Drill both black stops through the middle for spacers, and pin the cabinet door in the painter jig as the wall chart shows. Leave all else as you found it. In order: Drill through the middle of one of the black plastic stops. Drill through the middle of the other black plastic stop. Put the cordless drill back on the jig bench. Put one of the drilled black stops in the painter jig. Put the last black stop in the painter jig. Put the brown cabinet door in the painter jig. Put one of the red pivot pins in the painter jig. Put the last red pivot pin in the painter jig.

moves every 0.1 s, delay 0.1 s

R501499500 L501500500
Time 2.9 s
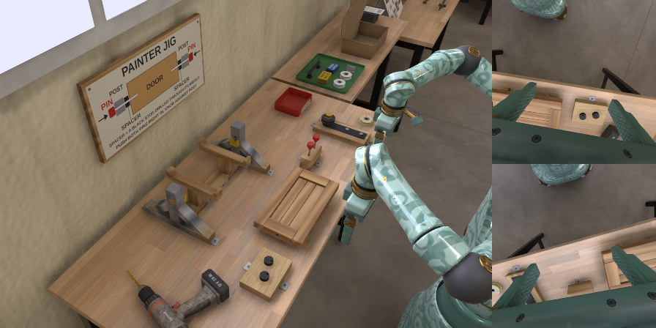C543 R610713511500600500444500417110e670658550 L571706422500600500445500417110e604663359

R501497500 L501498500
R501493499e502492498 L501493499e500496500
R501487499e503485495 L501486499e501490499
R501481499e504479494 L502481499e502484500
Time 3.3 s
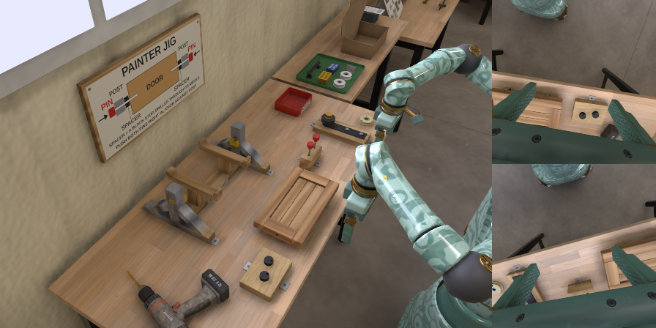C543 R610710511500600500444500417110e671657549 L571704422501600500445500417110e604663359

R502477500e505477493 L502477499e502481500
R501474500e505476493 L501474500500500501500e502479501
R500475500500500501500e504477493 L500476500e502478501
R501479500e504479494 L500478500e502479501
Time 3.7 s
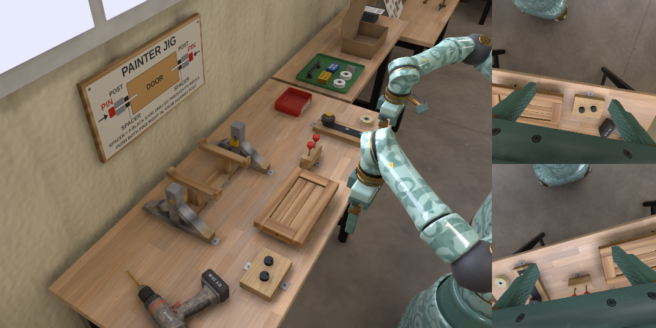C543 R610700511500600500444500417110e673647546 L571693422500600500444500417110e604655359

R501482500e503481495 L501481500e502481500
R500481500e502481494 L501481500e502481500
R500480500e502481494 L500481500e502481500
R501483500e501483495 L500483500e501482500
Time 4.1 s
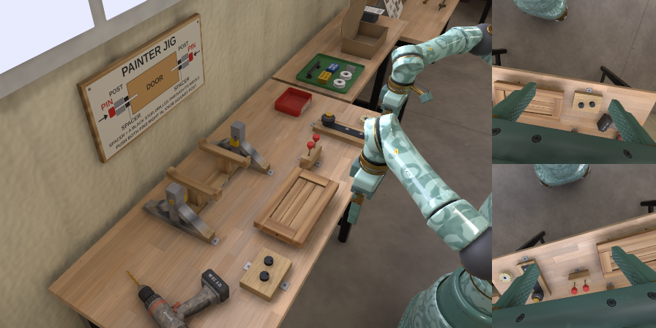C543 R610690511500600500444500417110e675636543 L571684421500600500445500417110e605644359

R501482500e502482495 L501482500e501481500
R500481500e502481495 L501480500e502481500
R500482500e501482495 L500481500e501482500
R501480500e501481495 L500480500e501480501
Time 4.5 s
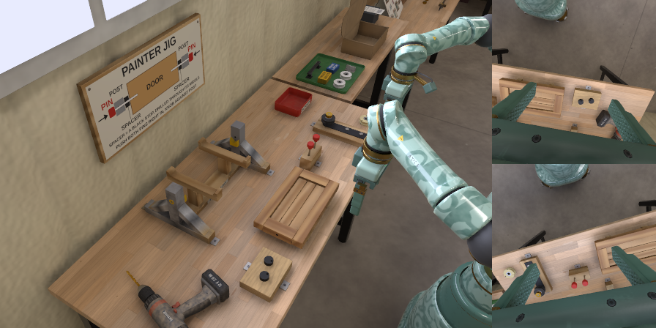C543 R610684511500600500444500417110e675630542 L571677422500600500445500417110e606638360

R500481500e501481495 L500481500e501480501
R500480500e501480495 L501480500e501480501
R501480500e501480495 L500480500e501480501
R501481500e501482496 L500481500e501482501
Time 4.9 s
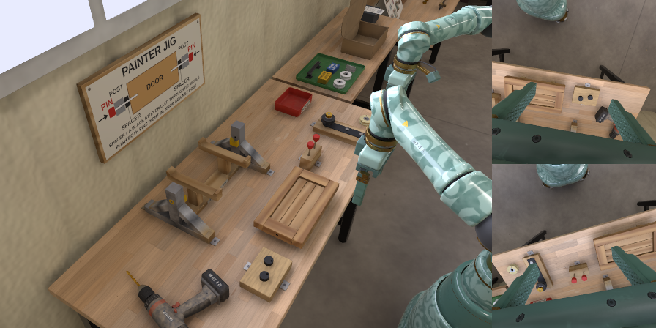C543 R610675511500600500444500417110e676622540 L571668422500600500445500417110e606629360

R500484500e500484496 L500484500e500484500
R500483501500500499500e500482496 L500483500e500483500
R500484500e500482497 L500484500500500499500e500483500
R500488500e500486498 L501488500e499487500
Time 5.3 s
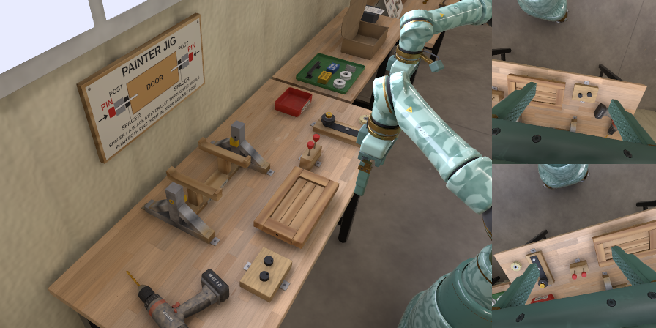C543 R610667511501600500444500417110e677612538 L571660422500600500445500417110e606619360

L501494500
L500499500
hold
hold
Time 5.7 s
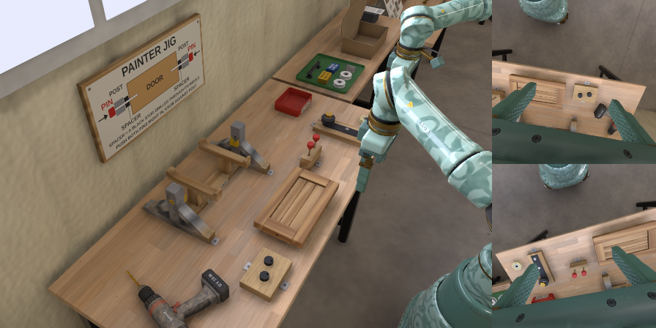C543 R609666511501600500444500417110e676611538 L571659422501600500445500417110e606618360

hold
R501503494493500503460 L501503501499503501468
R500509489486499505460 L499508503498506502500
R500513486479500507460 L498513505497509502500
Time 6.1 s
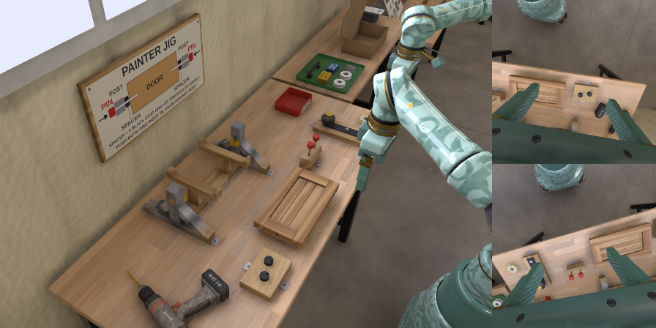C543 R609667509498600493444493417080e677612539 L570660422500600499442499419086e606618361

R500514483475501508480 L498518506497511503500
R501512481473503509500 L498522507496513503500
R502510481472505508500 L497524507496515504500
R502508483472508507500 L497524507495516504500
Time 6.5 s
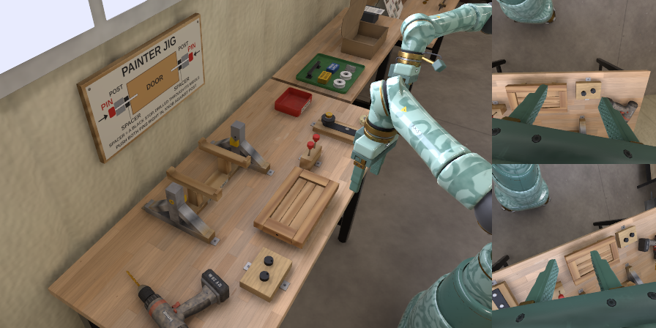C543 R609673502486590459445458427050e682625553 L569669425495600494429492430078e604621363

R501507485472510507500 L497524508495516503500
R501504488473511506500 L497524508495516503500
R502503491474512505500 L497525507494515503500
R502502494474514504500 L497525507494515503500
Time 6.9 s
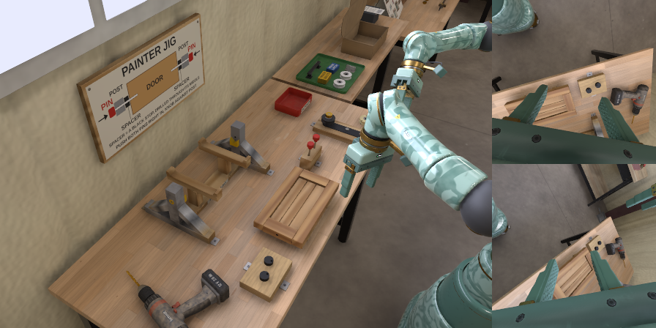C543 R610676496470566431442430459050e691644563 L568680428488599488415484450078e601625366

R502502497474515503500 L497524508494515502500
R502502500475516502500 L497524508494515502500
R502503503476517501500 L497525507493515502500
R502504506477518500500e528532502 L497525507493516502500
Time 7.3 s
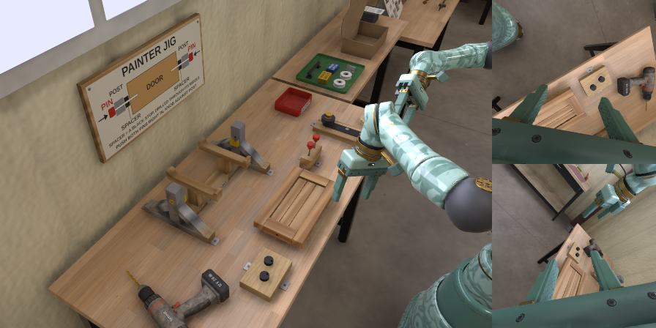C543 R610677496448532421440420506050e705666568 L566692432481596481406477475078e597630373

R502505508477518500500e529530500 L497524507493515502500
R503506511478519500500 L497524507493515501500
R504508515479519499500 L497524508492515501500
R504510518479520499500 L497524508492515501500
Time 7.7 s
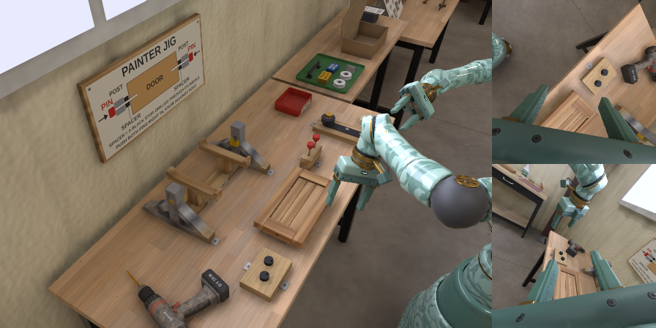C543 R611680501428509432447430547050e718678567 L564703435475594476403474500078e594635380

R505512519479521499500 L497524507492514501500
R507515521480521498500 L497524507492514500500
R509517523481521497500 L497524507491514500500
R510520525482522497500 L497524508491514500500
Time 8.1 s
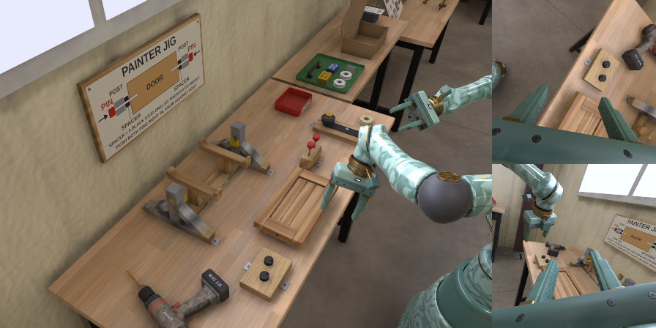C543 R613686509412496453462448577050e726685565 L563713438470591471405475521078e593639385

R512523527483523497500 L497524508491514500500
R515525528483524497500 L497524507491514500500
R518527529484524496500 L497524507491514499500
R521531529485524496500 L497524508491513499500
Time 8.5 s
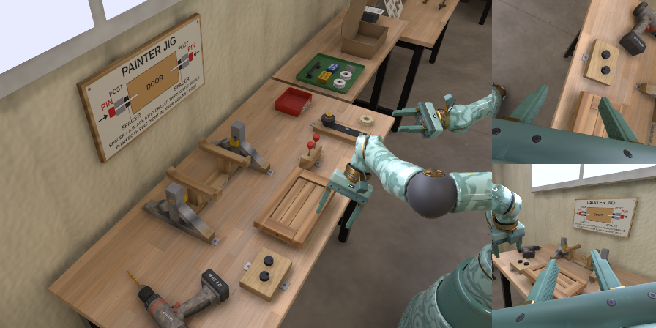C543 R619696520401493487490472596050e737694560 L561724441463586465412480544078e592646394

R523533530486525496500 L497524508490513499500
R527535530487526495500 L497524508490513499500
R530537529489526495500 L497523508490513499500
R532538527490526495500 L498520506491512499500
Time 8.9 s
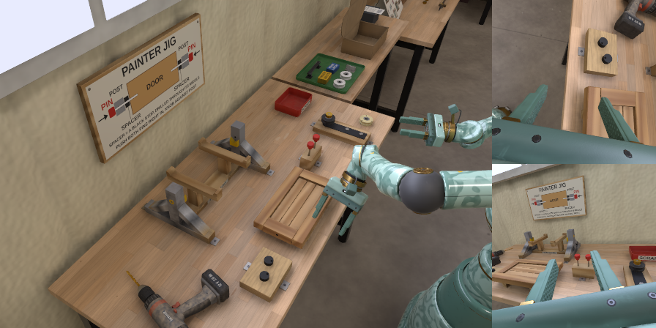C543 R630711533403501525524492597050e748702550 L560734445458582460422490562078e592653403

R531537524492524495500 L498517505492510499500
R525529518494519496500 L498513504494507499500
R517519512496513497500 L499509503496504499500
R508509506498507498500 L499503502499502500500
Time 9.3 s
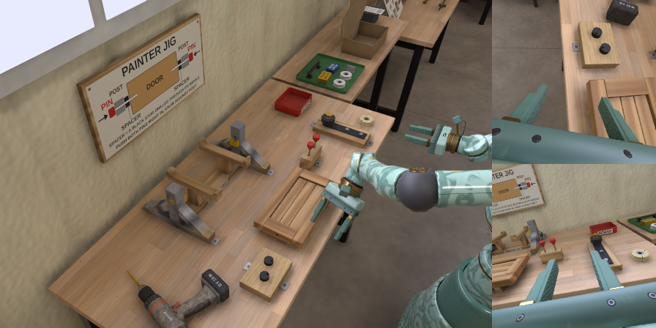C543 R642725543415512552553500585050e756709538 L559741447454578457431499573078e594659410

hold
hold
hold
hold
hold
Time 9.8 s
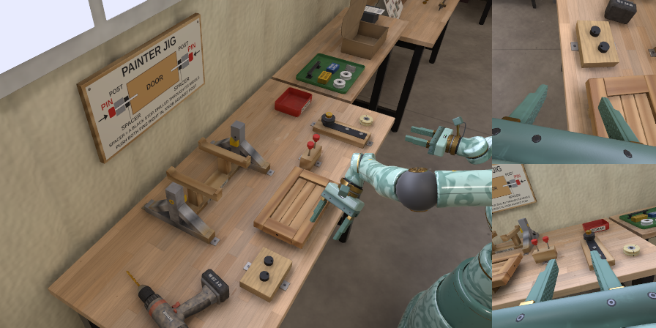C543 R643726544418513555556500583050e756710536 L559742447454578457432500573078e594660410

B501502500
B503506500
B507512500
B511519501
B515526501
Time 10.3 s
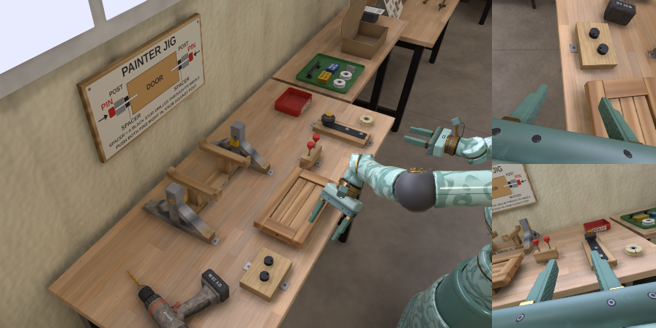C543 R639726542418513555556500583050e751710533 L556741446453578457432499573078e589660408

B518532501
B521537500
B524542500
B526546501
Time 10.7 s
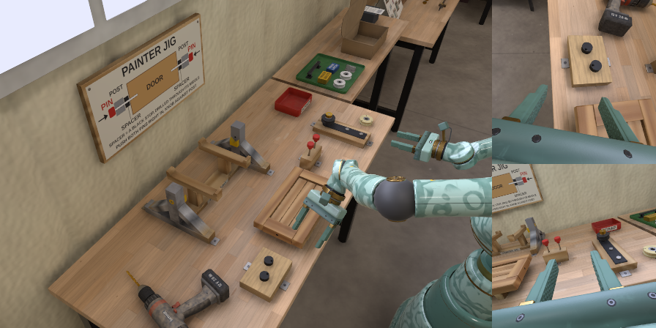C543 R626726536418513555556500583050e740710528 L543742439454578457432499573078e578660402

B528549501
B530552501
B531554501
B531554501
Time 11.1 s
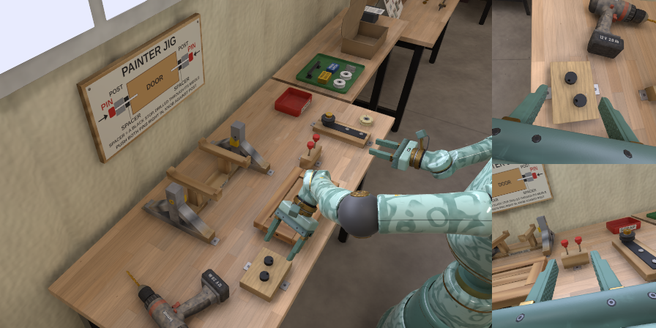C543 R601726523417513555555500583050e712710514 L518742426454578457432499573078e550660388

B530554501
B530553501
B529551501
B528549501
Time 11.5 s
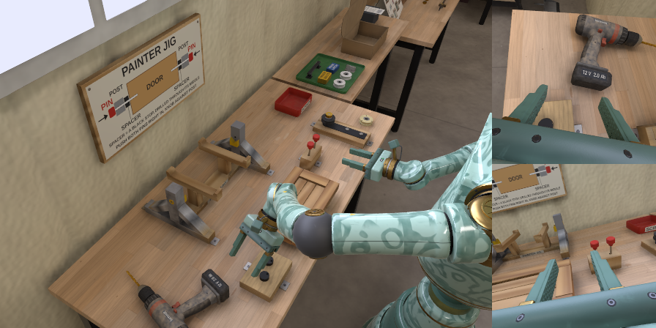C543 R580726512417513555555500583050e694710505 L497742415454578457431499573078e532660378

B526546501
B524542501
B521536501
B518531501
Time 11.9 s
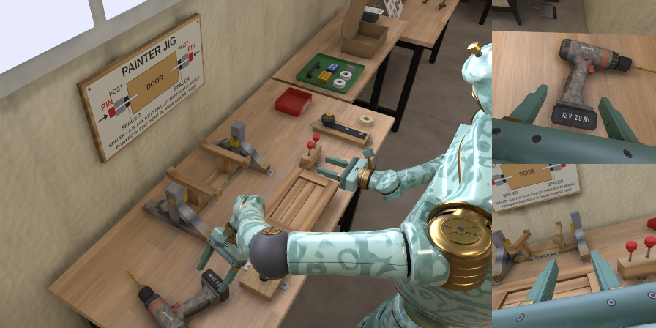C543 R559726501417513555555500584050e673710494 L476742404454578457431500572078e512660367

B514525501
B511519500
B507512500
B503506500
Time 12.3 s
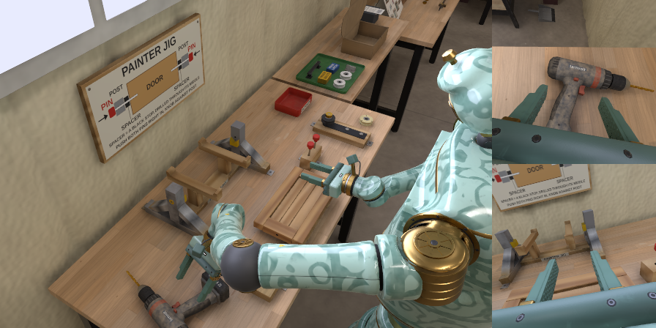C543 R547726495417513554555500584050e661710489 L465742397454578457431500572078e500660361

hold
hold
hold
hold
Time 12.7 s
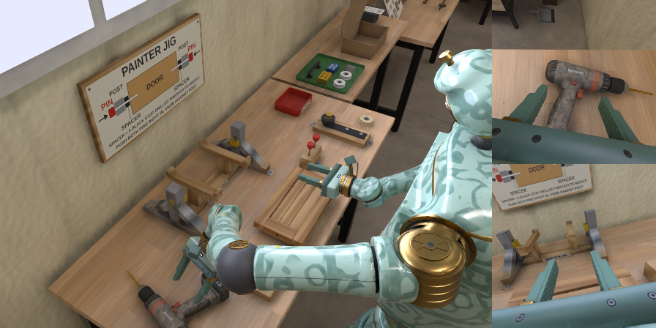C543 R546726495417513554555500584050e660710488 L464742397454578457431499572078e499660360

L502511502
L504523504
L501533501500501500500
L495539495
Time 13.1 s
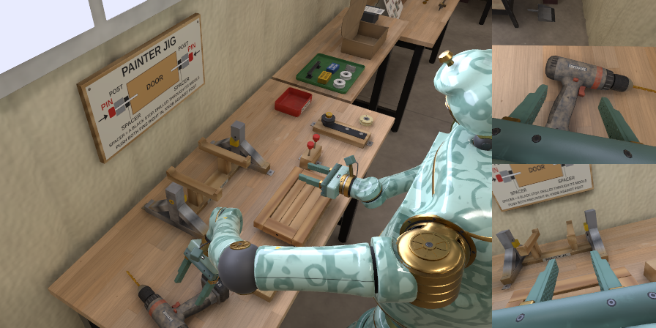C543 R546726494417513554555500584050e660710488 L464747398454578457431500572078e500663363

L490536490500501500500
L487528487
L487521488
L490516490
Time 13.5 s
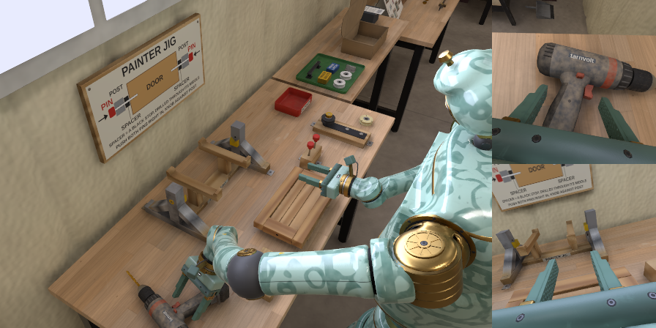C543 R546726494417513554555500584050e660710488 L460762394454578457431500573078e504673365

L495509494
L498502498
hold
hold
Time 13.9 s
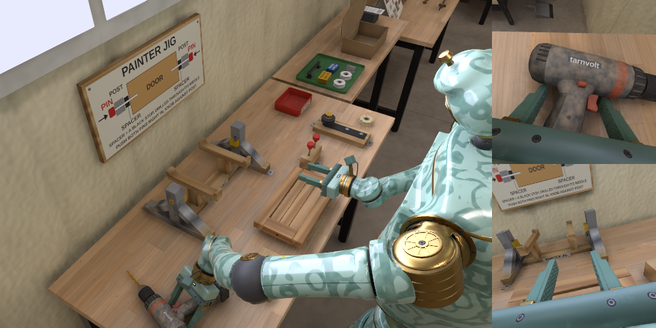C543 R546726494417513554555500584050e660710488 L458766391454578457432500573078e505676365

L501500500500500500473
hold
hold
hold
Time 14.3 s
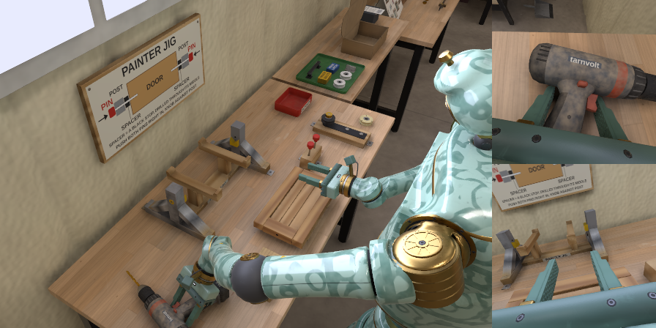C543 R546726494417513554555500584050e660710488 L458766391454578457432500573053e505676365

hold
hold
L500499501500500500490
L500499501500500500490
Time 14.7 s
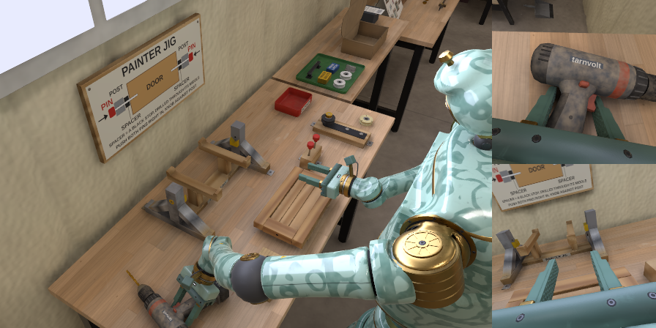C543 R546726494417513554555500584050e660710488 L458766391454578457432500573053e505676365

L499499500500500500490
L499499500500500500490
L500499500500500501490
L500499500
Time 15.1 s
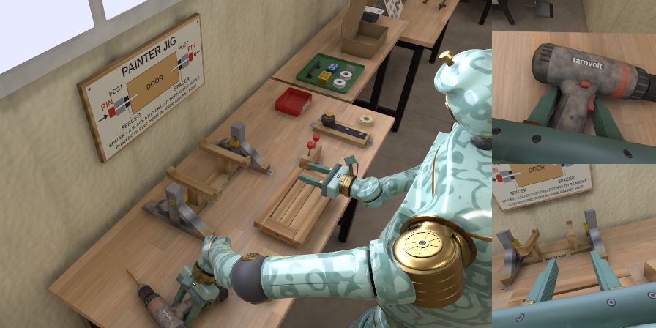C543 R546726494417513554555500584050e660710488 L458766391454578457432500573050e505676365

hold
hold
hold
hold
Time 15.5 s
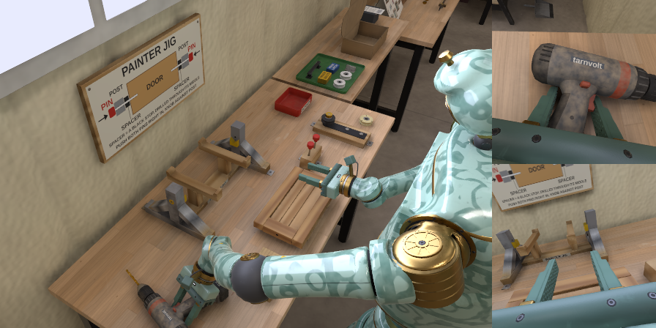C543 R546726494417513554555500584050e660710488 L458766392454578457432500573050e505676365

L500498500
hold
hold
hold
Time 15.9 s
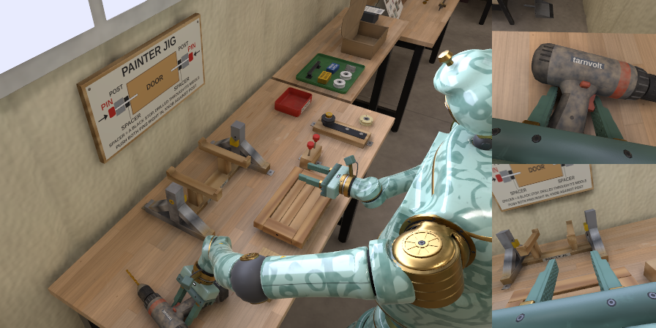C543 R546726494417513554555500584050e660710488 L458766392454578457432500573050e505676365

hold
hold
hold
hold
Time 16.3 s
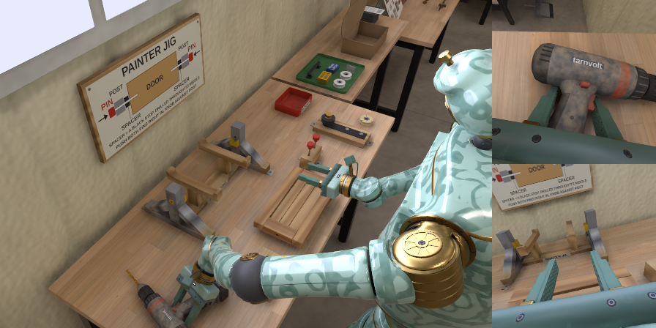C543 R546726494417513554555500584050e660710488 L458766392454578457432500573050e505676365

hold
hold
hold
hold
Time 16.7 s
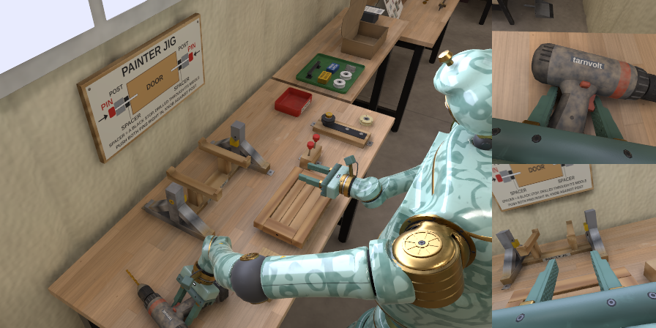C543 R546726494417513554555500584050e660710488 L458766392454578457432500573050e505676365

hold
hold
hold
hold
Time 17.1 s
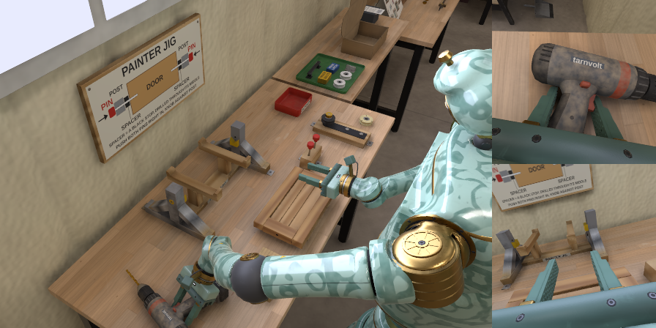C543 R546726494417513554555500584050e660710488 L458766391454578457432500573050e505676365

hold
hold
hold
hold
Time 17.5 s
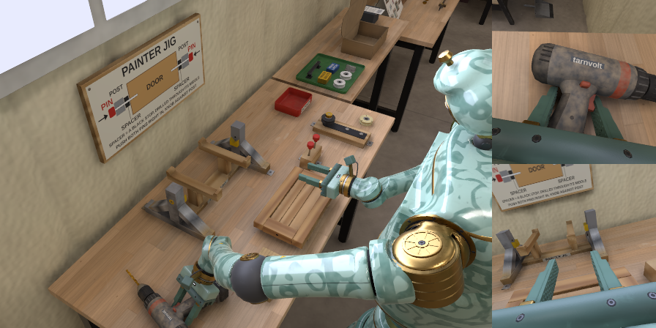C543 R546726494417513554555500584050e660710488 L458766391454578457432500573050e505676365

hold
hold
hold
R500500499500500500490 L500491500
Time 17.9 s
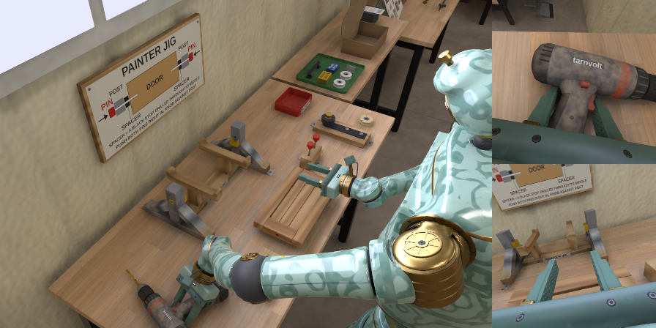C543 R546726494417513554555500584050e660710488 L458766391454578457432500573050e505676365

L500484501501500501500
R500499499 L502476506504498502500
R501500499 L505470511506497503500e490479492
R500500499 L506473515509495504500e492482494
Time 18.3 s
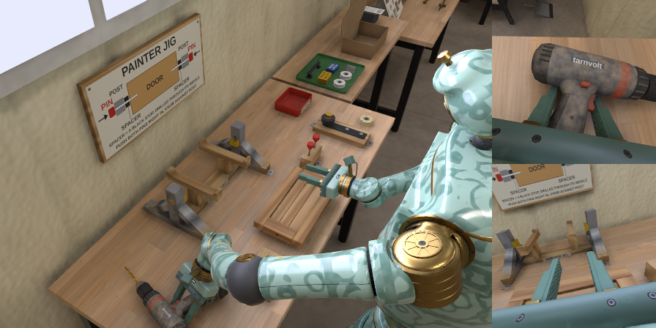C543 R545726494417513554555500584040e660710488 L458762392454579458431498572050e503672362

R500500499 L506481517511494505500e495488495
R500500499 L507488517512494506500e497493497
R500501498 L507490518512494506500e498495498
R499500498 L507490518512494505500e498496498
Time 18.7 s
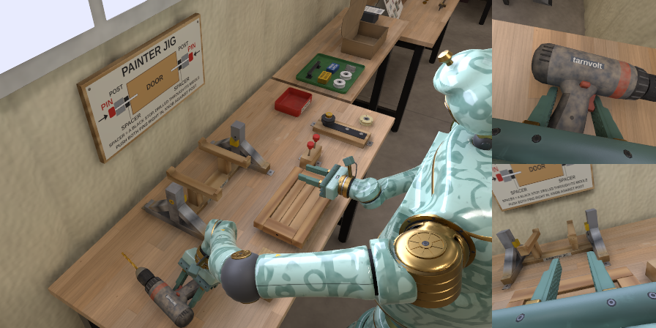C543 R545726494417513554555500584040e659710487 L460754399452581466426483565050e501667360

R499500498 L507491518513494504500e498497498
R499500498 L507491518513494504500e498497499
R499500498 L507491517512494504500e499497499
R499500498 L508491517512494504500e499498499
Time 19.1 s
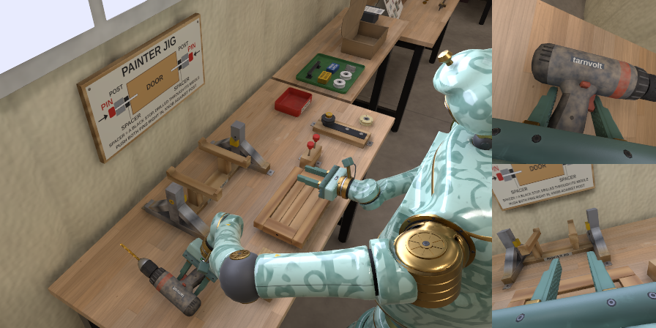C543 R544727493417513554555500584040e658711486 L463751407450584477421466551050e500666359

R499500498 L508491517512494504500e499499499
R499501497 L508490517512494504500e499499499
R498501497 L507490517513494503500e499498499
R498501497 L508490517513494503500
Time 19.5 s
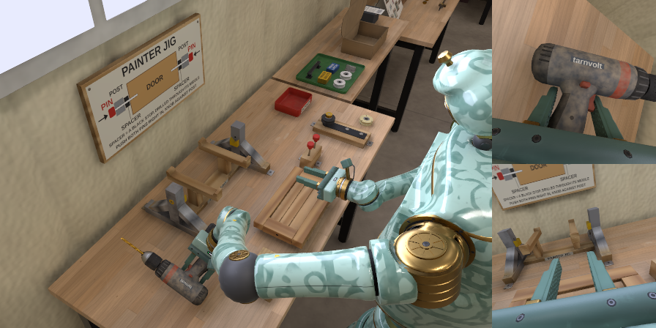C543 R543727492417513554555500584040e657712486 L466749414448584486418456538050e500665359

R498501497 L508490516512494502500
R498500497 L509490516512494502500
R498500497 L508490516512494502500
R498501497 L509490516512494502500
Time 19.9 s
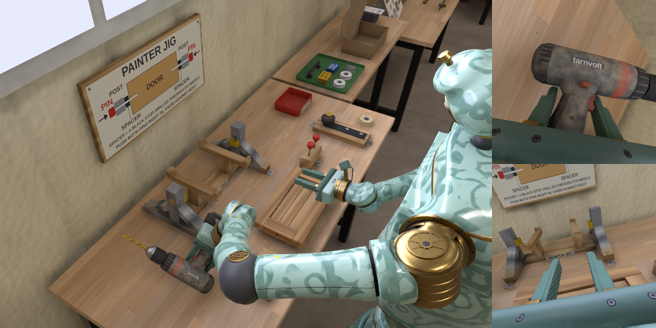C543 R542728491417513554555500584040e656712485 L468746421447585497417449520050e500665358

R498501497 L508489517513494501500
R497501496 L508489516513494501500
R497501496 L508488515512494501500
R497501496 L509488515512494500500
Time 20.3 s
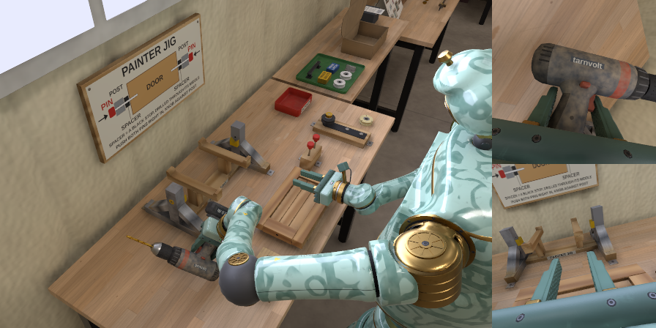C543 R540729490417513554555500584040e654713484 L471743428446584508416446502050e500666358

R497501496 L509489515512494500500
R497501496 L508489515512494500500
R497501496 L508488515512494500500
R497501496 L508487515512494499500
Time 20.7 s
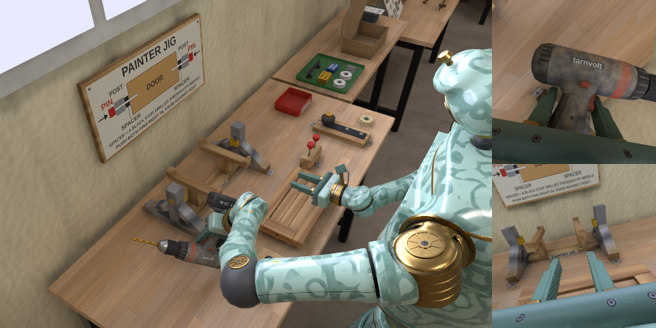C543 R538729488417513554555500584040e652715482 L475739436446582519416449481050e501668358

R497502496 L509488514512494499500e500500501
R497501496 L509488513512494499500e500501500
R496501496 L509487513512495499500e501502500
R496501496 L509487513512495498500e501503500
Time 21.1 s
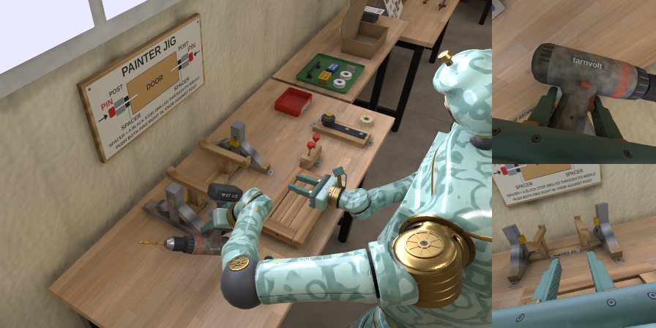C543 R537730487417513554555500584040e651715481 L478735441446580528417456466050e501668358

R497501496 L508486513512494498500e501503500
R497502496 L509487513512494498500e501504500
R497501495 L509486513512495498500
R497501495 L509487512512495497500
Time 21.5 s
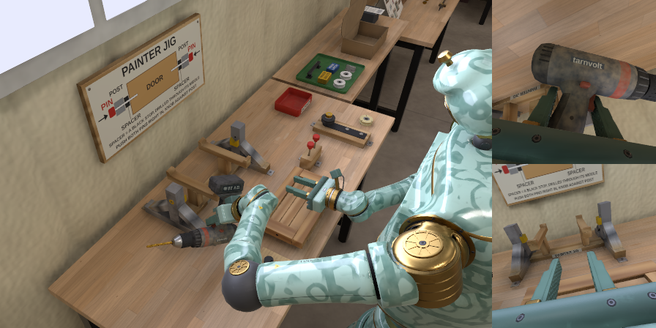C543 R535731485417513554555500584040e649716479 L481731447447576537419467451050e502670357

R497501496 L508486511512495497500
R497502496 L508487511511495497500
R496501496 L508487511511495497500
R496501496 L509486511512495497500
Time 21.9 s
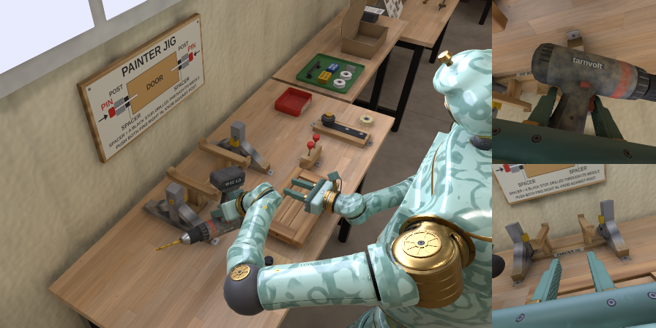C543 R533732483417513554555500584040e646717477 L484726453448571548422484439050e503673357

R497501496 L509485511512495496500
R497501496 L509486510511495496500
R497501496 L508486510511496496500
R497501496 L509486510512496495500e502504500
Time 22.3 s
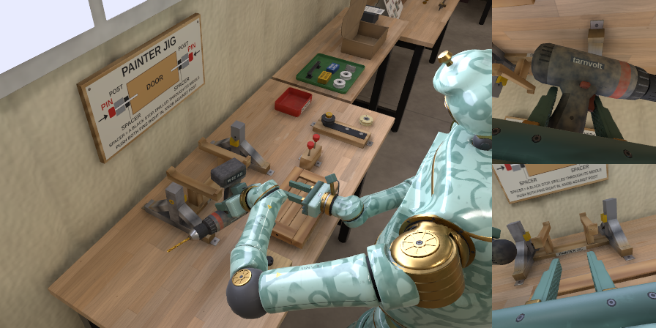C543 R531733482417513554555500584040e644718476 L488721458449565556427501432050e504676356

R497501495 L508485509512496495500e502503500
R497501495 L508485508511496495500e503505501
R497502496 L508486508511496495500e503506501
R497502496 L508485508511496495500
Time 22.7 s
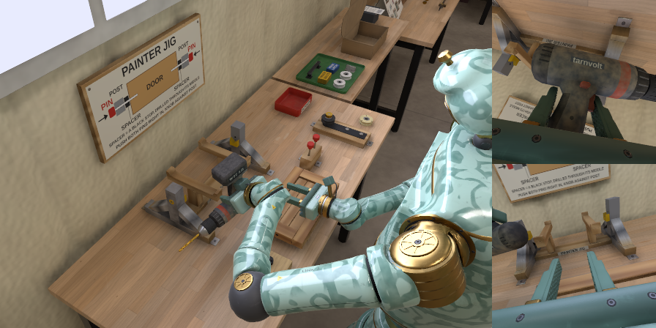C543 R529734480417513554555500584040e643718475 L490717462450559563432518429050e505678356

R497501496 L508485508511496495500
R497500497 L508485507511497495500
R497501497 L509485507511497494500
R498501496 L508485506511497494500
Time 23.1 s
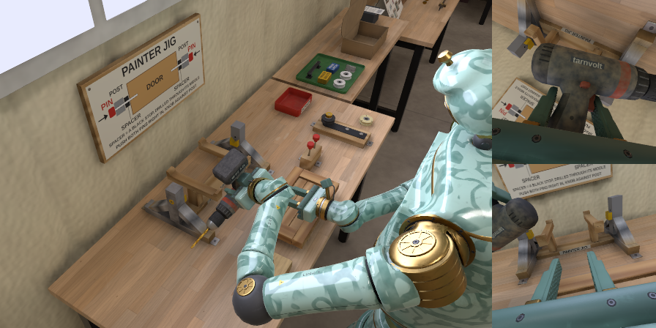C543 R527735479417513554555500584040e641718473 L494711466452551571439539431050e507682356

R498500496 L508485506511497494500
R498500497 L508486506511497494500
R498500498 L508486506511497494500e504506500
R498501498 L508485505511498493500
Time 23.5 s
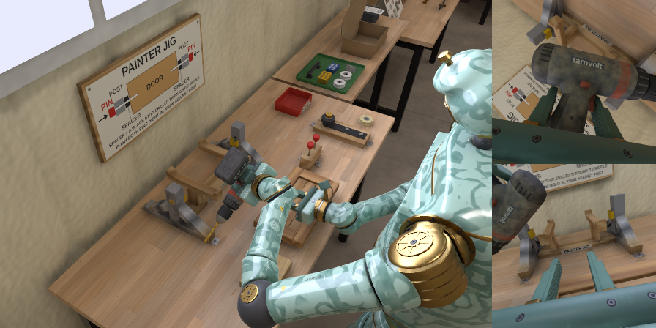C543 R526735477417513554555500584040e639719472 L496706470453543577448557436050e510686356

R498501497 L508485504511498493500
R498500497 L507485504511498493500
R499500497 L507485504511498493500
R499500497 L508485504511499493500
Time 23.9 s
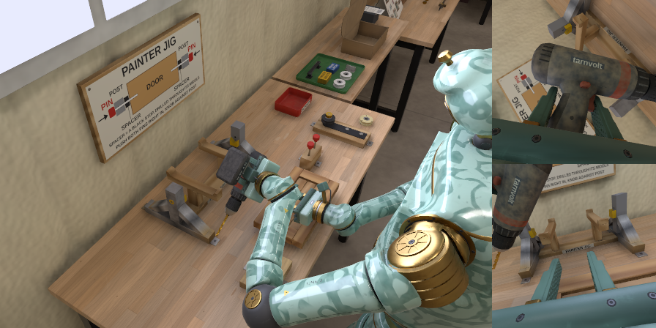C543 R525736476417513554555500584040e638719471 L499700472455535582457572446050e512690356

R499501498 L508485503511499493500
R499500498 L508485502511499493500e506508499
R499500498 L507486502511499492500e506508499
R499500498 L507486502511499492500e507509499
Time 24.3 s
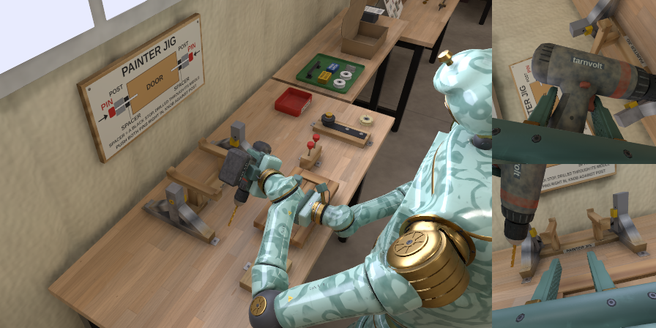C543 R524736476417513554555500584040e637719471 L502695474457526587467585459050e515694355

R499500498 L507485501511499492500e508509499
R499500498 L508486501511500492500e509509499
R500500498 L507486501511500492500e509510499
R500500498 L507487500511500492500e510510499
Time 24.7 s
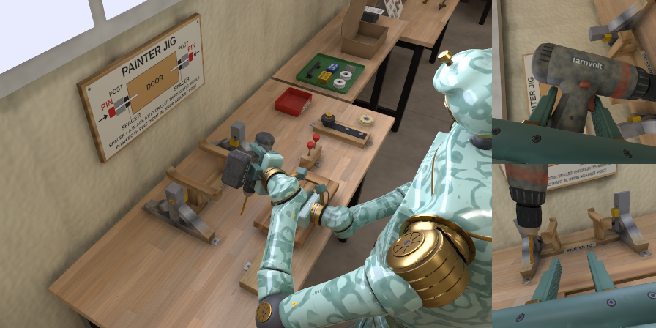C543 R523736475417513554555500584040e636719470 L504690474460516590479594474050e519698355

L507488499510500492500e510510499
R500499499 L507487499511500492500e511510500
L507487500510501493500
R500499499 L505491500506501496500
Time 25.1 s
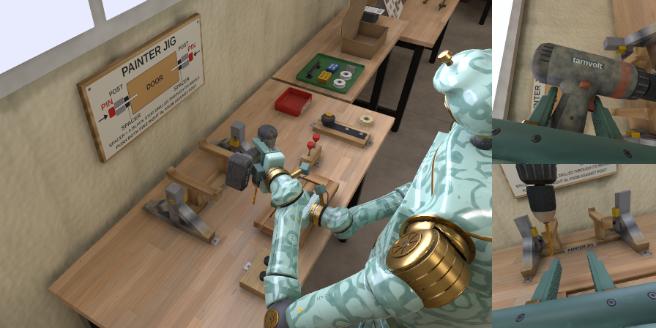C543 R523737475417513554555500584040e636719470 L506686474461507592490599488050e523702355

hold
hold
L501497499501500500500
hold
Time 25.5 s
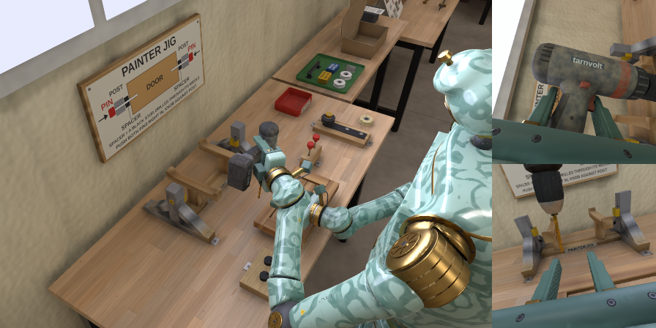C543 R523737475417513554555500584040e636719470 L507684475462504592494600493050e524703355

hold
hold
hold
hold
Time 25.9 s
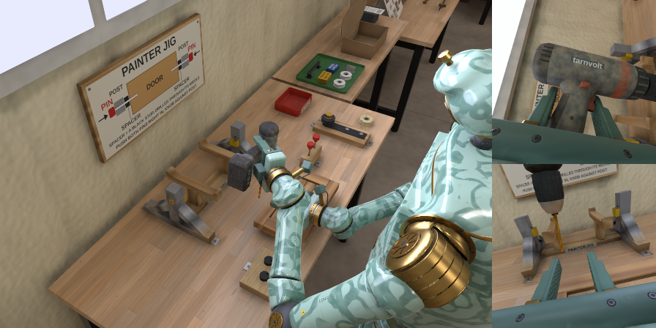C543 R523737475417513554555500584040e636719470 L507684474462504592494600494050e525703355

R502499499 L502497500
hold
hold
hold
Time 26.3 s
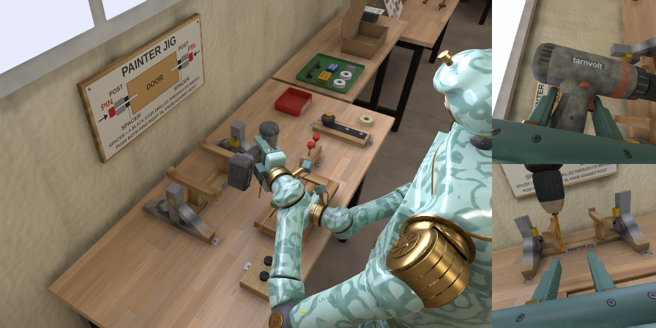C543 R523736475417513554555500584040e636719470 L507684475462504592494600494050e525703355

L503495499503500497500
L504492499506500495500
hold
hold
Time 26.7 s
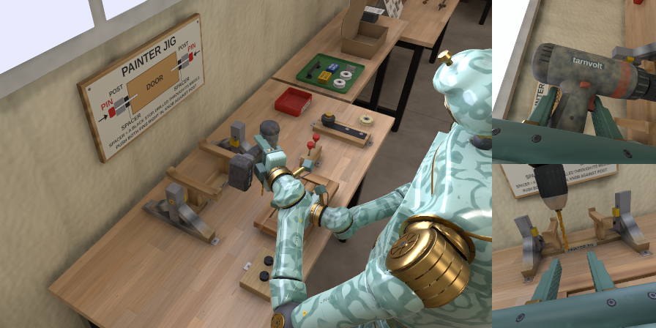C543 R523737475417513554555500584040e636719470 L508683475462501592498600498050e526705355

hold
hold
R500499499 L501497499 B499501500
B497505502
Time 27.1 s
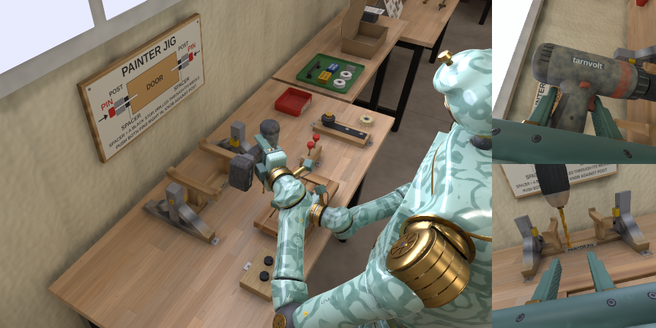C543 R523737475417513554555500584040e636719470 L508683475462501592499600498050e527705355

B492511506
B487518510
B482525513
B479530516
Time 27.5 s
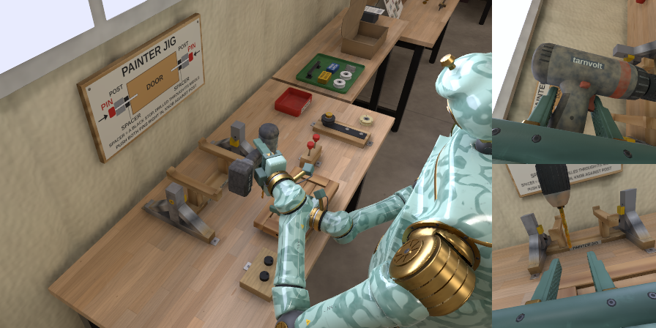C543 R522737466416513552553500585040e634719461 L507683466460501591499600498050e528705344

B476533518
B474535518
B474536518
B475535518
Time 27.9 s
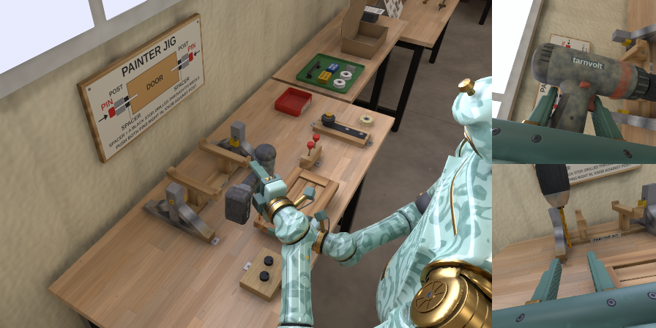C543 R519737442413513548548500587040e632719444 L504683441455501589499600498050e532705321

B477532517
B480527515
B484522512
B489516509
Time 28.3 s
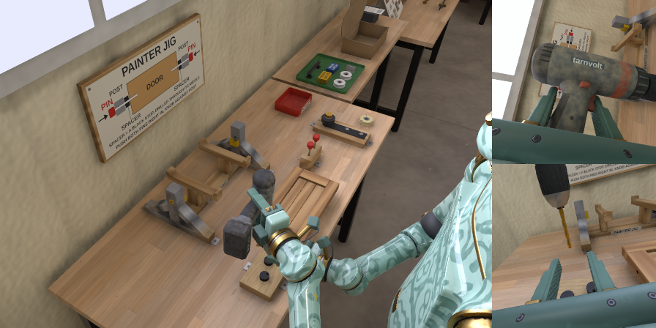C543 R518736423411513544545500589040e631719432 L503682421451501587499600498050e536705305

B494509505
hold
hold
hold
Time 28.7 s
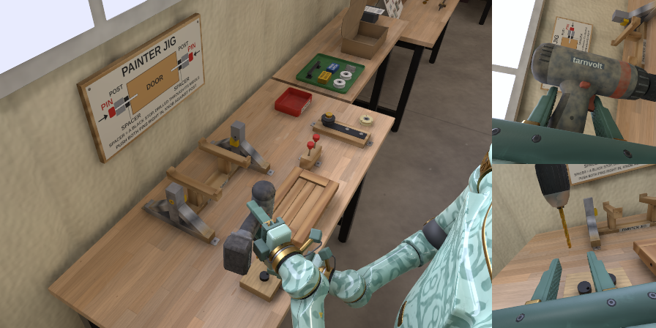C543 R518736416411513543543500590040e630719427 L503683414450501586499600498050e538705298

hold
hold
hold
hold
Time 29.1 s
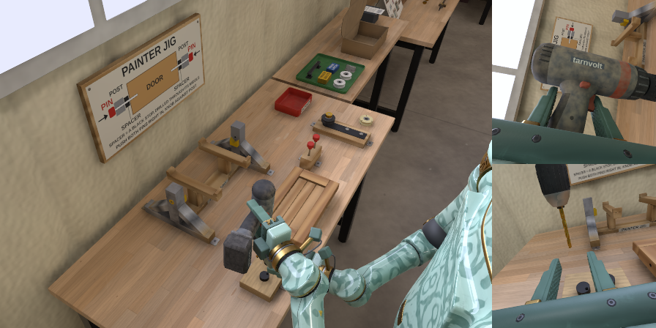C543 R518736416411513543543500590040e630719427 L503682414449501586499600498050e538705299

hold
R499505501
R497511502
R494516504
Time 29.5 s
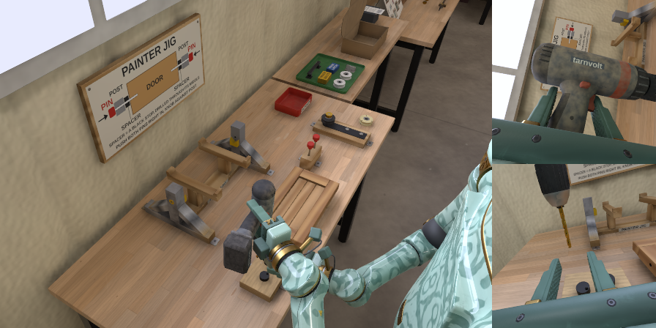C543 R518737417411513543543500590040e630719427 L503683414450501586499600498050e538705299

R493519505
R495516504
R497512502
hold
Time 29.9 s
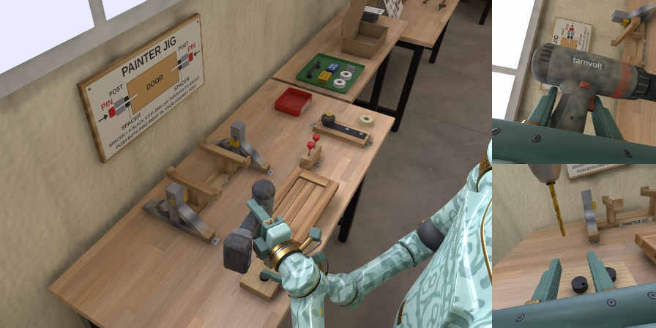C543 R515745419411513543543500590040e627719426 L503683414449501586499600498050e538705299

hold
R501499500
hold
hold
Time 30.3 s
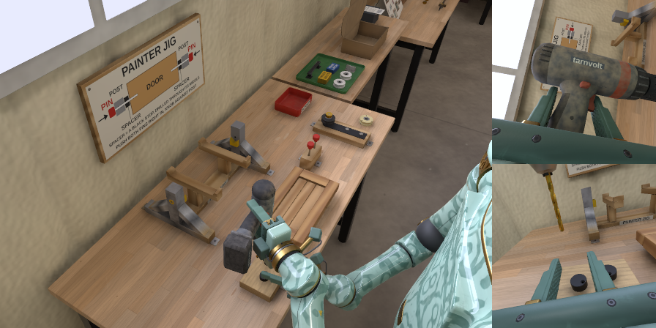C543 R514746419411513543543500590040e626719426 L503683414450501586499600498050e538705299

hold
hold
hold
R500500500
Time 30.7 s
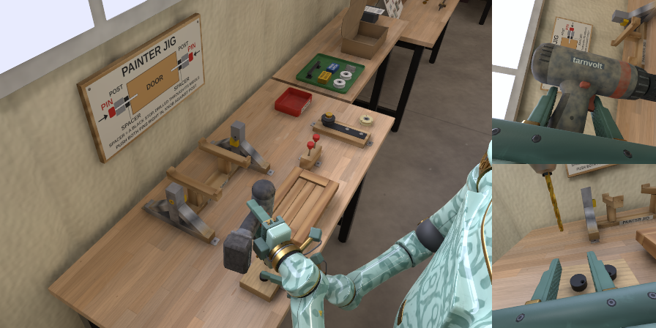C543 R514746419411513543543500590040e626719426 L503683414450501586499600498050e538705299

R496505501
R492510502
R488516504
R486519505
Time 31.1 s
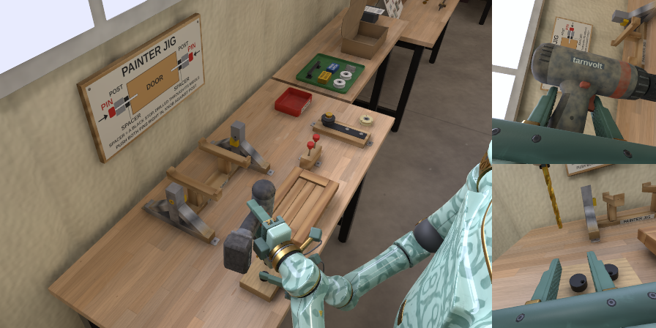C543 R512749420411513543543500590040e624719425 L503683414449501586499600498050e538705299

R489517504
R494512502
R499507501
hold
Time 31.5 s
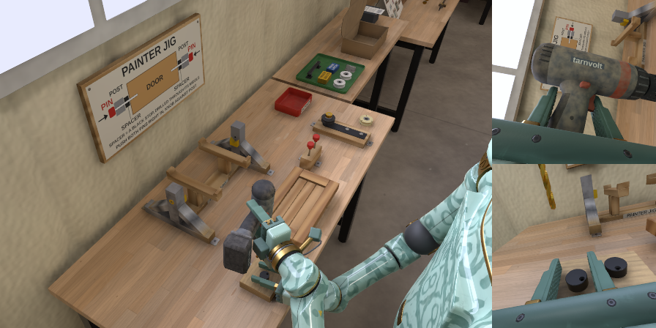C543 R507756422411513543543500590040e617718423 L503683414449501586499600498050e538705299

hold
hold
hold
hold
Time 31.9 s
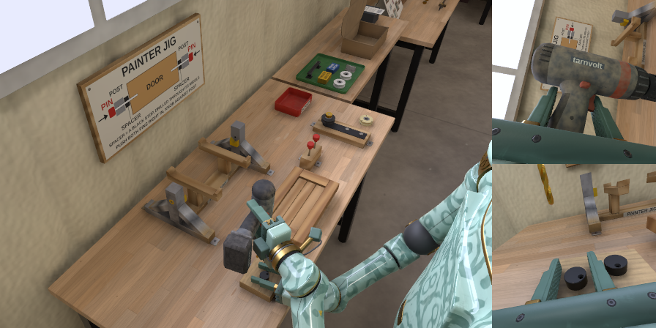C543 R507757422411513543543500590040e617717423 L503683414450501586499600498050e538705299

hold
R501500501
hold
hold
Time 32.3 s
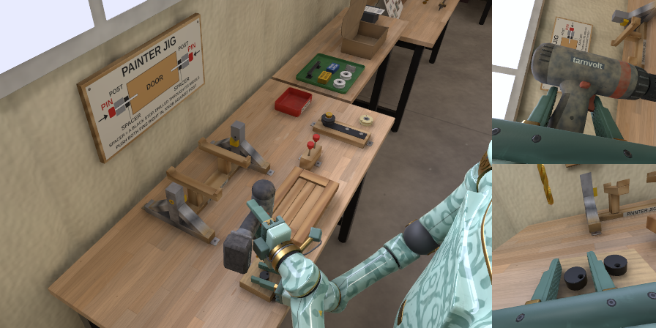C543 R507757422411513543543500590040e617717423 L503683414450501586499600498050e538705299

hold
R501499499500500501460
hold
R500499499500500500500
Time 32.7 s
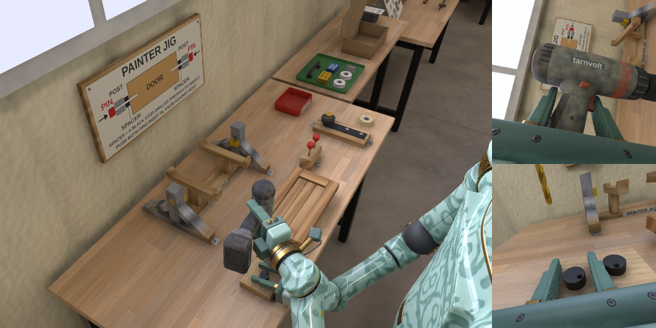C543 R507757422411513543543500590040e617717423 L503683414450501586499600498050e538705299

hold
hold
R501499500
hold
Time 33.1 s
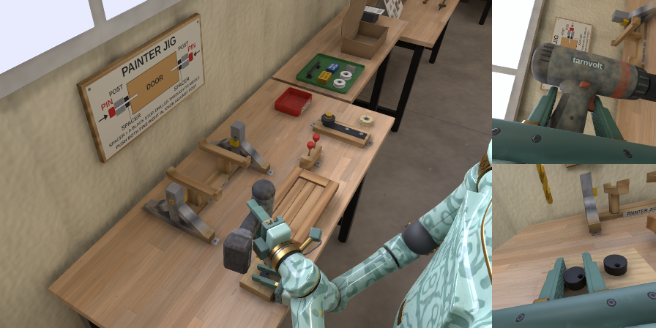C543 R507757422411513543543500590027e617717423 L503683414450501586499600498050e538705299

hold
hold
hold
hold
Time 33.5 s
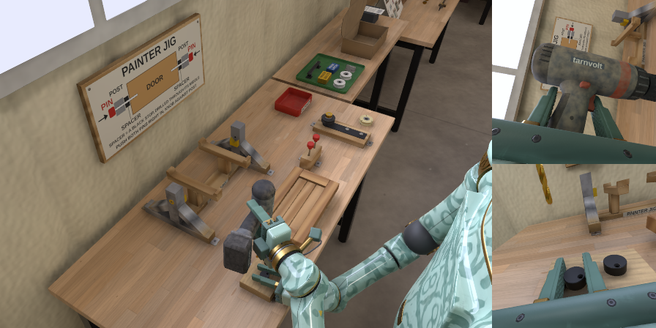C543 R507757422411513543543500590027e617717423 L503683414450501586499600498050e538705299

hold
hold
hold
hold
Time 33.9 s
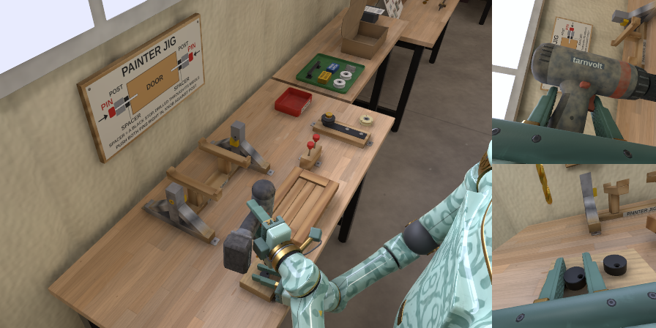C543 R507757422411513543543500590027e617717423 L503683414450501586499600498050e538705299

hold
hold
hold
hold
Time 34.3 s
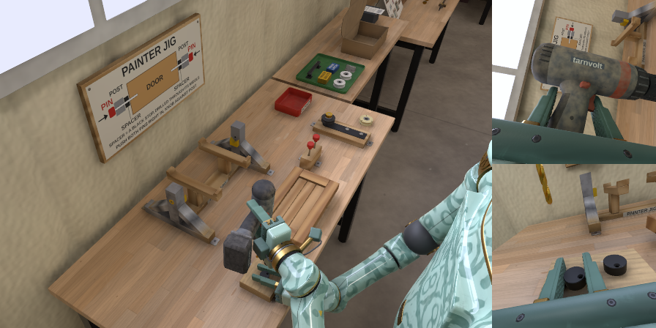C543 R507757422411513543543500590027e617717423 L503683414450501586499600498050e538705299

hold
hold
hold
hold
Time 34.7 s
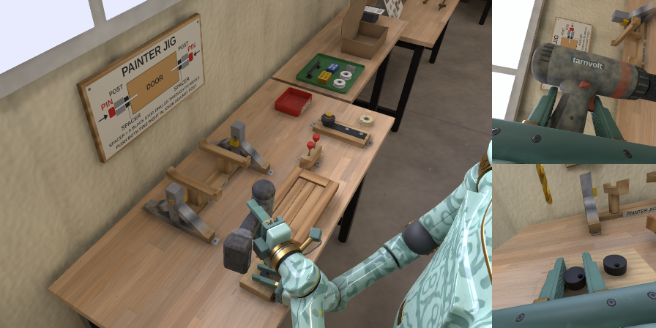C543 R507757422411513543543500590027e617717423 L503683414450501586499600498050e538705299

hold
hold
hold
hold
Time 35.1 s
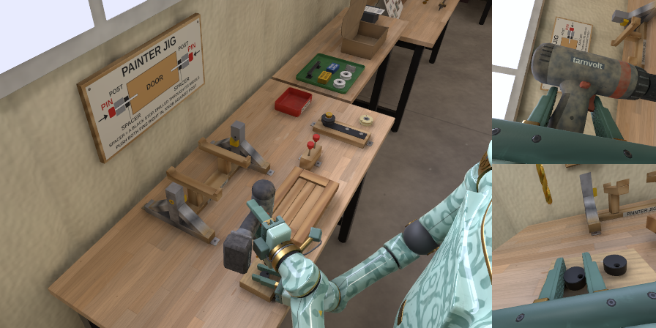C543 R507757422411513543543500590027e617717423 L503683414450501586499600498050e538705299

hold
hold
hold
hold
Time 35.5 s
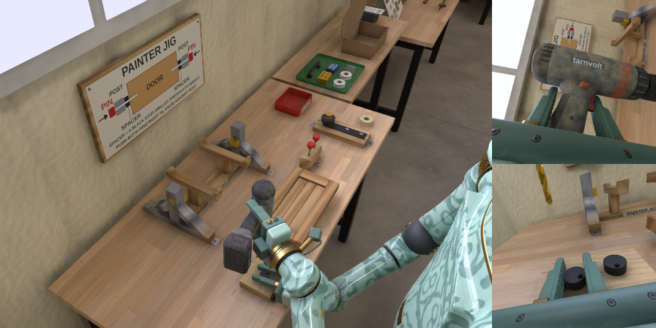C543 R507757422411513543543500590027e617717423 L503683414450501586499600498050e538705299

hold
hold
hold
hold
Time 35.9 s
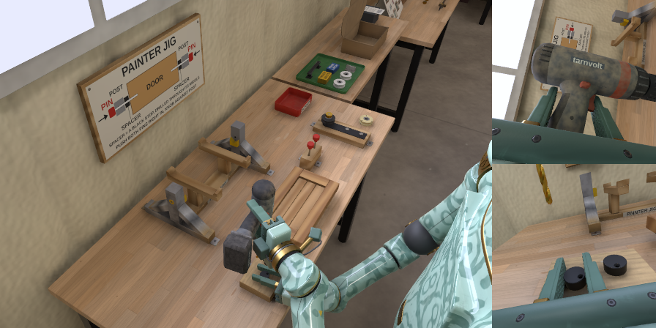C543 R507757422411513543543500590027e617717423 L503683414450501586499600498050e538705299

hold
hold
L503506499
L506514499500500500500
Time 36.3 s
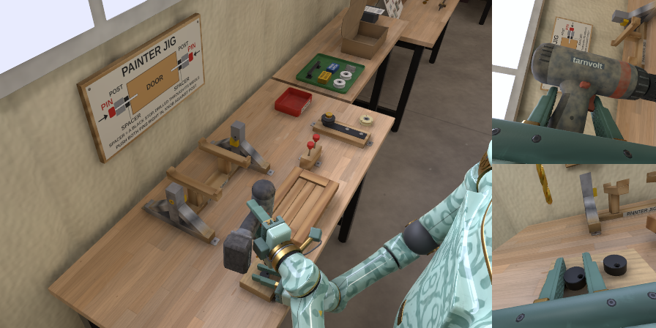C543 R507757422411513543543500590027e617717423 L503683414450501586499600498050e538705299

L508521498500500499500
L508523498499500499500
L508521499499500499500e512507496
L506515499e508505498
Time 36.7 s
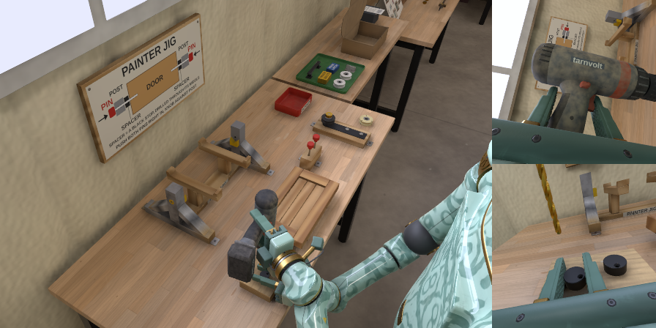C543 R507757422411513543543500590027e617717423 L506693414449502586500600497050e545710297

L504507499500500499500
hold
hold
hold
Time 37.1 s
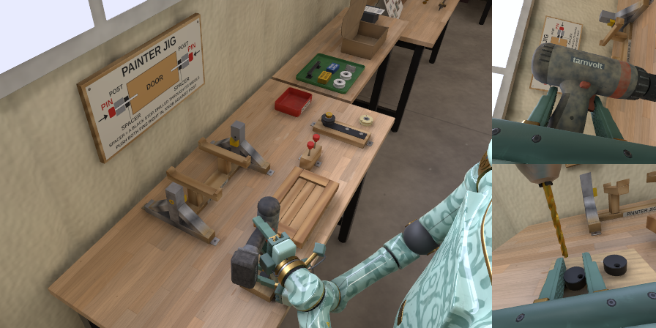C543 R507757422411513543543500590027e617717423 L507696414449503586501600497050e546710297

hold
hold
hold
hold
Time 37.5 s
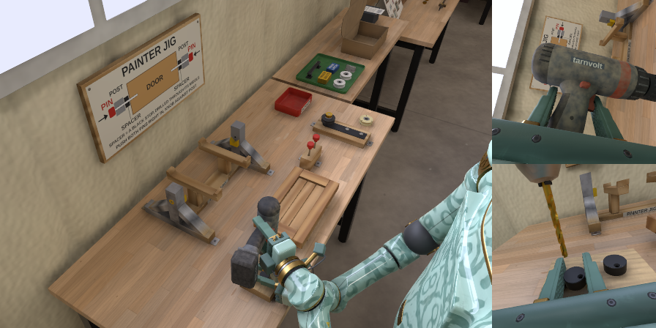C543 R507757422411513543543500590027e617717423 L507696414449503586501600497050e546710297

hold
hold
hold
L502504500501500501500e510505501
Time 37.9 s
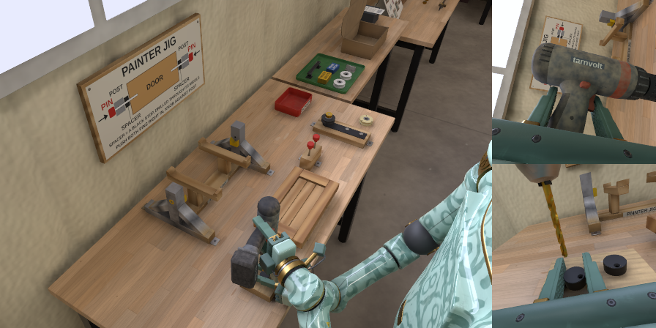C543 R507757422411513543543500590027e617717423 L507696414449503586501600497050e546710297

L503510499502500501500e518510501
L503511499e517509501
L502508499
hold
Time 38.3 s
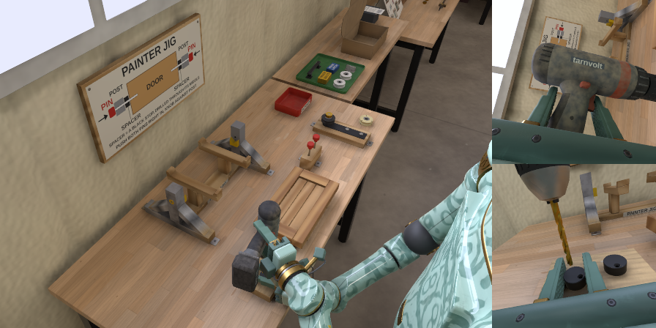C543 R507757422411513543543500590027e617717423 L507700414449501586500600498050e552714297

hold
L501497500501501500500
hold
hold
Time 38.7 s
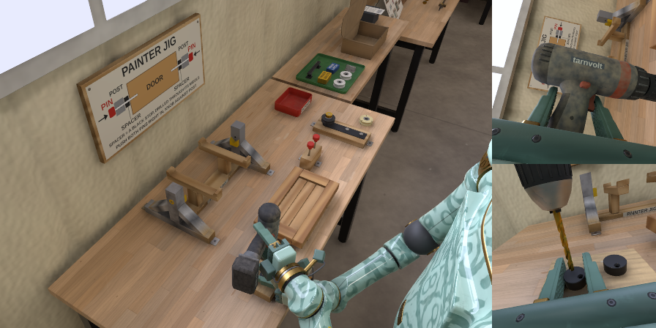C543 R507757422411513543543500590027e617717423 L507702414450501586500600499050e552714297

hold
hold
hold
hold
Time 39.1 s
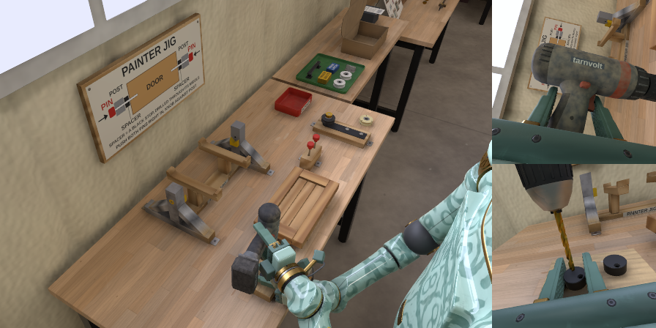C543 R507757422411513543543500590027e617717423 L507702414450501586500600499050e552714297

hold
hold
hold
hold
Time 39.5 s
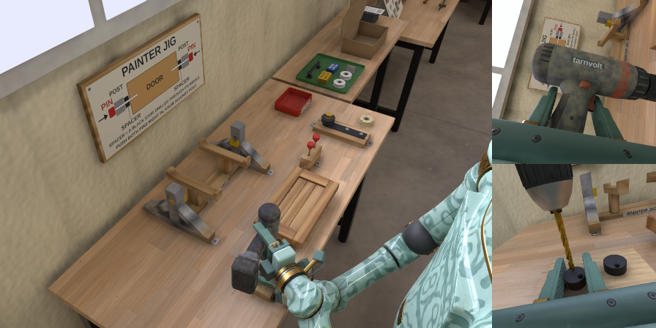C543 R507757422411513543543500590027e617717423 L507702414450501586500600499050e552714297

L503497499
L504497498
L504498499
hold
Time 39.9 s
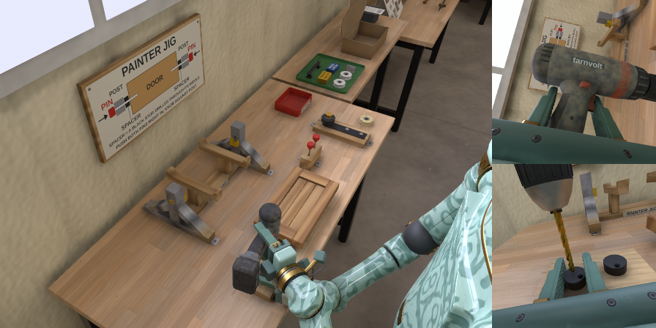C543 R507757422411513543543500590027e617717423 L508702413450501586500600498050e553714297

hold
hold
L501497499
hold
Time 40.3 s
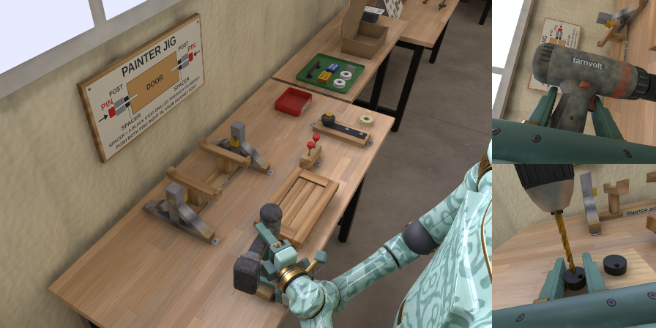C543 R507757422411513543543500590027e617717423 L508702413450501586500600499050e553714297

hold
hold
hold
L500499499
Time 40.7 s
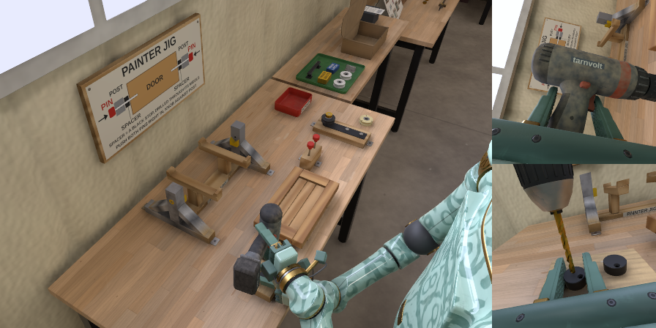C543 R507757422411513543543500590027e617717423 L508702413450501586500600499050e553714297

L500501498
L499501497
L499500497
L500500497
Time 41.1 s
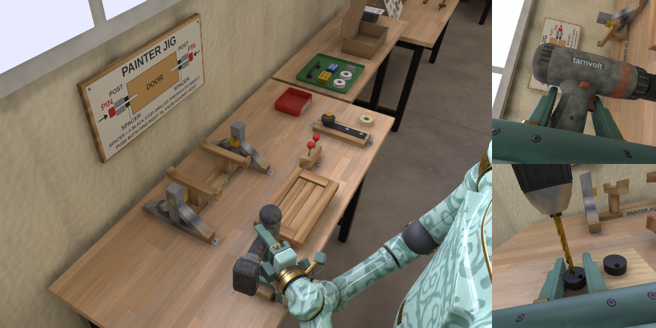C543 R507757422411513543543500590027e617717423 L508702413450501587500600499050e553714296

hold
hold
L500500500
hold
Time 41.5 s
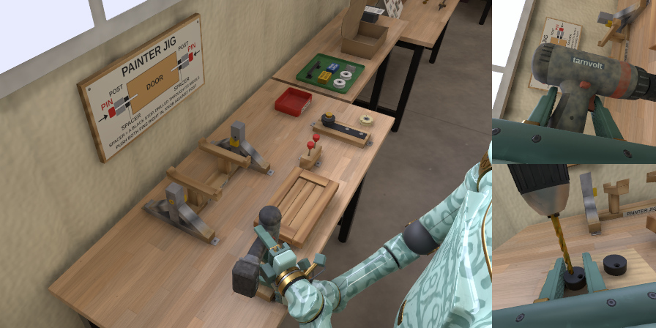C543 R507757422411513543543500590027e617717423 L508702412450500587500600500050e554714296

hold
hold
hold
L501500500
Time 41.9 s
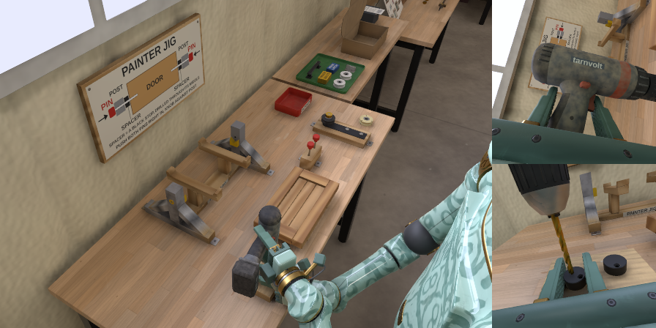C543 R507757422411513543543500590027e617717423 L508702412450500586500600500050e554714296

hold
hold
L501500501
L502500502
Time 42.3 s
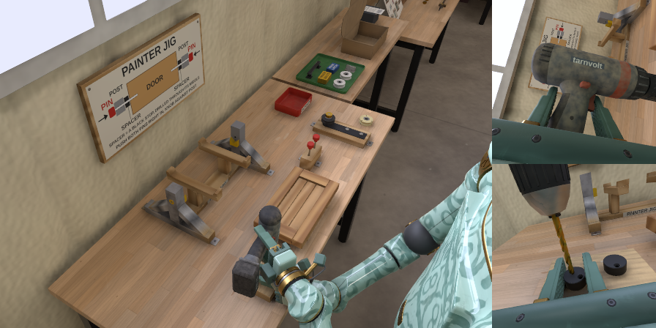C543 R507757422411513543543500590027e617717423 L508702412450500586500600500050e554714296

hold
hold
hold
L501500500499500500500
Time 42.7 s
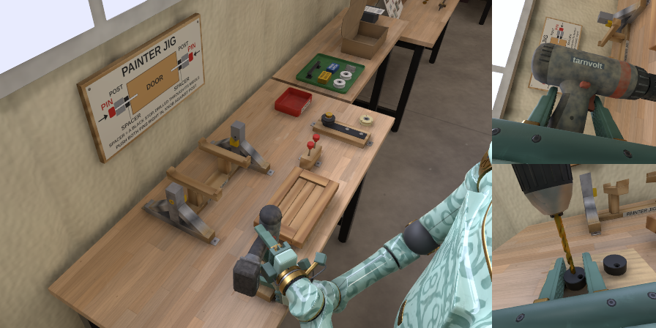C543 R507757422411513543543500590027e617717423 L508702413450500586500600500050e554715296

hold
hold
hold
hold
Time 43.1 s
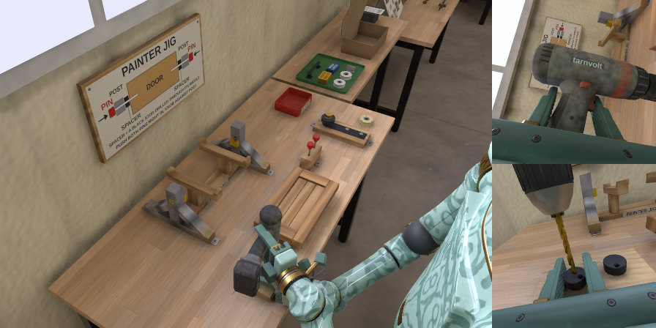C543 R507757422411513543543500590027e617717423 L508702413449500586500600500050e555715296

hold
hold
hold
hold
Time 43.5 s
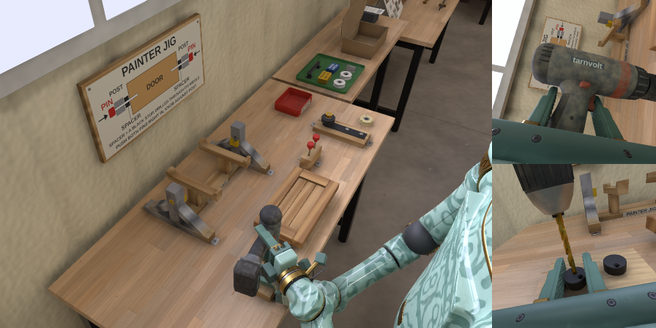C543 R507757422411513543543500590027e617717423 L508702413449500586500600500050e555715296

hold
hold
hold
hold
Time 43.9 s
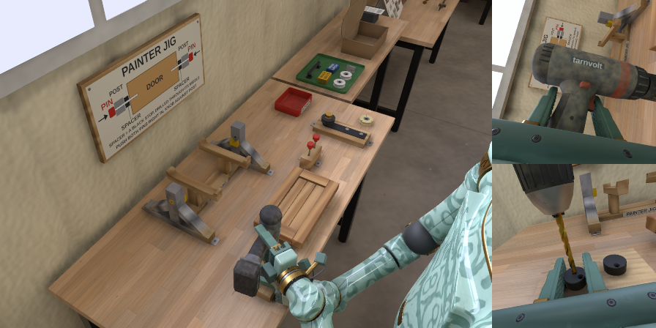C543 R507757422411513543543500590027e617717423 L508702413449500586500600500050e555715296

hold
hold
hold
hold
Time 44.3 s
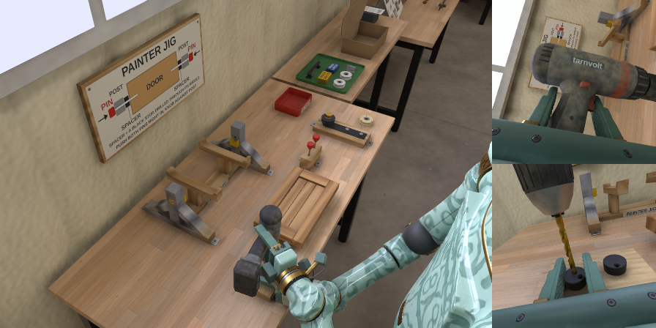C543 R507757422411513543543500590027e617717423 L508702413449500586500600500050e555715296

hold
hold
hold
hold
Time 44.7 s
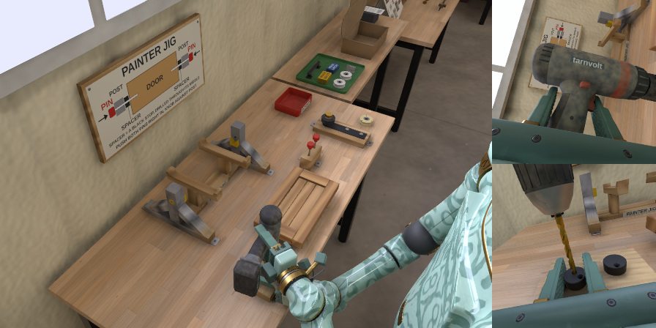C543 R507757422411513543543500590027e617717423 L508702413449500586500600500050e555715296

hold
hold
hold
hold
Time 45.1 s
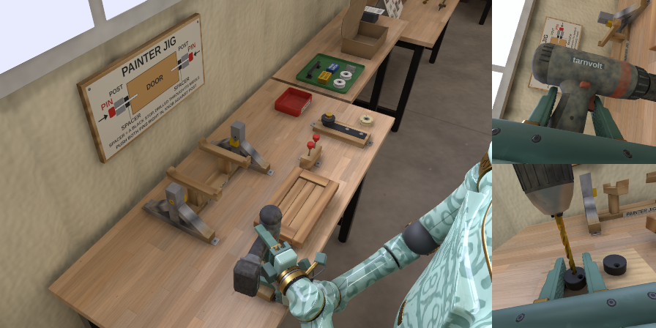C543 R507757422411513543543500590027e617717423 L508702413449500586500600500050e555715296

hold
L500500499
hold
hold
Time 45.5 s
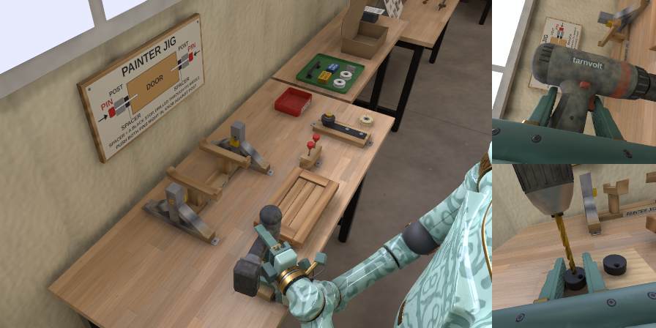C543 R507757422411513543543500590027e617717423 L508702413449500586501600500050e555715296

hold
hold
hold
hold
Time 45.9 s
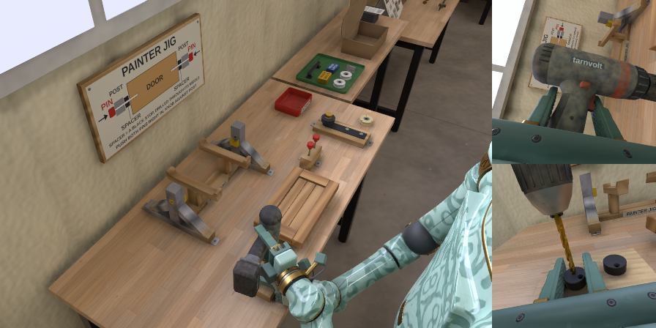C543 R507757422411513543543500590027e617717423 L508702412449500586501600500050e555715296

hold
hold
hold
hold
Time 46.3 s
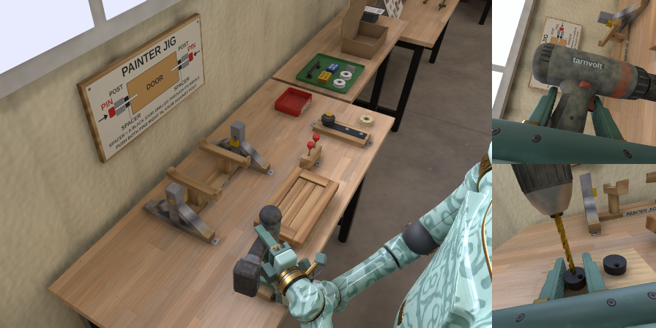C543 R507757422411513543543500590027e617717423 L508702412449500586500600500050e555715296

hold
hold
hold
hold
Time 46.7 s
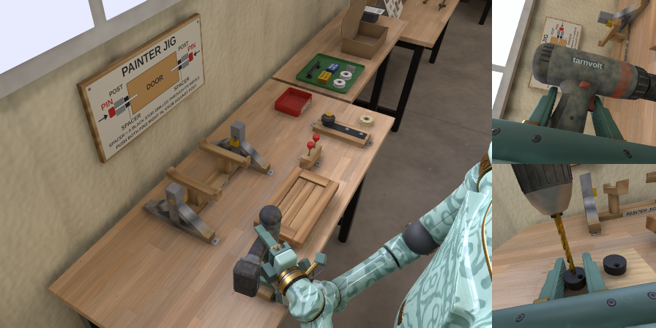C543 R507757422411513543543500590027e617717423 L508702412449500586500600500050e555715296

hold
hold
hold
hold
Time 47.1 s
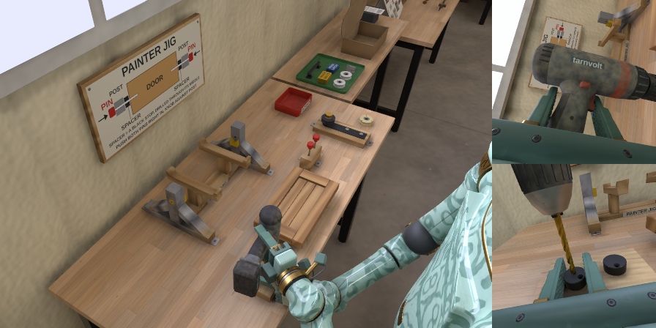C543 R507757422411513543543500590027e617717423 L508702412449500586500600500050e555715296

hold
hold
hold
hold
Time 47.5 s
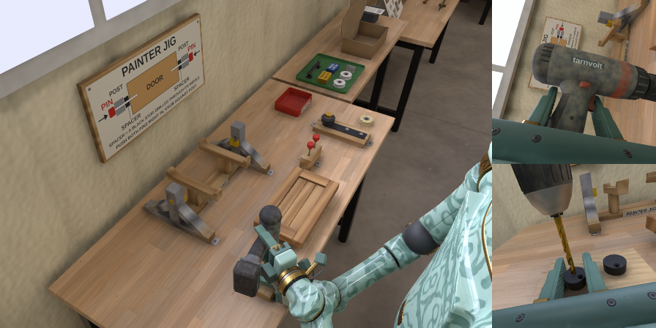C543 R507757422411513543543500590027e617717423 L508702412449500586500600500050e555715296

hold
hold
hold
hold
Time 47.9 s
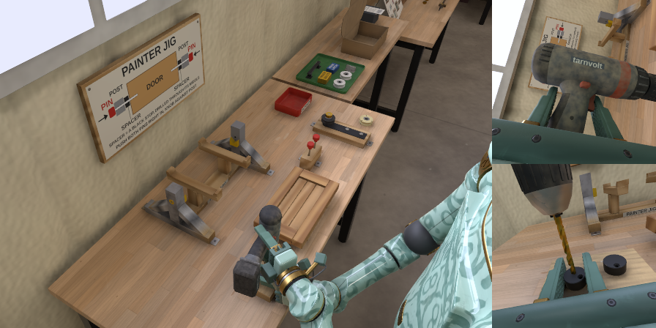C543 R507757422411513543543500590027e617717423 L508702412449500586500600500050e555715296

hold
hold
hold
hold
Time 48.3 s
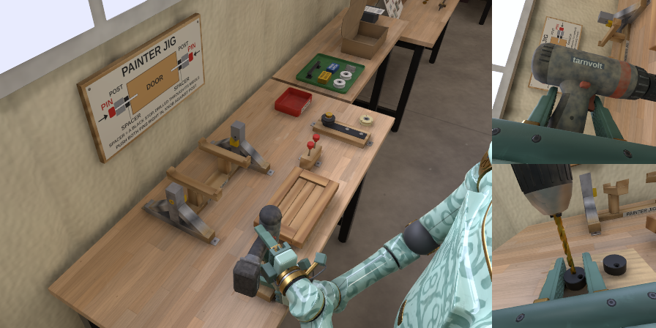C543 R507757422411513543543500590027e617717423 L508702412449500586500600500050e555715296

hold
hold
hold
hold
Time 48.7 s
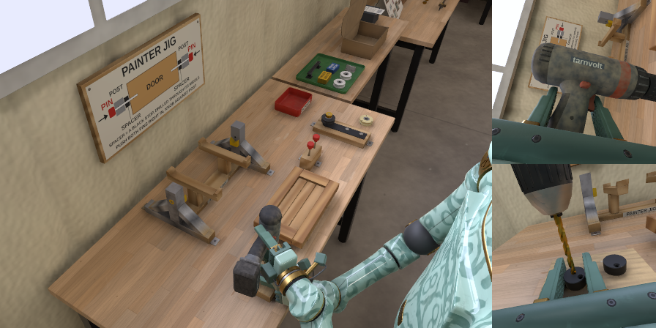C543 R507757422411513543543500590027e617717423 L508702412449500586500600500050e555715296

hold
hold
hold
hold
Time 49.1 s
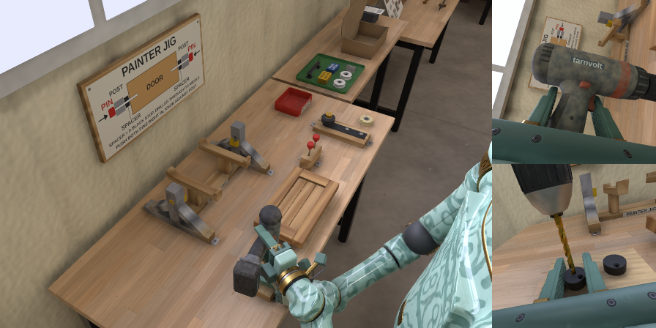C543 R507757422411513543543500590027e617717423 L508702412449500586500600500050e555715296

hold
hold
hold
hold
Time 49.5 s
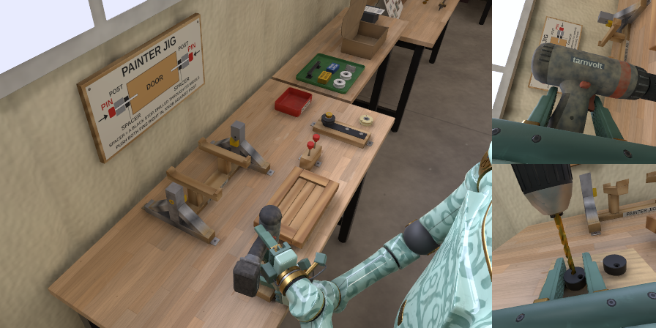C543 R507757422411513543543500590027e617717423 L508702412449500586500600500050e555715296

hold
hold
hold
hold
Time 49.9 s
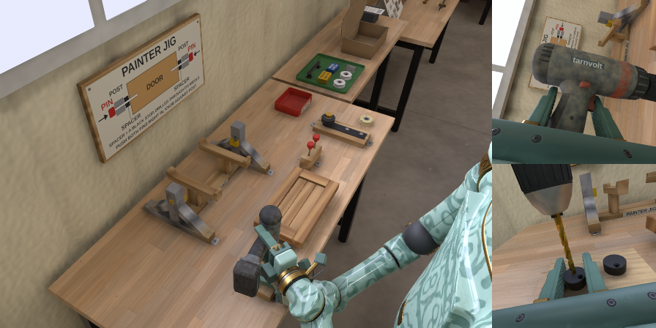C543 R507757422411513543543500590027e617717423 L508702412449500586500600500050e555715296

hold
hold
hold
hold
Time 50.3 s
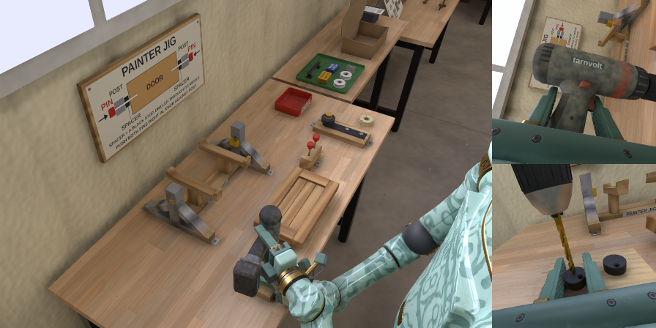C543 R507757422411513543543500590027e617717423 L508702412449500586500600500050e555715296

hold
hold
hold
hold
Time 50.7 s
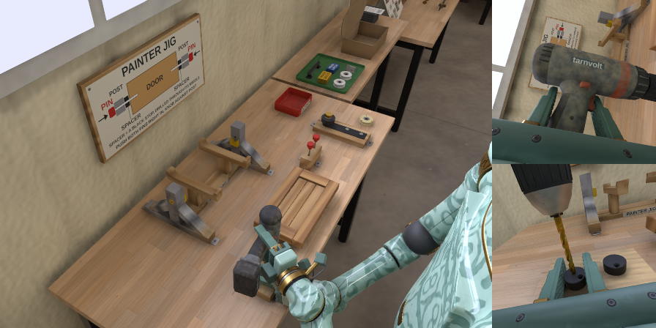C543 R507757422411513543543500590027e617717423 L508702412449500586500600500050e555715296

hold
hold
hold
hold
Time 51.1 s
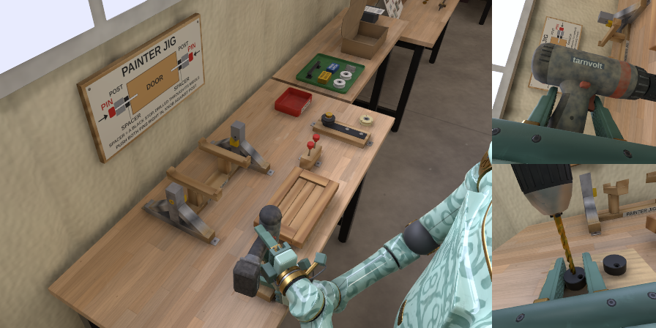C543 R507757422411513543543500590027e617717423 L508702412449500586500600500050e555715296

hold
hold
hold
hold
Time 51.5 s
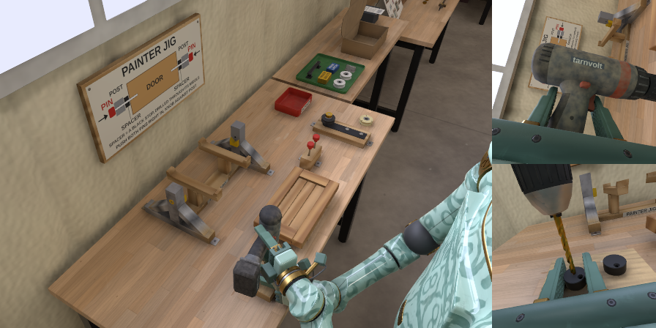C543 R507757422411513543543500590027e617717423 L508702412449500586500600500050e555715296

hold
hold
hold
hold
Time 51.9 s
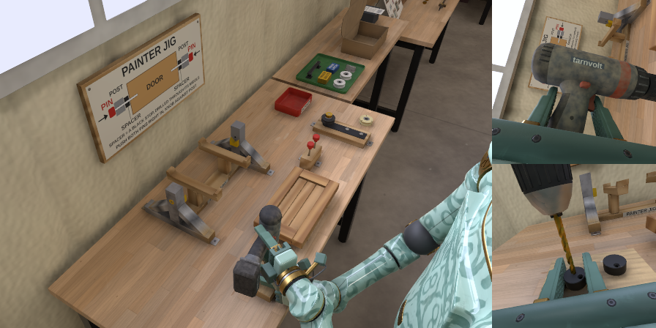C543 R507757422411513543543500590027e617717423 L508702412449500586500600500050e555715296

hold
hold
hold
hold
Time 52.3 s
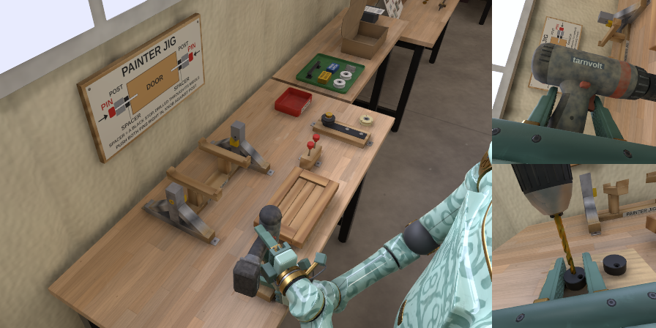C543 R507757422411513543543500590027e617717423 L508702412449500586500600500050e555715296

hold
hold
hold
hold
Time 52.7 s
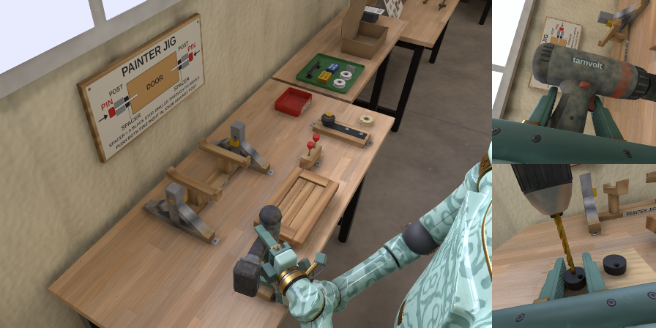C543 R507757422411513543543500590027e617717423 L508702412449500586500600500050e555715296

hold
hold
hold
hold
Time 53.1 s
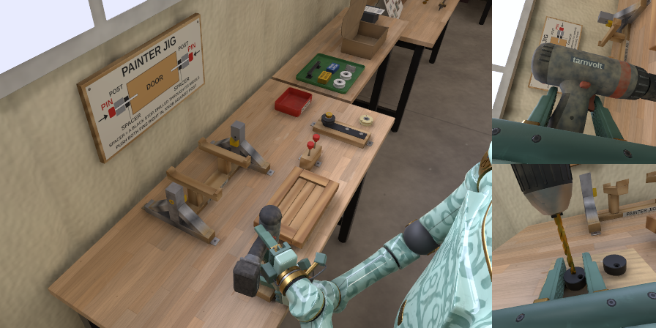C543 R507757422411513543543500590027e617717423 L508702412449500586500600500050e555715296

hold
hold
hold
hold
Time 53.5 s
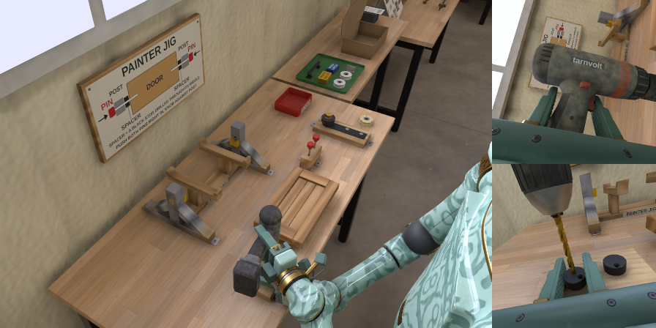C543 R507757422411513543543500590027e617717423 L508702412449500586500600500050e555715296

hold
hold
hold
hold
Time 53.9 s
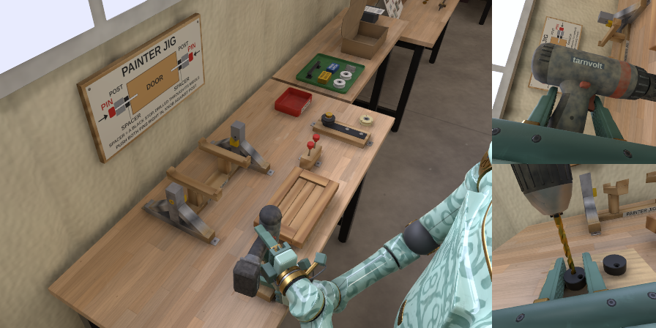C543 R507757422411513543543500590027e617717423 L508703412449500586501600500050e555715296

R501500500 L500498500
hold
hold
L501499500500500501510
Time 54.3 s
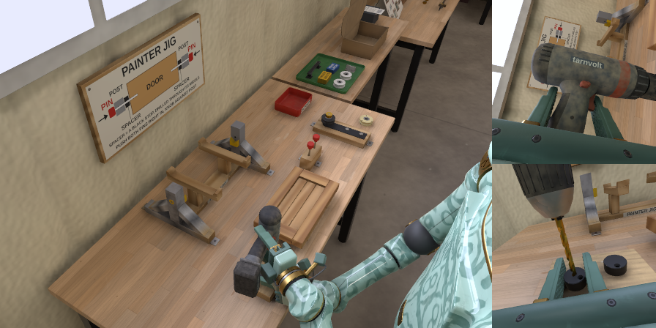C543 R507757422411513543543500590027e617717423 L508703412449501586501600499050e554715296

L501501500
L501502501
hold
hold
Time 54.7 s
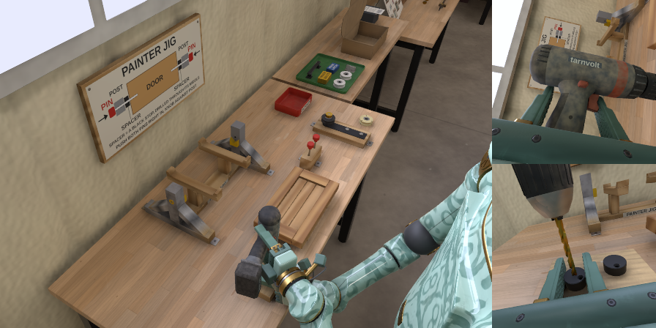C543 R507757422411513543543500590027e617717423 L508704413449501586500600499060e555715296

L501500501500500500492
hold
hold
L500501500
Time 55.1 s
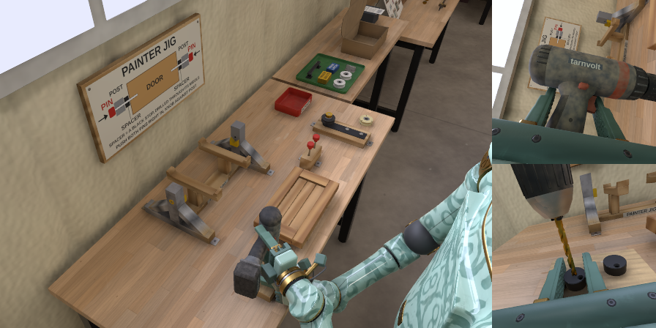C543 R507757422411513543543500590027e617717423 L508703413449500586500600500054e555715297

hold
hold
hold
hold
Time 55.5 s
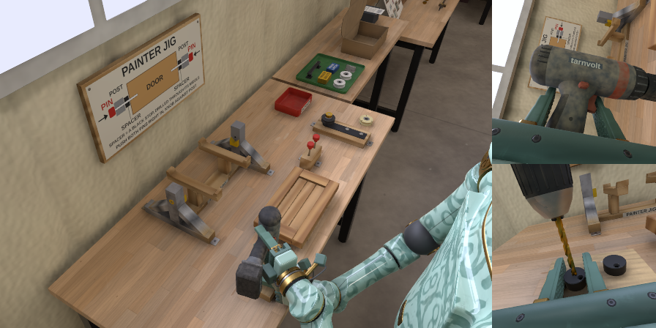C543 R507757422411513543544500590027e617717423 L508703413449500586500600500054e555715297

hold
hold
hold
hold
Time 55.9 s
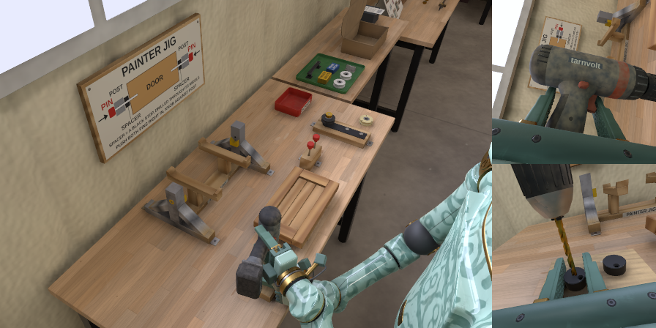C543 R507757422411513543544500590027e617717423 L508703413449500586500600500054e555715297

hold
L501501501
hold
hold
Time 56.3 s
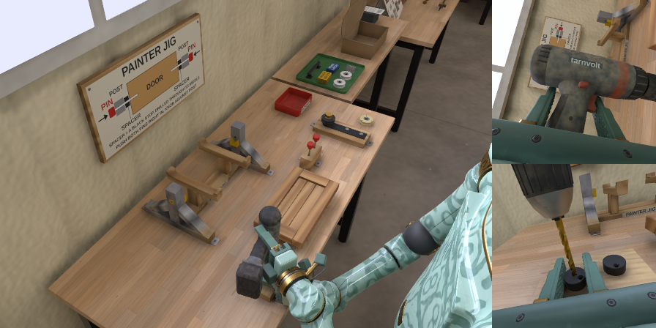C543 R507757422411513543544500590027e617717423 L508703413449500586500600500054e555715297

hold
hold
hold
hold
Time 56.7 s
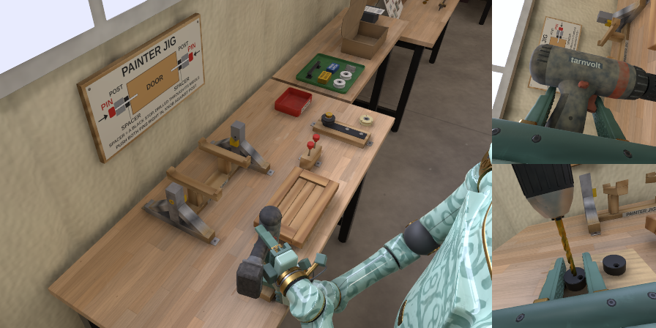C543 R508757422411513543544500590027e617717423 L508703413449500586500600500054e556715297

hold
hold
hold
hold
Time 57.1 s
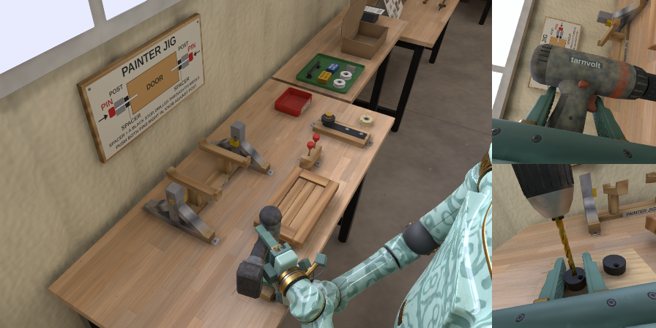C543 R508757422411513543544500590027e617717423 L508703413449500586500600500054e556715297

hold
hold
hold
hold
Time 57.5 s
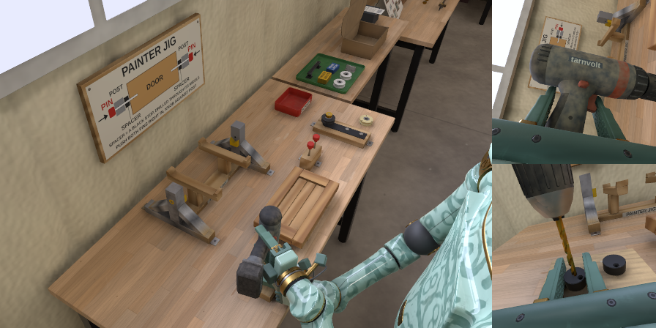C543 R508757422411513543544500590027e617717423 L508703413449500586500600500054e556715297

hold
hold
L500500501
hold
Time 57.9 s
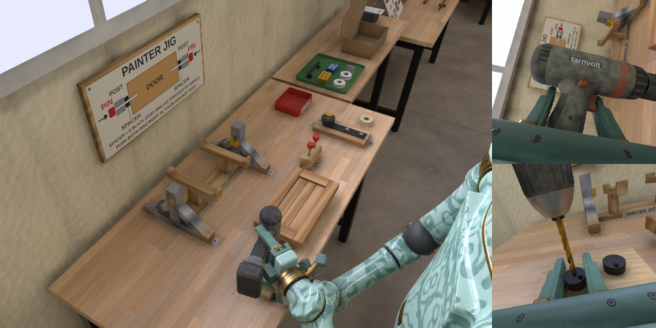C543 R508757422411513543544500590027e617717423 L508703413449500586500600500054e556715297

hold
hold
hold
hold
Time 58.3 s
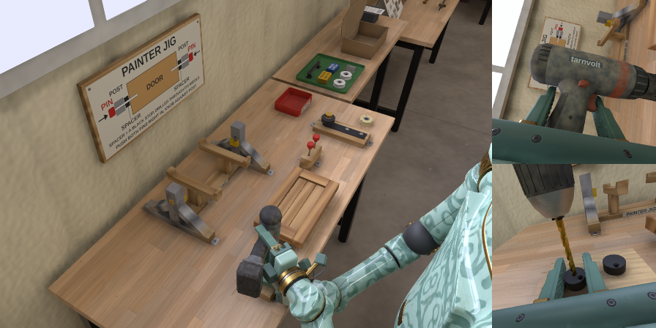C543 R508757422411513543543500590027e617717423 L508703413449500586500600500054e555715297

hold
hold
hold
hold
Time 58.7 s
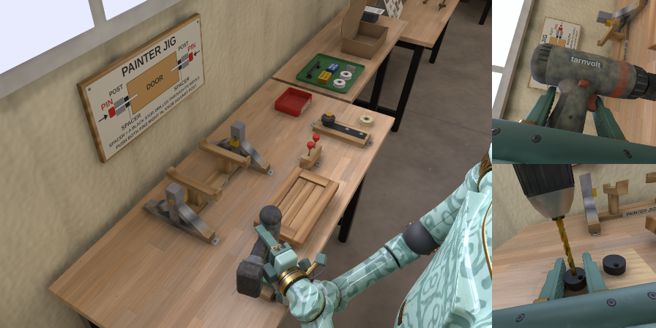C543 R508757422411513543543500590027e617717423 L508703413449500586500600499054e555715297

hold
hold
hold
hold
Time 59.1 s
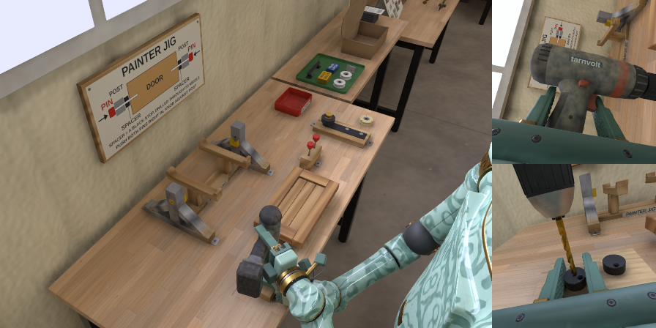C543 R508757422411513543544500590027e617717423 L508703413449500586500600499054e555715297

hold
hold
hold
L500500500
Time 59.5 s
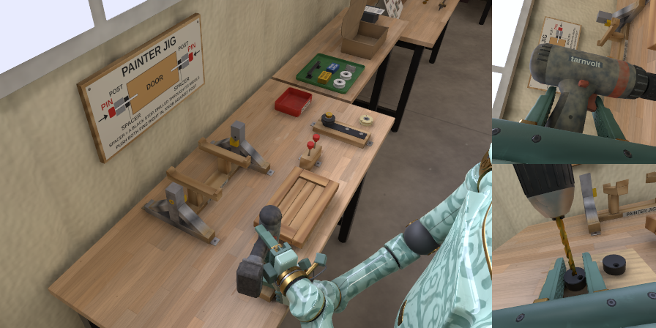C543 R508757422411513543544500590027e617717423 L508703413449500586500600499054e555715297

hold
hold
hold
hold
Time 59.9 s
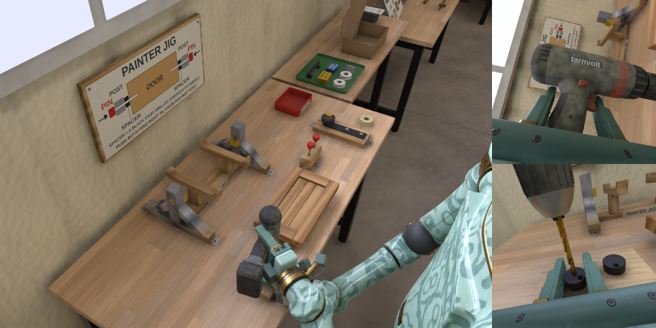C543 R508757422411513543544500590027e617717423 L508703413449500586500600500054e555715297

hold
L500501501
hold
hold
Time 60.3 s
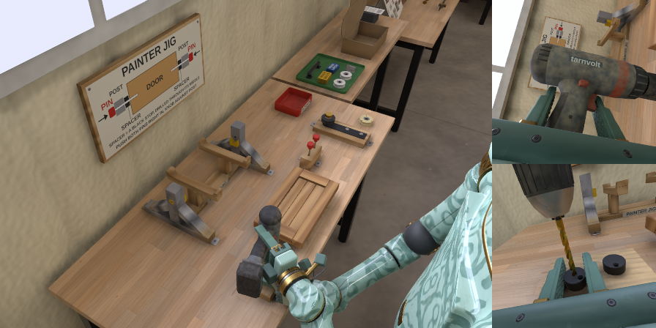C543 R508757422411513543543500590027e617717423 L508703413449500586500600500054e555715297

hold
hold
hold
hold
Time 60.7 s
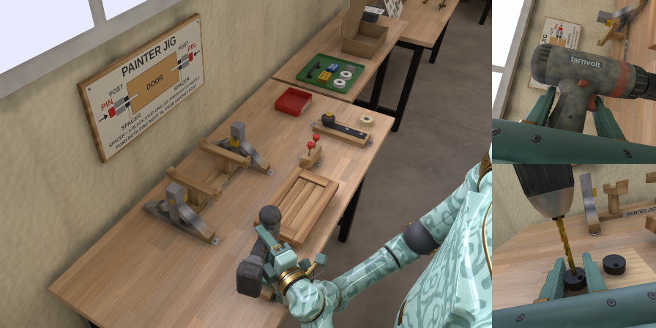C543 R508757422411513543543500590027e617717423 L508703413449500586500600500054e555715297

L500501500
hold
hold
hold
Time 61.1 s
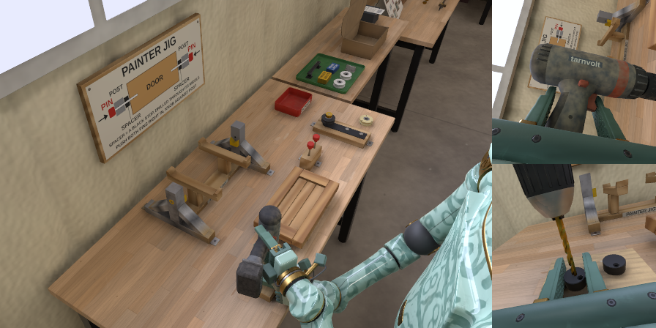C543 R508757422411513543544500590027e617717423 L508703413449500586500600500054e555715297

hold
hold
hold
hold
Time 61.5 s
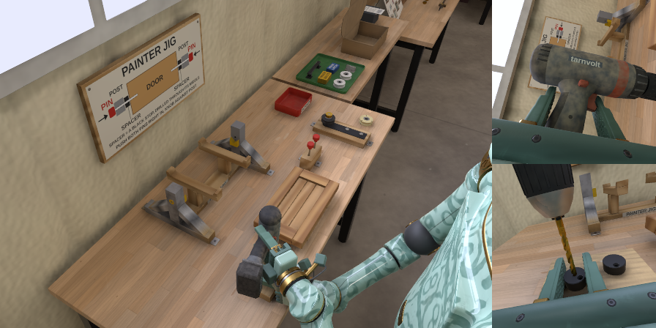C543 R508757422411513543544500590027e617717423 L508703413449500586500600500054e555715297

hold
hold
hold
hold
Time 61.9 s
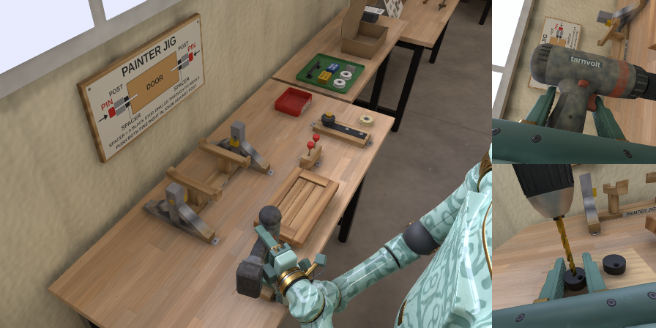C543 R508757422411513543544500590027e617717423 L508703412449500586500600500054e555715297

hold
L501501500
hold
hold
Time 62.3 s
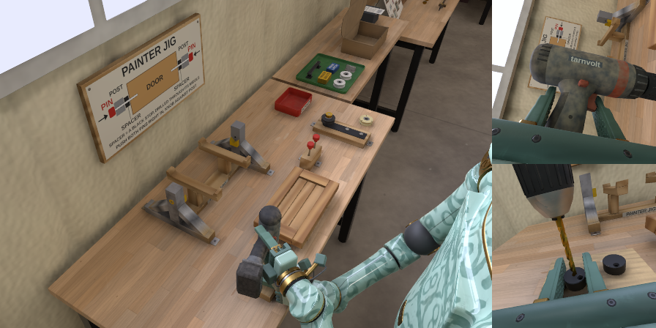C543 R508757422411513543544500590027e617717423 L508703412449500586500600500054e556715296

hold
hold
hold
hold
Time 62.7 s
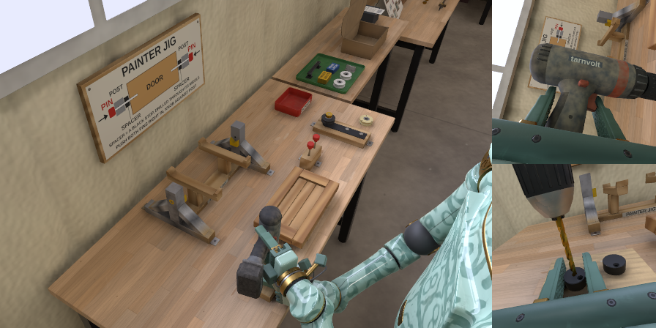C543 R508757422411513543544500590027e617717423 L508703412449500586500600500054e556715296

hold
hold
hold
hold
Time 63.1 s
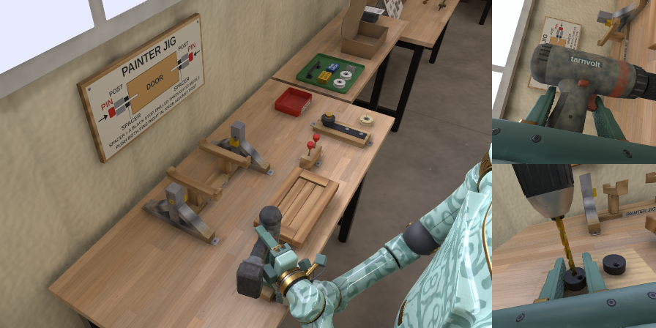C543 R508757422411513543544500590027e617717423 L508703412449500586500600500054e556715296

hold
hold
hold
hold
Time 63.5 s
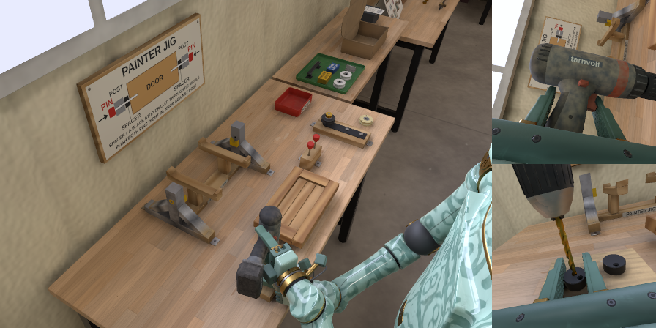C543 R508757422411513543544500590027e617717423 L508703412449500586500600500054e556715296

hold
hold
hold
hold
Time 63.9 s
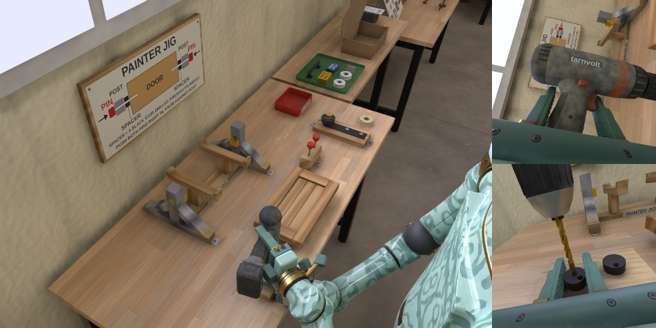C543 R508757422411513543544500590027e617717423 L508703412449500586500600500054e556715296

hold
hold
hold
hold
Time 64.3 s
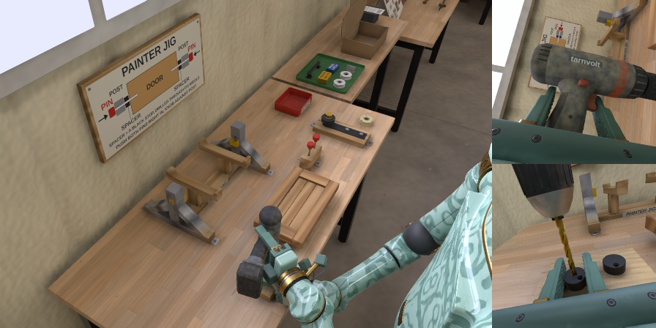C543 R508757422411513543544500590027e617717423 L508703412449500586500600500054e556715296

hold
hold
hold
hold
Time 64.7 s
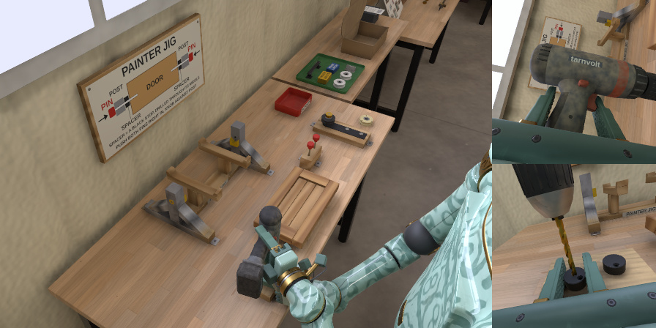C543 R508757422411513543544500590027e617717423 L508703412449500586500600500054e556715296

hold
hold
hold
hold
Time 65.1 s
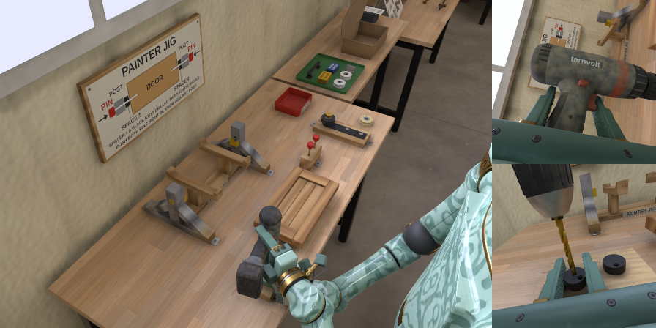C543 R508757422411513543543500590027e617717423 L508703412449500586500600500054e556715296

hold
hold
hold
hold
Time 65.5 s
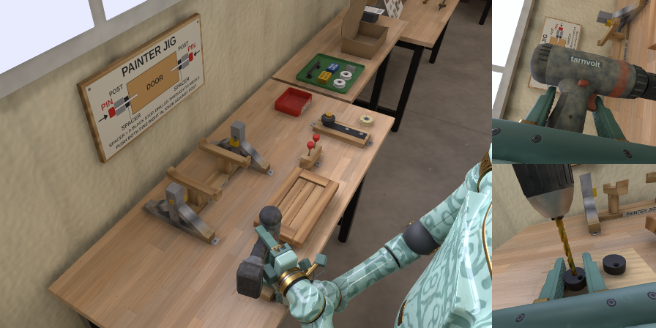C543 R508757422411513543543500590027e617717423 L508703412449500586500600500054e556715296

hold
hold
hold
hold
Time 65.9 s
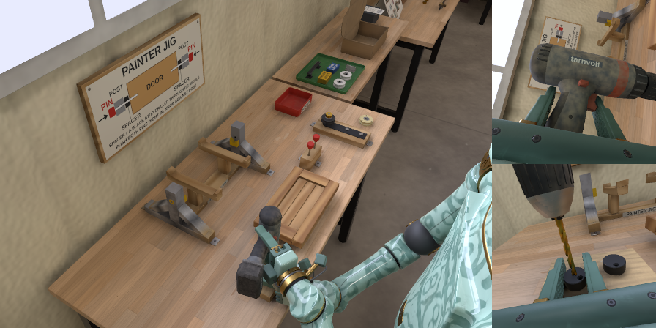C543 R508757422411513543544500590027e617717423 L508703412449500586500600500054e556715296

L500501501
hold
hold
hold
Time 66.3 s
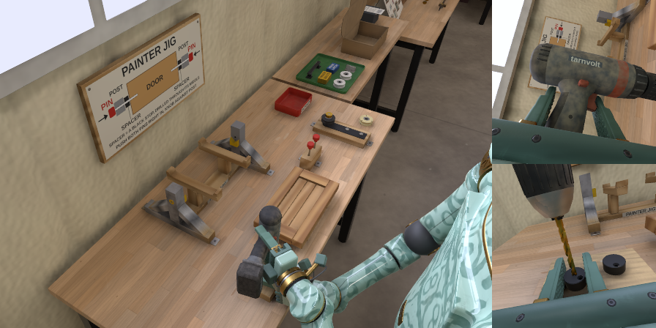C543 R508757422411513543544500590027e617717423 L508703412449500586500600500054e555715296

hold
hold
hold
hold
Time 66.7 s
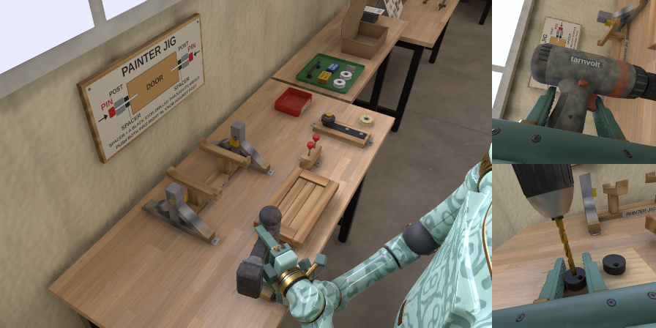C543 R508757422411513543544500590027e617717423 L508703412449500586500600500054e556715297

hold
hold
hold
hold
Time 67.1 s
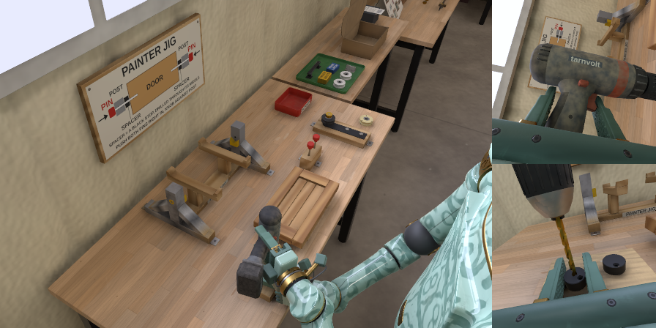C543 R508757422411513543544500590027e617717423 L508703412449500586500600500054e556715297

hold
hold
hold
hold
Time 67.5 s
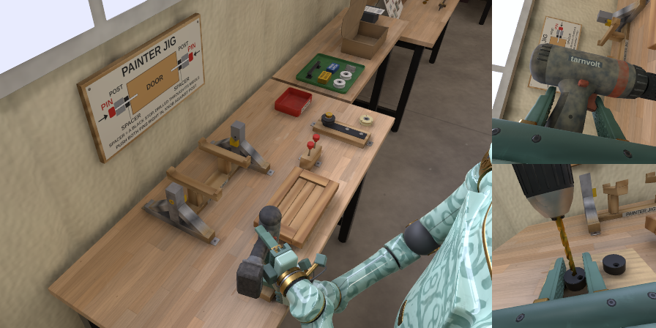C543 R508757422411513543544500590027e617717423 L508703412449500586500600500054e556715297

hold
hold
hold
hold
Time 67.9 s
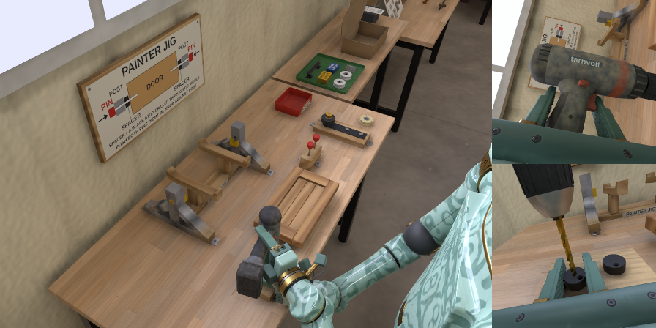C543 R508757422411513543544500590027e617717423 L508703412449500586500600500054e556715297

L501501500
hold
hold
hold
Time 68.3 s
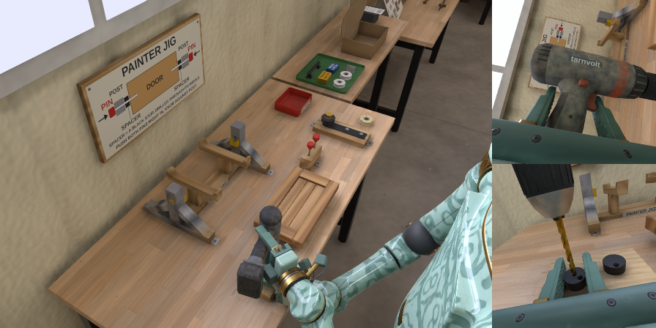C543 R508757422411513543544500590027e617717423 L508703412449500586500600500054e556715296

hold
hold
hold
hold
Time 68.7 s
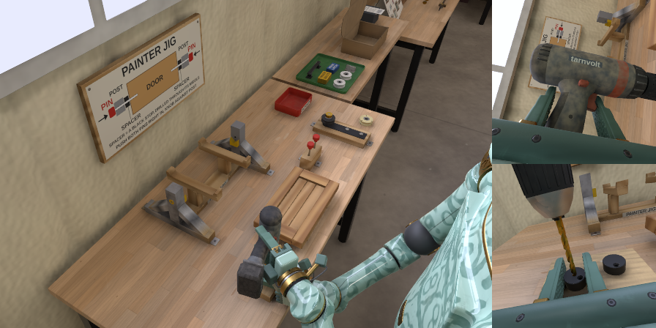C543 R508757422411513543544500590027e617717423 L508703412449500586500600500054e556715296

hold
hold
hold
hold
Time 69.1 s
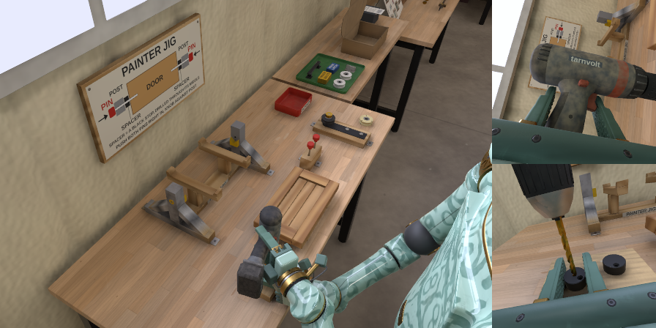C543 R508757422411513543544500590027e617717423 L508703412449500586500600500054e556715296

L500499501
hold
hold
hold
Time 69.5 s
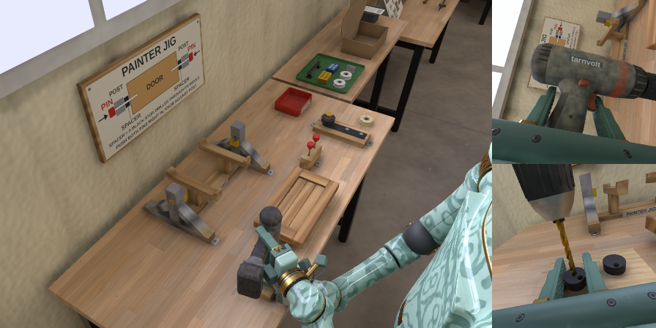C543 R508757422411513543544500590027e617717423 L508704412449500586500600499054e556715296

hold
hold
hold
L500500500
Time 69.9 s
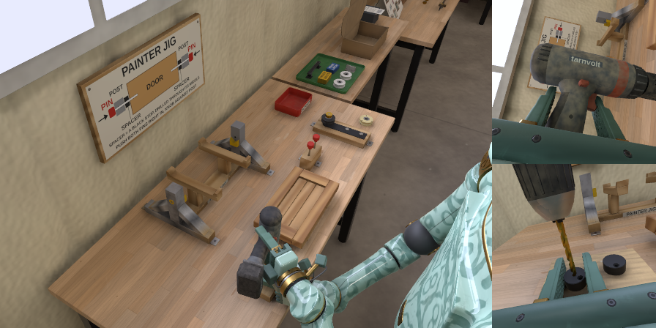C543 R508757422411513543543500590027e617717423 L508704412449500586500600499053e556715296

hold
L500501500
hold
L501501501
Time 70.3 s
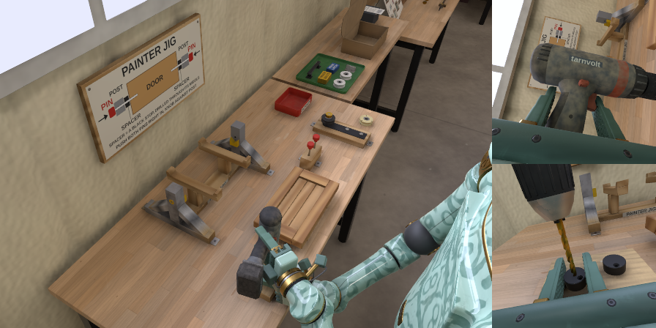C543 R508757422411513543544500590027e617717423 L508704412449500586500600500054e556715296

hold
hold
hold
hold
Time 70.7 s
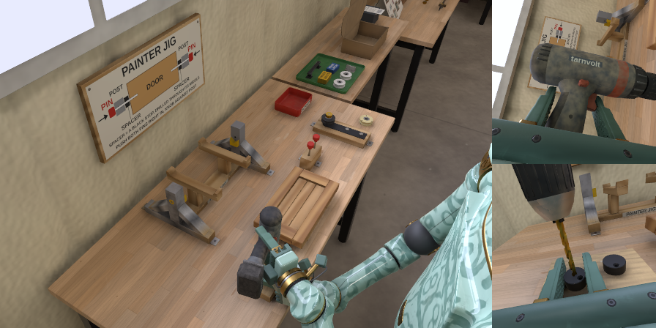C543 R508757422411513543544500590027e617717423 L509704412449500586500600500054e556715296

hold
hold
hold
hold
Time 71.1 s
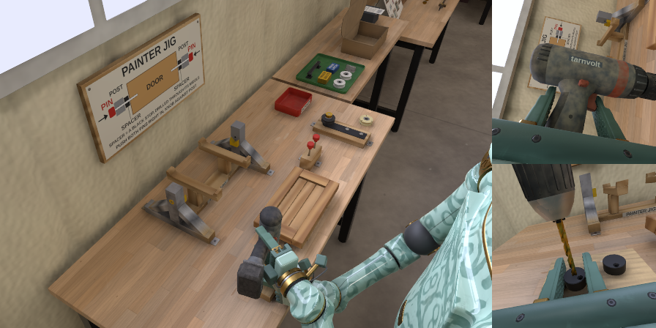C543 R508757422411513543544500590027e617717423 L509704412449500586500600500054e556715296

hold
hold
hold
hold
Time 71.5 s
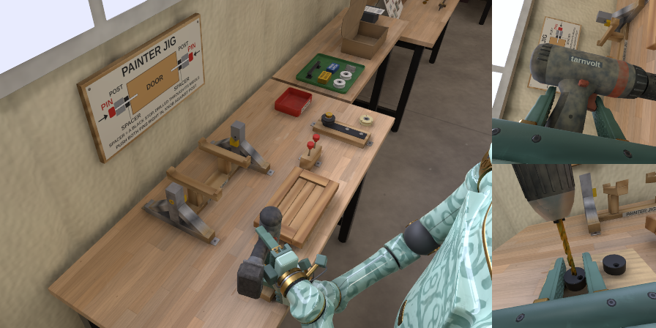C543 R508757422411513543544500590027e617717423 L509704412449500586500600500054e556715296

hold
hold
hold
hold
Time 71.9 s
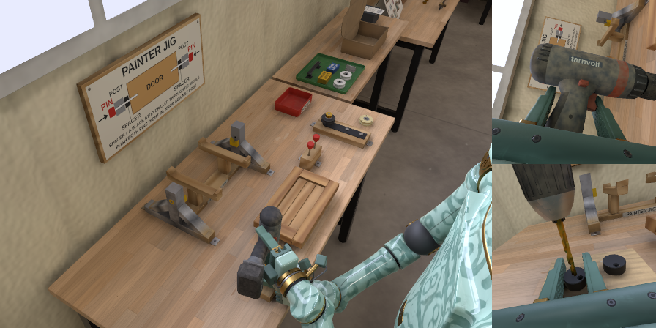C543 R508757422411513543543500590027e617717423 L509704412449500586500600500054e556715296

hold
hold
hold
hold
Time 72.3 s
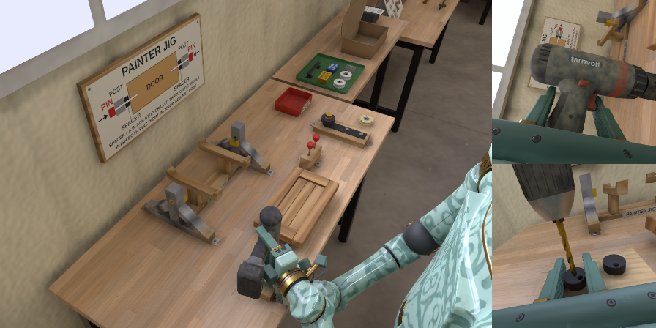C543 R508757422411513543544500590027e617717423 L509704412449500586500600500054e556715296

hold
hold
hold
hold
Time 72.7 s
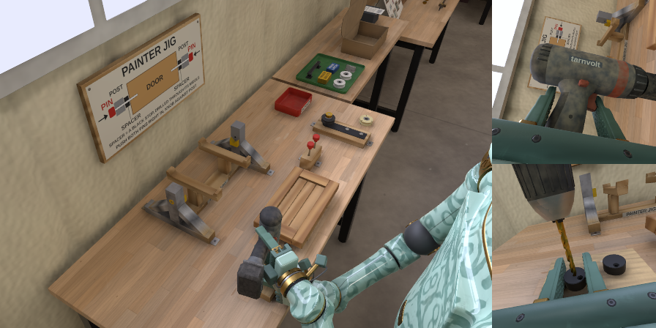C543 R508757422411513543544500590027e617717423 L509704412449500586500600500054e556715296

hold
hold
hold
hold
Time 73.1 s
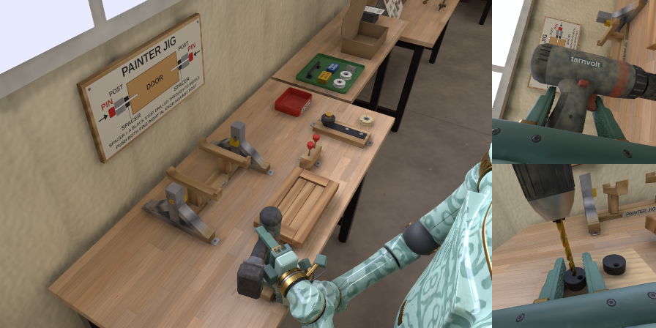C543 R508757422411513543544500590027e617717423 L509704412449500586500600500054e556715296

hold
hold
hold
hold
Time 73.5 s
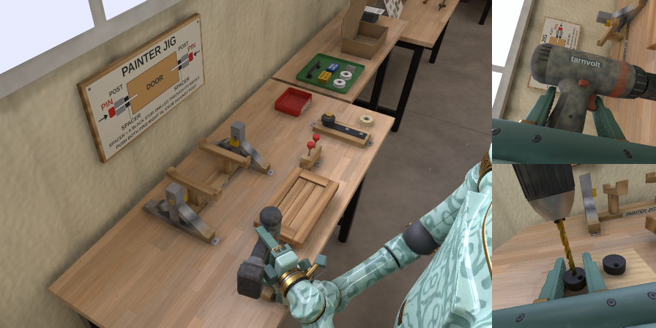C543 R508757422411513543544500590027e617717423 L509704412449500586500600500054e556715296

hold
hold
hold
hold
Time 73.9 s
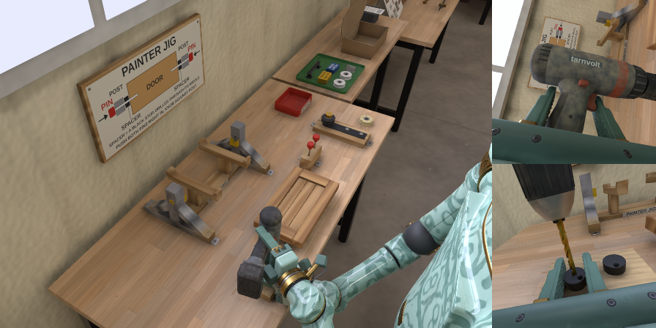C543 R508757422411513543544500590027e617717423 L509704412449500586500600500054e556715296

hold
hold
hold
hold
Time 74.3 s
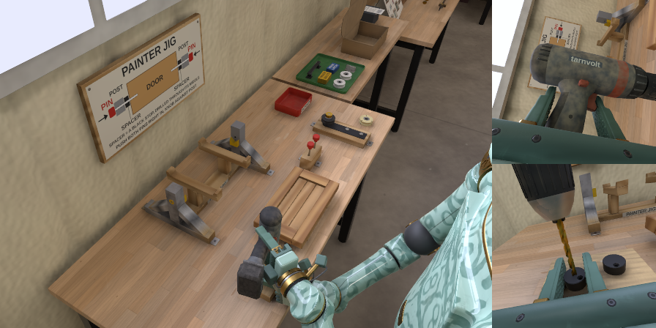C543 R508757422411513543544500590027e617717423 L509704412449500586500600500054e556715296

hold
hold
hold
hold
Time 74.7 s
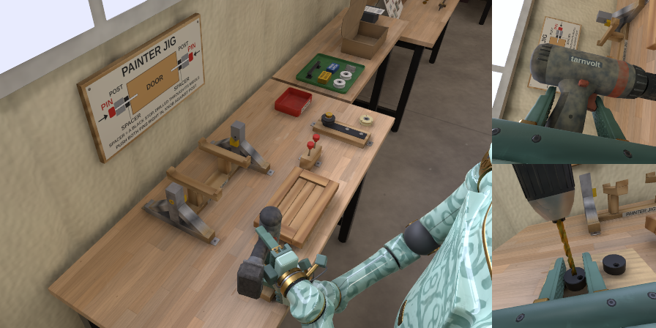C543 R508757422411513543544500590027e617717423 L509704412449500586500600500054e556715296

hold
hold
hold
hold
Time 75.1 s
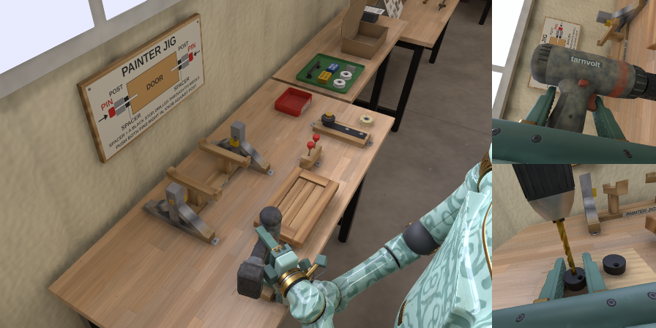C543 R508757422411513543544500590027e617717423 L509704412449500586500600500054e556715296

hold
hold
hold
hold
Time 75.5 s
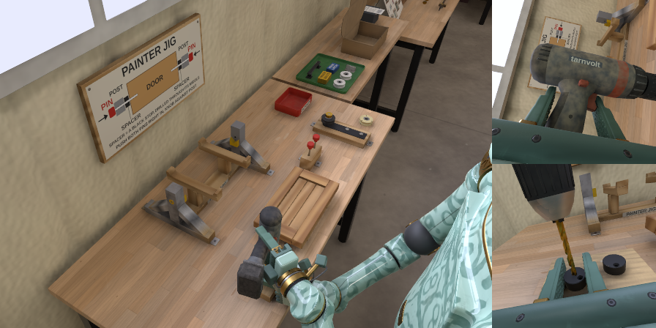C543 R508757422411513543544500590027e617717423 L509704412449500586500600500054e556715296

hold
hold
hold
hold
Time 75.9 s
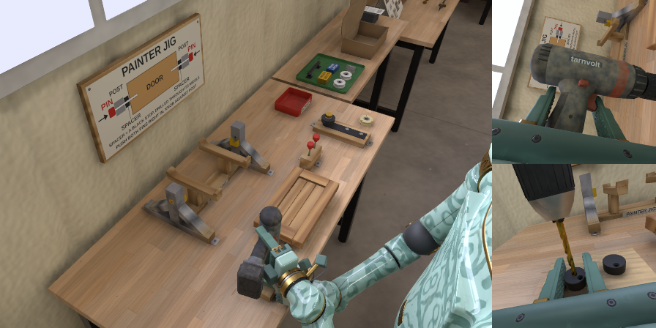C543 R508757422411513543544500590027e617717423 L509704412449500586500600500054e556715296

hold
hold
hold
hold
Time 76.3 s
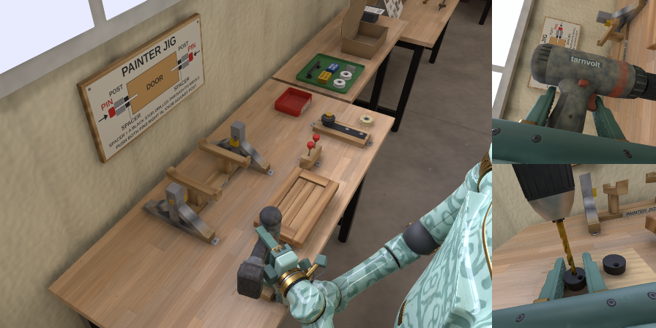C543 R508757422411513543544500590027e617717423 L509704412449500586500600500054e556715296

hold
hold
hold
hold
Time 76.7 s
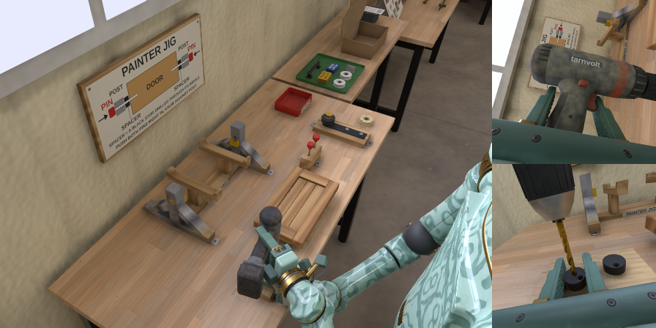C543 R508757422411513543544500590027e617717423 L509704412449500586500600500054e556715296

hold
hold
hold
hold
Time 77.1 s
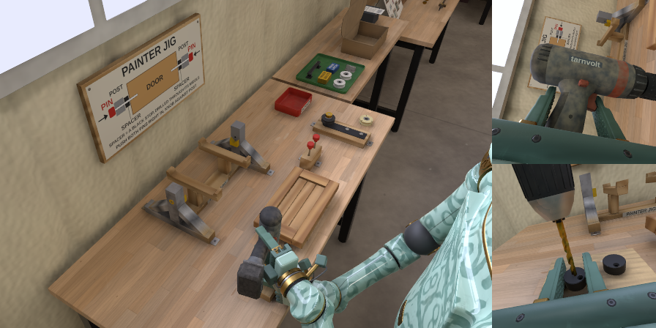C543 R508757422411513543544500590027e617717423 L509704412449500586500600500054e556715296

hold
hold
hold
hold
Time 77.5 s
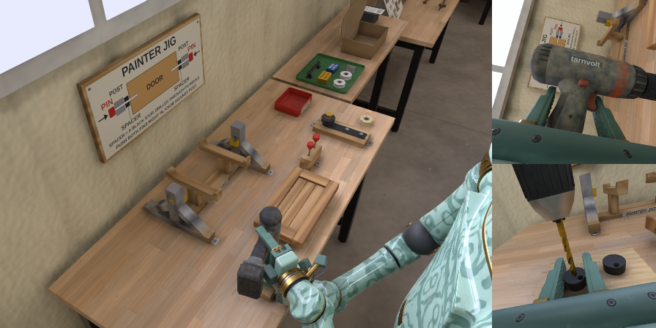C543 R508757422411513543544500590027e617717423 L509704412449500586500600500054e556715296

hold
hold
hold
hold
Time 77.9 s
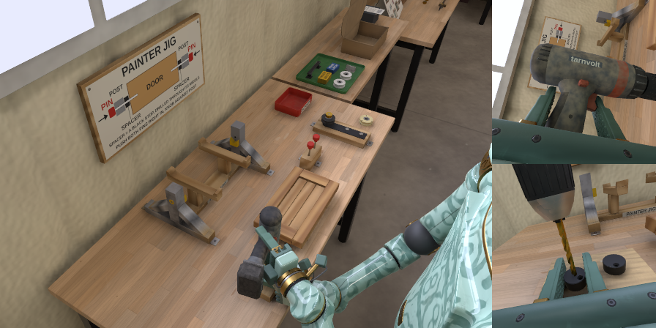C543 R508757422411513543544500590027e617717423 L509704412449500586500600500054e556715296

hold
hold
hold
hold
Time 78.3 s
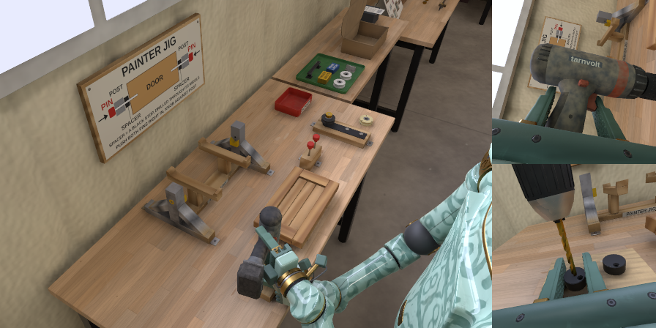C543 R508757422411513543544500590027e617717423 L509704412449500586500600500054e556715296

hold
hold
hold
hold
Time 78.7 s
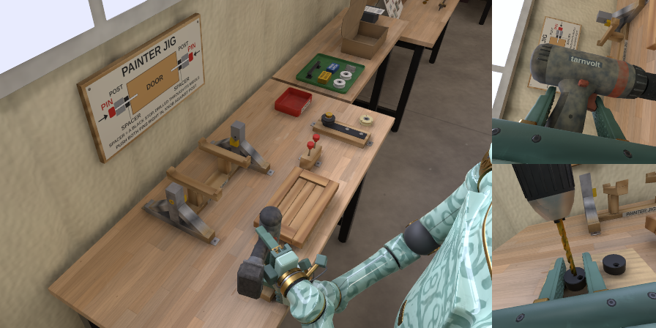C543 R508757422411513543544500590027e617717423 L509704412449500586500600500054e556715296

hold
hold
hold
hold
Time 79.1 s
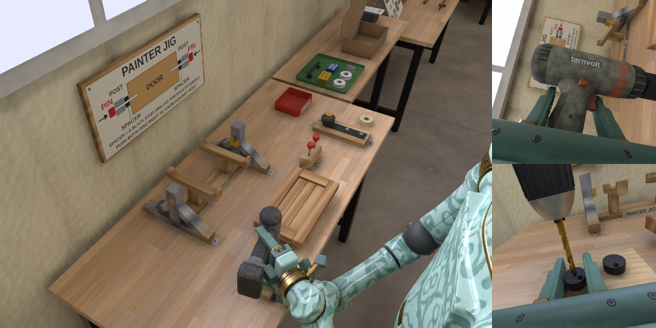C543 R508757422411513543544500590027e617717423 L509704412449500586500600500054e556715296

hold
hold
hold
hold
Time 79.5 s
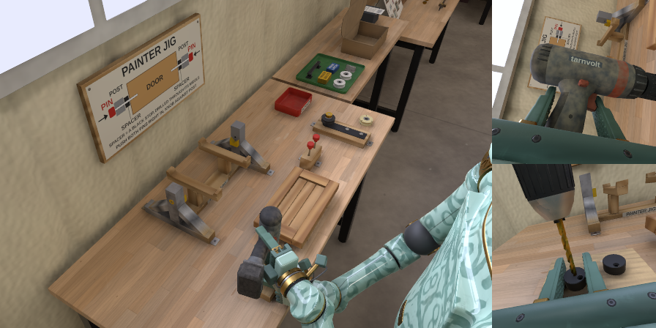C543 R508757422411513543544500590027e617717423 L509704412449500586500600500054e556715296

hold
hold
hold
hold
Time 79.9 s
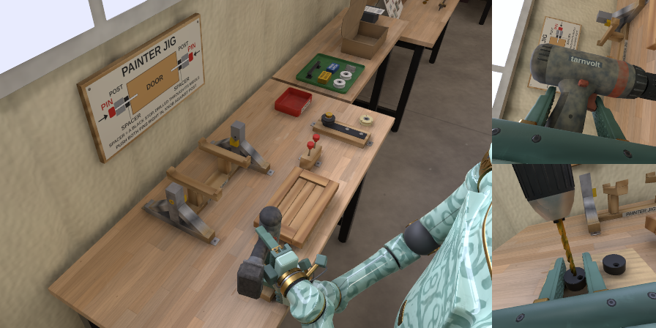C543 R508757422411513543544500590027e617717423 L509704412449500586500600500054e556715296

hold
hold
hold
hold
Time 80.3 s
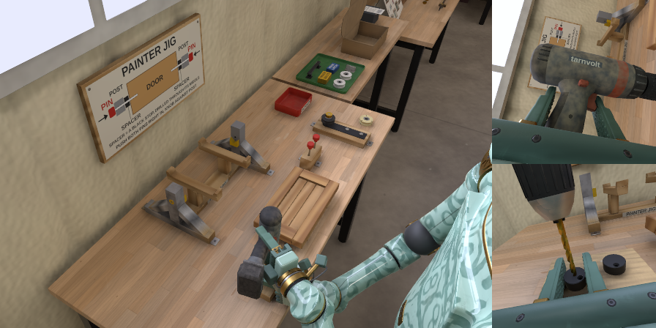C543 R508757422411513543544500590027e617717423 L509704412449500586500600500054e556715296

hold
hold
hold
hold
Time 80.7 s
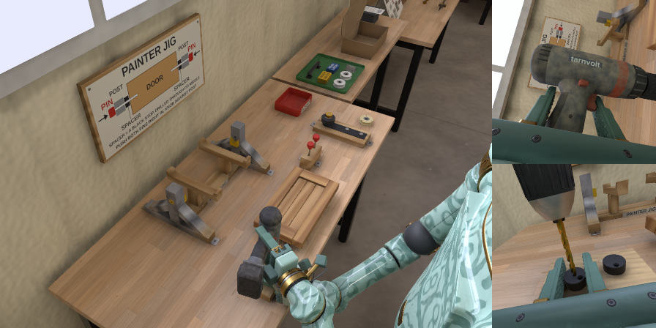C543 R508757422411513543544500590027e617717423 L509704412449500586500600500054e556715296

hold
hold
hold
hold
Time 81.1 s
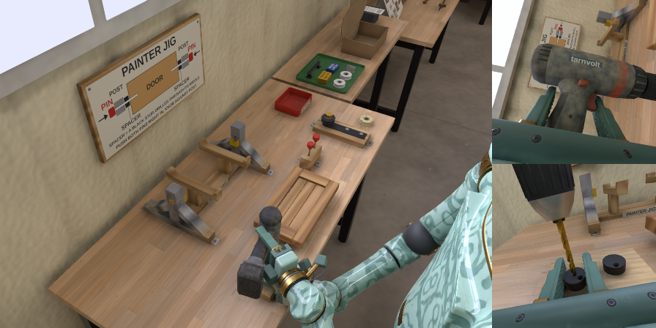C543 R508757422411513543544500590027e617717423 L509704412449500586500600500054e556715296

hold
hold
hold
hold
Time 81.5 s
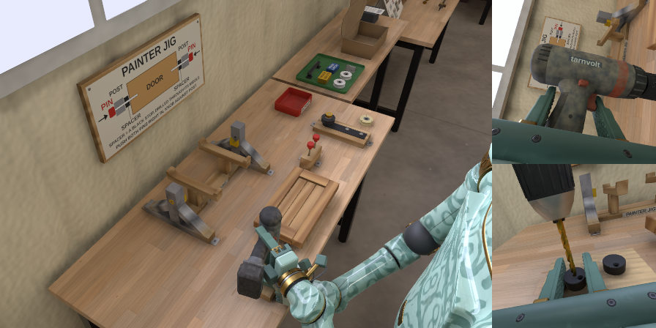C543 R508757422411513543544500590027e617717423 L509704412449500586500600500054e556715296

hold
hold
hold
hold
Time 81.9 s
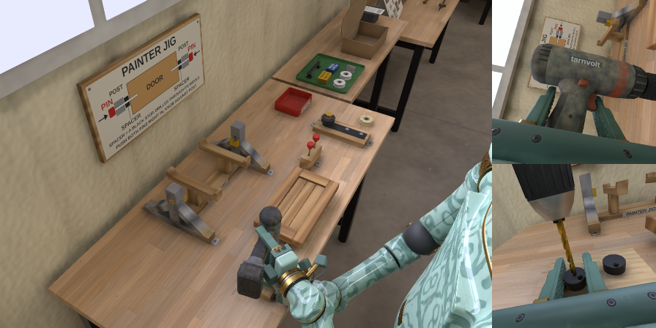C543 R508757422411513543544500590027e617717423 L509704412449500586500600500054e556715296

hold
hold
hold
hold
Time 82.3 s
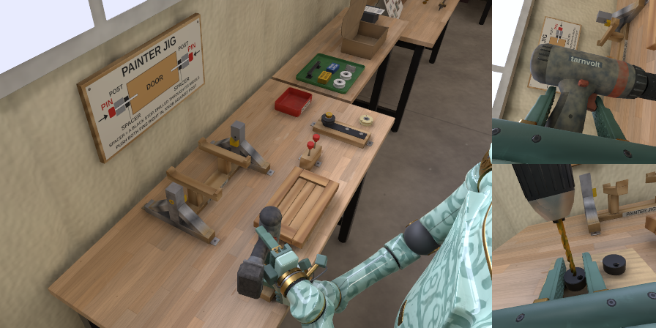C543 R508757422411513543544500590027e617717423 L509704412449500586500600500054e556715296

hold
hold
hold
hold
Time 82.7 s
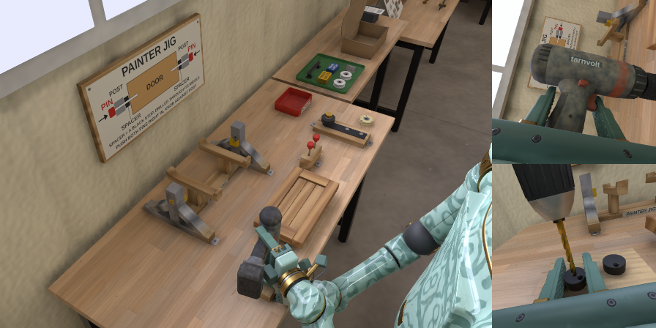C543 R508757422411513543544500590027e617717423 L509704412449500586500600500054e556715296

hold
hold
hold
hold
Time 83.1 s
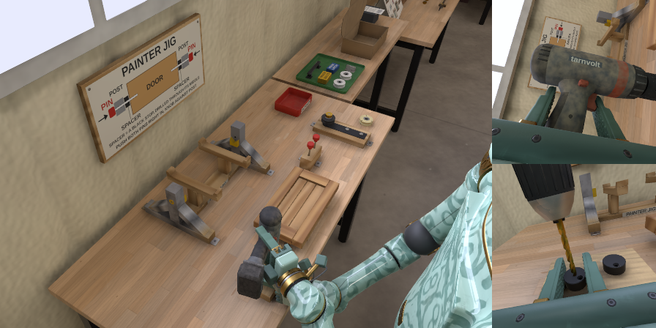C543 R508757422411513543544500590027e617717423 L509704412449500586500600500054e556715296

hold
hold
hold
L500501501499501500497
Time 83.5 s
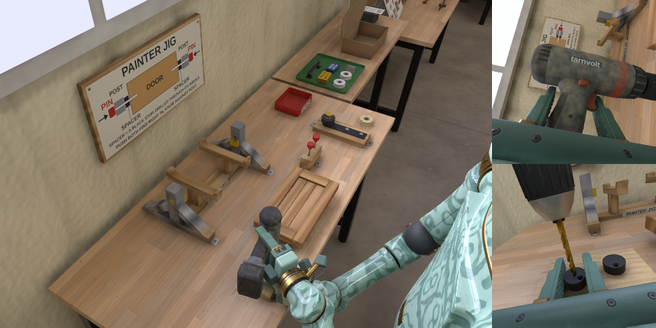C543 R508757422411513543544500590027e617717423 L509704412449500586500600500054e556715296

hold
hold
hold
hold
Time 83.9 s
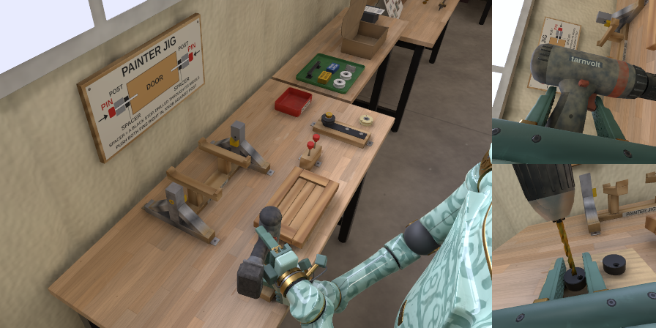C543 R508757422411513543544500590027e617717423 L509704412449500586500600500053e556715296

hold
hold
hold
hold
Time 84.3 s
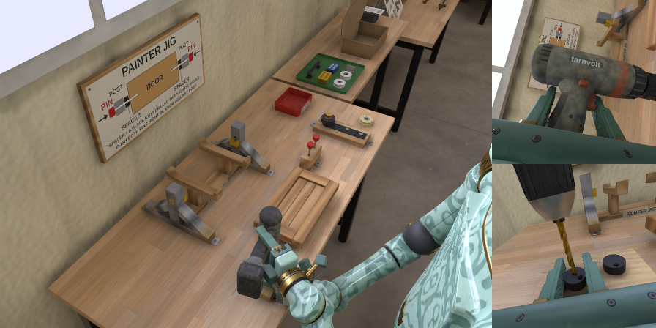C543 R508757422411513543543500590027e617717423 L509704412450500586500600500053e556715296

hold
hold
L500500500
hold
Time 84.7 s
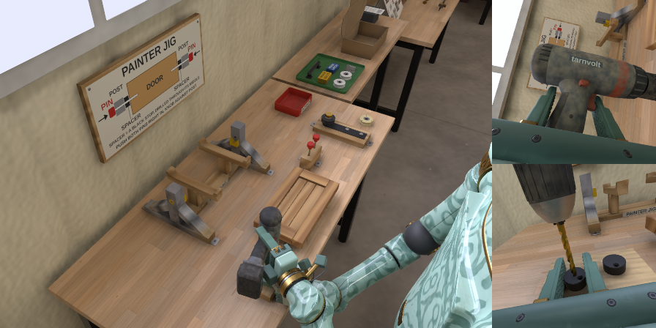C543 R508757422411513543544500590027e617717423 L509704412450501586500600499053e556715296

hold
hold
hold
hold
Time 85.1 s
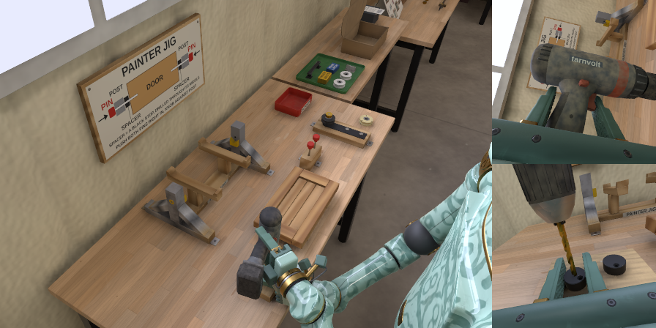C543 R508757422411513543543500590027e617717423 L509704412450501586500600499053e556715296

hold
hold
hold
hold
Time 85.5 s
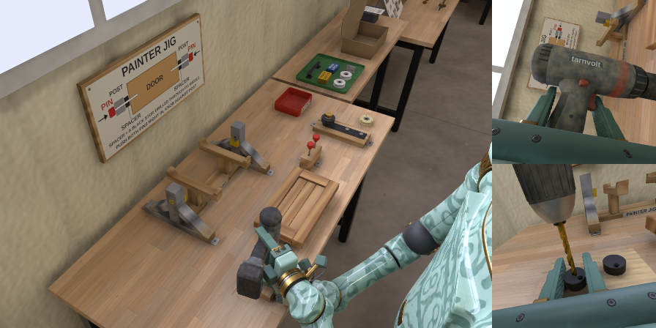C543 R508757422411513543543500590027e617717423 L509704412450501586500600499053e556715296

L500499500
hold
hold
L500500501
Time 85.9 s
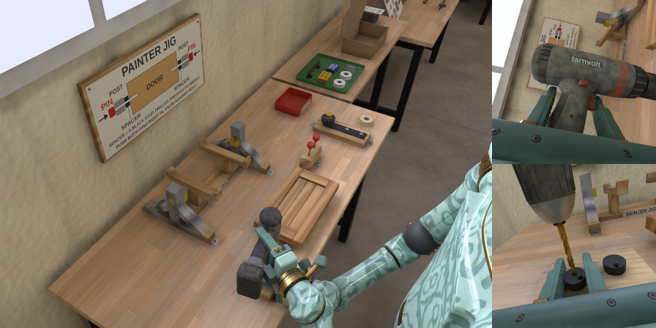C543 R508757422411513543543500590027e617717423 L508704412450501586500600499053e555715296

L500500501
hold
L500501500
hold
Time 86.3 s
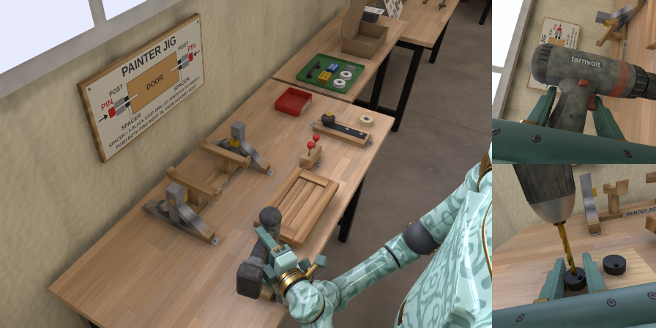C543 R508757422411513543543500590027e617717423 L508704412450501586500600499053e556715296

hold
hold
hold
hold
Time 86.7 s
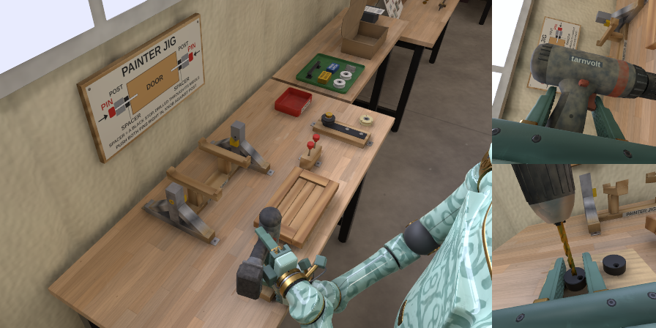C543 R508757422411513543544500590027e617717423 L508704412449500586500600500053e556715296

hold
hold
hold
hold
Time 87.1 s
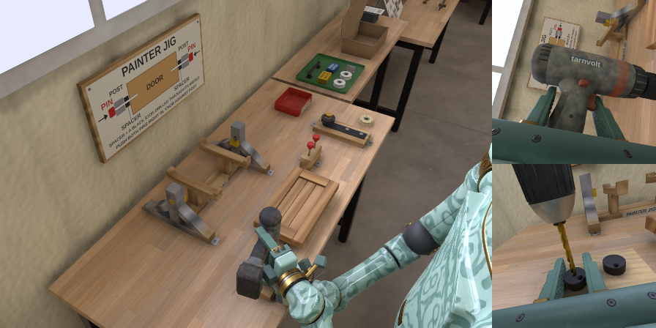C543 R508757422411513543544500590027e617717423 L508704412449501586500600499053e556715296

hold
hold
L500502501
hold
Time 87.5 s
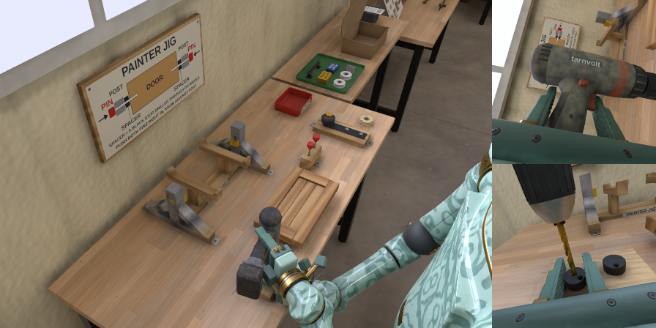C543 R508757422411513543544500590027e617717423 L508704412450501586500600499053e556715296

hold
hold
hold
hold
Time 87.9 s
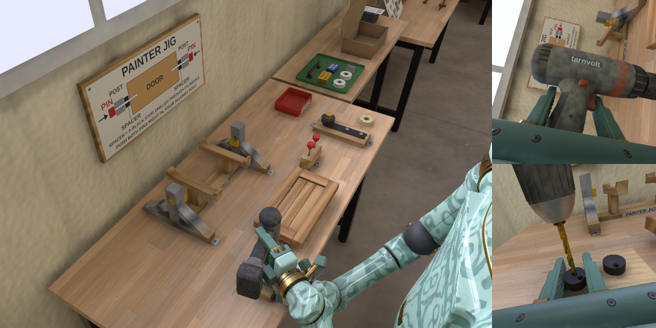C543 R508757422411513543544500590027e617717423 L508704412449500586500600500053e556715296

hold
hold
hold
hold
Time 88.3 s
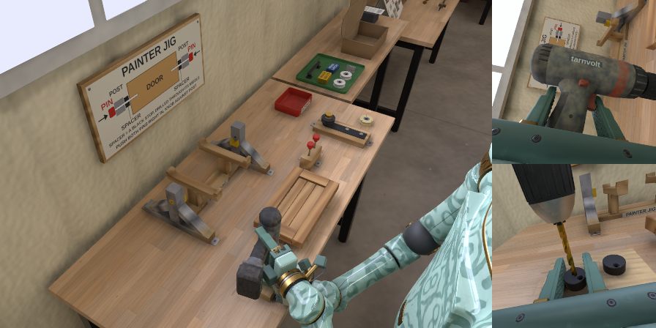C543 R508757422411513543544500590027e617717423 L508704412449500586500600500053e556715296

hold
hold
hold
hold
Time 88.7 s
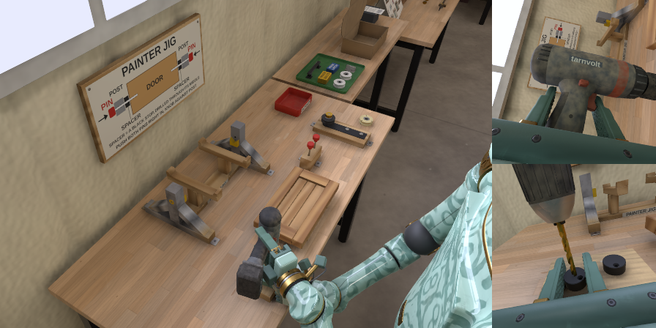C543 R508757422411513543544500590027e617717423 L508704412449500586500600500053e556715296

hold
hold
hold
hold
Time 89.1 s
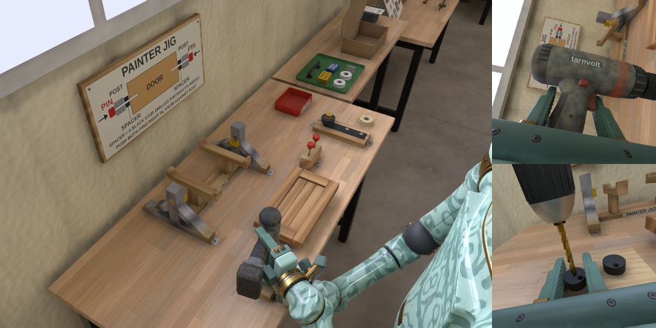C543 R508757422411513543544500590027e617717423 L508704412449500586500600500053e556715296

hold
hold
hold
hold
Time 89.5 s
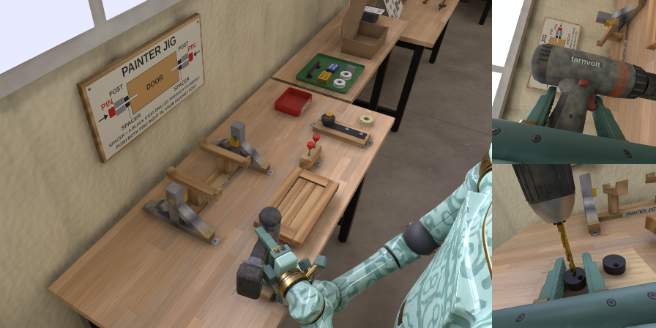C543 R508757422411513543544500590027e617717423 L508704412449500586500600500053e556715296

hold
hold
hold
hold
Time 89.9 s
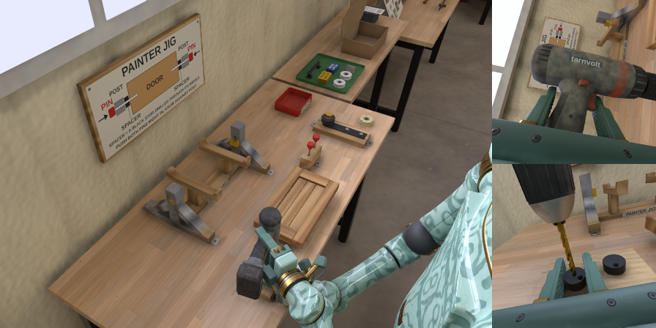C543 R508757422411513543544500590027e617717423 L508704412449500586500600500053e556715296

hold
hold
hold
hold
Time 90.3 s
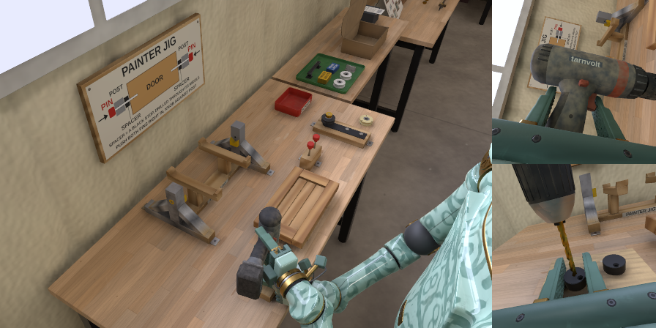C543 R508757422411513543544500590027e617717423 L508704412449500586500600500053e556715296

hold
hold
hold
hold
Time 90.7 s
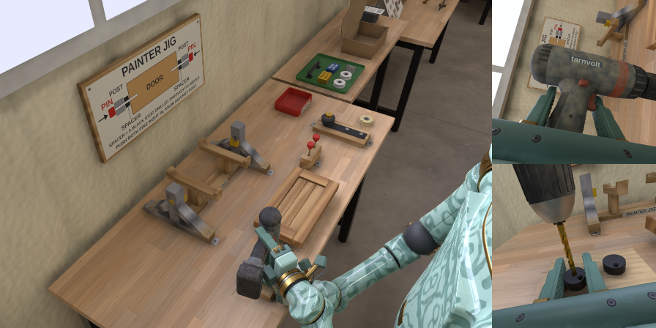C543 R508757422411513543544500590027e617717423 L508704412449500586500600500053e556715296

hold
hold
hold
hold
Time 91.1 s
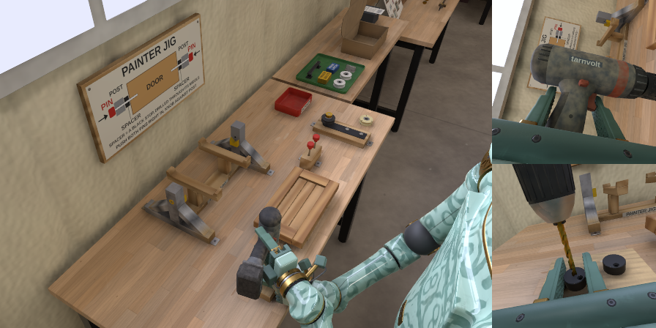C543 R508757422411513543544500590027e617717423 L508704412449500586500600500053e556715296

hold
hold
hold
hold
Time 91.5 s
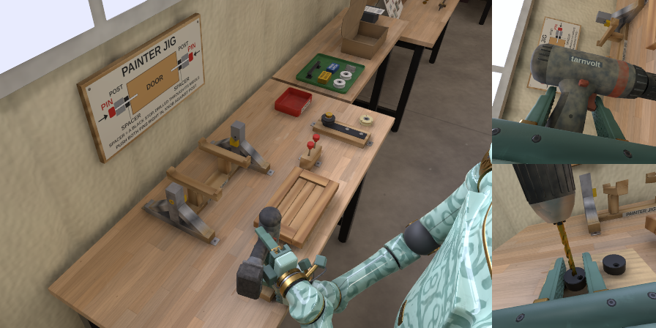C543 R508757422411513543544500590027e617717423 L508704412449500586500600500053e556715296

hold
hold
hold
hold
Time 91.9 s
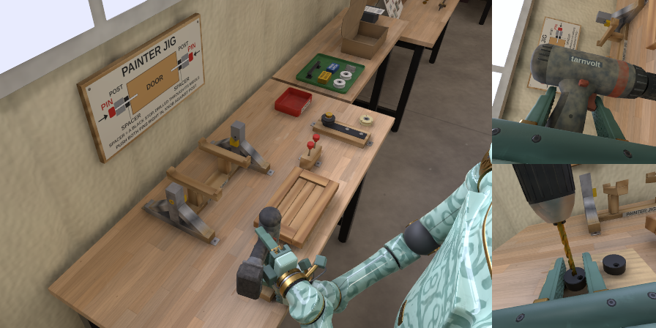C543 R508757422411513543543500590027e617717423 L508704412450500586500600500053e556715296

hold
hold
hold
hold
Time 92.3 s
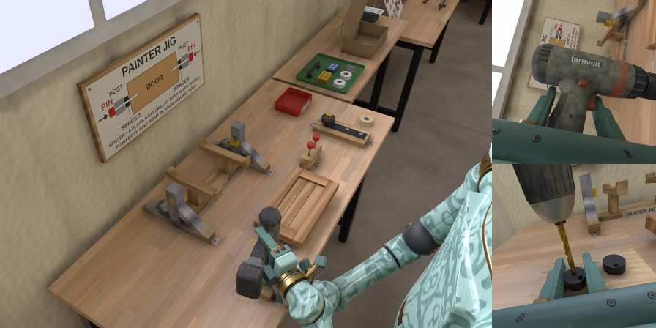C543 R508757422411513543543500590027e617717423 L508704412450500586500600500053e556715296

hold
hold
hold
hold
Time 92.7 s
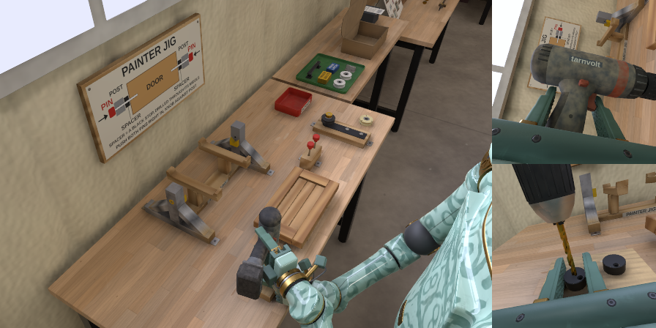C543 R508757422411513543544500590027e617717423 L508704412449500586500600500053e556715296

hold
hold
hold
hold
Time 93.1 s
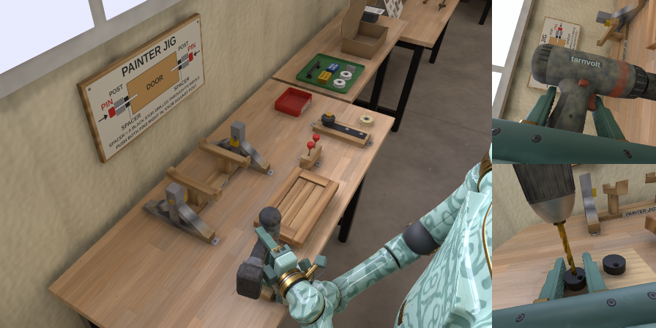C543 R508757422411513543544500590027e617717423 L508704412449500586500600500053e556715296

hold
hold
hold
hold
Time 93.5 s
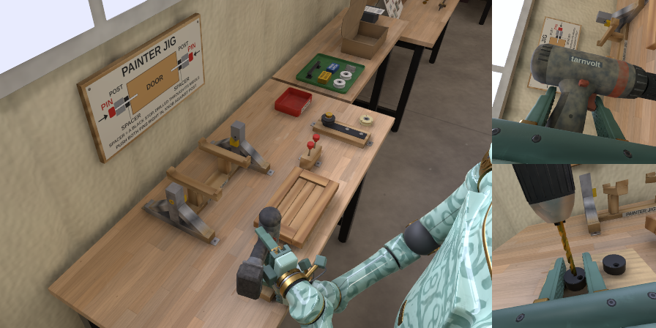C543 R508757422411513543544500590027e617717423 L508704412449500586500600500053e556715296

hold
hold
hold
hold
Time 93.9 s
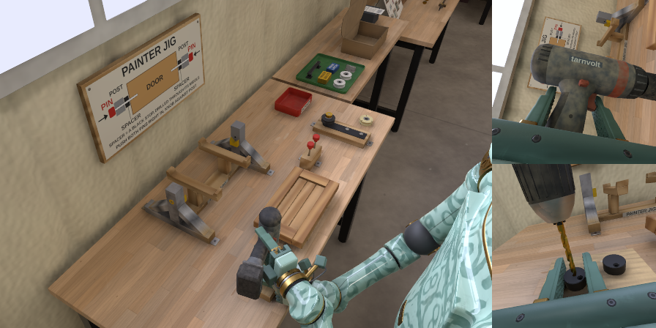C543 R508757422411513543543500590027e617717423 L508704412449500586500600500053e556715296

hold
hold
hold
hold
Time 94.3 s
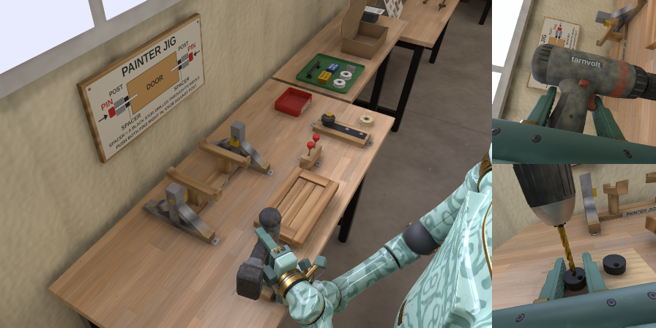C543 R508757422411513543543500590027e617717423 L508705412449500586500600499053e556715296

hold
hold
hold
hold
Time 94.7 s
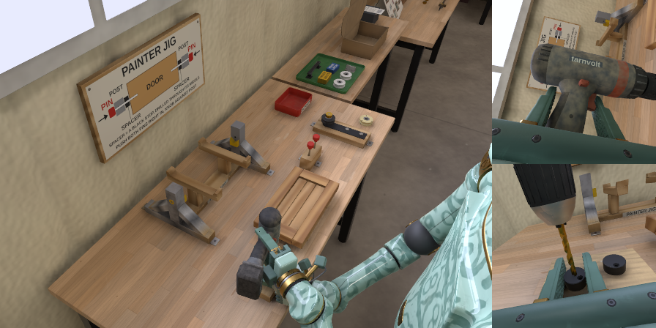C543 R508757422411513543544500590027e617717423 L508705412449501586500600499053e556715296

hold
hold
hold
hold
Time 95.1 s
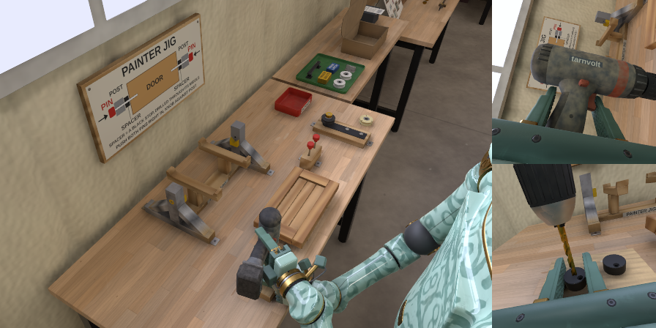C543 R508757422411513543543500590027e617717423 L508705412449501586500600499053e556715296

hold
hold
L500501501
hold
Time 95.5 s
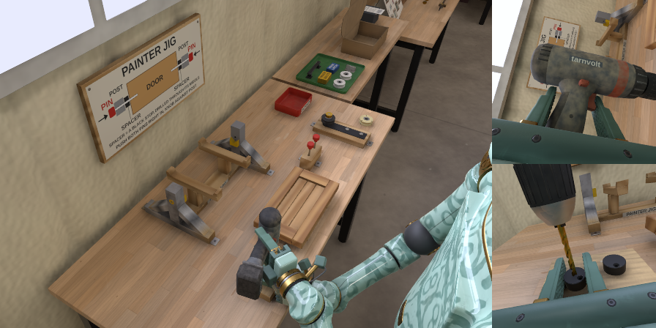C543 R508757422411513543544500590027e617717423 L508705412449501586500600499053e556715296

hold
hold
hold
hold
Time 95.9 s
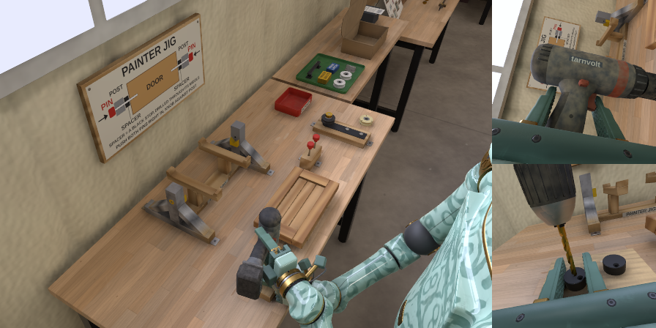C543 R508757422411513543544500590027e617717423 L508705412449500586500600499053e556715296

hold
hold
hold
hold
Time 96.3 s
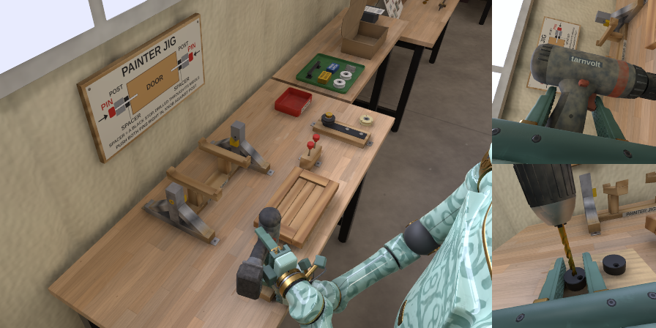C543 R508757422411513543544500590027e617717423 L508705412449500586500600499053e556715296

hold
L500502500
hold
hold
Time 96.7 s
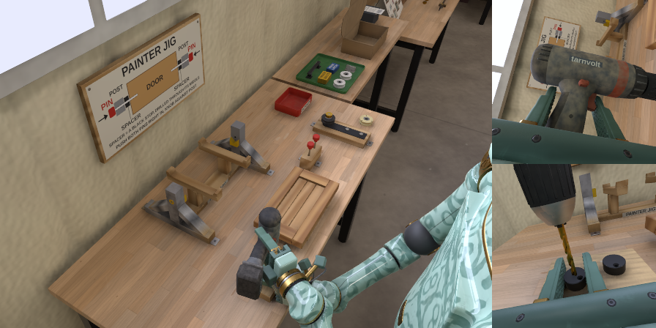C543 R508757422411513543544500590027e617717423 L508705412449500586500600500053e556715296

hold
hold
hold
hold
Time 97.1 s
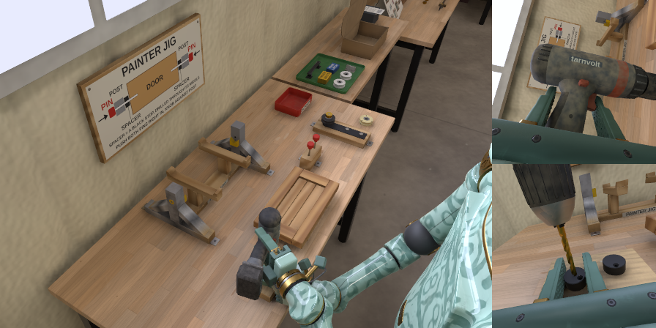C543 R508757422411513543544500590027e617717423 L508705412449500586500600500053e556715296

hold
hold
hold
hold
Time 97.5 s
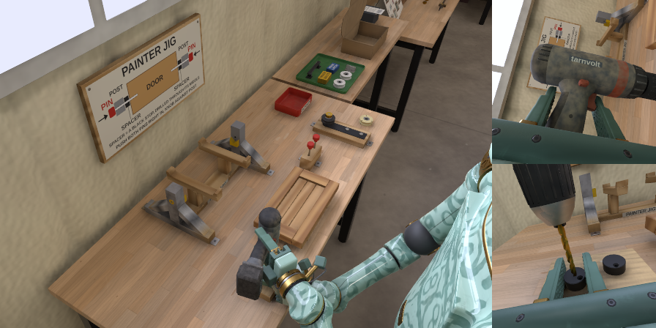C543 R508757422411513543544500590027e617717423 L508705412449500586500600500053e556715296

hold
hold
hold
hold
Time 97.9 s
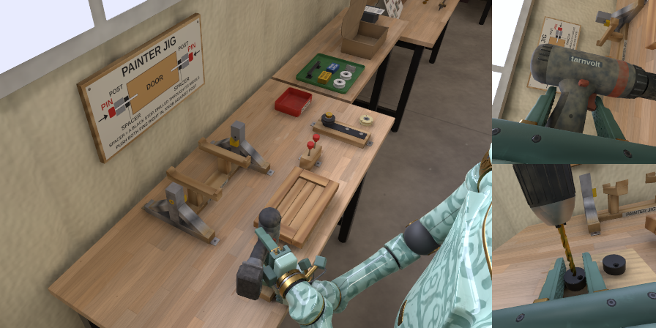C543 R508757422411513543544500590027e617717423 L508705412449500586500600500053e557716296

hold
hold
hold
hold
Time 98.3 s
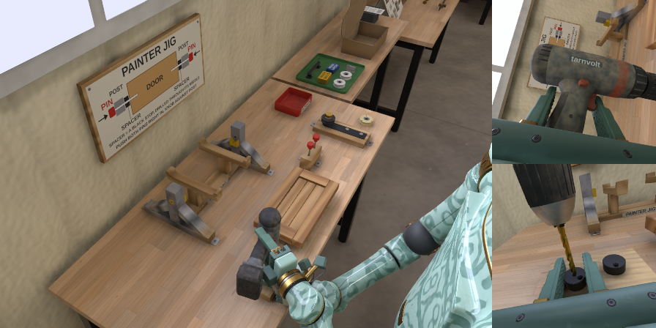C543 R508757422411513543544500590027e617717423 L508705412449500586500600500053e556716296

hold
hold
hold
hold
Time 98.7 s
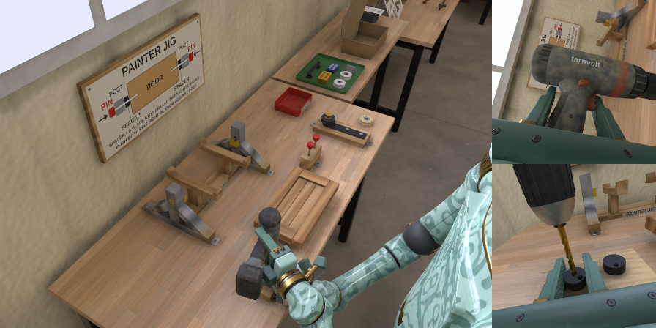C543 R508757422411513543544500590027e617717423 L508705412449500586500600500053e556715296

hold
hold
hold
hold
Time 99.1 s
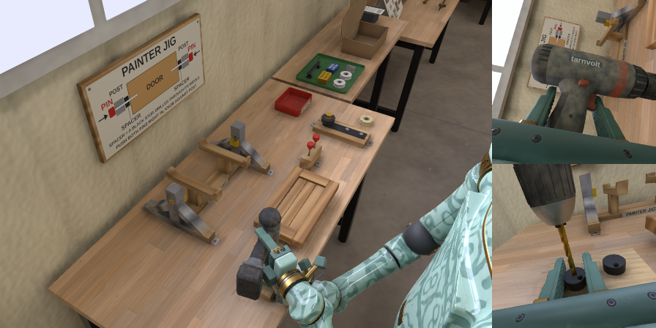C543 R508757422411513543544500590027e617717423 L508705412449500586500600500053e556716296

hold
hold
hold
hold
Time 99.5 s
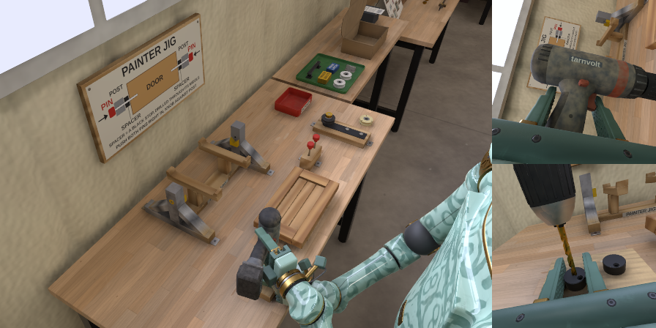C543 R508757422411513543544500590027e617717423 L508705412449500586500600500053e556716296

hold
hold
hold
hold
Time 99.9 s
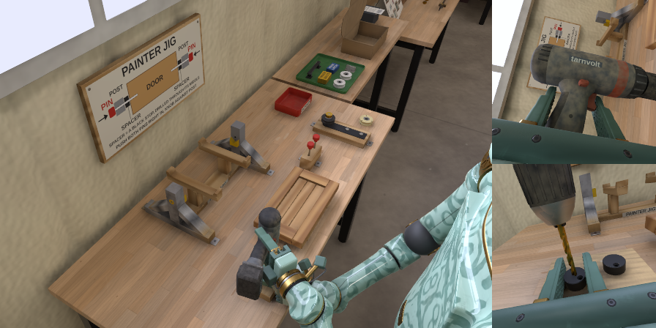C543 R508757422411513543544500590027e617717423 L508705412449500586500600500053e556715296

hold
hold
hold
hold
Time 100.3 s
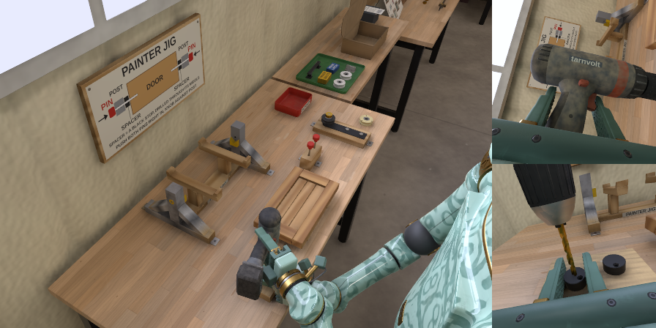C543 R508757422411513543544500590027e617717423 L508705412449500586500600500053e556715296

hold
hold
hold
hold
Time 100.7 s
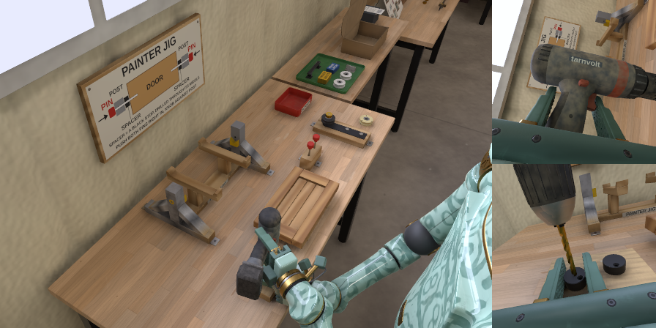C543 R508757422411513543544500590027e617717423 L508705412449500586500600500053e556715296

hold
hold
hold
hold
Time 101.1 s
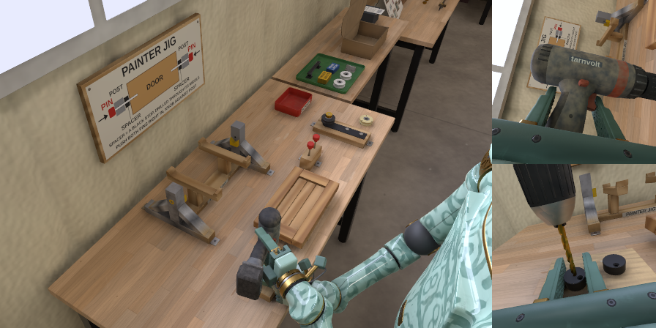C543 R508757422411513543544500590027e617717423 L508705412449500586500600500053e556715296

hold
hold
hold
hold
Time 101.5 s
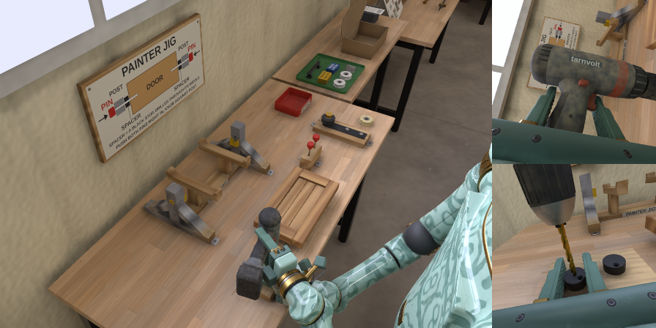C543 R508757422411513543544500590027e617717423 L508705412449500586500600500053e556715296

hold
hold
hold
hold
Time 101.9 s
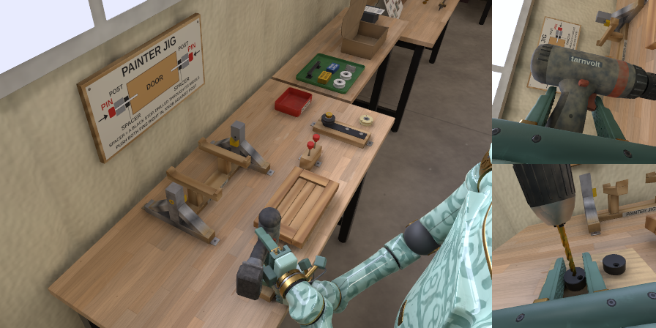C543 R508757422411513543544500590027e617717423 L508705412449500586500600500053e556716296

hold
hold
hold
hold
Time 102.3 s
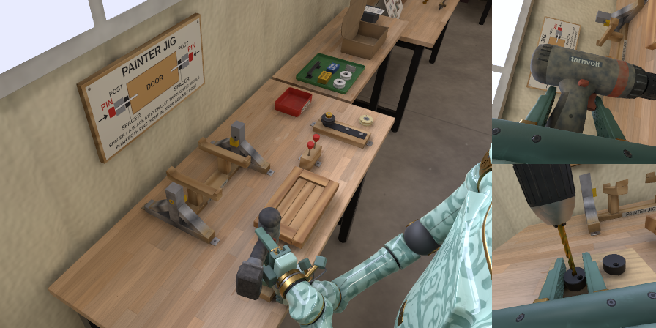C543 R508757422411513543544500590027e617717423 L508705412449500586500600500053e556715296

hold
hold
hold
hold
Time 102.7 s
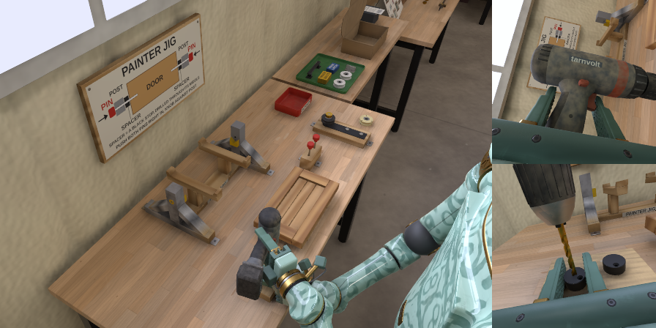C543 R508757422411513543544500590027e617717423 L508705412449500586500600500053e556715296

hold
hold
hold
hold
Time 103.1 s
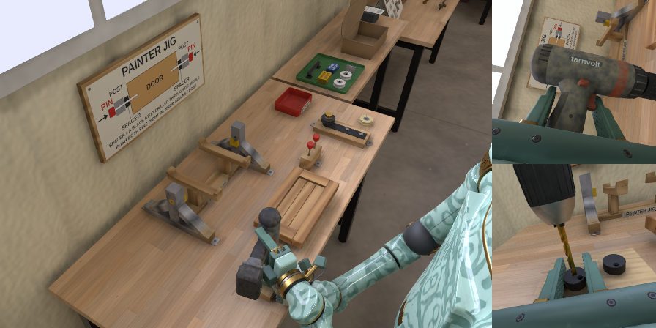C543 R508757422411513543544500590027e617717423 L508705412449500586500600500053e556715296

hold
hold
hold
hold
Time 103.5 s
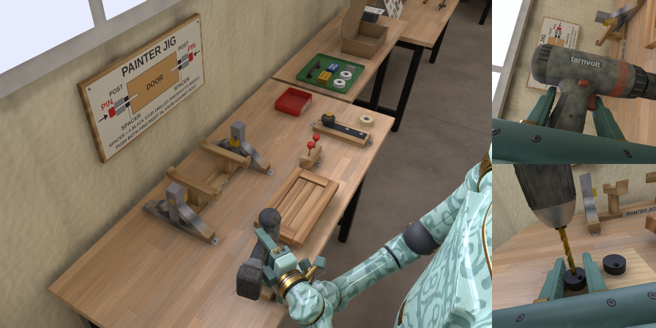C543 R508757422411513543544500590027e617717423 L508706412449501586500600499053e556715296

hold
hold
hold
hold
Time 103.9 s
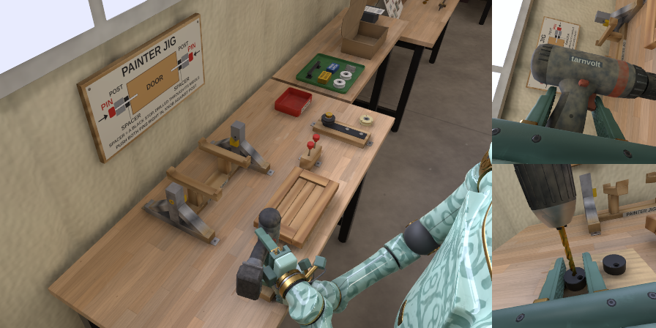C543 R508757422411513543543500590027e617717423 L508705412450501586500600499053e556715296

hold
hold
hold
hold
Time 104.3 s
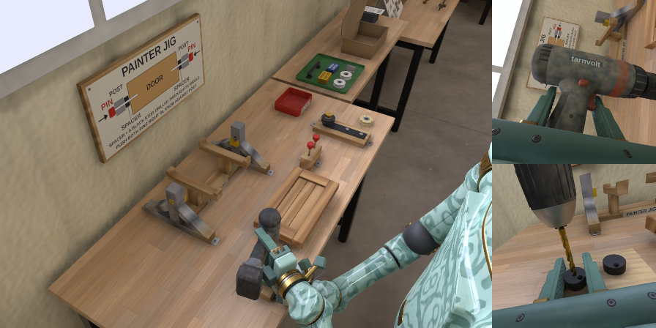C543 R508757422411513543543500590027e617717423 L508705412450501586500600499053e556715296

hold
L501501501
hold
hold
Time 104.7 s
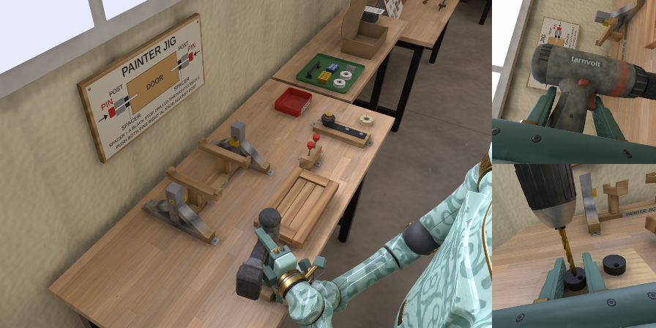C543 R508757422411513543544500590027e617717423 L508705412449500586500600499053e556715296

hold
hold
hold
hold
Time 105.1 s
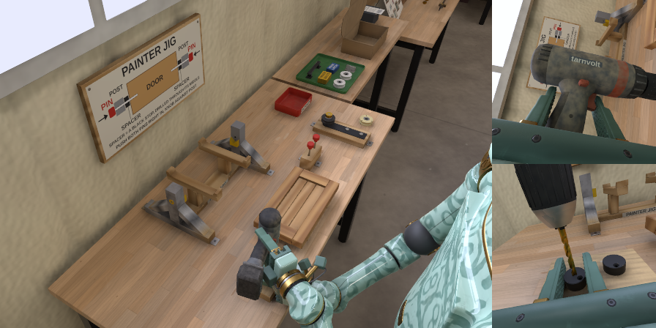C543 R508757422411513543544500590027e617717423 L508705412449500586500600499053e557716296

hold
hold
hold
hold
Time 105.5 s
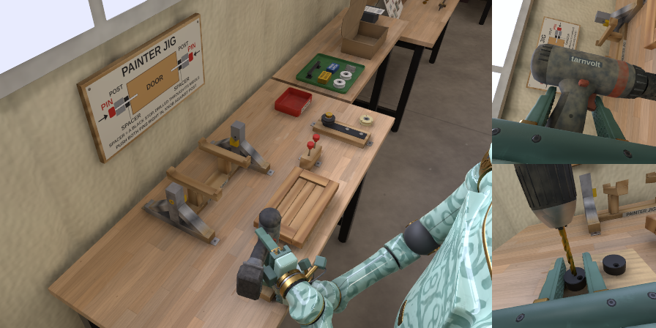C543 R508757422411513543544500590027e617717423 L508705412449500586500600499053e557716296

hold
hold
hold
hold
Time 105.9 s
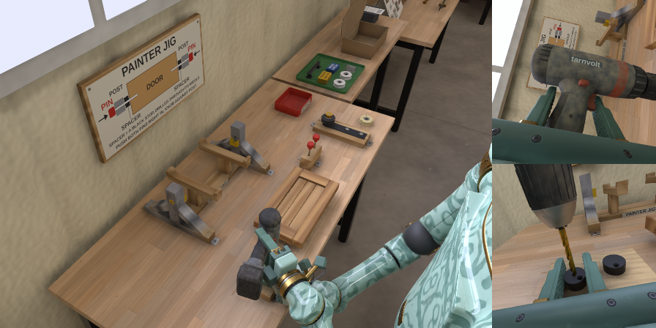C543 R508757422411513543544500590027e617717423 L508705412449500586500600499053e557716296

hold
hold
hold
hold
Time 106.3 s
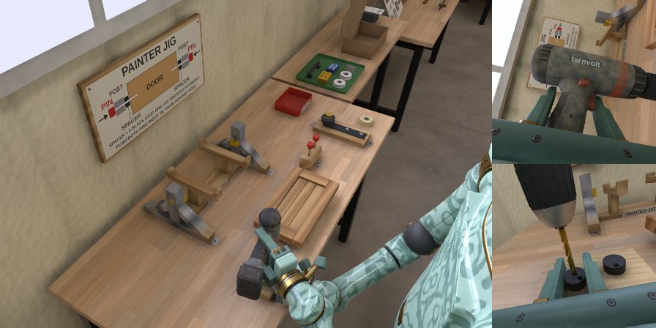C543 R508757422411513543544500590027e617717423 L508705412449500586500600500053e557716296

hold
hold
hold
L500502500
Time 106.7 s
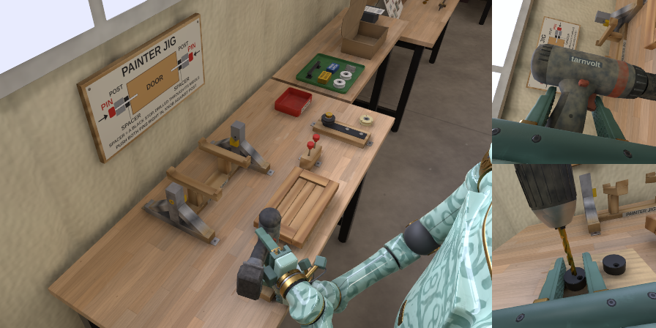C543 R508757422411513543544500590027e617717423 L508705412449500586500600500053e557716296

hold
hold
hold
hold
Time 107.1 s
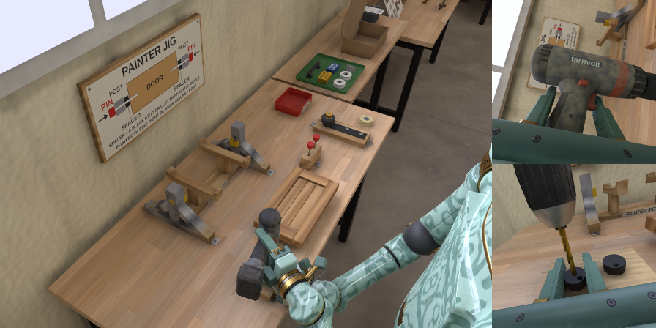C543 R508757422411513543544500590027e617717423 L508706412449500586500600500053e557716296

L500501501
hold
hold
hold
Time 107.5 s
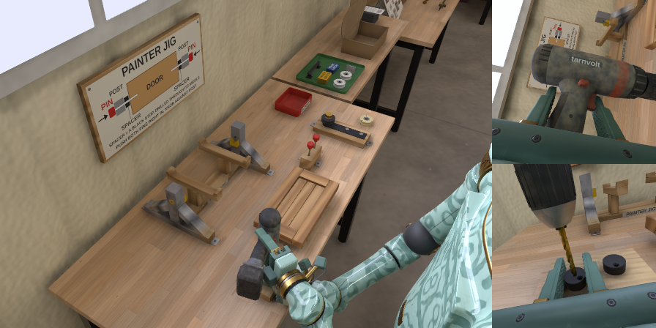C543 R508757422411513543544500590027e617717423 L508705412449500586500600500053e557716296

hold
hold
hold
hold
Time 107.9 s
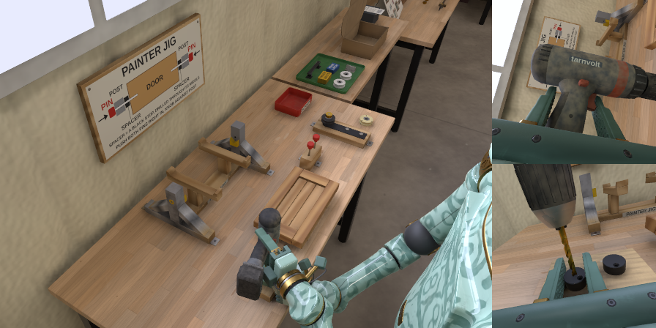C543 R508757422411513543544500590027e617717423 L508705412449500586500600500053e557716296

hold
hold
L500502501
hold
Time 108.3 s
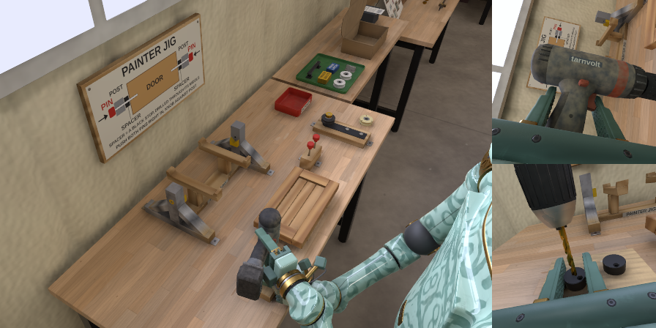C543 R508757422411513543544500590027e617717423 L508705412449500586500600500053e557716296

hold
hold
hold
hold
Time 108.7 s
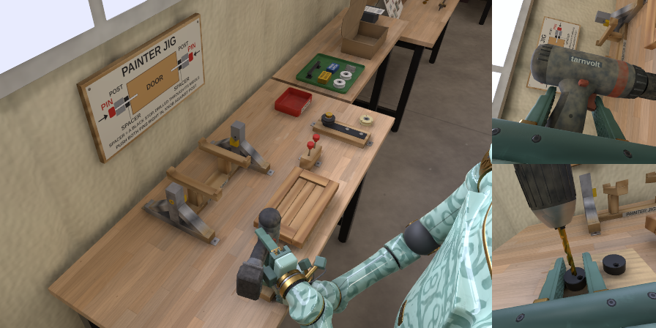C543 R508757422411513543544500590027e617717423 L508706412449500586500600500053e557716296

hold
hold
hold
hold
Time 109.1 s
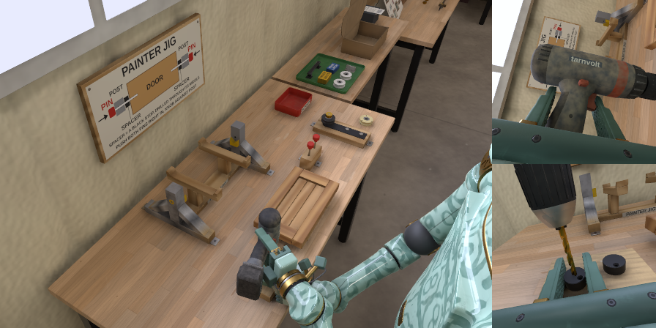C543 R508757422411513543544500590027e617717423 L508706412449500586500600500054e557716296

hold
hold
hold
hold
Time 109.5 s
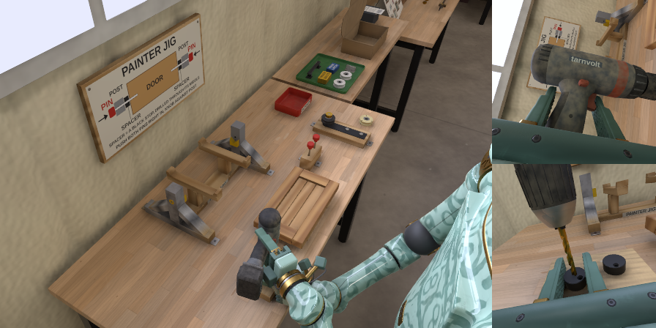C543 R508757422411513543544500590027e617717423 L508706412449500586500600500053e557716296

hold
hold
hold
hold
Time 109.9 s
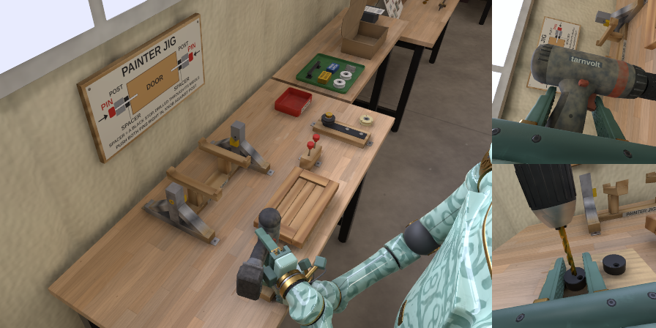C543 R508757422411513543543500590027e617717423 L508706412449500586500600500054e557716296

hold
hold
hold
hold
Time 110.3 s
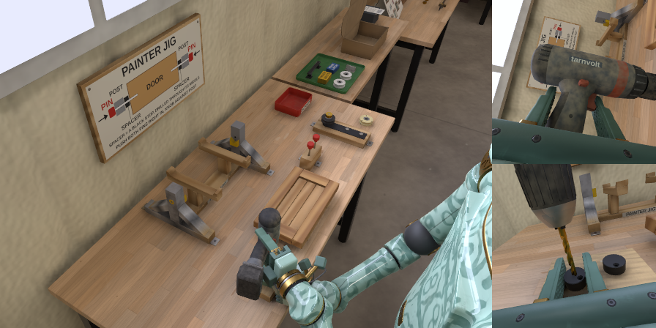C543 R508757422411513543544500590027e617717423 L508706412449500586500600500054e557716296

hold
hold
hold
hold
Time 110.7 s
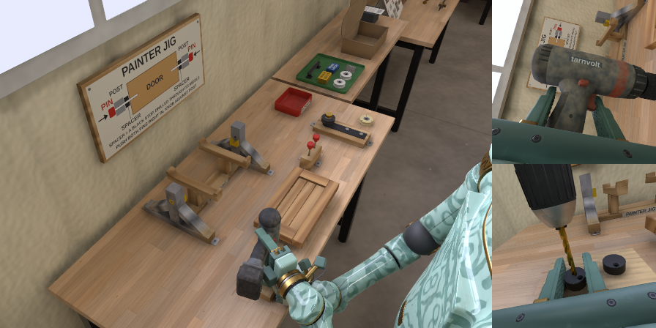C543 R508757422411513543544500590027e617717423 L508706412449500586500600500053e557716296

hold
hold
hold
hold
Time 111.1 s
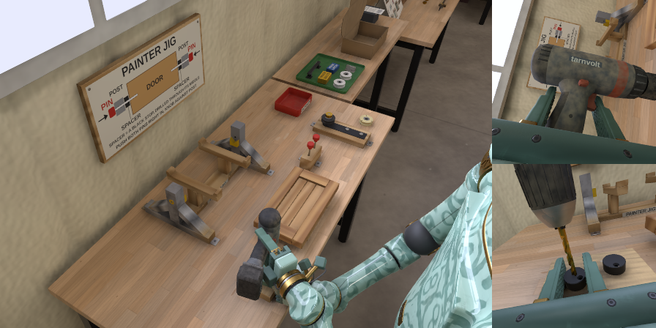C543 R508757422411513543544500590027e617717423 L508705412449500586500600500053e557716296

hold
hold
hold
hold
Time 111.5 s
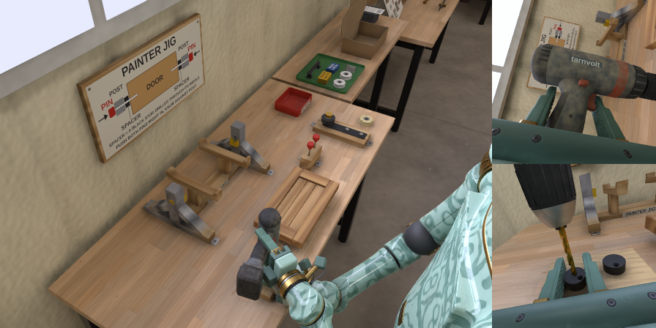C543 R508757422411513543544500590027e617717423 L508706412449500586500600500054e557716296

hold
hold
hold
L500502500
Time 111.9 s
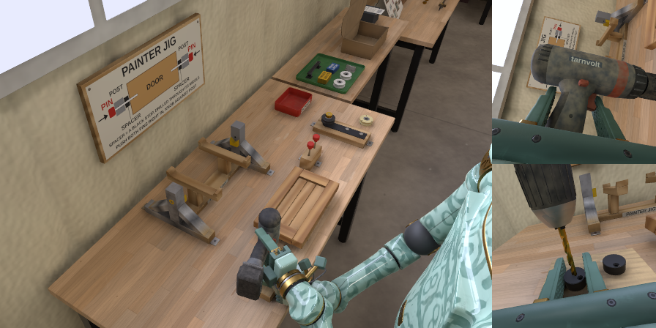C543 R508757422411513543544500590027e617717423 L508706412449500586500600500053e557716296

hold
hold
hold
hold
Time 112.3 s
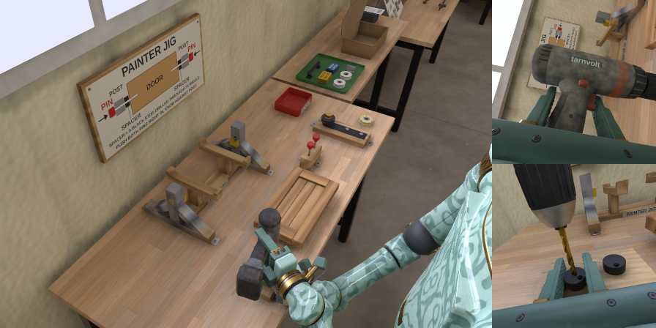C543 R508757422411513543543500590027e617717423 L508706412449500586500600500053e557716296

hold
hold
hold
hold
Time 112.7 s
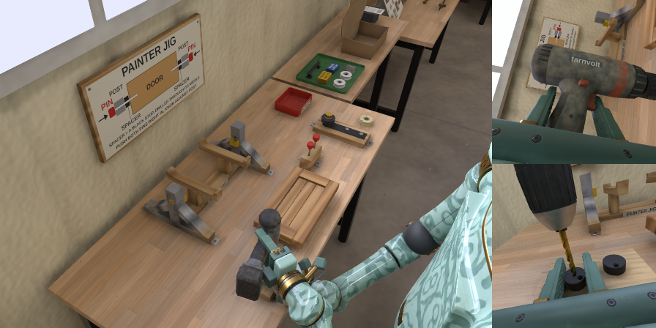C543 R508757422411513543543500590027e617717423 L508706412450500586500600500053e557716296

hold
hold
hold
hold
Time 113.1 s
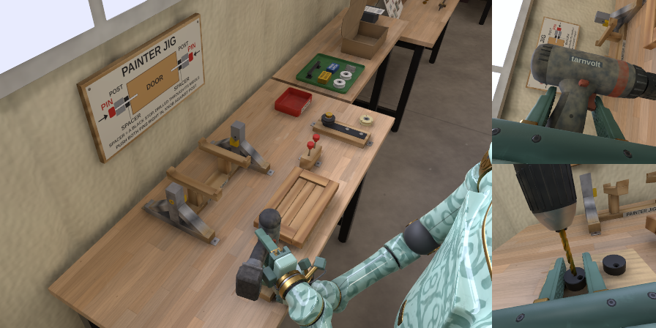C543 R508757422411513543543500590027e617717423 L508706412450500586500600500053e557716296

hold
L501500500
hold
hold
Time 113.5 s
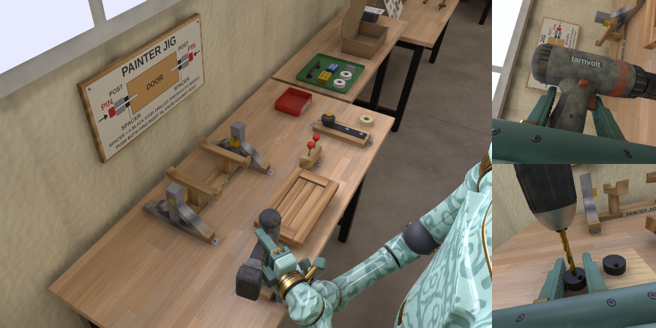C543 R508757422411513543543500590027e617717423 L508706412450500586500600500053e557716296

L500494501
L500488501
L500484501e487494499
L501483500e488495499
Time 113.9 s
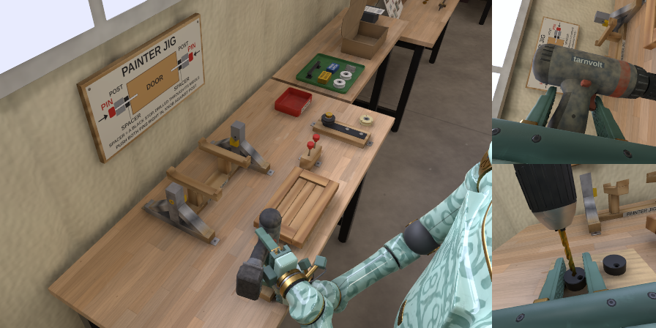C543 R507757422411513543543500590027e617717423 L508705412450501586500600499053e555715296

hold
L501495499
hold
hold
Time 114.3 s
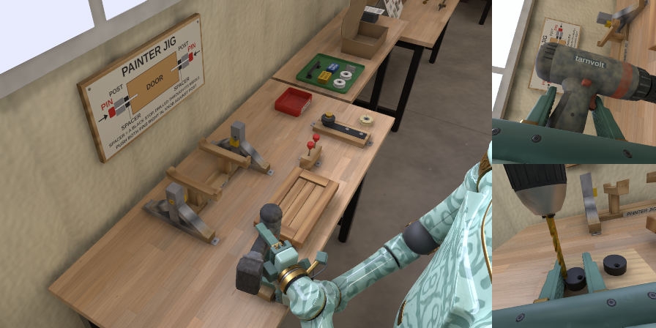C543 R507757422411513543543500590027e617718423 L509701412450502586500600498053e552714295

hold
hold
hold
hold
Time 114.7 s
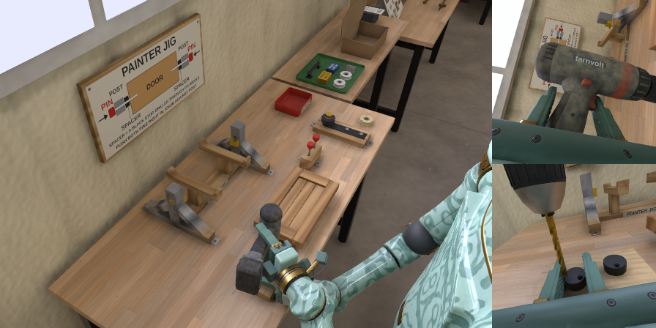C543 R507757422411513543543500590027e617718423 L508701412450501586500600498053e552714295

hold
hold
hold
hold
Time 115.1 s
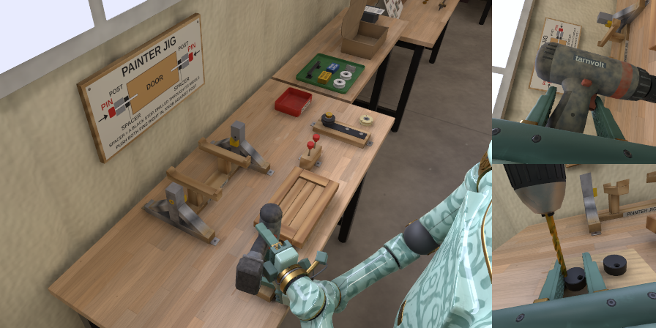C543 R507757422411513543543500590027e617718423 L508701412450501586500600498053e552714295

hold
hold
hold
hold
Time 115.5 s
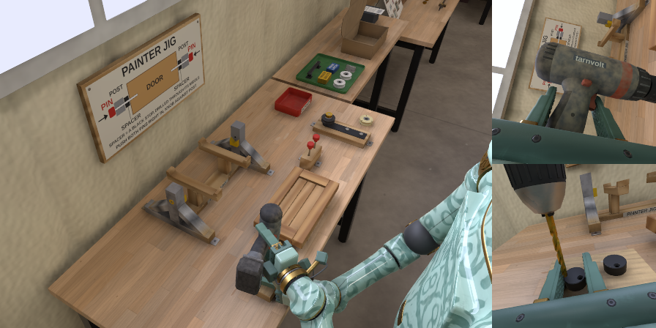C543 R507757422411513543543500590027e617718423 L508701412450501586500600498053e552714295

hold
hold
hold
hold
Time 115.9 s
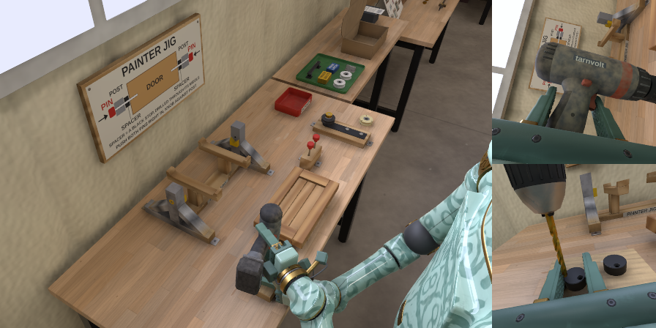C543 R507757422411513543543500590027e617718423 L509701412450501586500600498053e552714295

hold
hold
hold
hold
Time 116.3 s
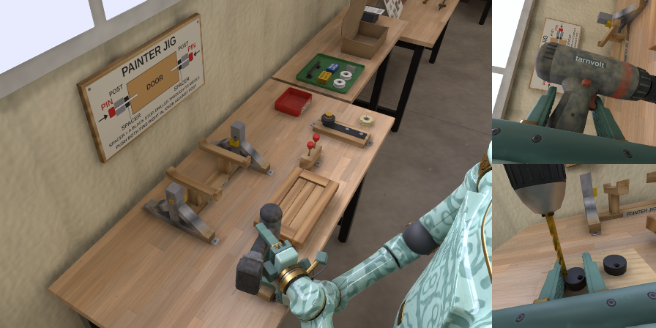C543 R507757422411513543543500590027e617718423 L508701412450501586500600498053e552714295

hold
hold
hold
hold
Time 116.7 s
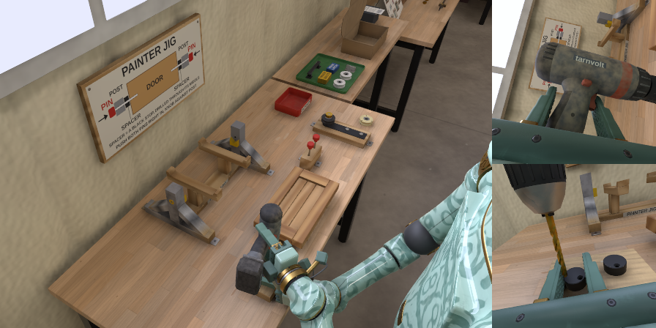C543 R507757422411513543543500590027e617718423 L508701412450501586500600498053e552714295

hold
hold
hold
hold
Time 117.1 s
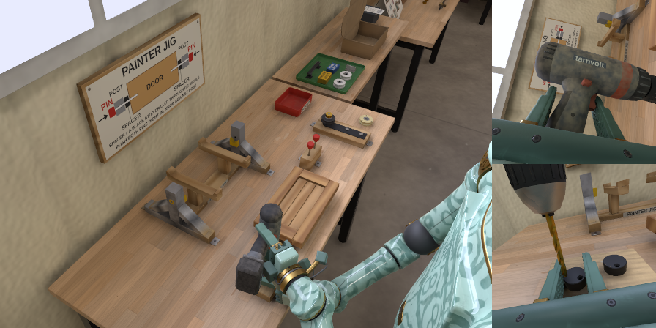C543 R507757422411513543543500590027e617718423 L508701412450501586500600498053e552714295

hold
hold
hold
hold
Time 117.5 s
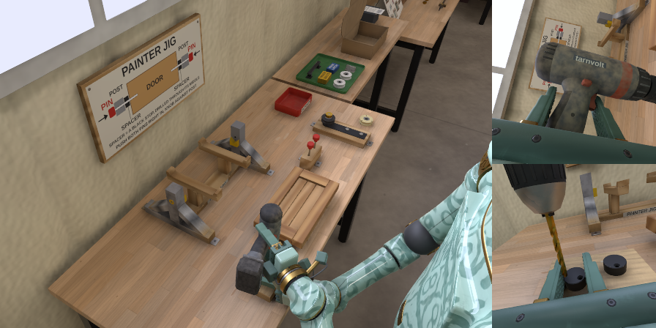C543 R507757422411513543543500590027e617718423 L508701412450501586500600498053e552714295

hold
hold
hold
hold
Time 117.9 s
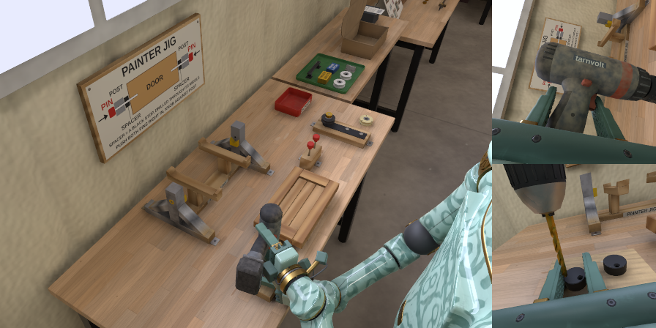C543 R507757422411513543543500590027e617718423 L508701412450501586500600498053e552714295

hold
hold
hold
hold
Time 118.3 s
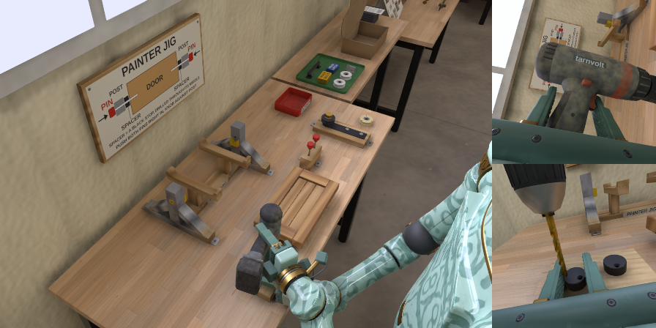C543 R507757422411513543543500590027e617718423 L508701412450501586500600498053e552714295

hold
hold
hold
hold
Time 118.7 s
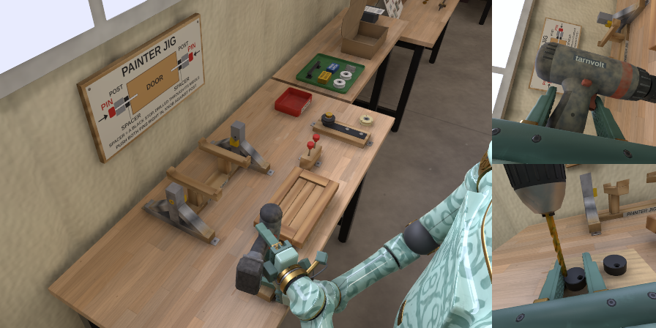C543 R507757422411513543543500590027e617718423 L508701412450501586500600498053e552714295

hold
hold
hold
hold
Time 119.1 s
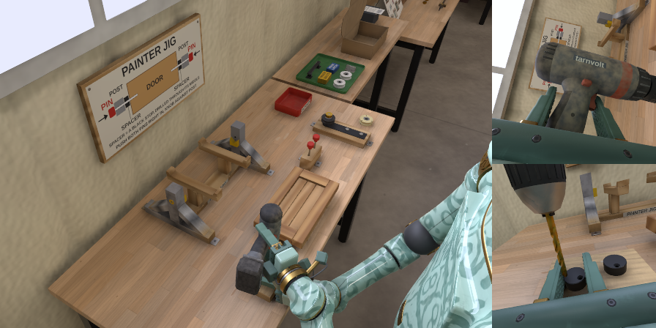C543 R507757422411513543543500590027e617718423 L508701412450501586500600498053e552714295

hold
hold
hold
hold
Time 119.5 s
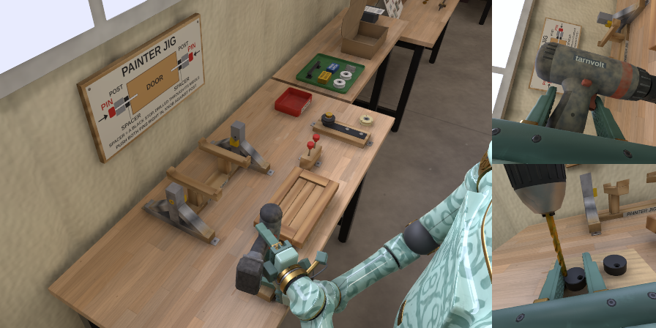C543 R507757422411513543543500590027e617718423 L508701412450501586500600498053e552714295

hold
hold
hold
hold
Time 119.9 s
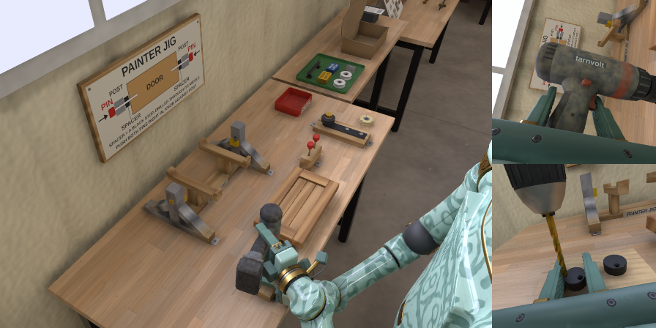C543 R507757422411513543543500590027e617718423 L508701412450501586500600498053e552714295

hold
hold
hold
hold
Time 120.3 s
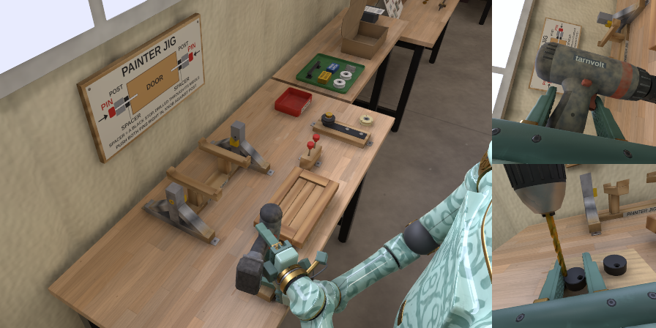C543 R507757422411513543543500590027e617718423 L508701412450501586500600498053e552714295

hold
hold
hold
hold
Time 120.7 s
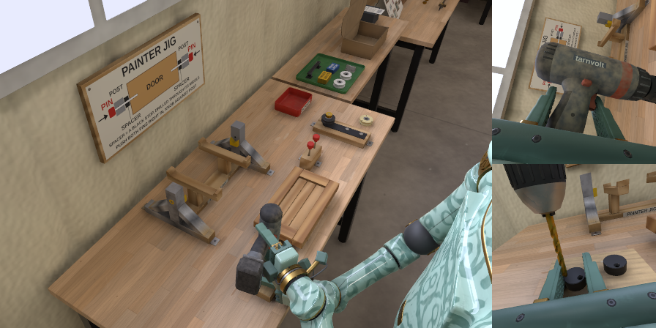C543 R507757422411513543543500590027e617718423 L508701412450501586500600498053e552714295

hold
hold
hold
hold
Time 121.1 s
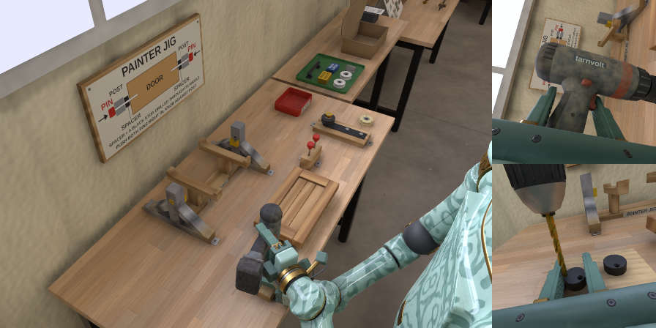C543 R507757422411513543543500590027e617718423 L508701412450501586500600498053e552714295

hold
hold
hold
hold
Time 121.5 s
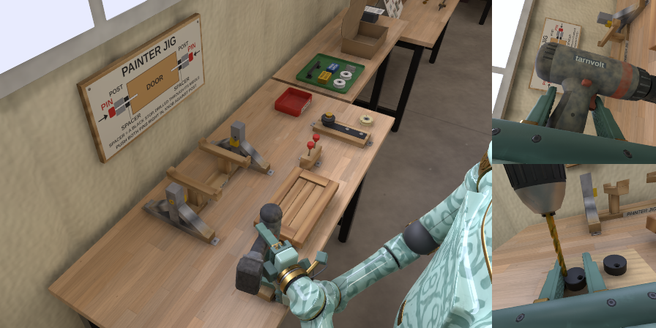C543 R507757422411513543543500590027e617718423 L508701412450501586500600498053e552714295

hold
hold
R503495499500500500513 L499489501500500500460
R506488498 L498479502500500500460
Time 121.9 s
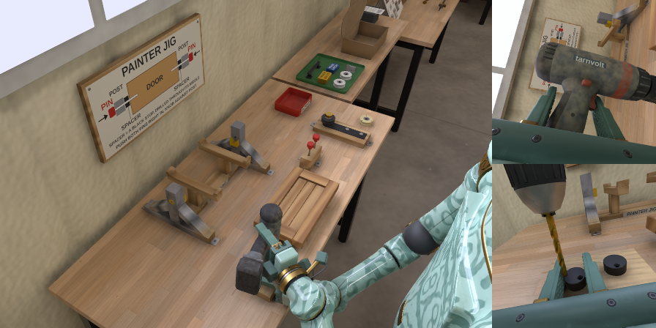C543 R508757422411513543543500590027e618718423 L508701412450502586500600498053e551713296

R510483502 L497468507501500500490
R514482507500500499500 L497463514501500500490e479488517
R517484516499500498500 L498467525501500501490e481488528
R518487522499500498500 L500478532500501501490
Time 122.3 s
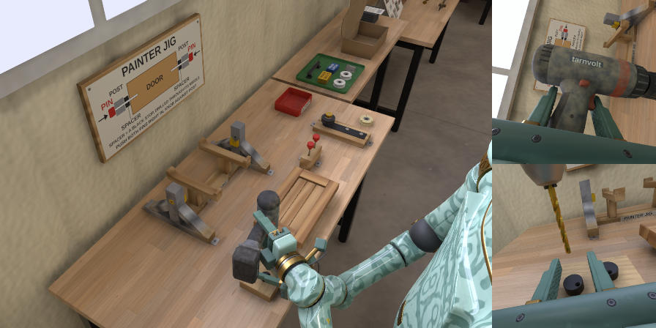C543 R511751423411514543543500590040e623718427 L507690415450502586500600498050e545710300

R515491520499500498500 L502488529500501501500
R511493514 L502492519
R506496506 L502496508
hold
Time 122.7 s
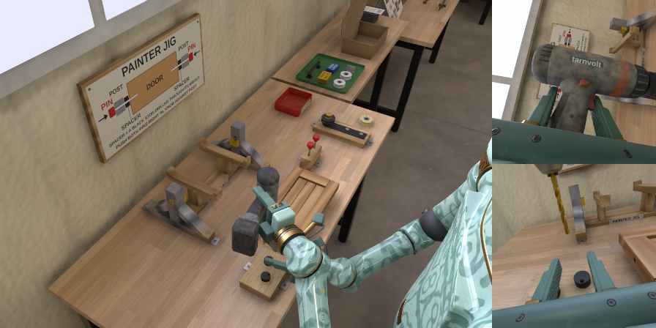C543 R518747431411518542543500590040e631717435 L507684428451501587499600498050e542707312

hold
hold
hold
hold
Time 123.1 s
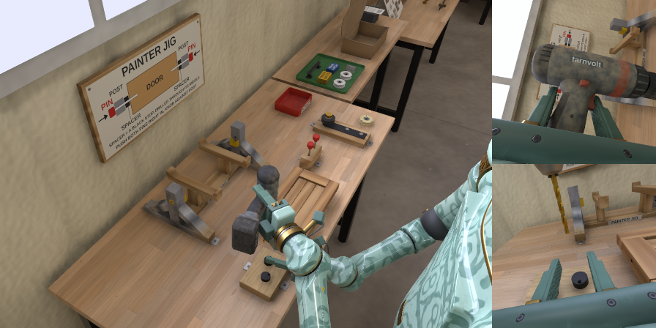C543 R518747431411517542543500590040e631717435 L507684428451501587499600498050e542707312

L501497498
hold
hold
hold
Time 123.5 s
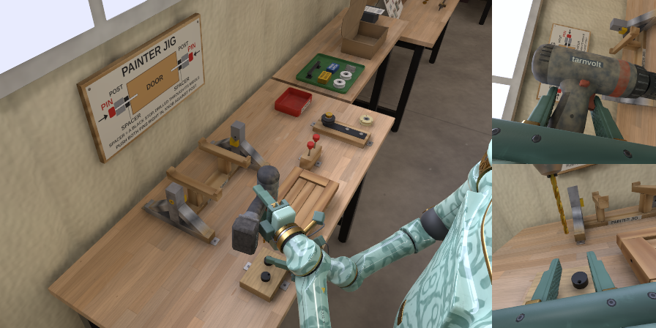C543 R518747431411517542543500590040e631717435 L507684428451501587499600498050e542707312

hold
hold
R497504501
R494510503
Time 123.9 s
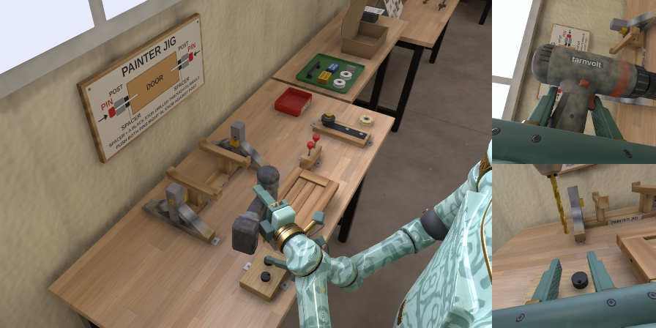C543 R518747431411517542543500590040e631717434 L507684428451501587499600498050e542707312

R491516505 L501497499
R489519505
R491517503
R495512502
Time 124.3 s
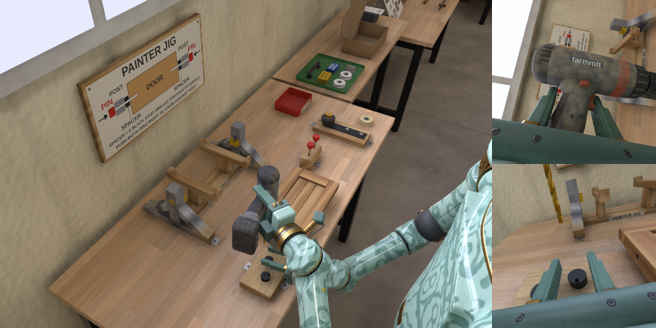C543 R513754434411517542543500590040e625717432 L507684428451501587499600498050e542707312

hold
hold
R501500500
hold
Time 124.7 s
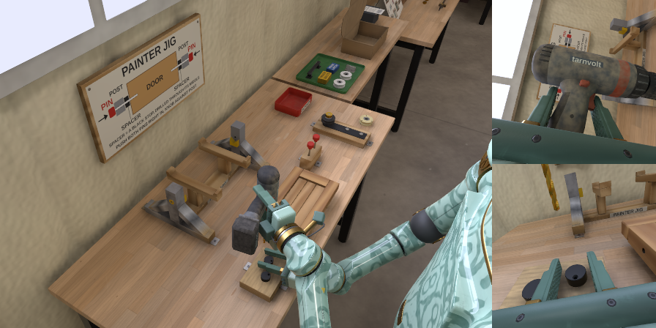C543 R512756434411517542543500590040e624717432 L507684428451501587499600498050e542707312

hold
hold
hold
hold
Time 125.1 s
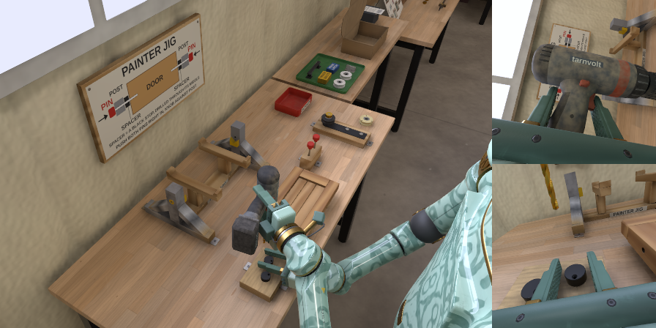C543 R512757434411517542543500590040e624717432 L507684428451501587499600498050e542707312

R501499499500500500460
hold
hold
R500499500
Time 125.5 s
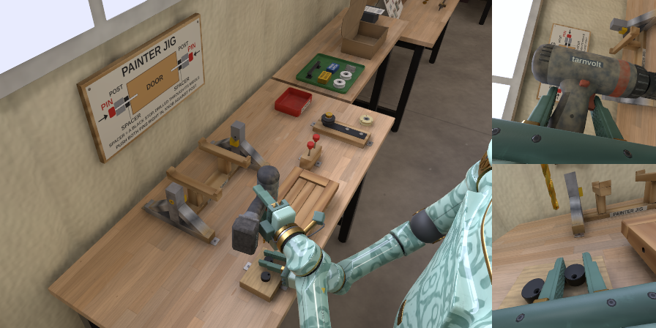C543 R512757434411517542543500590027e624717432 L507684428451501587499600498050e542707312

hold
hold
hold
hold
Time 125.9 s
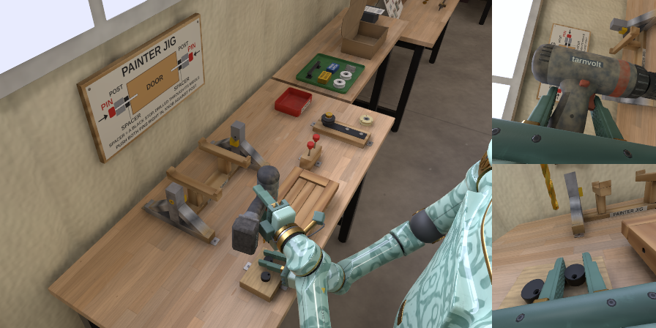C543 R512757434411517542543500590027e624717432 L507684428451501587499600498050e542707312

R501500499
hold
hold
hold
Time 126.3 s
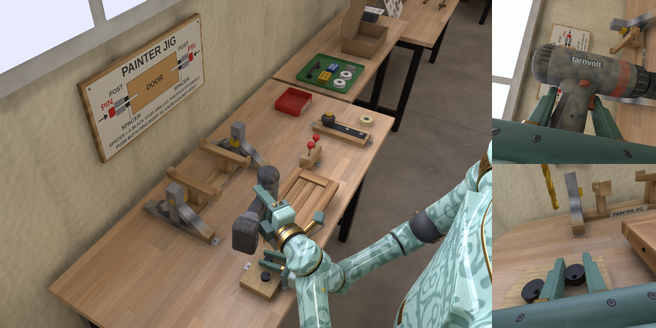C543 R512757434411517542543500590027e624717432 L507684428451501587499600498050e542707312

hold
hold
hold
hold
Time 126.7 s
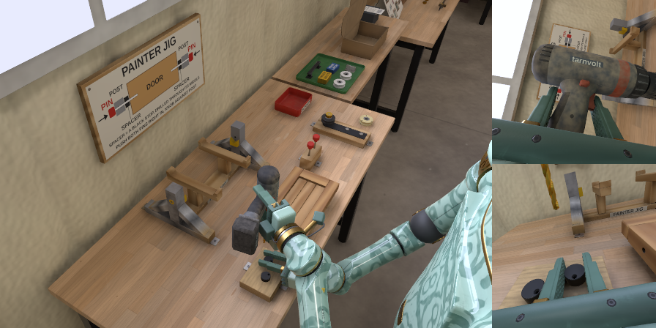C543 R512757434411517542543500590027e624717432 L507684428451501587499600498050e542707312

L504504498
L507511497
L509518497500500501500
L510520497e512508493
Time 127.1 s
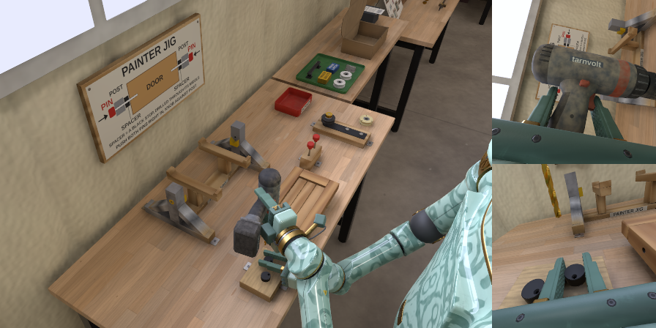C543 R512757434411517542543500590027e624717432 L509688427451501587499600498050e546710311

L509518496
L506513497
L503505498
L502500499
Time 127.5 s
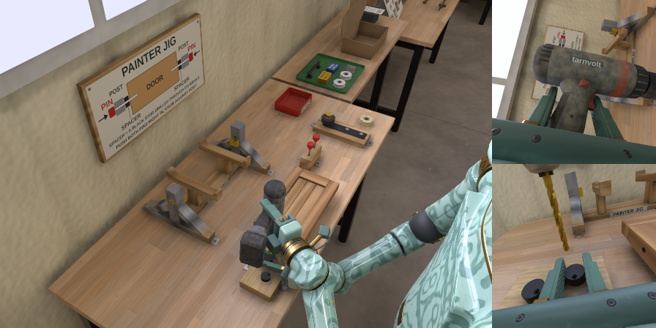C543 R512757434411517542543500590027e624717432 L511695426450501587498600498050e550712309

L501497500500500501500
hold
hold
hold
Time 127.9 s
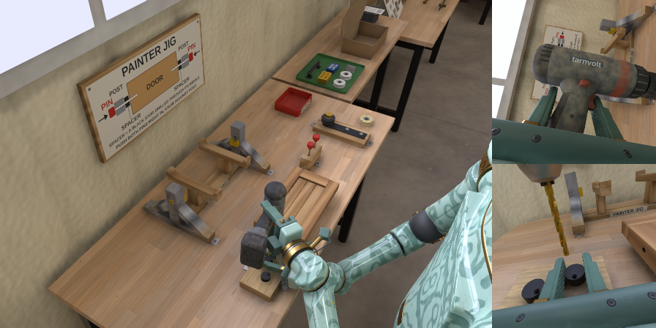C543 R512757434411517542543500590027e624717432 L512696426450501587497600497050e550712309

L501497499
hold
hold
hold
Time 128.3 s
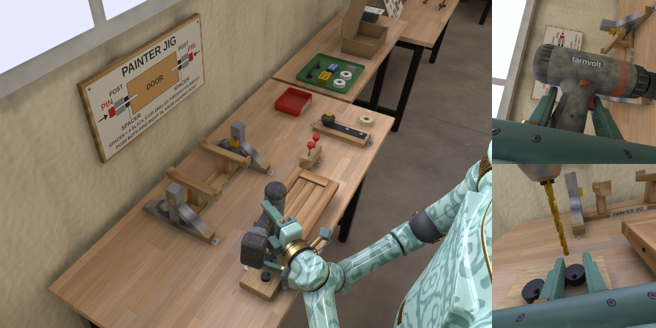C543 R512757434411517542543500590027e624717432 L512696426450501587497600497050e550712309

hold
L500504500501500500500
L500510500502500500500
L500512500
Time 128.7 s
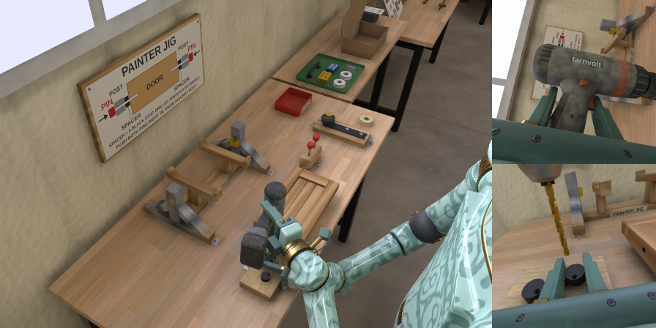C543 R512757434411517542543500590027e624717432 L511696426450501587497600498050e551713309

L501509500
L501504500
hold
hold
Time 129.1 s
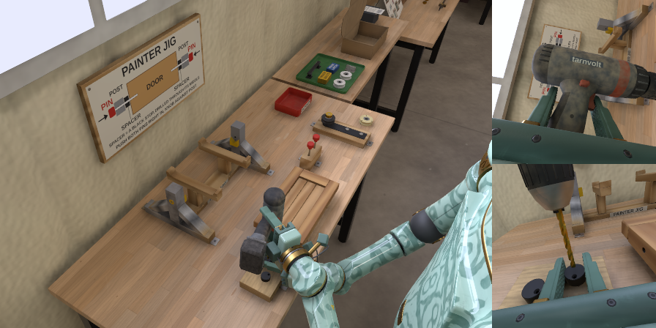C543 R512757434411517542543500590027e624717432 L511701426450500587497600499050e554714309

hold
hold
hold
hold
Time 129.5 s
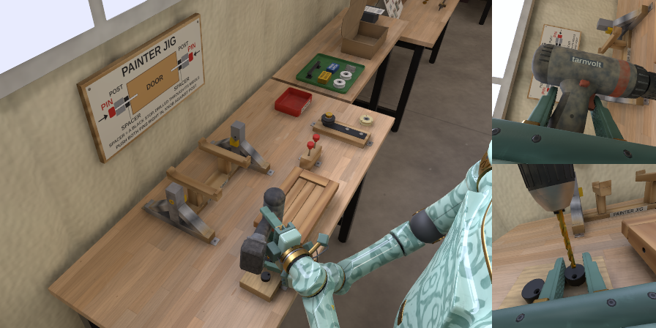C543 R512757434411517542543500590027e624717432 L511701426450500587497600498050e554714309

hold
hold
L501499499
L501501498
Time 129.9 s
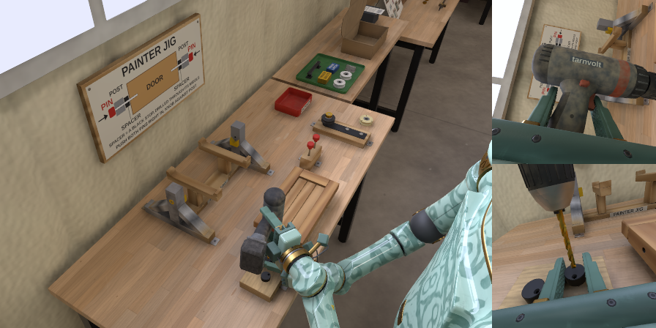C543 R512757434411517542543500590027e624717432 L511701426450500587497600498050e554714309

L501501497
L500500497
L499500497
hold
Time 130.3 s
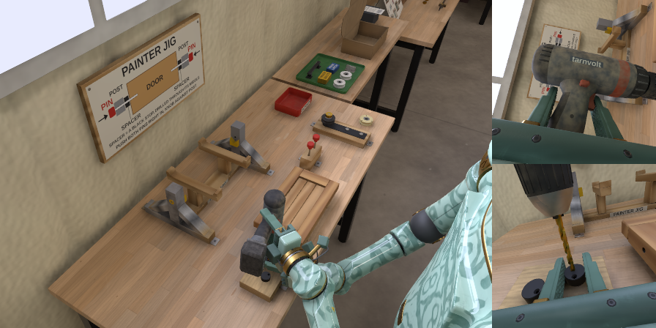C543 R512757434411517542543500590027e624717432 L511702425450500587497600499050e555715308

L500500498
hold
hold
hold
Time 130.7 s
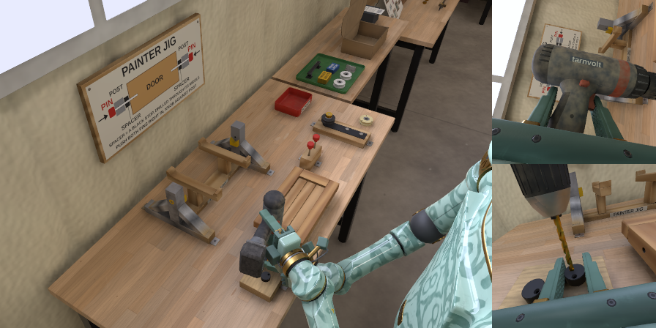C543 R512757434411517542543500590027e623717432 L511702425450499587497600500050e556715308

hold
hold
hold
hold
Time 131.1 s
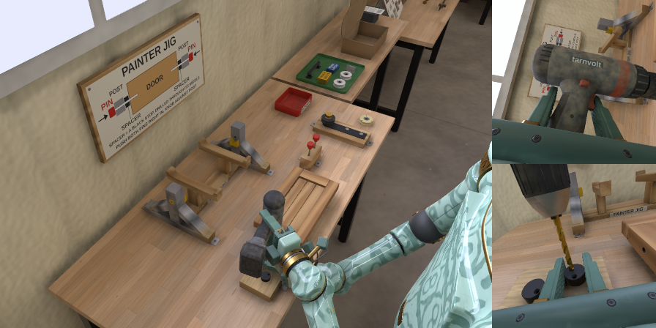C543 R512757434411517542543500590027e623717432 L511702425450499587498600500050e556715308

hold
hold
L501500501
L502500502
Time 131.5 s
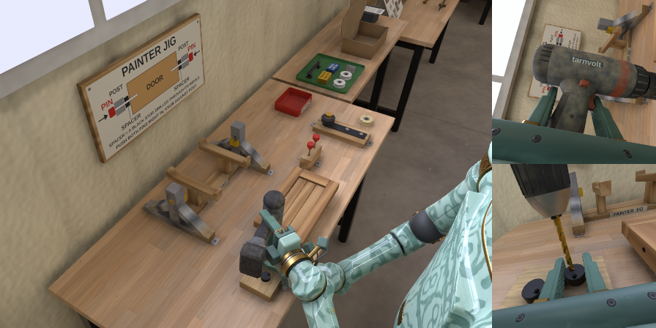C543 R512757434411517542543500590027e623717432 L511702425450499587498600500050e556715308

L502500502
hold
L501501500500501500500
hold
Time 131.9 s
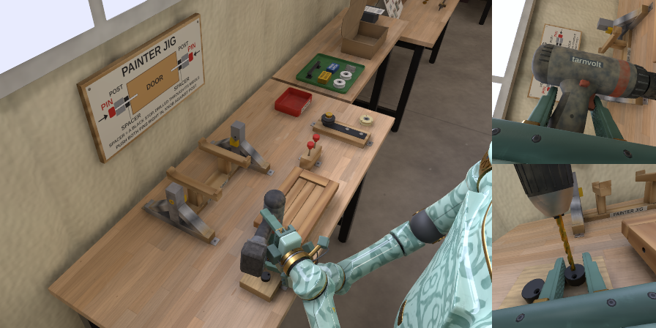C543 R512757434411517542543500590027e623717432 L511702425450499587497600500050e556715308

hold
L500500501
hold
hold
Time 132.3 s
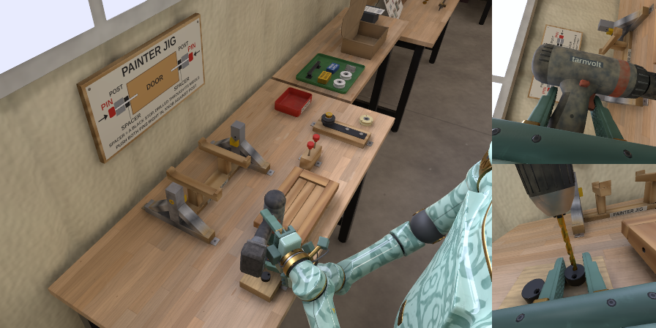C543 R512757434411517543543500590027e623717432 L511702425451498587498600501050e556715308

hold
hold
hold
hold
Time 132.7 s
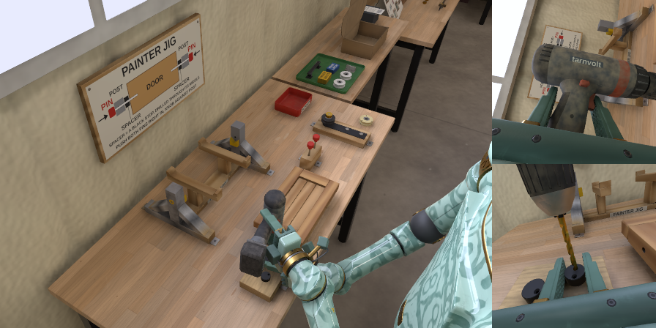C543 R512757434411517542543500590027e623717432 L511702425451498587498600501050e556715308

L501500499
hold
L500500499
hold
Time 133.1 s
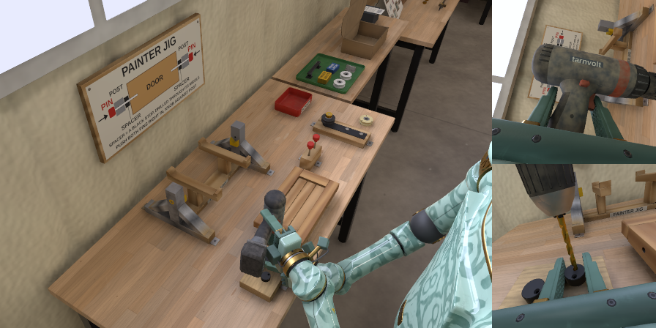C543 R512757434411517542543500590027e623717432 L512702425451498587497600501050e556715308

hold
hold
hold
hold
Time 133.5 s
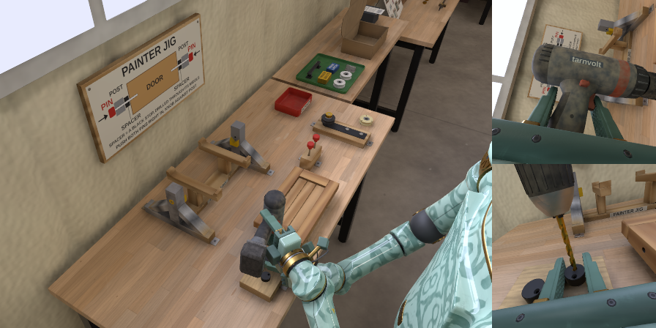C543 R512757434411517542543500590027e623717432 L511702425451498587498600501050e556715308

hold
hold
hold
hold
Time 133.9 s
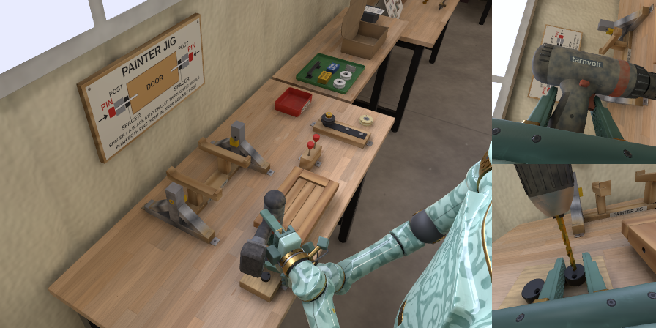C543 R512757434411517542543500590027e623717432 L511702425451498587498600501050e556715308

hold
hold
L501500499
hold
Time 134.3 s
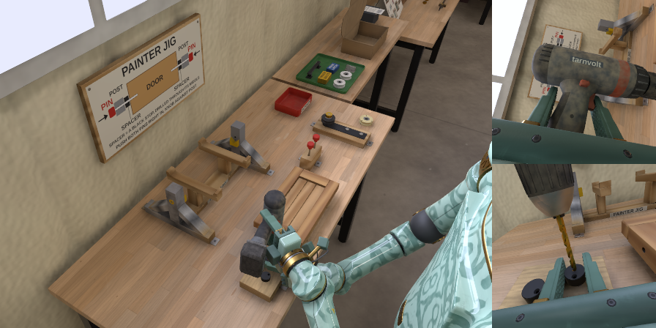C543 R512757434411517542543500590027e623717432 L511702425451498587498600501050e556715308

hold
hold
hold
hold
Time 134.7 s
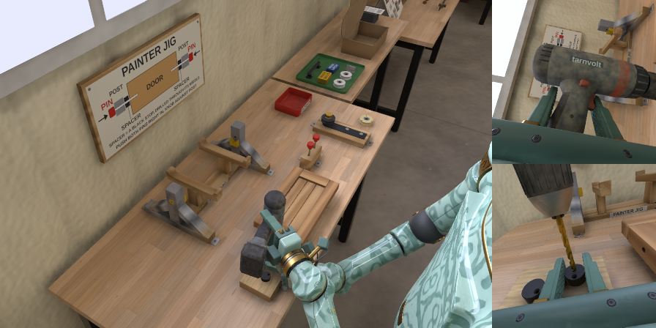C543 R512757434411517542543500590027e623717432 L511702425451498587498600501050e556715308

hold
hold
hold
hold
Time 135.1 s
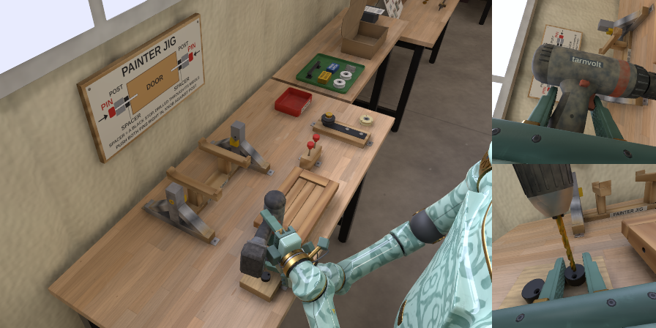C543 R512757434411517542543500590027e623717432 L511702425451498587498600501050e556715308

hold
hold
hold
hold
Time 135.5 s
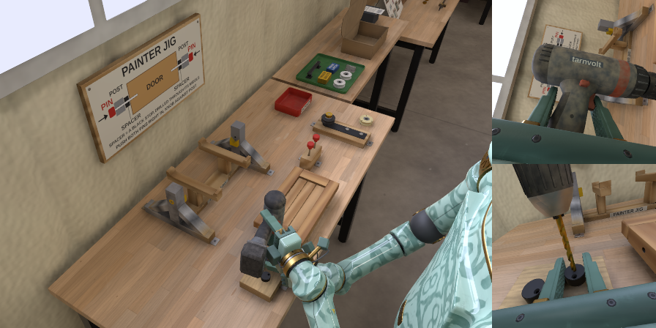C543 R512757434411517542543500590027e623717432 L511702425451498587498600501050e556715308

hold
hold
hold
hold
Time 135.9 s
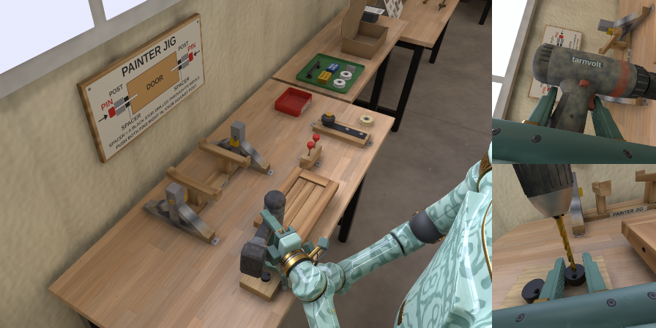C543 R512757434411517543543500590027e623717432 L511702425451498587498600501050e556715308

hold
hold
hold
hold
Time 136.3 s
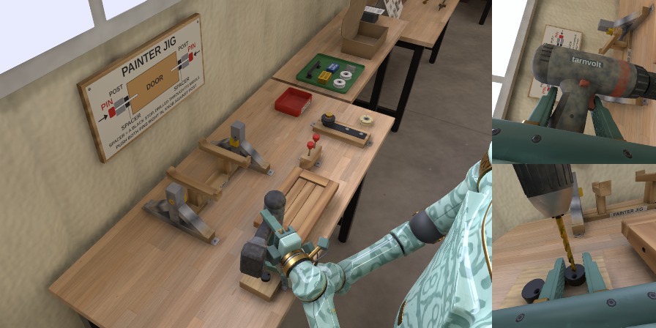C543 R512757434411517543543500590027e623717432 L511702425451498587498600501050e556715308

hold
hold
hold
hold
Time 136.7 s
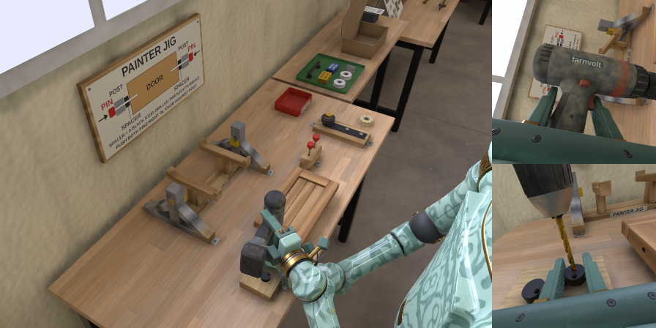C543 R512757434411517543543500590027e623717432 L511702425451498587498600501050e556715308

hold
hold
hold
hold
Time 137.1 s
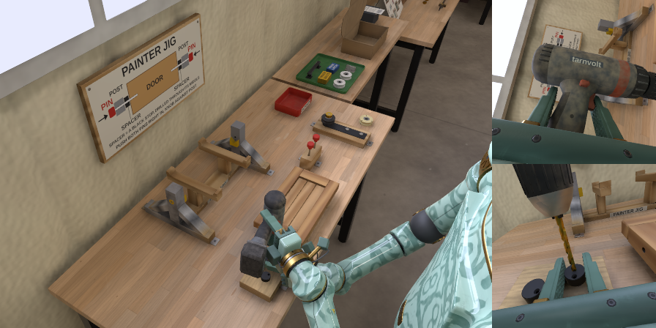C543 R512757434411517543543500590027e623717432 L511702425451498587498600501050e556715308

hold
hold
hold
hold
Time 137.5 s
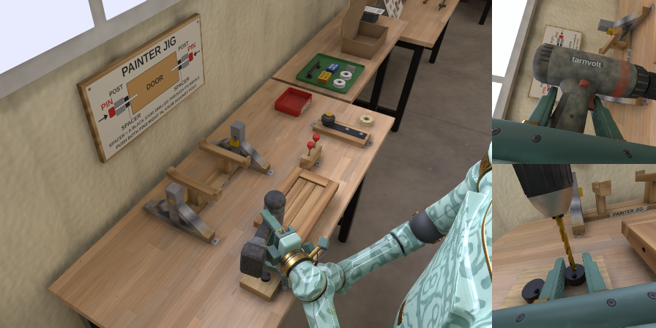C543 R512757434411517543543500590027e623717432 L511702425451498587498600501050e556715308

hold
hold
hold
hold
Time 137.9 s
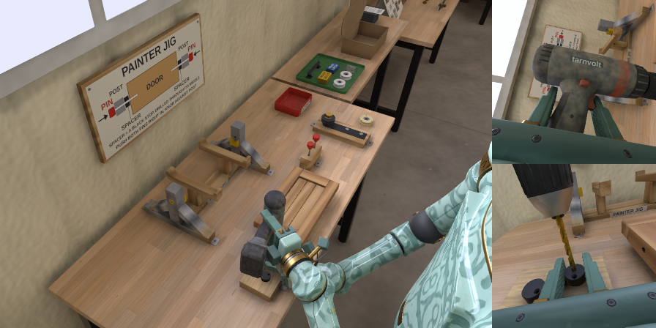C543 R512757434411517543543500590027e623717432 L511702425451498587498600501050e556715308

hold
hold
hold
hold
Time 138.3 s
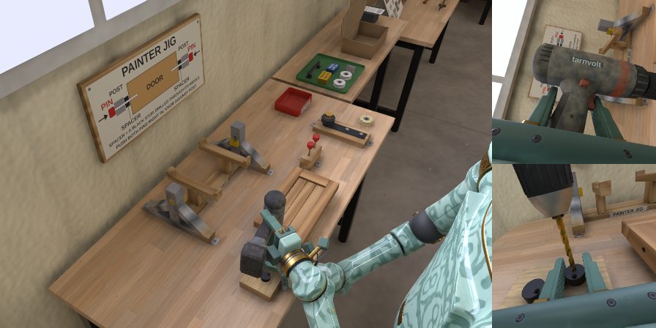C543 R512757434411517543543500590027e623717432 L511702425451498587498600501050e556715308

hold
hold
hold
hold
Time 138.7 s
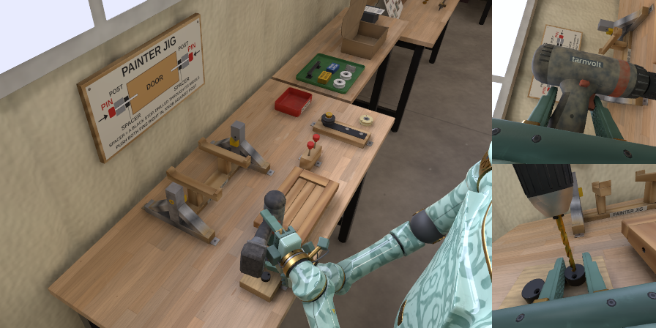C543 R512757434411517543543500590027e623717432 L511702425451498587498600501050e556715308

hold
hold
hold
hold
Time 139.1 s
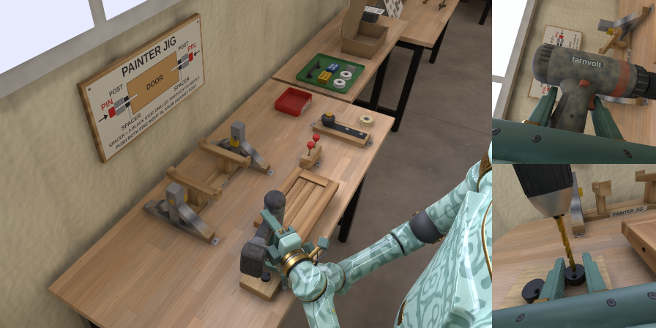C543 R512757434411517543543500590027e623717432 L511702425451498587498600501050e556715308

hold
hold
hold
hold
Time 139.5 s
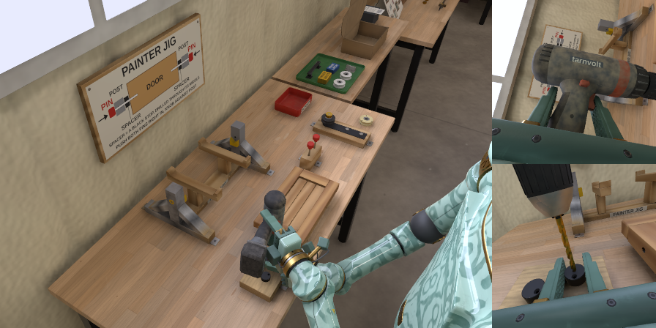C543 R512757434411517543543500590027e623717432 L511702425451498587498600501050e556715308

hold
hold
hold
hold
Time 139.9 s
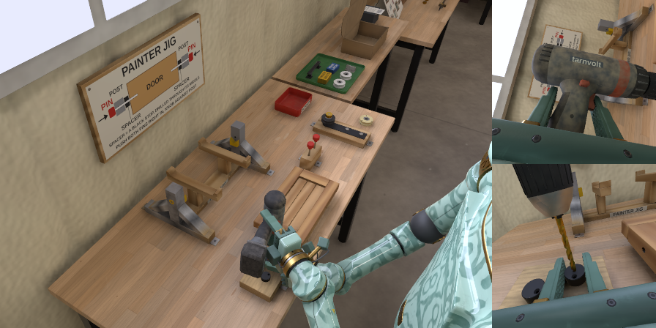C543 R512757434411517543543500590027e623717432 L511702425451498587498600501050e556715308

hold
hold
hold
hold
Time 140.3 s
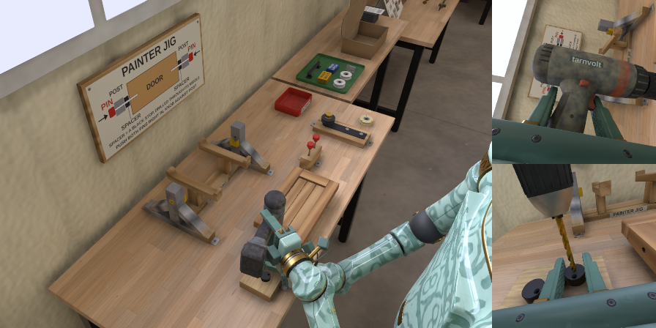C543 R512757434411517543543500590027e623717432 L511702425451498587498600501050e556715308

hold
hold
hold
hold
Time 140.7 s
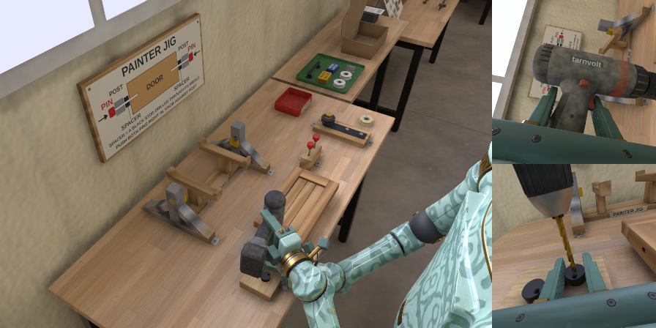C543 R512757434411517543543500590027e623717432 L511702425451498587498600501050e556715308

hold
hold
hold
hold
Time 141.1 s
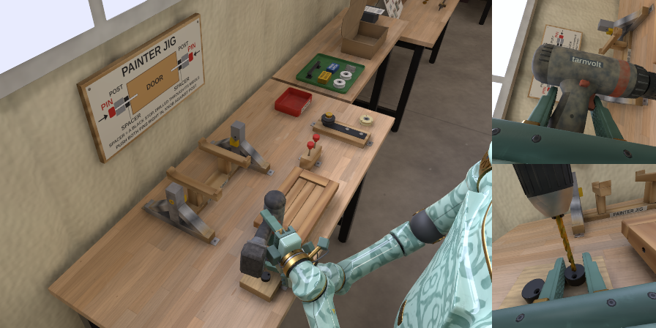C543 R512757434411517543543500590027e623717432 L511702425451498587498600501050e556715308

hold
hold
hold
hold
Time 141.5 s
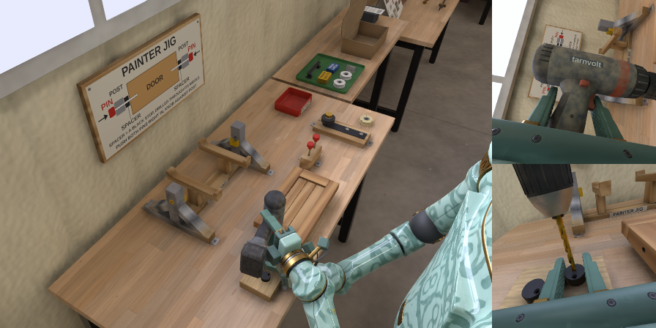C543 R512757434411517543543500590027e623717432 L511702425451498587498600501050e556715308

hold
hold
hold
hold
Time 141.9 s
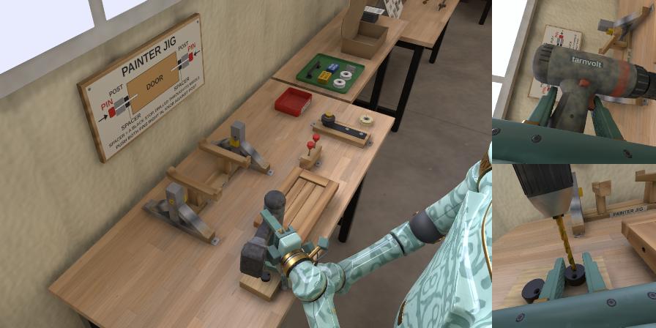C543 R512757434411517543543500590027e623717432 L511702425451498587498600501050e556715308

hold
hold
hold
hold
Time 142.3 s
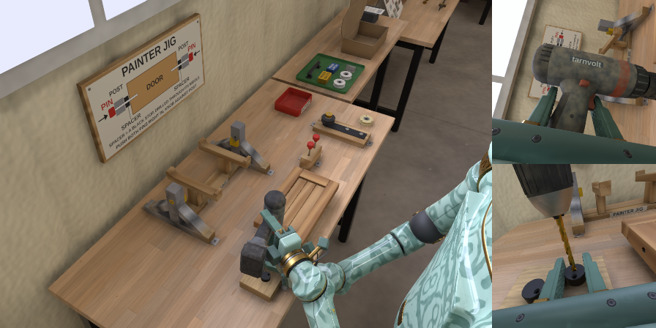C543 R512757434411517542543500590027e623717432 L511702425451498587498600501050e556715308

hold
hold
hold
hold
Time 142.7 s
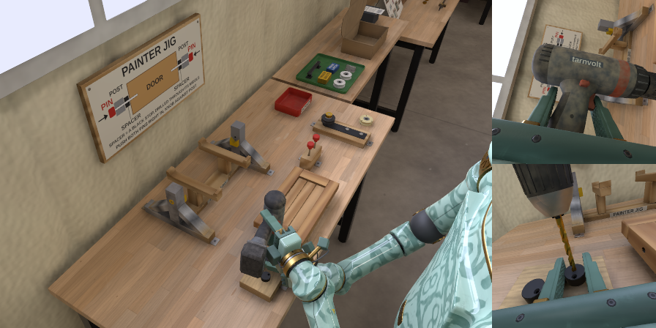C543 R512757434411517542543500590027e623717432 L511702425451498587498600501050e556715308

hold
hold
hold
hold
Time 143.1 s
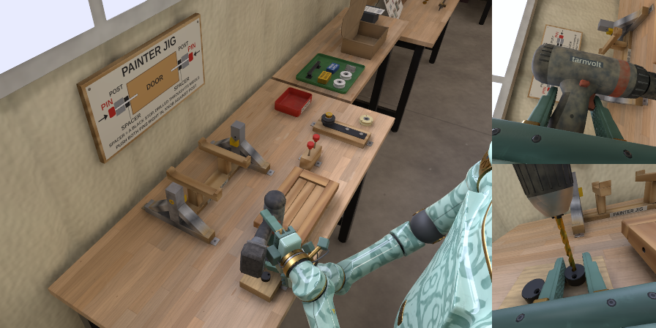C543 R512757434411517542543500590027e623717432 L511702425451498587498600501050e556715308

hold
hold
hold
hold
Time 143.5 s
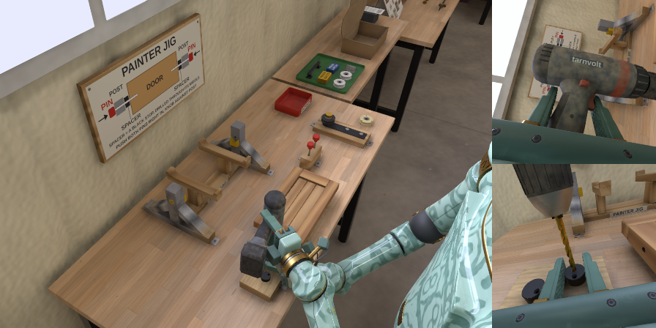C543 R512757434411517542543500590027e623717432 L511702425451498587498600501050e556715308

hold
hold
hold
hold
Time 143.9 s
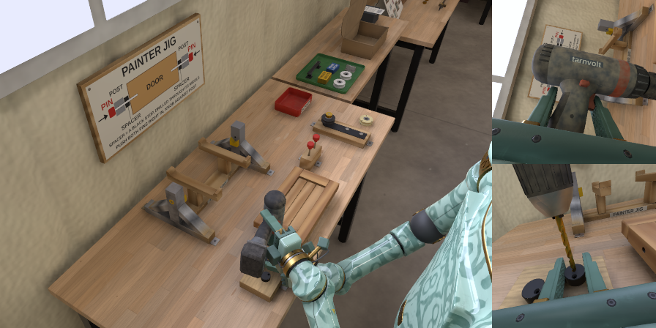C543 R512757434411517542543500590027e623717432 L511702425451498587498600501050e556715308

hold
hold
hold
hold
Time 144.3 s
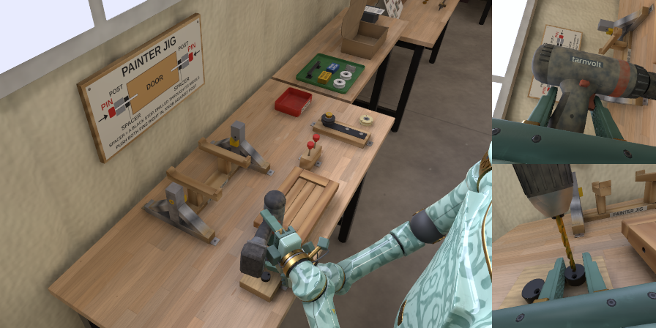C543 R512757434411517542543500590027e623717432 L511702425451498587498600501050e556715308

hold
hold
hold
hold
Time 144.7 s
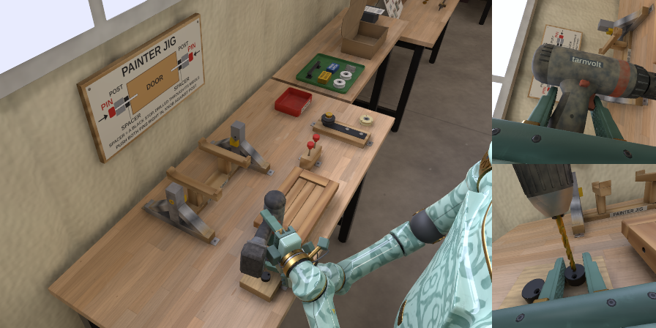C543 R512757434411517542543500590027e624717432 L512703425451499587498600500050e556715308

hold
hold
hold
L500500501499500501510
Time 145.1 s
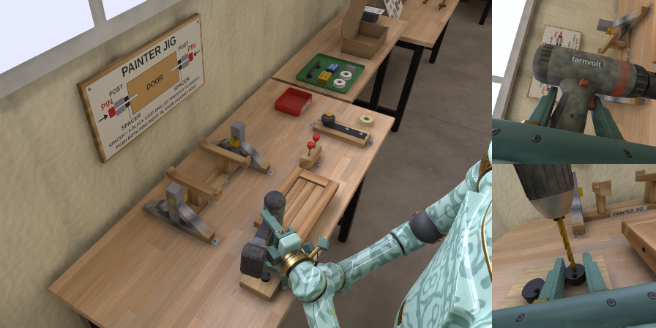C543 R512757434411517542543500590028e624717432 L511703425451499587497600500050e556715308

L501501501
hold
L501501501
hold
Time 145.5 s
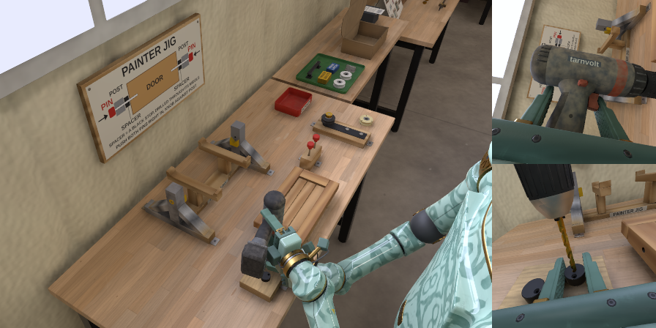C543 R512757434411517543543500590027e624717432 L512703425451499587497600499060e556715308

L501500501500500500492
L501499500
hold
hold
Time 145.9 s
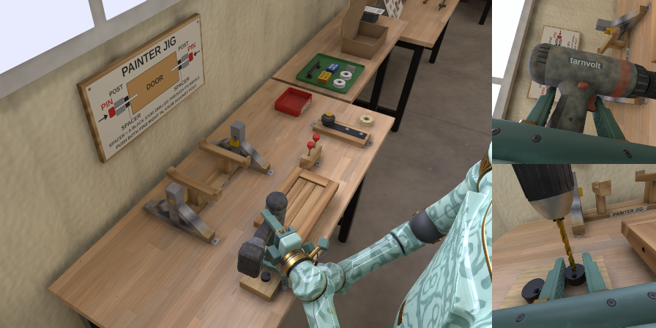C543 R512757434411517543543500590027e624717432 L512703425451499587497600499054e556715308

hold
hold
hold
hold
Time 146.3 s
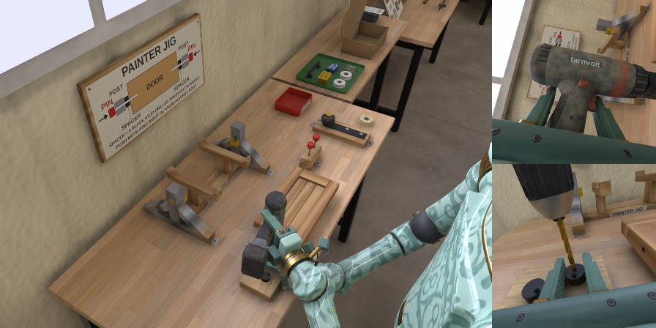C543 R512757434411517543543500590027e624717432 L512703425451499587497600499054e556715308

hold
hold
hold
R500500500500500500500 L499500501
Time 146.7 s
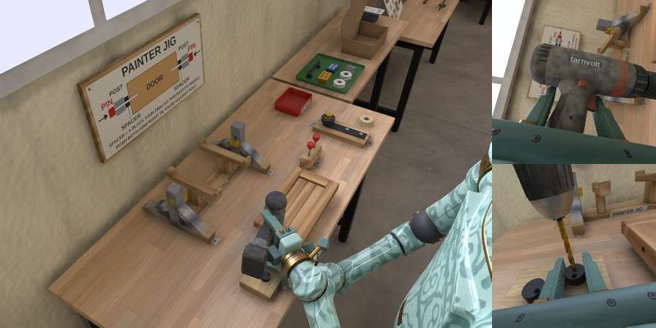C543 R512757434411517543543500590027e624717432 L512703425451499587497600499054e557715308

hold
hold
hold
hold
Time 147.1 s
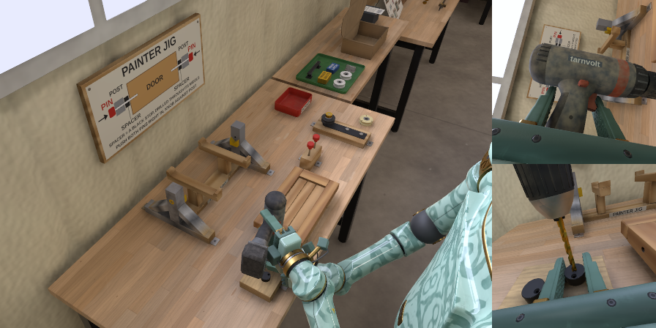C543 R512757434411517543544500590027e623717432 L511703425451499587497600499054e556715308

hold
L499500500
hold
hold
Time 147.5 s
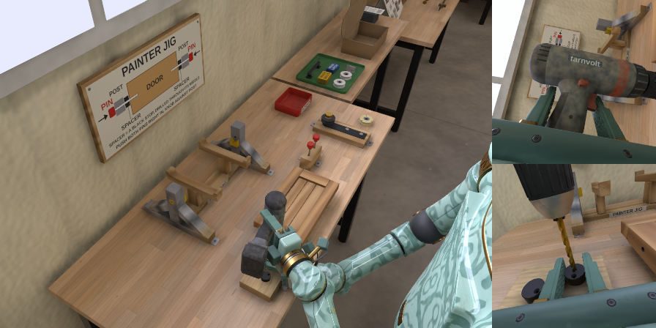C543 R512757434411517543544500590027e623717432 L511703425451499587497600499054e556715308

L500500501
hold
L500500501
hold
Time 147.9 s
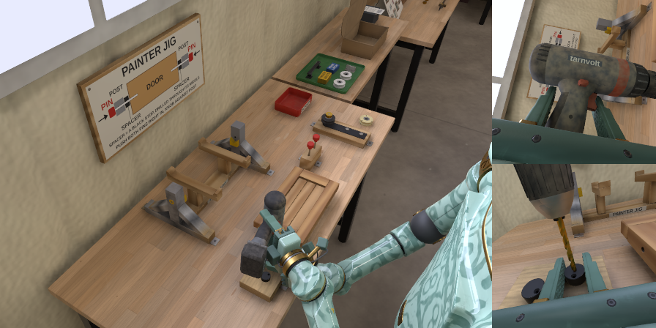C543 R512757434411517543544500590027e623717432 L511703425451499587497600499054e556715308

L499500500
hold
hold
hold
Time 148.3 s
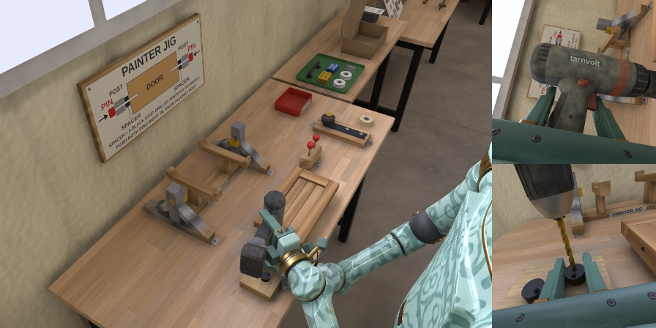C543 R512757434411517543543500590027e623717432 L511703425451499587497600499054e556715308

hold
L500500501
L500501502
hold
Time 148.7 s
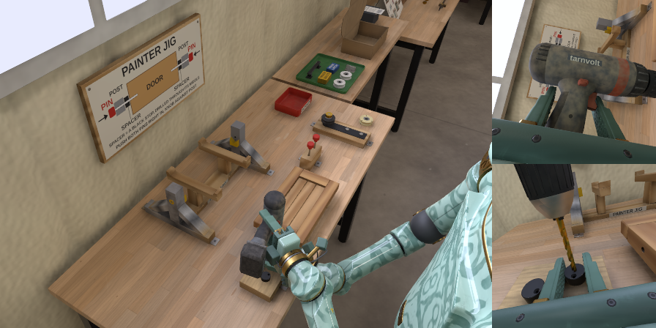C543 R512757434411517543543500590027e623717432 L511703425451499587497600499054e556715308

hold
hold
hold
hold
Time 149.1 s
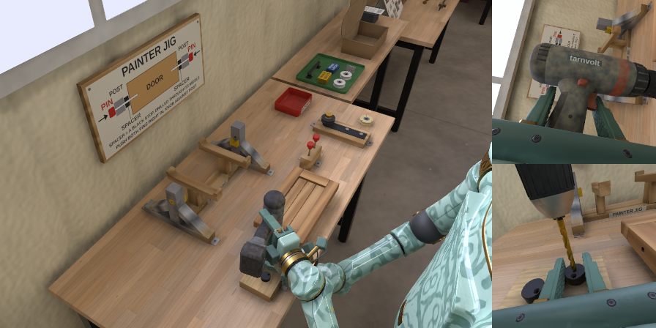C543 R512757434411517543544500590027e623717432 L511703425451499587497600499054e556715309

hold
hold
hold
hold
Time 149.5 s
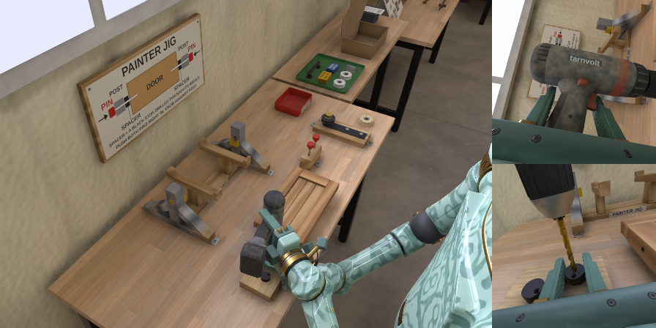C543 R512757434411517543544500590027e623717432 L511703426451499587497600499054e556715309

L500501500
hold
hold
hold
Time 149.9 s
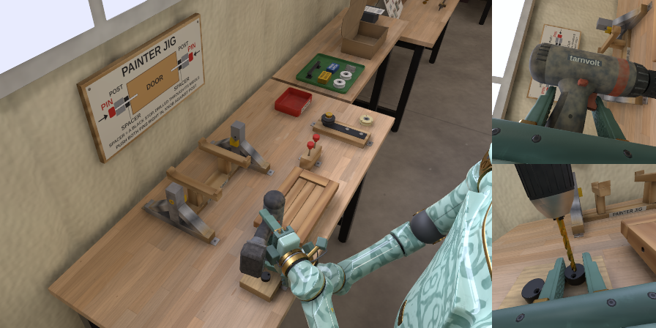C543 R512757434411517543544500590027e624717432 L511703425451499587497600499054e556715309

hold
hold
hold
hold
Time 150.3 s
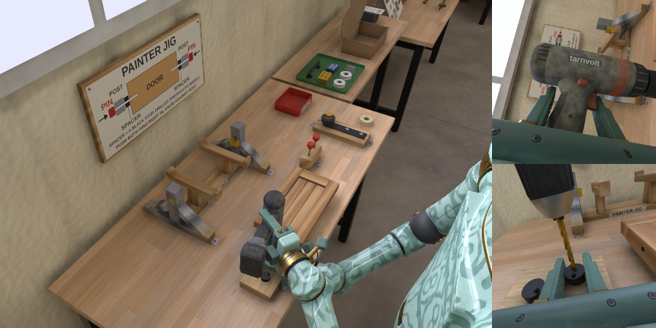C543 R512757434411517543544500590027e623717432 L511703425451499587497600499054e556715309

hold
L499501500
hold
hold
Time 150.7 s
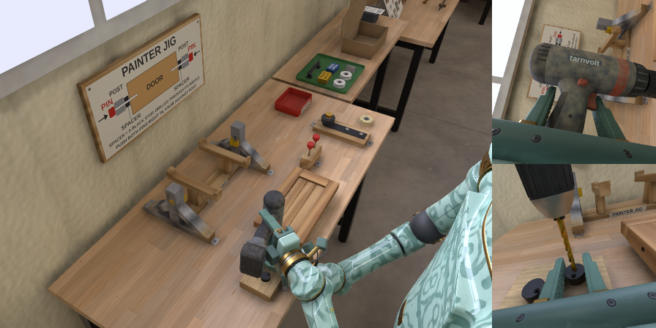C543 R512757434411517543544500590027e623717432 L511703425451499587497600500054e556715308

hold
hold
R500500500
hold
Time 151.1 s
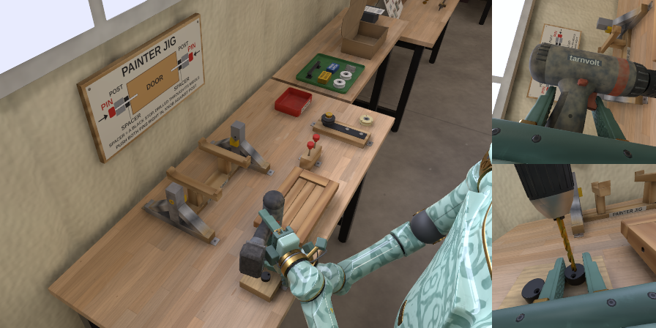C543 R512757434411517543544500590027e624717432 L510703425451499587497600500054e556715308

hold
hold
hold
hold
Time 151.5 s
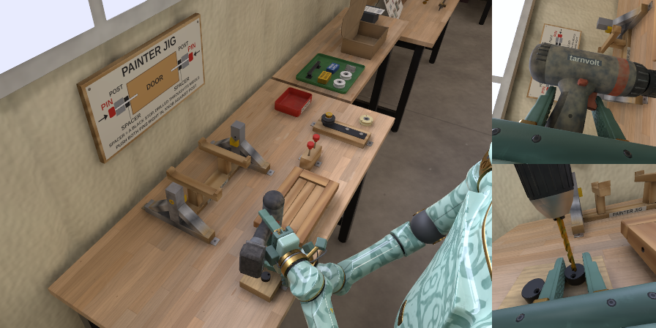C543 R512757434411517543544500590027e624717432 L510703425451499587497600500054e556715308

hold
hold
hold
hold
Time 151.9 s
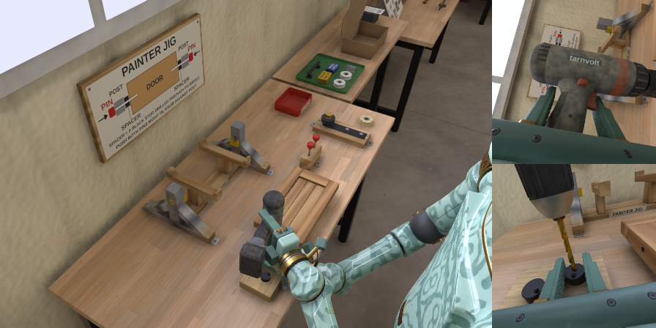C543 R512757434411517543544500590027e624717432 L510703425451499587497600500054e556715308

hold
hold
hold
hold
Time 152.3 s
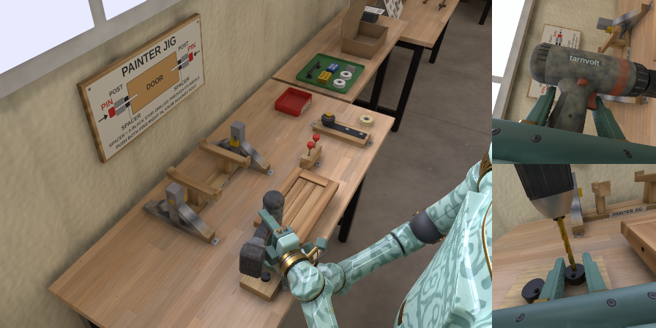C543 R512757434411517543544500590027e624717432 L510703425451499587497600500054e556715308

hold
hold
hold
hold
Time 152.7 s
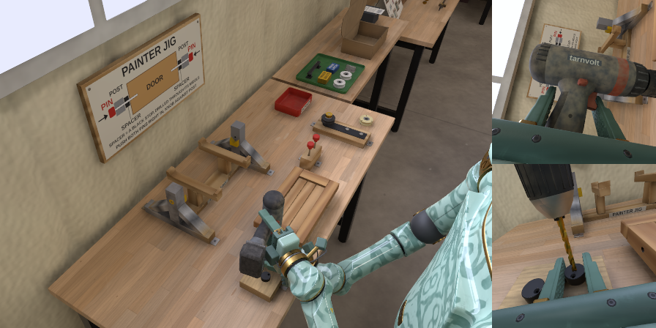C543 R512757434411517543544500590027e624717432 L510703425451499587497600500054e556715308

hold
hold
hold
hold
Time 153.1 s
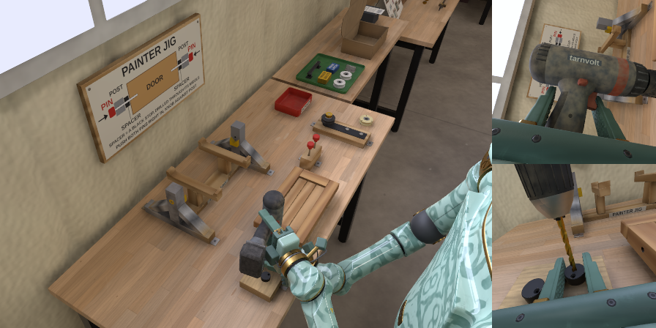C543 R512757434411517543544500590027e624717432 L510703425451499587497600499054e556715308

hold
hold
hold
hold
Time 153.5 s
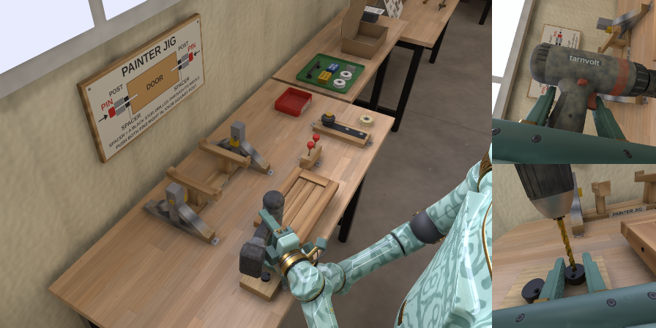C543 R512757434411517543544500590027e624717432 L510703425451499587497600500054e556715308

hold
hold
hold
hold
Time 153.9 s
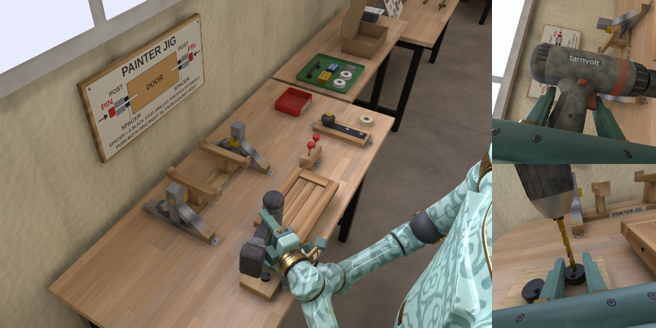C543 R512757434411517543544500590027e624717432 L510703425451499587497600500054e556715308

hold
hold
hold
hold
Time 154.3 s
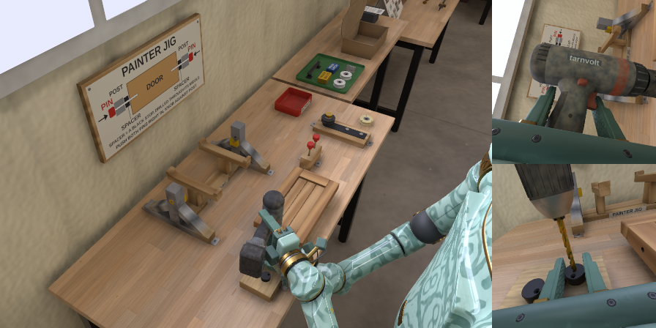C543 R512757434411517543544500590027e624717432 L510703425451499587497600499054e556715308

hold
hold
hold
hold
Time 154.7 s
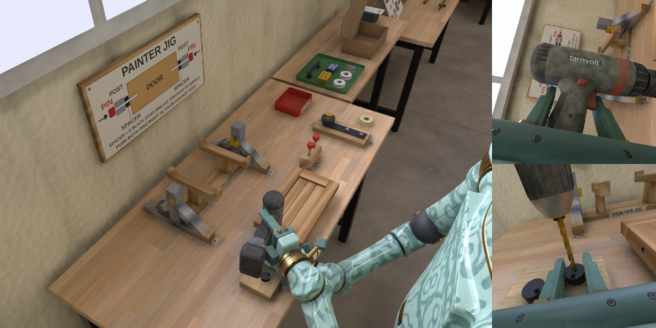C543 R512757434411517543544500590027e624717432 L510703425451499587497600499054e556715308

hold
hold
hold
hold
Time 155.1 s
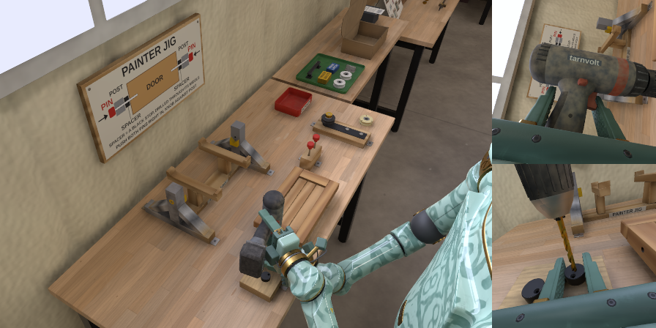C543 R512757434411517543544500590027e624717432 L510703425451499587497600500054e556715308

hold
hold
hold
hold
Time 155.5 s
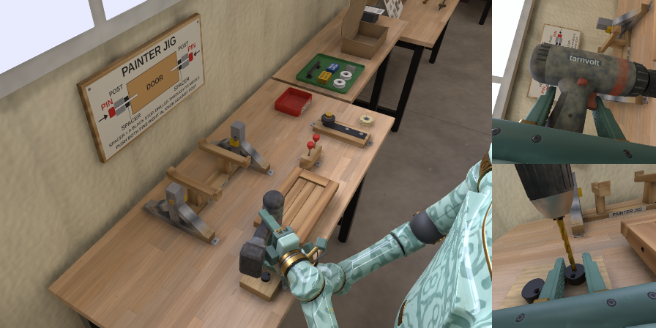C543 R512757434411517543544500590027e624717432 L510703425451499587497600500054e556715308

hold
hold
hold
hold
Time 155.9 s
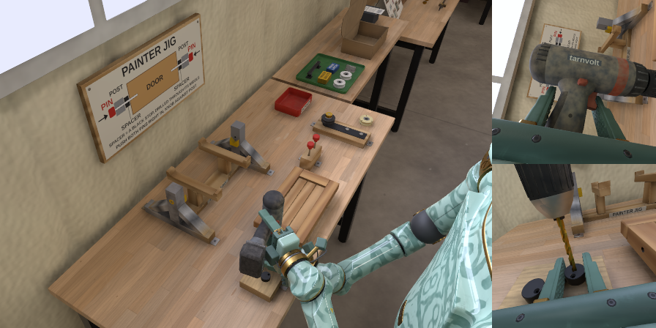C543 R512757434411517543544500590027e624717432 L510703425451499587497600500054e556715308

hold
hold
hold
hold
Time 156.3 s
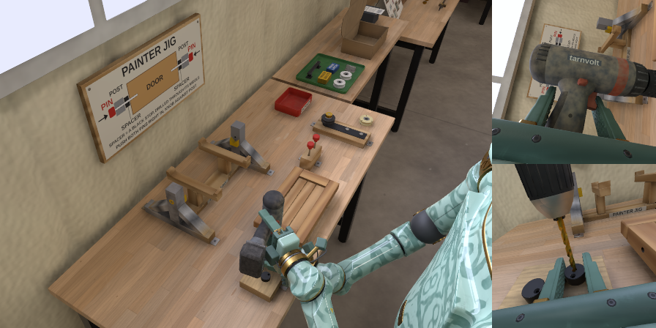C543 R512757434411517543544500590027e624717432 L510703425451499587497600500054e556715308

hold
hold
hold
hold
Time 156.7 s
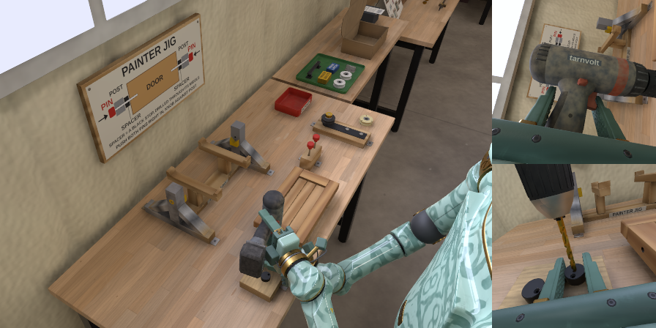C543 R512757434411517543544500590027e624717432 L510703425451499587497600499054e556715308

hold
hold
hold
hold
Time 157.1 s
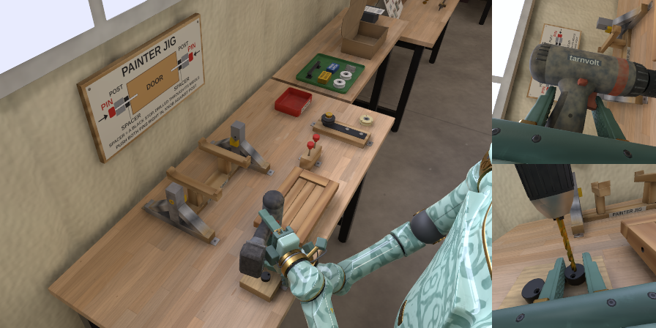C543 R512757434411517543544500590027e624717432 L510703425451499587497600500054e556715308

hold
hold
hold
hold
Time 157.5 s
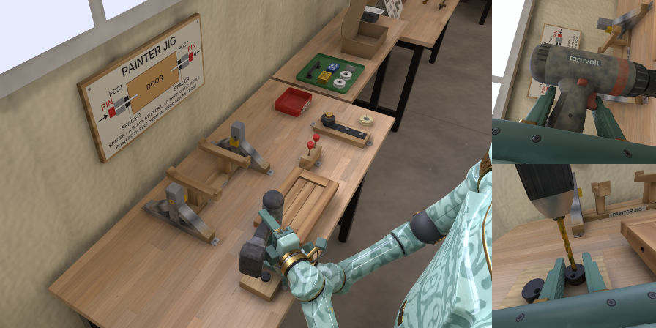C543 R512757434411517543544500590027e624717432 L510703425450499587497600500054e556715308

hold
hold
hold
hold
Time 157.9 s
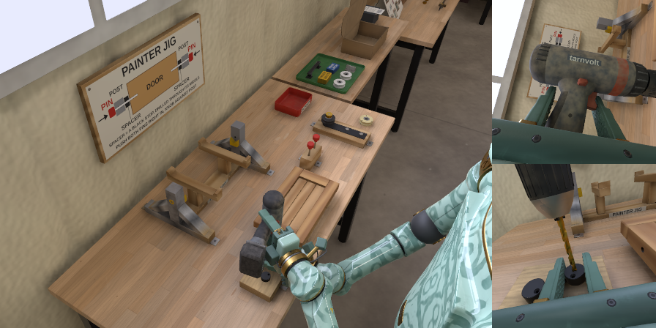C543 R512757434411517543544500590027e624717432 L510703425450499587497600500054e556715308

hold
hold
hold
hold
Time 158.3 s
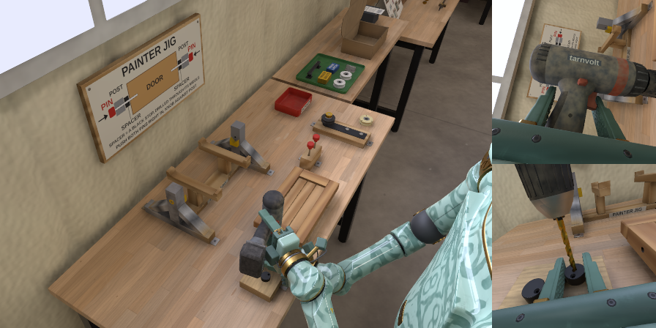C543 R512757434411517543544500590027e624717432 L510703425450499587497600500054e556715308

hold
hold
hold
hold
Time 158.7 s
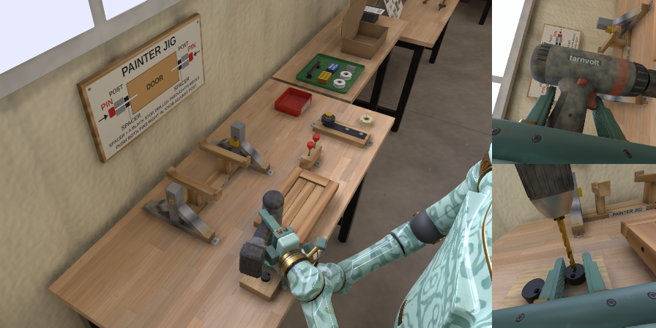C543 R512757434411517543544500590027e624717432 L510703425451499587497600500054e556715308

hold
hold
hold
hold
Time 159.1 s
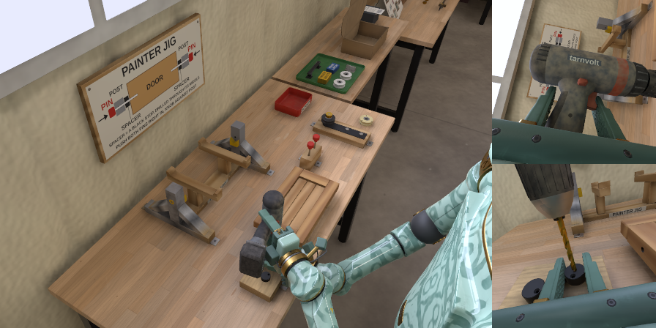C543 R512757434411517543544500590027e624717432 L510703425450499587497600500054e556715308

hold
hold
hold
hold
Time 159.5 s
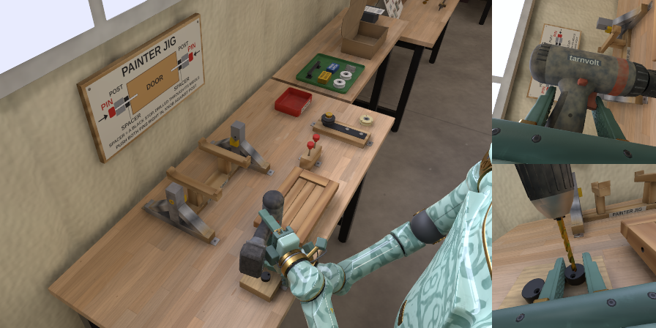C543 R512757434411517543544500590027e624717432 L510703425451499587497600500054e556715308

L501501501
hold
hold
L500501500500500500497
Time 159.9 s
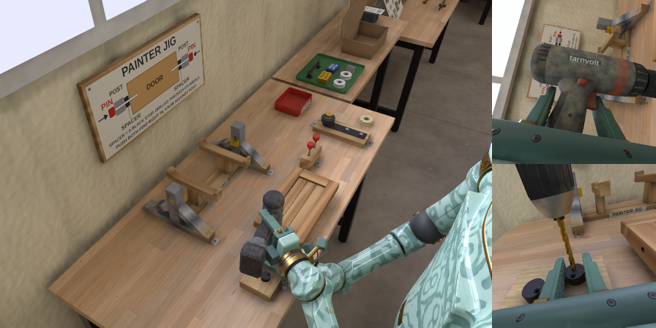C543 R512757434411517543544500590027e624717432 L511703425450499587497600499054e556715308

hold
L500501501
L500501502499501500500
hold
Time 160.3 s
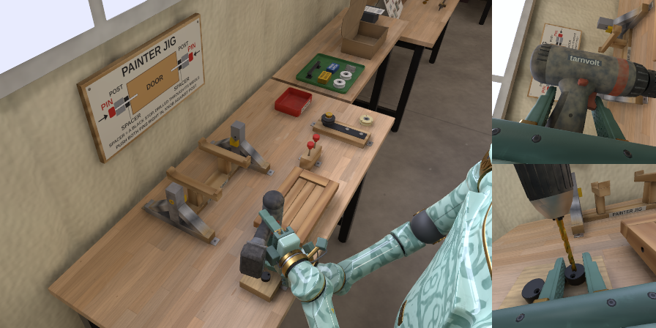C543 R512757434411517543544500590027e624717432 L510703425450499587497600500053e556715309

hold
hold
hold
hold
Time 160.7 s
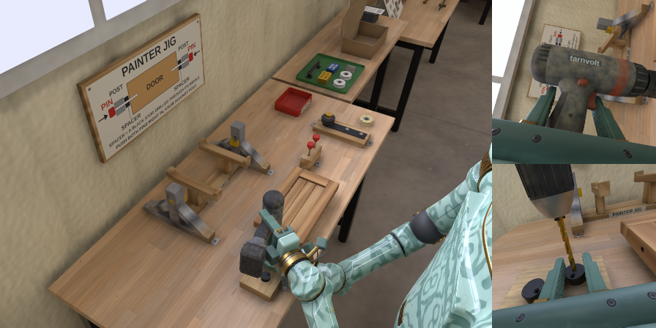C543 R512757434411517543544500590027e624717432 L511703425451499587497600500053e556715309

hold
L500501500
hold
hold
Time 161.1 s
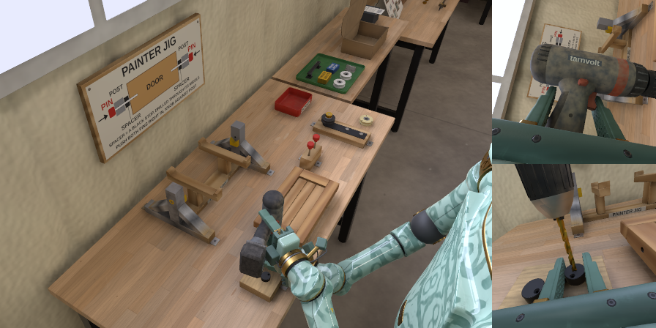C543 R512757434411517543544500590027e624717432 L510703425450499587497600500053e556715308

hold
hold
hold
L501499500
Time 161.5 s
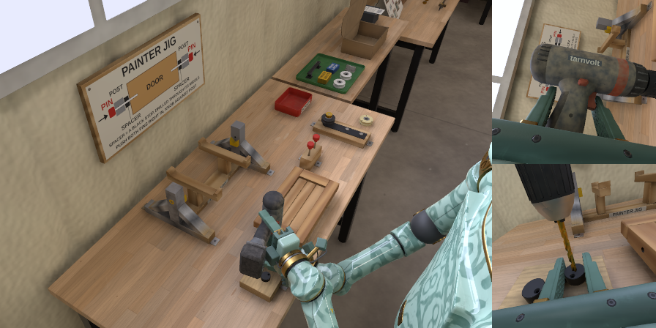C543 R512757434411517543544500590027e624717432 L511704425451499587497600499053e556715308

hold
hold
hold
hold
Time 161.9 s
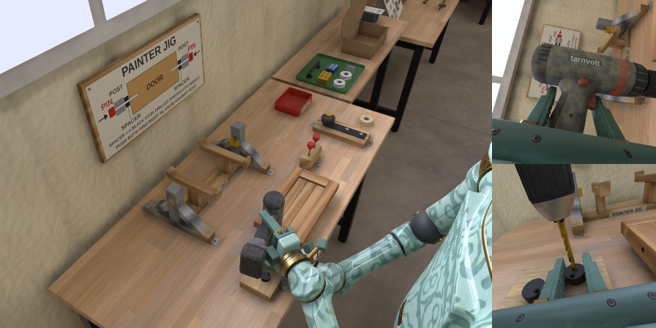C543 R512757434411517543544500590027e624717432 L511704425451499587497600499053e556715308

hold
hold
hold
hold
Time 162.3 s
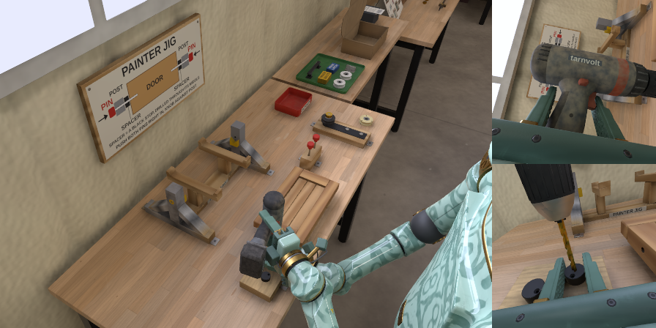C543 R512757434411517543543500590027e624717432 L511704425451499587497600499052e556715308

L500500500
hold
hold
L500501501
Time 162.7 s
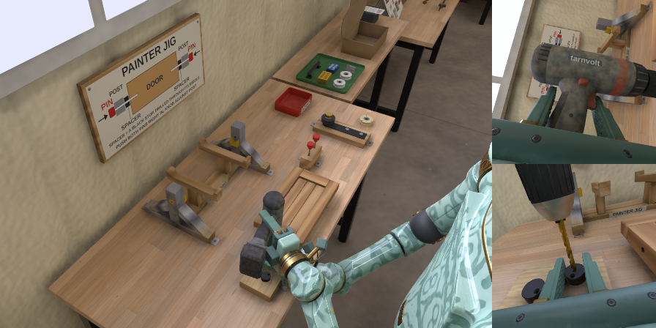C543 R512757434411517543543500590027e624717432 L511704425451499587497600499053e556715308

hold
hold
hold
hold
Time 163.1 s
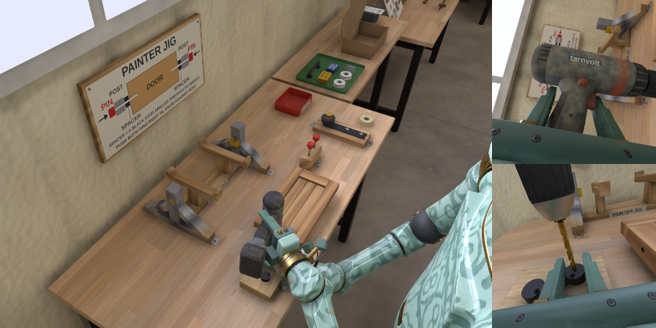C543 R512757434411517543544500590027e624717432 L511704425451499587497600500053e556715308

hold
hold
hold
hold
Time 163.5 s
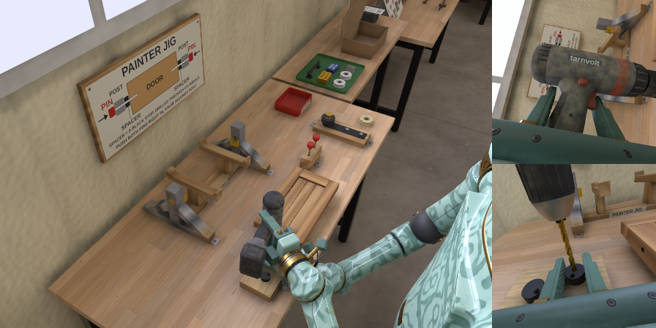C543 R512757434411517543544500590027e624717432 L511704425451499587497600500053e556715308

hold
hold
hold
hold
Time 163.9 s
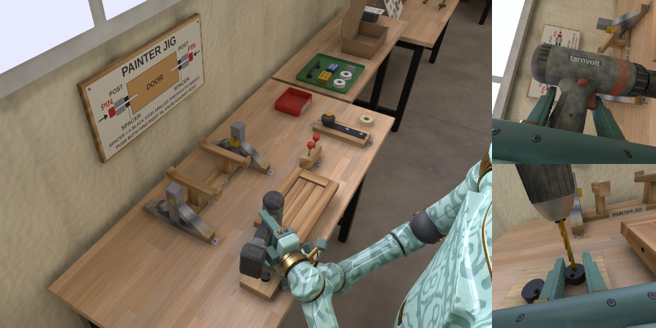C543 R512757434411517543544500590027e624717432 L511704425451499587497600500053e557715308

hold
hold
hold
hold
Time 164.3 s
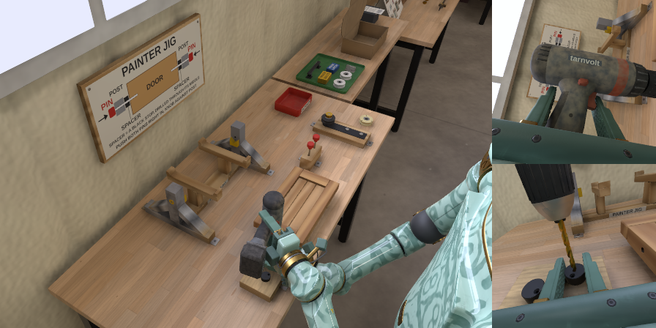C543 R512757434411517543544500590027e624717432 L511704425451499587497600500053e557715308

hold
hold
hold
hold
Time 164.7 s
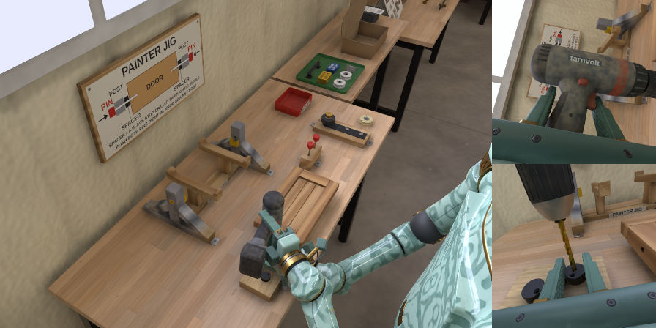C543 R512757434411517543544500590027e624717432 L511704425451499587497600500053e557715308

hold
hold
hold
hold
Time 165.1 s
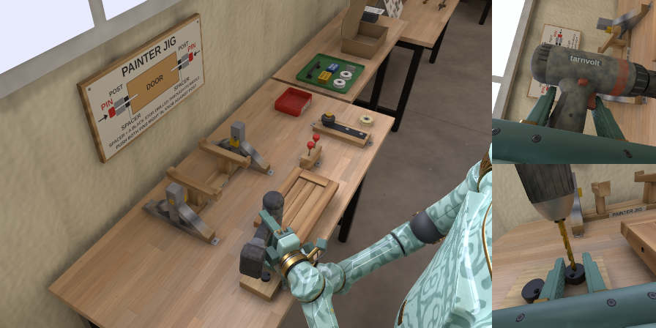C543 R512757434411517543544500590027e624717432 L511704425451499587497600500053e557715308

hold
hold
hold
hold
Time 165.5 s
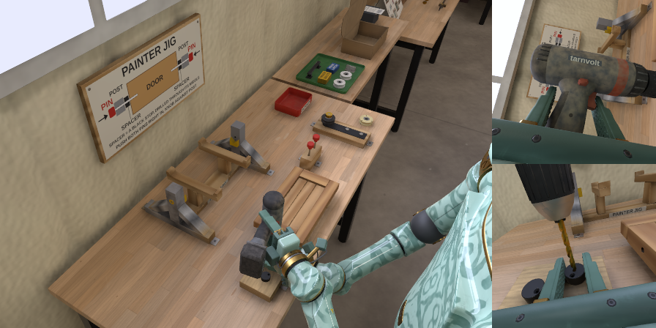C543 R512757434411517543544500590027e624717432 L511704425451499587497600500053e557715308

hold
hold
hold
hold
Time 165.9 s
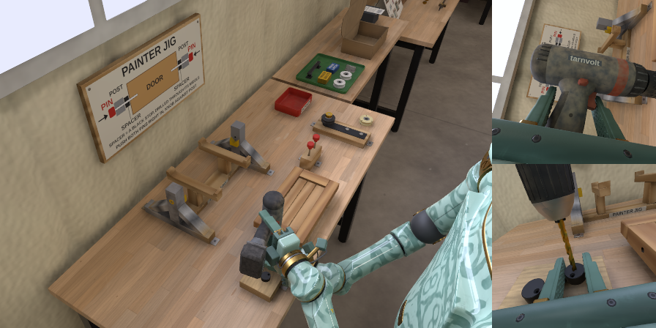C543 R512757434411517543544500590027e624717432 L511704425451499587497600500053e557715308

hold
hold
hold
hold
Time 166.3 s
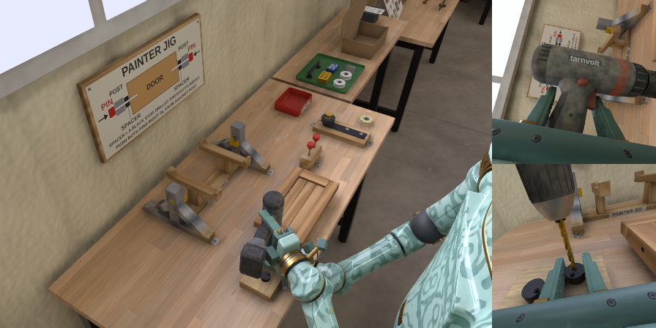C543 R512757434411517543544500590027e624717432 L511704425451499587497600500053e557715308

hold
hold
hold
hold
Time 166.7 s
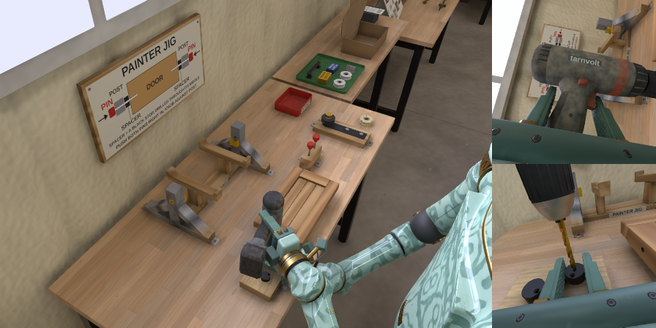C543 R512757434411517543544500590027e624717432 L511704425451499587497600500053e557715308

hold
hold
hold
hold
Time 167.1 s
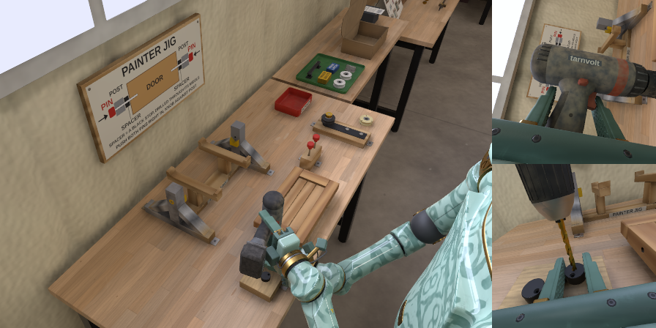C543 R512757434411517543544500590027e624717432 L511704425451499587497600500053e557715308

hold
hold
hold
hold
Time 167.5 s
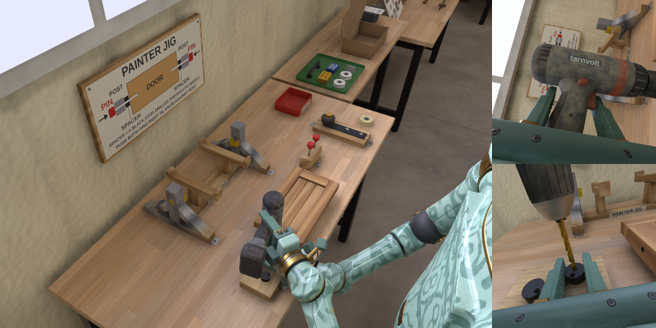C543 R512757434411517543544500590027e624717432 L511704425451499587497600500053e557715308

hold
hold
hold
hold
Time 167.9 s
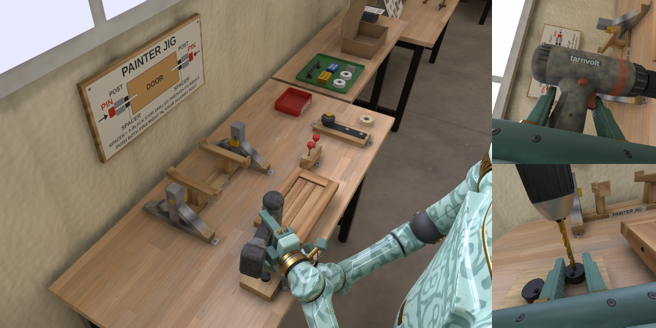C543 R512757434411517543544500590027e624717432 L511704425451499587497600500053e557715308

hold
hold
hold
hold
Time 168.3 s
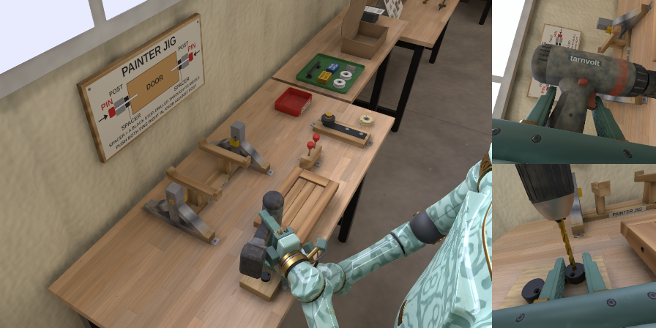C543 R512757434411517543544500590027e624717432 L511704425451499587497600500053e557715308

hold
L500502500
Le495498498
hold
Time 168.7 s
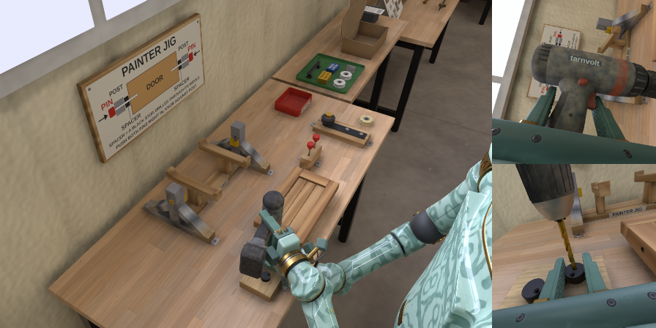C543 R512757434411517543544500590027e624717432 L511704425451498587497600500053e556715308

hold
hold
hold
hold
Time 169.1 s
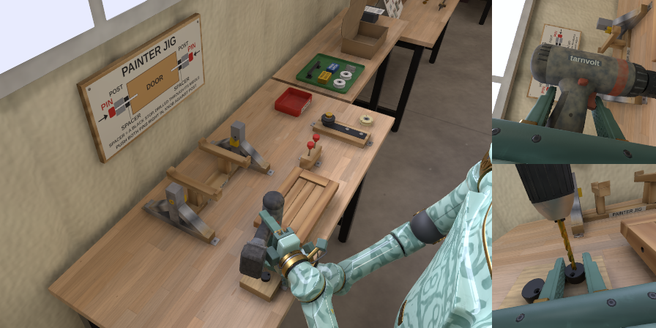C543 R512757434411517543544500590027e624717432 L511704425451498587497600500053e556715308

hold
hold
hold
hold
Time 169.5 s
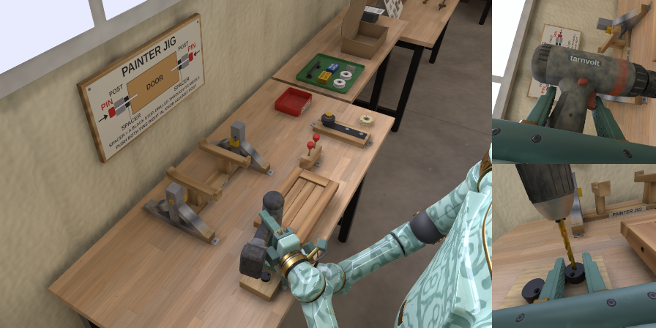C543 R512757434411517543544500590027e624717432 L511704425451498587497600500053e556715308

hold
hold
hold
hold
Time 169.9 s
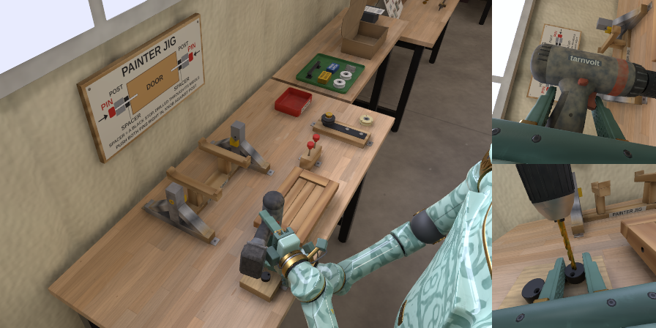C543 R512757434411517543544500590027e624717432 L511704425451499587497600500053e556715308

hold
hold
hold
hold
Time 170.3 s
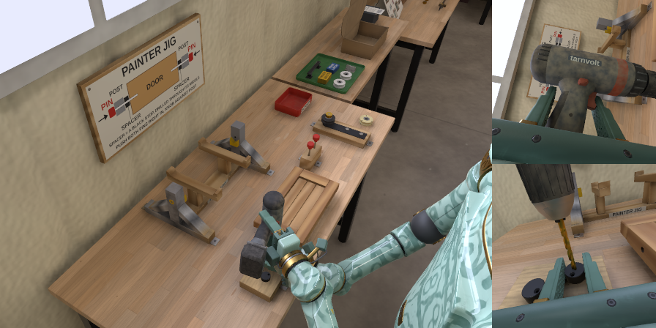C543 R512757434411517543544500590027e624717432 L511704425451499587497600500053e556715308

hold
hold
L499502501
hold
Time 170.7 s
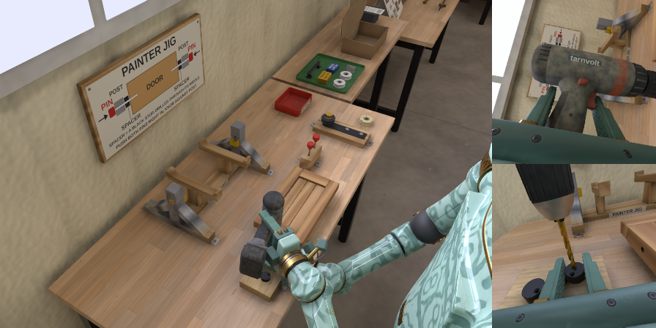C543 R512757434411517543544500590027e624717432 L511704425451499587497600500053e556715308

hold
hold
hold
hold
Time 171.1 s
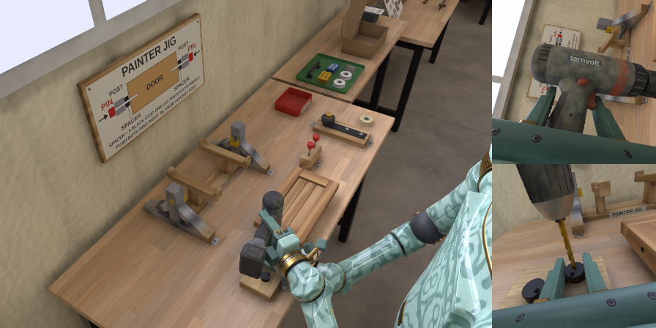C543 R512757434411517543544500590027e624717432 L510704425451499587497600500053e556715308

hold
hold
hold
hold
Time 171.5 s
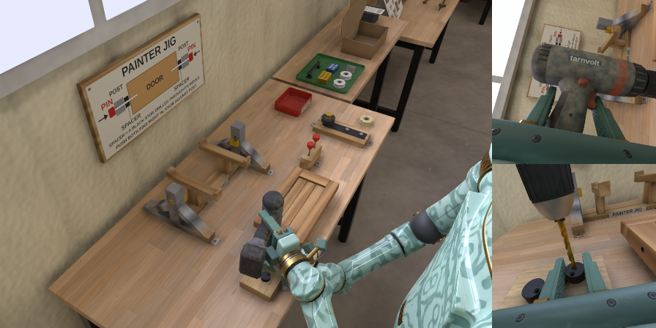C543 R512757434411517543544500590027e624717432 L510704425451499587497600500053e556715308

hold
hold
hold
hold
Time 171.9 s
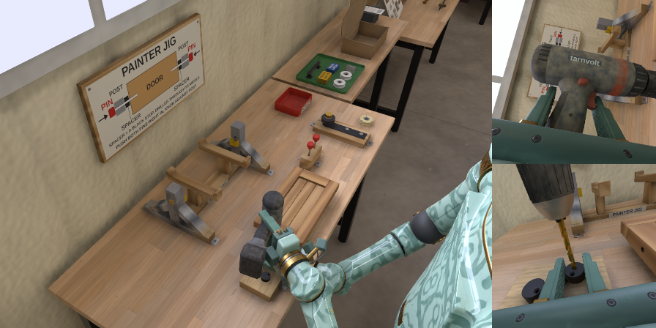C543 R512757434411517543544500590027e624717432 L510704425451498587497600500053e556715308

hold
hold
hold
hold
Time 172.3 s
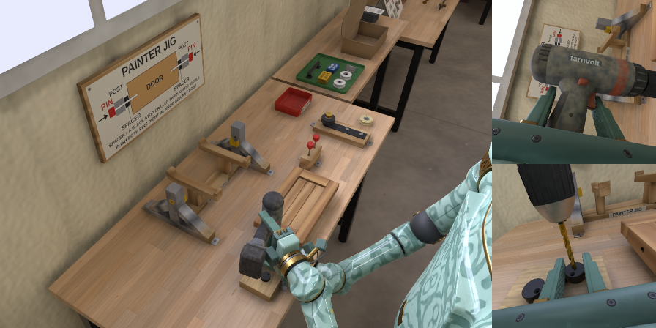C543 R512757434411517543544500590027e624717432 L510704425451499587497600500053e556715308

hold
hold
hold
hold
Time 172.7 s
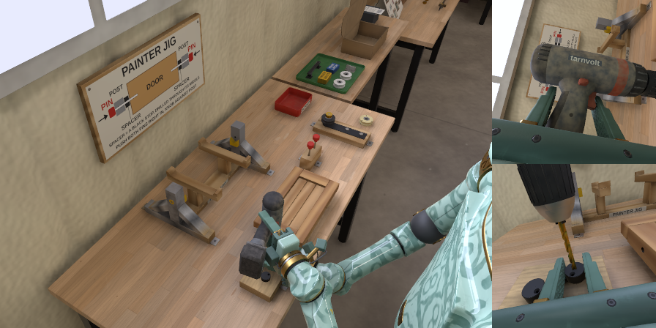C543 R512757434411517543543500590027e624717432 L510704425451499587497600500053e556715308

hold
L500500501
hold
hold
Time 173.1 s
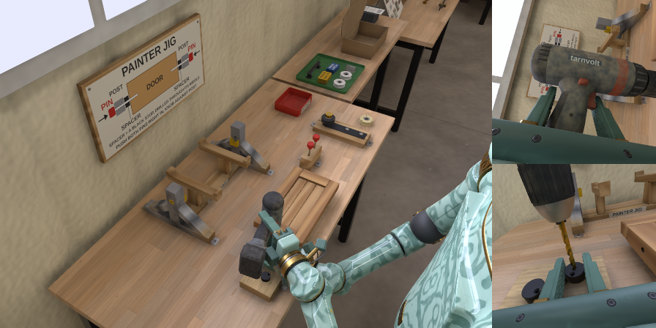C543 R512757434411517543544500590027e624717432 L510704425451499587497600499053e556715308

hold
hold
hold
hold
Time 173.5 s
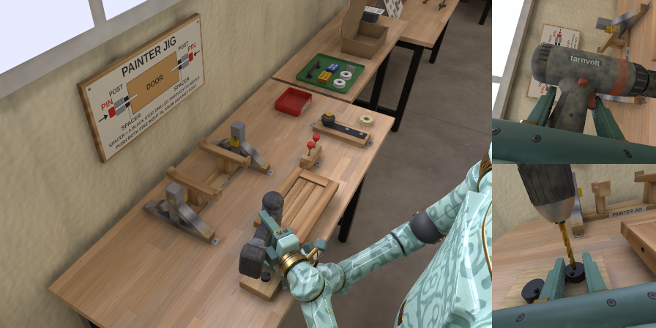C543 R512757434411517543544500590027e624717432 L510704425451499587497600500053e556715308

hold
hold
L500501500
hold
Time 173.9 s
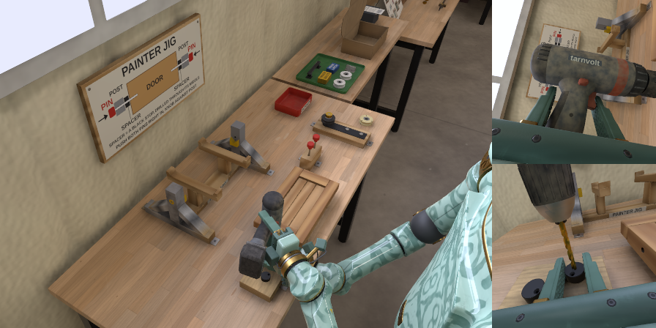C543 R512757434411517543544500590027e624717432 L510704425451499587497600500053e556715308

hold
hold
L500502501
hold
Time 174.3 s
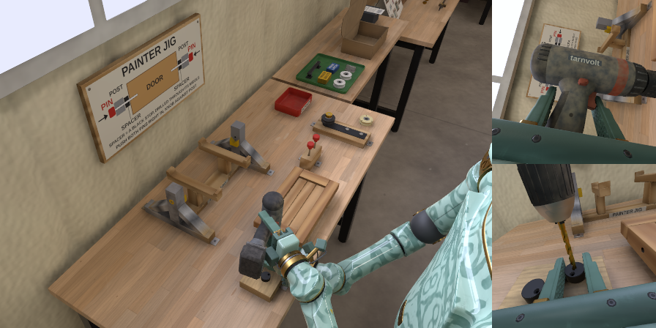C543 R512757434411517543544500590027e624717432 L510704425451499587497600500053e556715308

hold
hold
hold
hold
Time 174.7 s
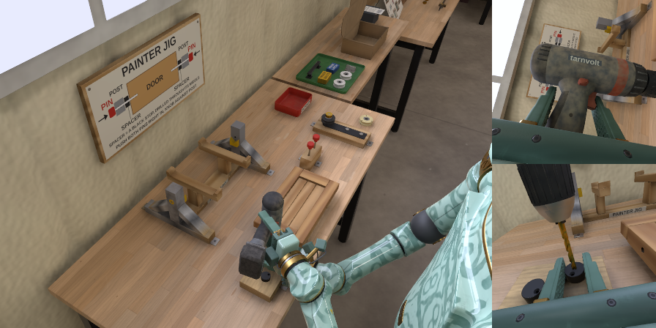C543 R512757434411517543544500590027e624717432 L510704425451499587497600500053e556715308

hold
hold
hold
L499502501
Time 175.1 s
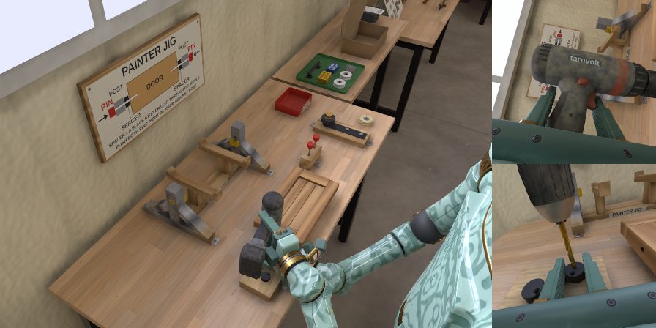C543 R512757434411517543544500590027e624717432 L510704425450499587497600500053e556715308

hold
hold
hold
hold
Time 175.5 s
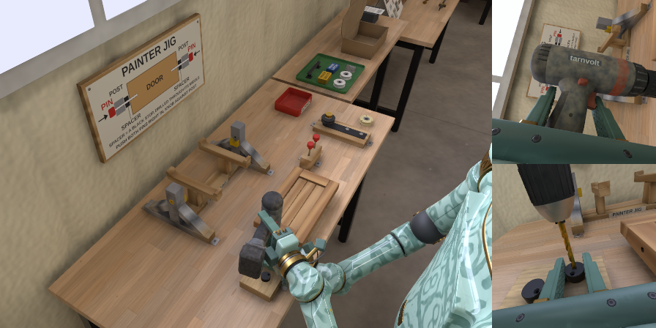C543 R512757434411517543544500590027e624717432 L510704425451499587497600500053e556715308

hold
hold
hold
hold
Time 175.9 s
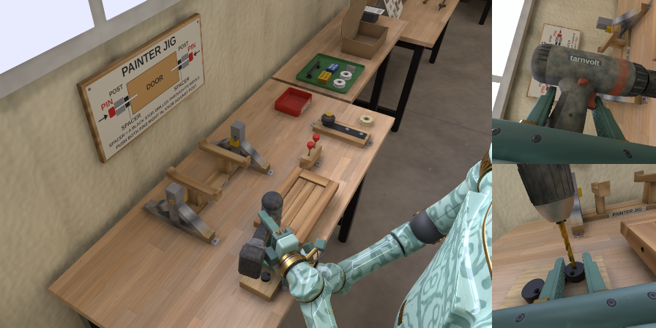C543 R512757434411517543544500590027e624717432 L510704425450499587497600500053e556715308

hold
hold
hold
hold
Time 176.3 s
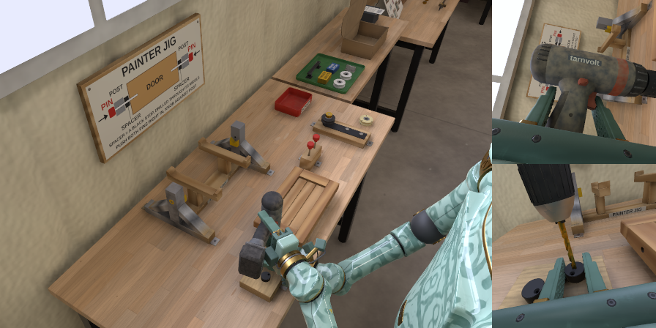C543 R512757434411517543544500590027e624717432 L510704425450499587497600500053e556715308

hold
hold
hold
hold
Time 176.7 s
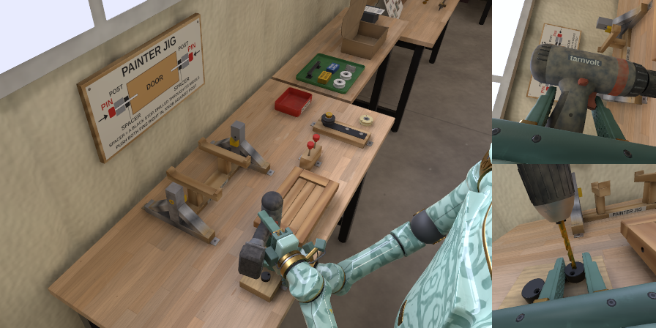C543 R512757434411517543544500590027e624717432 L510704425450498587497600500053e556715308

hold
hold
hold
hold
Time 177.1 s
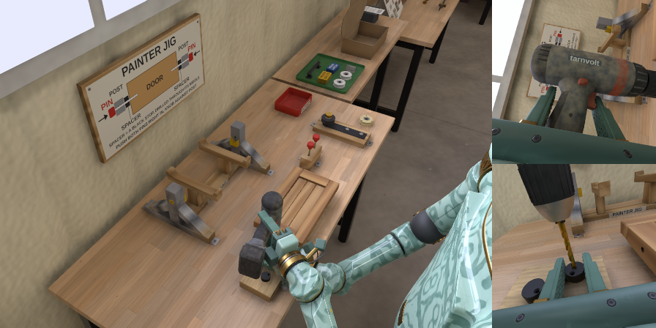C543 R512757434411517543544500590027e624717432 L510704425451498587497600500053e556715308

hold
hold
hold
hold
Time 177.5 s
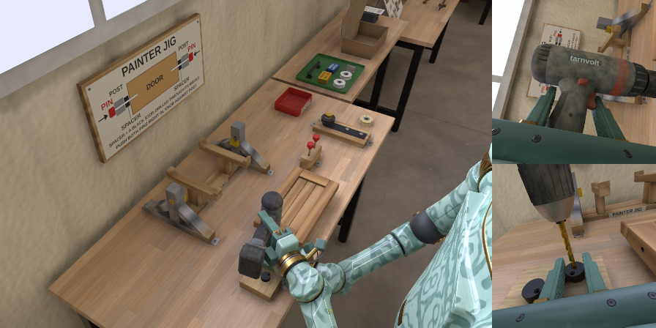C543 R512757434411517543544500590027e624717432 L510704425450498587497600500053e556715308

hold
hold
hold
hold
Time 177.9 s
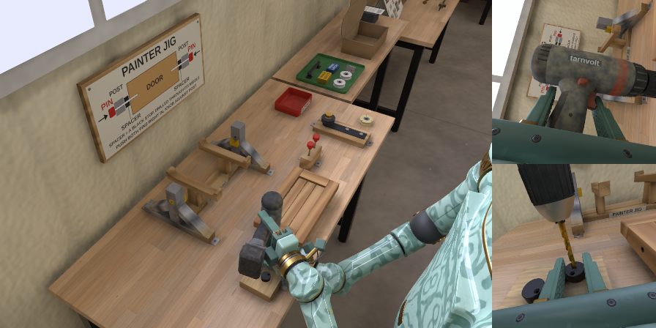C543 R512757434411517543544500590027e624717432 L510704425450498587497600500053e556715308

hold
hold
hold
hold
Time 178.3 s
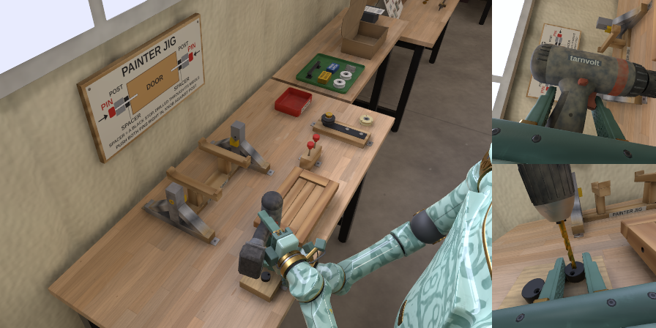C543 R512757434411517543544500590027e624717432 L510704425451499587497600500053e556715308

hold
hold
hold
hold
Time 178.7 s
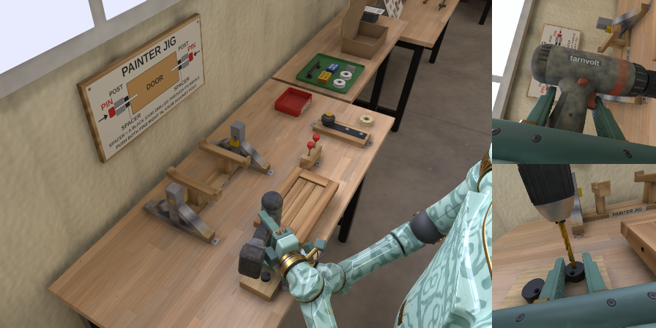C543 R512757434411517543544500590027e624717432 L510704425451498587497600500053e556715308

hold
hold
hold
hold
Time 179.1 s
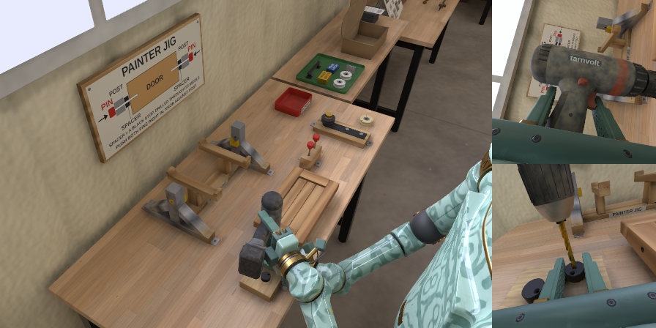C543 R512757434411517543544500590027e624717432 L510704425450498587497600500053e556715308

hold
hold
hold
hold
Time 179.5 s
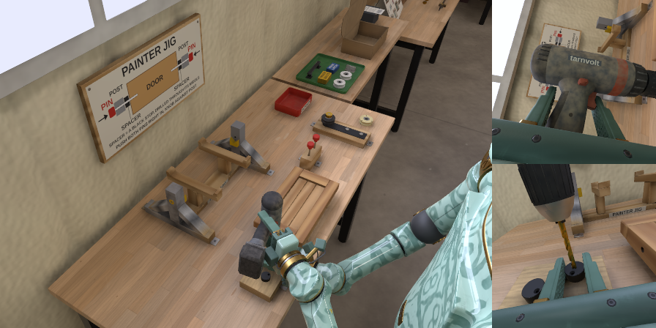C543 R512757434411517543544500590027e624717432 L510704425450498587497600500053e556715308

hold
hold
hold
hold
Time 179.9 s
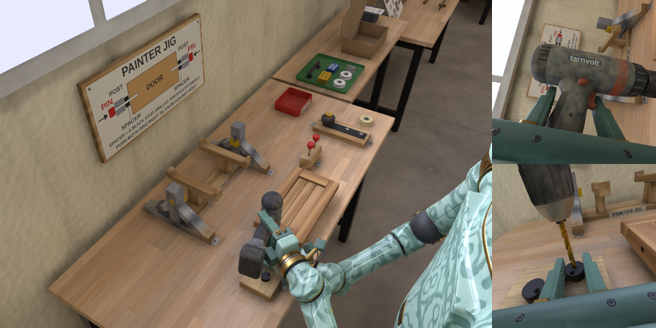C543 R512757434411517543544500590027e624717432 L510704425451498587497600500053e556715308

hold
hold
hold
hold
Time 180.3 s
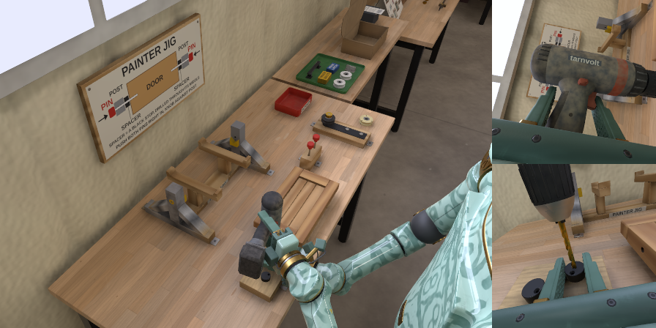C543 R512757434411517543544500590027e624717432 L510704425450498587497600500053e556715308

hold
hold
hold
hold
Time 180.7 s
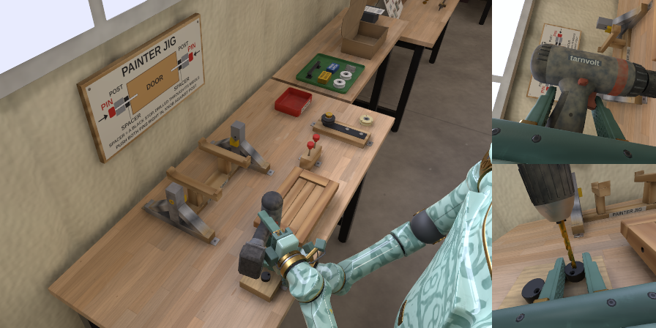C543 R512757434411517543544500590027e624717432 L510704425451498587497600500053e556715308

hold
hold
hold
hold
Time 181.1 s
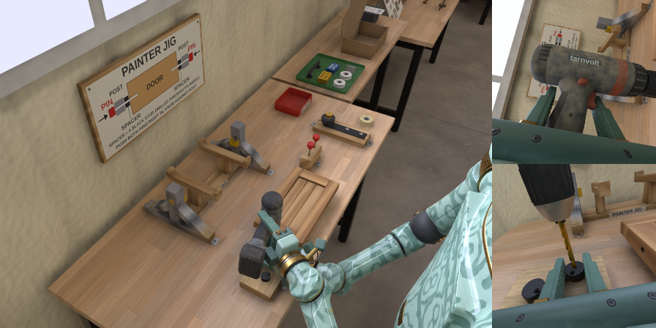C543 R512757434411517543544500590027e624717432 L510704425450498587497600500053e556715308

hold
hold
hold
hold
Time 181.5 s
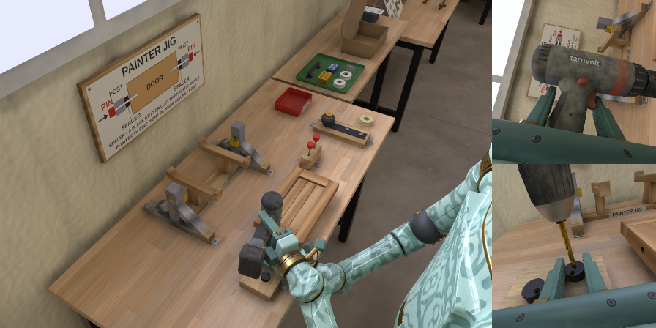C543 R512757434411517543544500590027e624717432 L510704425450498587497600500053e556715308

hold
hold
hold
hold
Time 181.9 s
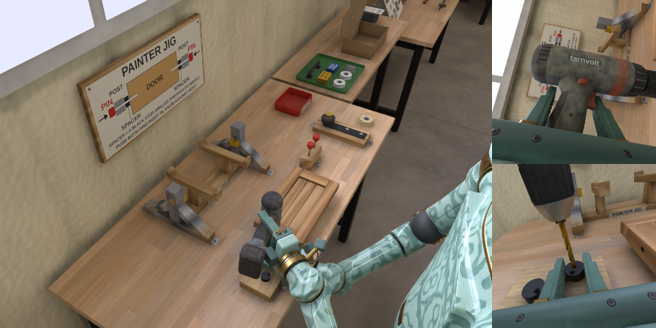C543 R512757434411517543544500590027e624717432 L510704425450498587497600500053e556715308

hold
hold
hold
hold
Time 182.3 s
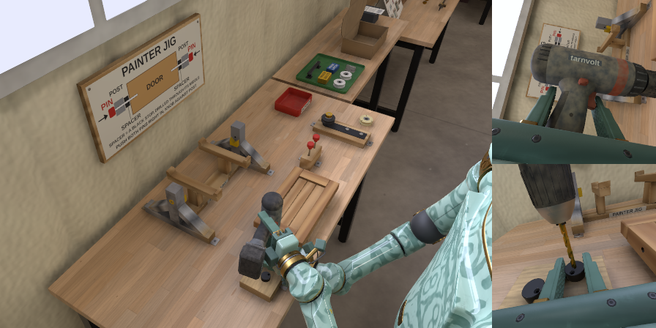C543 R512757434411517543544500590027e624717432 L510705425451499587497600500053e556715308

hold
hold
hold
hold
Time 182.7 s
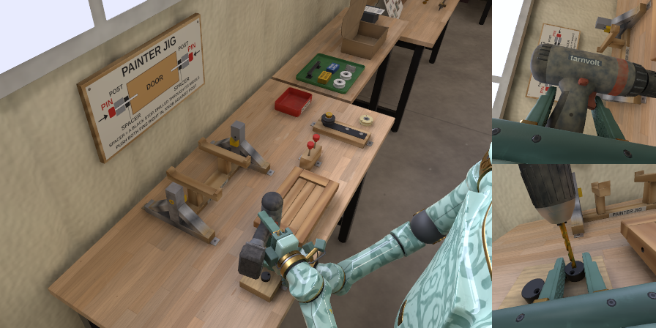C543 R512757434411517543544500590027e624717432 L510705425451499587497600499053e556715308

hold
L500501501
hold
L500501501
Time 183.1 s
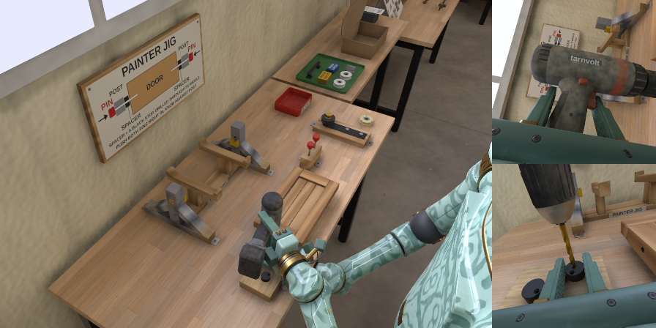C543 R512757434411517543544500590027e624717432 L510705425451499587497600500053e556715308

L500502501
hold
hold
hold
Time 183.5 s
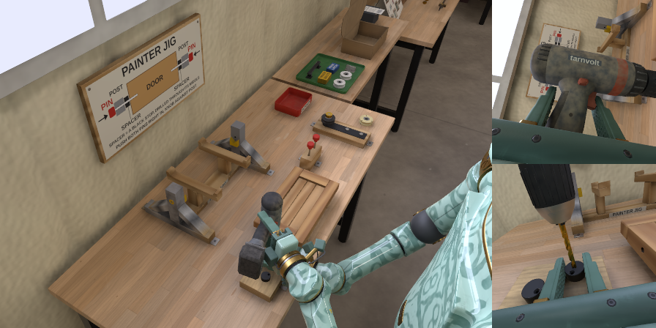C543 R512757434411517543544500590026e624717432 L510705425451499587497600500053e556715309

hold
hold
hold
L500502501
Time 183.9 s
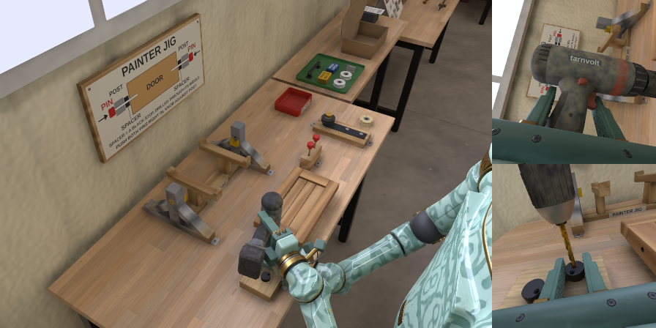C543 R512757434411517543544500590026e624717432 L510705425450499587497600500053e556715309

hold
hold
L500502501
hold
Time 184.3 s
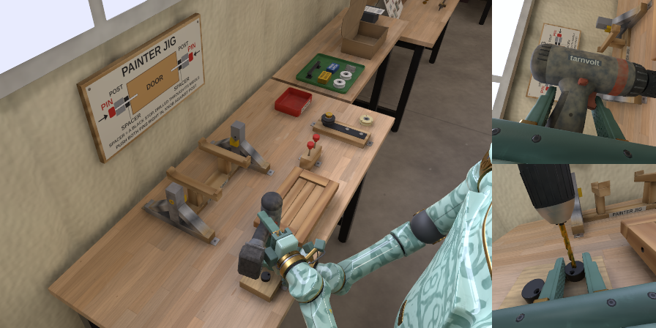C543 R512757434411517543544500590027e624717432 L510705425450498587497600500053e556715309

hold
hold
hold
hold
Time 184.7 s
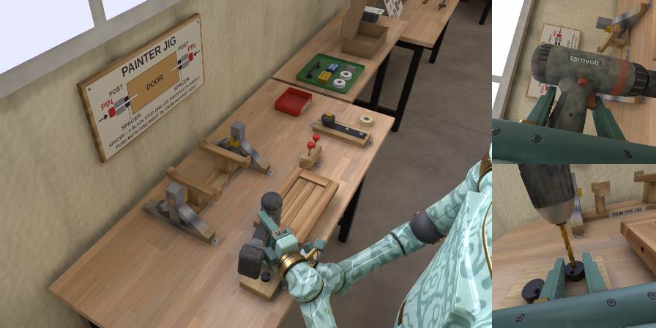C543 R512757434411517543544500590026e624717432 L510705425451499587497600500053e556715309

L500502501
hold
hold
hold
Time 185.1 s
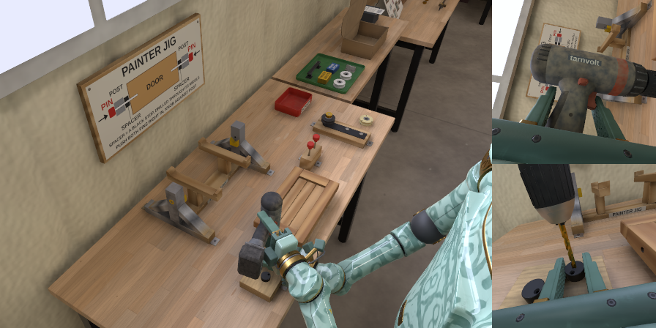C543 R512757434411517543544500590026e624717432 L510705425450499587497600500053e556715309

L500502501
hold
hold
hold
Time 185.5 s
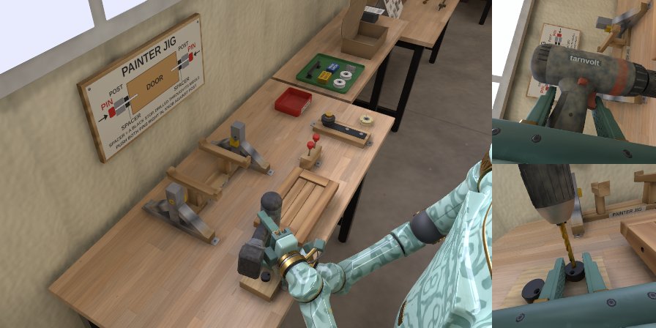C543 R512757434411517543544500590027e624717432 L509705425450499587497600500053e556715309

L500502501
hold
hold
hold
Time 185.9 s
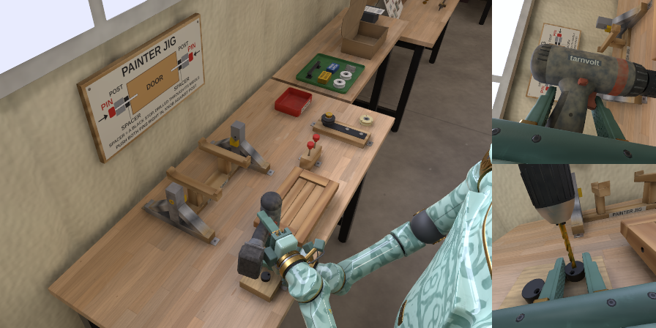C543 R512757434411517543544500590026e624717432 L509705425451498587497600500053e556715309

hold
hold
L500502501
hold
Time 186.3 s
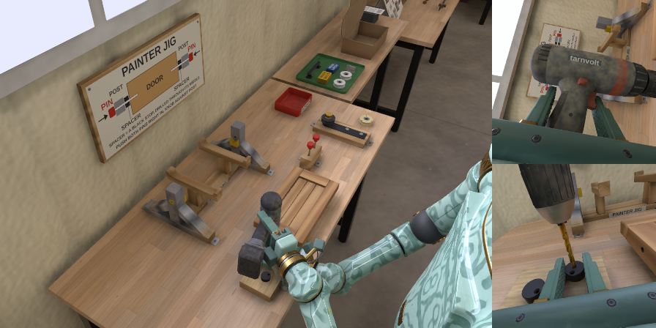C543 R512756434411517543544500590026e624717432 L509705425450499587497600500053e556715309

hold
hold
hold
hold
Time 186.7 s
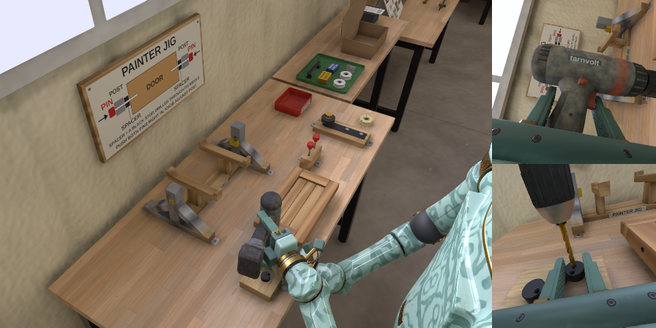C543 R512756434411517543544500590026e624717432 L509705425451499587497600500053e556715309

hold
hold
L500502501
hold
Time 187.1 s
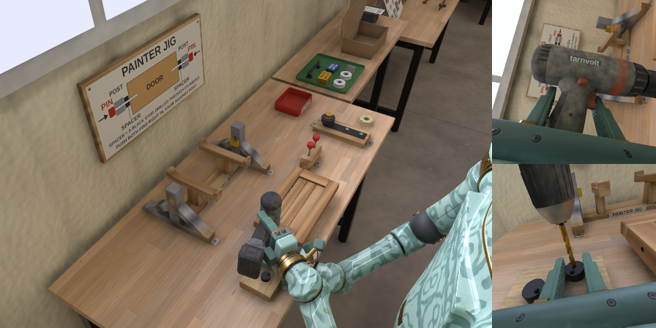C543 R512756434411517543544500590026e624717432 L509705425451498587497600500053e556715309

hold
hold
hold
hold
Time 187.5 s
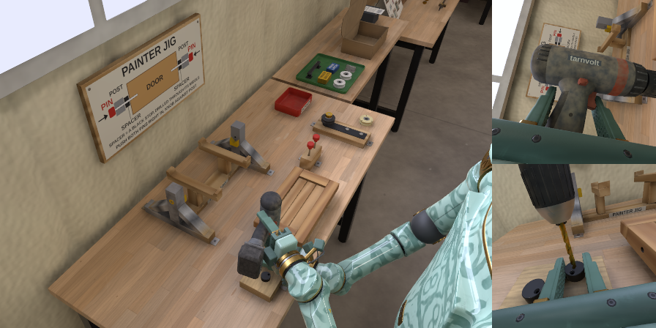C543 R512756434411517543544500590027e624717432 L509705425451498587497600500053e556715309

hold
hold
hold
hold
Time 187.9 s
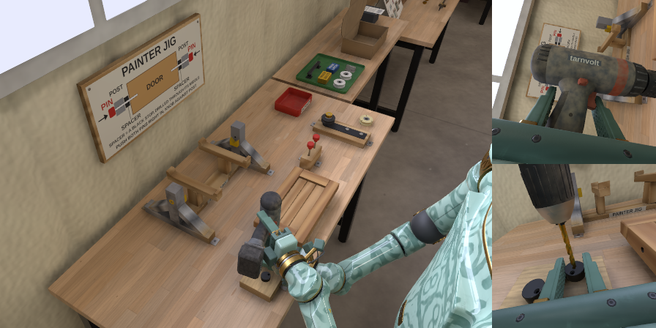C543 R512756434411517543544500590026e624717432 L509705425450498587497600500053e556715309

hold
hold
hold
hold
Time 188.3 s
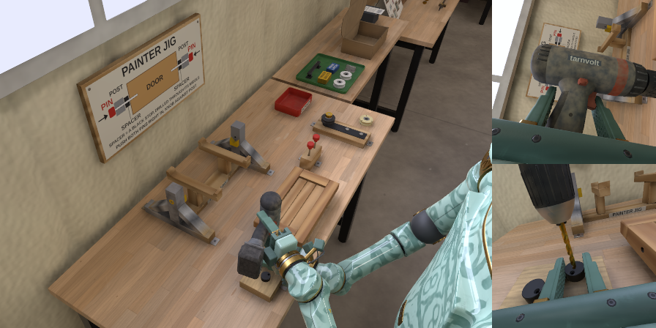C543 R512756434411517543544500590026e624717432 L509705425450498587497600500053e556715309

hold
hold
hold
hold
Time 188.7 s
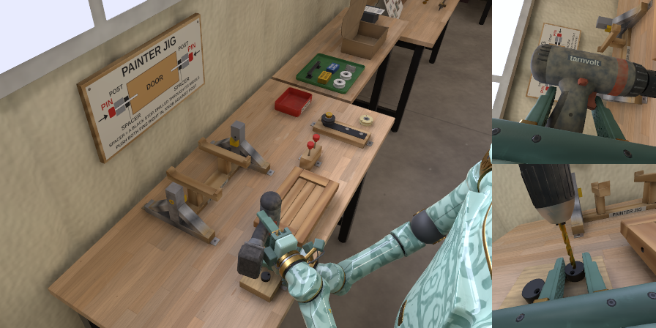C543 R512756434411517543544500590026e624717432 L509705425451498587497600500053e556715309

hold
hold
hold
L501502501
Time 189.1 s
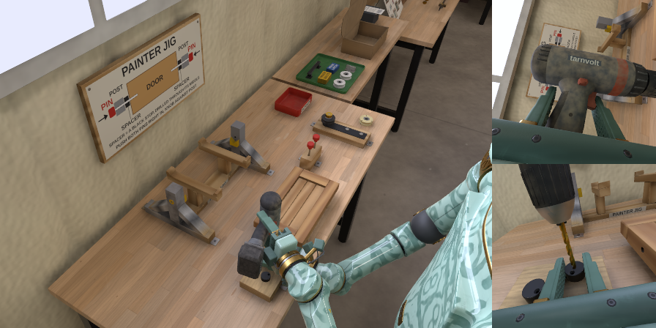C543 R512756434411517543544500590026e624717432 L509705425450498587497600500053e556715309

hold
hold
hold
hold
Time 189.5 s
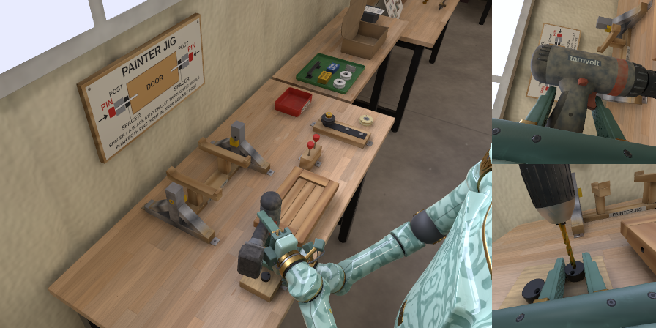C543 R512756434411517543544500590027e624717432 L509705426450498587497600500053e556715309

hold
hold
hold
hold
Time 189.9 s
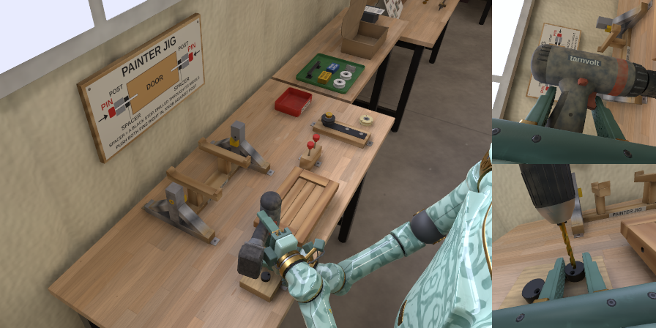C543 R512756434411517543544500590027e624717432 L509705425450498587497600500053e556715309

hold
L501502501
L501502500
hold
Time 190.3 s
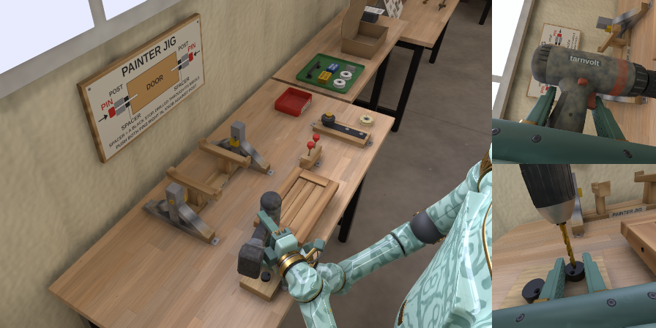C543 R512757434411517543544500590027e624717432 L510705425450498587497600500053e556715309

hold
hold
hold
hold
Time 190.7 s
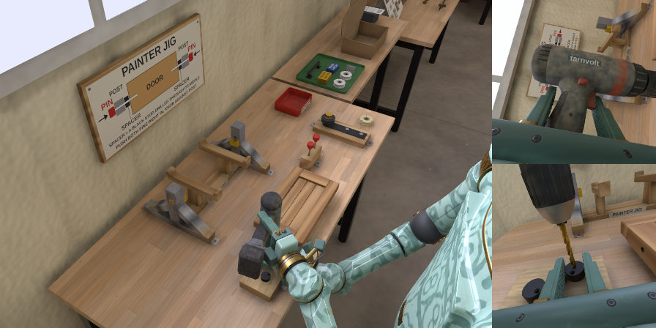C543 R512757434411517543544500590027e624717432 L510705425450498587497600500053e556715309

hold
hold
hold
hold
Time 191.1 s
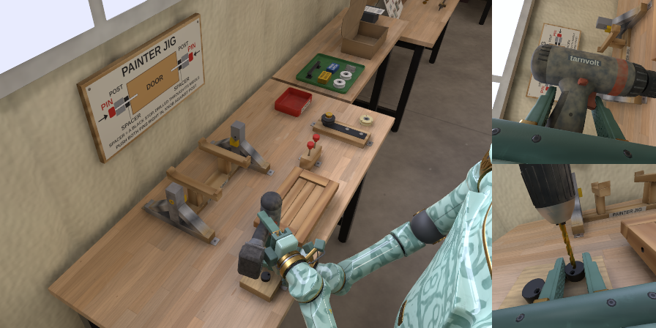C543 R512757434411517543544500590027e624717432 L510705425451498587497600500053e556715309

hold
hold
hold
hold
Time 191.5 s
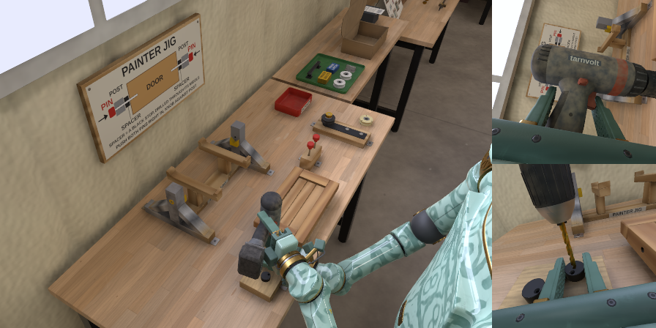C543 R512757434411517543544500590027e624717432 L510705425451498587497600500053e556715309

hold
hold
hold
hold
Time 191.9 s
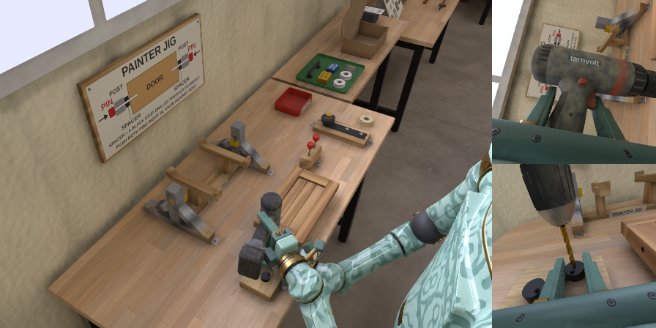C543 R512757434411517543544500590027e624717432 L510705425451499587497600500053e556715309

hold
hold
hold
hold
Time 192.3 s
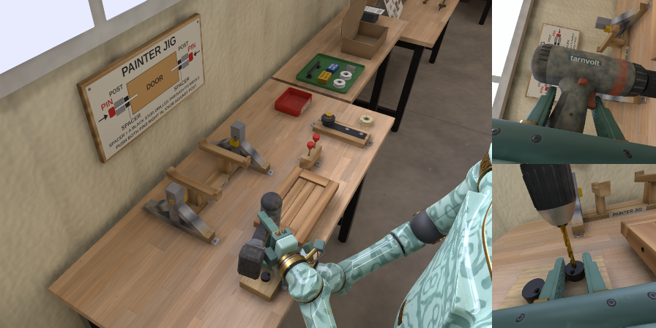C543 R512757434411517543544500590027e624717432 L510705425451499587497600500053e556715308

hold
hold
hold
hold
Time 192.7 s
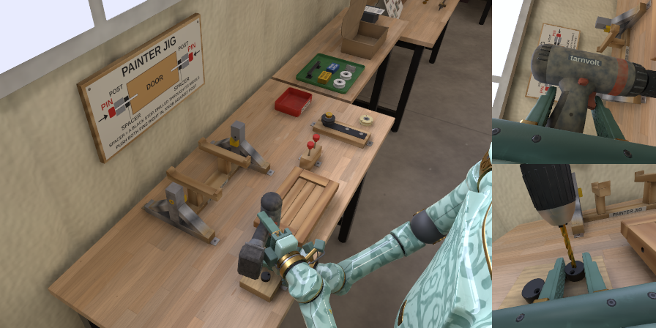C543 R512757434411517543544500590027e624717432 L510705425451499587497600500053e556715309

hold
hold
hold
L501501501
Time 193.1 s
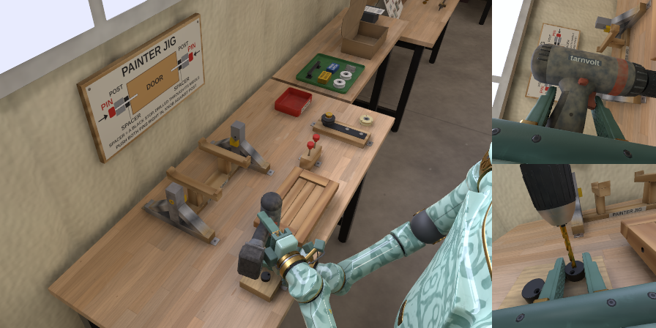C543 R512757434411517543544500590027e624717432 L510705425451499587497600500053e556715309

hold
hold
L500502500
hold
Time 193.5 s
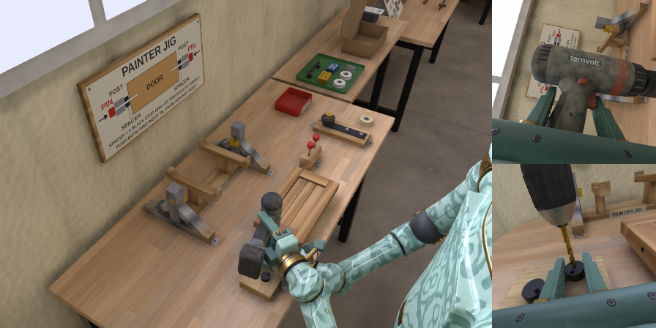C543 R512757434411517543544500590027e624717432 L510705425451499587497600499053e556715309

hold
hold
hold
hold
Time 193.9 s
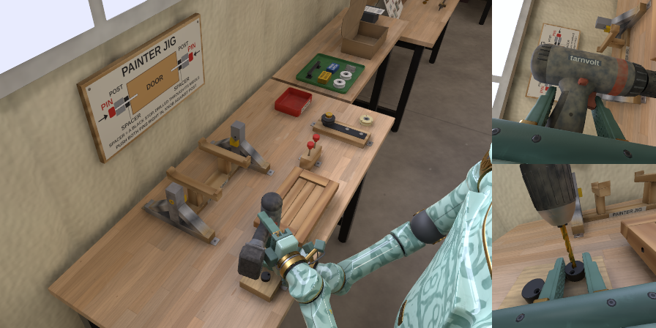C543 R512757434411517543544500590027e624717432 L510705425451499587497600500053e557715309

hold
hold
hold
hold
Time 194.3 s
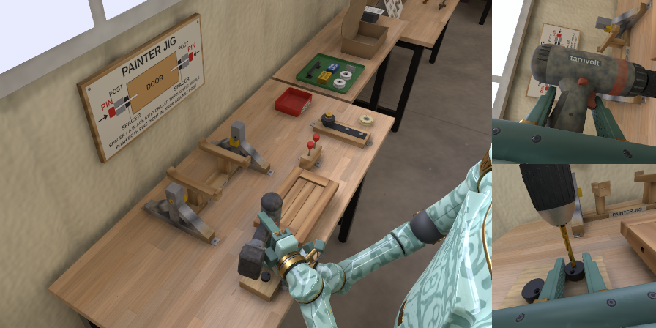C543 R512757434411517543544500590027e624717432 L510705425451499587497600500053e557715309

hold
L499502501
hold
hold
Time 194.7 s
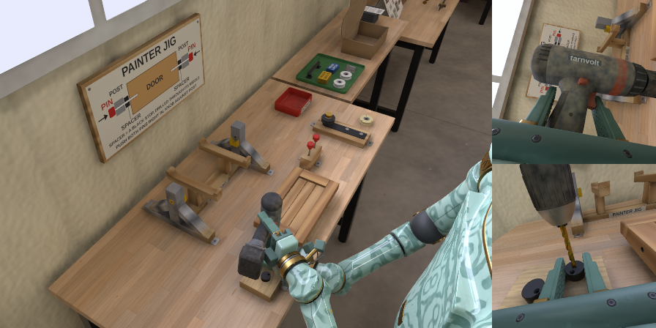C543 R512757434411517543544500590027e624717432 L510705425451499587497600500053e556715309

hold
hold
hold
hold
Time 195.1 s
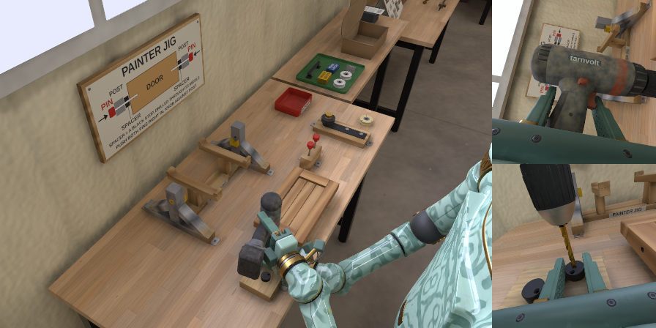C543 R512757434411517543544500590027e624717432 L509705425451499587497600500053e556715309

hold
hold
hold
hold
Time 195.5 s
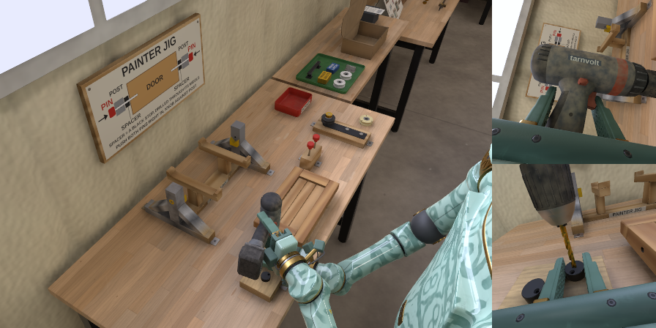C543 R512757434411517543544500590027e624717432 L509705425450498587497600500053e557715309

hold
hold
hold
hold
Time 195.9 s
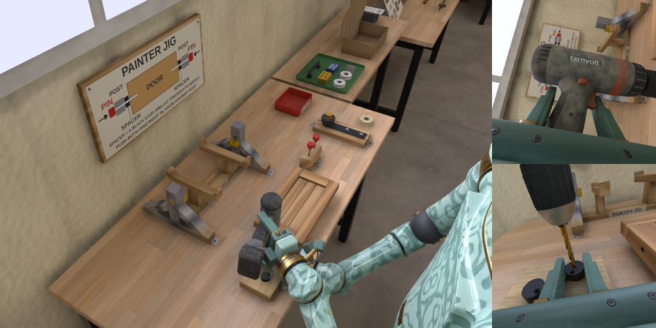C543 R512757434411517543544500590027e624717432 L509705425450499587497600500053e556715309

hold
hold
hold
hold
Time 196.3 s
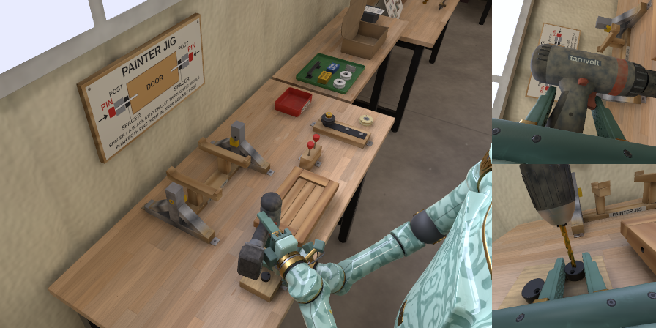C543 R512757434411517543544500590027e624717432 L509705425450498587497600500053e557715309

hold
hold
hold
hold
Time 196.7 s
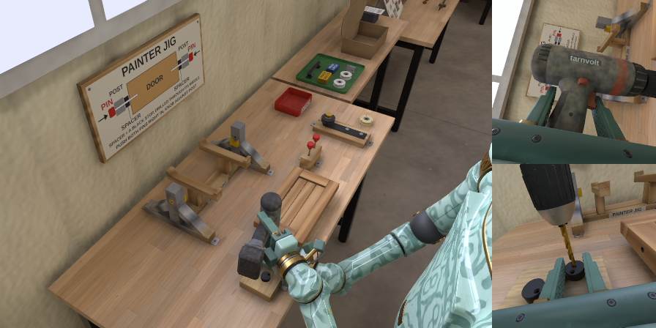C543 R512757434411517543544500590027e624717432 L509705425450498587497600500053e557715309

hold
hold
hold
hold
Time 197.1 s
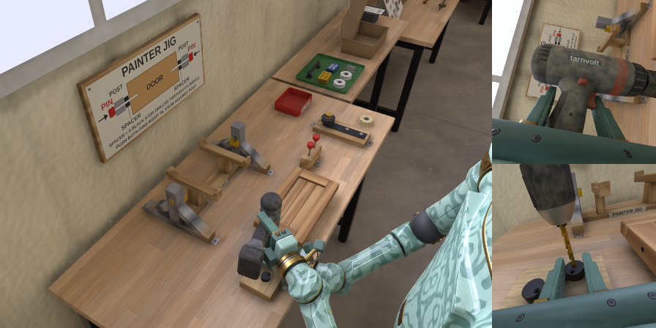C543 R512757434411517543544500590027e624717432 L509705425450498587497600500053e557715309

hold
hold
hold
hold
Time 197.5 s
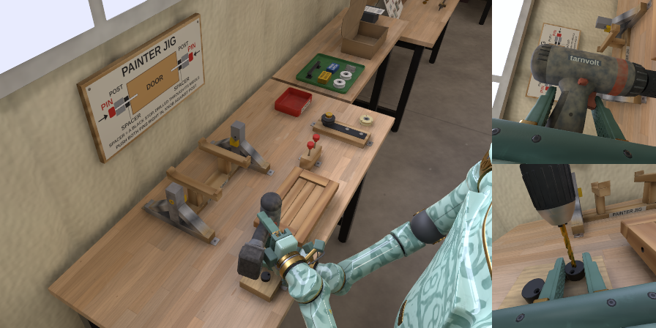C543 R512757434411517543544500590027e624717432 L509705425450498587497600500053e557715309

hold
hold
hold
hold
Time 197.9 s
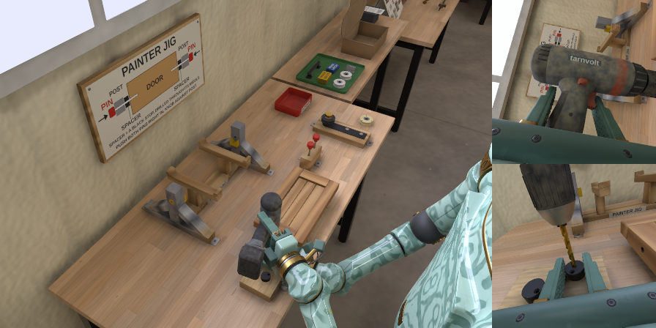C543 R512757434411517543544500590027e624717432 L509705425450499587497600500053e556715309

hold
hold
hold
hold
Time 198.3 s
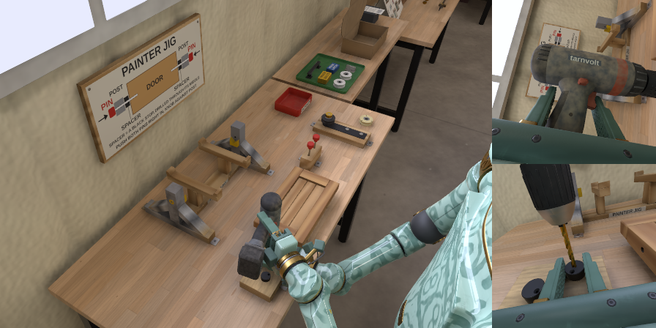C543 R512757434411517543544500590027e624717432 L509705425450498587497600500053e557715309

hold
hold
hold
hold
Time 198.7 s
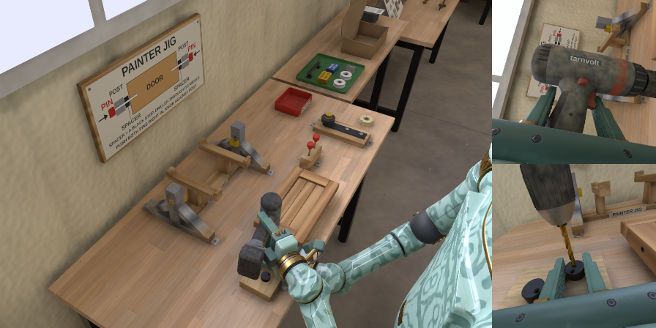C543 R512757434411517543544500590027e624717432 L509705425450498587497600500053e557715309

hold
hold
hold
hold
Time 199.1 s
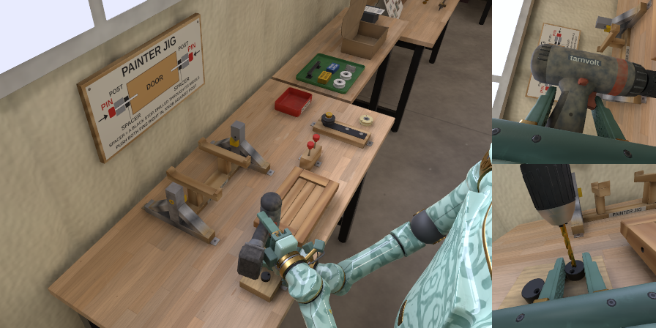C543 R512757434411517543544500590027e624717432 L509705425450498587497600500053e557715309

hold
hold
L500502502
hold
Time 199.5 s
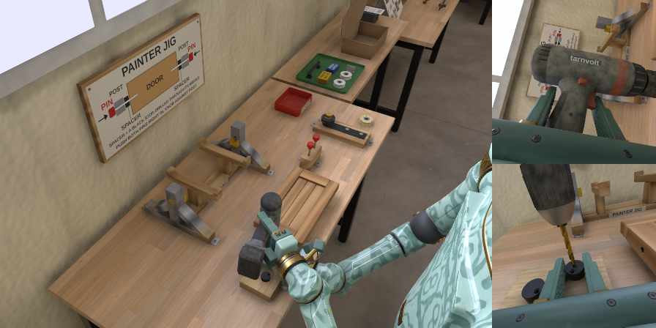C543 R512757434411517543544500590027e624717432 L509705425450498587497600500053e556715309

hold
L500502501
hold
hold
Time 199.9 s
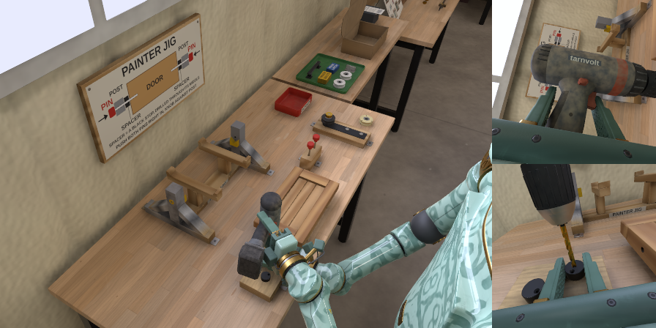C543 R512757434411517543544500590027e624717432 L509705425450499587497600500053e556715309

hold
hold
hold
hold
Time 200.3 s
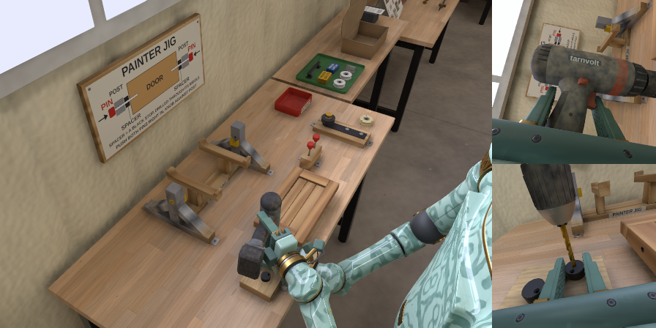C543 R512757434411517543544500590027e624717432 L509705425450499587497600500053e556715309

hold
hold
hold
hold
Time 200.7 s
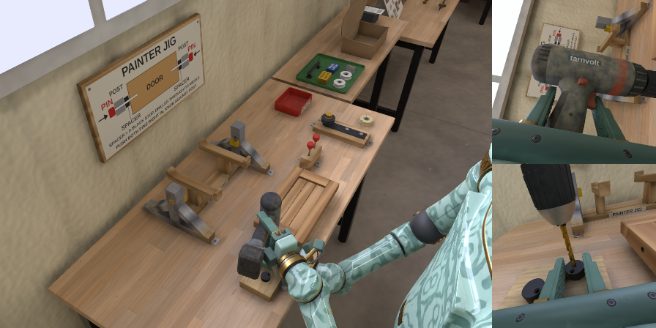C543 R512757434411517543544500590027e624717432 L509705426450499587497600500053e556715309

hold
hold
hold
hold
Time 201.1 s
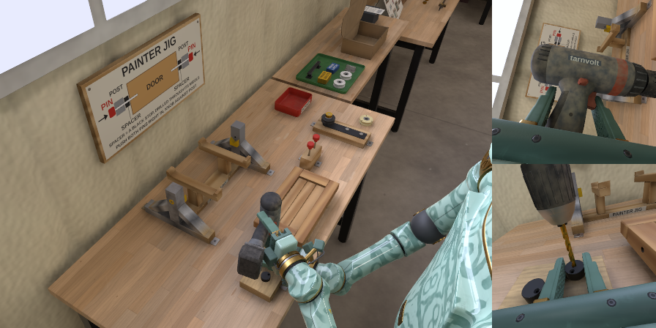C543 R512757434411517543544500590027e624717432 L509705426451499587497600500053e556715309

hold
hold
hold
hold
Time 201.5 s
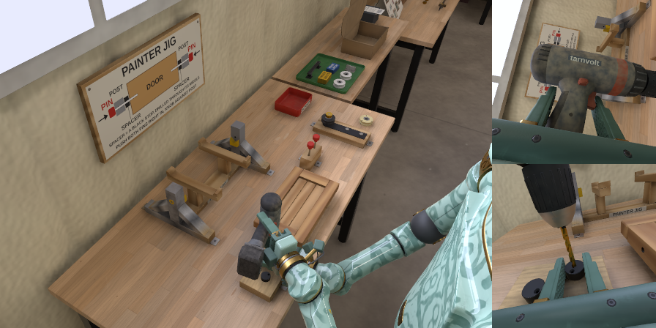C543 R512757434411517543543500590026e624717432 L509706426451499587497600500053e556715309

hold
hold
hold
hold
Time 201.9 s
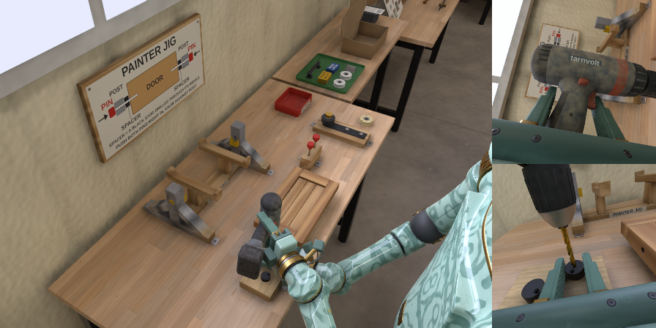C543 R512757434411517543543500590026e624717432 L509706426451499587497600500053e556715309

hold
hold
hold
L500494500
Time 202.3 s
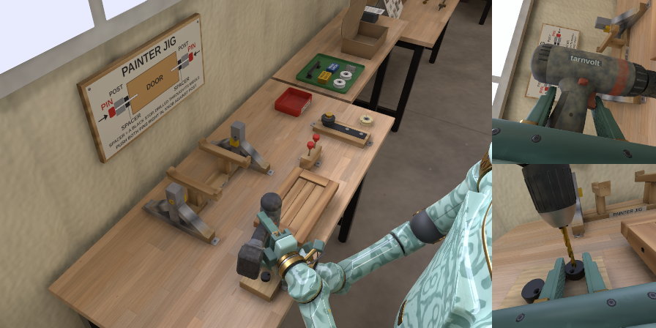C543 R512757434411517543543500590026e624717432 L509706426451499587497600500053e556715309

L500488500
L500483500
L500483500
L501489500
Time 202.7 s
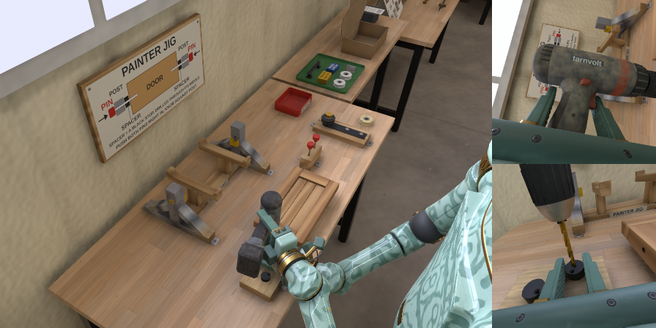C543 R512757434411517543543500590026e624717432 L509702426451500587497600499053e553714308

L501494500
hold
hold
hold
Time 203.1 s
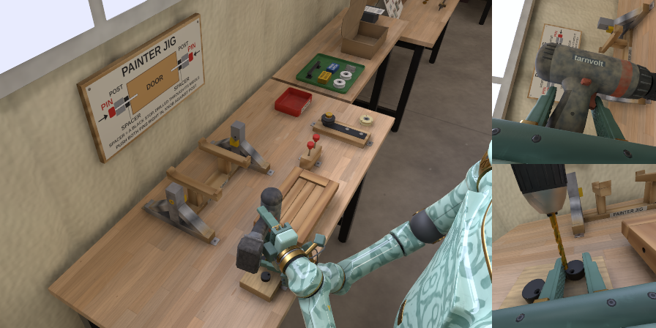C543 R512757434411517543543500590026e624717432 L509701426451500587497600499053e553713308

hold
hold
hold
hold
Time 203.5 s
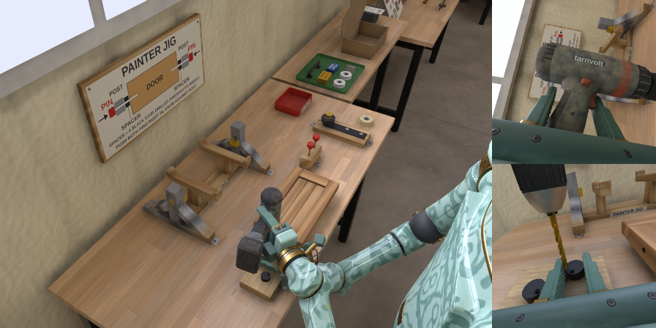C543 R512757434411517543543500590026e624717432 L509701426451500587497600499053e553713308

hold
hold
hold
hold
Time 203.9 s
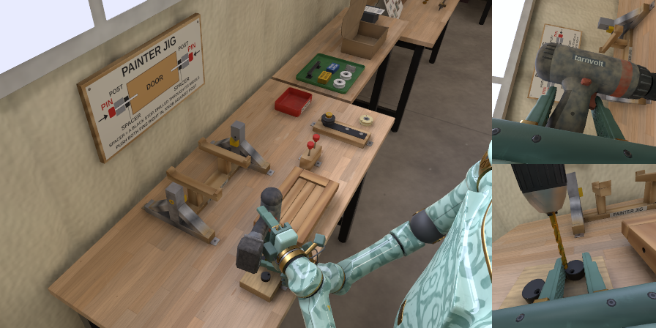C543 R512757434411517543543500590026e624717432 L509701426451500587497600499053e553713308

hold
hold
hold
hold
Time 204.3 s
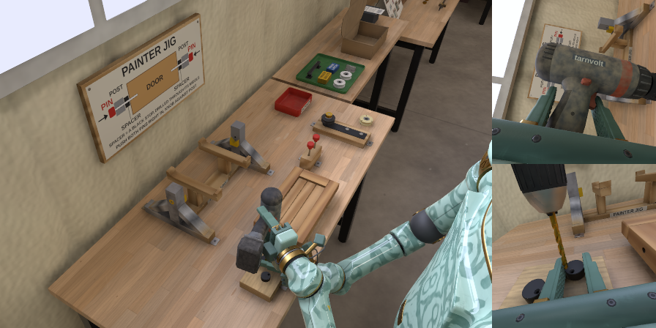C543 R512757434411517543543500590026e624717432 L509701426451500587497600499053e553713308

hold
hold
hold
hold
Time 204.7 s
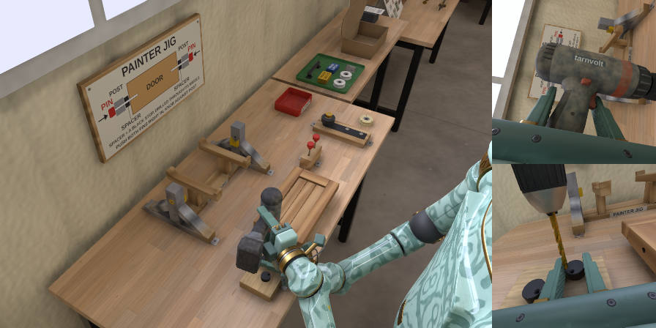C543 R512757434411517543543500590026e624717432 L509701426451500587497600499053e553713308

hold
hold
hold
hold
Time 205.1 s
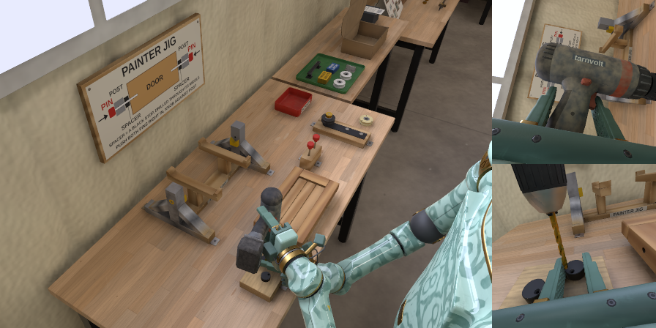C543 R512757434411517543543500590026e624717432 L509701426451500587497600499053e553713308

hold
hold
hold
hold
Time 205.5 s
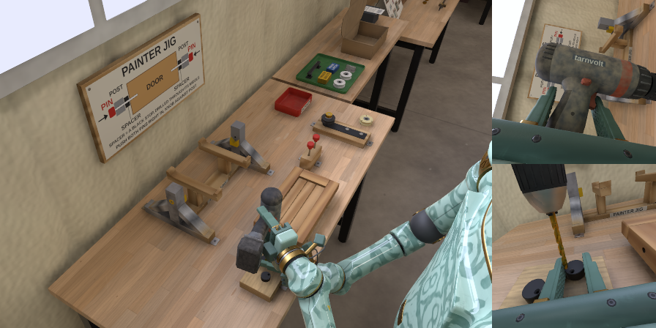C543 R512757434411517543543500590026e624717432 L509701426451500587497600499053e553713308

hold
hold
hold
hold
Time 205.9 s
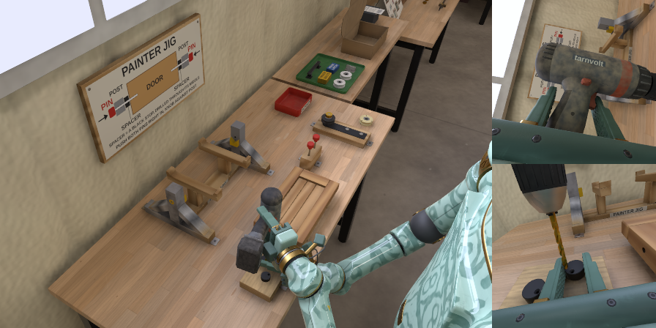C543 R512757434411517543543500590026e624717432 L509701426451500587497600499053e553713308

hold
hold
hold
hold
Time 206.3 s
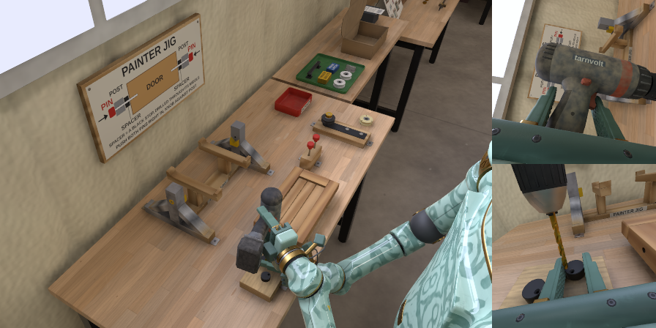C543 R512757434411517543543500590026e624717432 L509701426451500587497600499053e553713308

hold
hold
hold
hold
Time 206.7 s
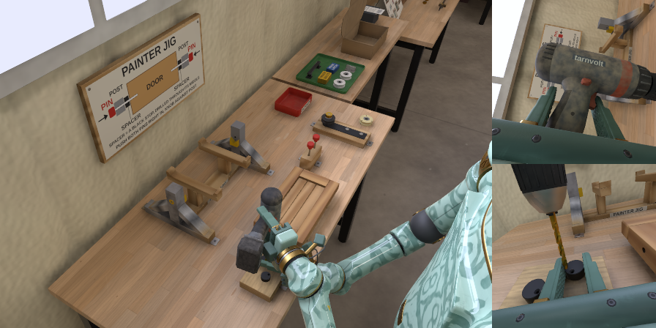C543 R512757434411517543543500590026e624717432 L509701426451500587497600499053e553713308

hold
R502499500497501494514 L499488501500500500460
R504498500494501488500 L497476502500500500460
R504497499493500486500 L494463503501500500490e476487505
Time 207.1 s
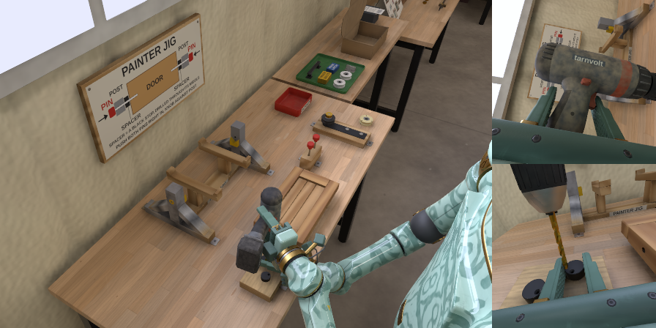C543 R513757434413524543544500590040e625717433 L509698426451500587497600499050e550712309

R505498498493500485500 L493457503501500500490e474484506
R505500497493500485500 L495462502501500500490e480486507
R504502497494499488500 L497473501e487490505
R503502498497499493500 L499486500e494496503
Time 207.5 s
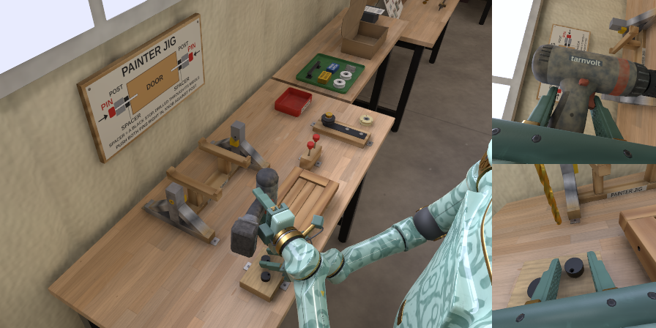C543 R514756433419544539544500590040e626717434 L506684427451500587498600498050e542707311

Le499499501
hold
hold
hold
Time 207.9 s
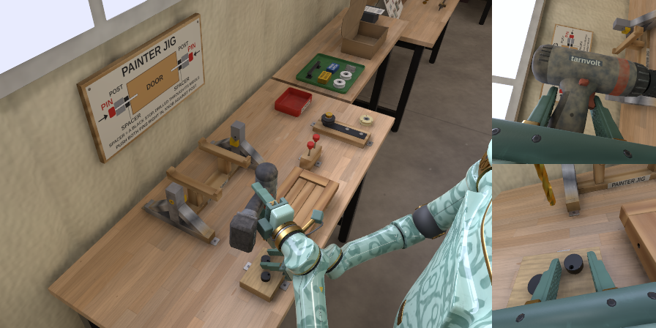C543 R515757433422550537543500590040e625716435 L506682427451500587497600499050e540706312

hold
hold
R501499499500500500460
hold
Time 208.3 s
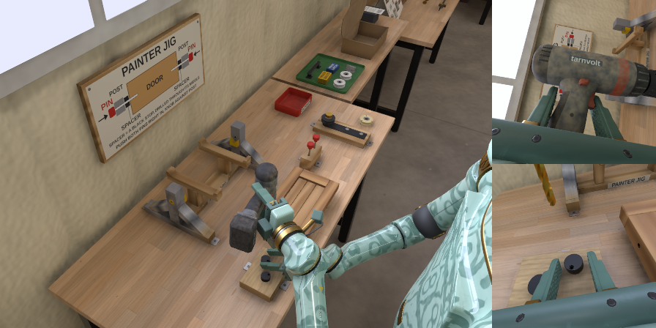C543 R515757433422550537543500590038e625716435 L506682427451500587497600499050e540706312

hold
hold
hold
hold
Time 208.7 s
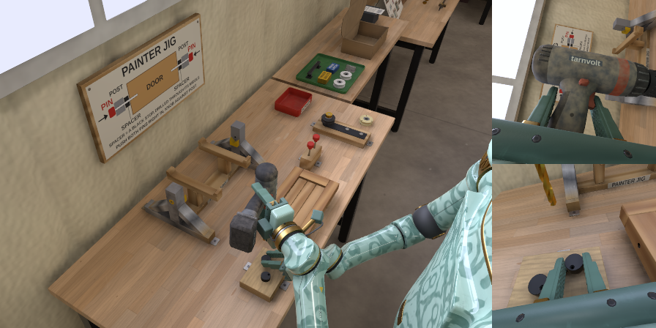C543 R515757433422550537543500590026e625716435 L506682427451500587497600499050e540706312

hold
hold
hold
hold
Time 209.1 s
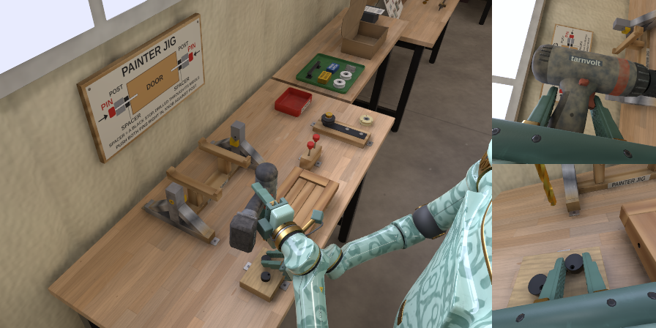C543 R515757433422550537543500590026e625716435 L506682427451500587497600499050e540706312

hold
hold
hold
hold
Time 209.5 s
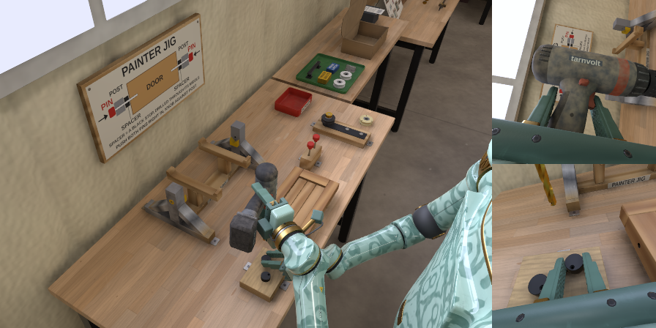C543 R515757433422550537543500590026e625716435 L506682427451500587497600499050e540706312

hold
hold
hold
hold
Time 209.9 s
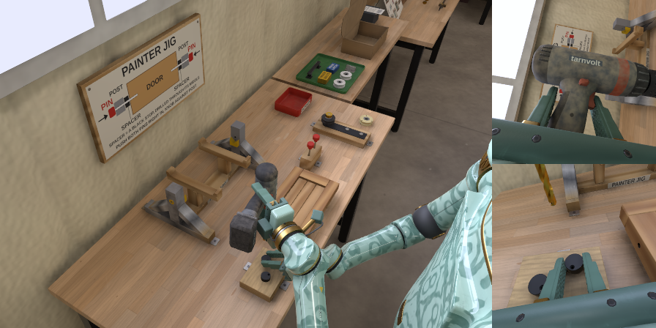C543 R515757433422550537543500590026e625716435 L506682427451500587497600499050e540706312

hold
hold
hold
hold
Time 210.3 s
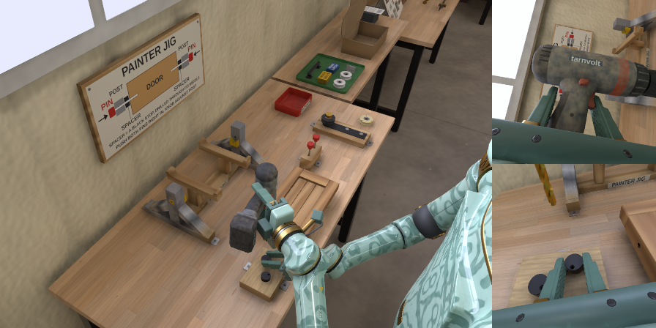C543 R515757433422550537543500590026e625716435 L506682427451500587497600499050e540706312

hold
hold
hold
hold
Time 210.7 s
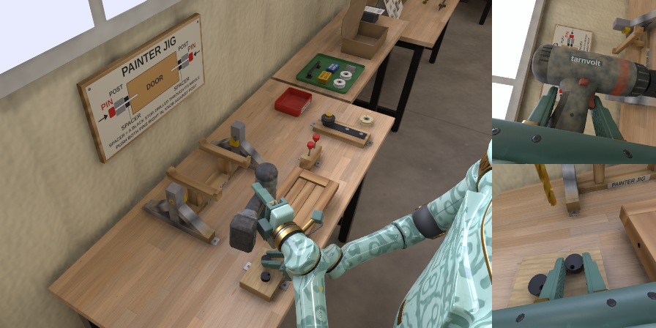C543 R515757433422550537543500590026e625716435 L506682427451500587497600499050e540706312

hold
hold
L501496500
R500497500 L501488500
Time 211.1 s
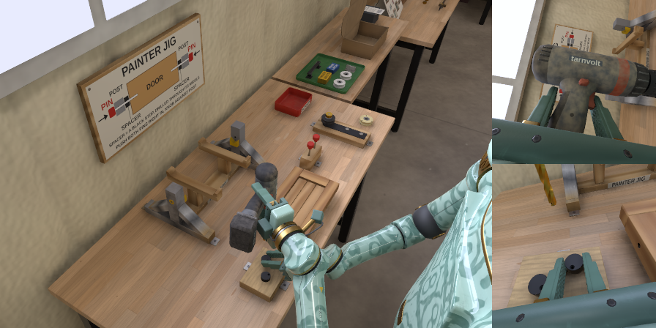C543 R515757433422550537543500590026e625716435 L506682427451500587497600499050e540706312

R500494500 L501481500500500501500
R501490500 L504477501497502503500
R501488500 L508480504494505506500e477480501
R501486500499501500500 L510487505492506508500e475477499
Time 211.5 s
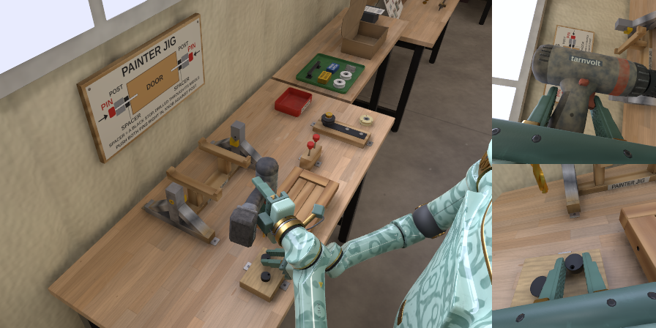C543 R515755433422550537543500590026e626716436 L506676428452501588496600496050e537703313

R501485501497501500500 L511496506490507508500
R501487504494502501500 L511500506489508509500
R502488506492503501500 L511502505490508509500
R502491507490504501500 L510504505490507509500
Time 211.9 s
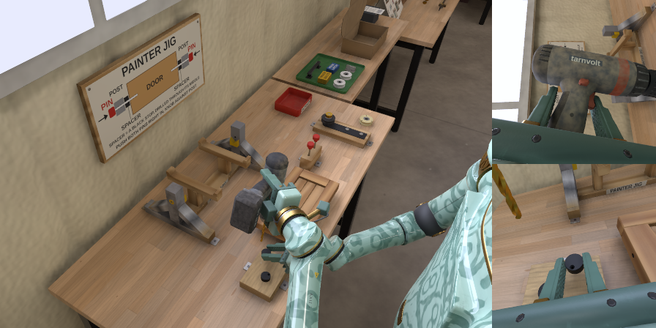C543 R515749434422551536545504589026e626716437 L511674431461510592482597482050e527693312

R502494508490504501500 L510504504490507509500
R502496508490504501500 L510504503490508509500
R503496507489504501500 L510506502490508509500
R503496507489504501500 L509506502491507509500
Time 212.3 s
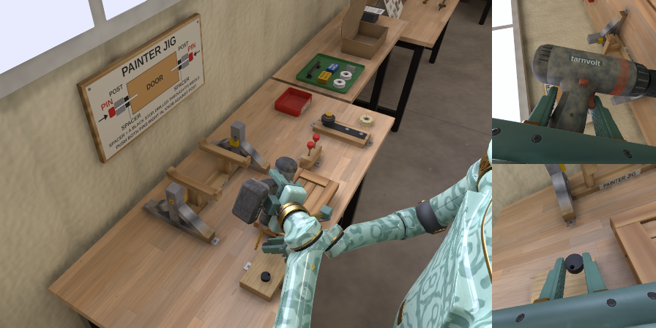C543 R515746437424556533549518585026e627715439 L515677433470520593467589470050e521685313

R502496508490504501500 L509506502491507510500e489479502
R502496508490504501500 L510507501491508510500e489477503
R502496507490504501500 L509507500490508509500
R503496507490504500500 L508507499490508509500
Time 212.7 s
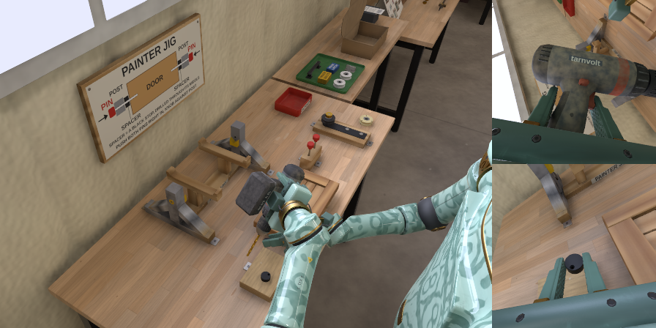C543 R516745441425560527555534577026e629714441 L520682434478532592449577462050e515674314

R503496507490505500500 L507507499491508510500
R502496508490505500500 L507508498491508510500
R502496508490505500500 L507509498491509510500
R503496508490505500500 L507508498491509510500
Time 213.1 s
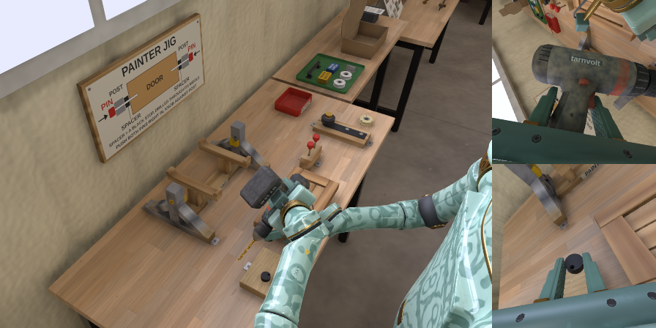C543 R517744444426563523559543568026e629714442 L522686434483541590436564459050e513667315

R503496507490505500500 L507509497491508510500
R502496507490505500500 L506509496491508510500e496479505
R502495507490505500500 L506509496491509510500e497479507
R502495507490505499500 L505509496491509510500e498480507
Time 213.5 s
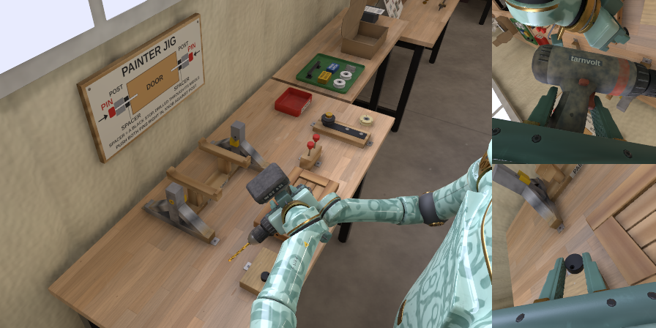C543 R517742448428567518564554554026e629713444 L525692433489552585420546461050e511657318

R502495508490505499500 L504509495491508511500e499481508
R503496508490505499500e499496507 L503509495491508511500e500482508
R503496507490505499500 L504510494491509510500e501484509
R503496507490505499500 L503510494491509510500e501483508
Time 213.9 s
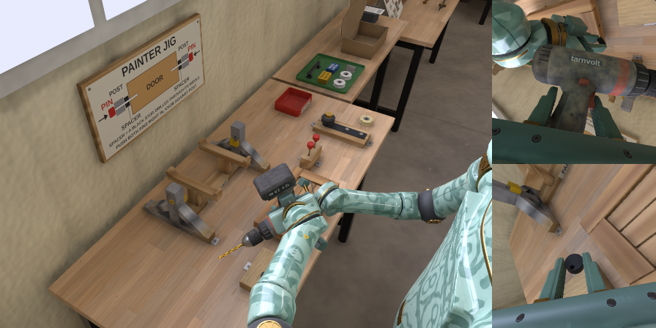C543 R518740451430571513569560541026e629712447 L527697432491562578410528467050e511650321

R503496507491506499500 L502510493491509510500e502484510
R502496508491506498500 L502510493491509510500e502485509
R502496508491506498500 L501510493491509510500e502486508
R503496507491506498500 L500510493491509510500e503487510
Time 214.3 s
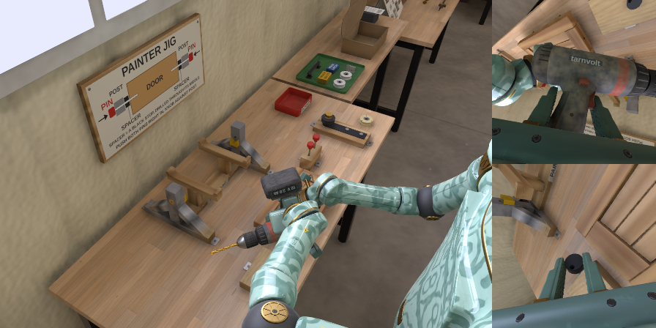C543 R519739455433574508573563525026e627711448 L527703429492571570403511478050e511644324

R503495507491506499500 L500510493491509510500e504486511
R502495507490506498500 L500510492491509510500e504487510
R503496508490506498500 L499509492491509510500e504490510
R503496507491506498500 L498510491491509510500e504493510
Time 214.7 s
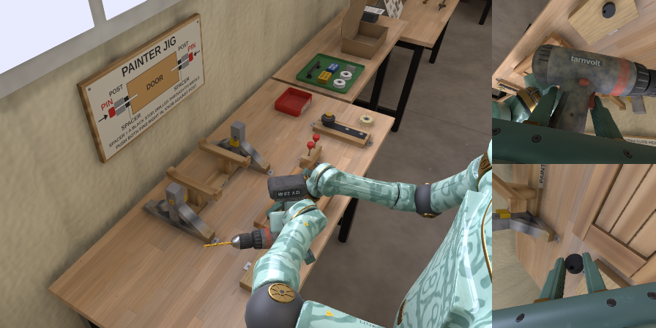C543 R520737458435576504576564511026e626710449 L527709427491578562401497489050e513640328

R502495507492506498500 L498510491491509510500e504493509
R502495507491506497500 L498510491491509509500e505493511
R503496507491506497500 L497510490491509509500e505494511
R503496508491506497500 L496510490491509510500e505496511
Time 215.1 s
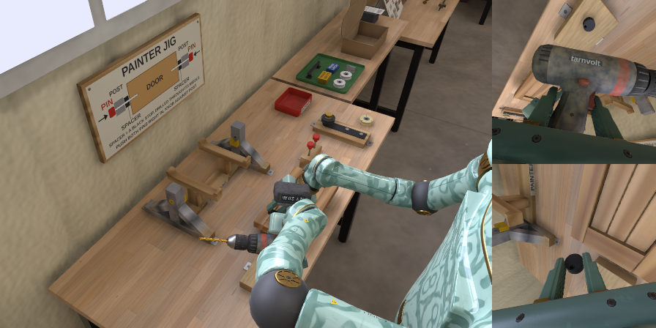C543 R520736462439579498579561494026e624708451 L526716423488585551402482507050e515637332

R502495508491506498500 L495510490490509510500e505496510
R503496507491507497500 L495510490490509509500e505494509
R503496507492507497500 L495509490491509509500e505495509
R503495507492507497500 L495509490490509509500
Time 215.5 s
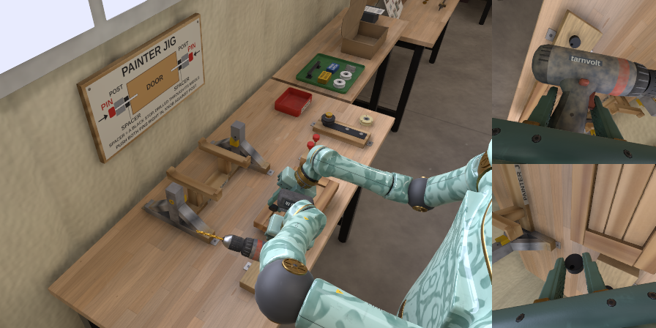C543 R521734465441581494580557480026e623707452 L524721420484589542406473522050e516637335

R503495507492506497500 L493509490490509509500
R503496507492506496500 L493509490490509509500
R502495508492507496500 L492509489490509509500
R502495508492507496500 L493509489490509508500
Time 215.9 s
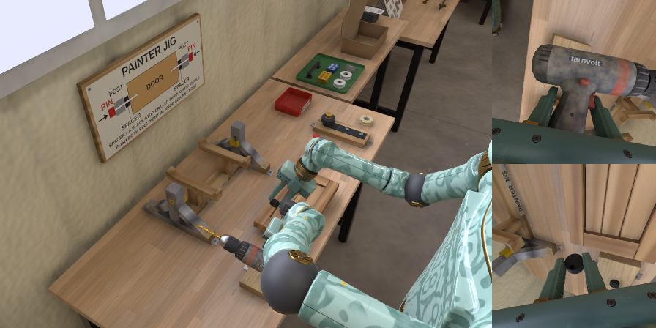C543 R522733468445583489580549466026e621705454 L521727416478593531415466540050e518637339

R503495508492507496500 L492509489489508508500
R503496507492507496500 L491508490489508508500
R503495507492507496500 L491508489489509508500e503506505
R503495507492507496500 L490508489489509508500e501514503
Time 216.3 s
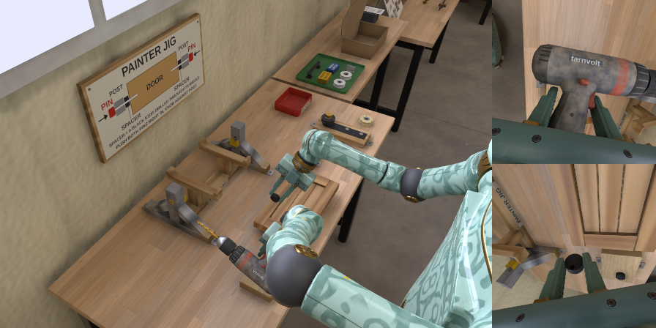C543 R523731472448584485578539452026e618703457 L517732412471594519425466556050e520639343

R503495507493507496500 L490508489489508508500
R503495507493507496500 L489507489489508507500e502514504
R503496508492507496500 L489507489489508507500e501515501
R503495508493507495500 L489507489489508507500e501519501
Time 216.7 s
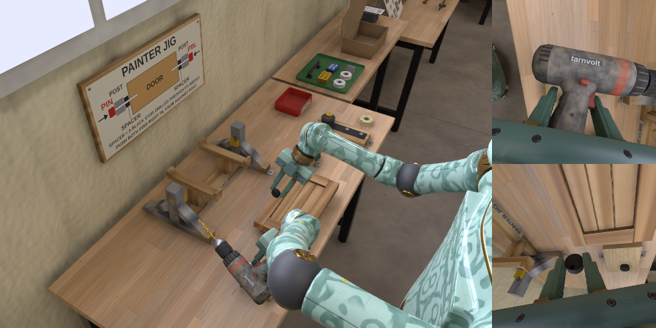C543 R524730475452585480575528440026e616700459 L512737407463593507437470571050e521645344

R503495507493507495500 L488507488488508507500e502517501
R503495507493507495500 L488507488488507507500
R503495507493507495500 L488507489488507507500e505514504
R502496507494506495500 L488507489488507506500e504518501
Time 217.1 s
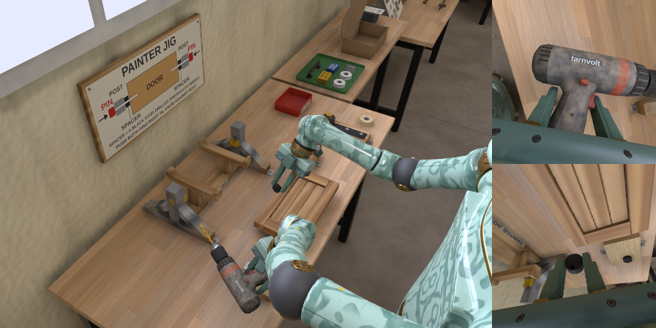C543 R525728479456586475568514428026e612696462 L506743401454589493450481584050e523655346

R502496506494506496500 L487507489488507506500e505520501
R502496505495505497500 L486506488487506506500e506519502
R502496504496504497500 L488506489488506506500
R502497503497503498500 L489505491490506506500
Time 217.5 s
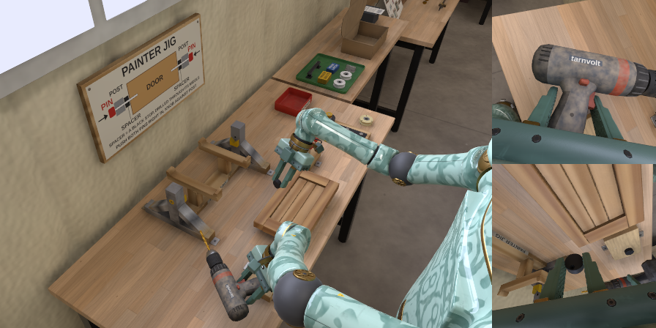C543 R525726482459586471563503422026e610693464 L500747396447582481460495592050e526663346

R502498502498502498500 L492503493492505505500e505515500
L497500496495502503500e504512499
L499498498e501504499
Le499499500
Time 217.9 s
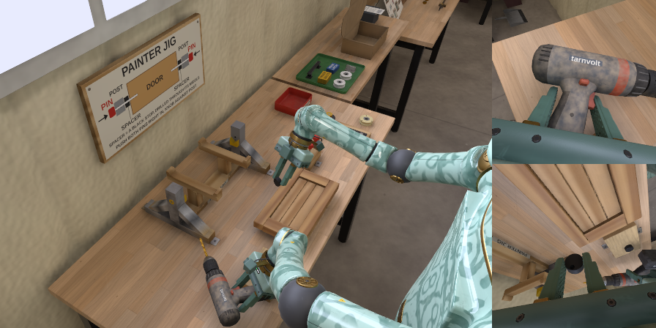C543 R525726483461587469561500421026e609692464 L496750394442577475465504594050e527668346

hold
hold
hold
B503498503
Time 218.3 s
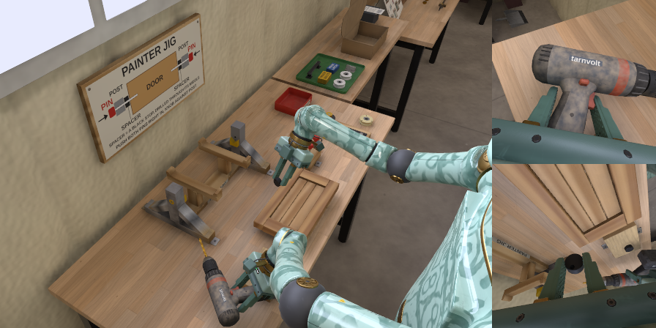C543 R525726483461587469561500421026e609692464 L496750394442577475465504594050e527668346

B506494508
B510491513
B513488518
B516486522
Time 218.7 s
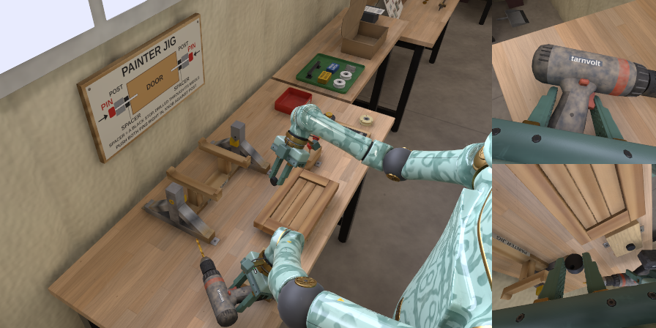C543 R520726484462587468563500423026e603692468 L494750394442577474463504593050e526668348

B519483525
B522481528
B524480531
B525478533
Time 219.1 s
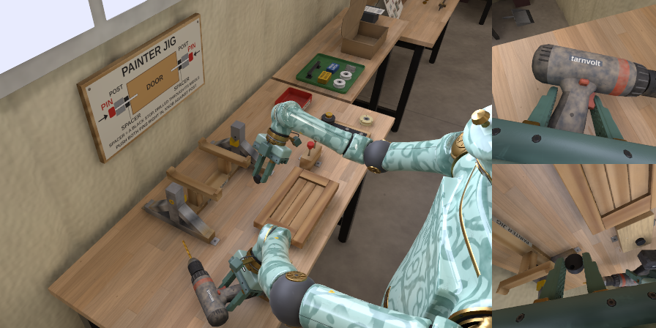C543 R508726485464587466568500427026e593692475 L487750394444577470457504590050e523668350

B526477534
B527477535
B527477535
B527477534
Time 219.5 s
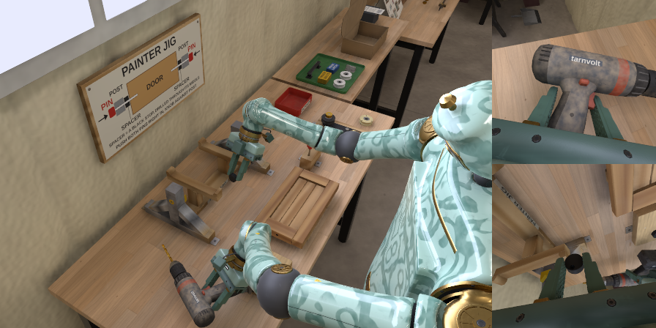C543 R488726487467587462575500434026e574692485 L477750394447577464448504585050e517668354

B526478533
B524480531
B521481528
L502496500 B519483525
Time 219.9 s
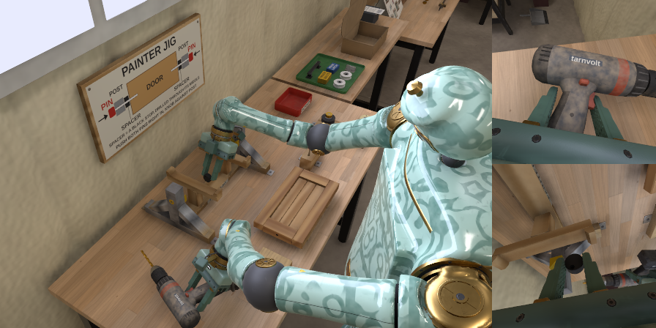C543 R469726486472587459582500442026e554692493 L467750393451577459439504579050e511668357

B517485522
B514488518
B510491514
B506494509
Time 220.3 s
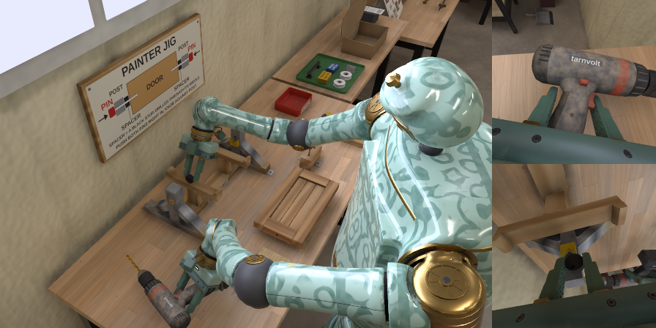C543 R455726485475587457586500448026e539692498 L460750392455577456434504575050e506668358

B503497504
hold
hold
hold
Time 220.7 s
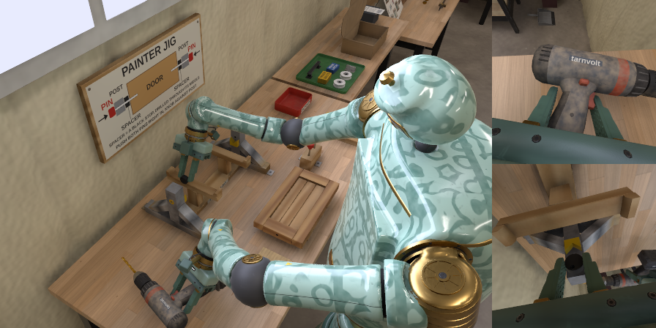C543 R453726484475587457586500449026e538692498 L459750391455577455433504574050e506668359

L502496500
hold
hold
hold
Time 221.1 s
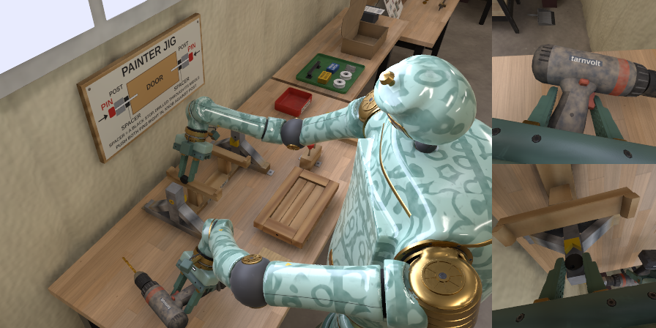C543 R453726484475587457586500449026e538692498 L459749391455577455433504574050e505668358

L500507501
L500519501
L501527501e513527508
L501528500
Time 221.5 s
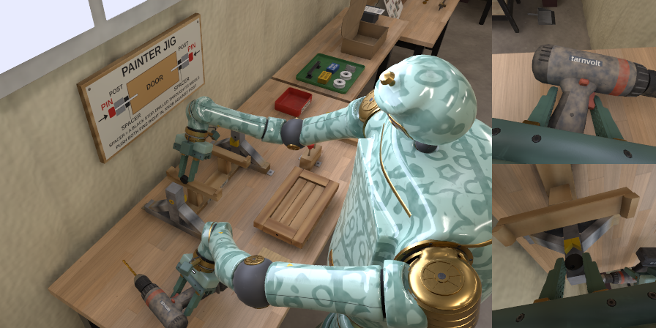C543 R453726484475587457586500449026e538692498 L459754391455577455433504574050e507671360

L502523500
L501514501
L501505502
L501500501500500501500
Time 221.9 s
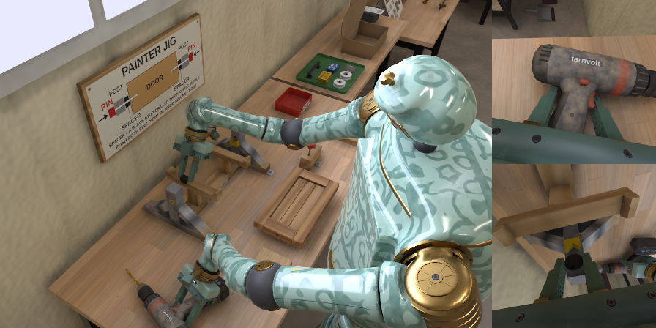C543 R453726484475587457586500449026e538692498 L459765391455577455433504574050e513680364

hold
hold
hold
L500500500500501500530
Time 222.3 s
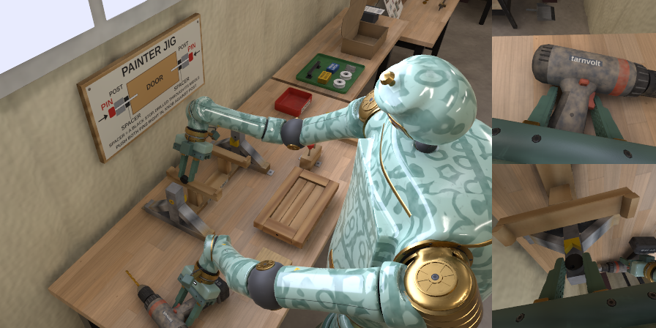C543 R453726484475587457586500449026e538692498 L459765391455578455433504574050e514681364

hold
hold
hold
hold
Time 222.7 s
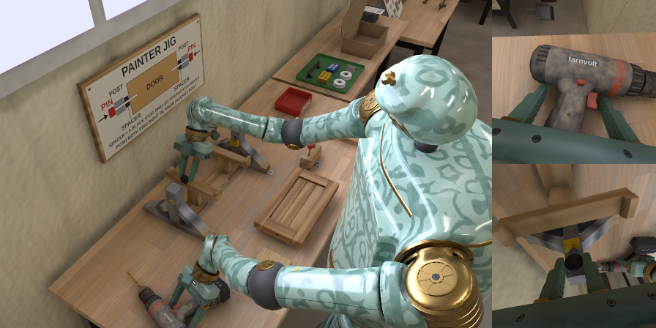C543 R453726484475587457586500449026e538692498 L459765391455578456433504574080e514681364

hold
hold
L505493504
L510484508
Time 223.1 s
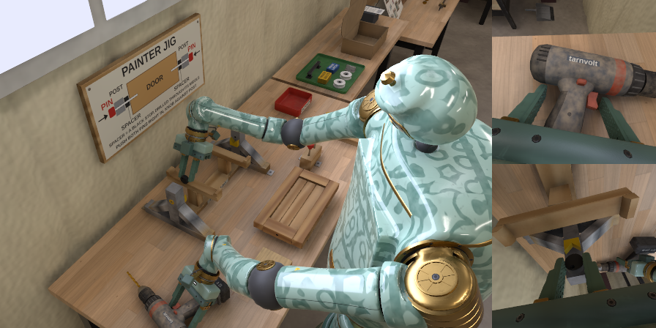C543 R453726484475587457586500449026e538692498 L459765391455578456433504574080e514681364

L513474512
L514465514
L513460512
L510460508
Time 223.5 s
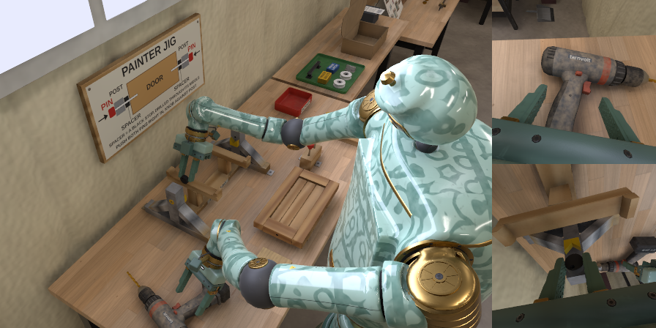C543 R453726484475587457586500449026e538692498 L464753397455578456434503575080e509675362

L506468505e491478498
L503478503
L502488501
L501496500
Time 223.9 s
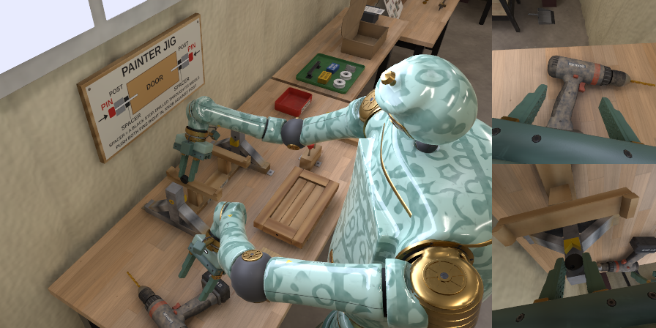C543 R453726484475587457586500449026e538692498 L467741399455578456434504575080e505666360

hold
hold
R498505496
R495512492
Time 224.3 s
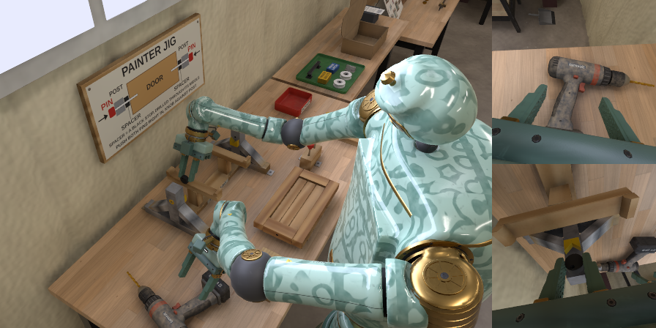C543 R453726484475587457586500449026e538692498 L467741399455578456433504575080e505665360

R493516489
R494517490
R496514493
R498510496
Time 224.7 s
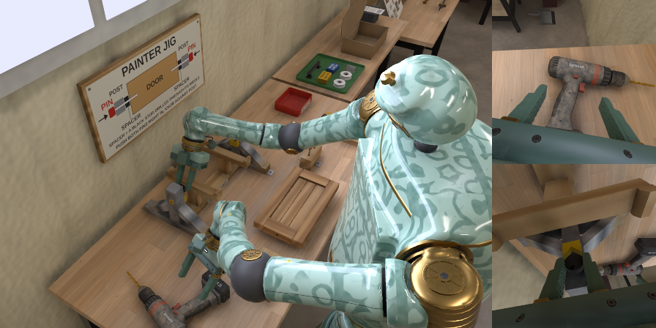C543 R450733480475587457586500449026e536693494 L467741399455578456433504575080e505665360

R498505496
R498502496
hold
hold
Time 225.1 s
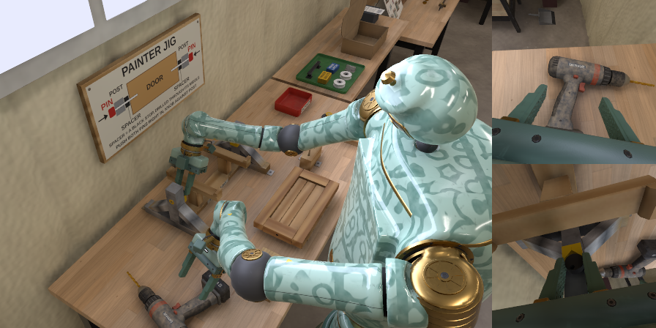C543 R450735479475587457586500449026e535694493 L467741399455577456434504575080e505665360

hold
R499499498500500500514
hold
R500499498
hold
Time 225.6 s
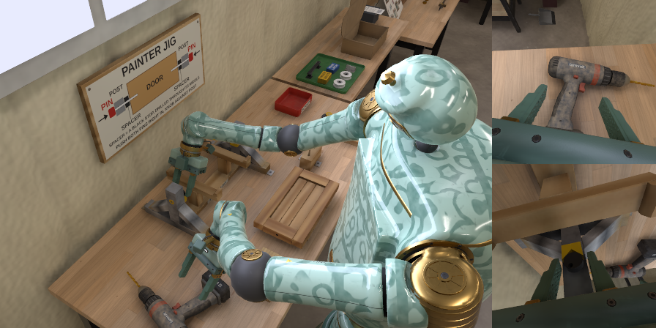C543 R449735478475587457586500449040e535694492 L467741399455578456433504575080e505665360

hold
hold
R502489503
R505478506500501500500
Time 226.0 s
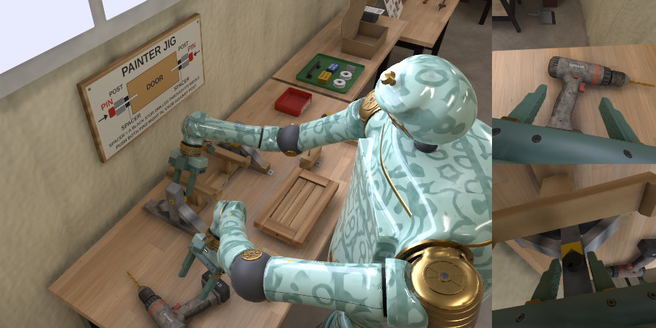C543 R449735479475587457586500449041e535694492 L467741399455578456433504575080e505665360

R511468507498504498500
R516465504495508495500
R519474493492514490500
R521487481489519486500
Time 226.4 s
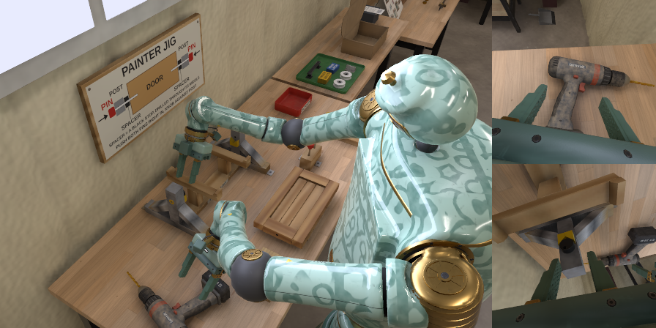C543 R454722481475586455581493442040e538692498 L467741399455577456433504575080e505665360

R522495475488521484500
R522498474488522483500
R523499474488522483500
R523500475488521483500e515509503
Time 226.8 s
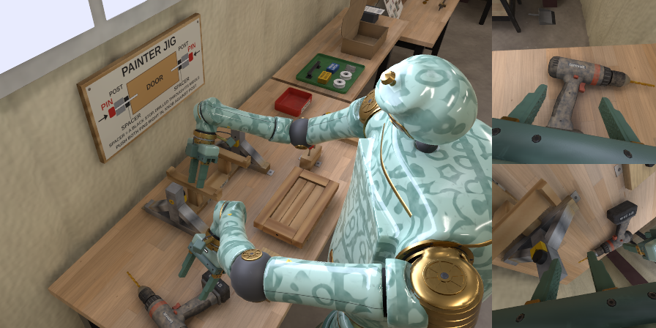C543 R463720470480583448555466424040e544694502 L467741399455578456433504575080e505665360

R523502475488521482500
R523503475488521481500
R524504476489520481500
R524505477490520481500
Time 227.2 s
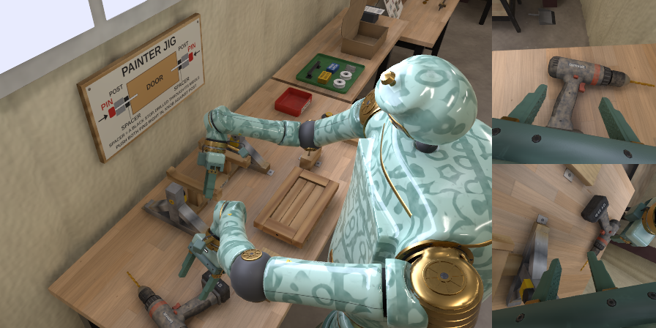C543 R473721460484578440517442420040e550698503 L467741399455578456433504575080e505665360

R523506477490520480500
R523507477490519480500e517508500
R523507478490519480500e518509499
R524508479490519480500e519509499
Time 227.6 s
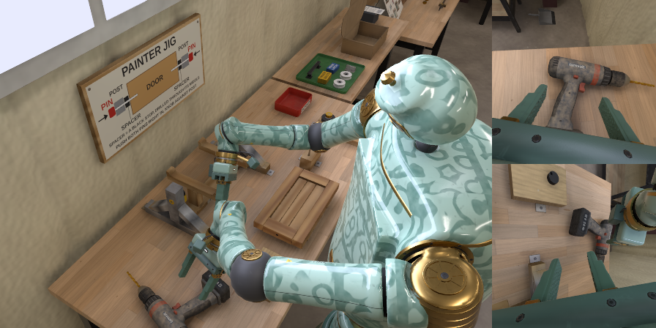C543 R483724450488573433475432431040e558700505 L467741399455578456433504575080e505665360

R524509479490518479500
R523510479491518479500
R523511480491517478500
R523512480491517478500
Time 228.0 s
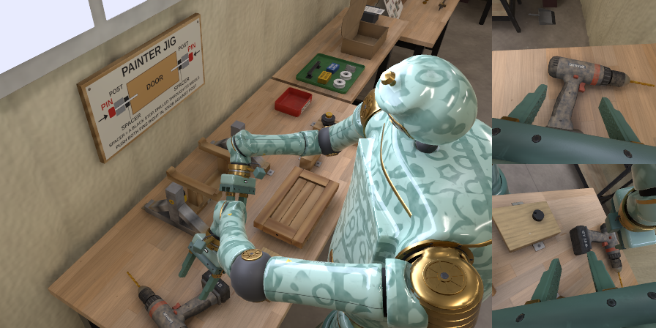C543 R493728441490567426438438452040e566704504 L467741399455578456433504575080e505665360

R523513481491517478500e521509494
R523514481491517478500e522510492
R523515481492516477500e521508492
R523515481492515477500
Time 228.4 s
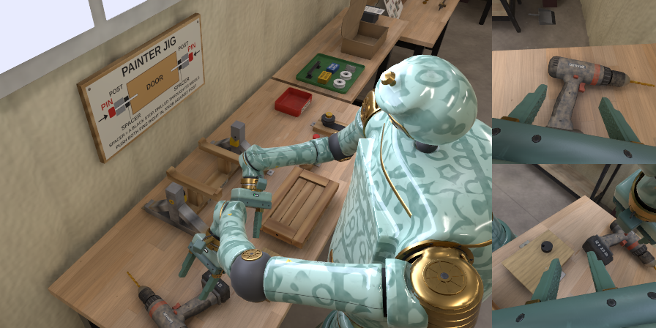C543 R503734433492559420411459479040e574707502 L467741399455578456433504575080e505665360

R522517482492515477500
R521518482492515477500
R518514486494512481500
R513510491496508487500
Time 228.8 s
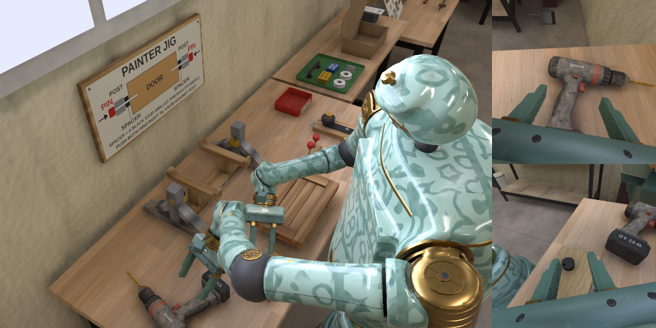C543 R512742425493552415400492503040e583710499 L467741399455578456433504575080e505665360

R506505495498504494500
R502502498
R500500500500500500500
hold
R500501499500500500506
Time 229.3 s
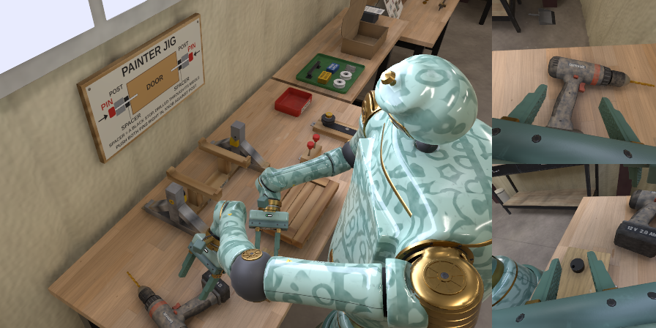C543 R515744423493550414400500508040e586711498 L467741399455578456433504575080e505665360

R501507496e501505493
R501514493e501507488
R500521490e500508484
R500526488e499509482
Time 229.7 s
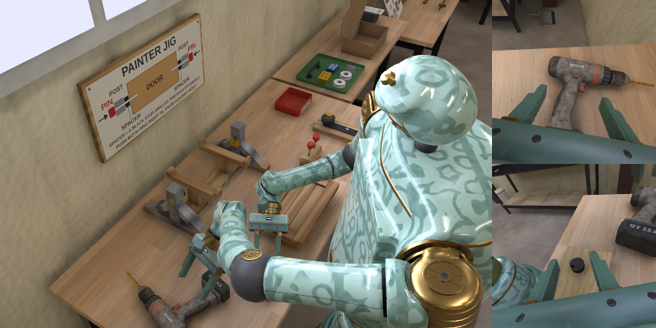C543 R515748421493550414400500508046e586713493 L467741399455577456433504575080e505665360

R500523489e499507485
R500515492e499505489
R500507496
hold
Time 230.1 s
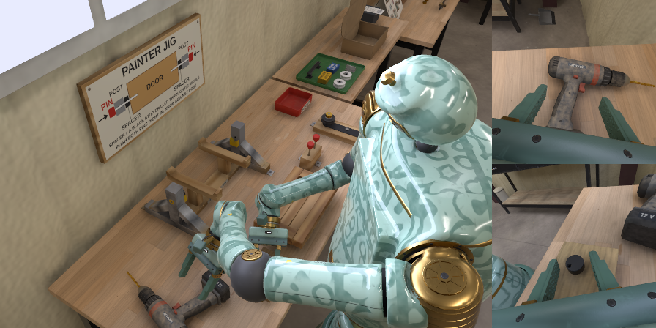C543 R514756418493550414400500508046e586715489 L467741399455578456433504575080e505665360

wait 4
R500500500
hold
hold
R500499500500500500460
R500499500500500500460
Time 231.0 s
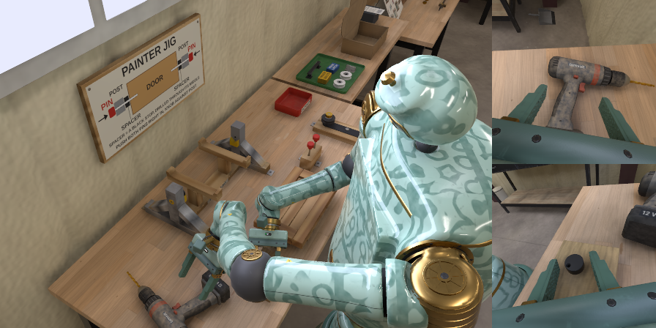C543 R514757417493550414400500508046e586716488 L467741399455578456433504575080e505665360

R500500500500500500460
R500500500500500500490
R500500500500500500490
R500500500500500500490
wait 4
R500490500
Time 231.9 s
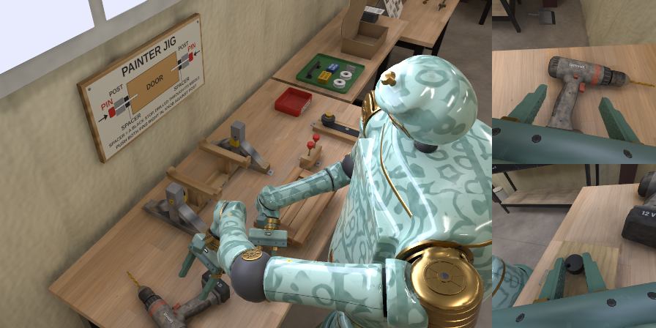C543 R514757417493550414400500508027e586716488 L467741399455577456433504575080e505665360

R498480502501500501500
R490472510505502505500
R480470521510504510500
R471473530514506514500e496492515
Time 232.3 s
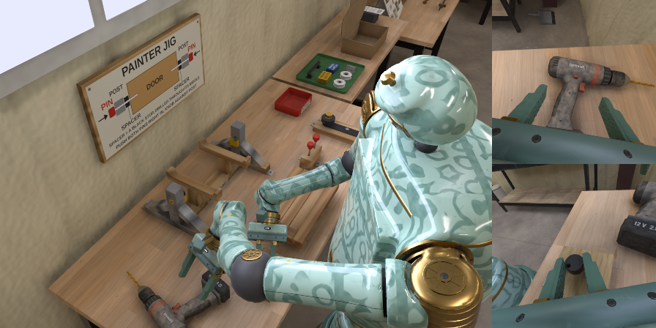C543 R511748420489554417401495510027e585713495 L467741399455577456433504575080e505665360

R465479537517508517500e496494511
R463481541519509517500e496494510
R464481543519510516500
R466480545519510515500
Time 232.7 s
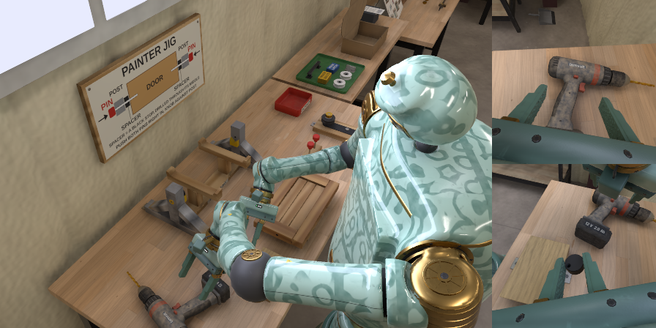C543 R496738437465568435407468517027e582710499 L467741399455577456433504575080e505665360

R468480546519511513500
R471480548519512511500
R473479550519513510500e493497505
R477479551519513508500
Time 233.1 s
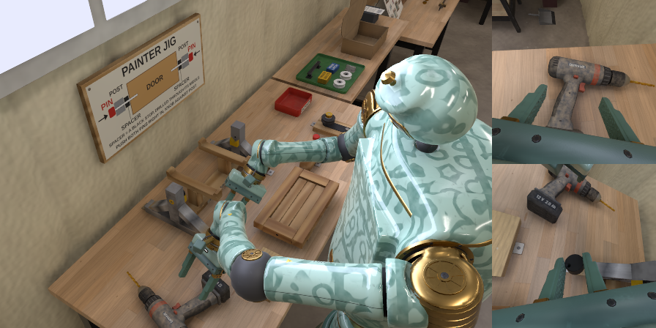C543 R483730457443574463418446519027e579707503 L467741399455578456433504575080e505665360

R480479552518514506500
R484479553518515504500
R487480555517516502500
R490482556516517500500
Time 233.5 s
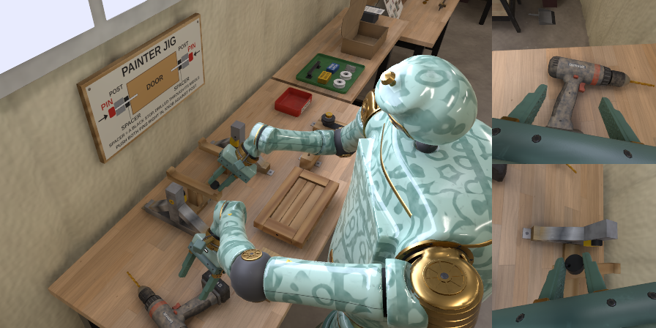C543 R475720479433574496427435520027e575704506 L467741399455577456433504575080e505665360

R493483557516518498500e485500497
R498485558515519495500e481509482
R503489558513520491500e477515471
R509494557511520487500e470514465
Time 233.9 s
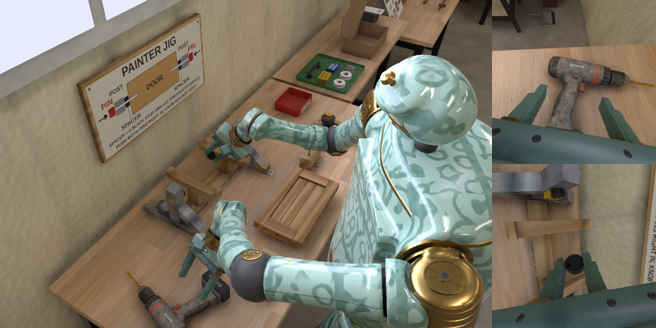C543 R472714501437574525430432523027e570705504 L467741399455577456433504575080e505665360

R513499555510520484500e467507470
R515505549507519480500e464500475
R517509542503517477500e463494480
R517513533499513475500e463490482
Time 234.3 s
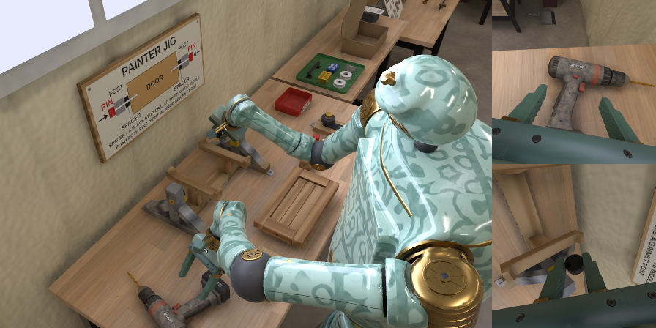C543 R477713528470580552424448538027e553707490 L467741399455577456433504575080e505665360

R516516526497509474500e465486487
R514519519494506473500e467483490
R512520514493503474500e470481496
R509517508493501479500
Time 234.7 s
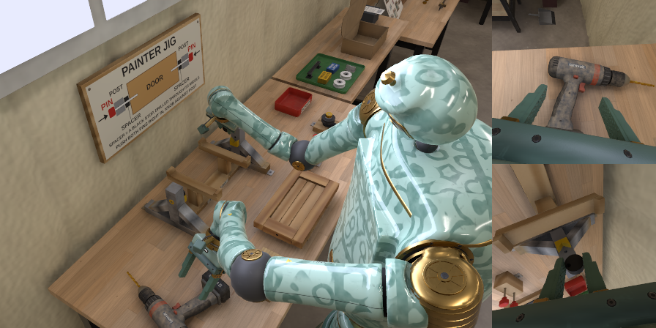C543 R483719538505587550417476550027e542702487 L467741399455577456433504575080e505665360

R506512505495500485500
R503506502497499492500
hold
hold
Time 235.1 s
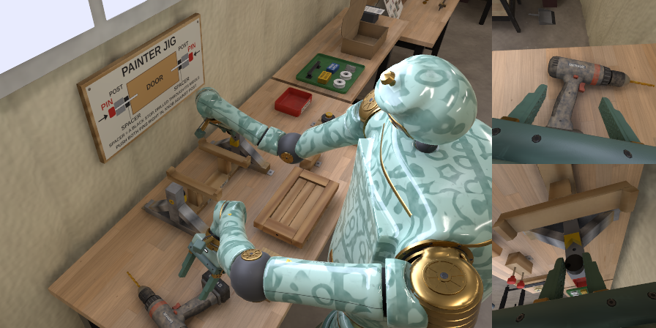C543 R486724541526587543414500551027e535697487 L467741399455578456433504575080e505665360

hold
hold
hold
R500500499
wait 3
R503508503
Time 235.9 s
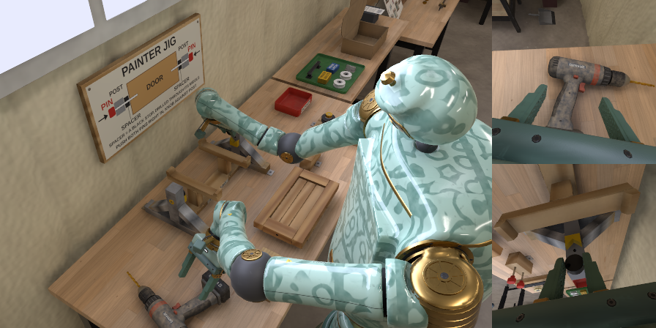C543 R485725541525587543414500551027e535697487 L467741399455578456433504575080e505665360

R505516506
R506521509
R505521509
R504517507500500500500
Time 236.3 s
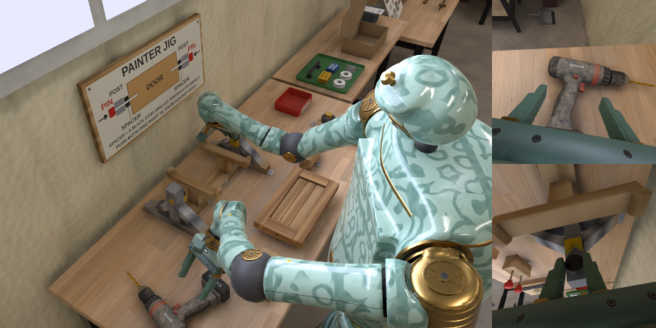C543 R487732544526587543414500551027e538698491 L467741399455578456433504575080e505665360

R504512505
R503506503
R503502503
hold
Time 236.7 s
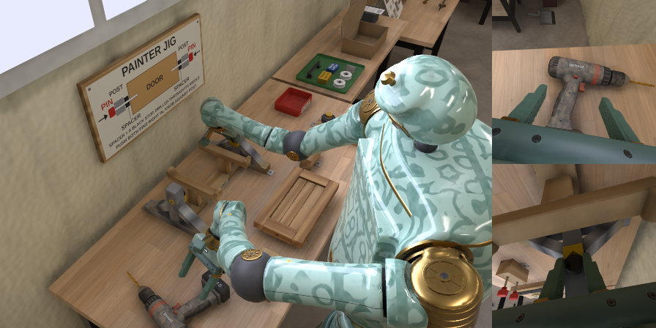C543 R488736546526586543414500551027e540698492 L467741399455578456433504575080e505665360

hold
hold
R501500501500501500513
hold
hold
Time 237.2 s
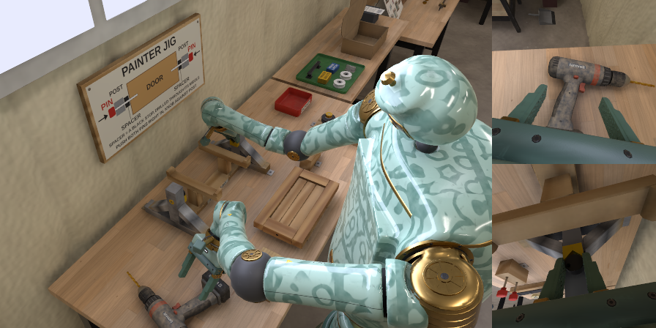C543 R488736546526587543414500551027e540698492 L467741399455578456433504575080e505665360

hold
hold
hold
hold
R499490497500500500510 L501499503500502499500
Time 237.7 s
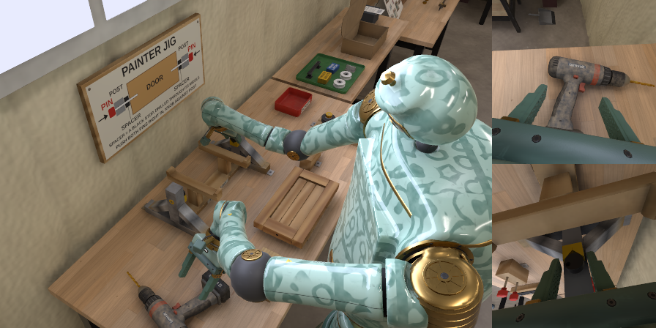C543 R489736546526587543414500552040e540698492 L467741399455578456433504575080e505665360

R497479494501499499500e494498496 L502497507501504499500
R496466490503499498500e490497491 L503496510502507498500
R500457491505498495500e485497483 L503495513502510497500
R512456500510495489500e490501482 L503494516503512496500
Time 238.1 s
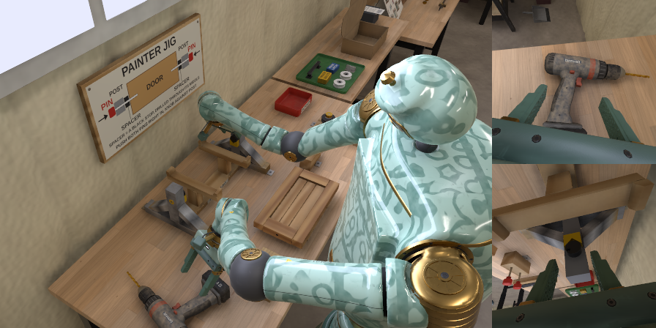C543 R488723543528584547413501550050e536697488 L468739403453580462441504581080e505664359

R523459509515492483500e501507488 L504494518503513496500
R528463513518491481500e510511494 L505493518503513496500
R527465511519490480500e515513498 L505492519503513496500
R524468507518490479500e520515501 L504492519503514497500
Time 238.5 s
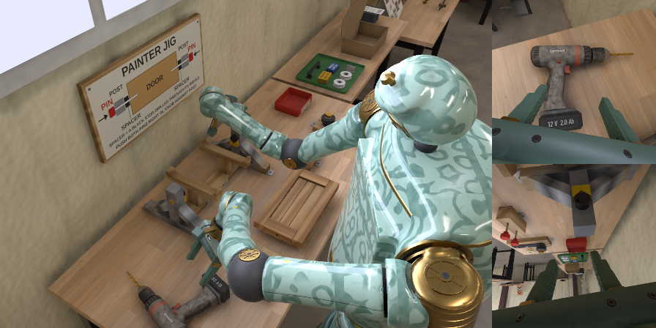C543 R497709547538565566409511541050e537700485 L469737410452584473456504590080e504663358

R521471504518489479500e524515506 L505492518503514498500
R518474501517488480500e529515508 L504491518503514498500
R517476497517488480500 L504490519503514498500
R515481493516487479500 L505490519504514499500
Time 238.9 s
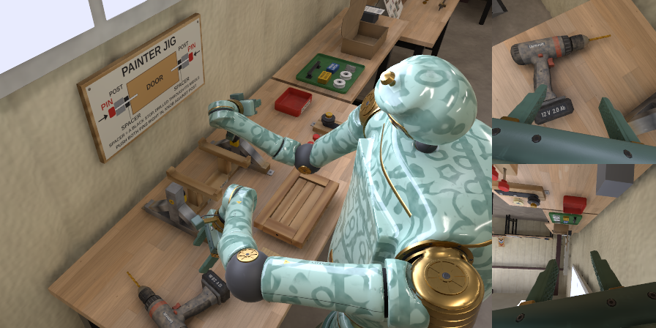C543 R505697548539534586409528530050e547706487 L471733418451586487476501597080e503661357

R513485490515487479500e538509516 L505490518504514500500
R511489486514486480500e540507515 L504489518504514500500
R511493482514486480500e541502518 L504488518503514500500
R511498478514485480500 L505488518503514501500
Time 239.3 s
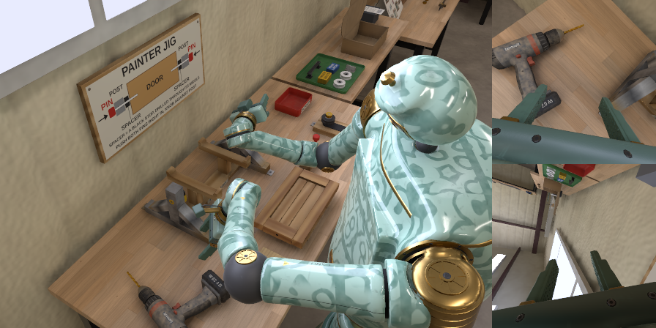C543 R511691542522499597417552519050e568710496 L473728427451587504500495600080e502659355

R512503475513485481500 L505488519504514502500
R513509472511484481500 L504487518504513503500
R515514469511484480500 L503486517503513503500
R517519465510483480500 L504486517503514503500
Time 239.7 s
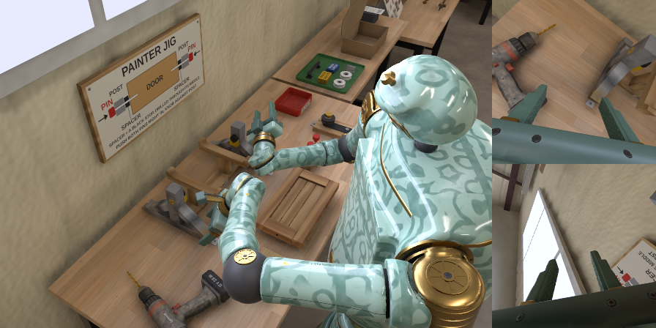C543 R515694531499481598429569512050e582709502 L474723434450585517518491598080e502658355

R520523463509483481500 L504486517504514504500
R522526462508483482500 L505486517504513504500
R524527462507484483500 L504485517503513505500
R525528463506485485500 L504484517503513506500
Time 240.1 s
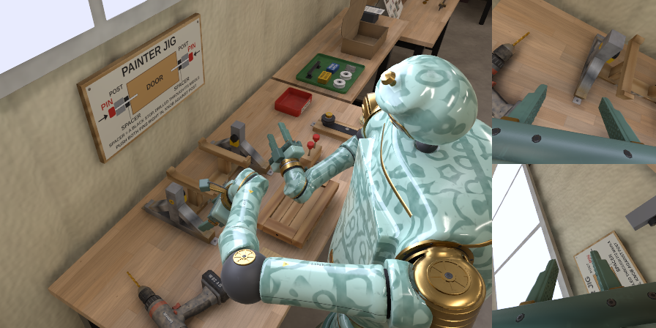C543 R524704515467473590449586507050e598703507 L476717441450581531538488592080e502656354

R527529464505485486500 L504484516504513506500
R529530464504485486500 L504484515504513506500
R530529464504486487500 L504483515504512507500
R532529465503487487500 L504483515503512507500
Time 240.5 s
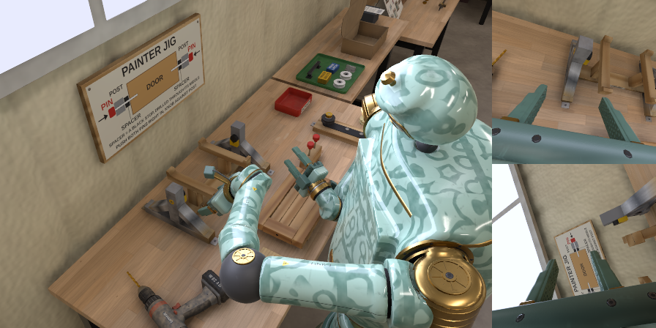C543 R538718498440478577470595504050e609698508 L478710449450573547558488581080e501654353

R533529466502487488500 L504483515503512508500
R534529467501487488500 L504482515504511508500
R535529468500487488500e510499495 L504482514504511508500
R535529468500488489500e508501493 L504482513504511509500
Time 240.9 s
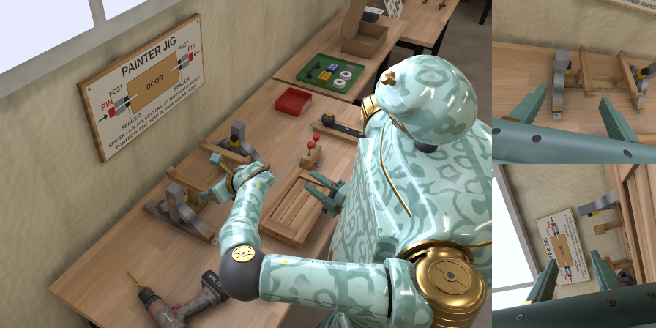C543 R551729485425488565485599502050e614697506 L479703455451565557570491571080e501653353

R534532470500489490500 L504482512503510509500
R527537476499491492500 L503484510503508508500
R519540484499494495500 L503487509503507507500
R510534491500497497500 L502490507502505505500
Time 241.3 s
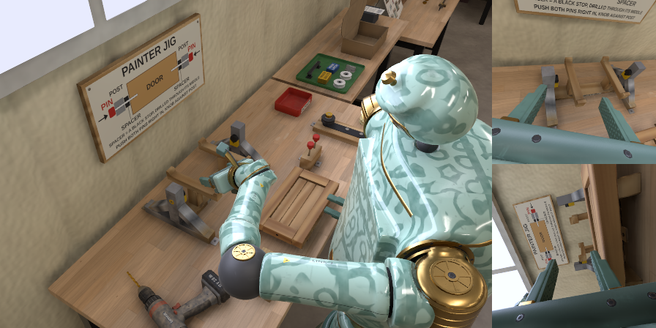C543 R564744474415498552498600500050e618699502 L481696460452556567580498560080e501651353

R503524497 L501493504501504504500
R500512500
L500499500
R500500500
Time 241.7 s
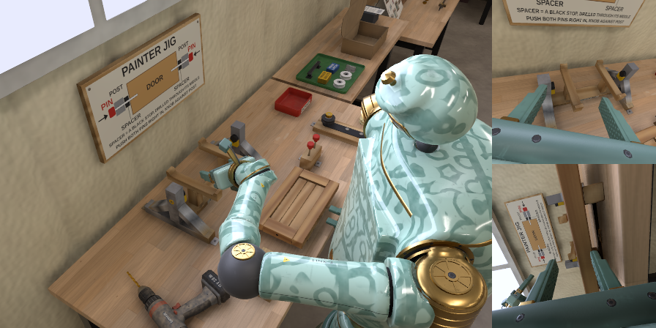C543 R566753472414500551500600501050e619703496 L481693462452553570583501556080e500650352

hold
R499501501
R493505504
R486510508
R479510513
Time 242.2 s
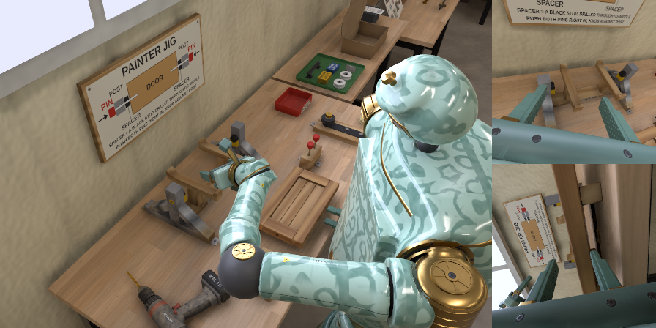C543 R564754473414500551500600501050e618703496 L481693462452553570583501556080e500650352

R476508515499500500500e481503511
R478505513
R484502509
R492499505
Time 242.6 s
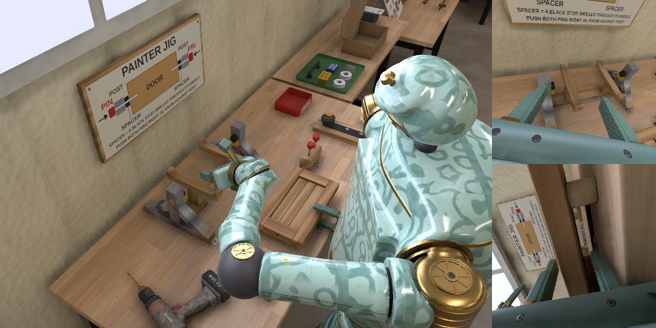C543 R554757479414500551500600500050e610704500 L481694462452553570583501556080e500650352

hold
hold
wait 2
R507500496
R514499492
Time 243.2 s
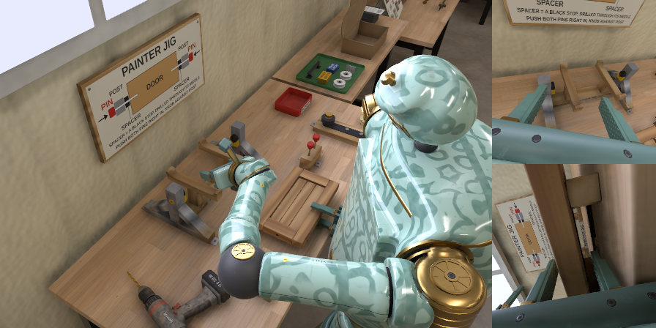C543 R553757480414500551500600500050e610704500 L481694462452553570583501556080e500650352

R520497488
R522494486
R519493489
R512493493
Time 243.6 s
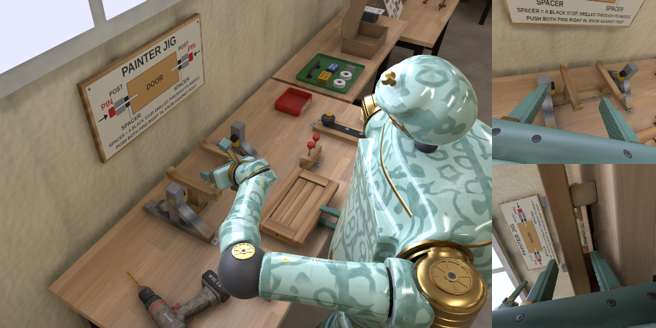C543 R562756475414500551500600500050e616704497 L481694462452553570583501556080e500650352

R505495496
hold
hold
hold
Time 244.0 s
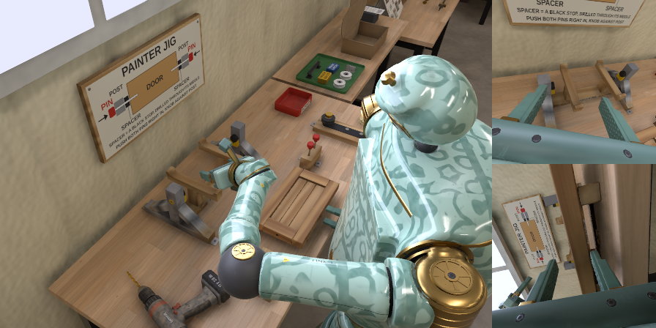C543 R564754473414500551500600500050e617703497 L481694462452553570583501556080e500650352

R494504504
R488508508501499500500
R483508511
R481505512
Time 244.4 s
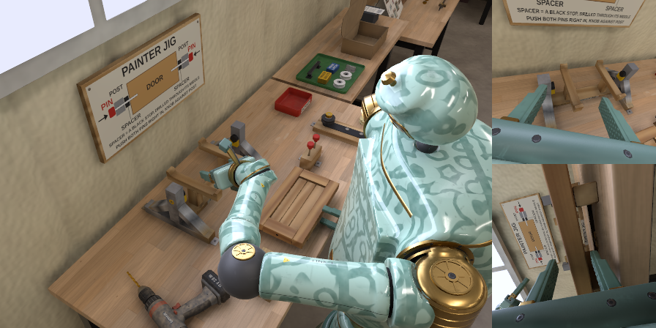C543 R559756476414499551500600501050e614704498 L481694462452553570583501556080e500650352

R483502510
R487500507e488500507
R493500504
hold
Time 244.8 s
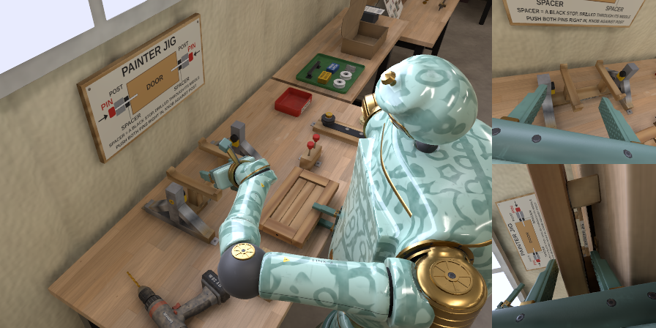C543 R554757479414500551500600501050e611704500 L481693462452553570583501556080e500650352

L501500500
hold
R501499499
R506499496
R512499492
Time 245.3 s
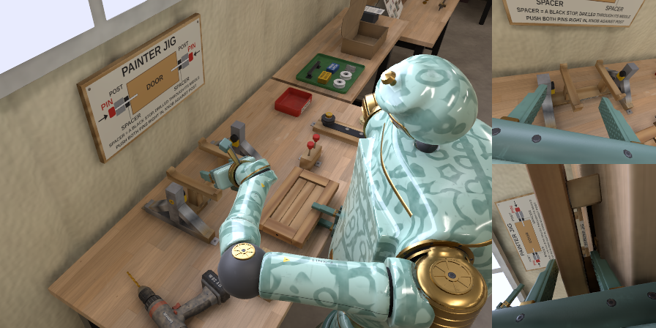C543 R554757479414500551500600501050e610704500 L481694462452553570583501556080e500650352

R519497488
R522494486
R519492489499501500500
R512492493
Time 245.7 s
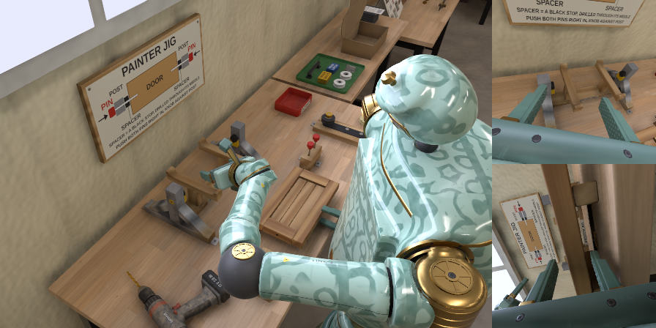C543 R563755474414500551500600500050e616703497 L481694462452553570583501556080e500650352

R505495496
hold
R501500500
hold
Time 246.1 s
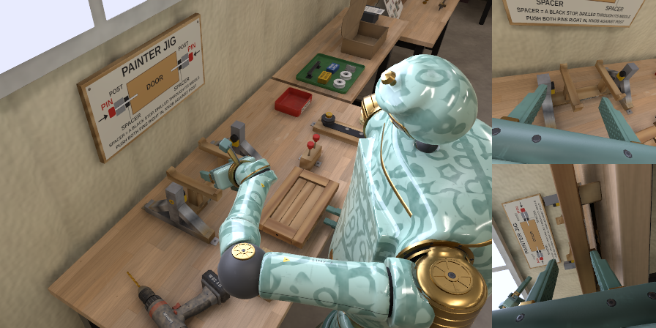C543 R564754473414500551500600500050e617703497 L481694462452553570583501556080e500650352

R499500501
R494504504
R488508507
R483508510
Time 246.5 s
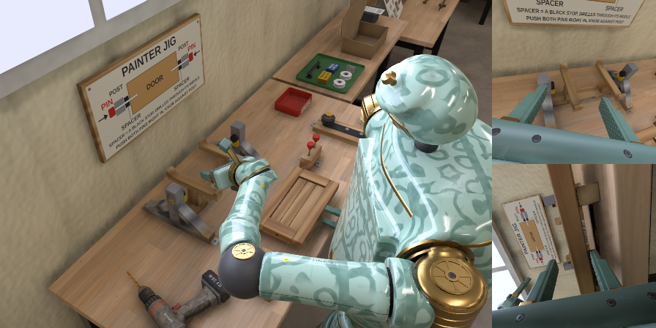C543 R563755474414500551500600500050e617703497 L481694462452553570583501556080e500650352

R480505512
R482502511
R487500509
R493500505
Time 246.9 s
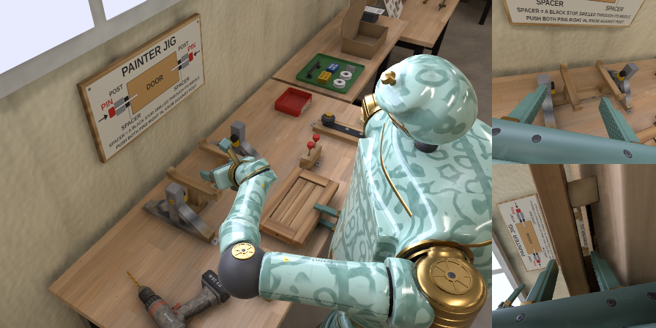C543 R554757479414500551500600500050e611704500 L481694462452553570583501556080e500650352

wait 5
R501500500
hold
hold
hold
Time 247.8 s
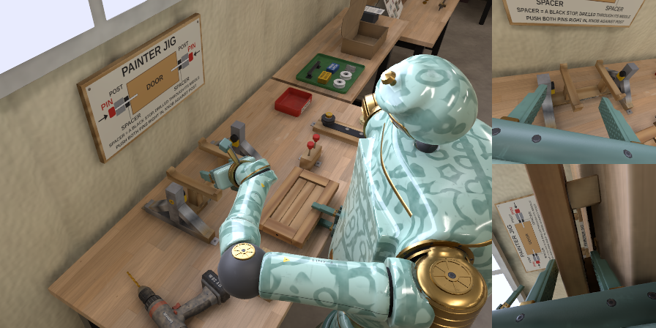C543 R554757480414500551500600500050e611704500 L481694462452553570583501556080e500650352

R506500496
R513499492e504501496
R519496488
R521494486
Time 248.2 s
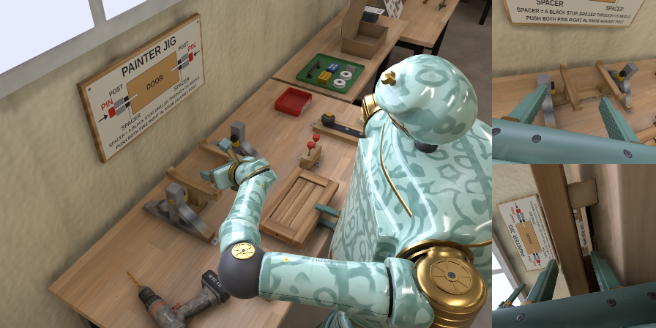C543 R557757478414500551500600500050e612704499 L481694462452553570583501556080e500650352

R518493488501499500500
R512493493
R506495497
hold
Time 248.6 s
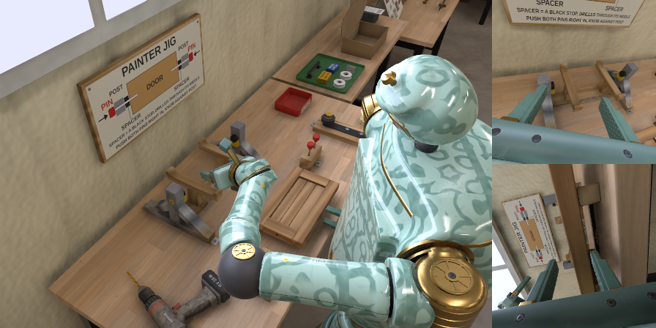C543 R564754473414500550500600500050e617703497 L481694462452553570583501556080e500650352

hold
hold
R494504503
R487508507
R482507510
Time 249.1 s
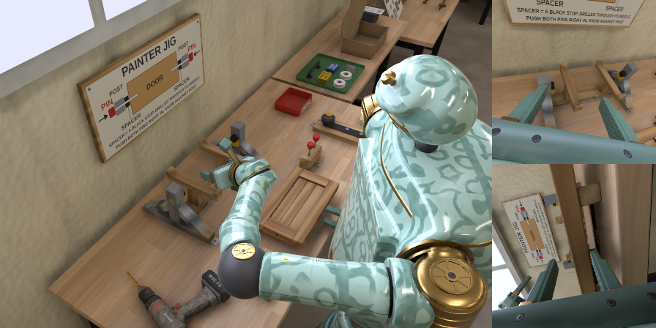C543 R563755474414500550500600500050e616703497 L481694462452553570583501556080e500650352

R480505511499501500500
R482502510
R487500508500500500500
R493500505
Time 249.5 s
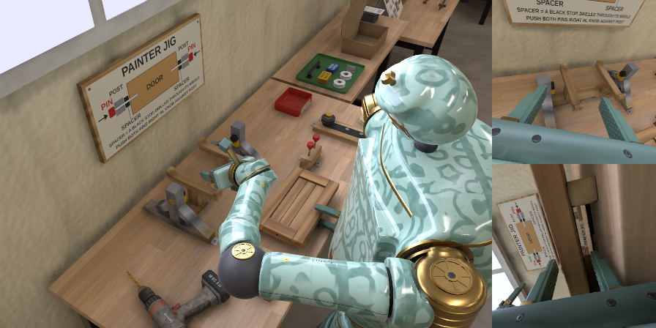C543 R555757479414500551500600500050e611704500 L481694462452553570583501556080e500650352

hold
hold
hold
R507499496
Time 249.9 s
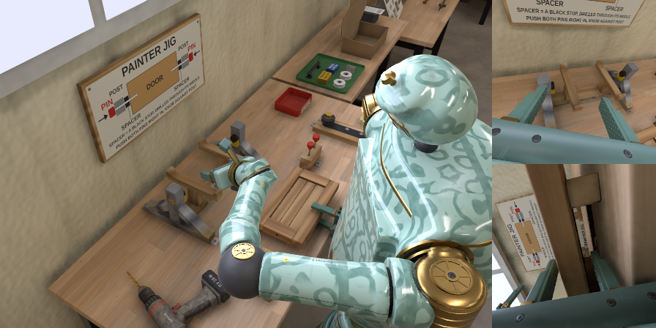C543 R554757479414500551500600500050e610704500 L481694462452553570583501556080e500650352

R513499492
R520497488
R522494487
R519492489e510498496
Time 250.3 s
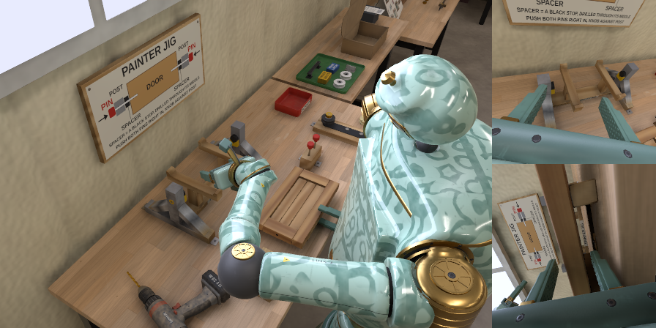C543 R560756476414500551500600500050e614704498 L481694462452553570583501556080e500650352

R512493493
R505496497
R502498499
hold
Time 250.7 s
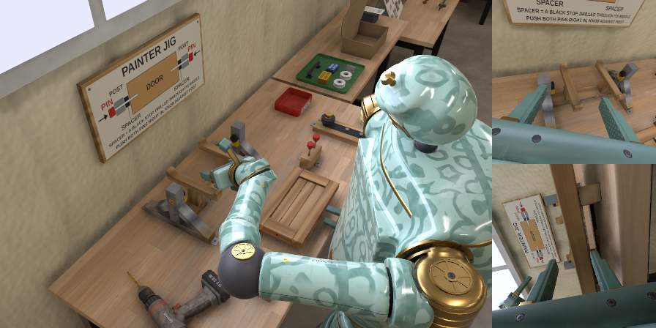C543 R564754473414500551500600500050e617703497 L481694462452553570583501556080e500650352

hold
R494504503
R487508507
R482508510
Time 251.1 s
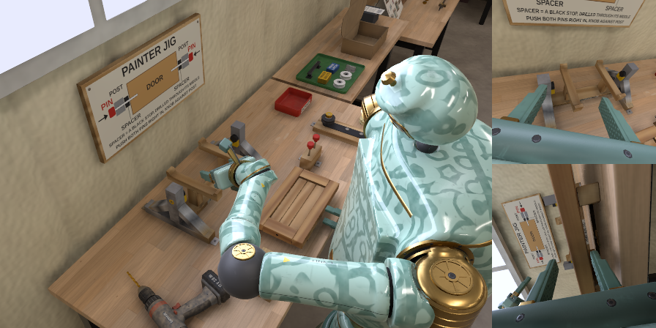C543 R563755474414500551500600500050e617703497 L481694462452553570583501556080e500650352

R480505512
R482502511
R486500508
R493500504
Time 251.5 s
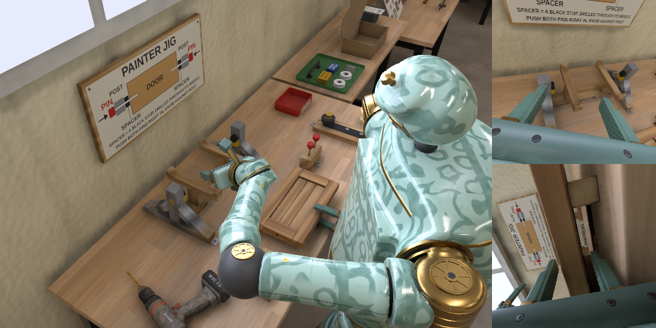C543 R554757479414500551500600500050e611704500 L481694462452553570583501556080e500650352

hold
hold
hold
R506499496
R513499492
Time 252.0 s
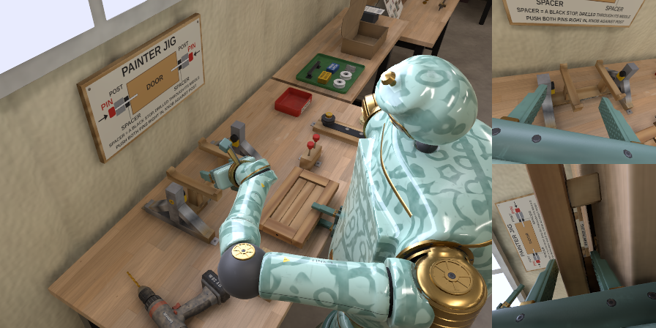C543 R554757479414500551500600500050e611704500 L481694462452553570583501556080e500650352

R520497489
R523494487
R519492489
R512493493
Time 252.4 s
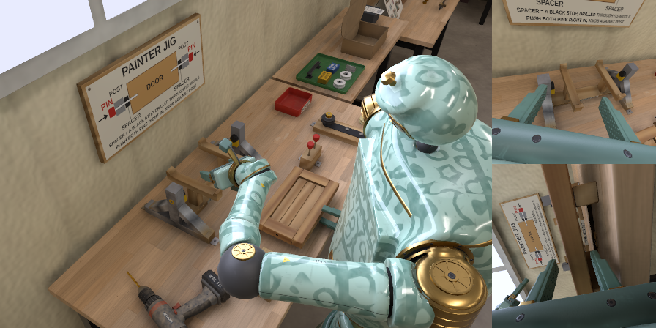C543 R562755474414500551500600500050e616704497 L481694462452553570583501556080e500650352

R506495497e501499500
hold
hold
hold
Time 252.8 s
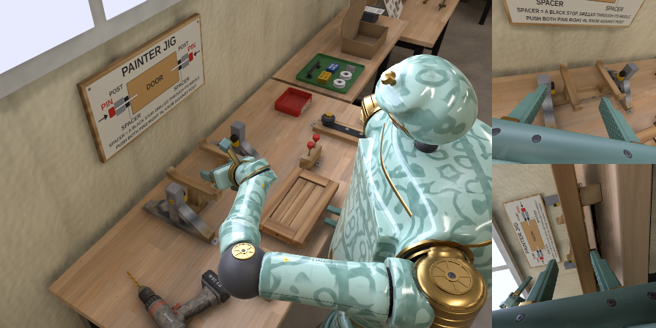C543 R565754473414500551500600500050e617703497 L481694462452553570583501556080e500650352

R494504503
R487509507
R481509511
R478505513
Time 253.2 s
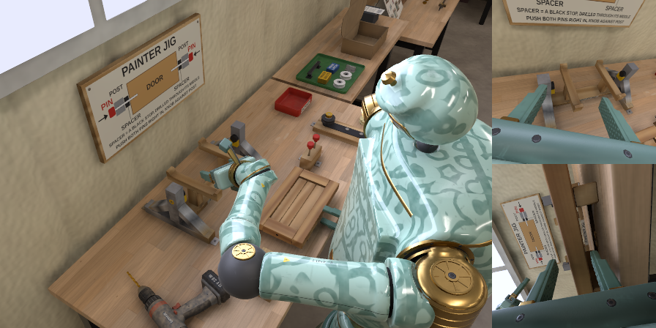C543 R560756476414500551500600500050e614704498 L481694462452553570583501556080e500650352

R481502511
R487501508
R494500504
hold
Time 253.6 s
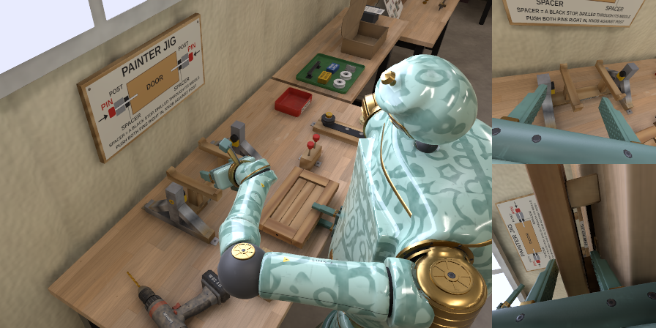C543 R554757480414500551500600500050e611704500 L481694462452553570583501556080e500650352

hold
R500500500500500500460
R500500500500500500460
R500499499500500500460
R500501499500500500472
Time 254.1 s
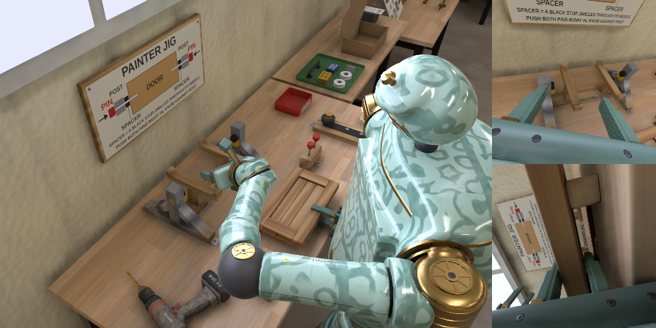C543 R553757480414500551500600500028e610704500 L481694462452553570583501556080e500650353

R500501499500500500500
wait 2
R500490500
R498477500
R490462503e494486522
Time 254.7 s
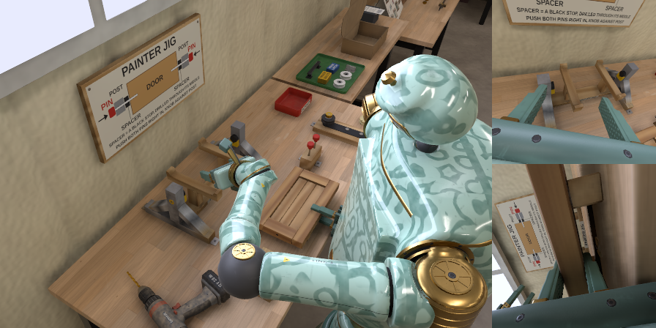C543 R554756480414501551501600499028e610703501 L481694462452553570583501556080e500650352

R480454507
R468455511
R460461514
R457464516
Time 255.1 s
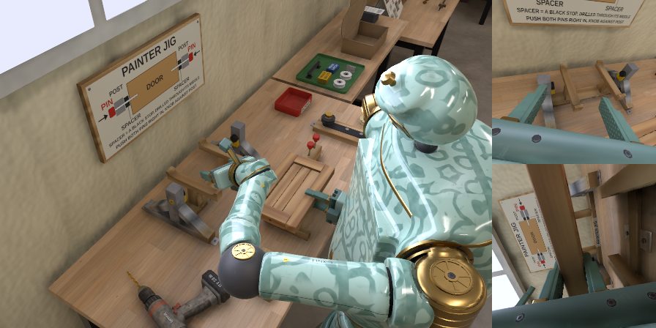C543 R543737483414502551502600499028e603694515 L481694462452553570583501556080e500650352

R457465516502500503500
R456467516e473486516
R454470516e472487514
R451476517501500503500e474489510
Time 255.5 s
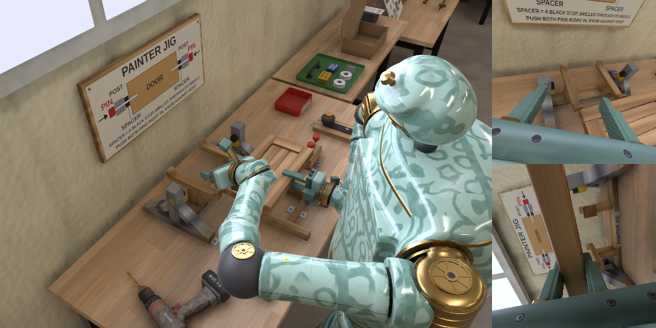C543 R524723490414502551502600499028e592687523 L481694462452553570583501556080e500650352

R449483518e475492507
R448489519e475496503
R448494519e476499500
R449497518502501503500e476502497
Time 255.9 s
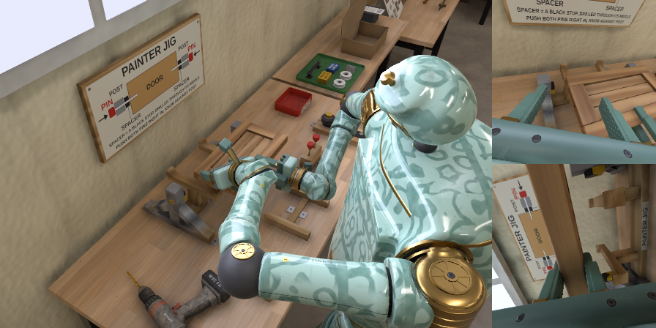C543 R502718498414501550501600500028e582684525 L481694462452553570583501556080e500650352

R452498517e477503496
R462498514
R475498509
R489499504
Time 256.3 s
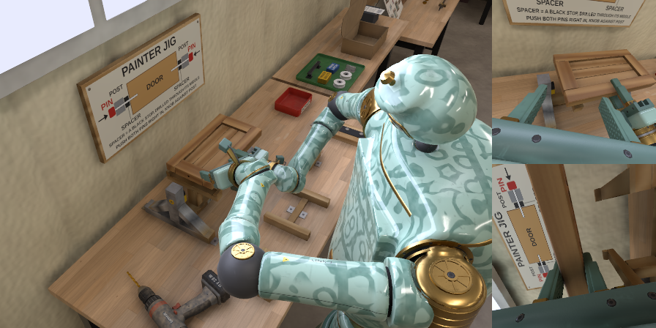C543 R484717504414499551500600500028e575685524 L481694462452553570583501556080e500650352

hold
R500498500
R500498500501500502500
hold
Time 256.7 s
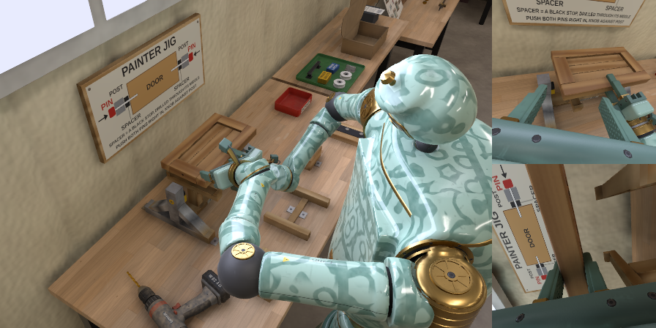C543 R481717505414499551499600500028e574685524 L481694462452553570583501556080e500650353

R500499500
R499504502503500502500
R498510505504500501500
R498514504504500500500
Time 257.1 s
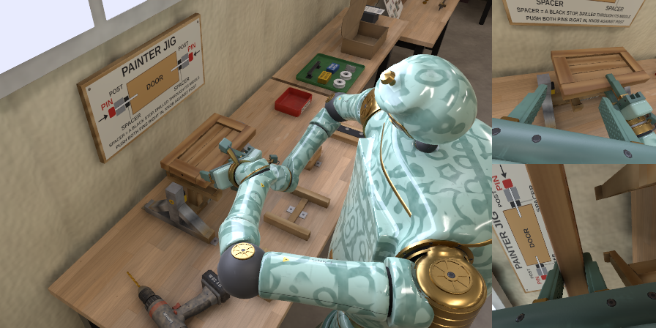C543 R481719506414497551498600502028e573686523 L481694462452553570583501556080e500650352

R499514502503500500500
R500514500503500500500
R500513499
R500510497
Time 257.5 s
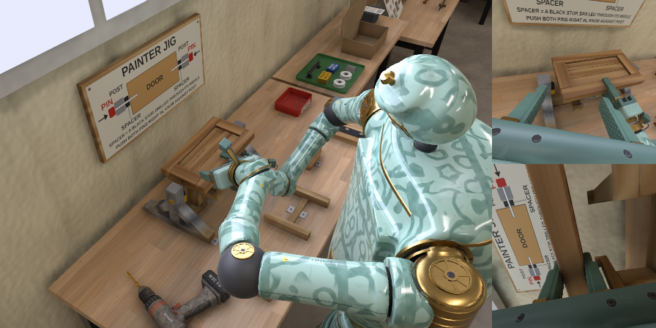C543 R480726507414497551500600506028e572689520 L481694462452553570583501556080e500650352

R499506496501500501500
hold
hold
hold
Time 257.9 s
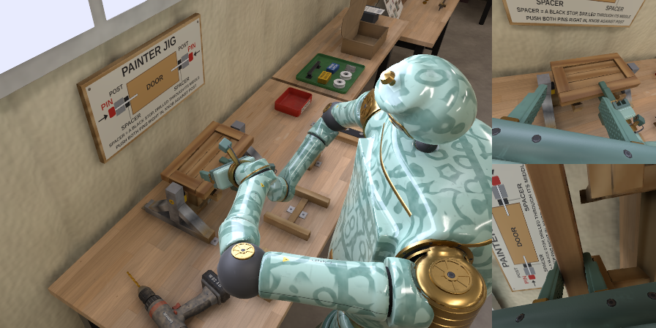C543 R479729506414498551501600506028e572691519 L481694462452553570583501556080e500650352

hold
hold
R500497499
R501496499
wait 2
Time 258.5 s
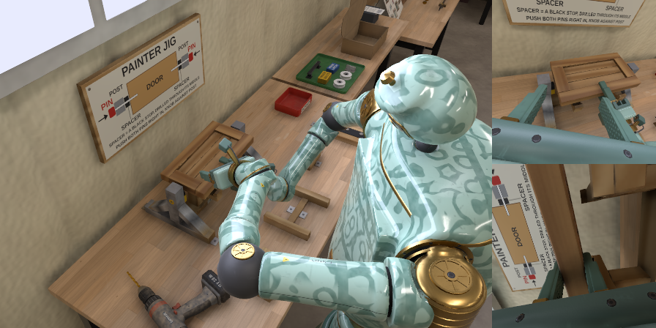C543 R479729506414498551501600506028e572691519 L481694462452553570583501556080e500650352

hold
R500502500500500502500
R500506499499500503500
R501508499499500503500
R501508499499500503500
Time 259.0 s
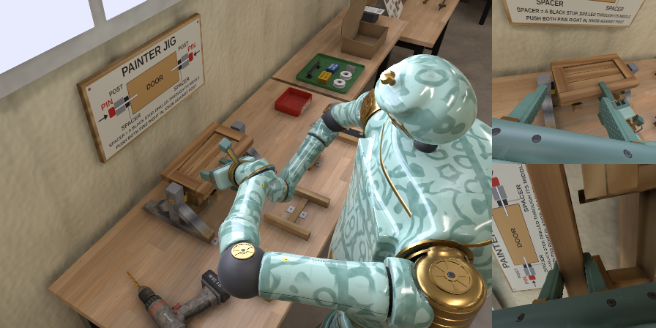C543 R479731506414497551499600504028e572692518 L481694462452553570583501556080e500650352

R501507499499500502500
R501506500499500502500
R501505499
R500504499e496501498
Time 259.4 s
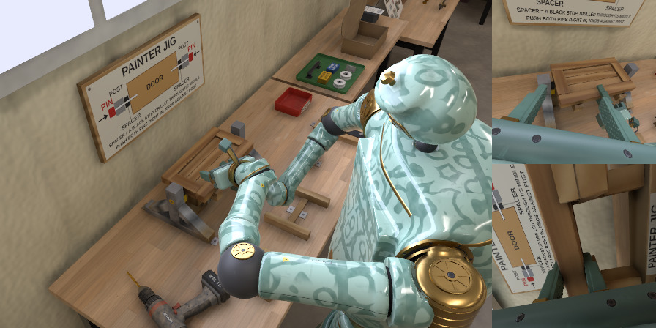C543 R479735506414497551498600502028e572694516 L481694462452553570583501556080e500650352

Re496500500
R501500500501500501500
hold
hold
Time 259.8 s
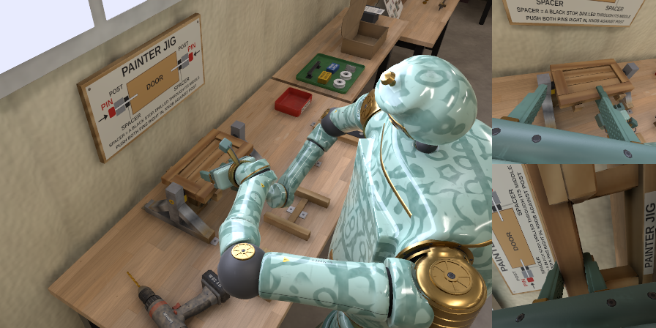C543 R479736506414497551497600501028e571694516 L481694462452553570583501556080e500650352

R501501500500500500516
hold
hold
R500499499
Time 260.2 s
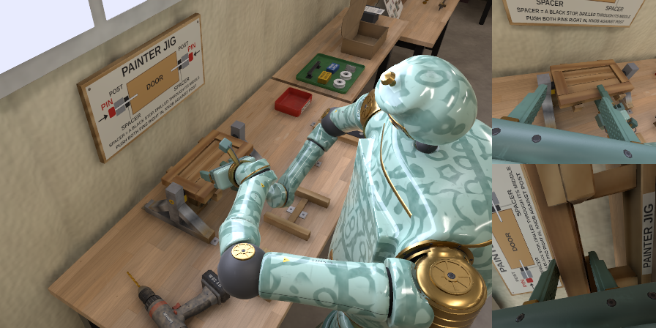C543 R479736506414498551498600501044e571694517 L481694462452553570583501556080e500650352

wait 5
R500500500
hold
hold
R510500494 L501502500500500500464
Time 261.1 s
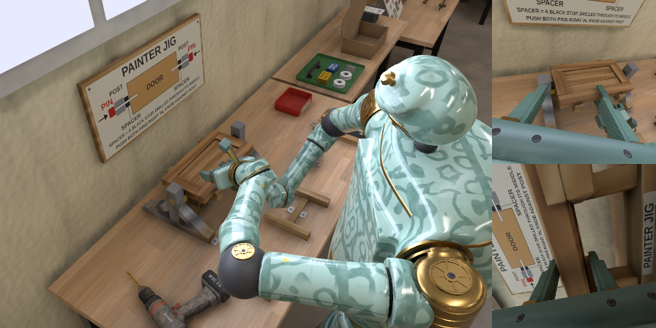C543 R479736506414497551497600501044e571694516 L481694462452553570583501556080e500650352

R519498488501500499500 L502504500
R524489484502497497500 L504507499
R522476483503494494500 L505508499500500501500
R509463489506490489500 L505511499
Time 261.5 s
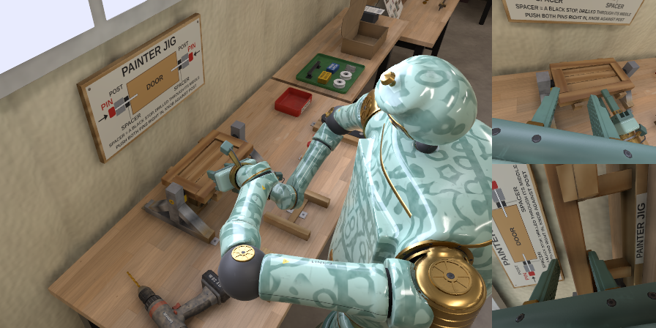C543 R488732500412501547502600503044e576691520 L482697462452553570583501556044e501653353

R495453495510486487500 L507514500
R489452498514482487500 L507516499
R490457499516480488500 L508518499500500501500
R494465499518479490500 L509519499
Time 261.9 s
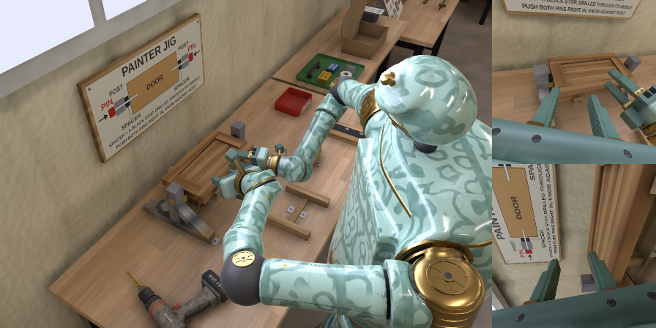C543 R485713498404512525518595524044e577668532 L485703461451553570583502556044e502658353

R496471499519478493500 L511519499500501501500
R498477499520479495500 L511519499501502501500
R501482500521480496500 L510519499
R503488501521480497500 L510519498500502500500
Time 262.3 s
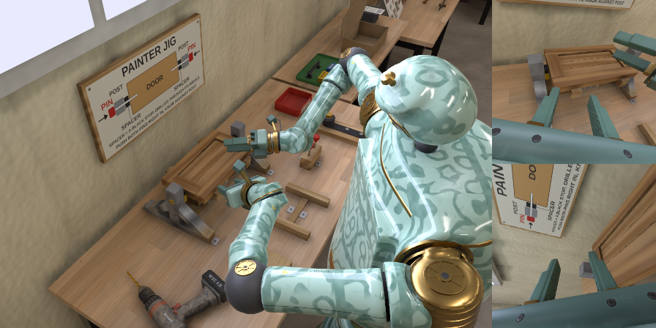C543 R485703498401517502515584553044e582654536 L489711461452551571584502555044e503664353

R505493502521480497500 L512519498500502500500
R508499503521480498500 L512519498501502500500
R510503504521480499500 L512518499501502500500
R511507505521480500500 L511518499500503500500
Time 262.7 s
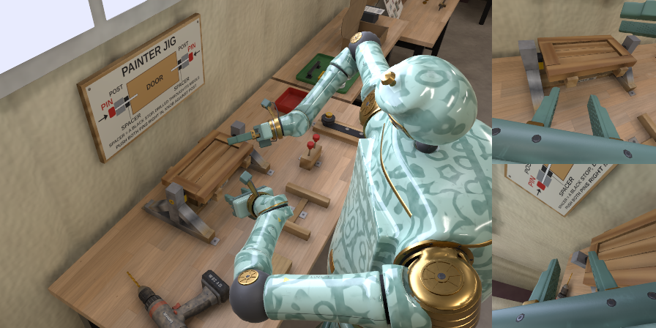C543 R487701499405523480498562578044e587642537 L494719461454551573585502552044e505670352

R513510505522480500500 L512518499500503500500
R516515506522480500500 L512517498501503500500
R518519506521479501500 L511516498501503499500
R520524507520478501500 L510514498
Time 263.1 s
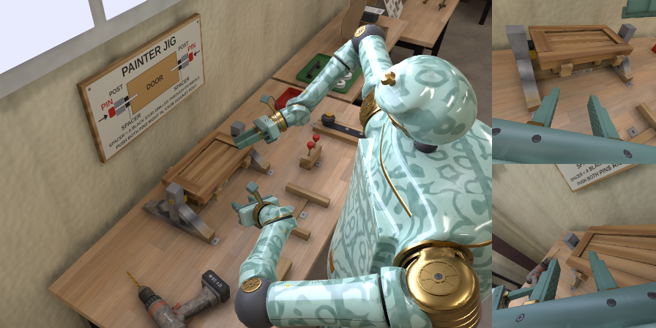C543 R494708503415534460469530590044e589636536 L499728460458550575588501548044e508677351

R522529508519478501500 L509512499500502500500
R525535510518478501500 L508509499501502500500
R526537510517479501500 L506508499501502499500
R521531507513484500500 L505506499
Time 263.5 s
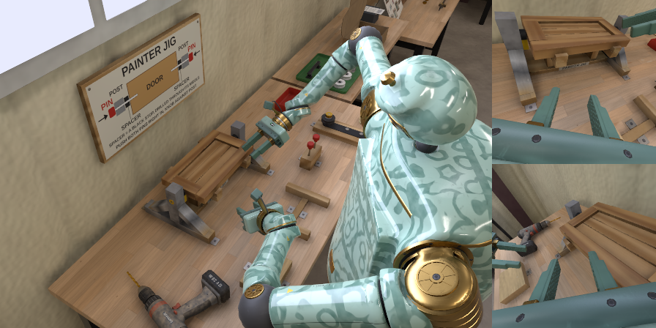C543 R504722507429545445441506581044e586639537 L503732460460550577589500546044e509681351

R515522505509489500500 L503504499500501500500
R507511502
R502503500501498500500
hold
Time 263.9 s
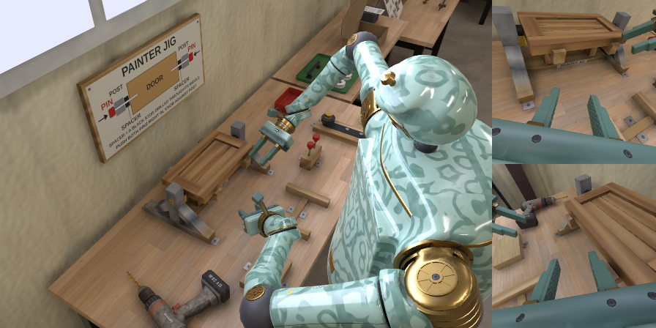C543 R508728509435549442434500575044e586642537 L503733460461550577589500545044e510681350

hold
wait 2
B500498498
B500493491
B499486481
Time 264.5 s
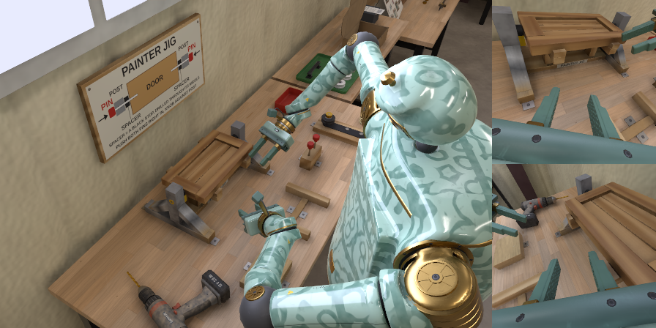C543 R508728509435550442433500575044e586642537 L503733460461550577589500545044e510681351

B498479470
B497473461
B497468454
B496463449
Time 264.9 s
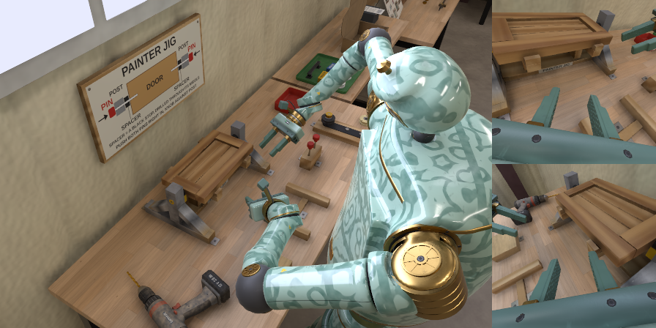C543 R519728523431550448440500580044e599642545 L510733475468550580593500537044e507681366

B495460444
B495459442
B495459442
L501499499 B496460444
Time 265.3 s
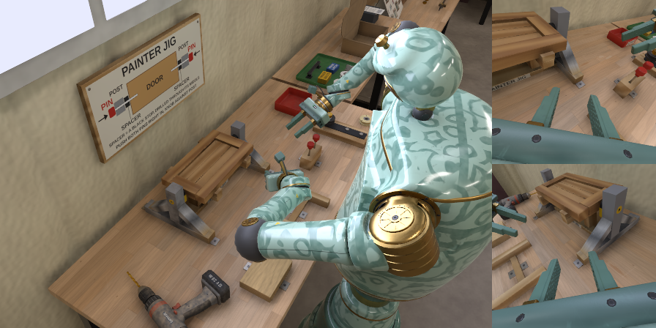C543 R547728553422550462456500590044e634642561 L530733507483550585598500520044e507681404

B496463448
B496467453
B497472460
B498478469
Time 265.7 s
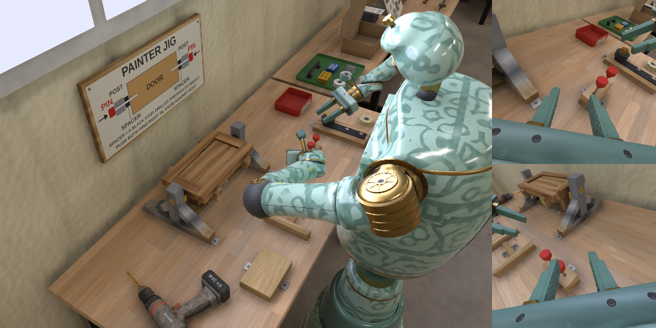C543 R572728571418549473468500595044e654642566 L548733528495550586600500506044e511681425

B499485479
B500492489
hold
hold
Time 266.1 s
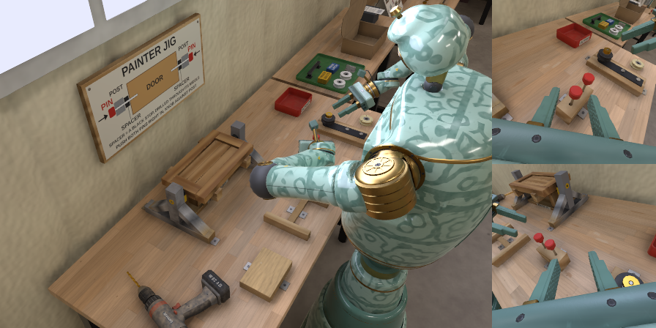C543 R585728579416549478475500597044e667642568 L559733538501550587600500499044e514681438

hold
hold
hold
hold
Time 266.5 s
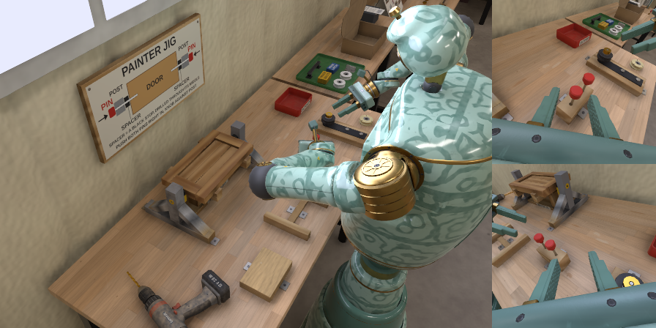C543 R585728579416550478475500597044e667642568 L558733537501550587600500499044e514681438

hold
L502507504
L504515510
L505521518
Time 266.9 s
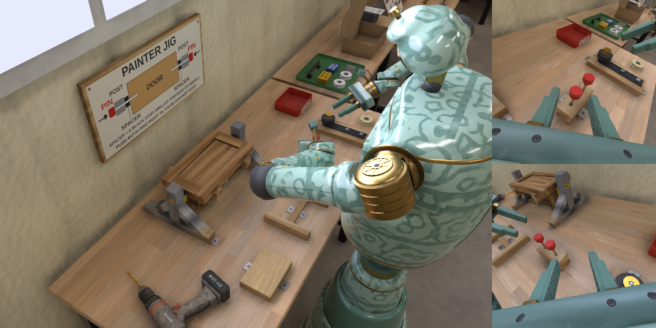C543 R585728579416550478475500597044e667642568 L559735539501550587600500499044e516683439

L504522522
L502517520
L501510514
L500504507
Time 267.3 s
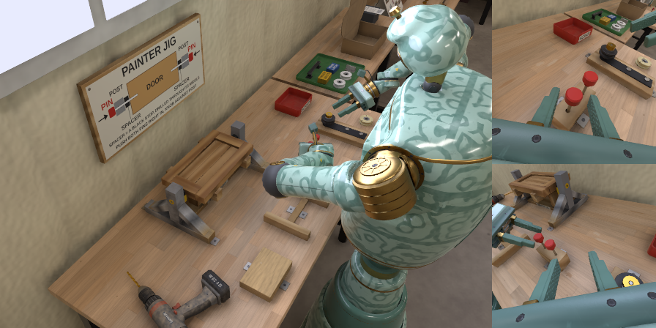C543 R585728579416550478475500597044e667642568 L560743547501550587600500499044e523686444

hold
hold
hold
hold
L500499500500500500460
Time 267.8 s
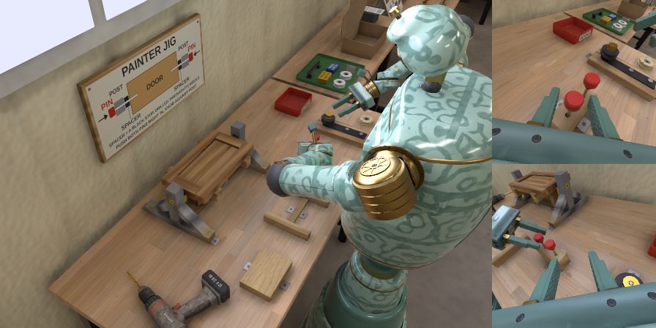C543 R585728579416550478475500597044e667642568 L560744549501550587600500499044e525686445

L500499500500500500460
L500500500500500500474
hold
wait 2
L501489500
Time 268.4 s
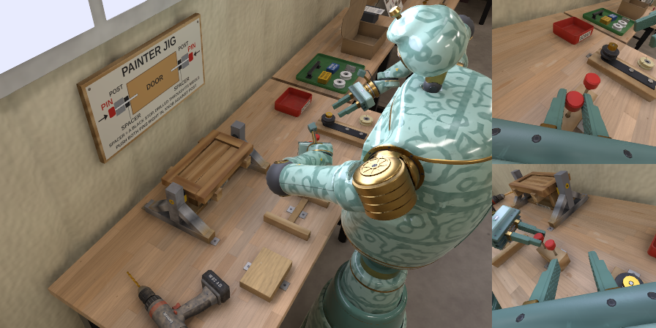C543 R585728579416550478475500597044e667642568 L560744549501550587600500499024e525686445

L501476500
L500464500
L498458499500500499500
L488457494500497496500
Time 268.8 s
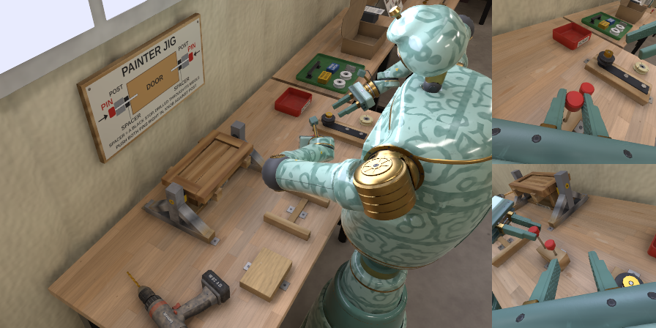C543 R585728579416549478475500597044e667642568 L560733549501550587600500499024e519678446

L477460488500494493500
L466466482500491489500
L459472479499488486500
L456477477499487485500
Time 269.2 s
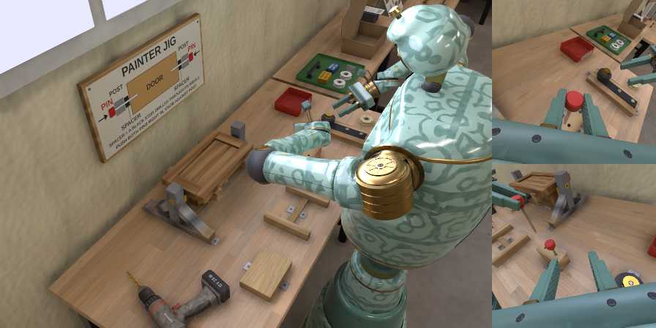C543 R585728579416549478475500597044e667642568 L552718544499551586599490507024e510671440

L456480475500488485500
L456483474500488486500
L455485473500487486500
L456487472500487485500
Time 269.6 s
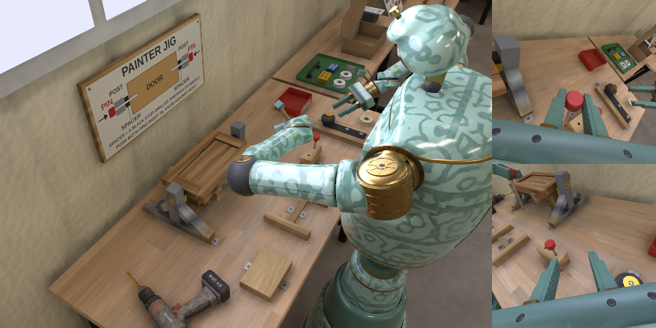C543 R585728579416549478475500597044e667642568 L533710533494552585592469525024e499667425

L457489472501487485500
L457491471501487486500
L457492470501488486500
L458494468501488486500
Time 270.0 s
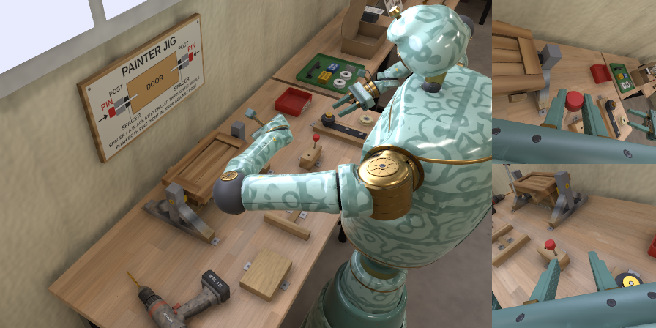C543 R585728579416549478475500597044e667642568 L514705521490553584576450541024e493664408

L459496468502487486500
L459499467502487486500
L460501467502488486500
L460502466502488487500
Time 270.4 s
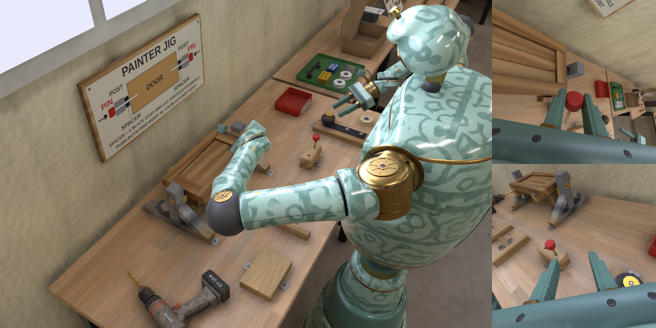C543 R585728579416549478475500597044e667642568 L494703505485554583552433553024e492660387

L461504465502487487500
L462506464502487486500
L463508464503487486500
L464510463503487487500
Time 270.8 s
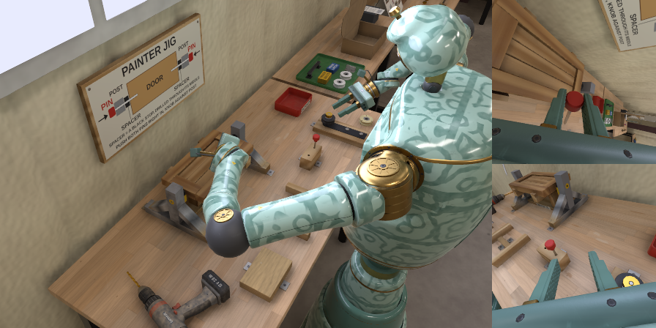C543 R585728579416550478475500597044e667642568 L477705490481555581526423558024e494657374

L465512463503488487500
L465513462503488486500
L467515462503488486500
L470516464503488488500e504491488
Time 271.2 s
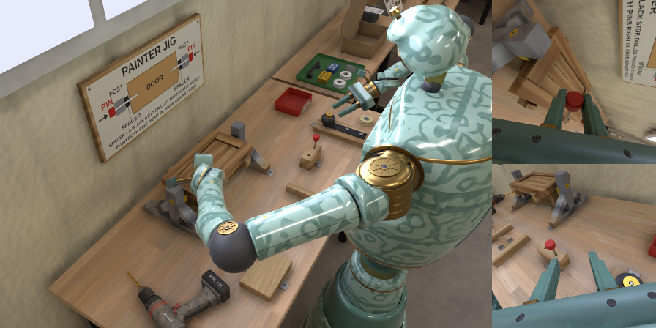C543 R585728579416550478475500597044e667642568 L464710476477555580502418557024e496654367

L470516465503488489500e507507486
L471519464503488488500e512522482
L471522462504488487500e514530484
L472525460505487487500e513528488
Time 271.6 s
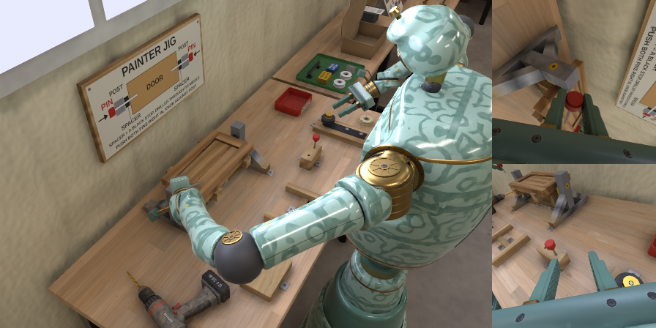C543 R585728579416550478475500597044e667642568 L451717461473556578477417551024e499656361

L473529460505487487500e512525492
L473531468505488487500
L472533480505489489500
L478528495503492493500e501528521
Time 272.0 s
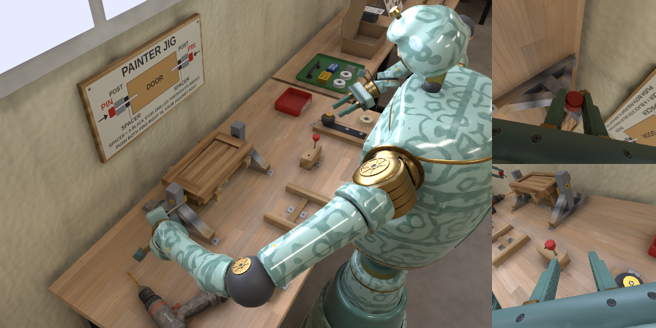C543 R585728579416550478475500597044e667642568 L438730445470556577453421539024e504668358

L486519508501496496500e500522522
L494509511
hold
L500499501
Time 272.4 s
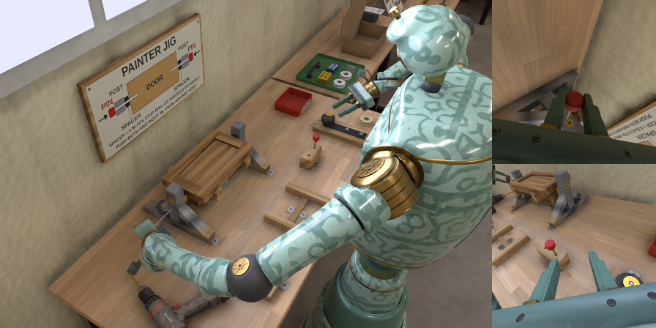C543 R584728579416550478475500597044e667642568 L431739446469556577444424533024e504678367

L500499500
hold
R499500498 L499498506500499501500
R498501496 L498495513499498501500
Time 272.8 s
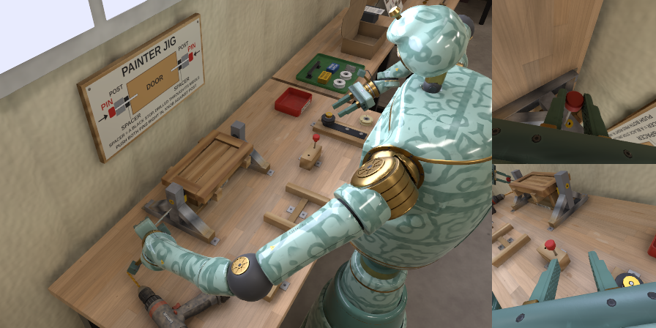C543 R584728579416550478475500597044e667642568 L431739446468556577444424533024e503678367

R496501493 L500495515
R494502490 L504497514
R493502487 L507499514
R492502485 L509500515
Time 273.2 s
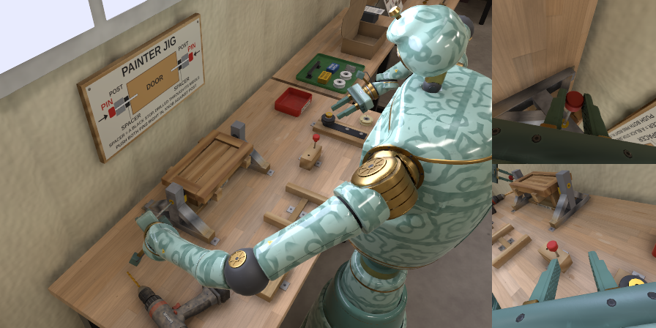C543 R582729575416550478475500597044e667643568 L432737452467556576444424533024e502676369

R490503483 L510499516
R489504482 L509499515
R489504481 L508499513
R489504481 L507498510
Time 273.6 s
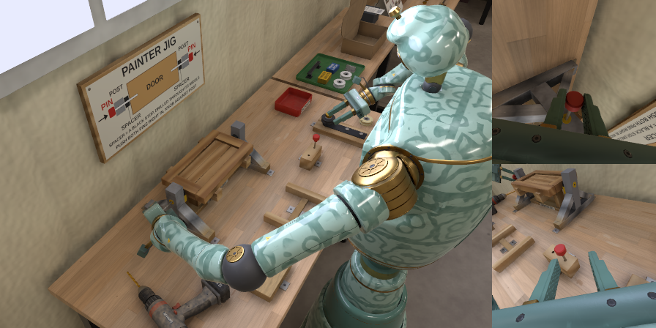C543 R578731568416550478475500597044e666646569 L436737459467557575444424533024e500675371

R490503482 L506498509501500500500
R491502484 L505498509
R493502487 L507498512
R494502489 L508498513
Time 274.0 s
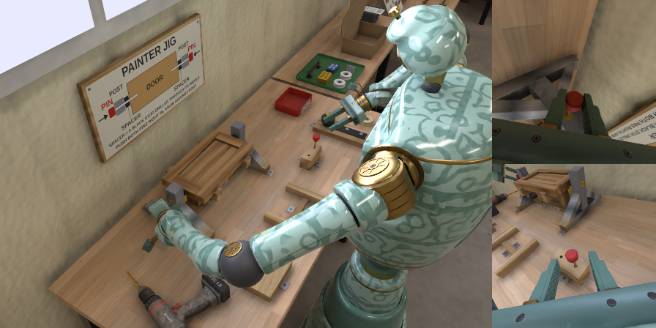C543 R574732561416550478475500597044e666649569 L438738462467556576445423533024e500674372

R496502492 L509498514
R497501494 L509497514
L506497510
L503497504
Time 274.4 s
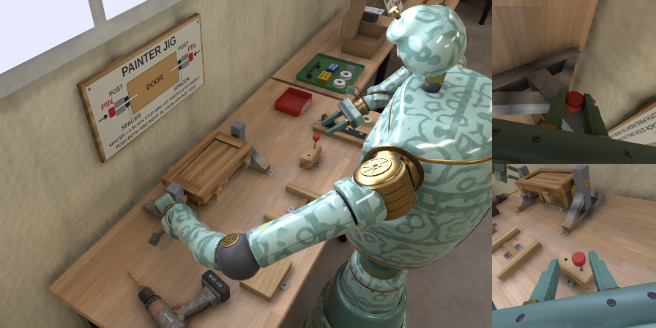C543 R572733558416550478475500597044e665651569 L441738468467557575444424533024e498671375

hold
R501500500
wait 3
R502500500
hold
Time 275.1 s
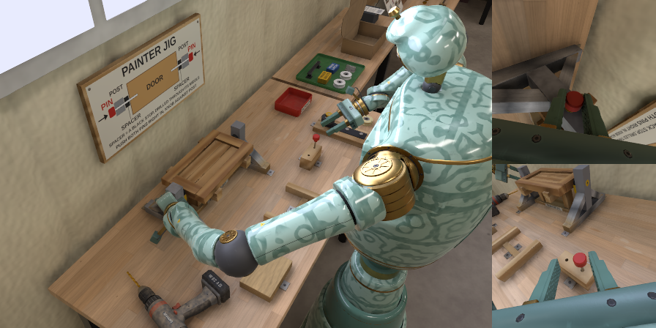C543 R571733557416550478475500597044e665651569 L442738468467557575444424533024e497671376

hold
L501498501501500500520
hold
hold
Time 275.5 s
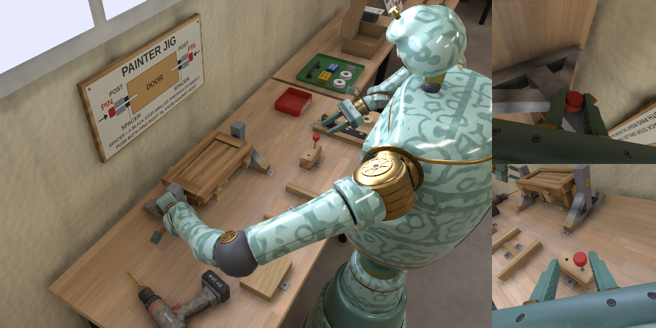C543 R572733557416550478475500597044e665651569 L442738468467557575444424533024e497671376

hold
L501498501
hold
hold
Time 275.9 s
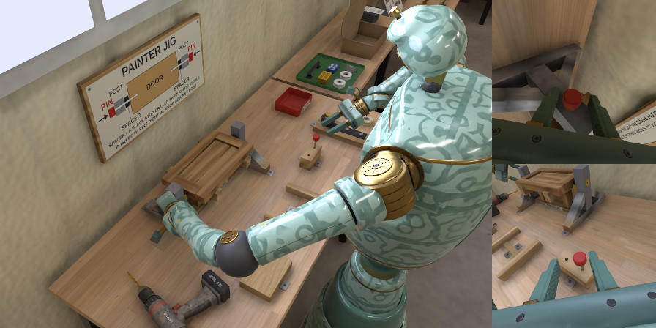C543 R572733557416550478475500597044e665651569 L442737469467556576444424532045e497671376

hold
R499505501 L502495490
R496511502 L504489479e500484481
R492516501 L509483467499500500500e502475470
R489519500 L514479459e508474461
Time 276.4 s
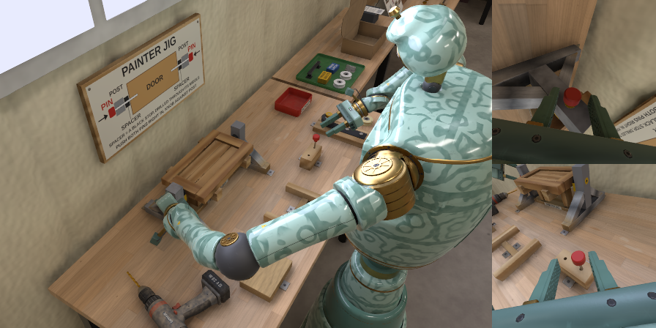C543 R571735558416550478475500597044e665654569 L442735465467556576444423532044e497668372

R487517499 L519477457500500500500e513474457
R486513498 L522478461
R488509498 L519483470
R491505498 L513488480
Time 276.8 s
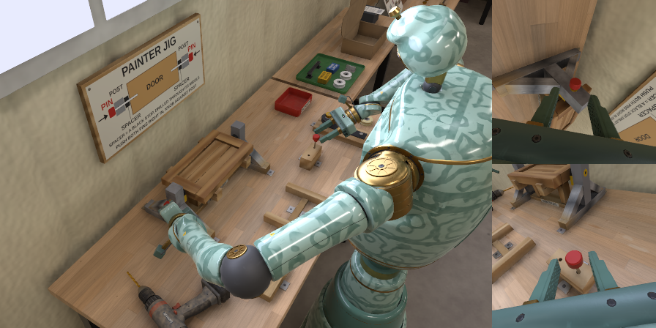C543 R565743557416550478475500597044e662663568 L449726447466556575444423532044e502656355

R495502499 L507494490
hold
hold
hold
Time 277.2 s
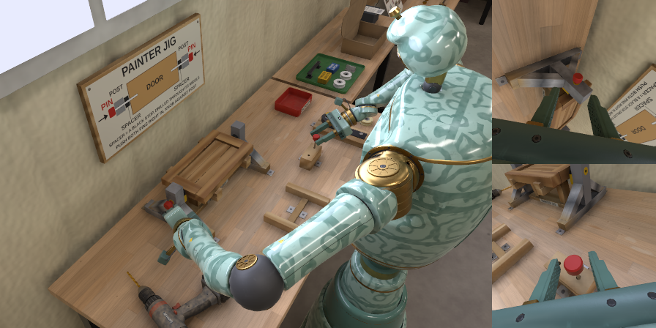C543 R563744557416550478475500597044e660665568 L453723442466556575444423533044e506654349

R501500500500500500460
R501500500500500500460
R500500500500500500474
hold
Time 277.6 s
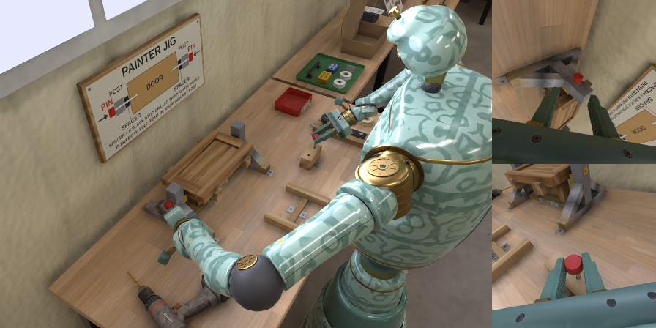C543 R563744557416550478475500597025e660665568 L453723442466557575444424533044e506654349

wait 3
R501488500
R501476500
R500465500
R498459501500501500500
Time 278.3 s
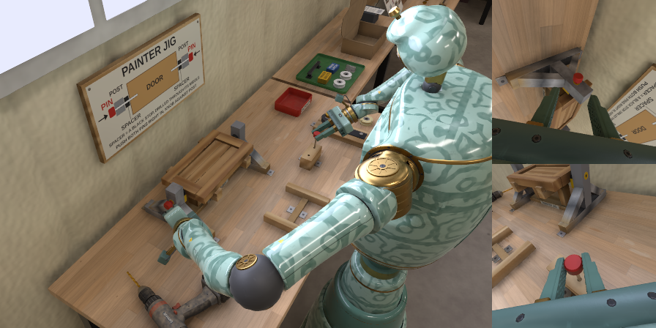C543 R563739557416550478475500597025e661661569 L453723442467557575444424533044e506654349

R492465507497505500500
R485476514493509499500
R480489519490512498500
R477498523489514498500
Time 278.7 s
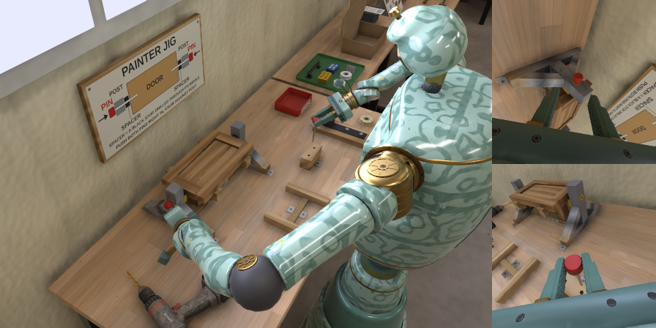C543 R559724561415550483484507599025e662653570 L453723442466556575444424533044e506654349

R477502523489515499500
R478502521489515499500
R480502520488515498500
R481502519487514498500
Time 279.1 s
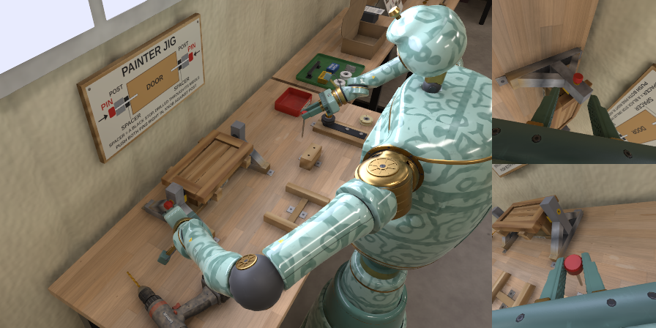C543 R549725570413550493506524597025e657659571 L453723442467557575444424533044e506654349

R481503517487514498500
R482503515486514499500
R484502514486513499500e489515499
R485502513486512499500e490513499
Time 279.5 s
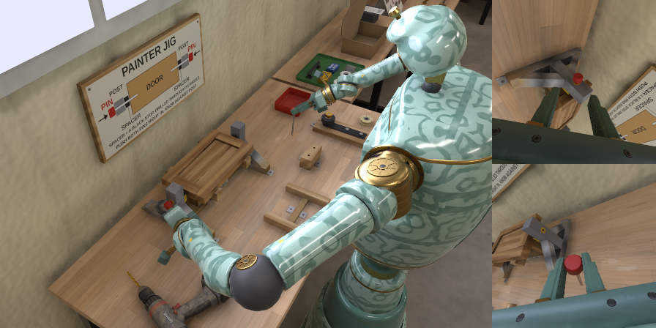C543 R541727577414551500526543586025e651664572 L453723442466557575444424533044e506654349

R486503511486512499500e488511500
R486503510485512499500
R487503508485512499500
R488503507485512499500
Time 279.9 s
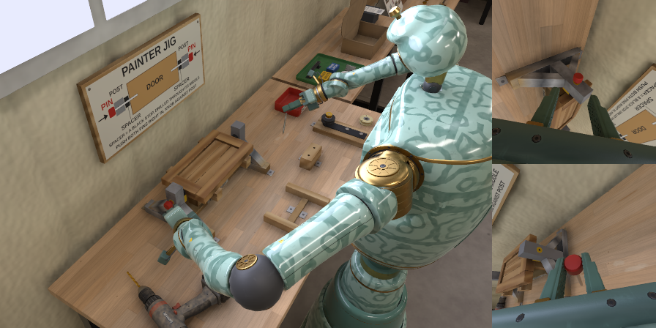C543 R535728582415553504541560569025e646668572 L453723442467557575444424533044e506654349

R488503506484511499500
R488503505484510499500
R489503504484510499500
R489503502484510500500
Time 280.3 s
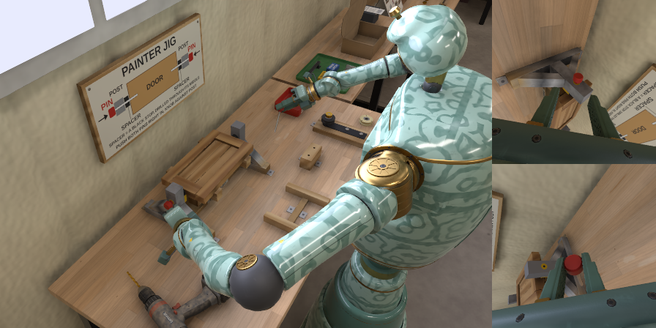C543 R529730584417555504551573545025e641672572 L453723442466557575444424533044e506654349

R490502501484509500500
R490503500483509499500
R490503499483509499500
R490503498483508500500
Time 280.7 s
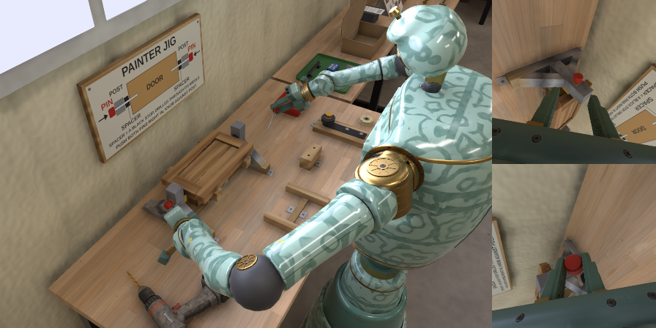C543 R525731584418557502556581518025e636674571 L453723442466557575444424533044e506654349

R491502497483508500500
R491502497483508500500
R491502495483507500500
R490503494483507500500
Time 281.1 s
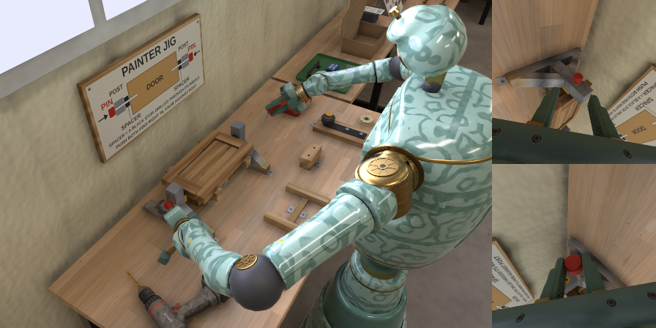C543 R520732583418557497557582490025e632678570 L453723442466557575444424533044e506654349

R484505494484506500500
R479509494487505500500
R478510495493503500500
R481509497
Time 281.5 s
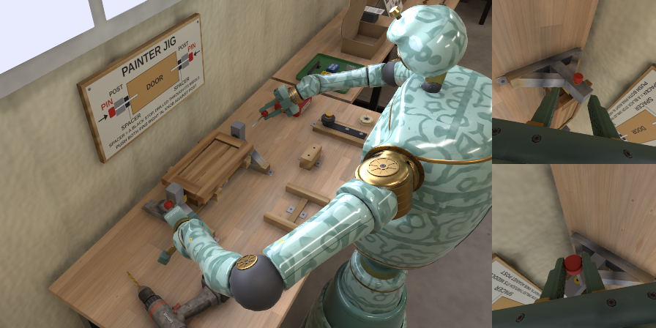C543 R513735580417555491555577468025e624683567 L453723442466557575444424533044e506654349

R489505499
hold
hold
hold
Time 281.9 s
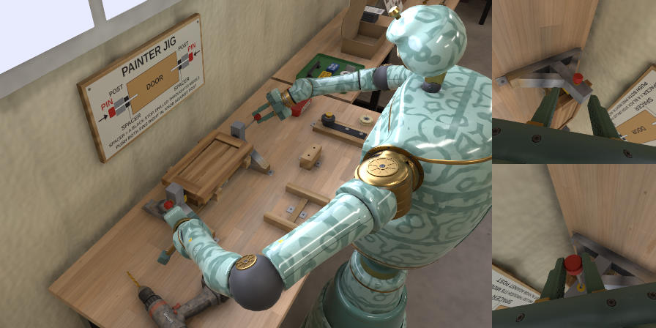C543 R509737579417555491555577468025e620684566 L453723442467557575444424533044e506654349

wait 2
R500499499
R499499499
R499499500
hold
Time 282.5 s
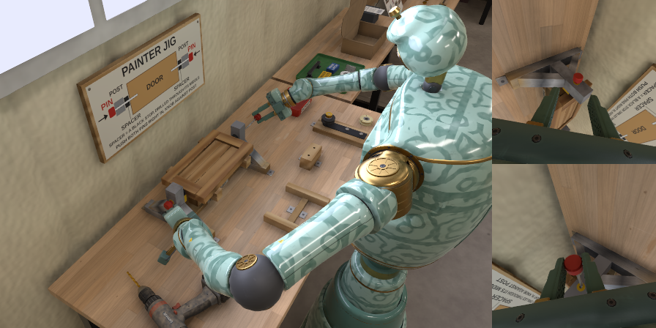C543 R508737579417555491555577468025e620684566 L453723442467557575444424533044e506654349

hold
hold
R495499496499498500500
R490498491499497500500
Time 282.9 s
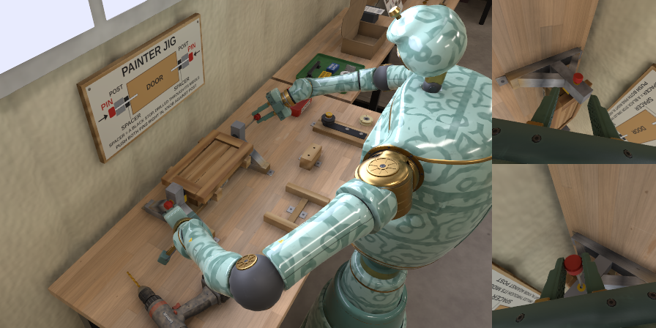C543 R507737579417555490555577468025e619684565 L453723442467557575444424533044e506654349

R490498489
R492499488500499500500
R492499486
R491499484
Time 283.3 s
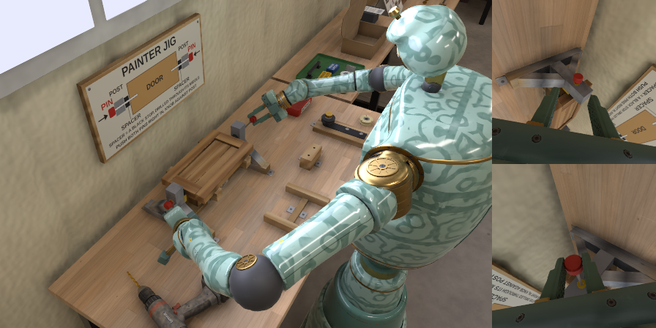C543 R503737574418555488556577469025e616684565 L453723442466557575444424533044e506654349

R491499485
R493499487
R495499489e495497501
R495499490
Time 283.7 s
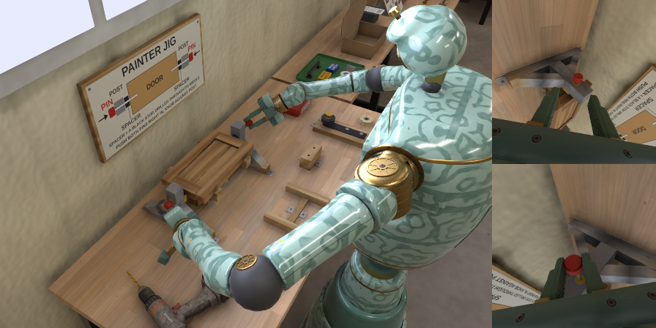C543 R500737568418556488556577469025e614684564 L453723442467557575444424533044e506654349

R495499491
R495499490
R494499489
R493499487
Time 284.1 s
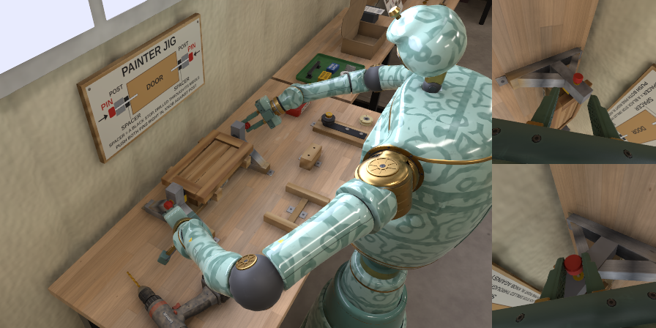C543 R498737564418556488556576469025e612683564 L453723442467557575444424533044e506654349

R493498486
R493498488
R496498492
hold
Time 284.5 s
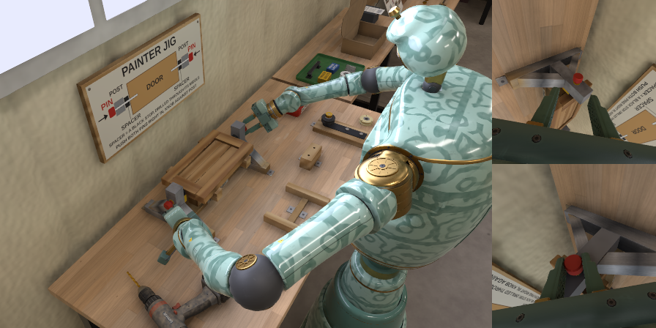C543 R495737560418556489557576469025e609685563 L453723442467557575444424533044e506654349

hold
hold
R500498498500499501520
hold
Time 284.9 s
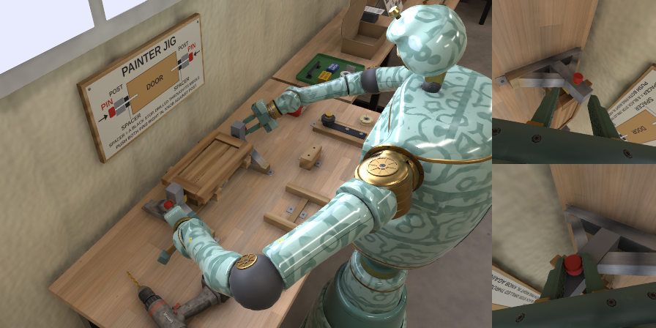C543 R495737559418556488556577469039e609685563 L453723442467557575444424533044e506654349

hold
R499499498499500500500
hold
hold
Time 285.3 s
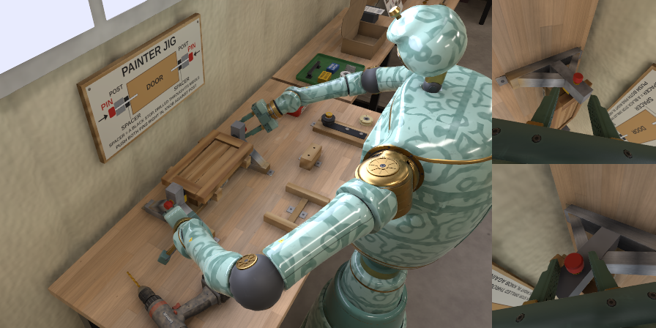C543 R495737559418556488556576469044e609685563 L453723442466557575444424533044e506654349

R508494502
R519488507
R534483510
R543479509e543481517
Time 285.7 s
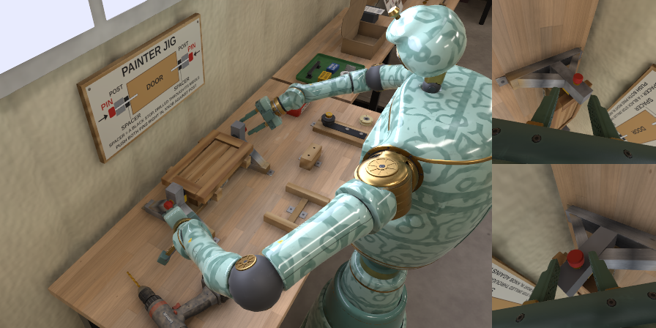C543 R502732562418556488556576469045e618682567 L453723442467557575444424533044e506654349

R547477505501500500500e546478515
R545478500
R535482498
R525488499
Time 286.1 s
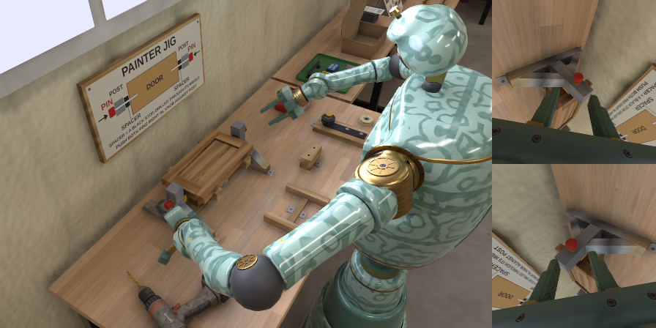C543 R519724563418556489556577469045e632675571 L453723442467557575444424533044e506654349

R513494500
R504498499
hold
hold
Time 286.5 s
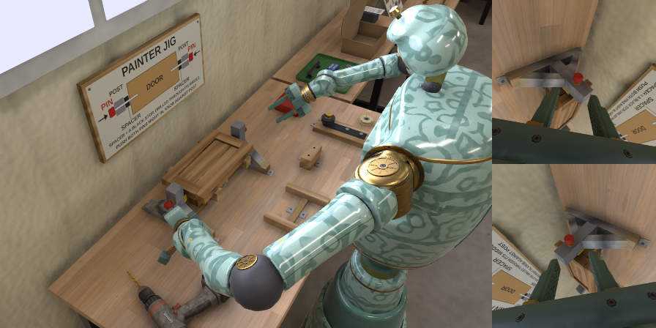C543 R524722563418556489556577469045e639672572 L453723442467557575444424533044e506654349

hold
hold
hold
hold
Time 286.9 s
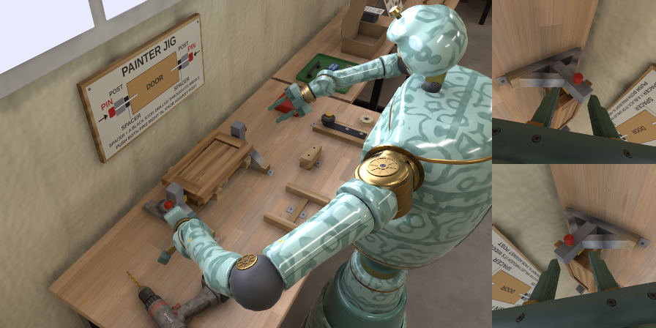C543 R524722563418556488556577469045e639672572 L453723442467557575444424533044e506654349

hold
hold
hold
hold
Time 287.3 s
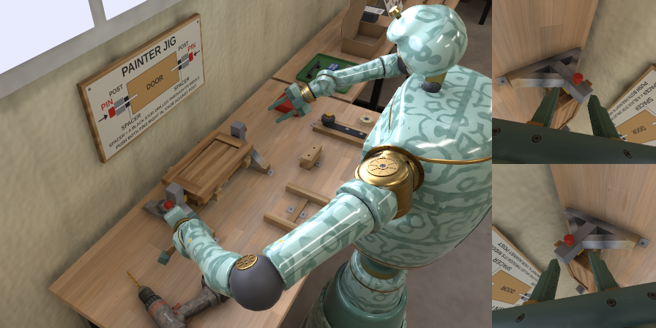C543 R524722563418556488556577469045e639672572 L453723442467557575444424533044e506654349

done
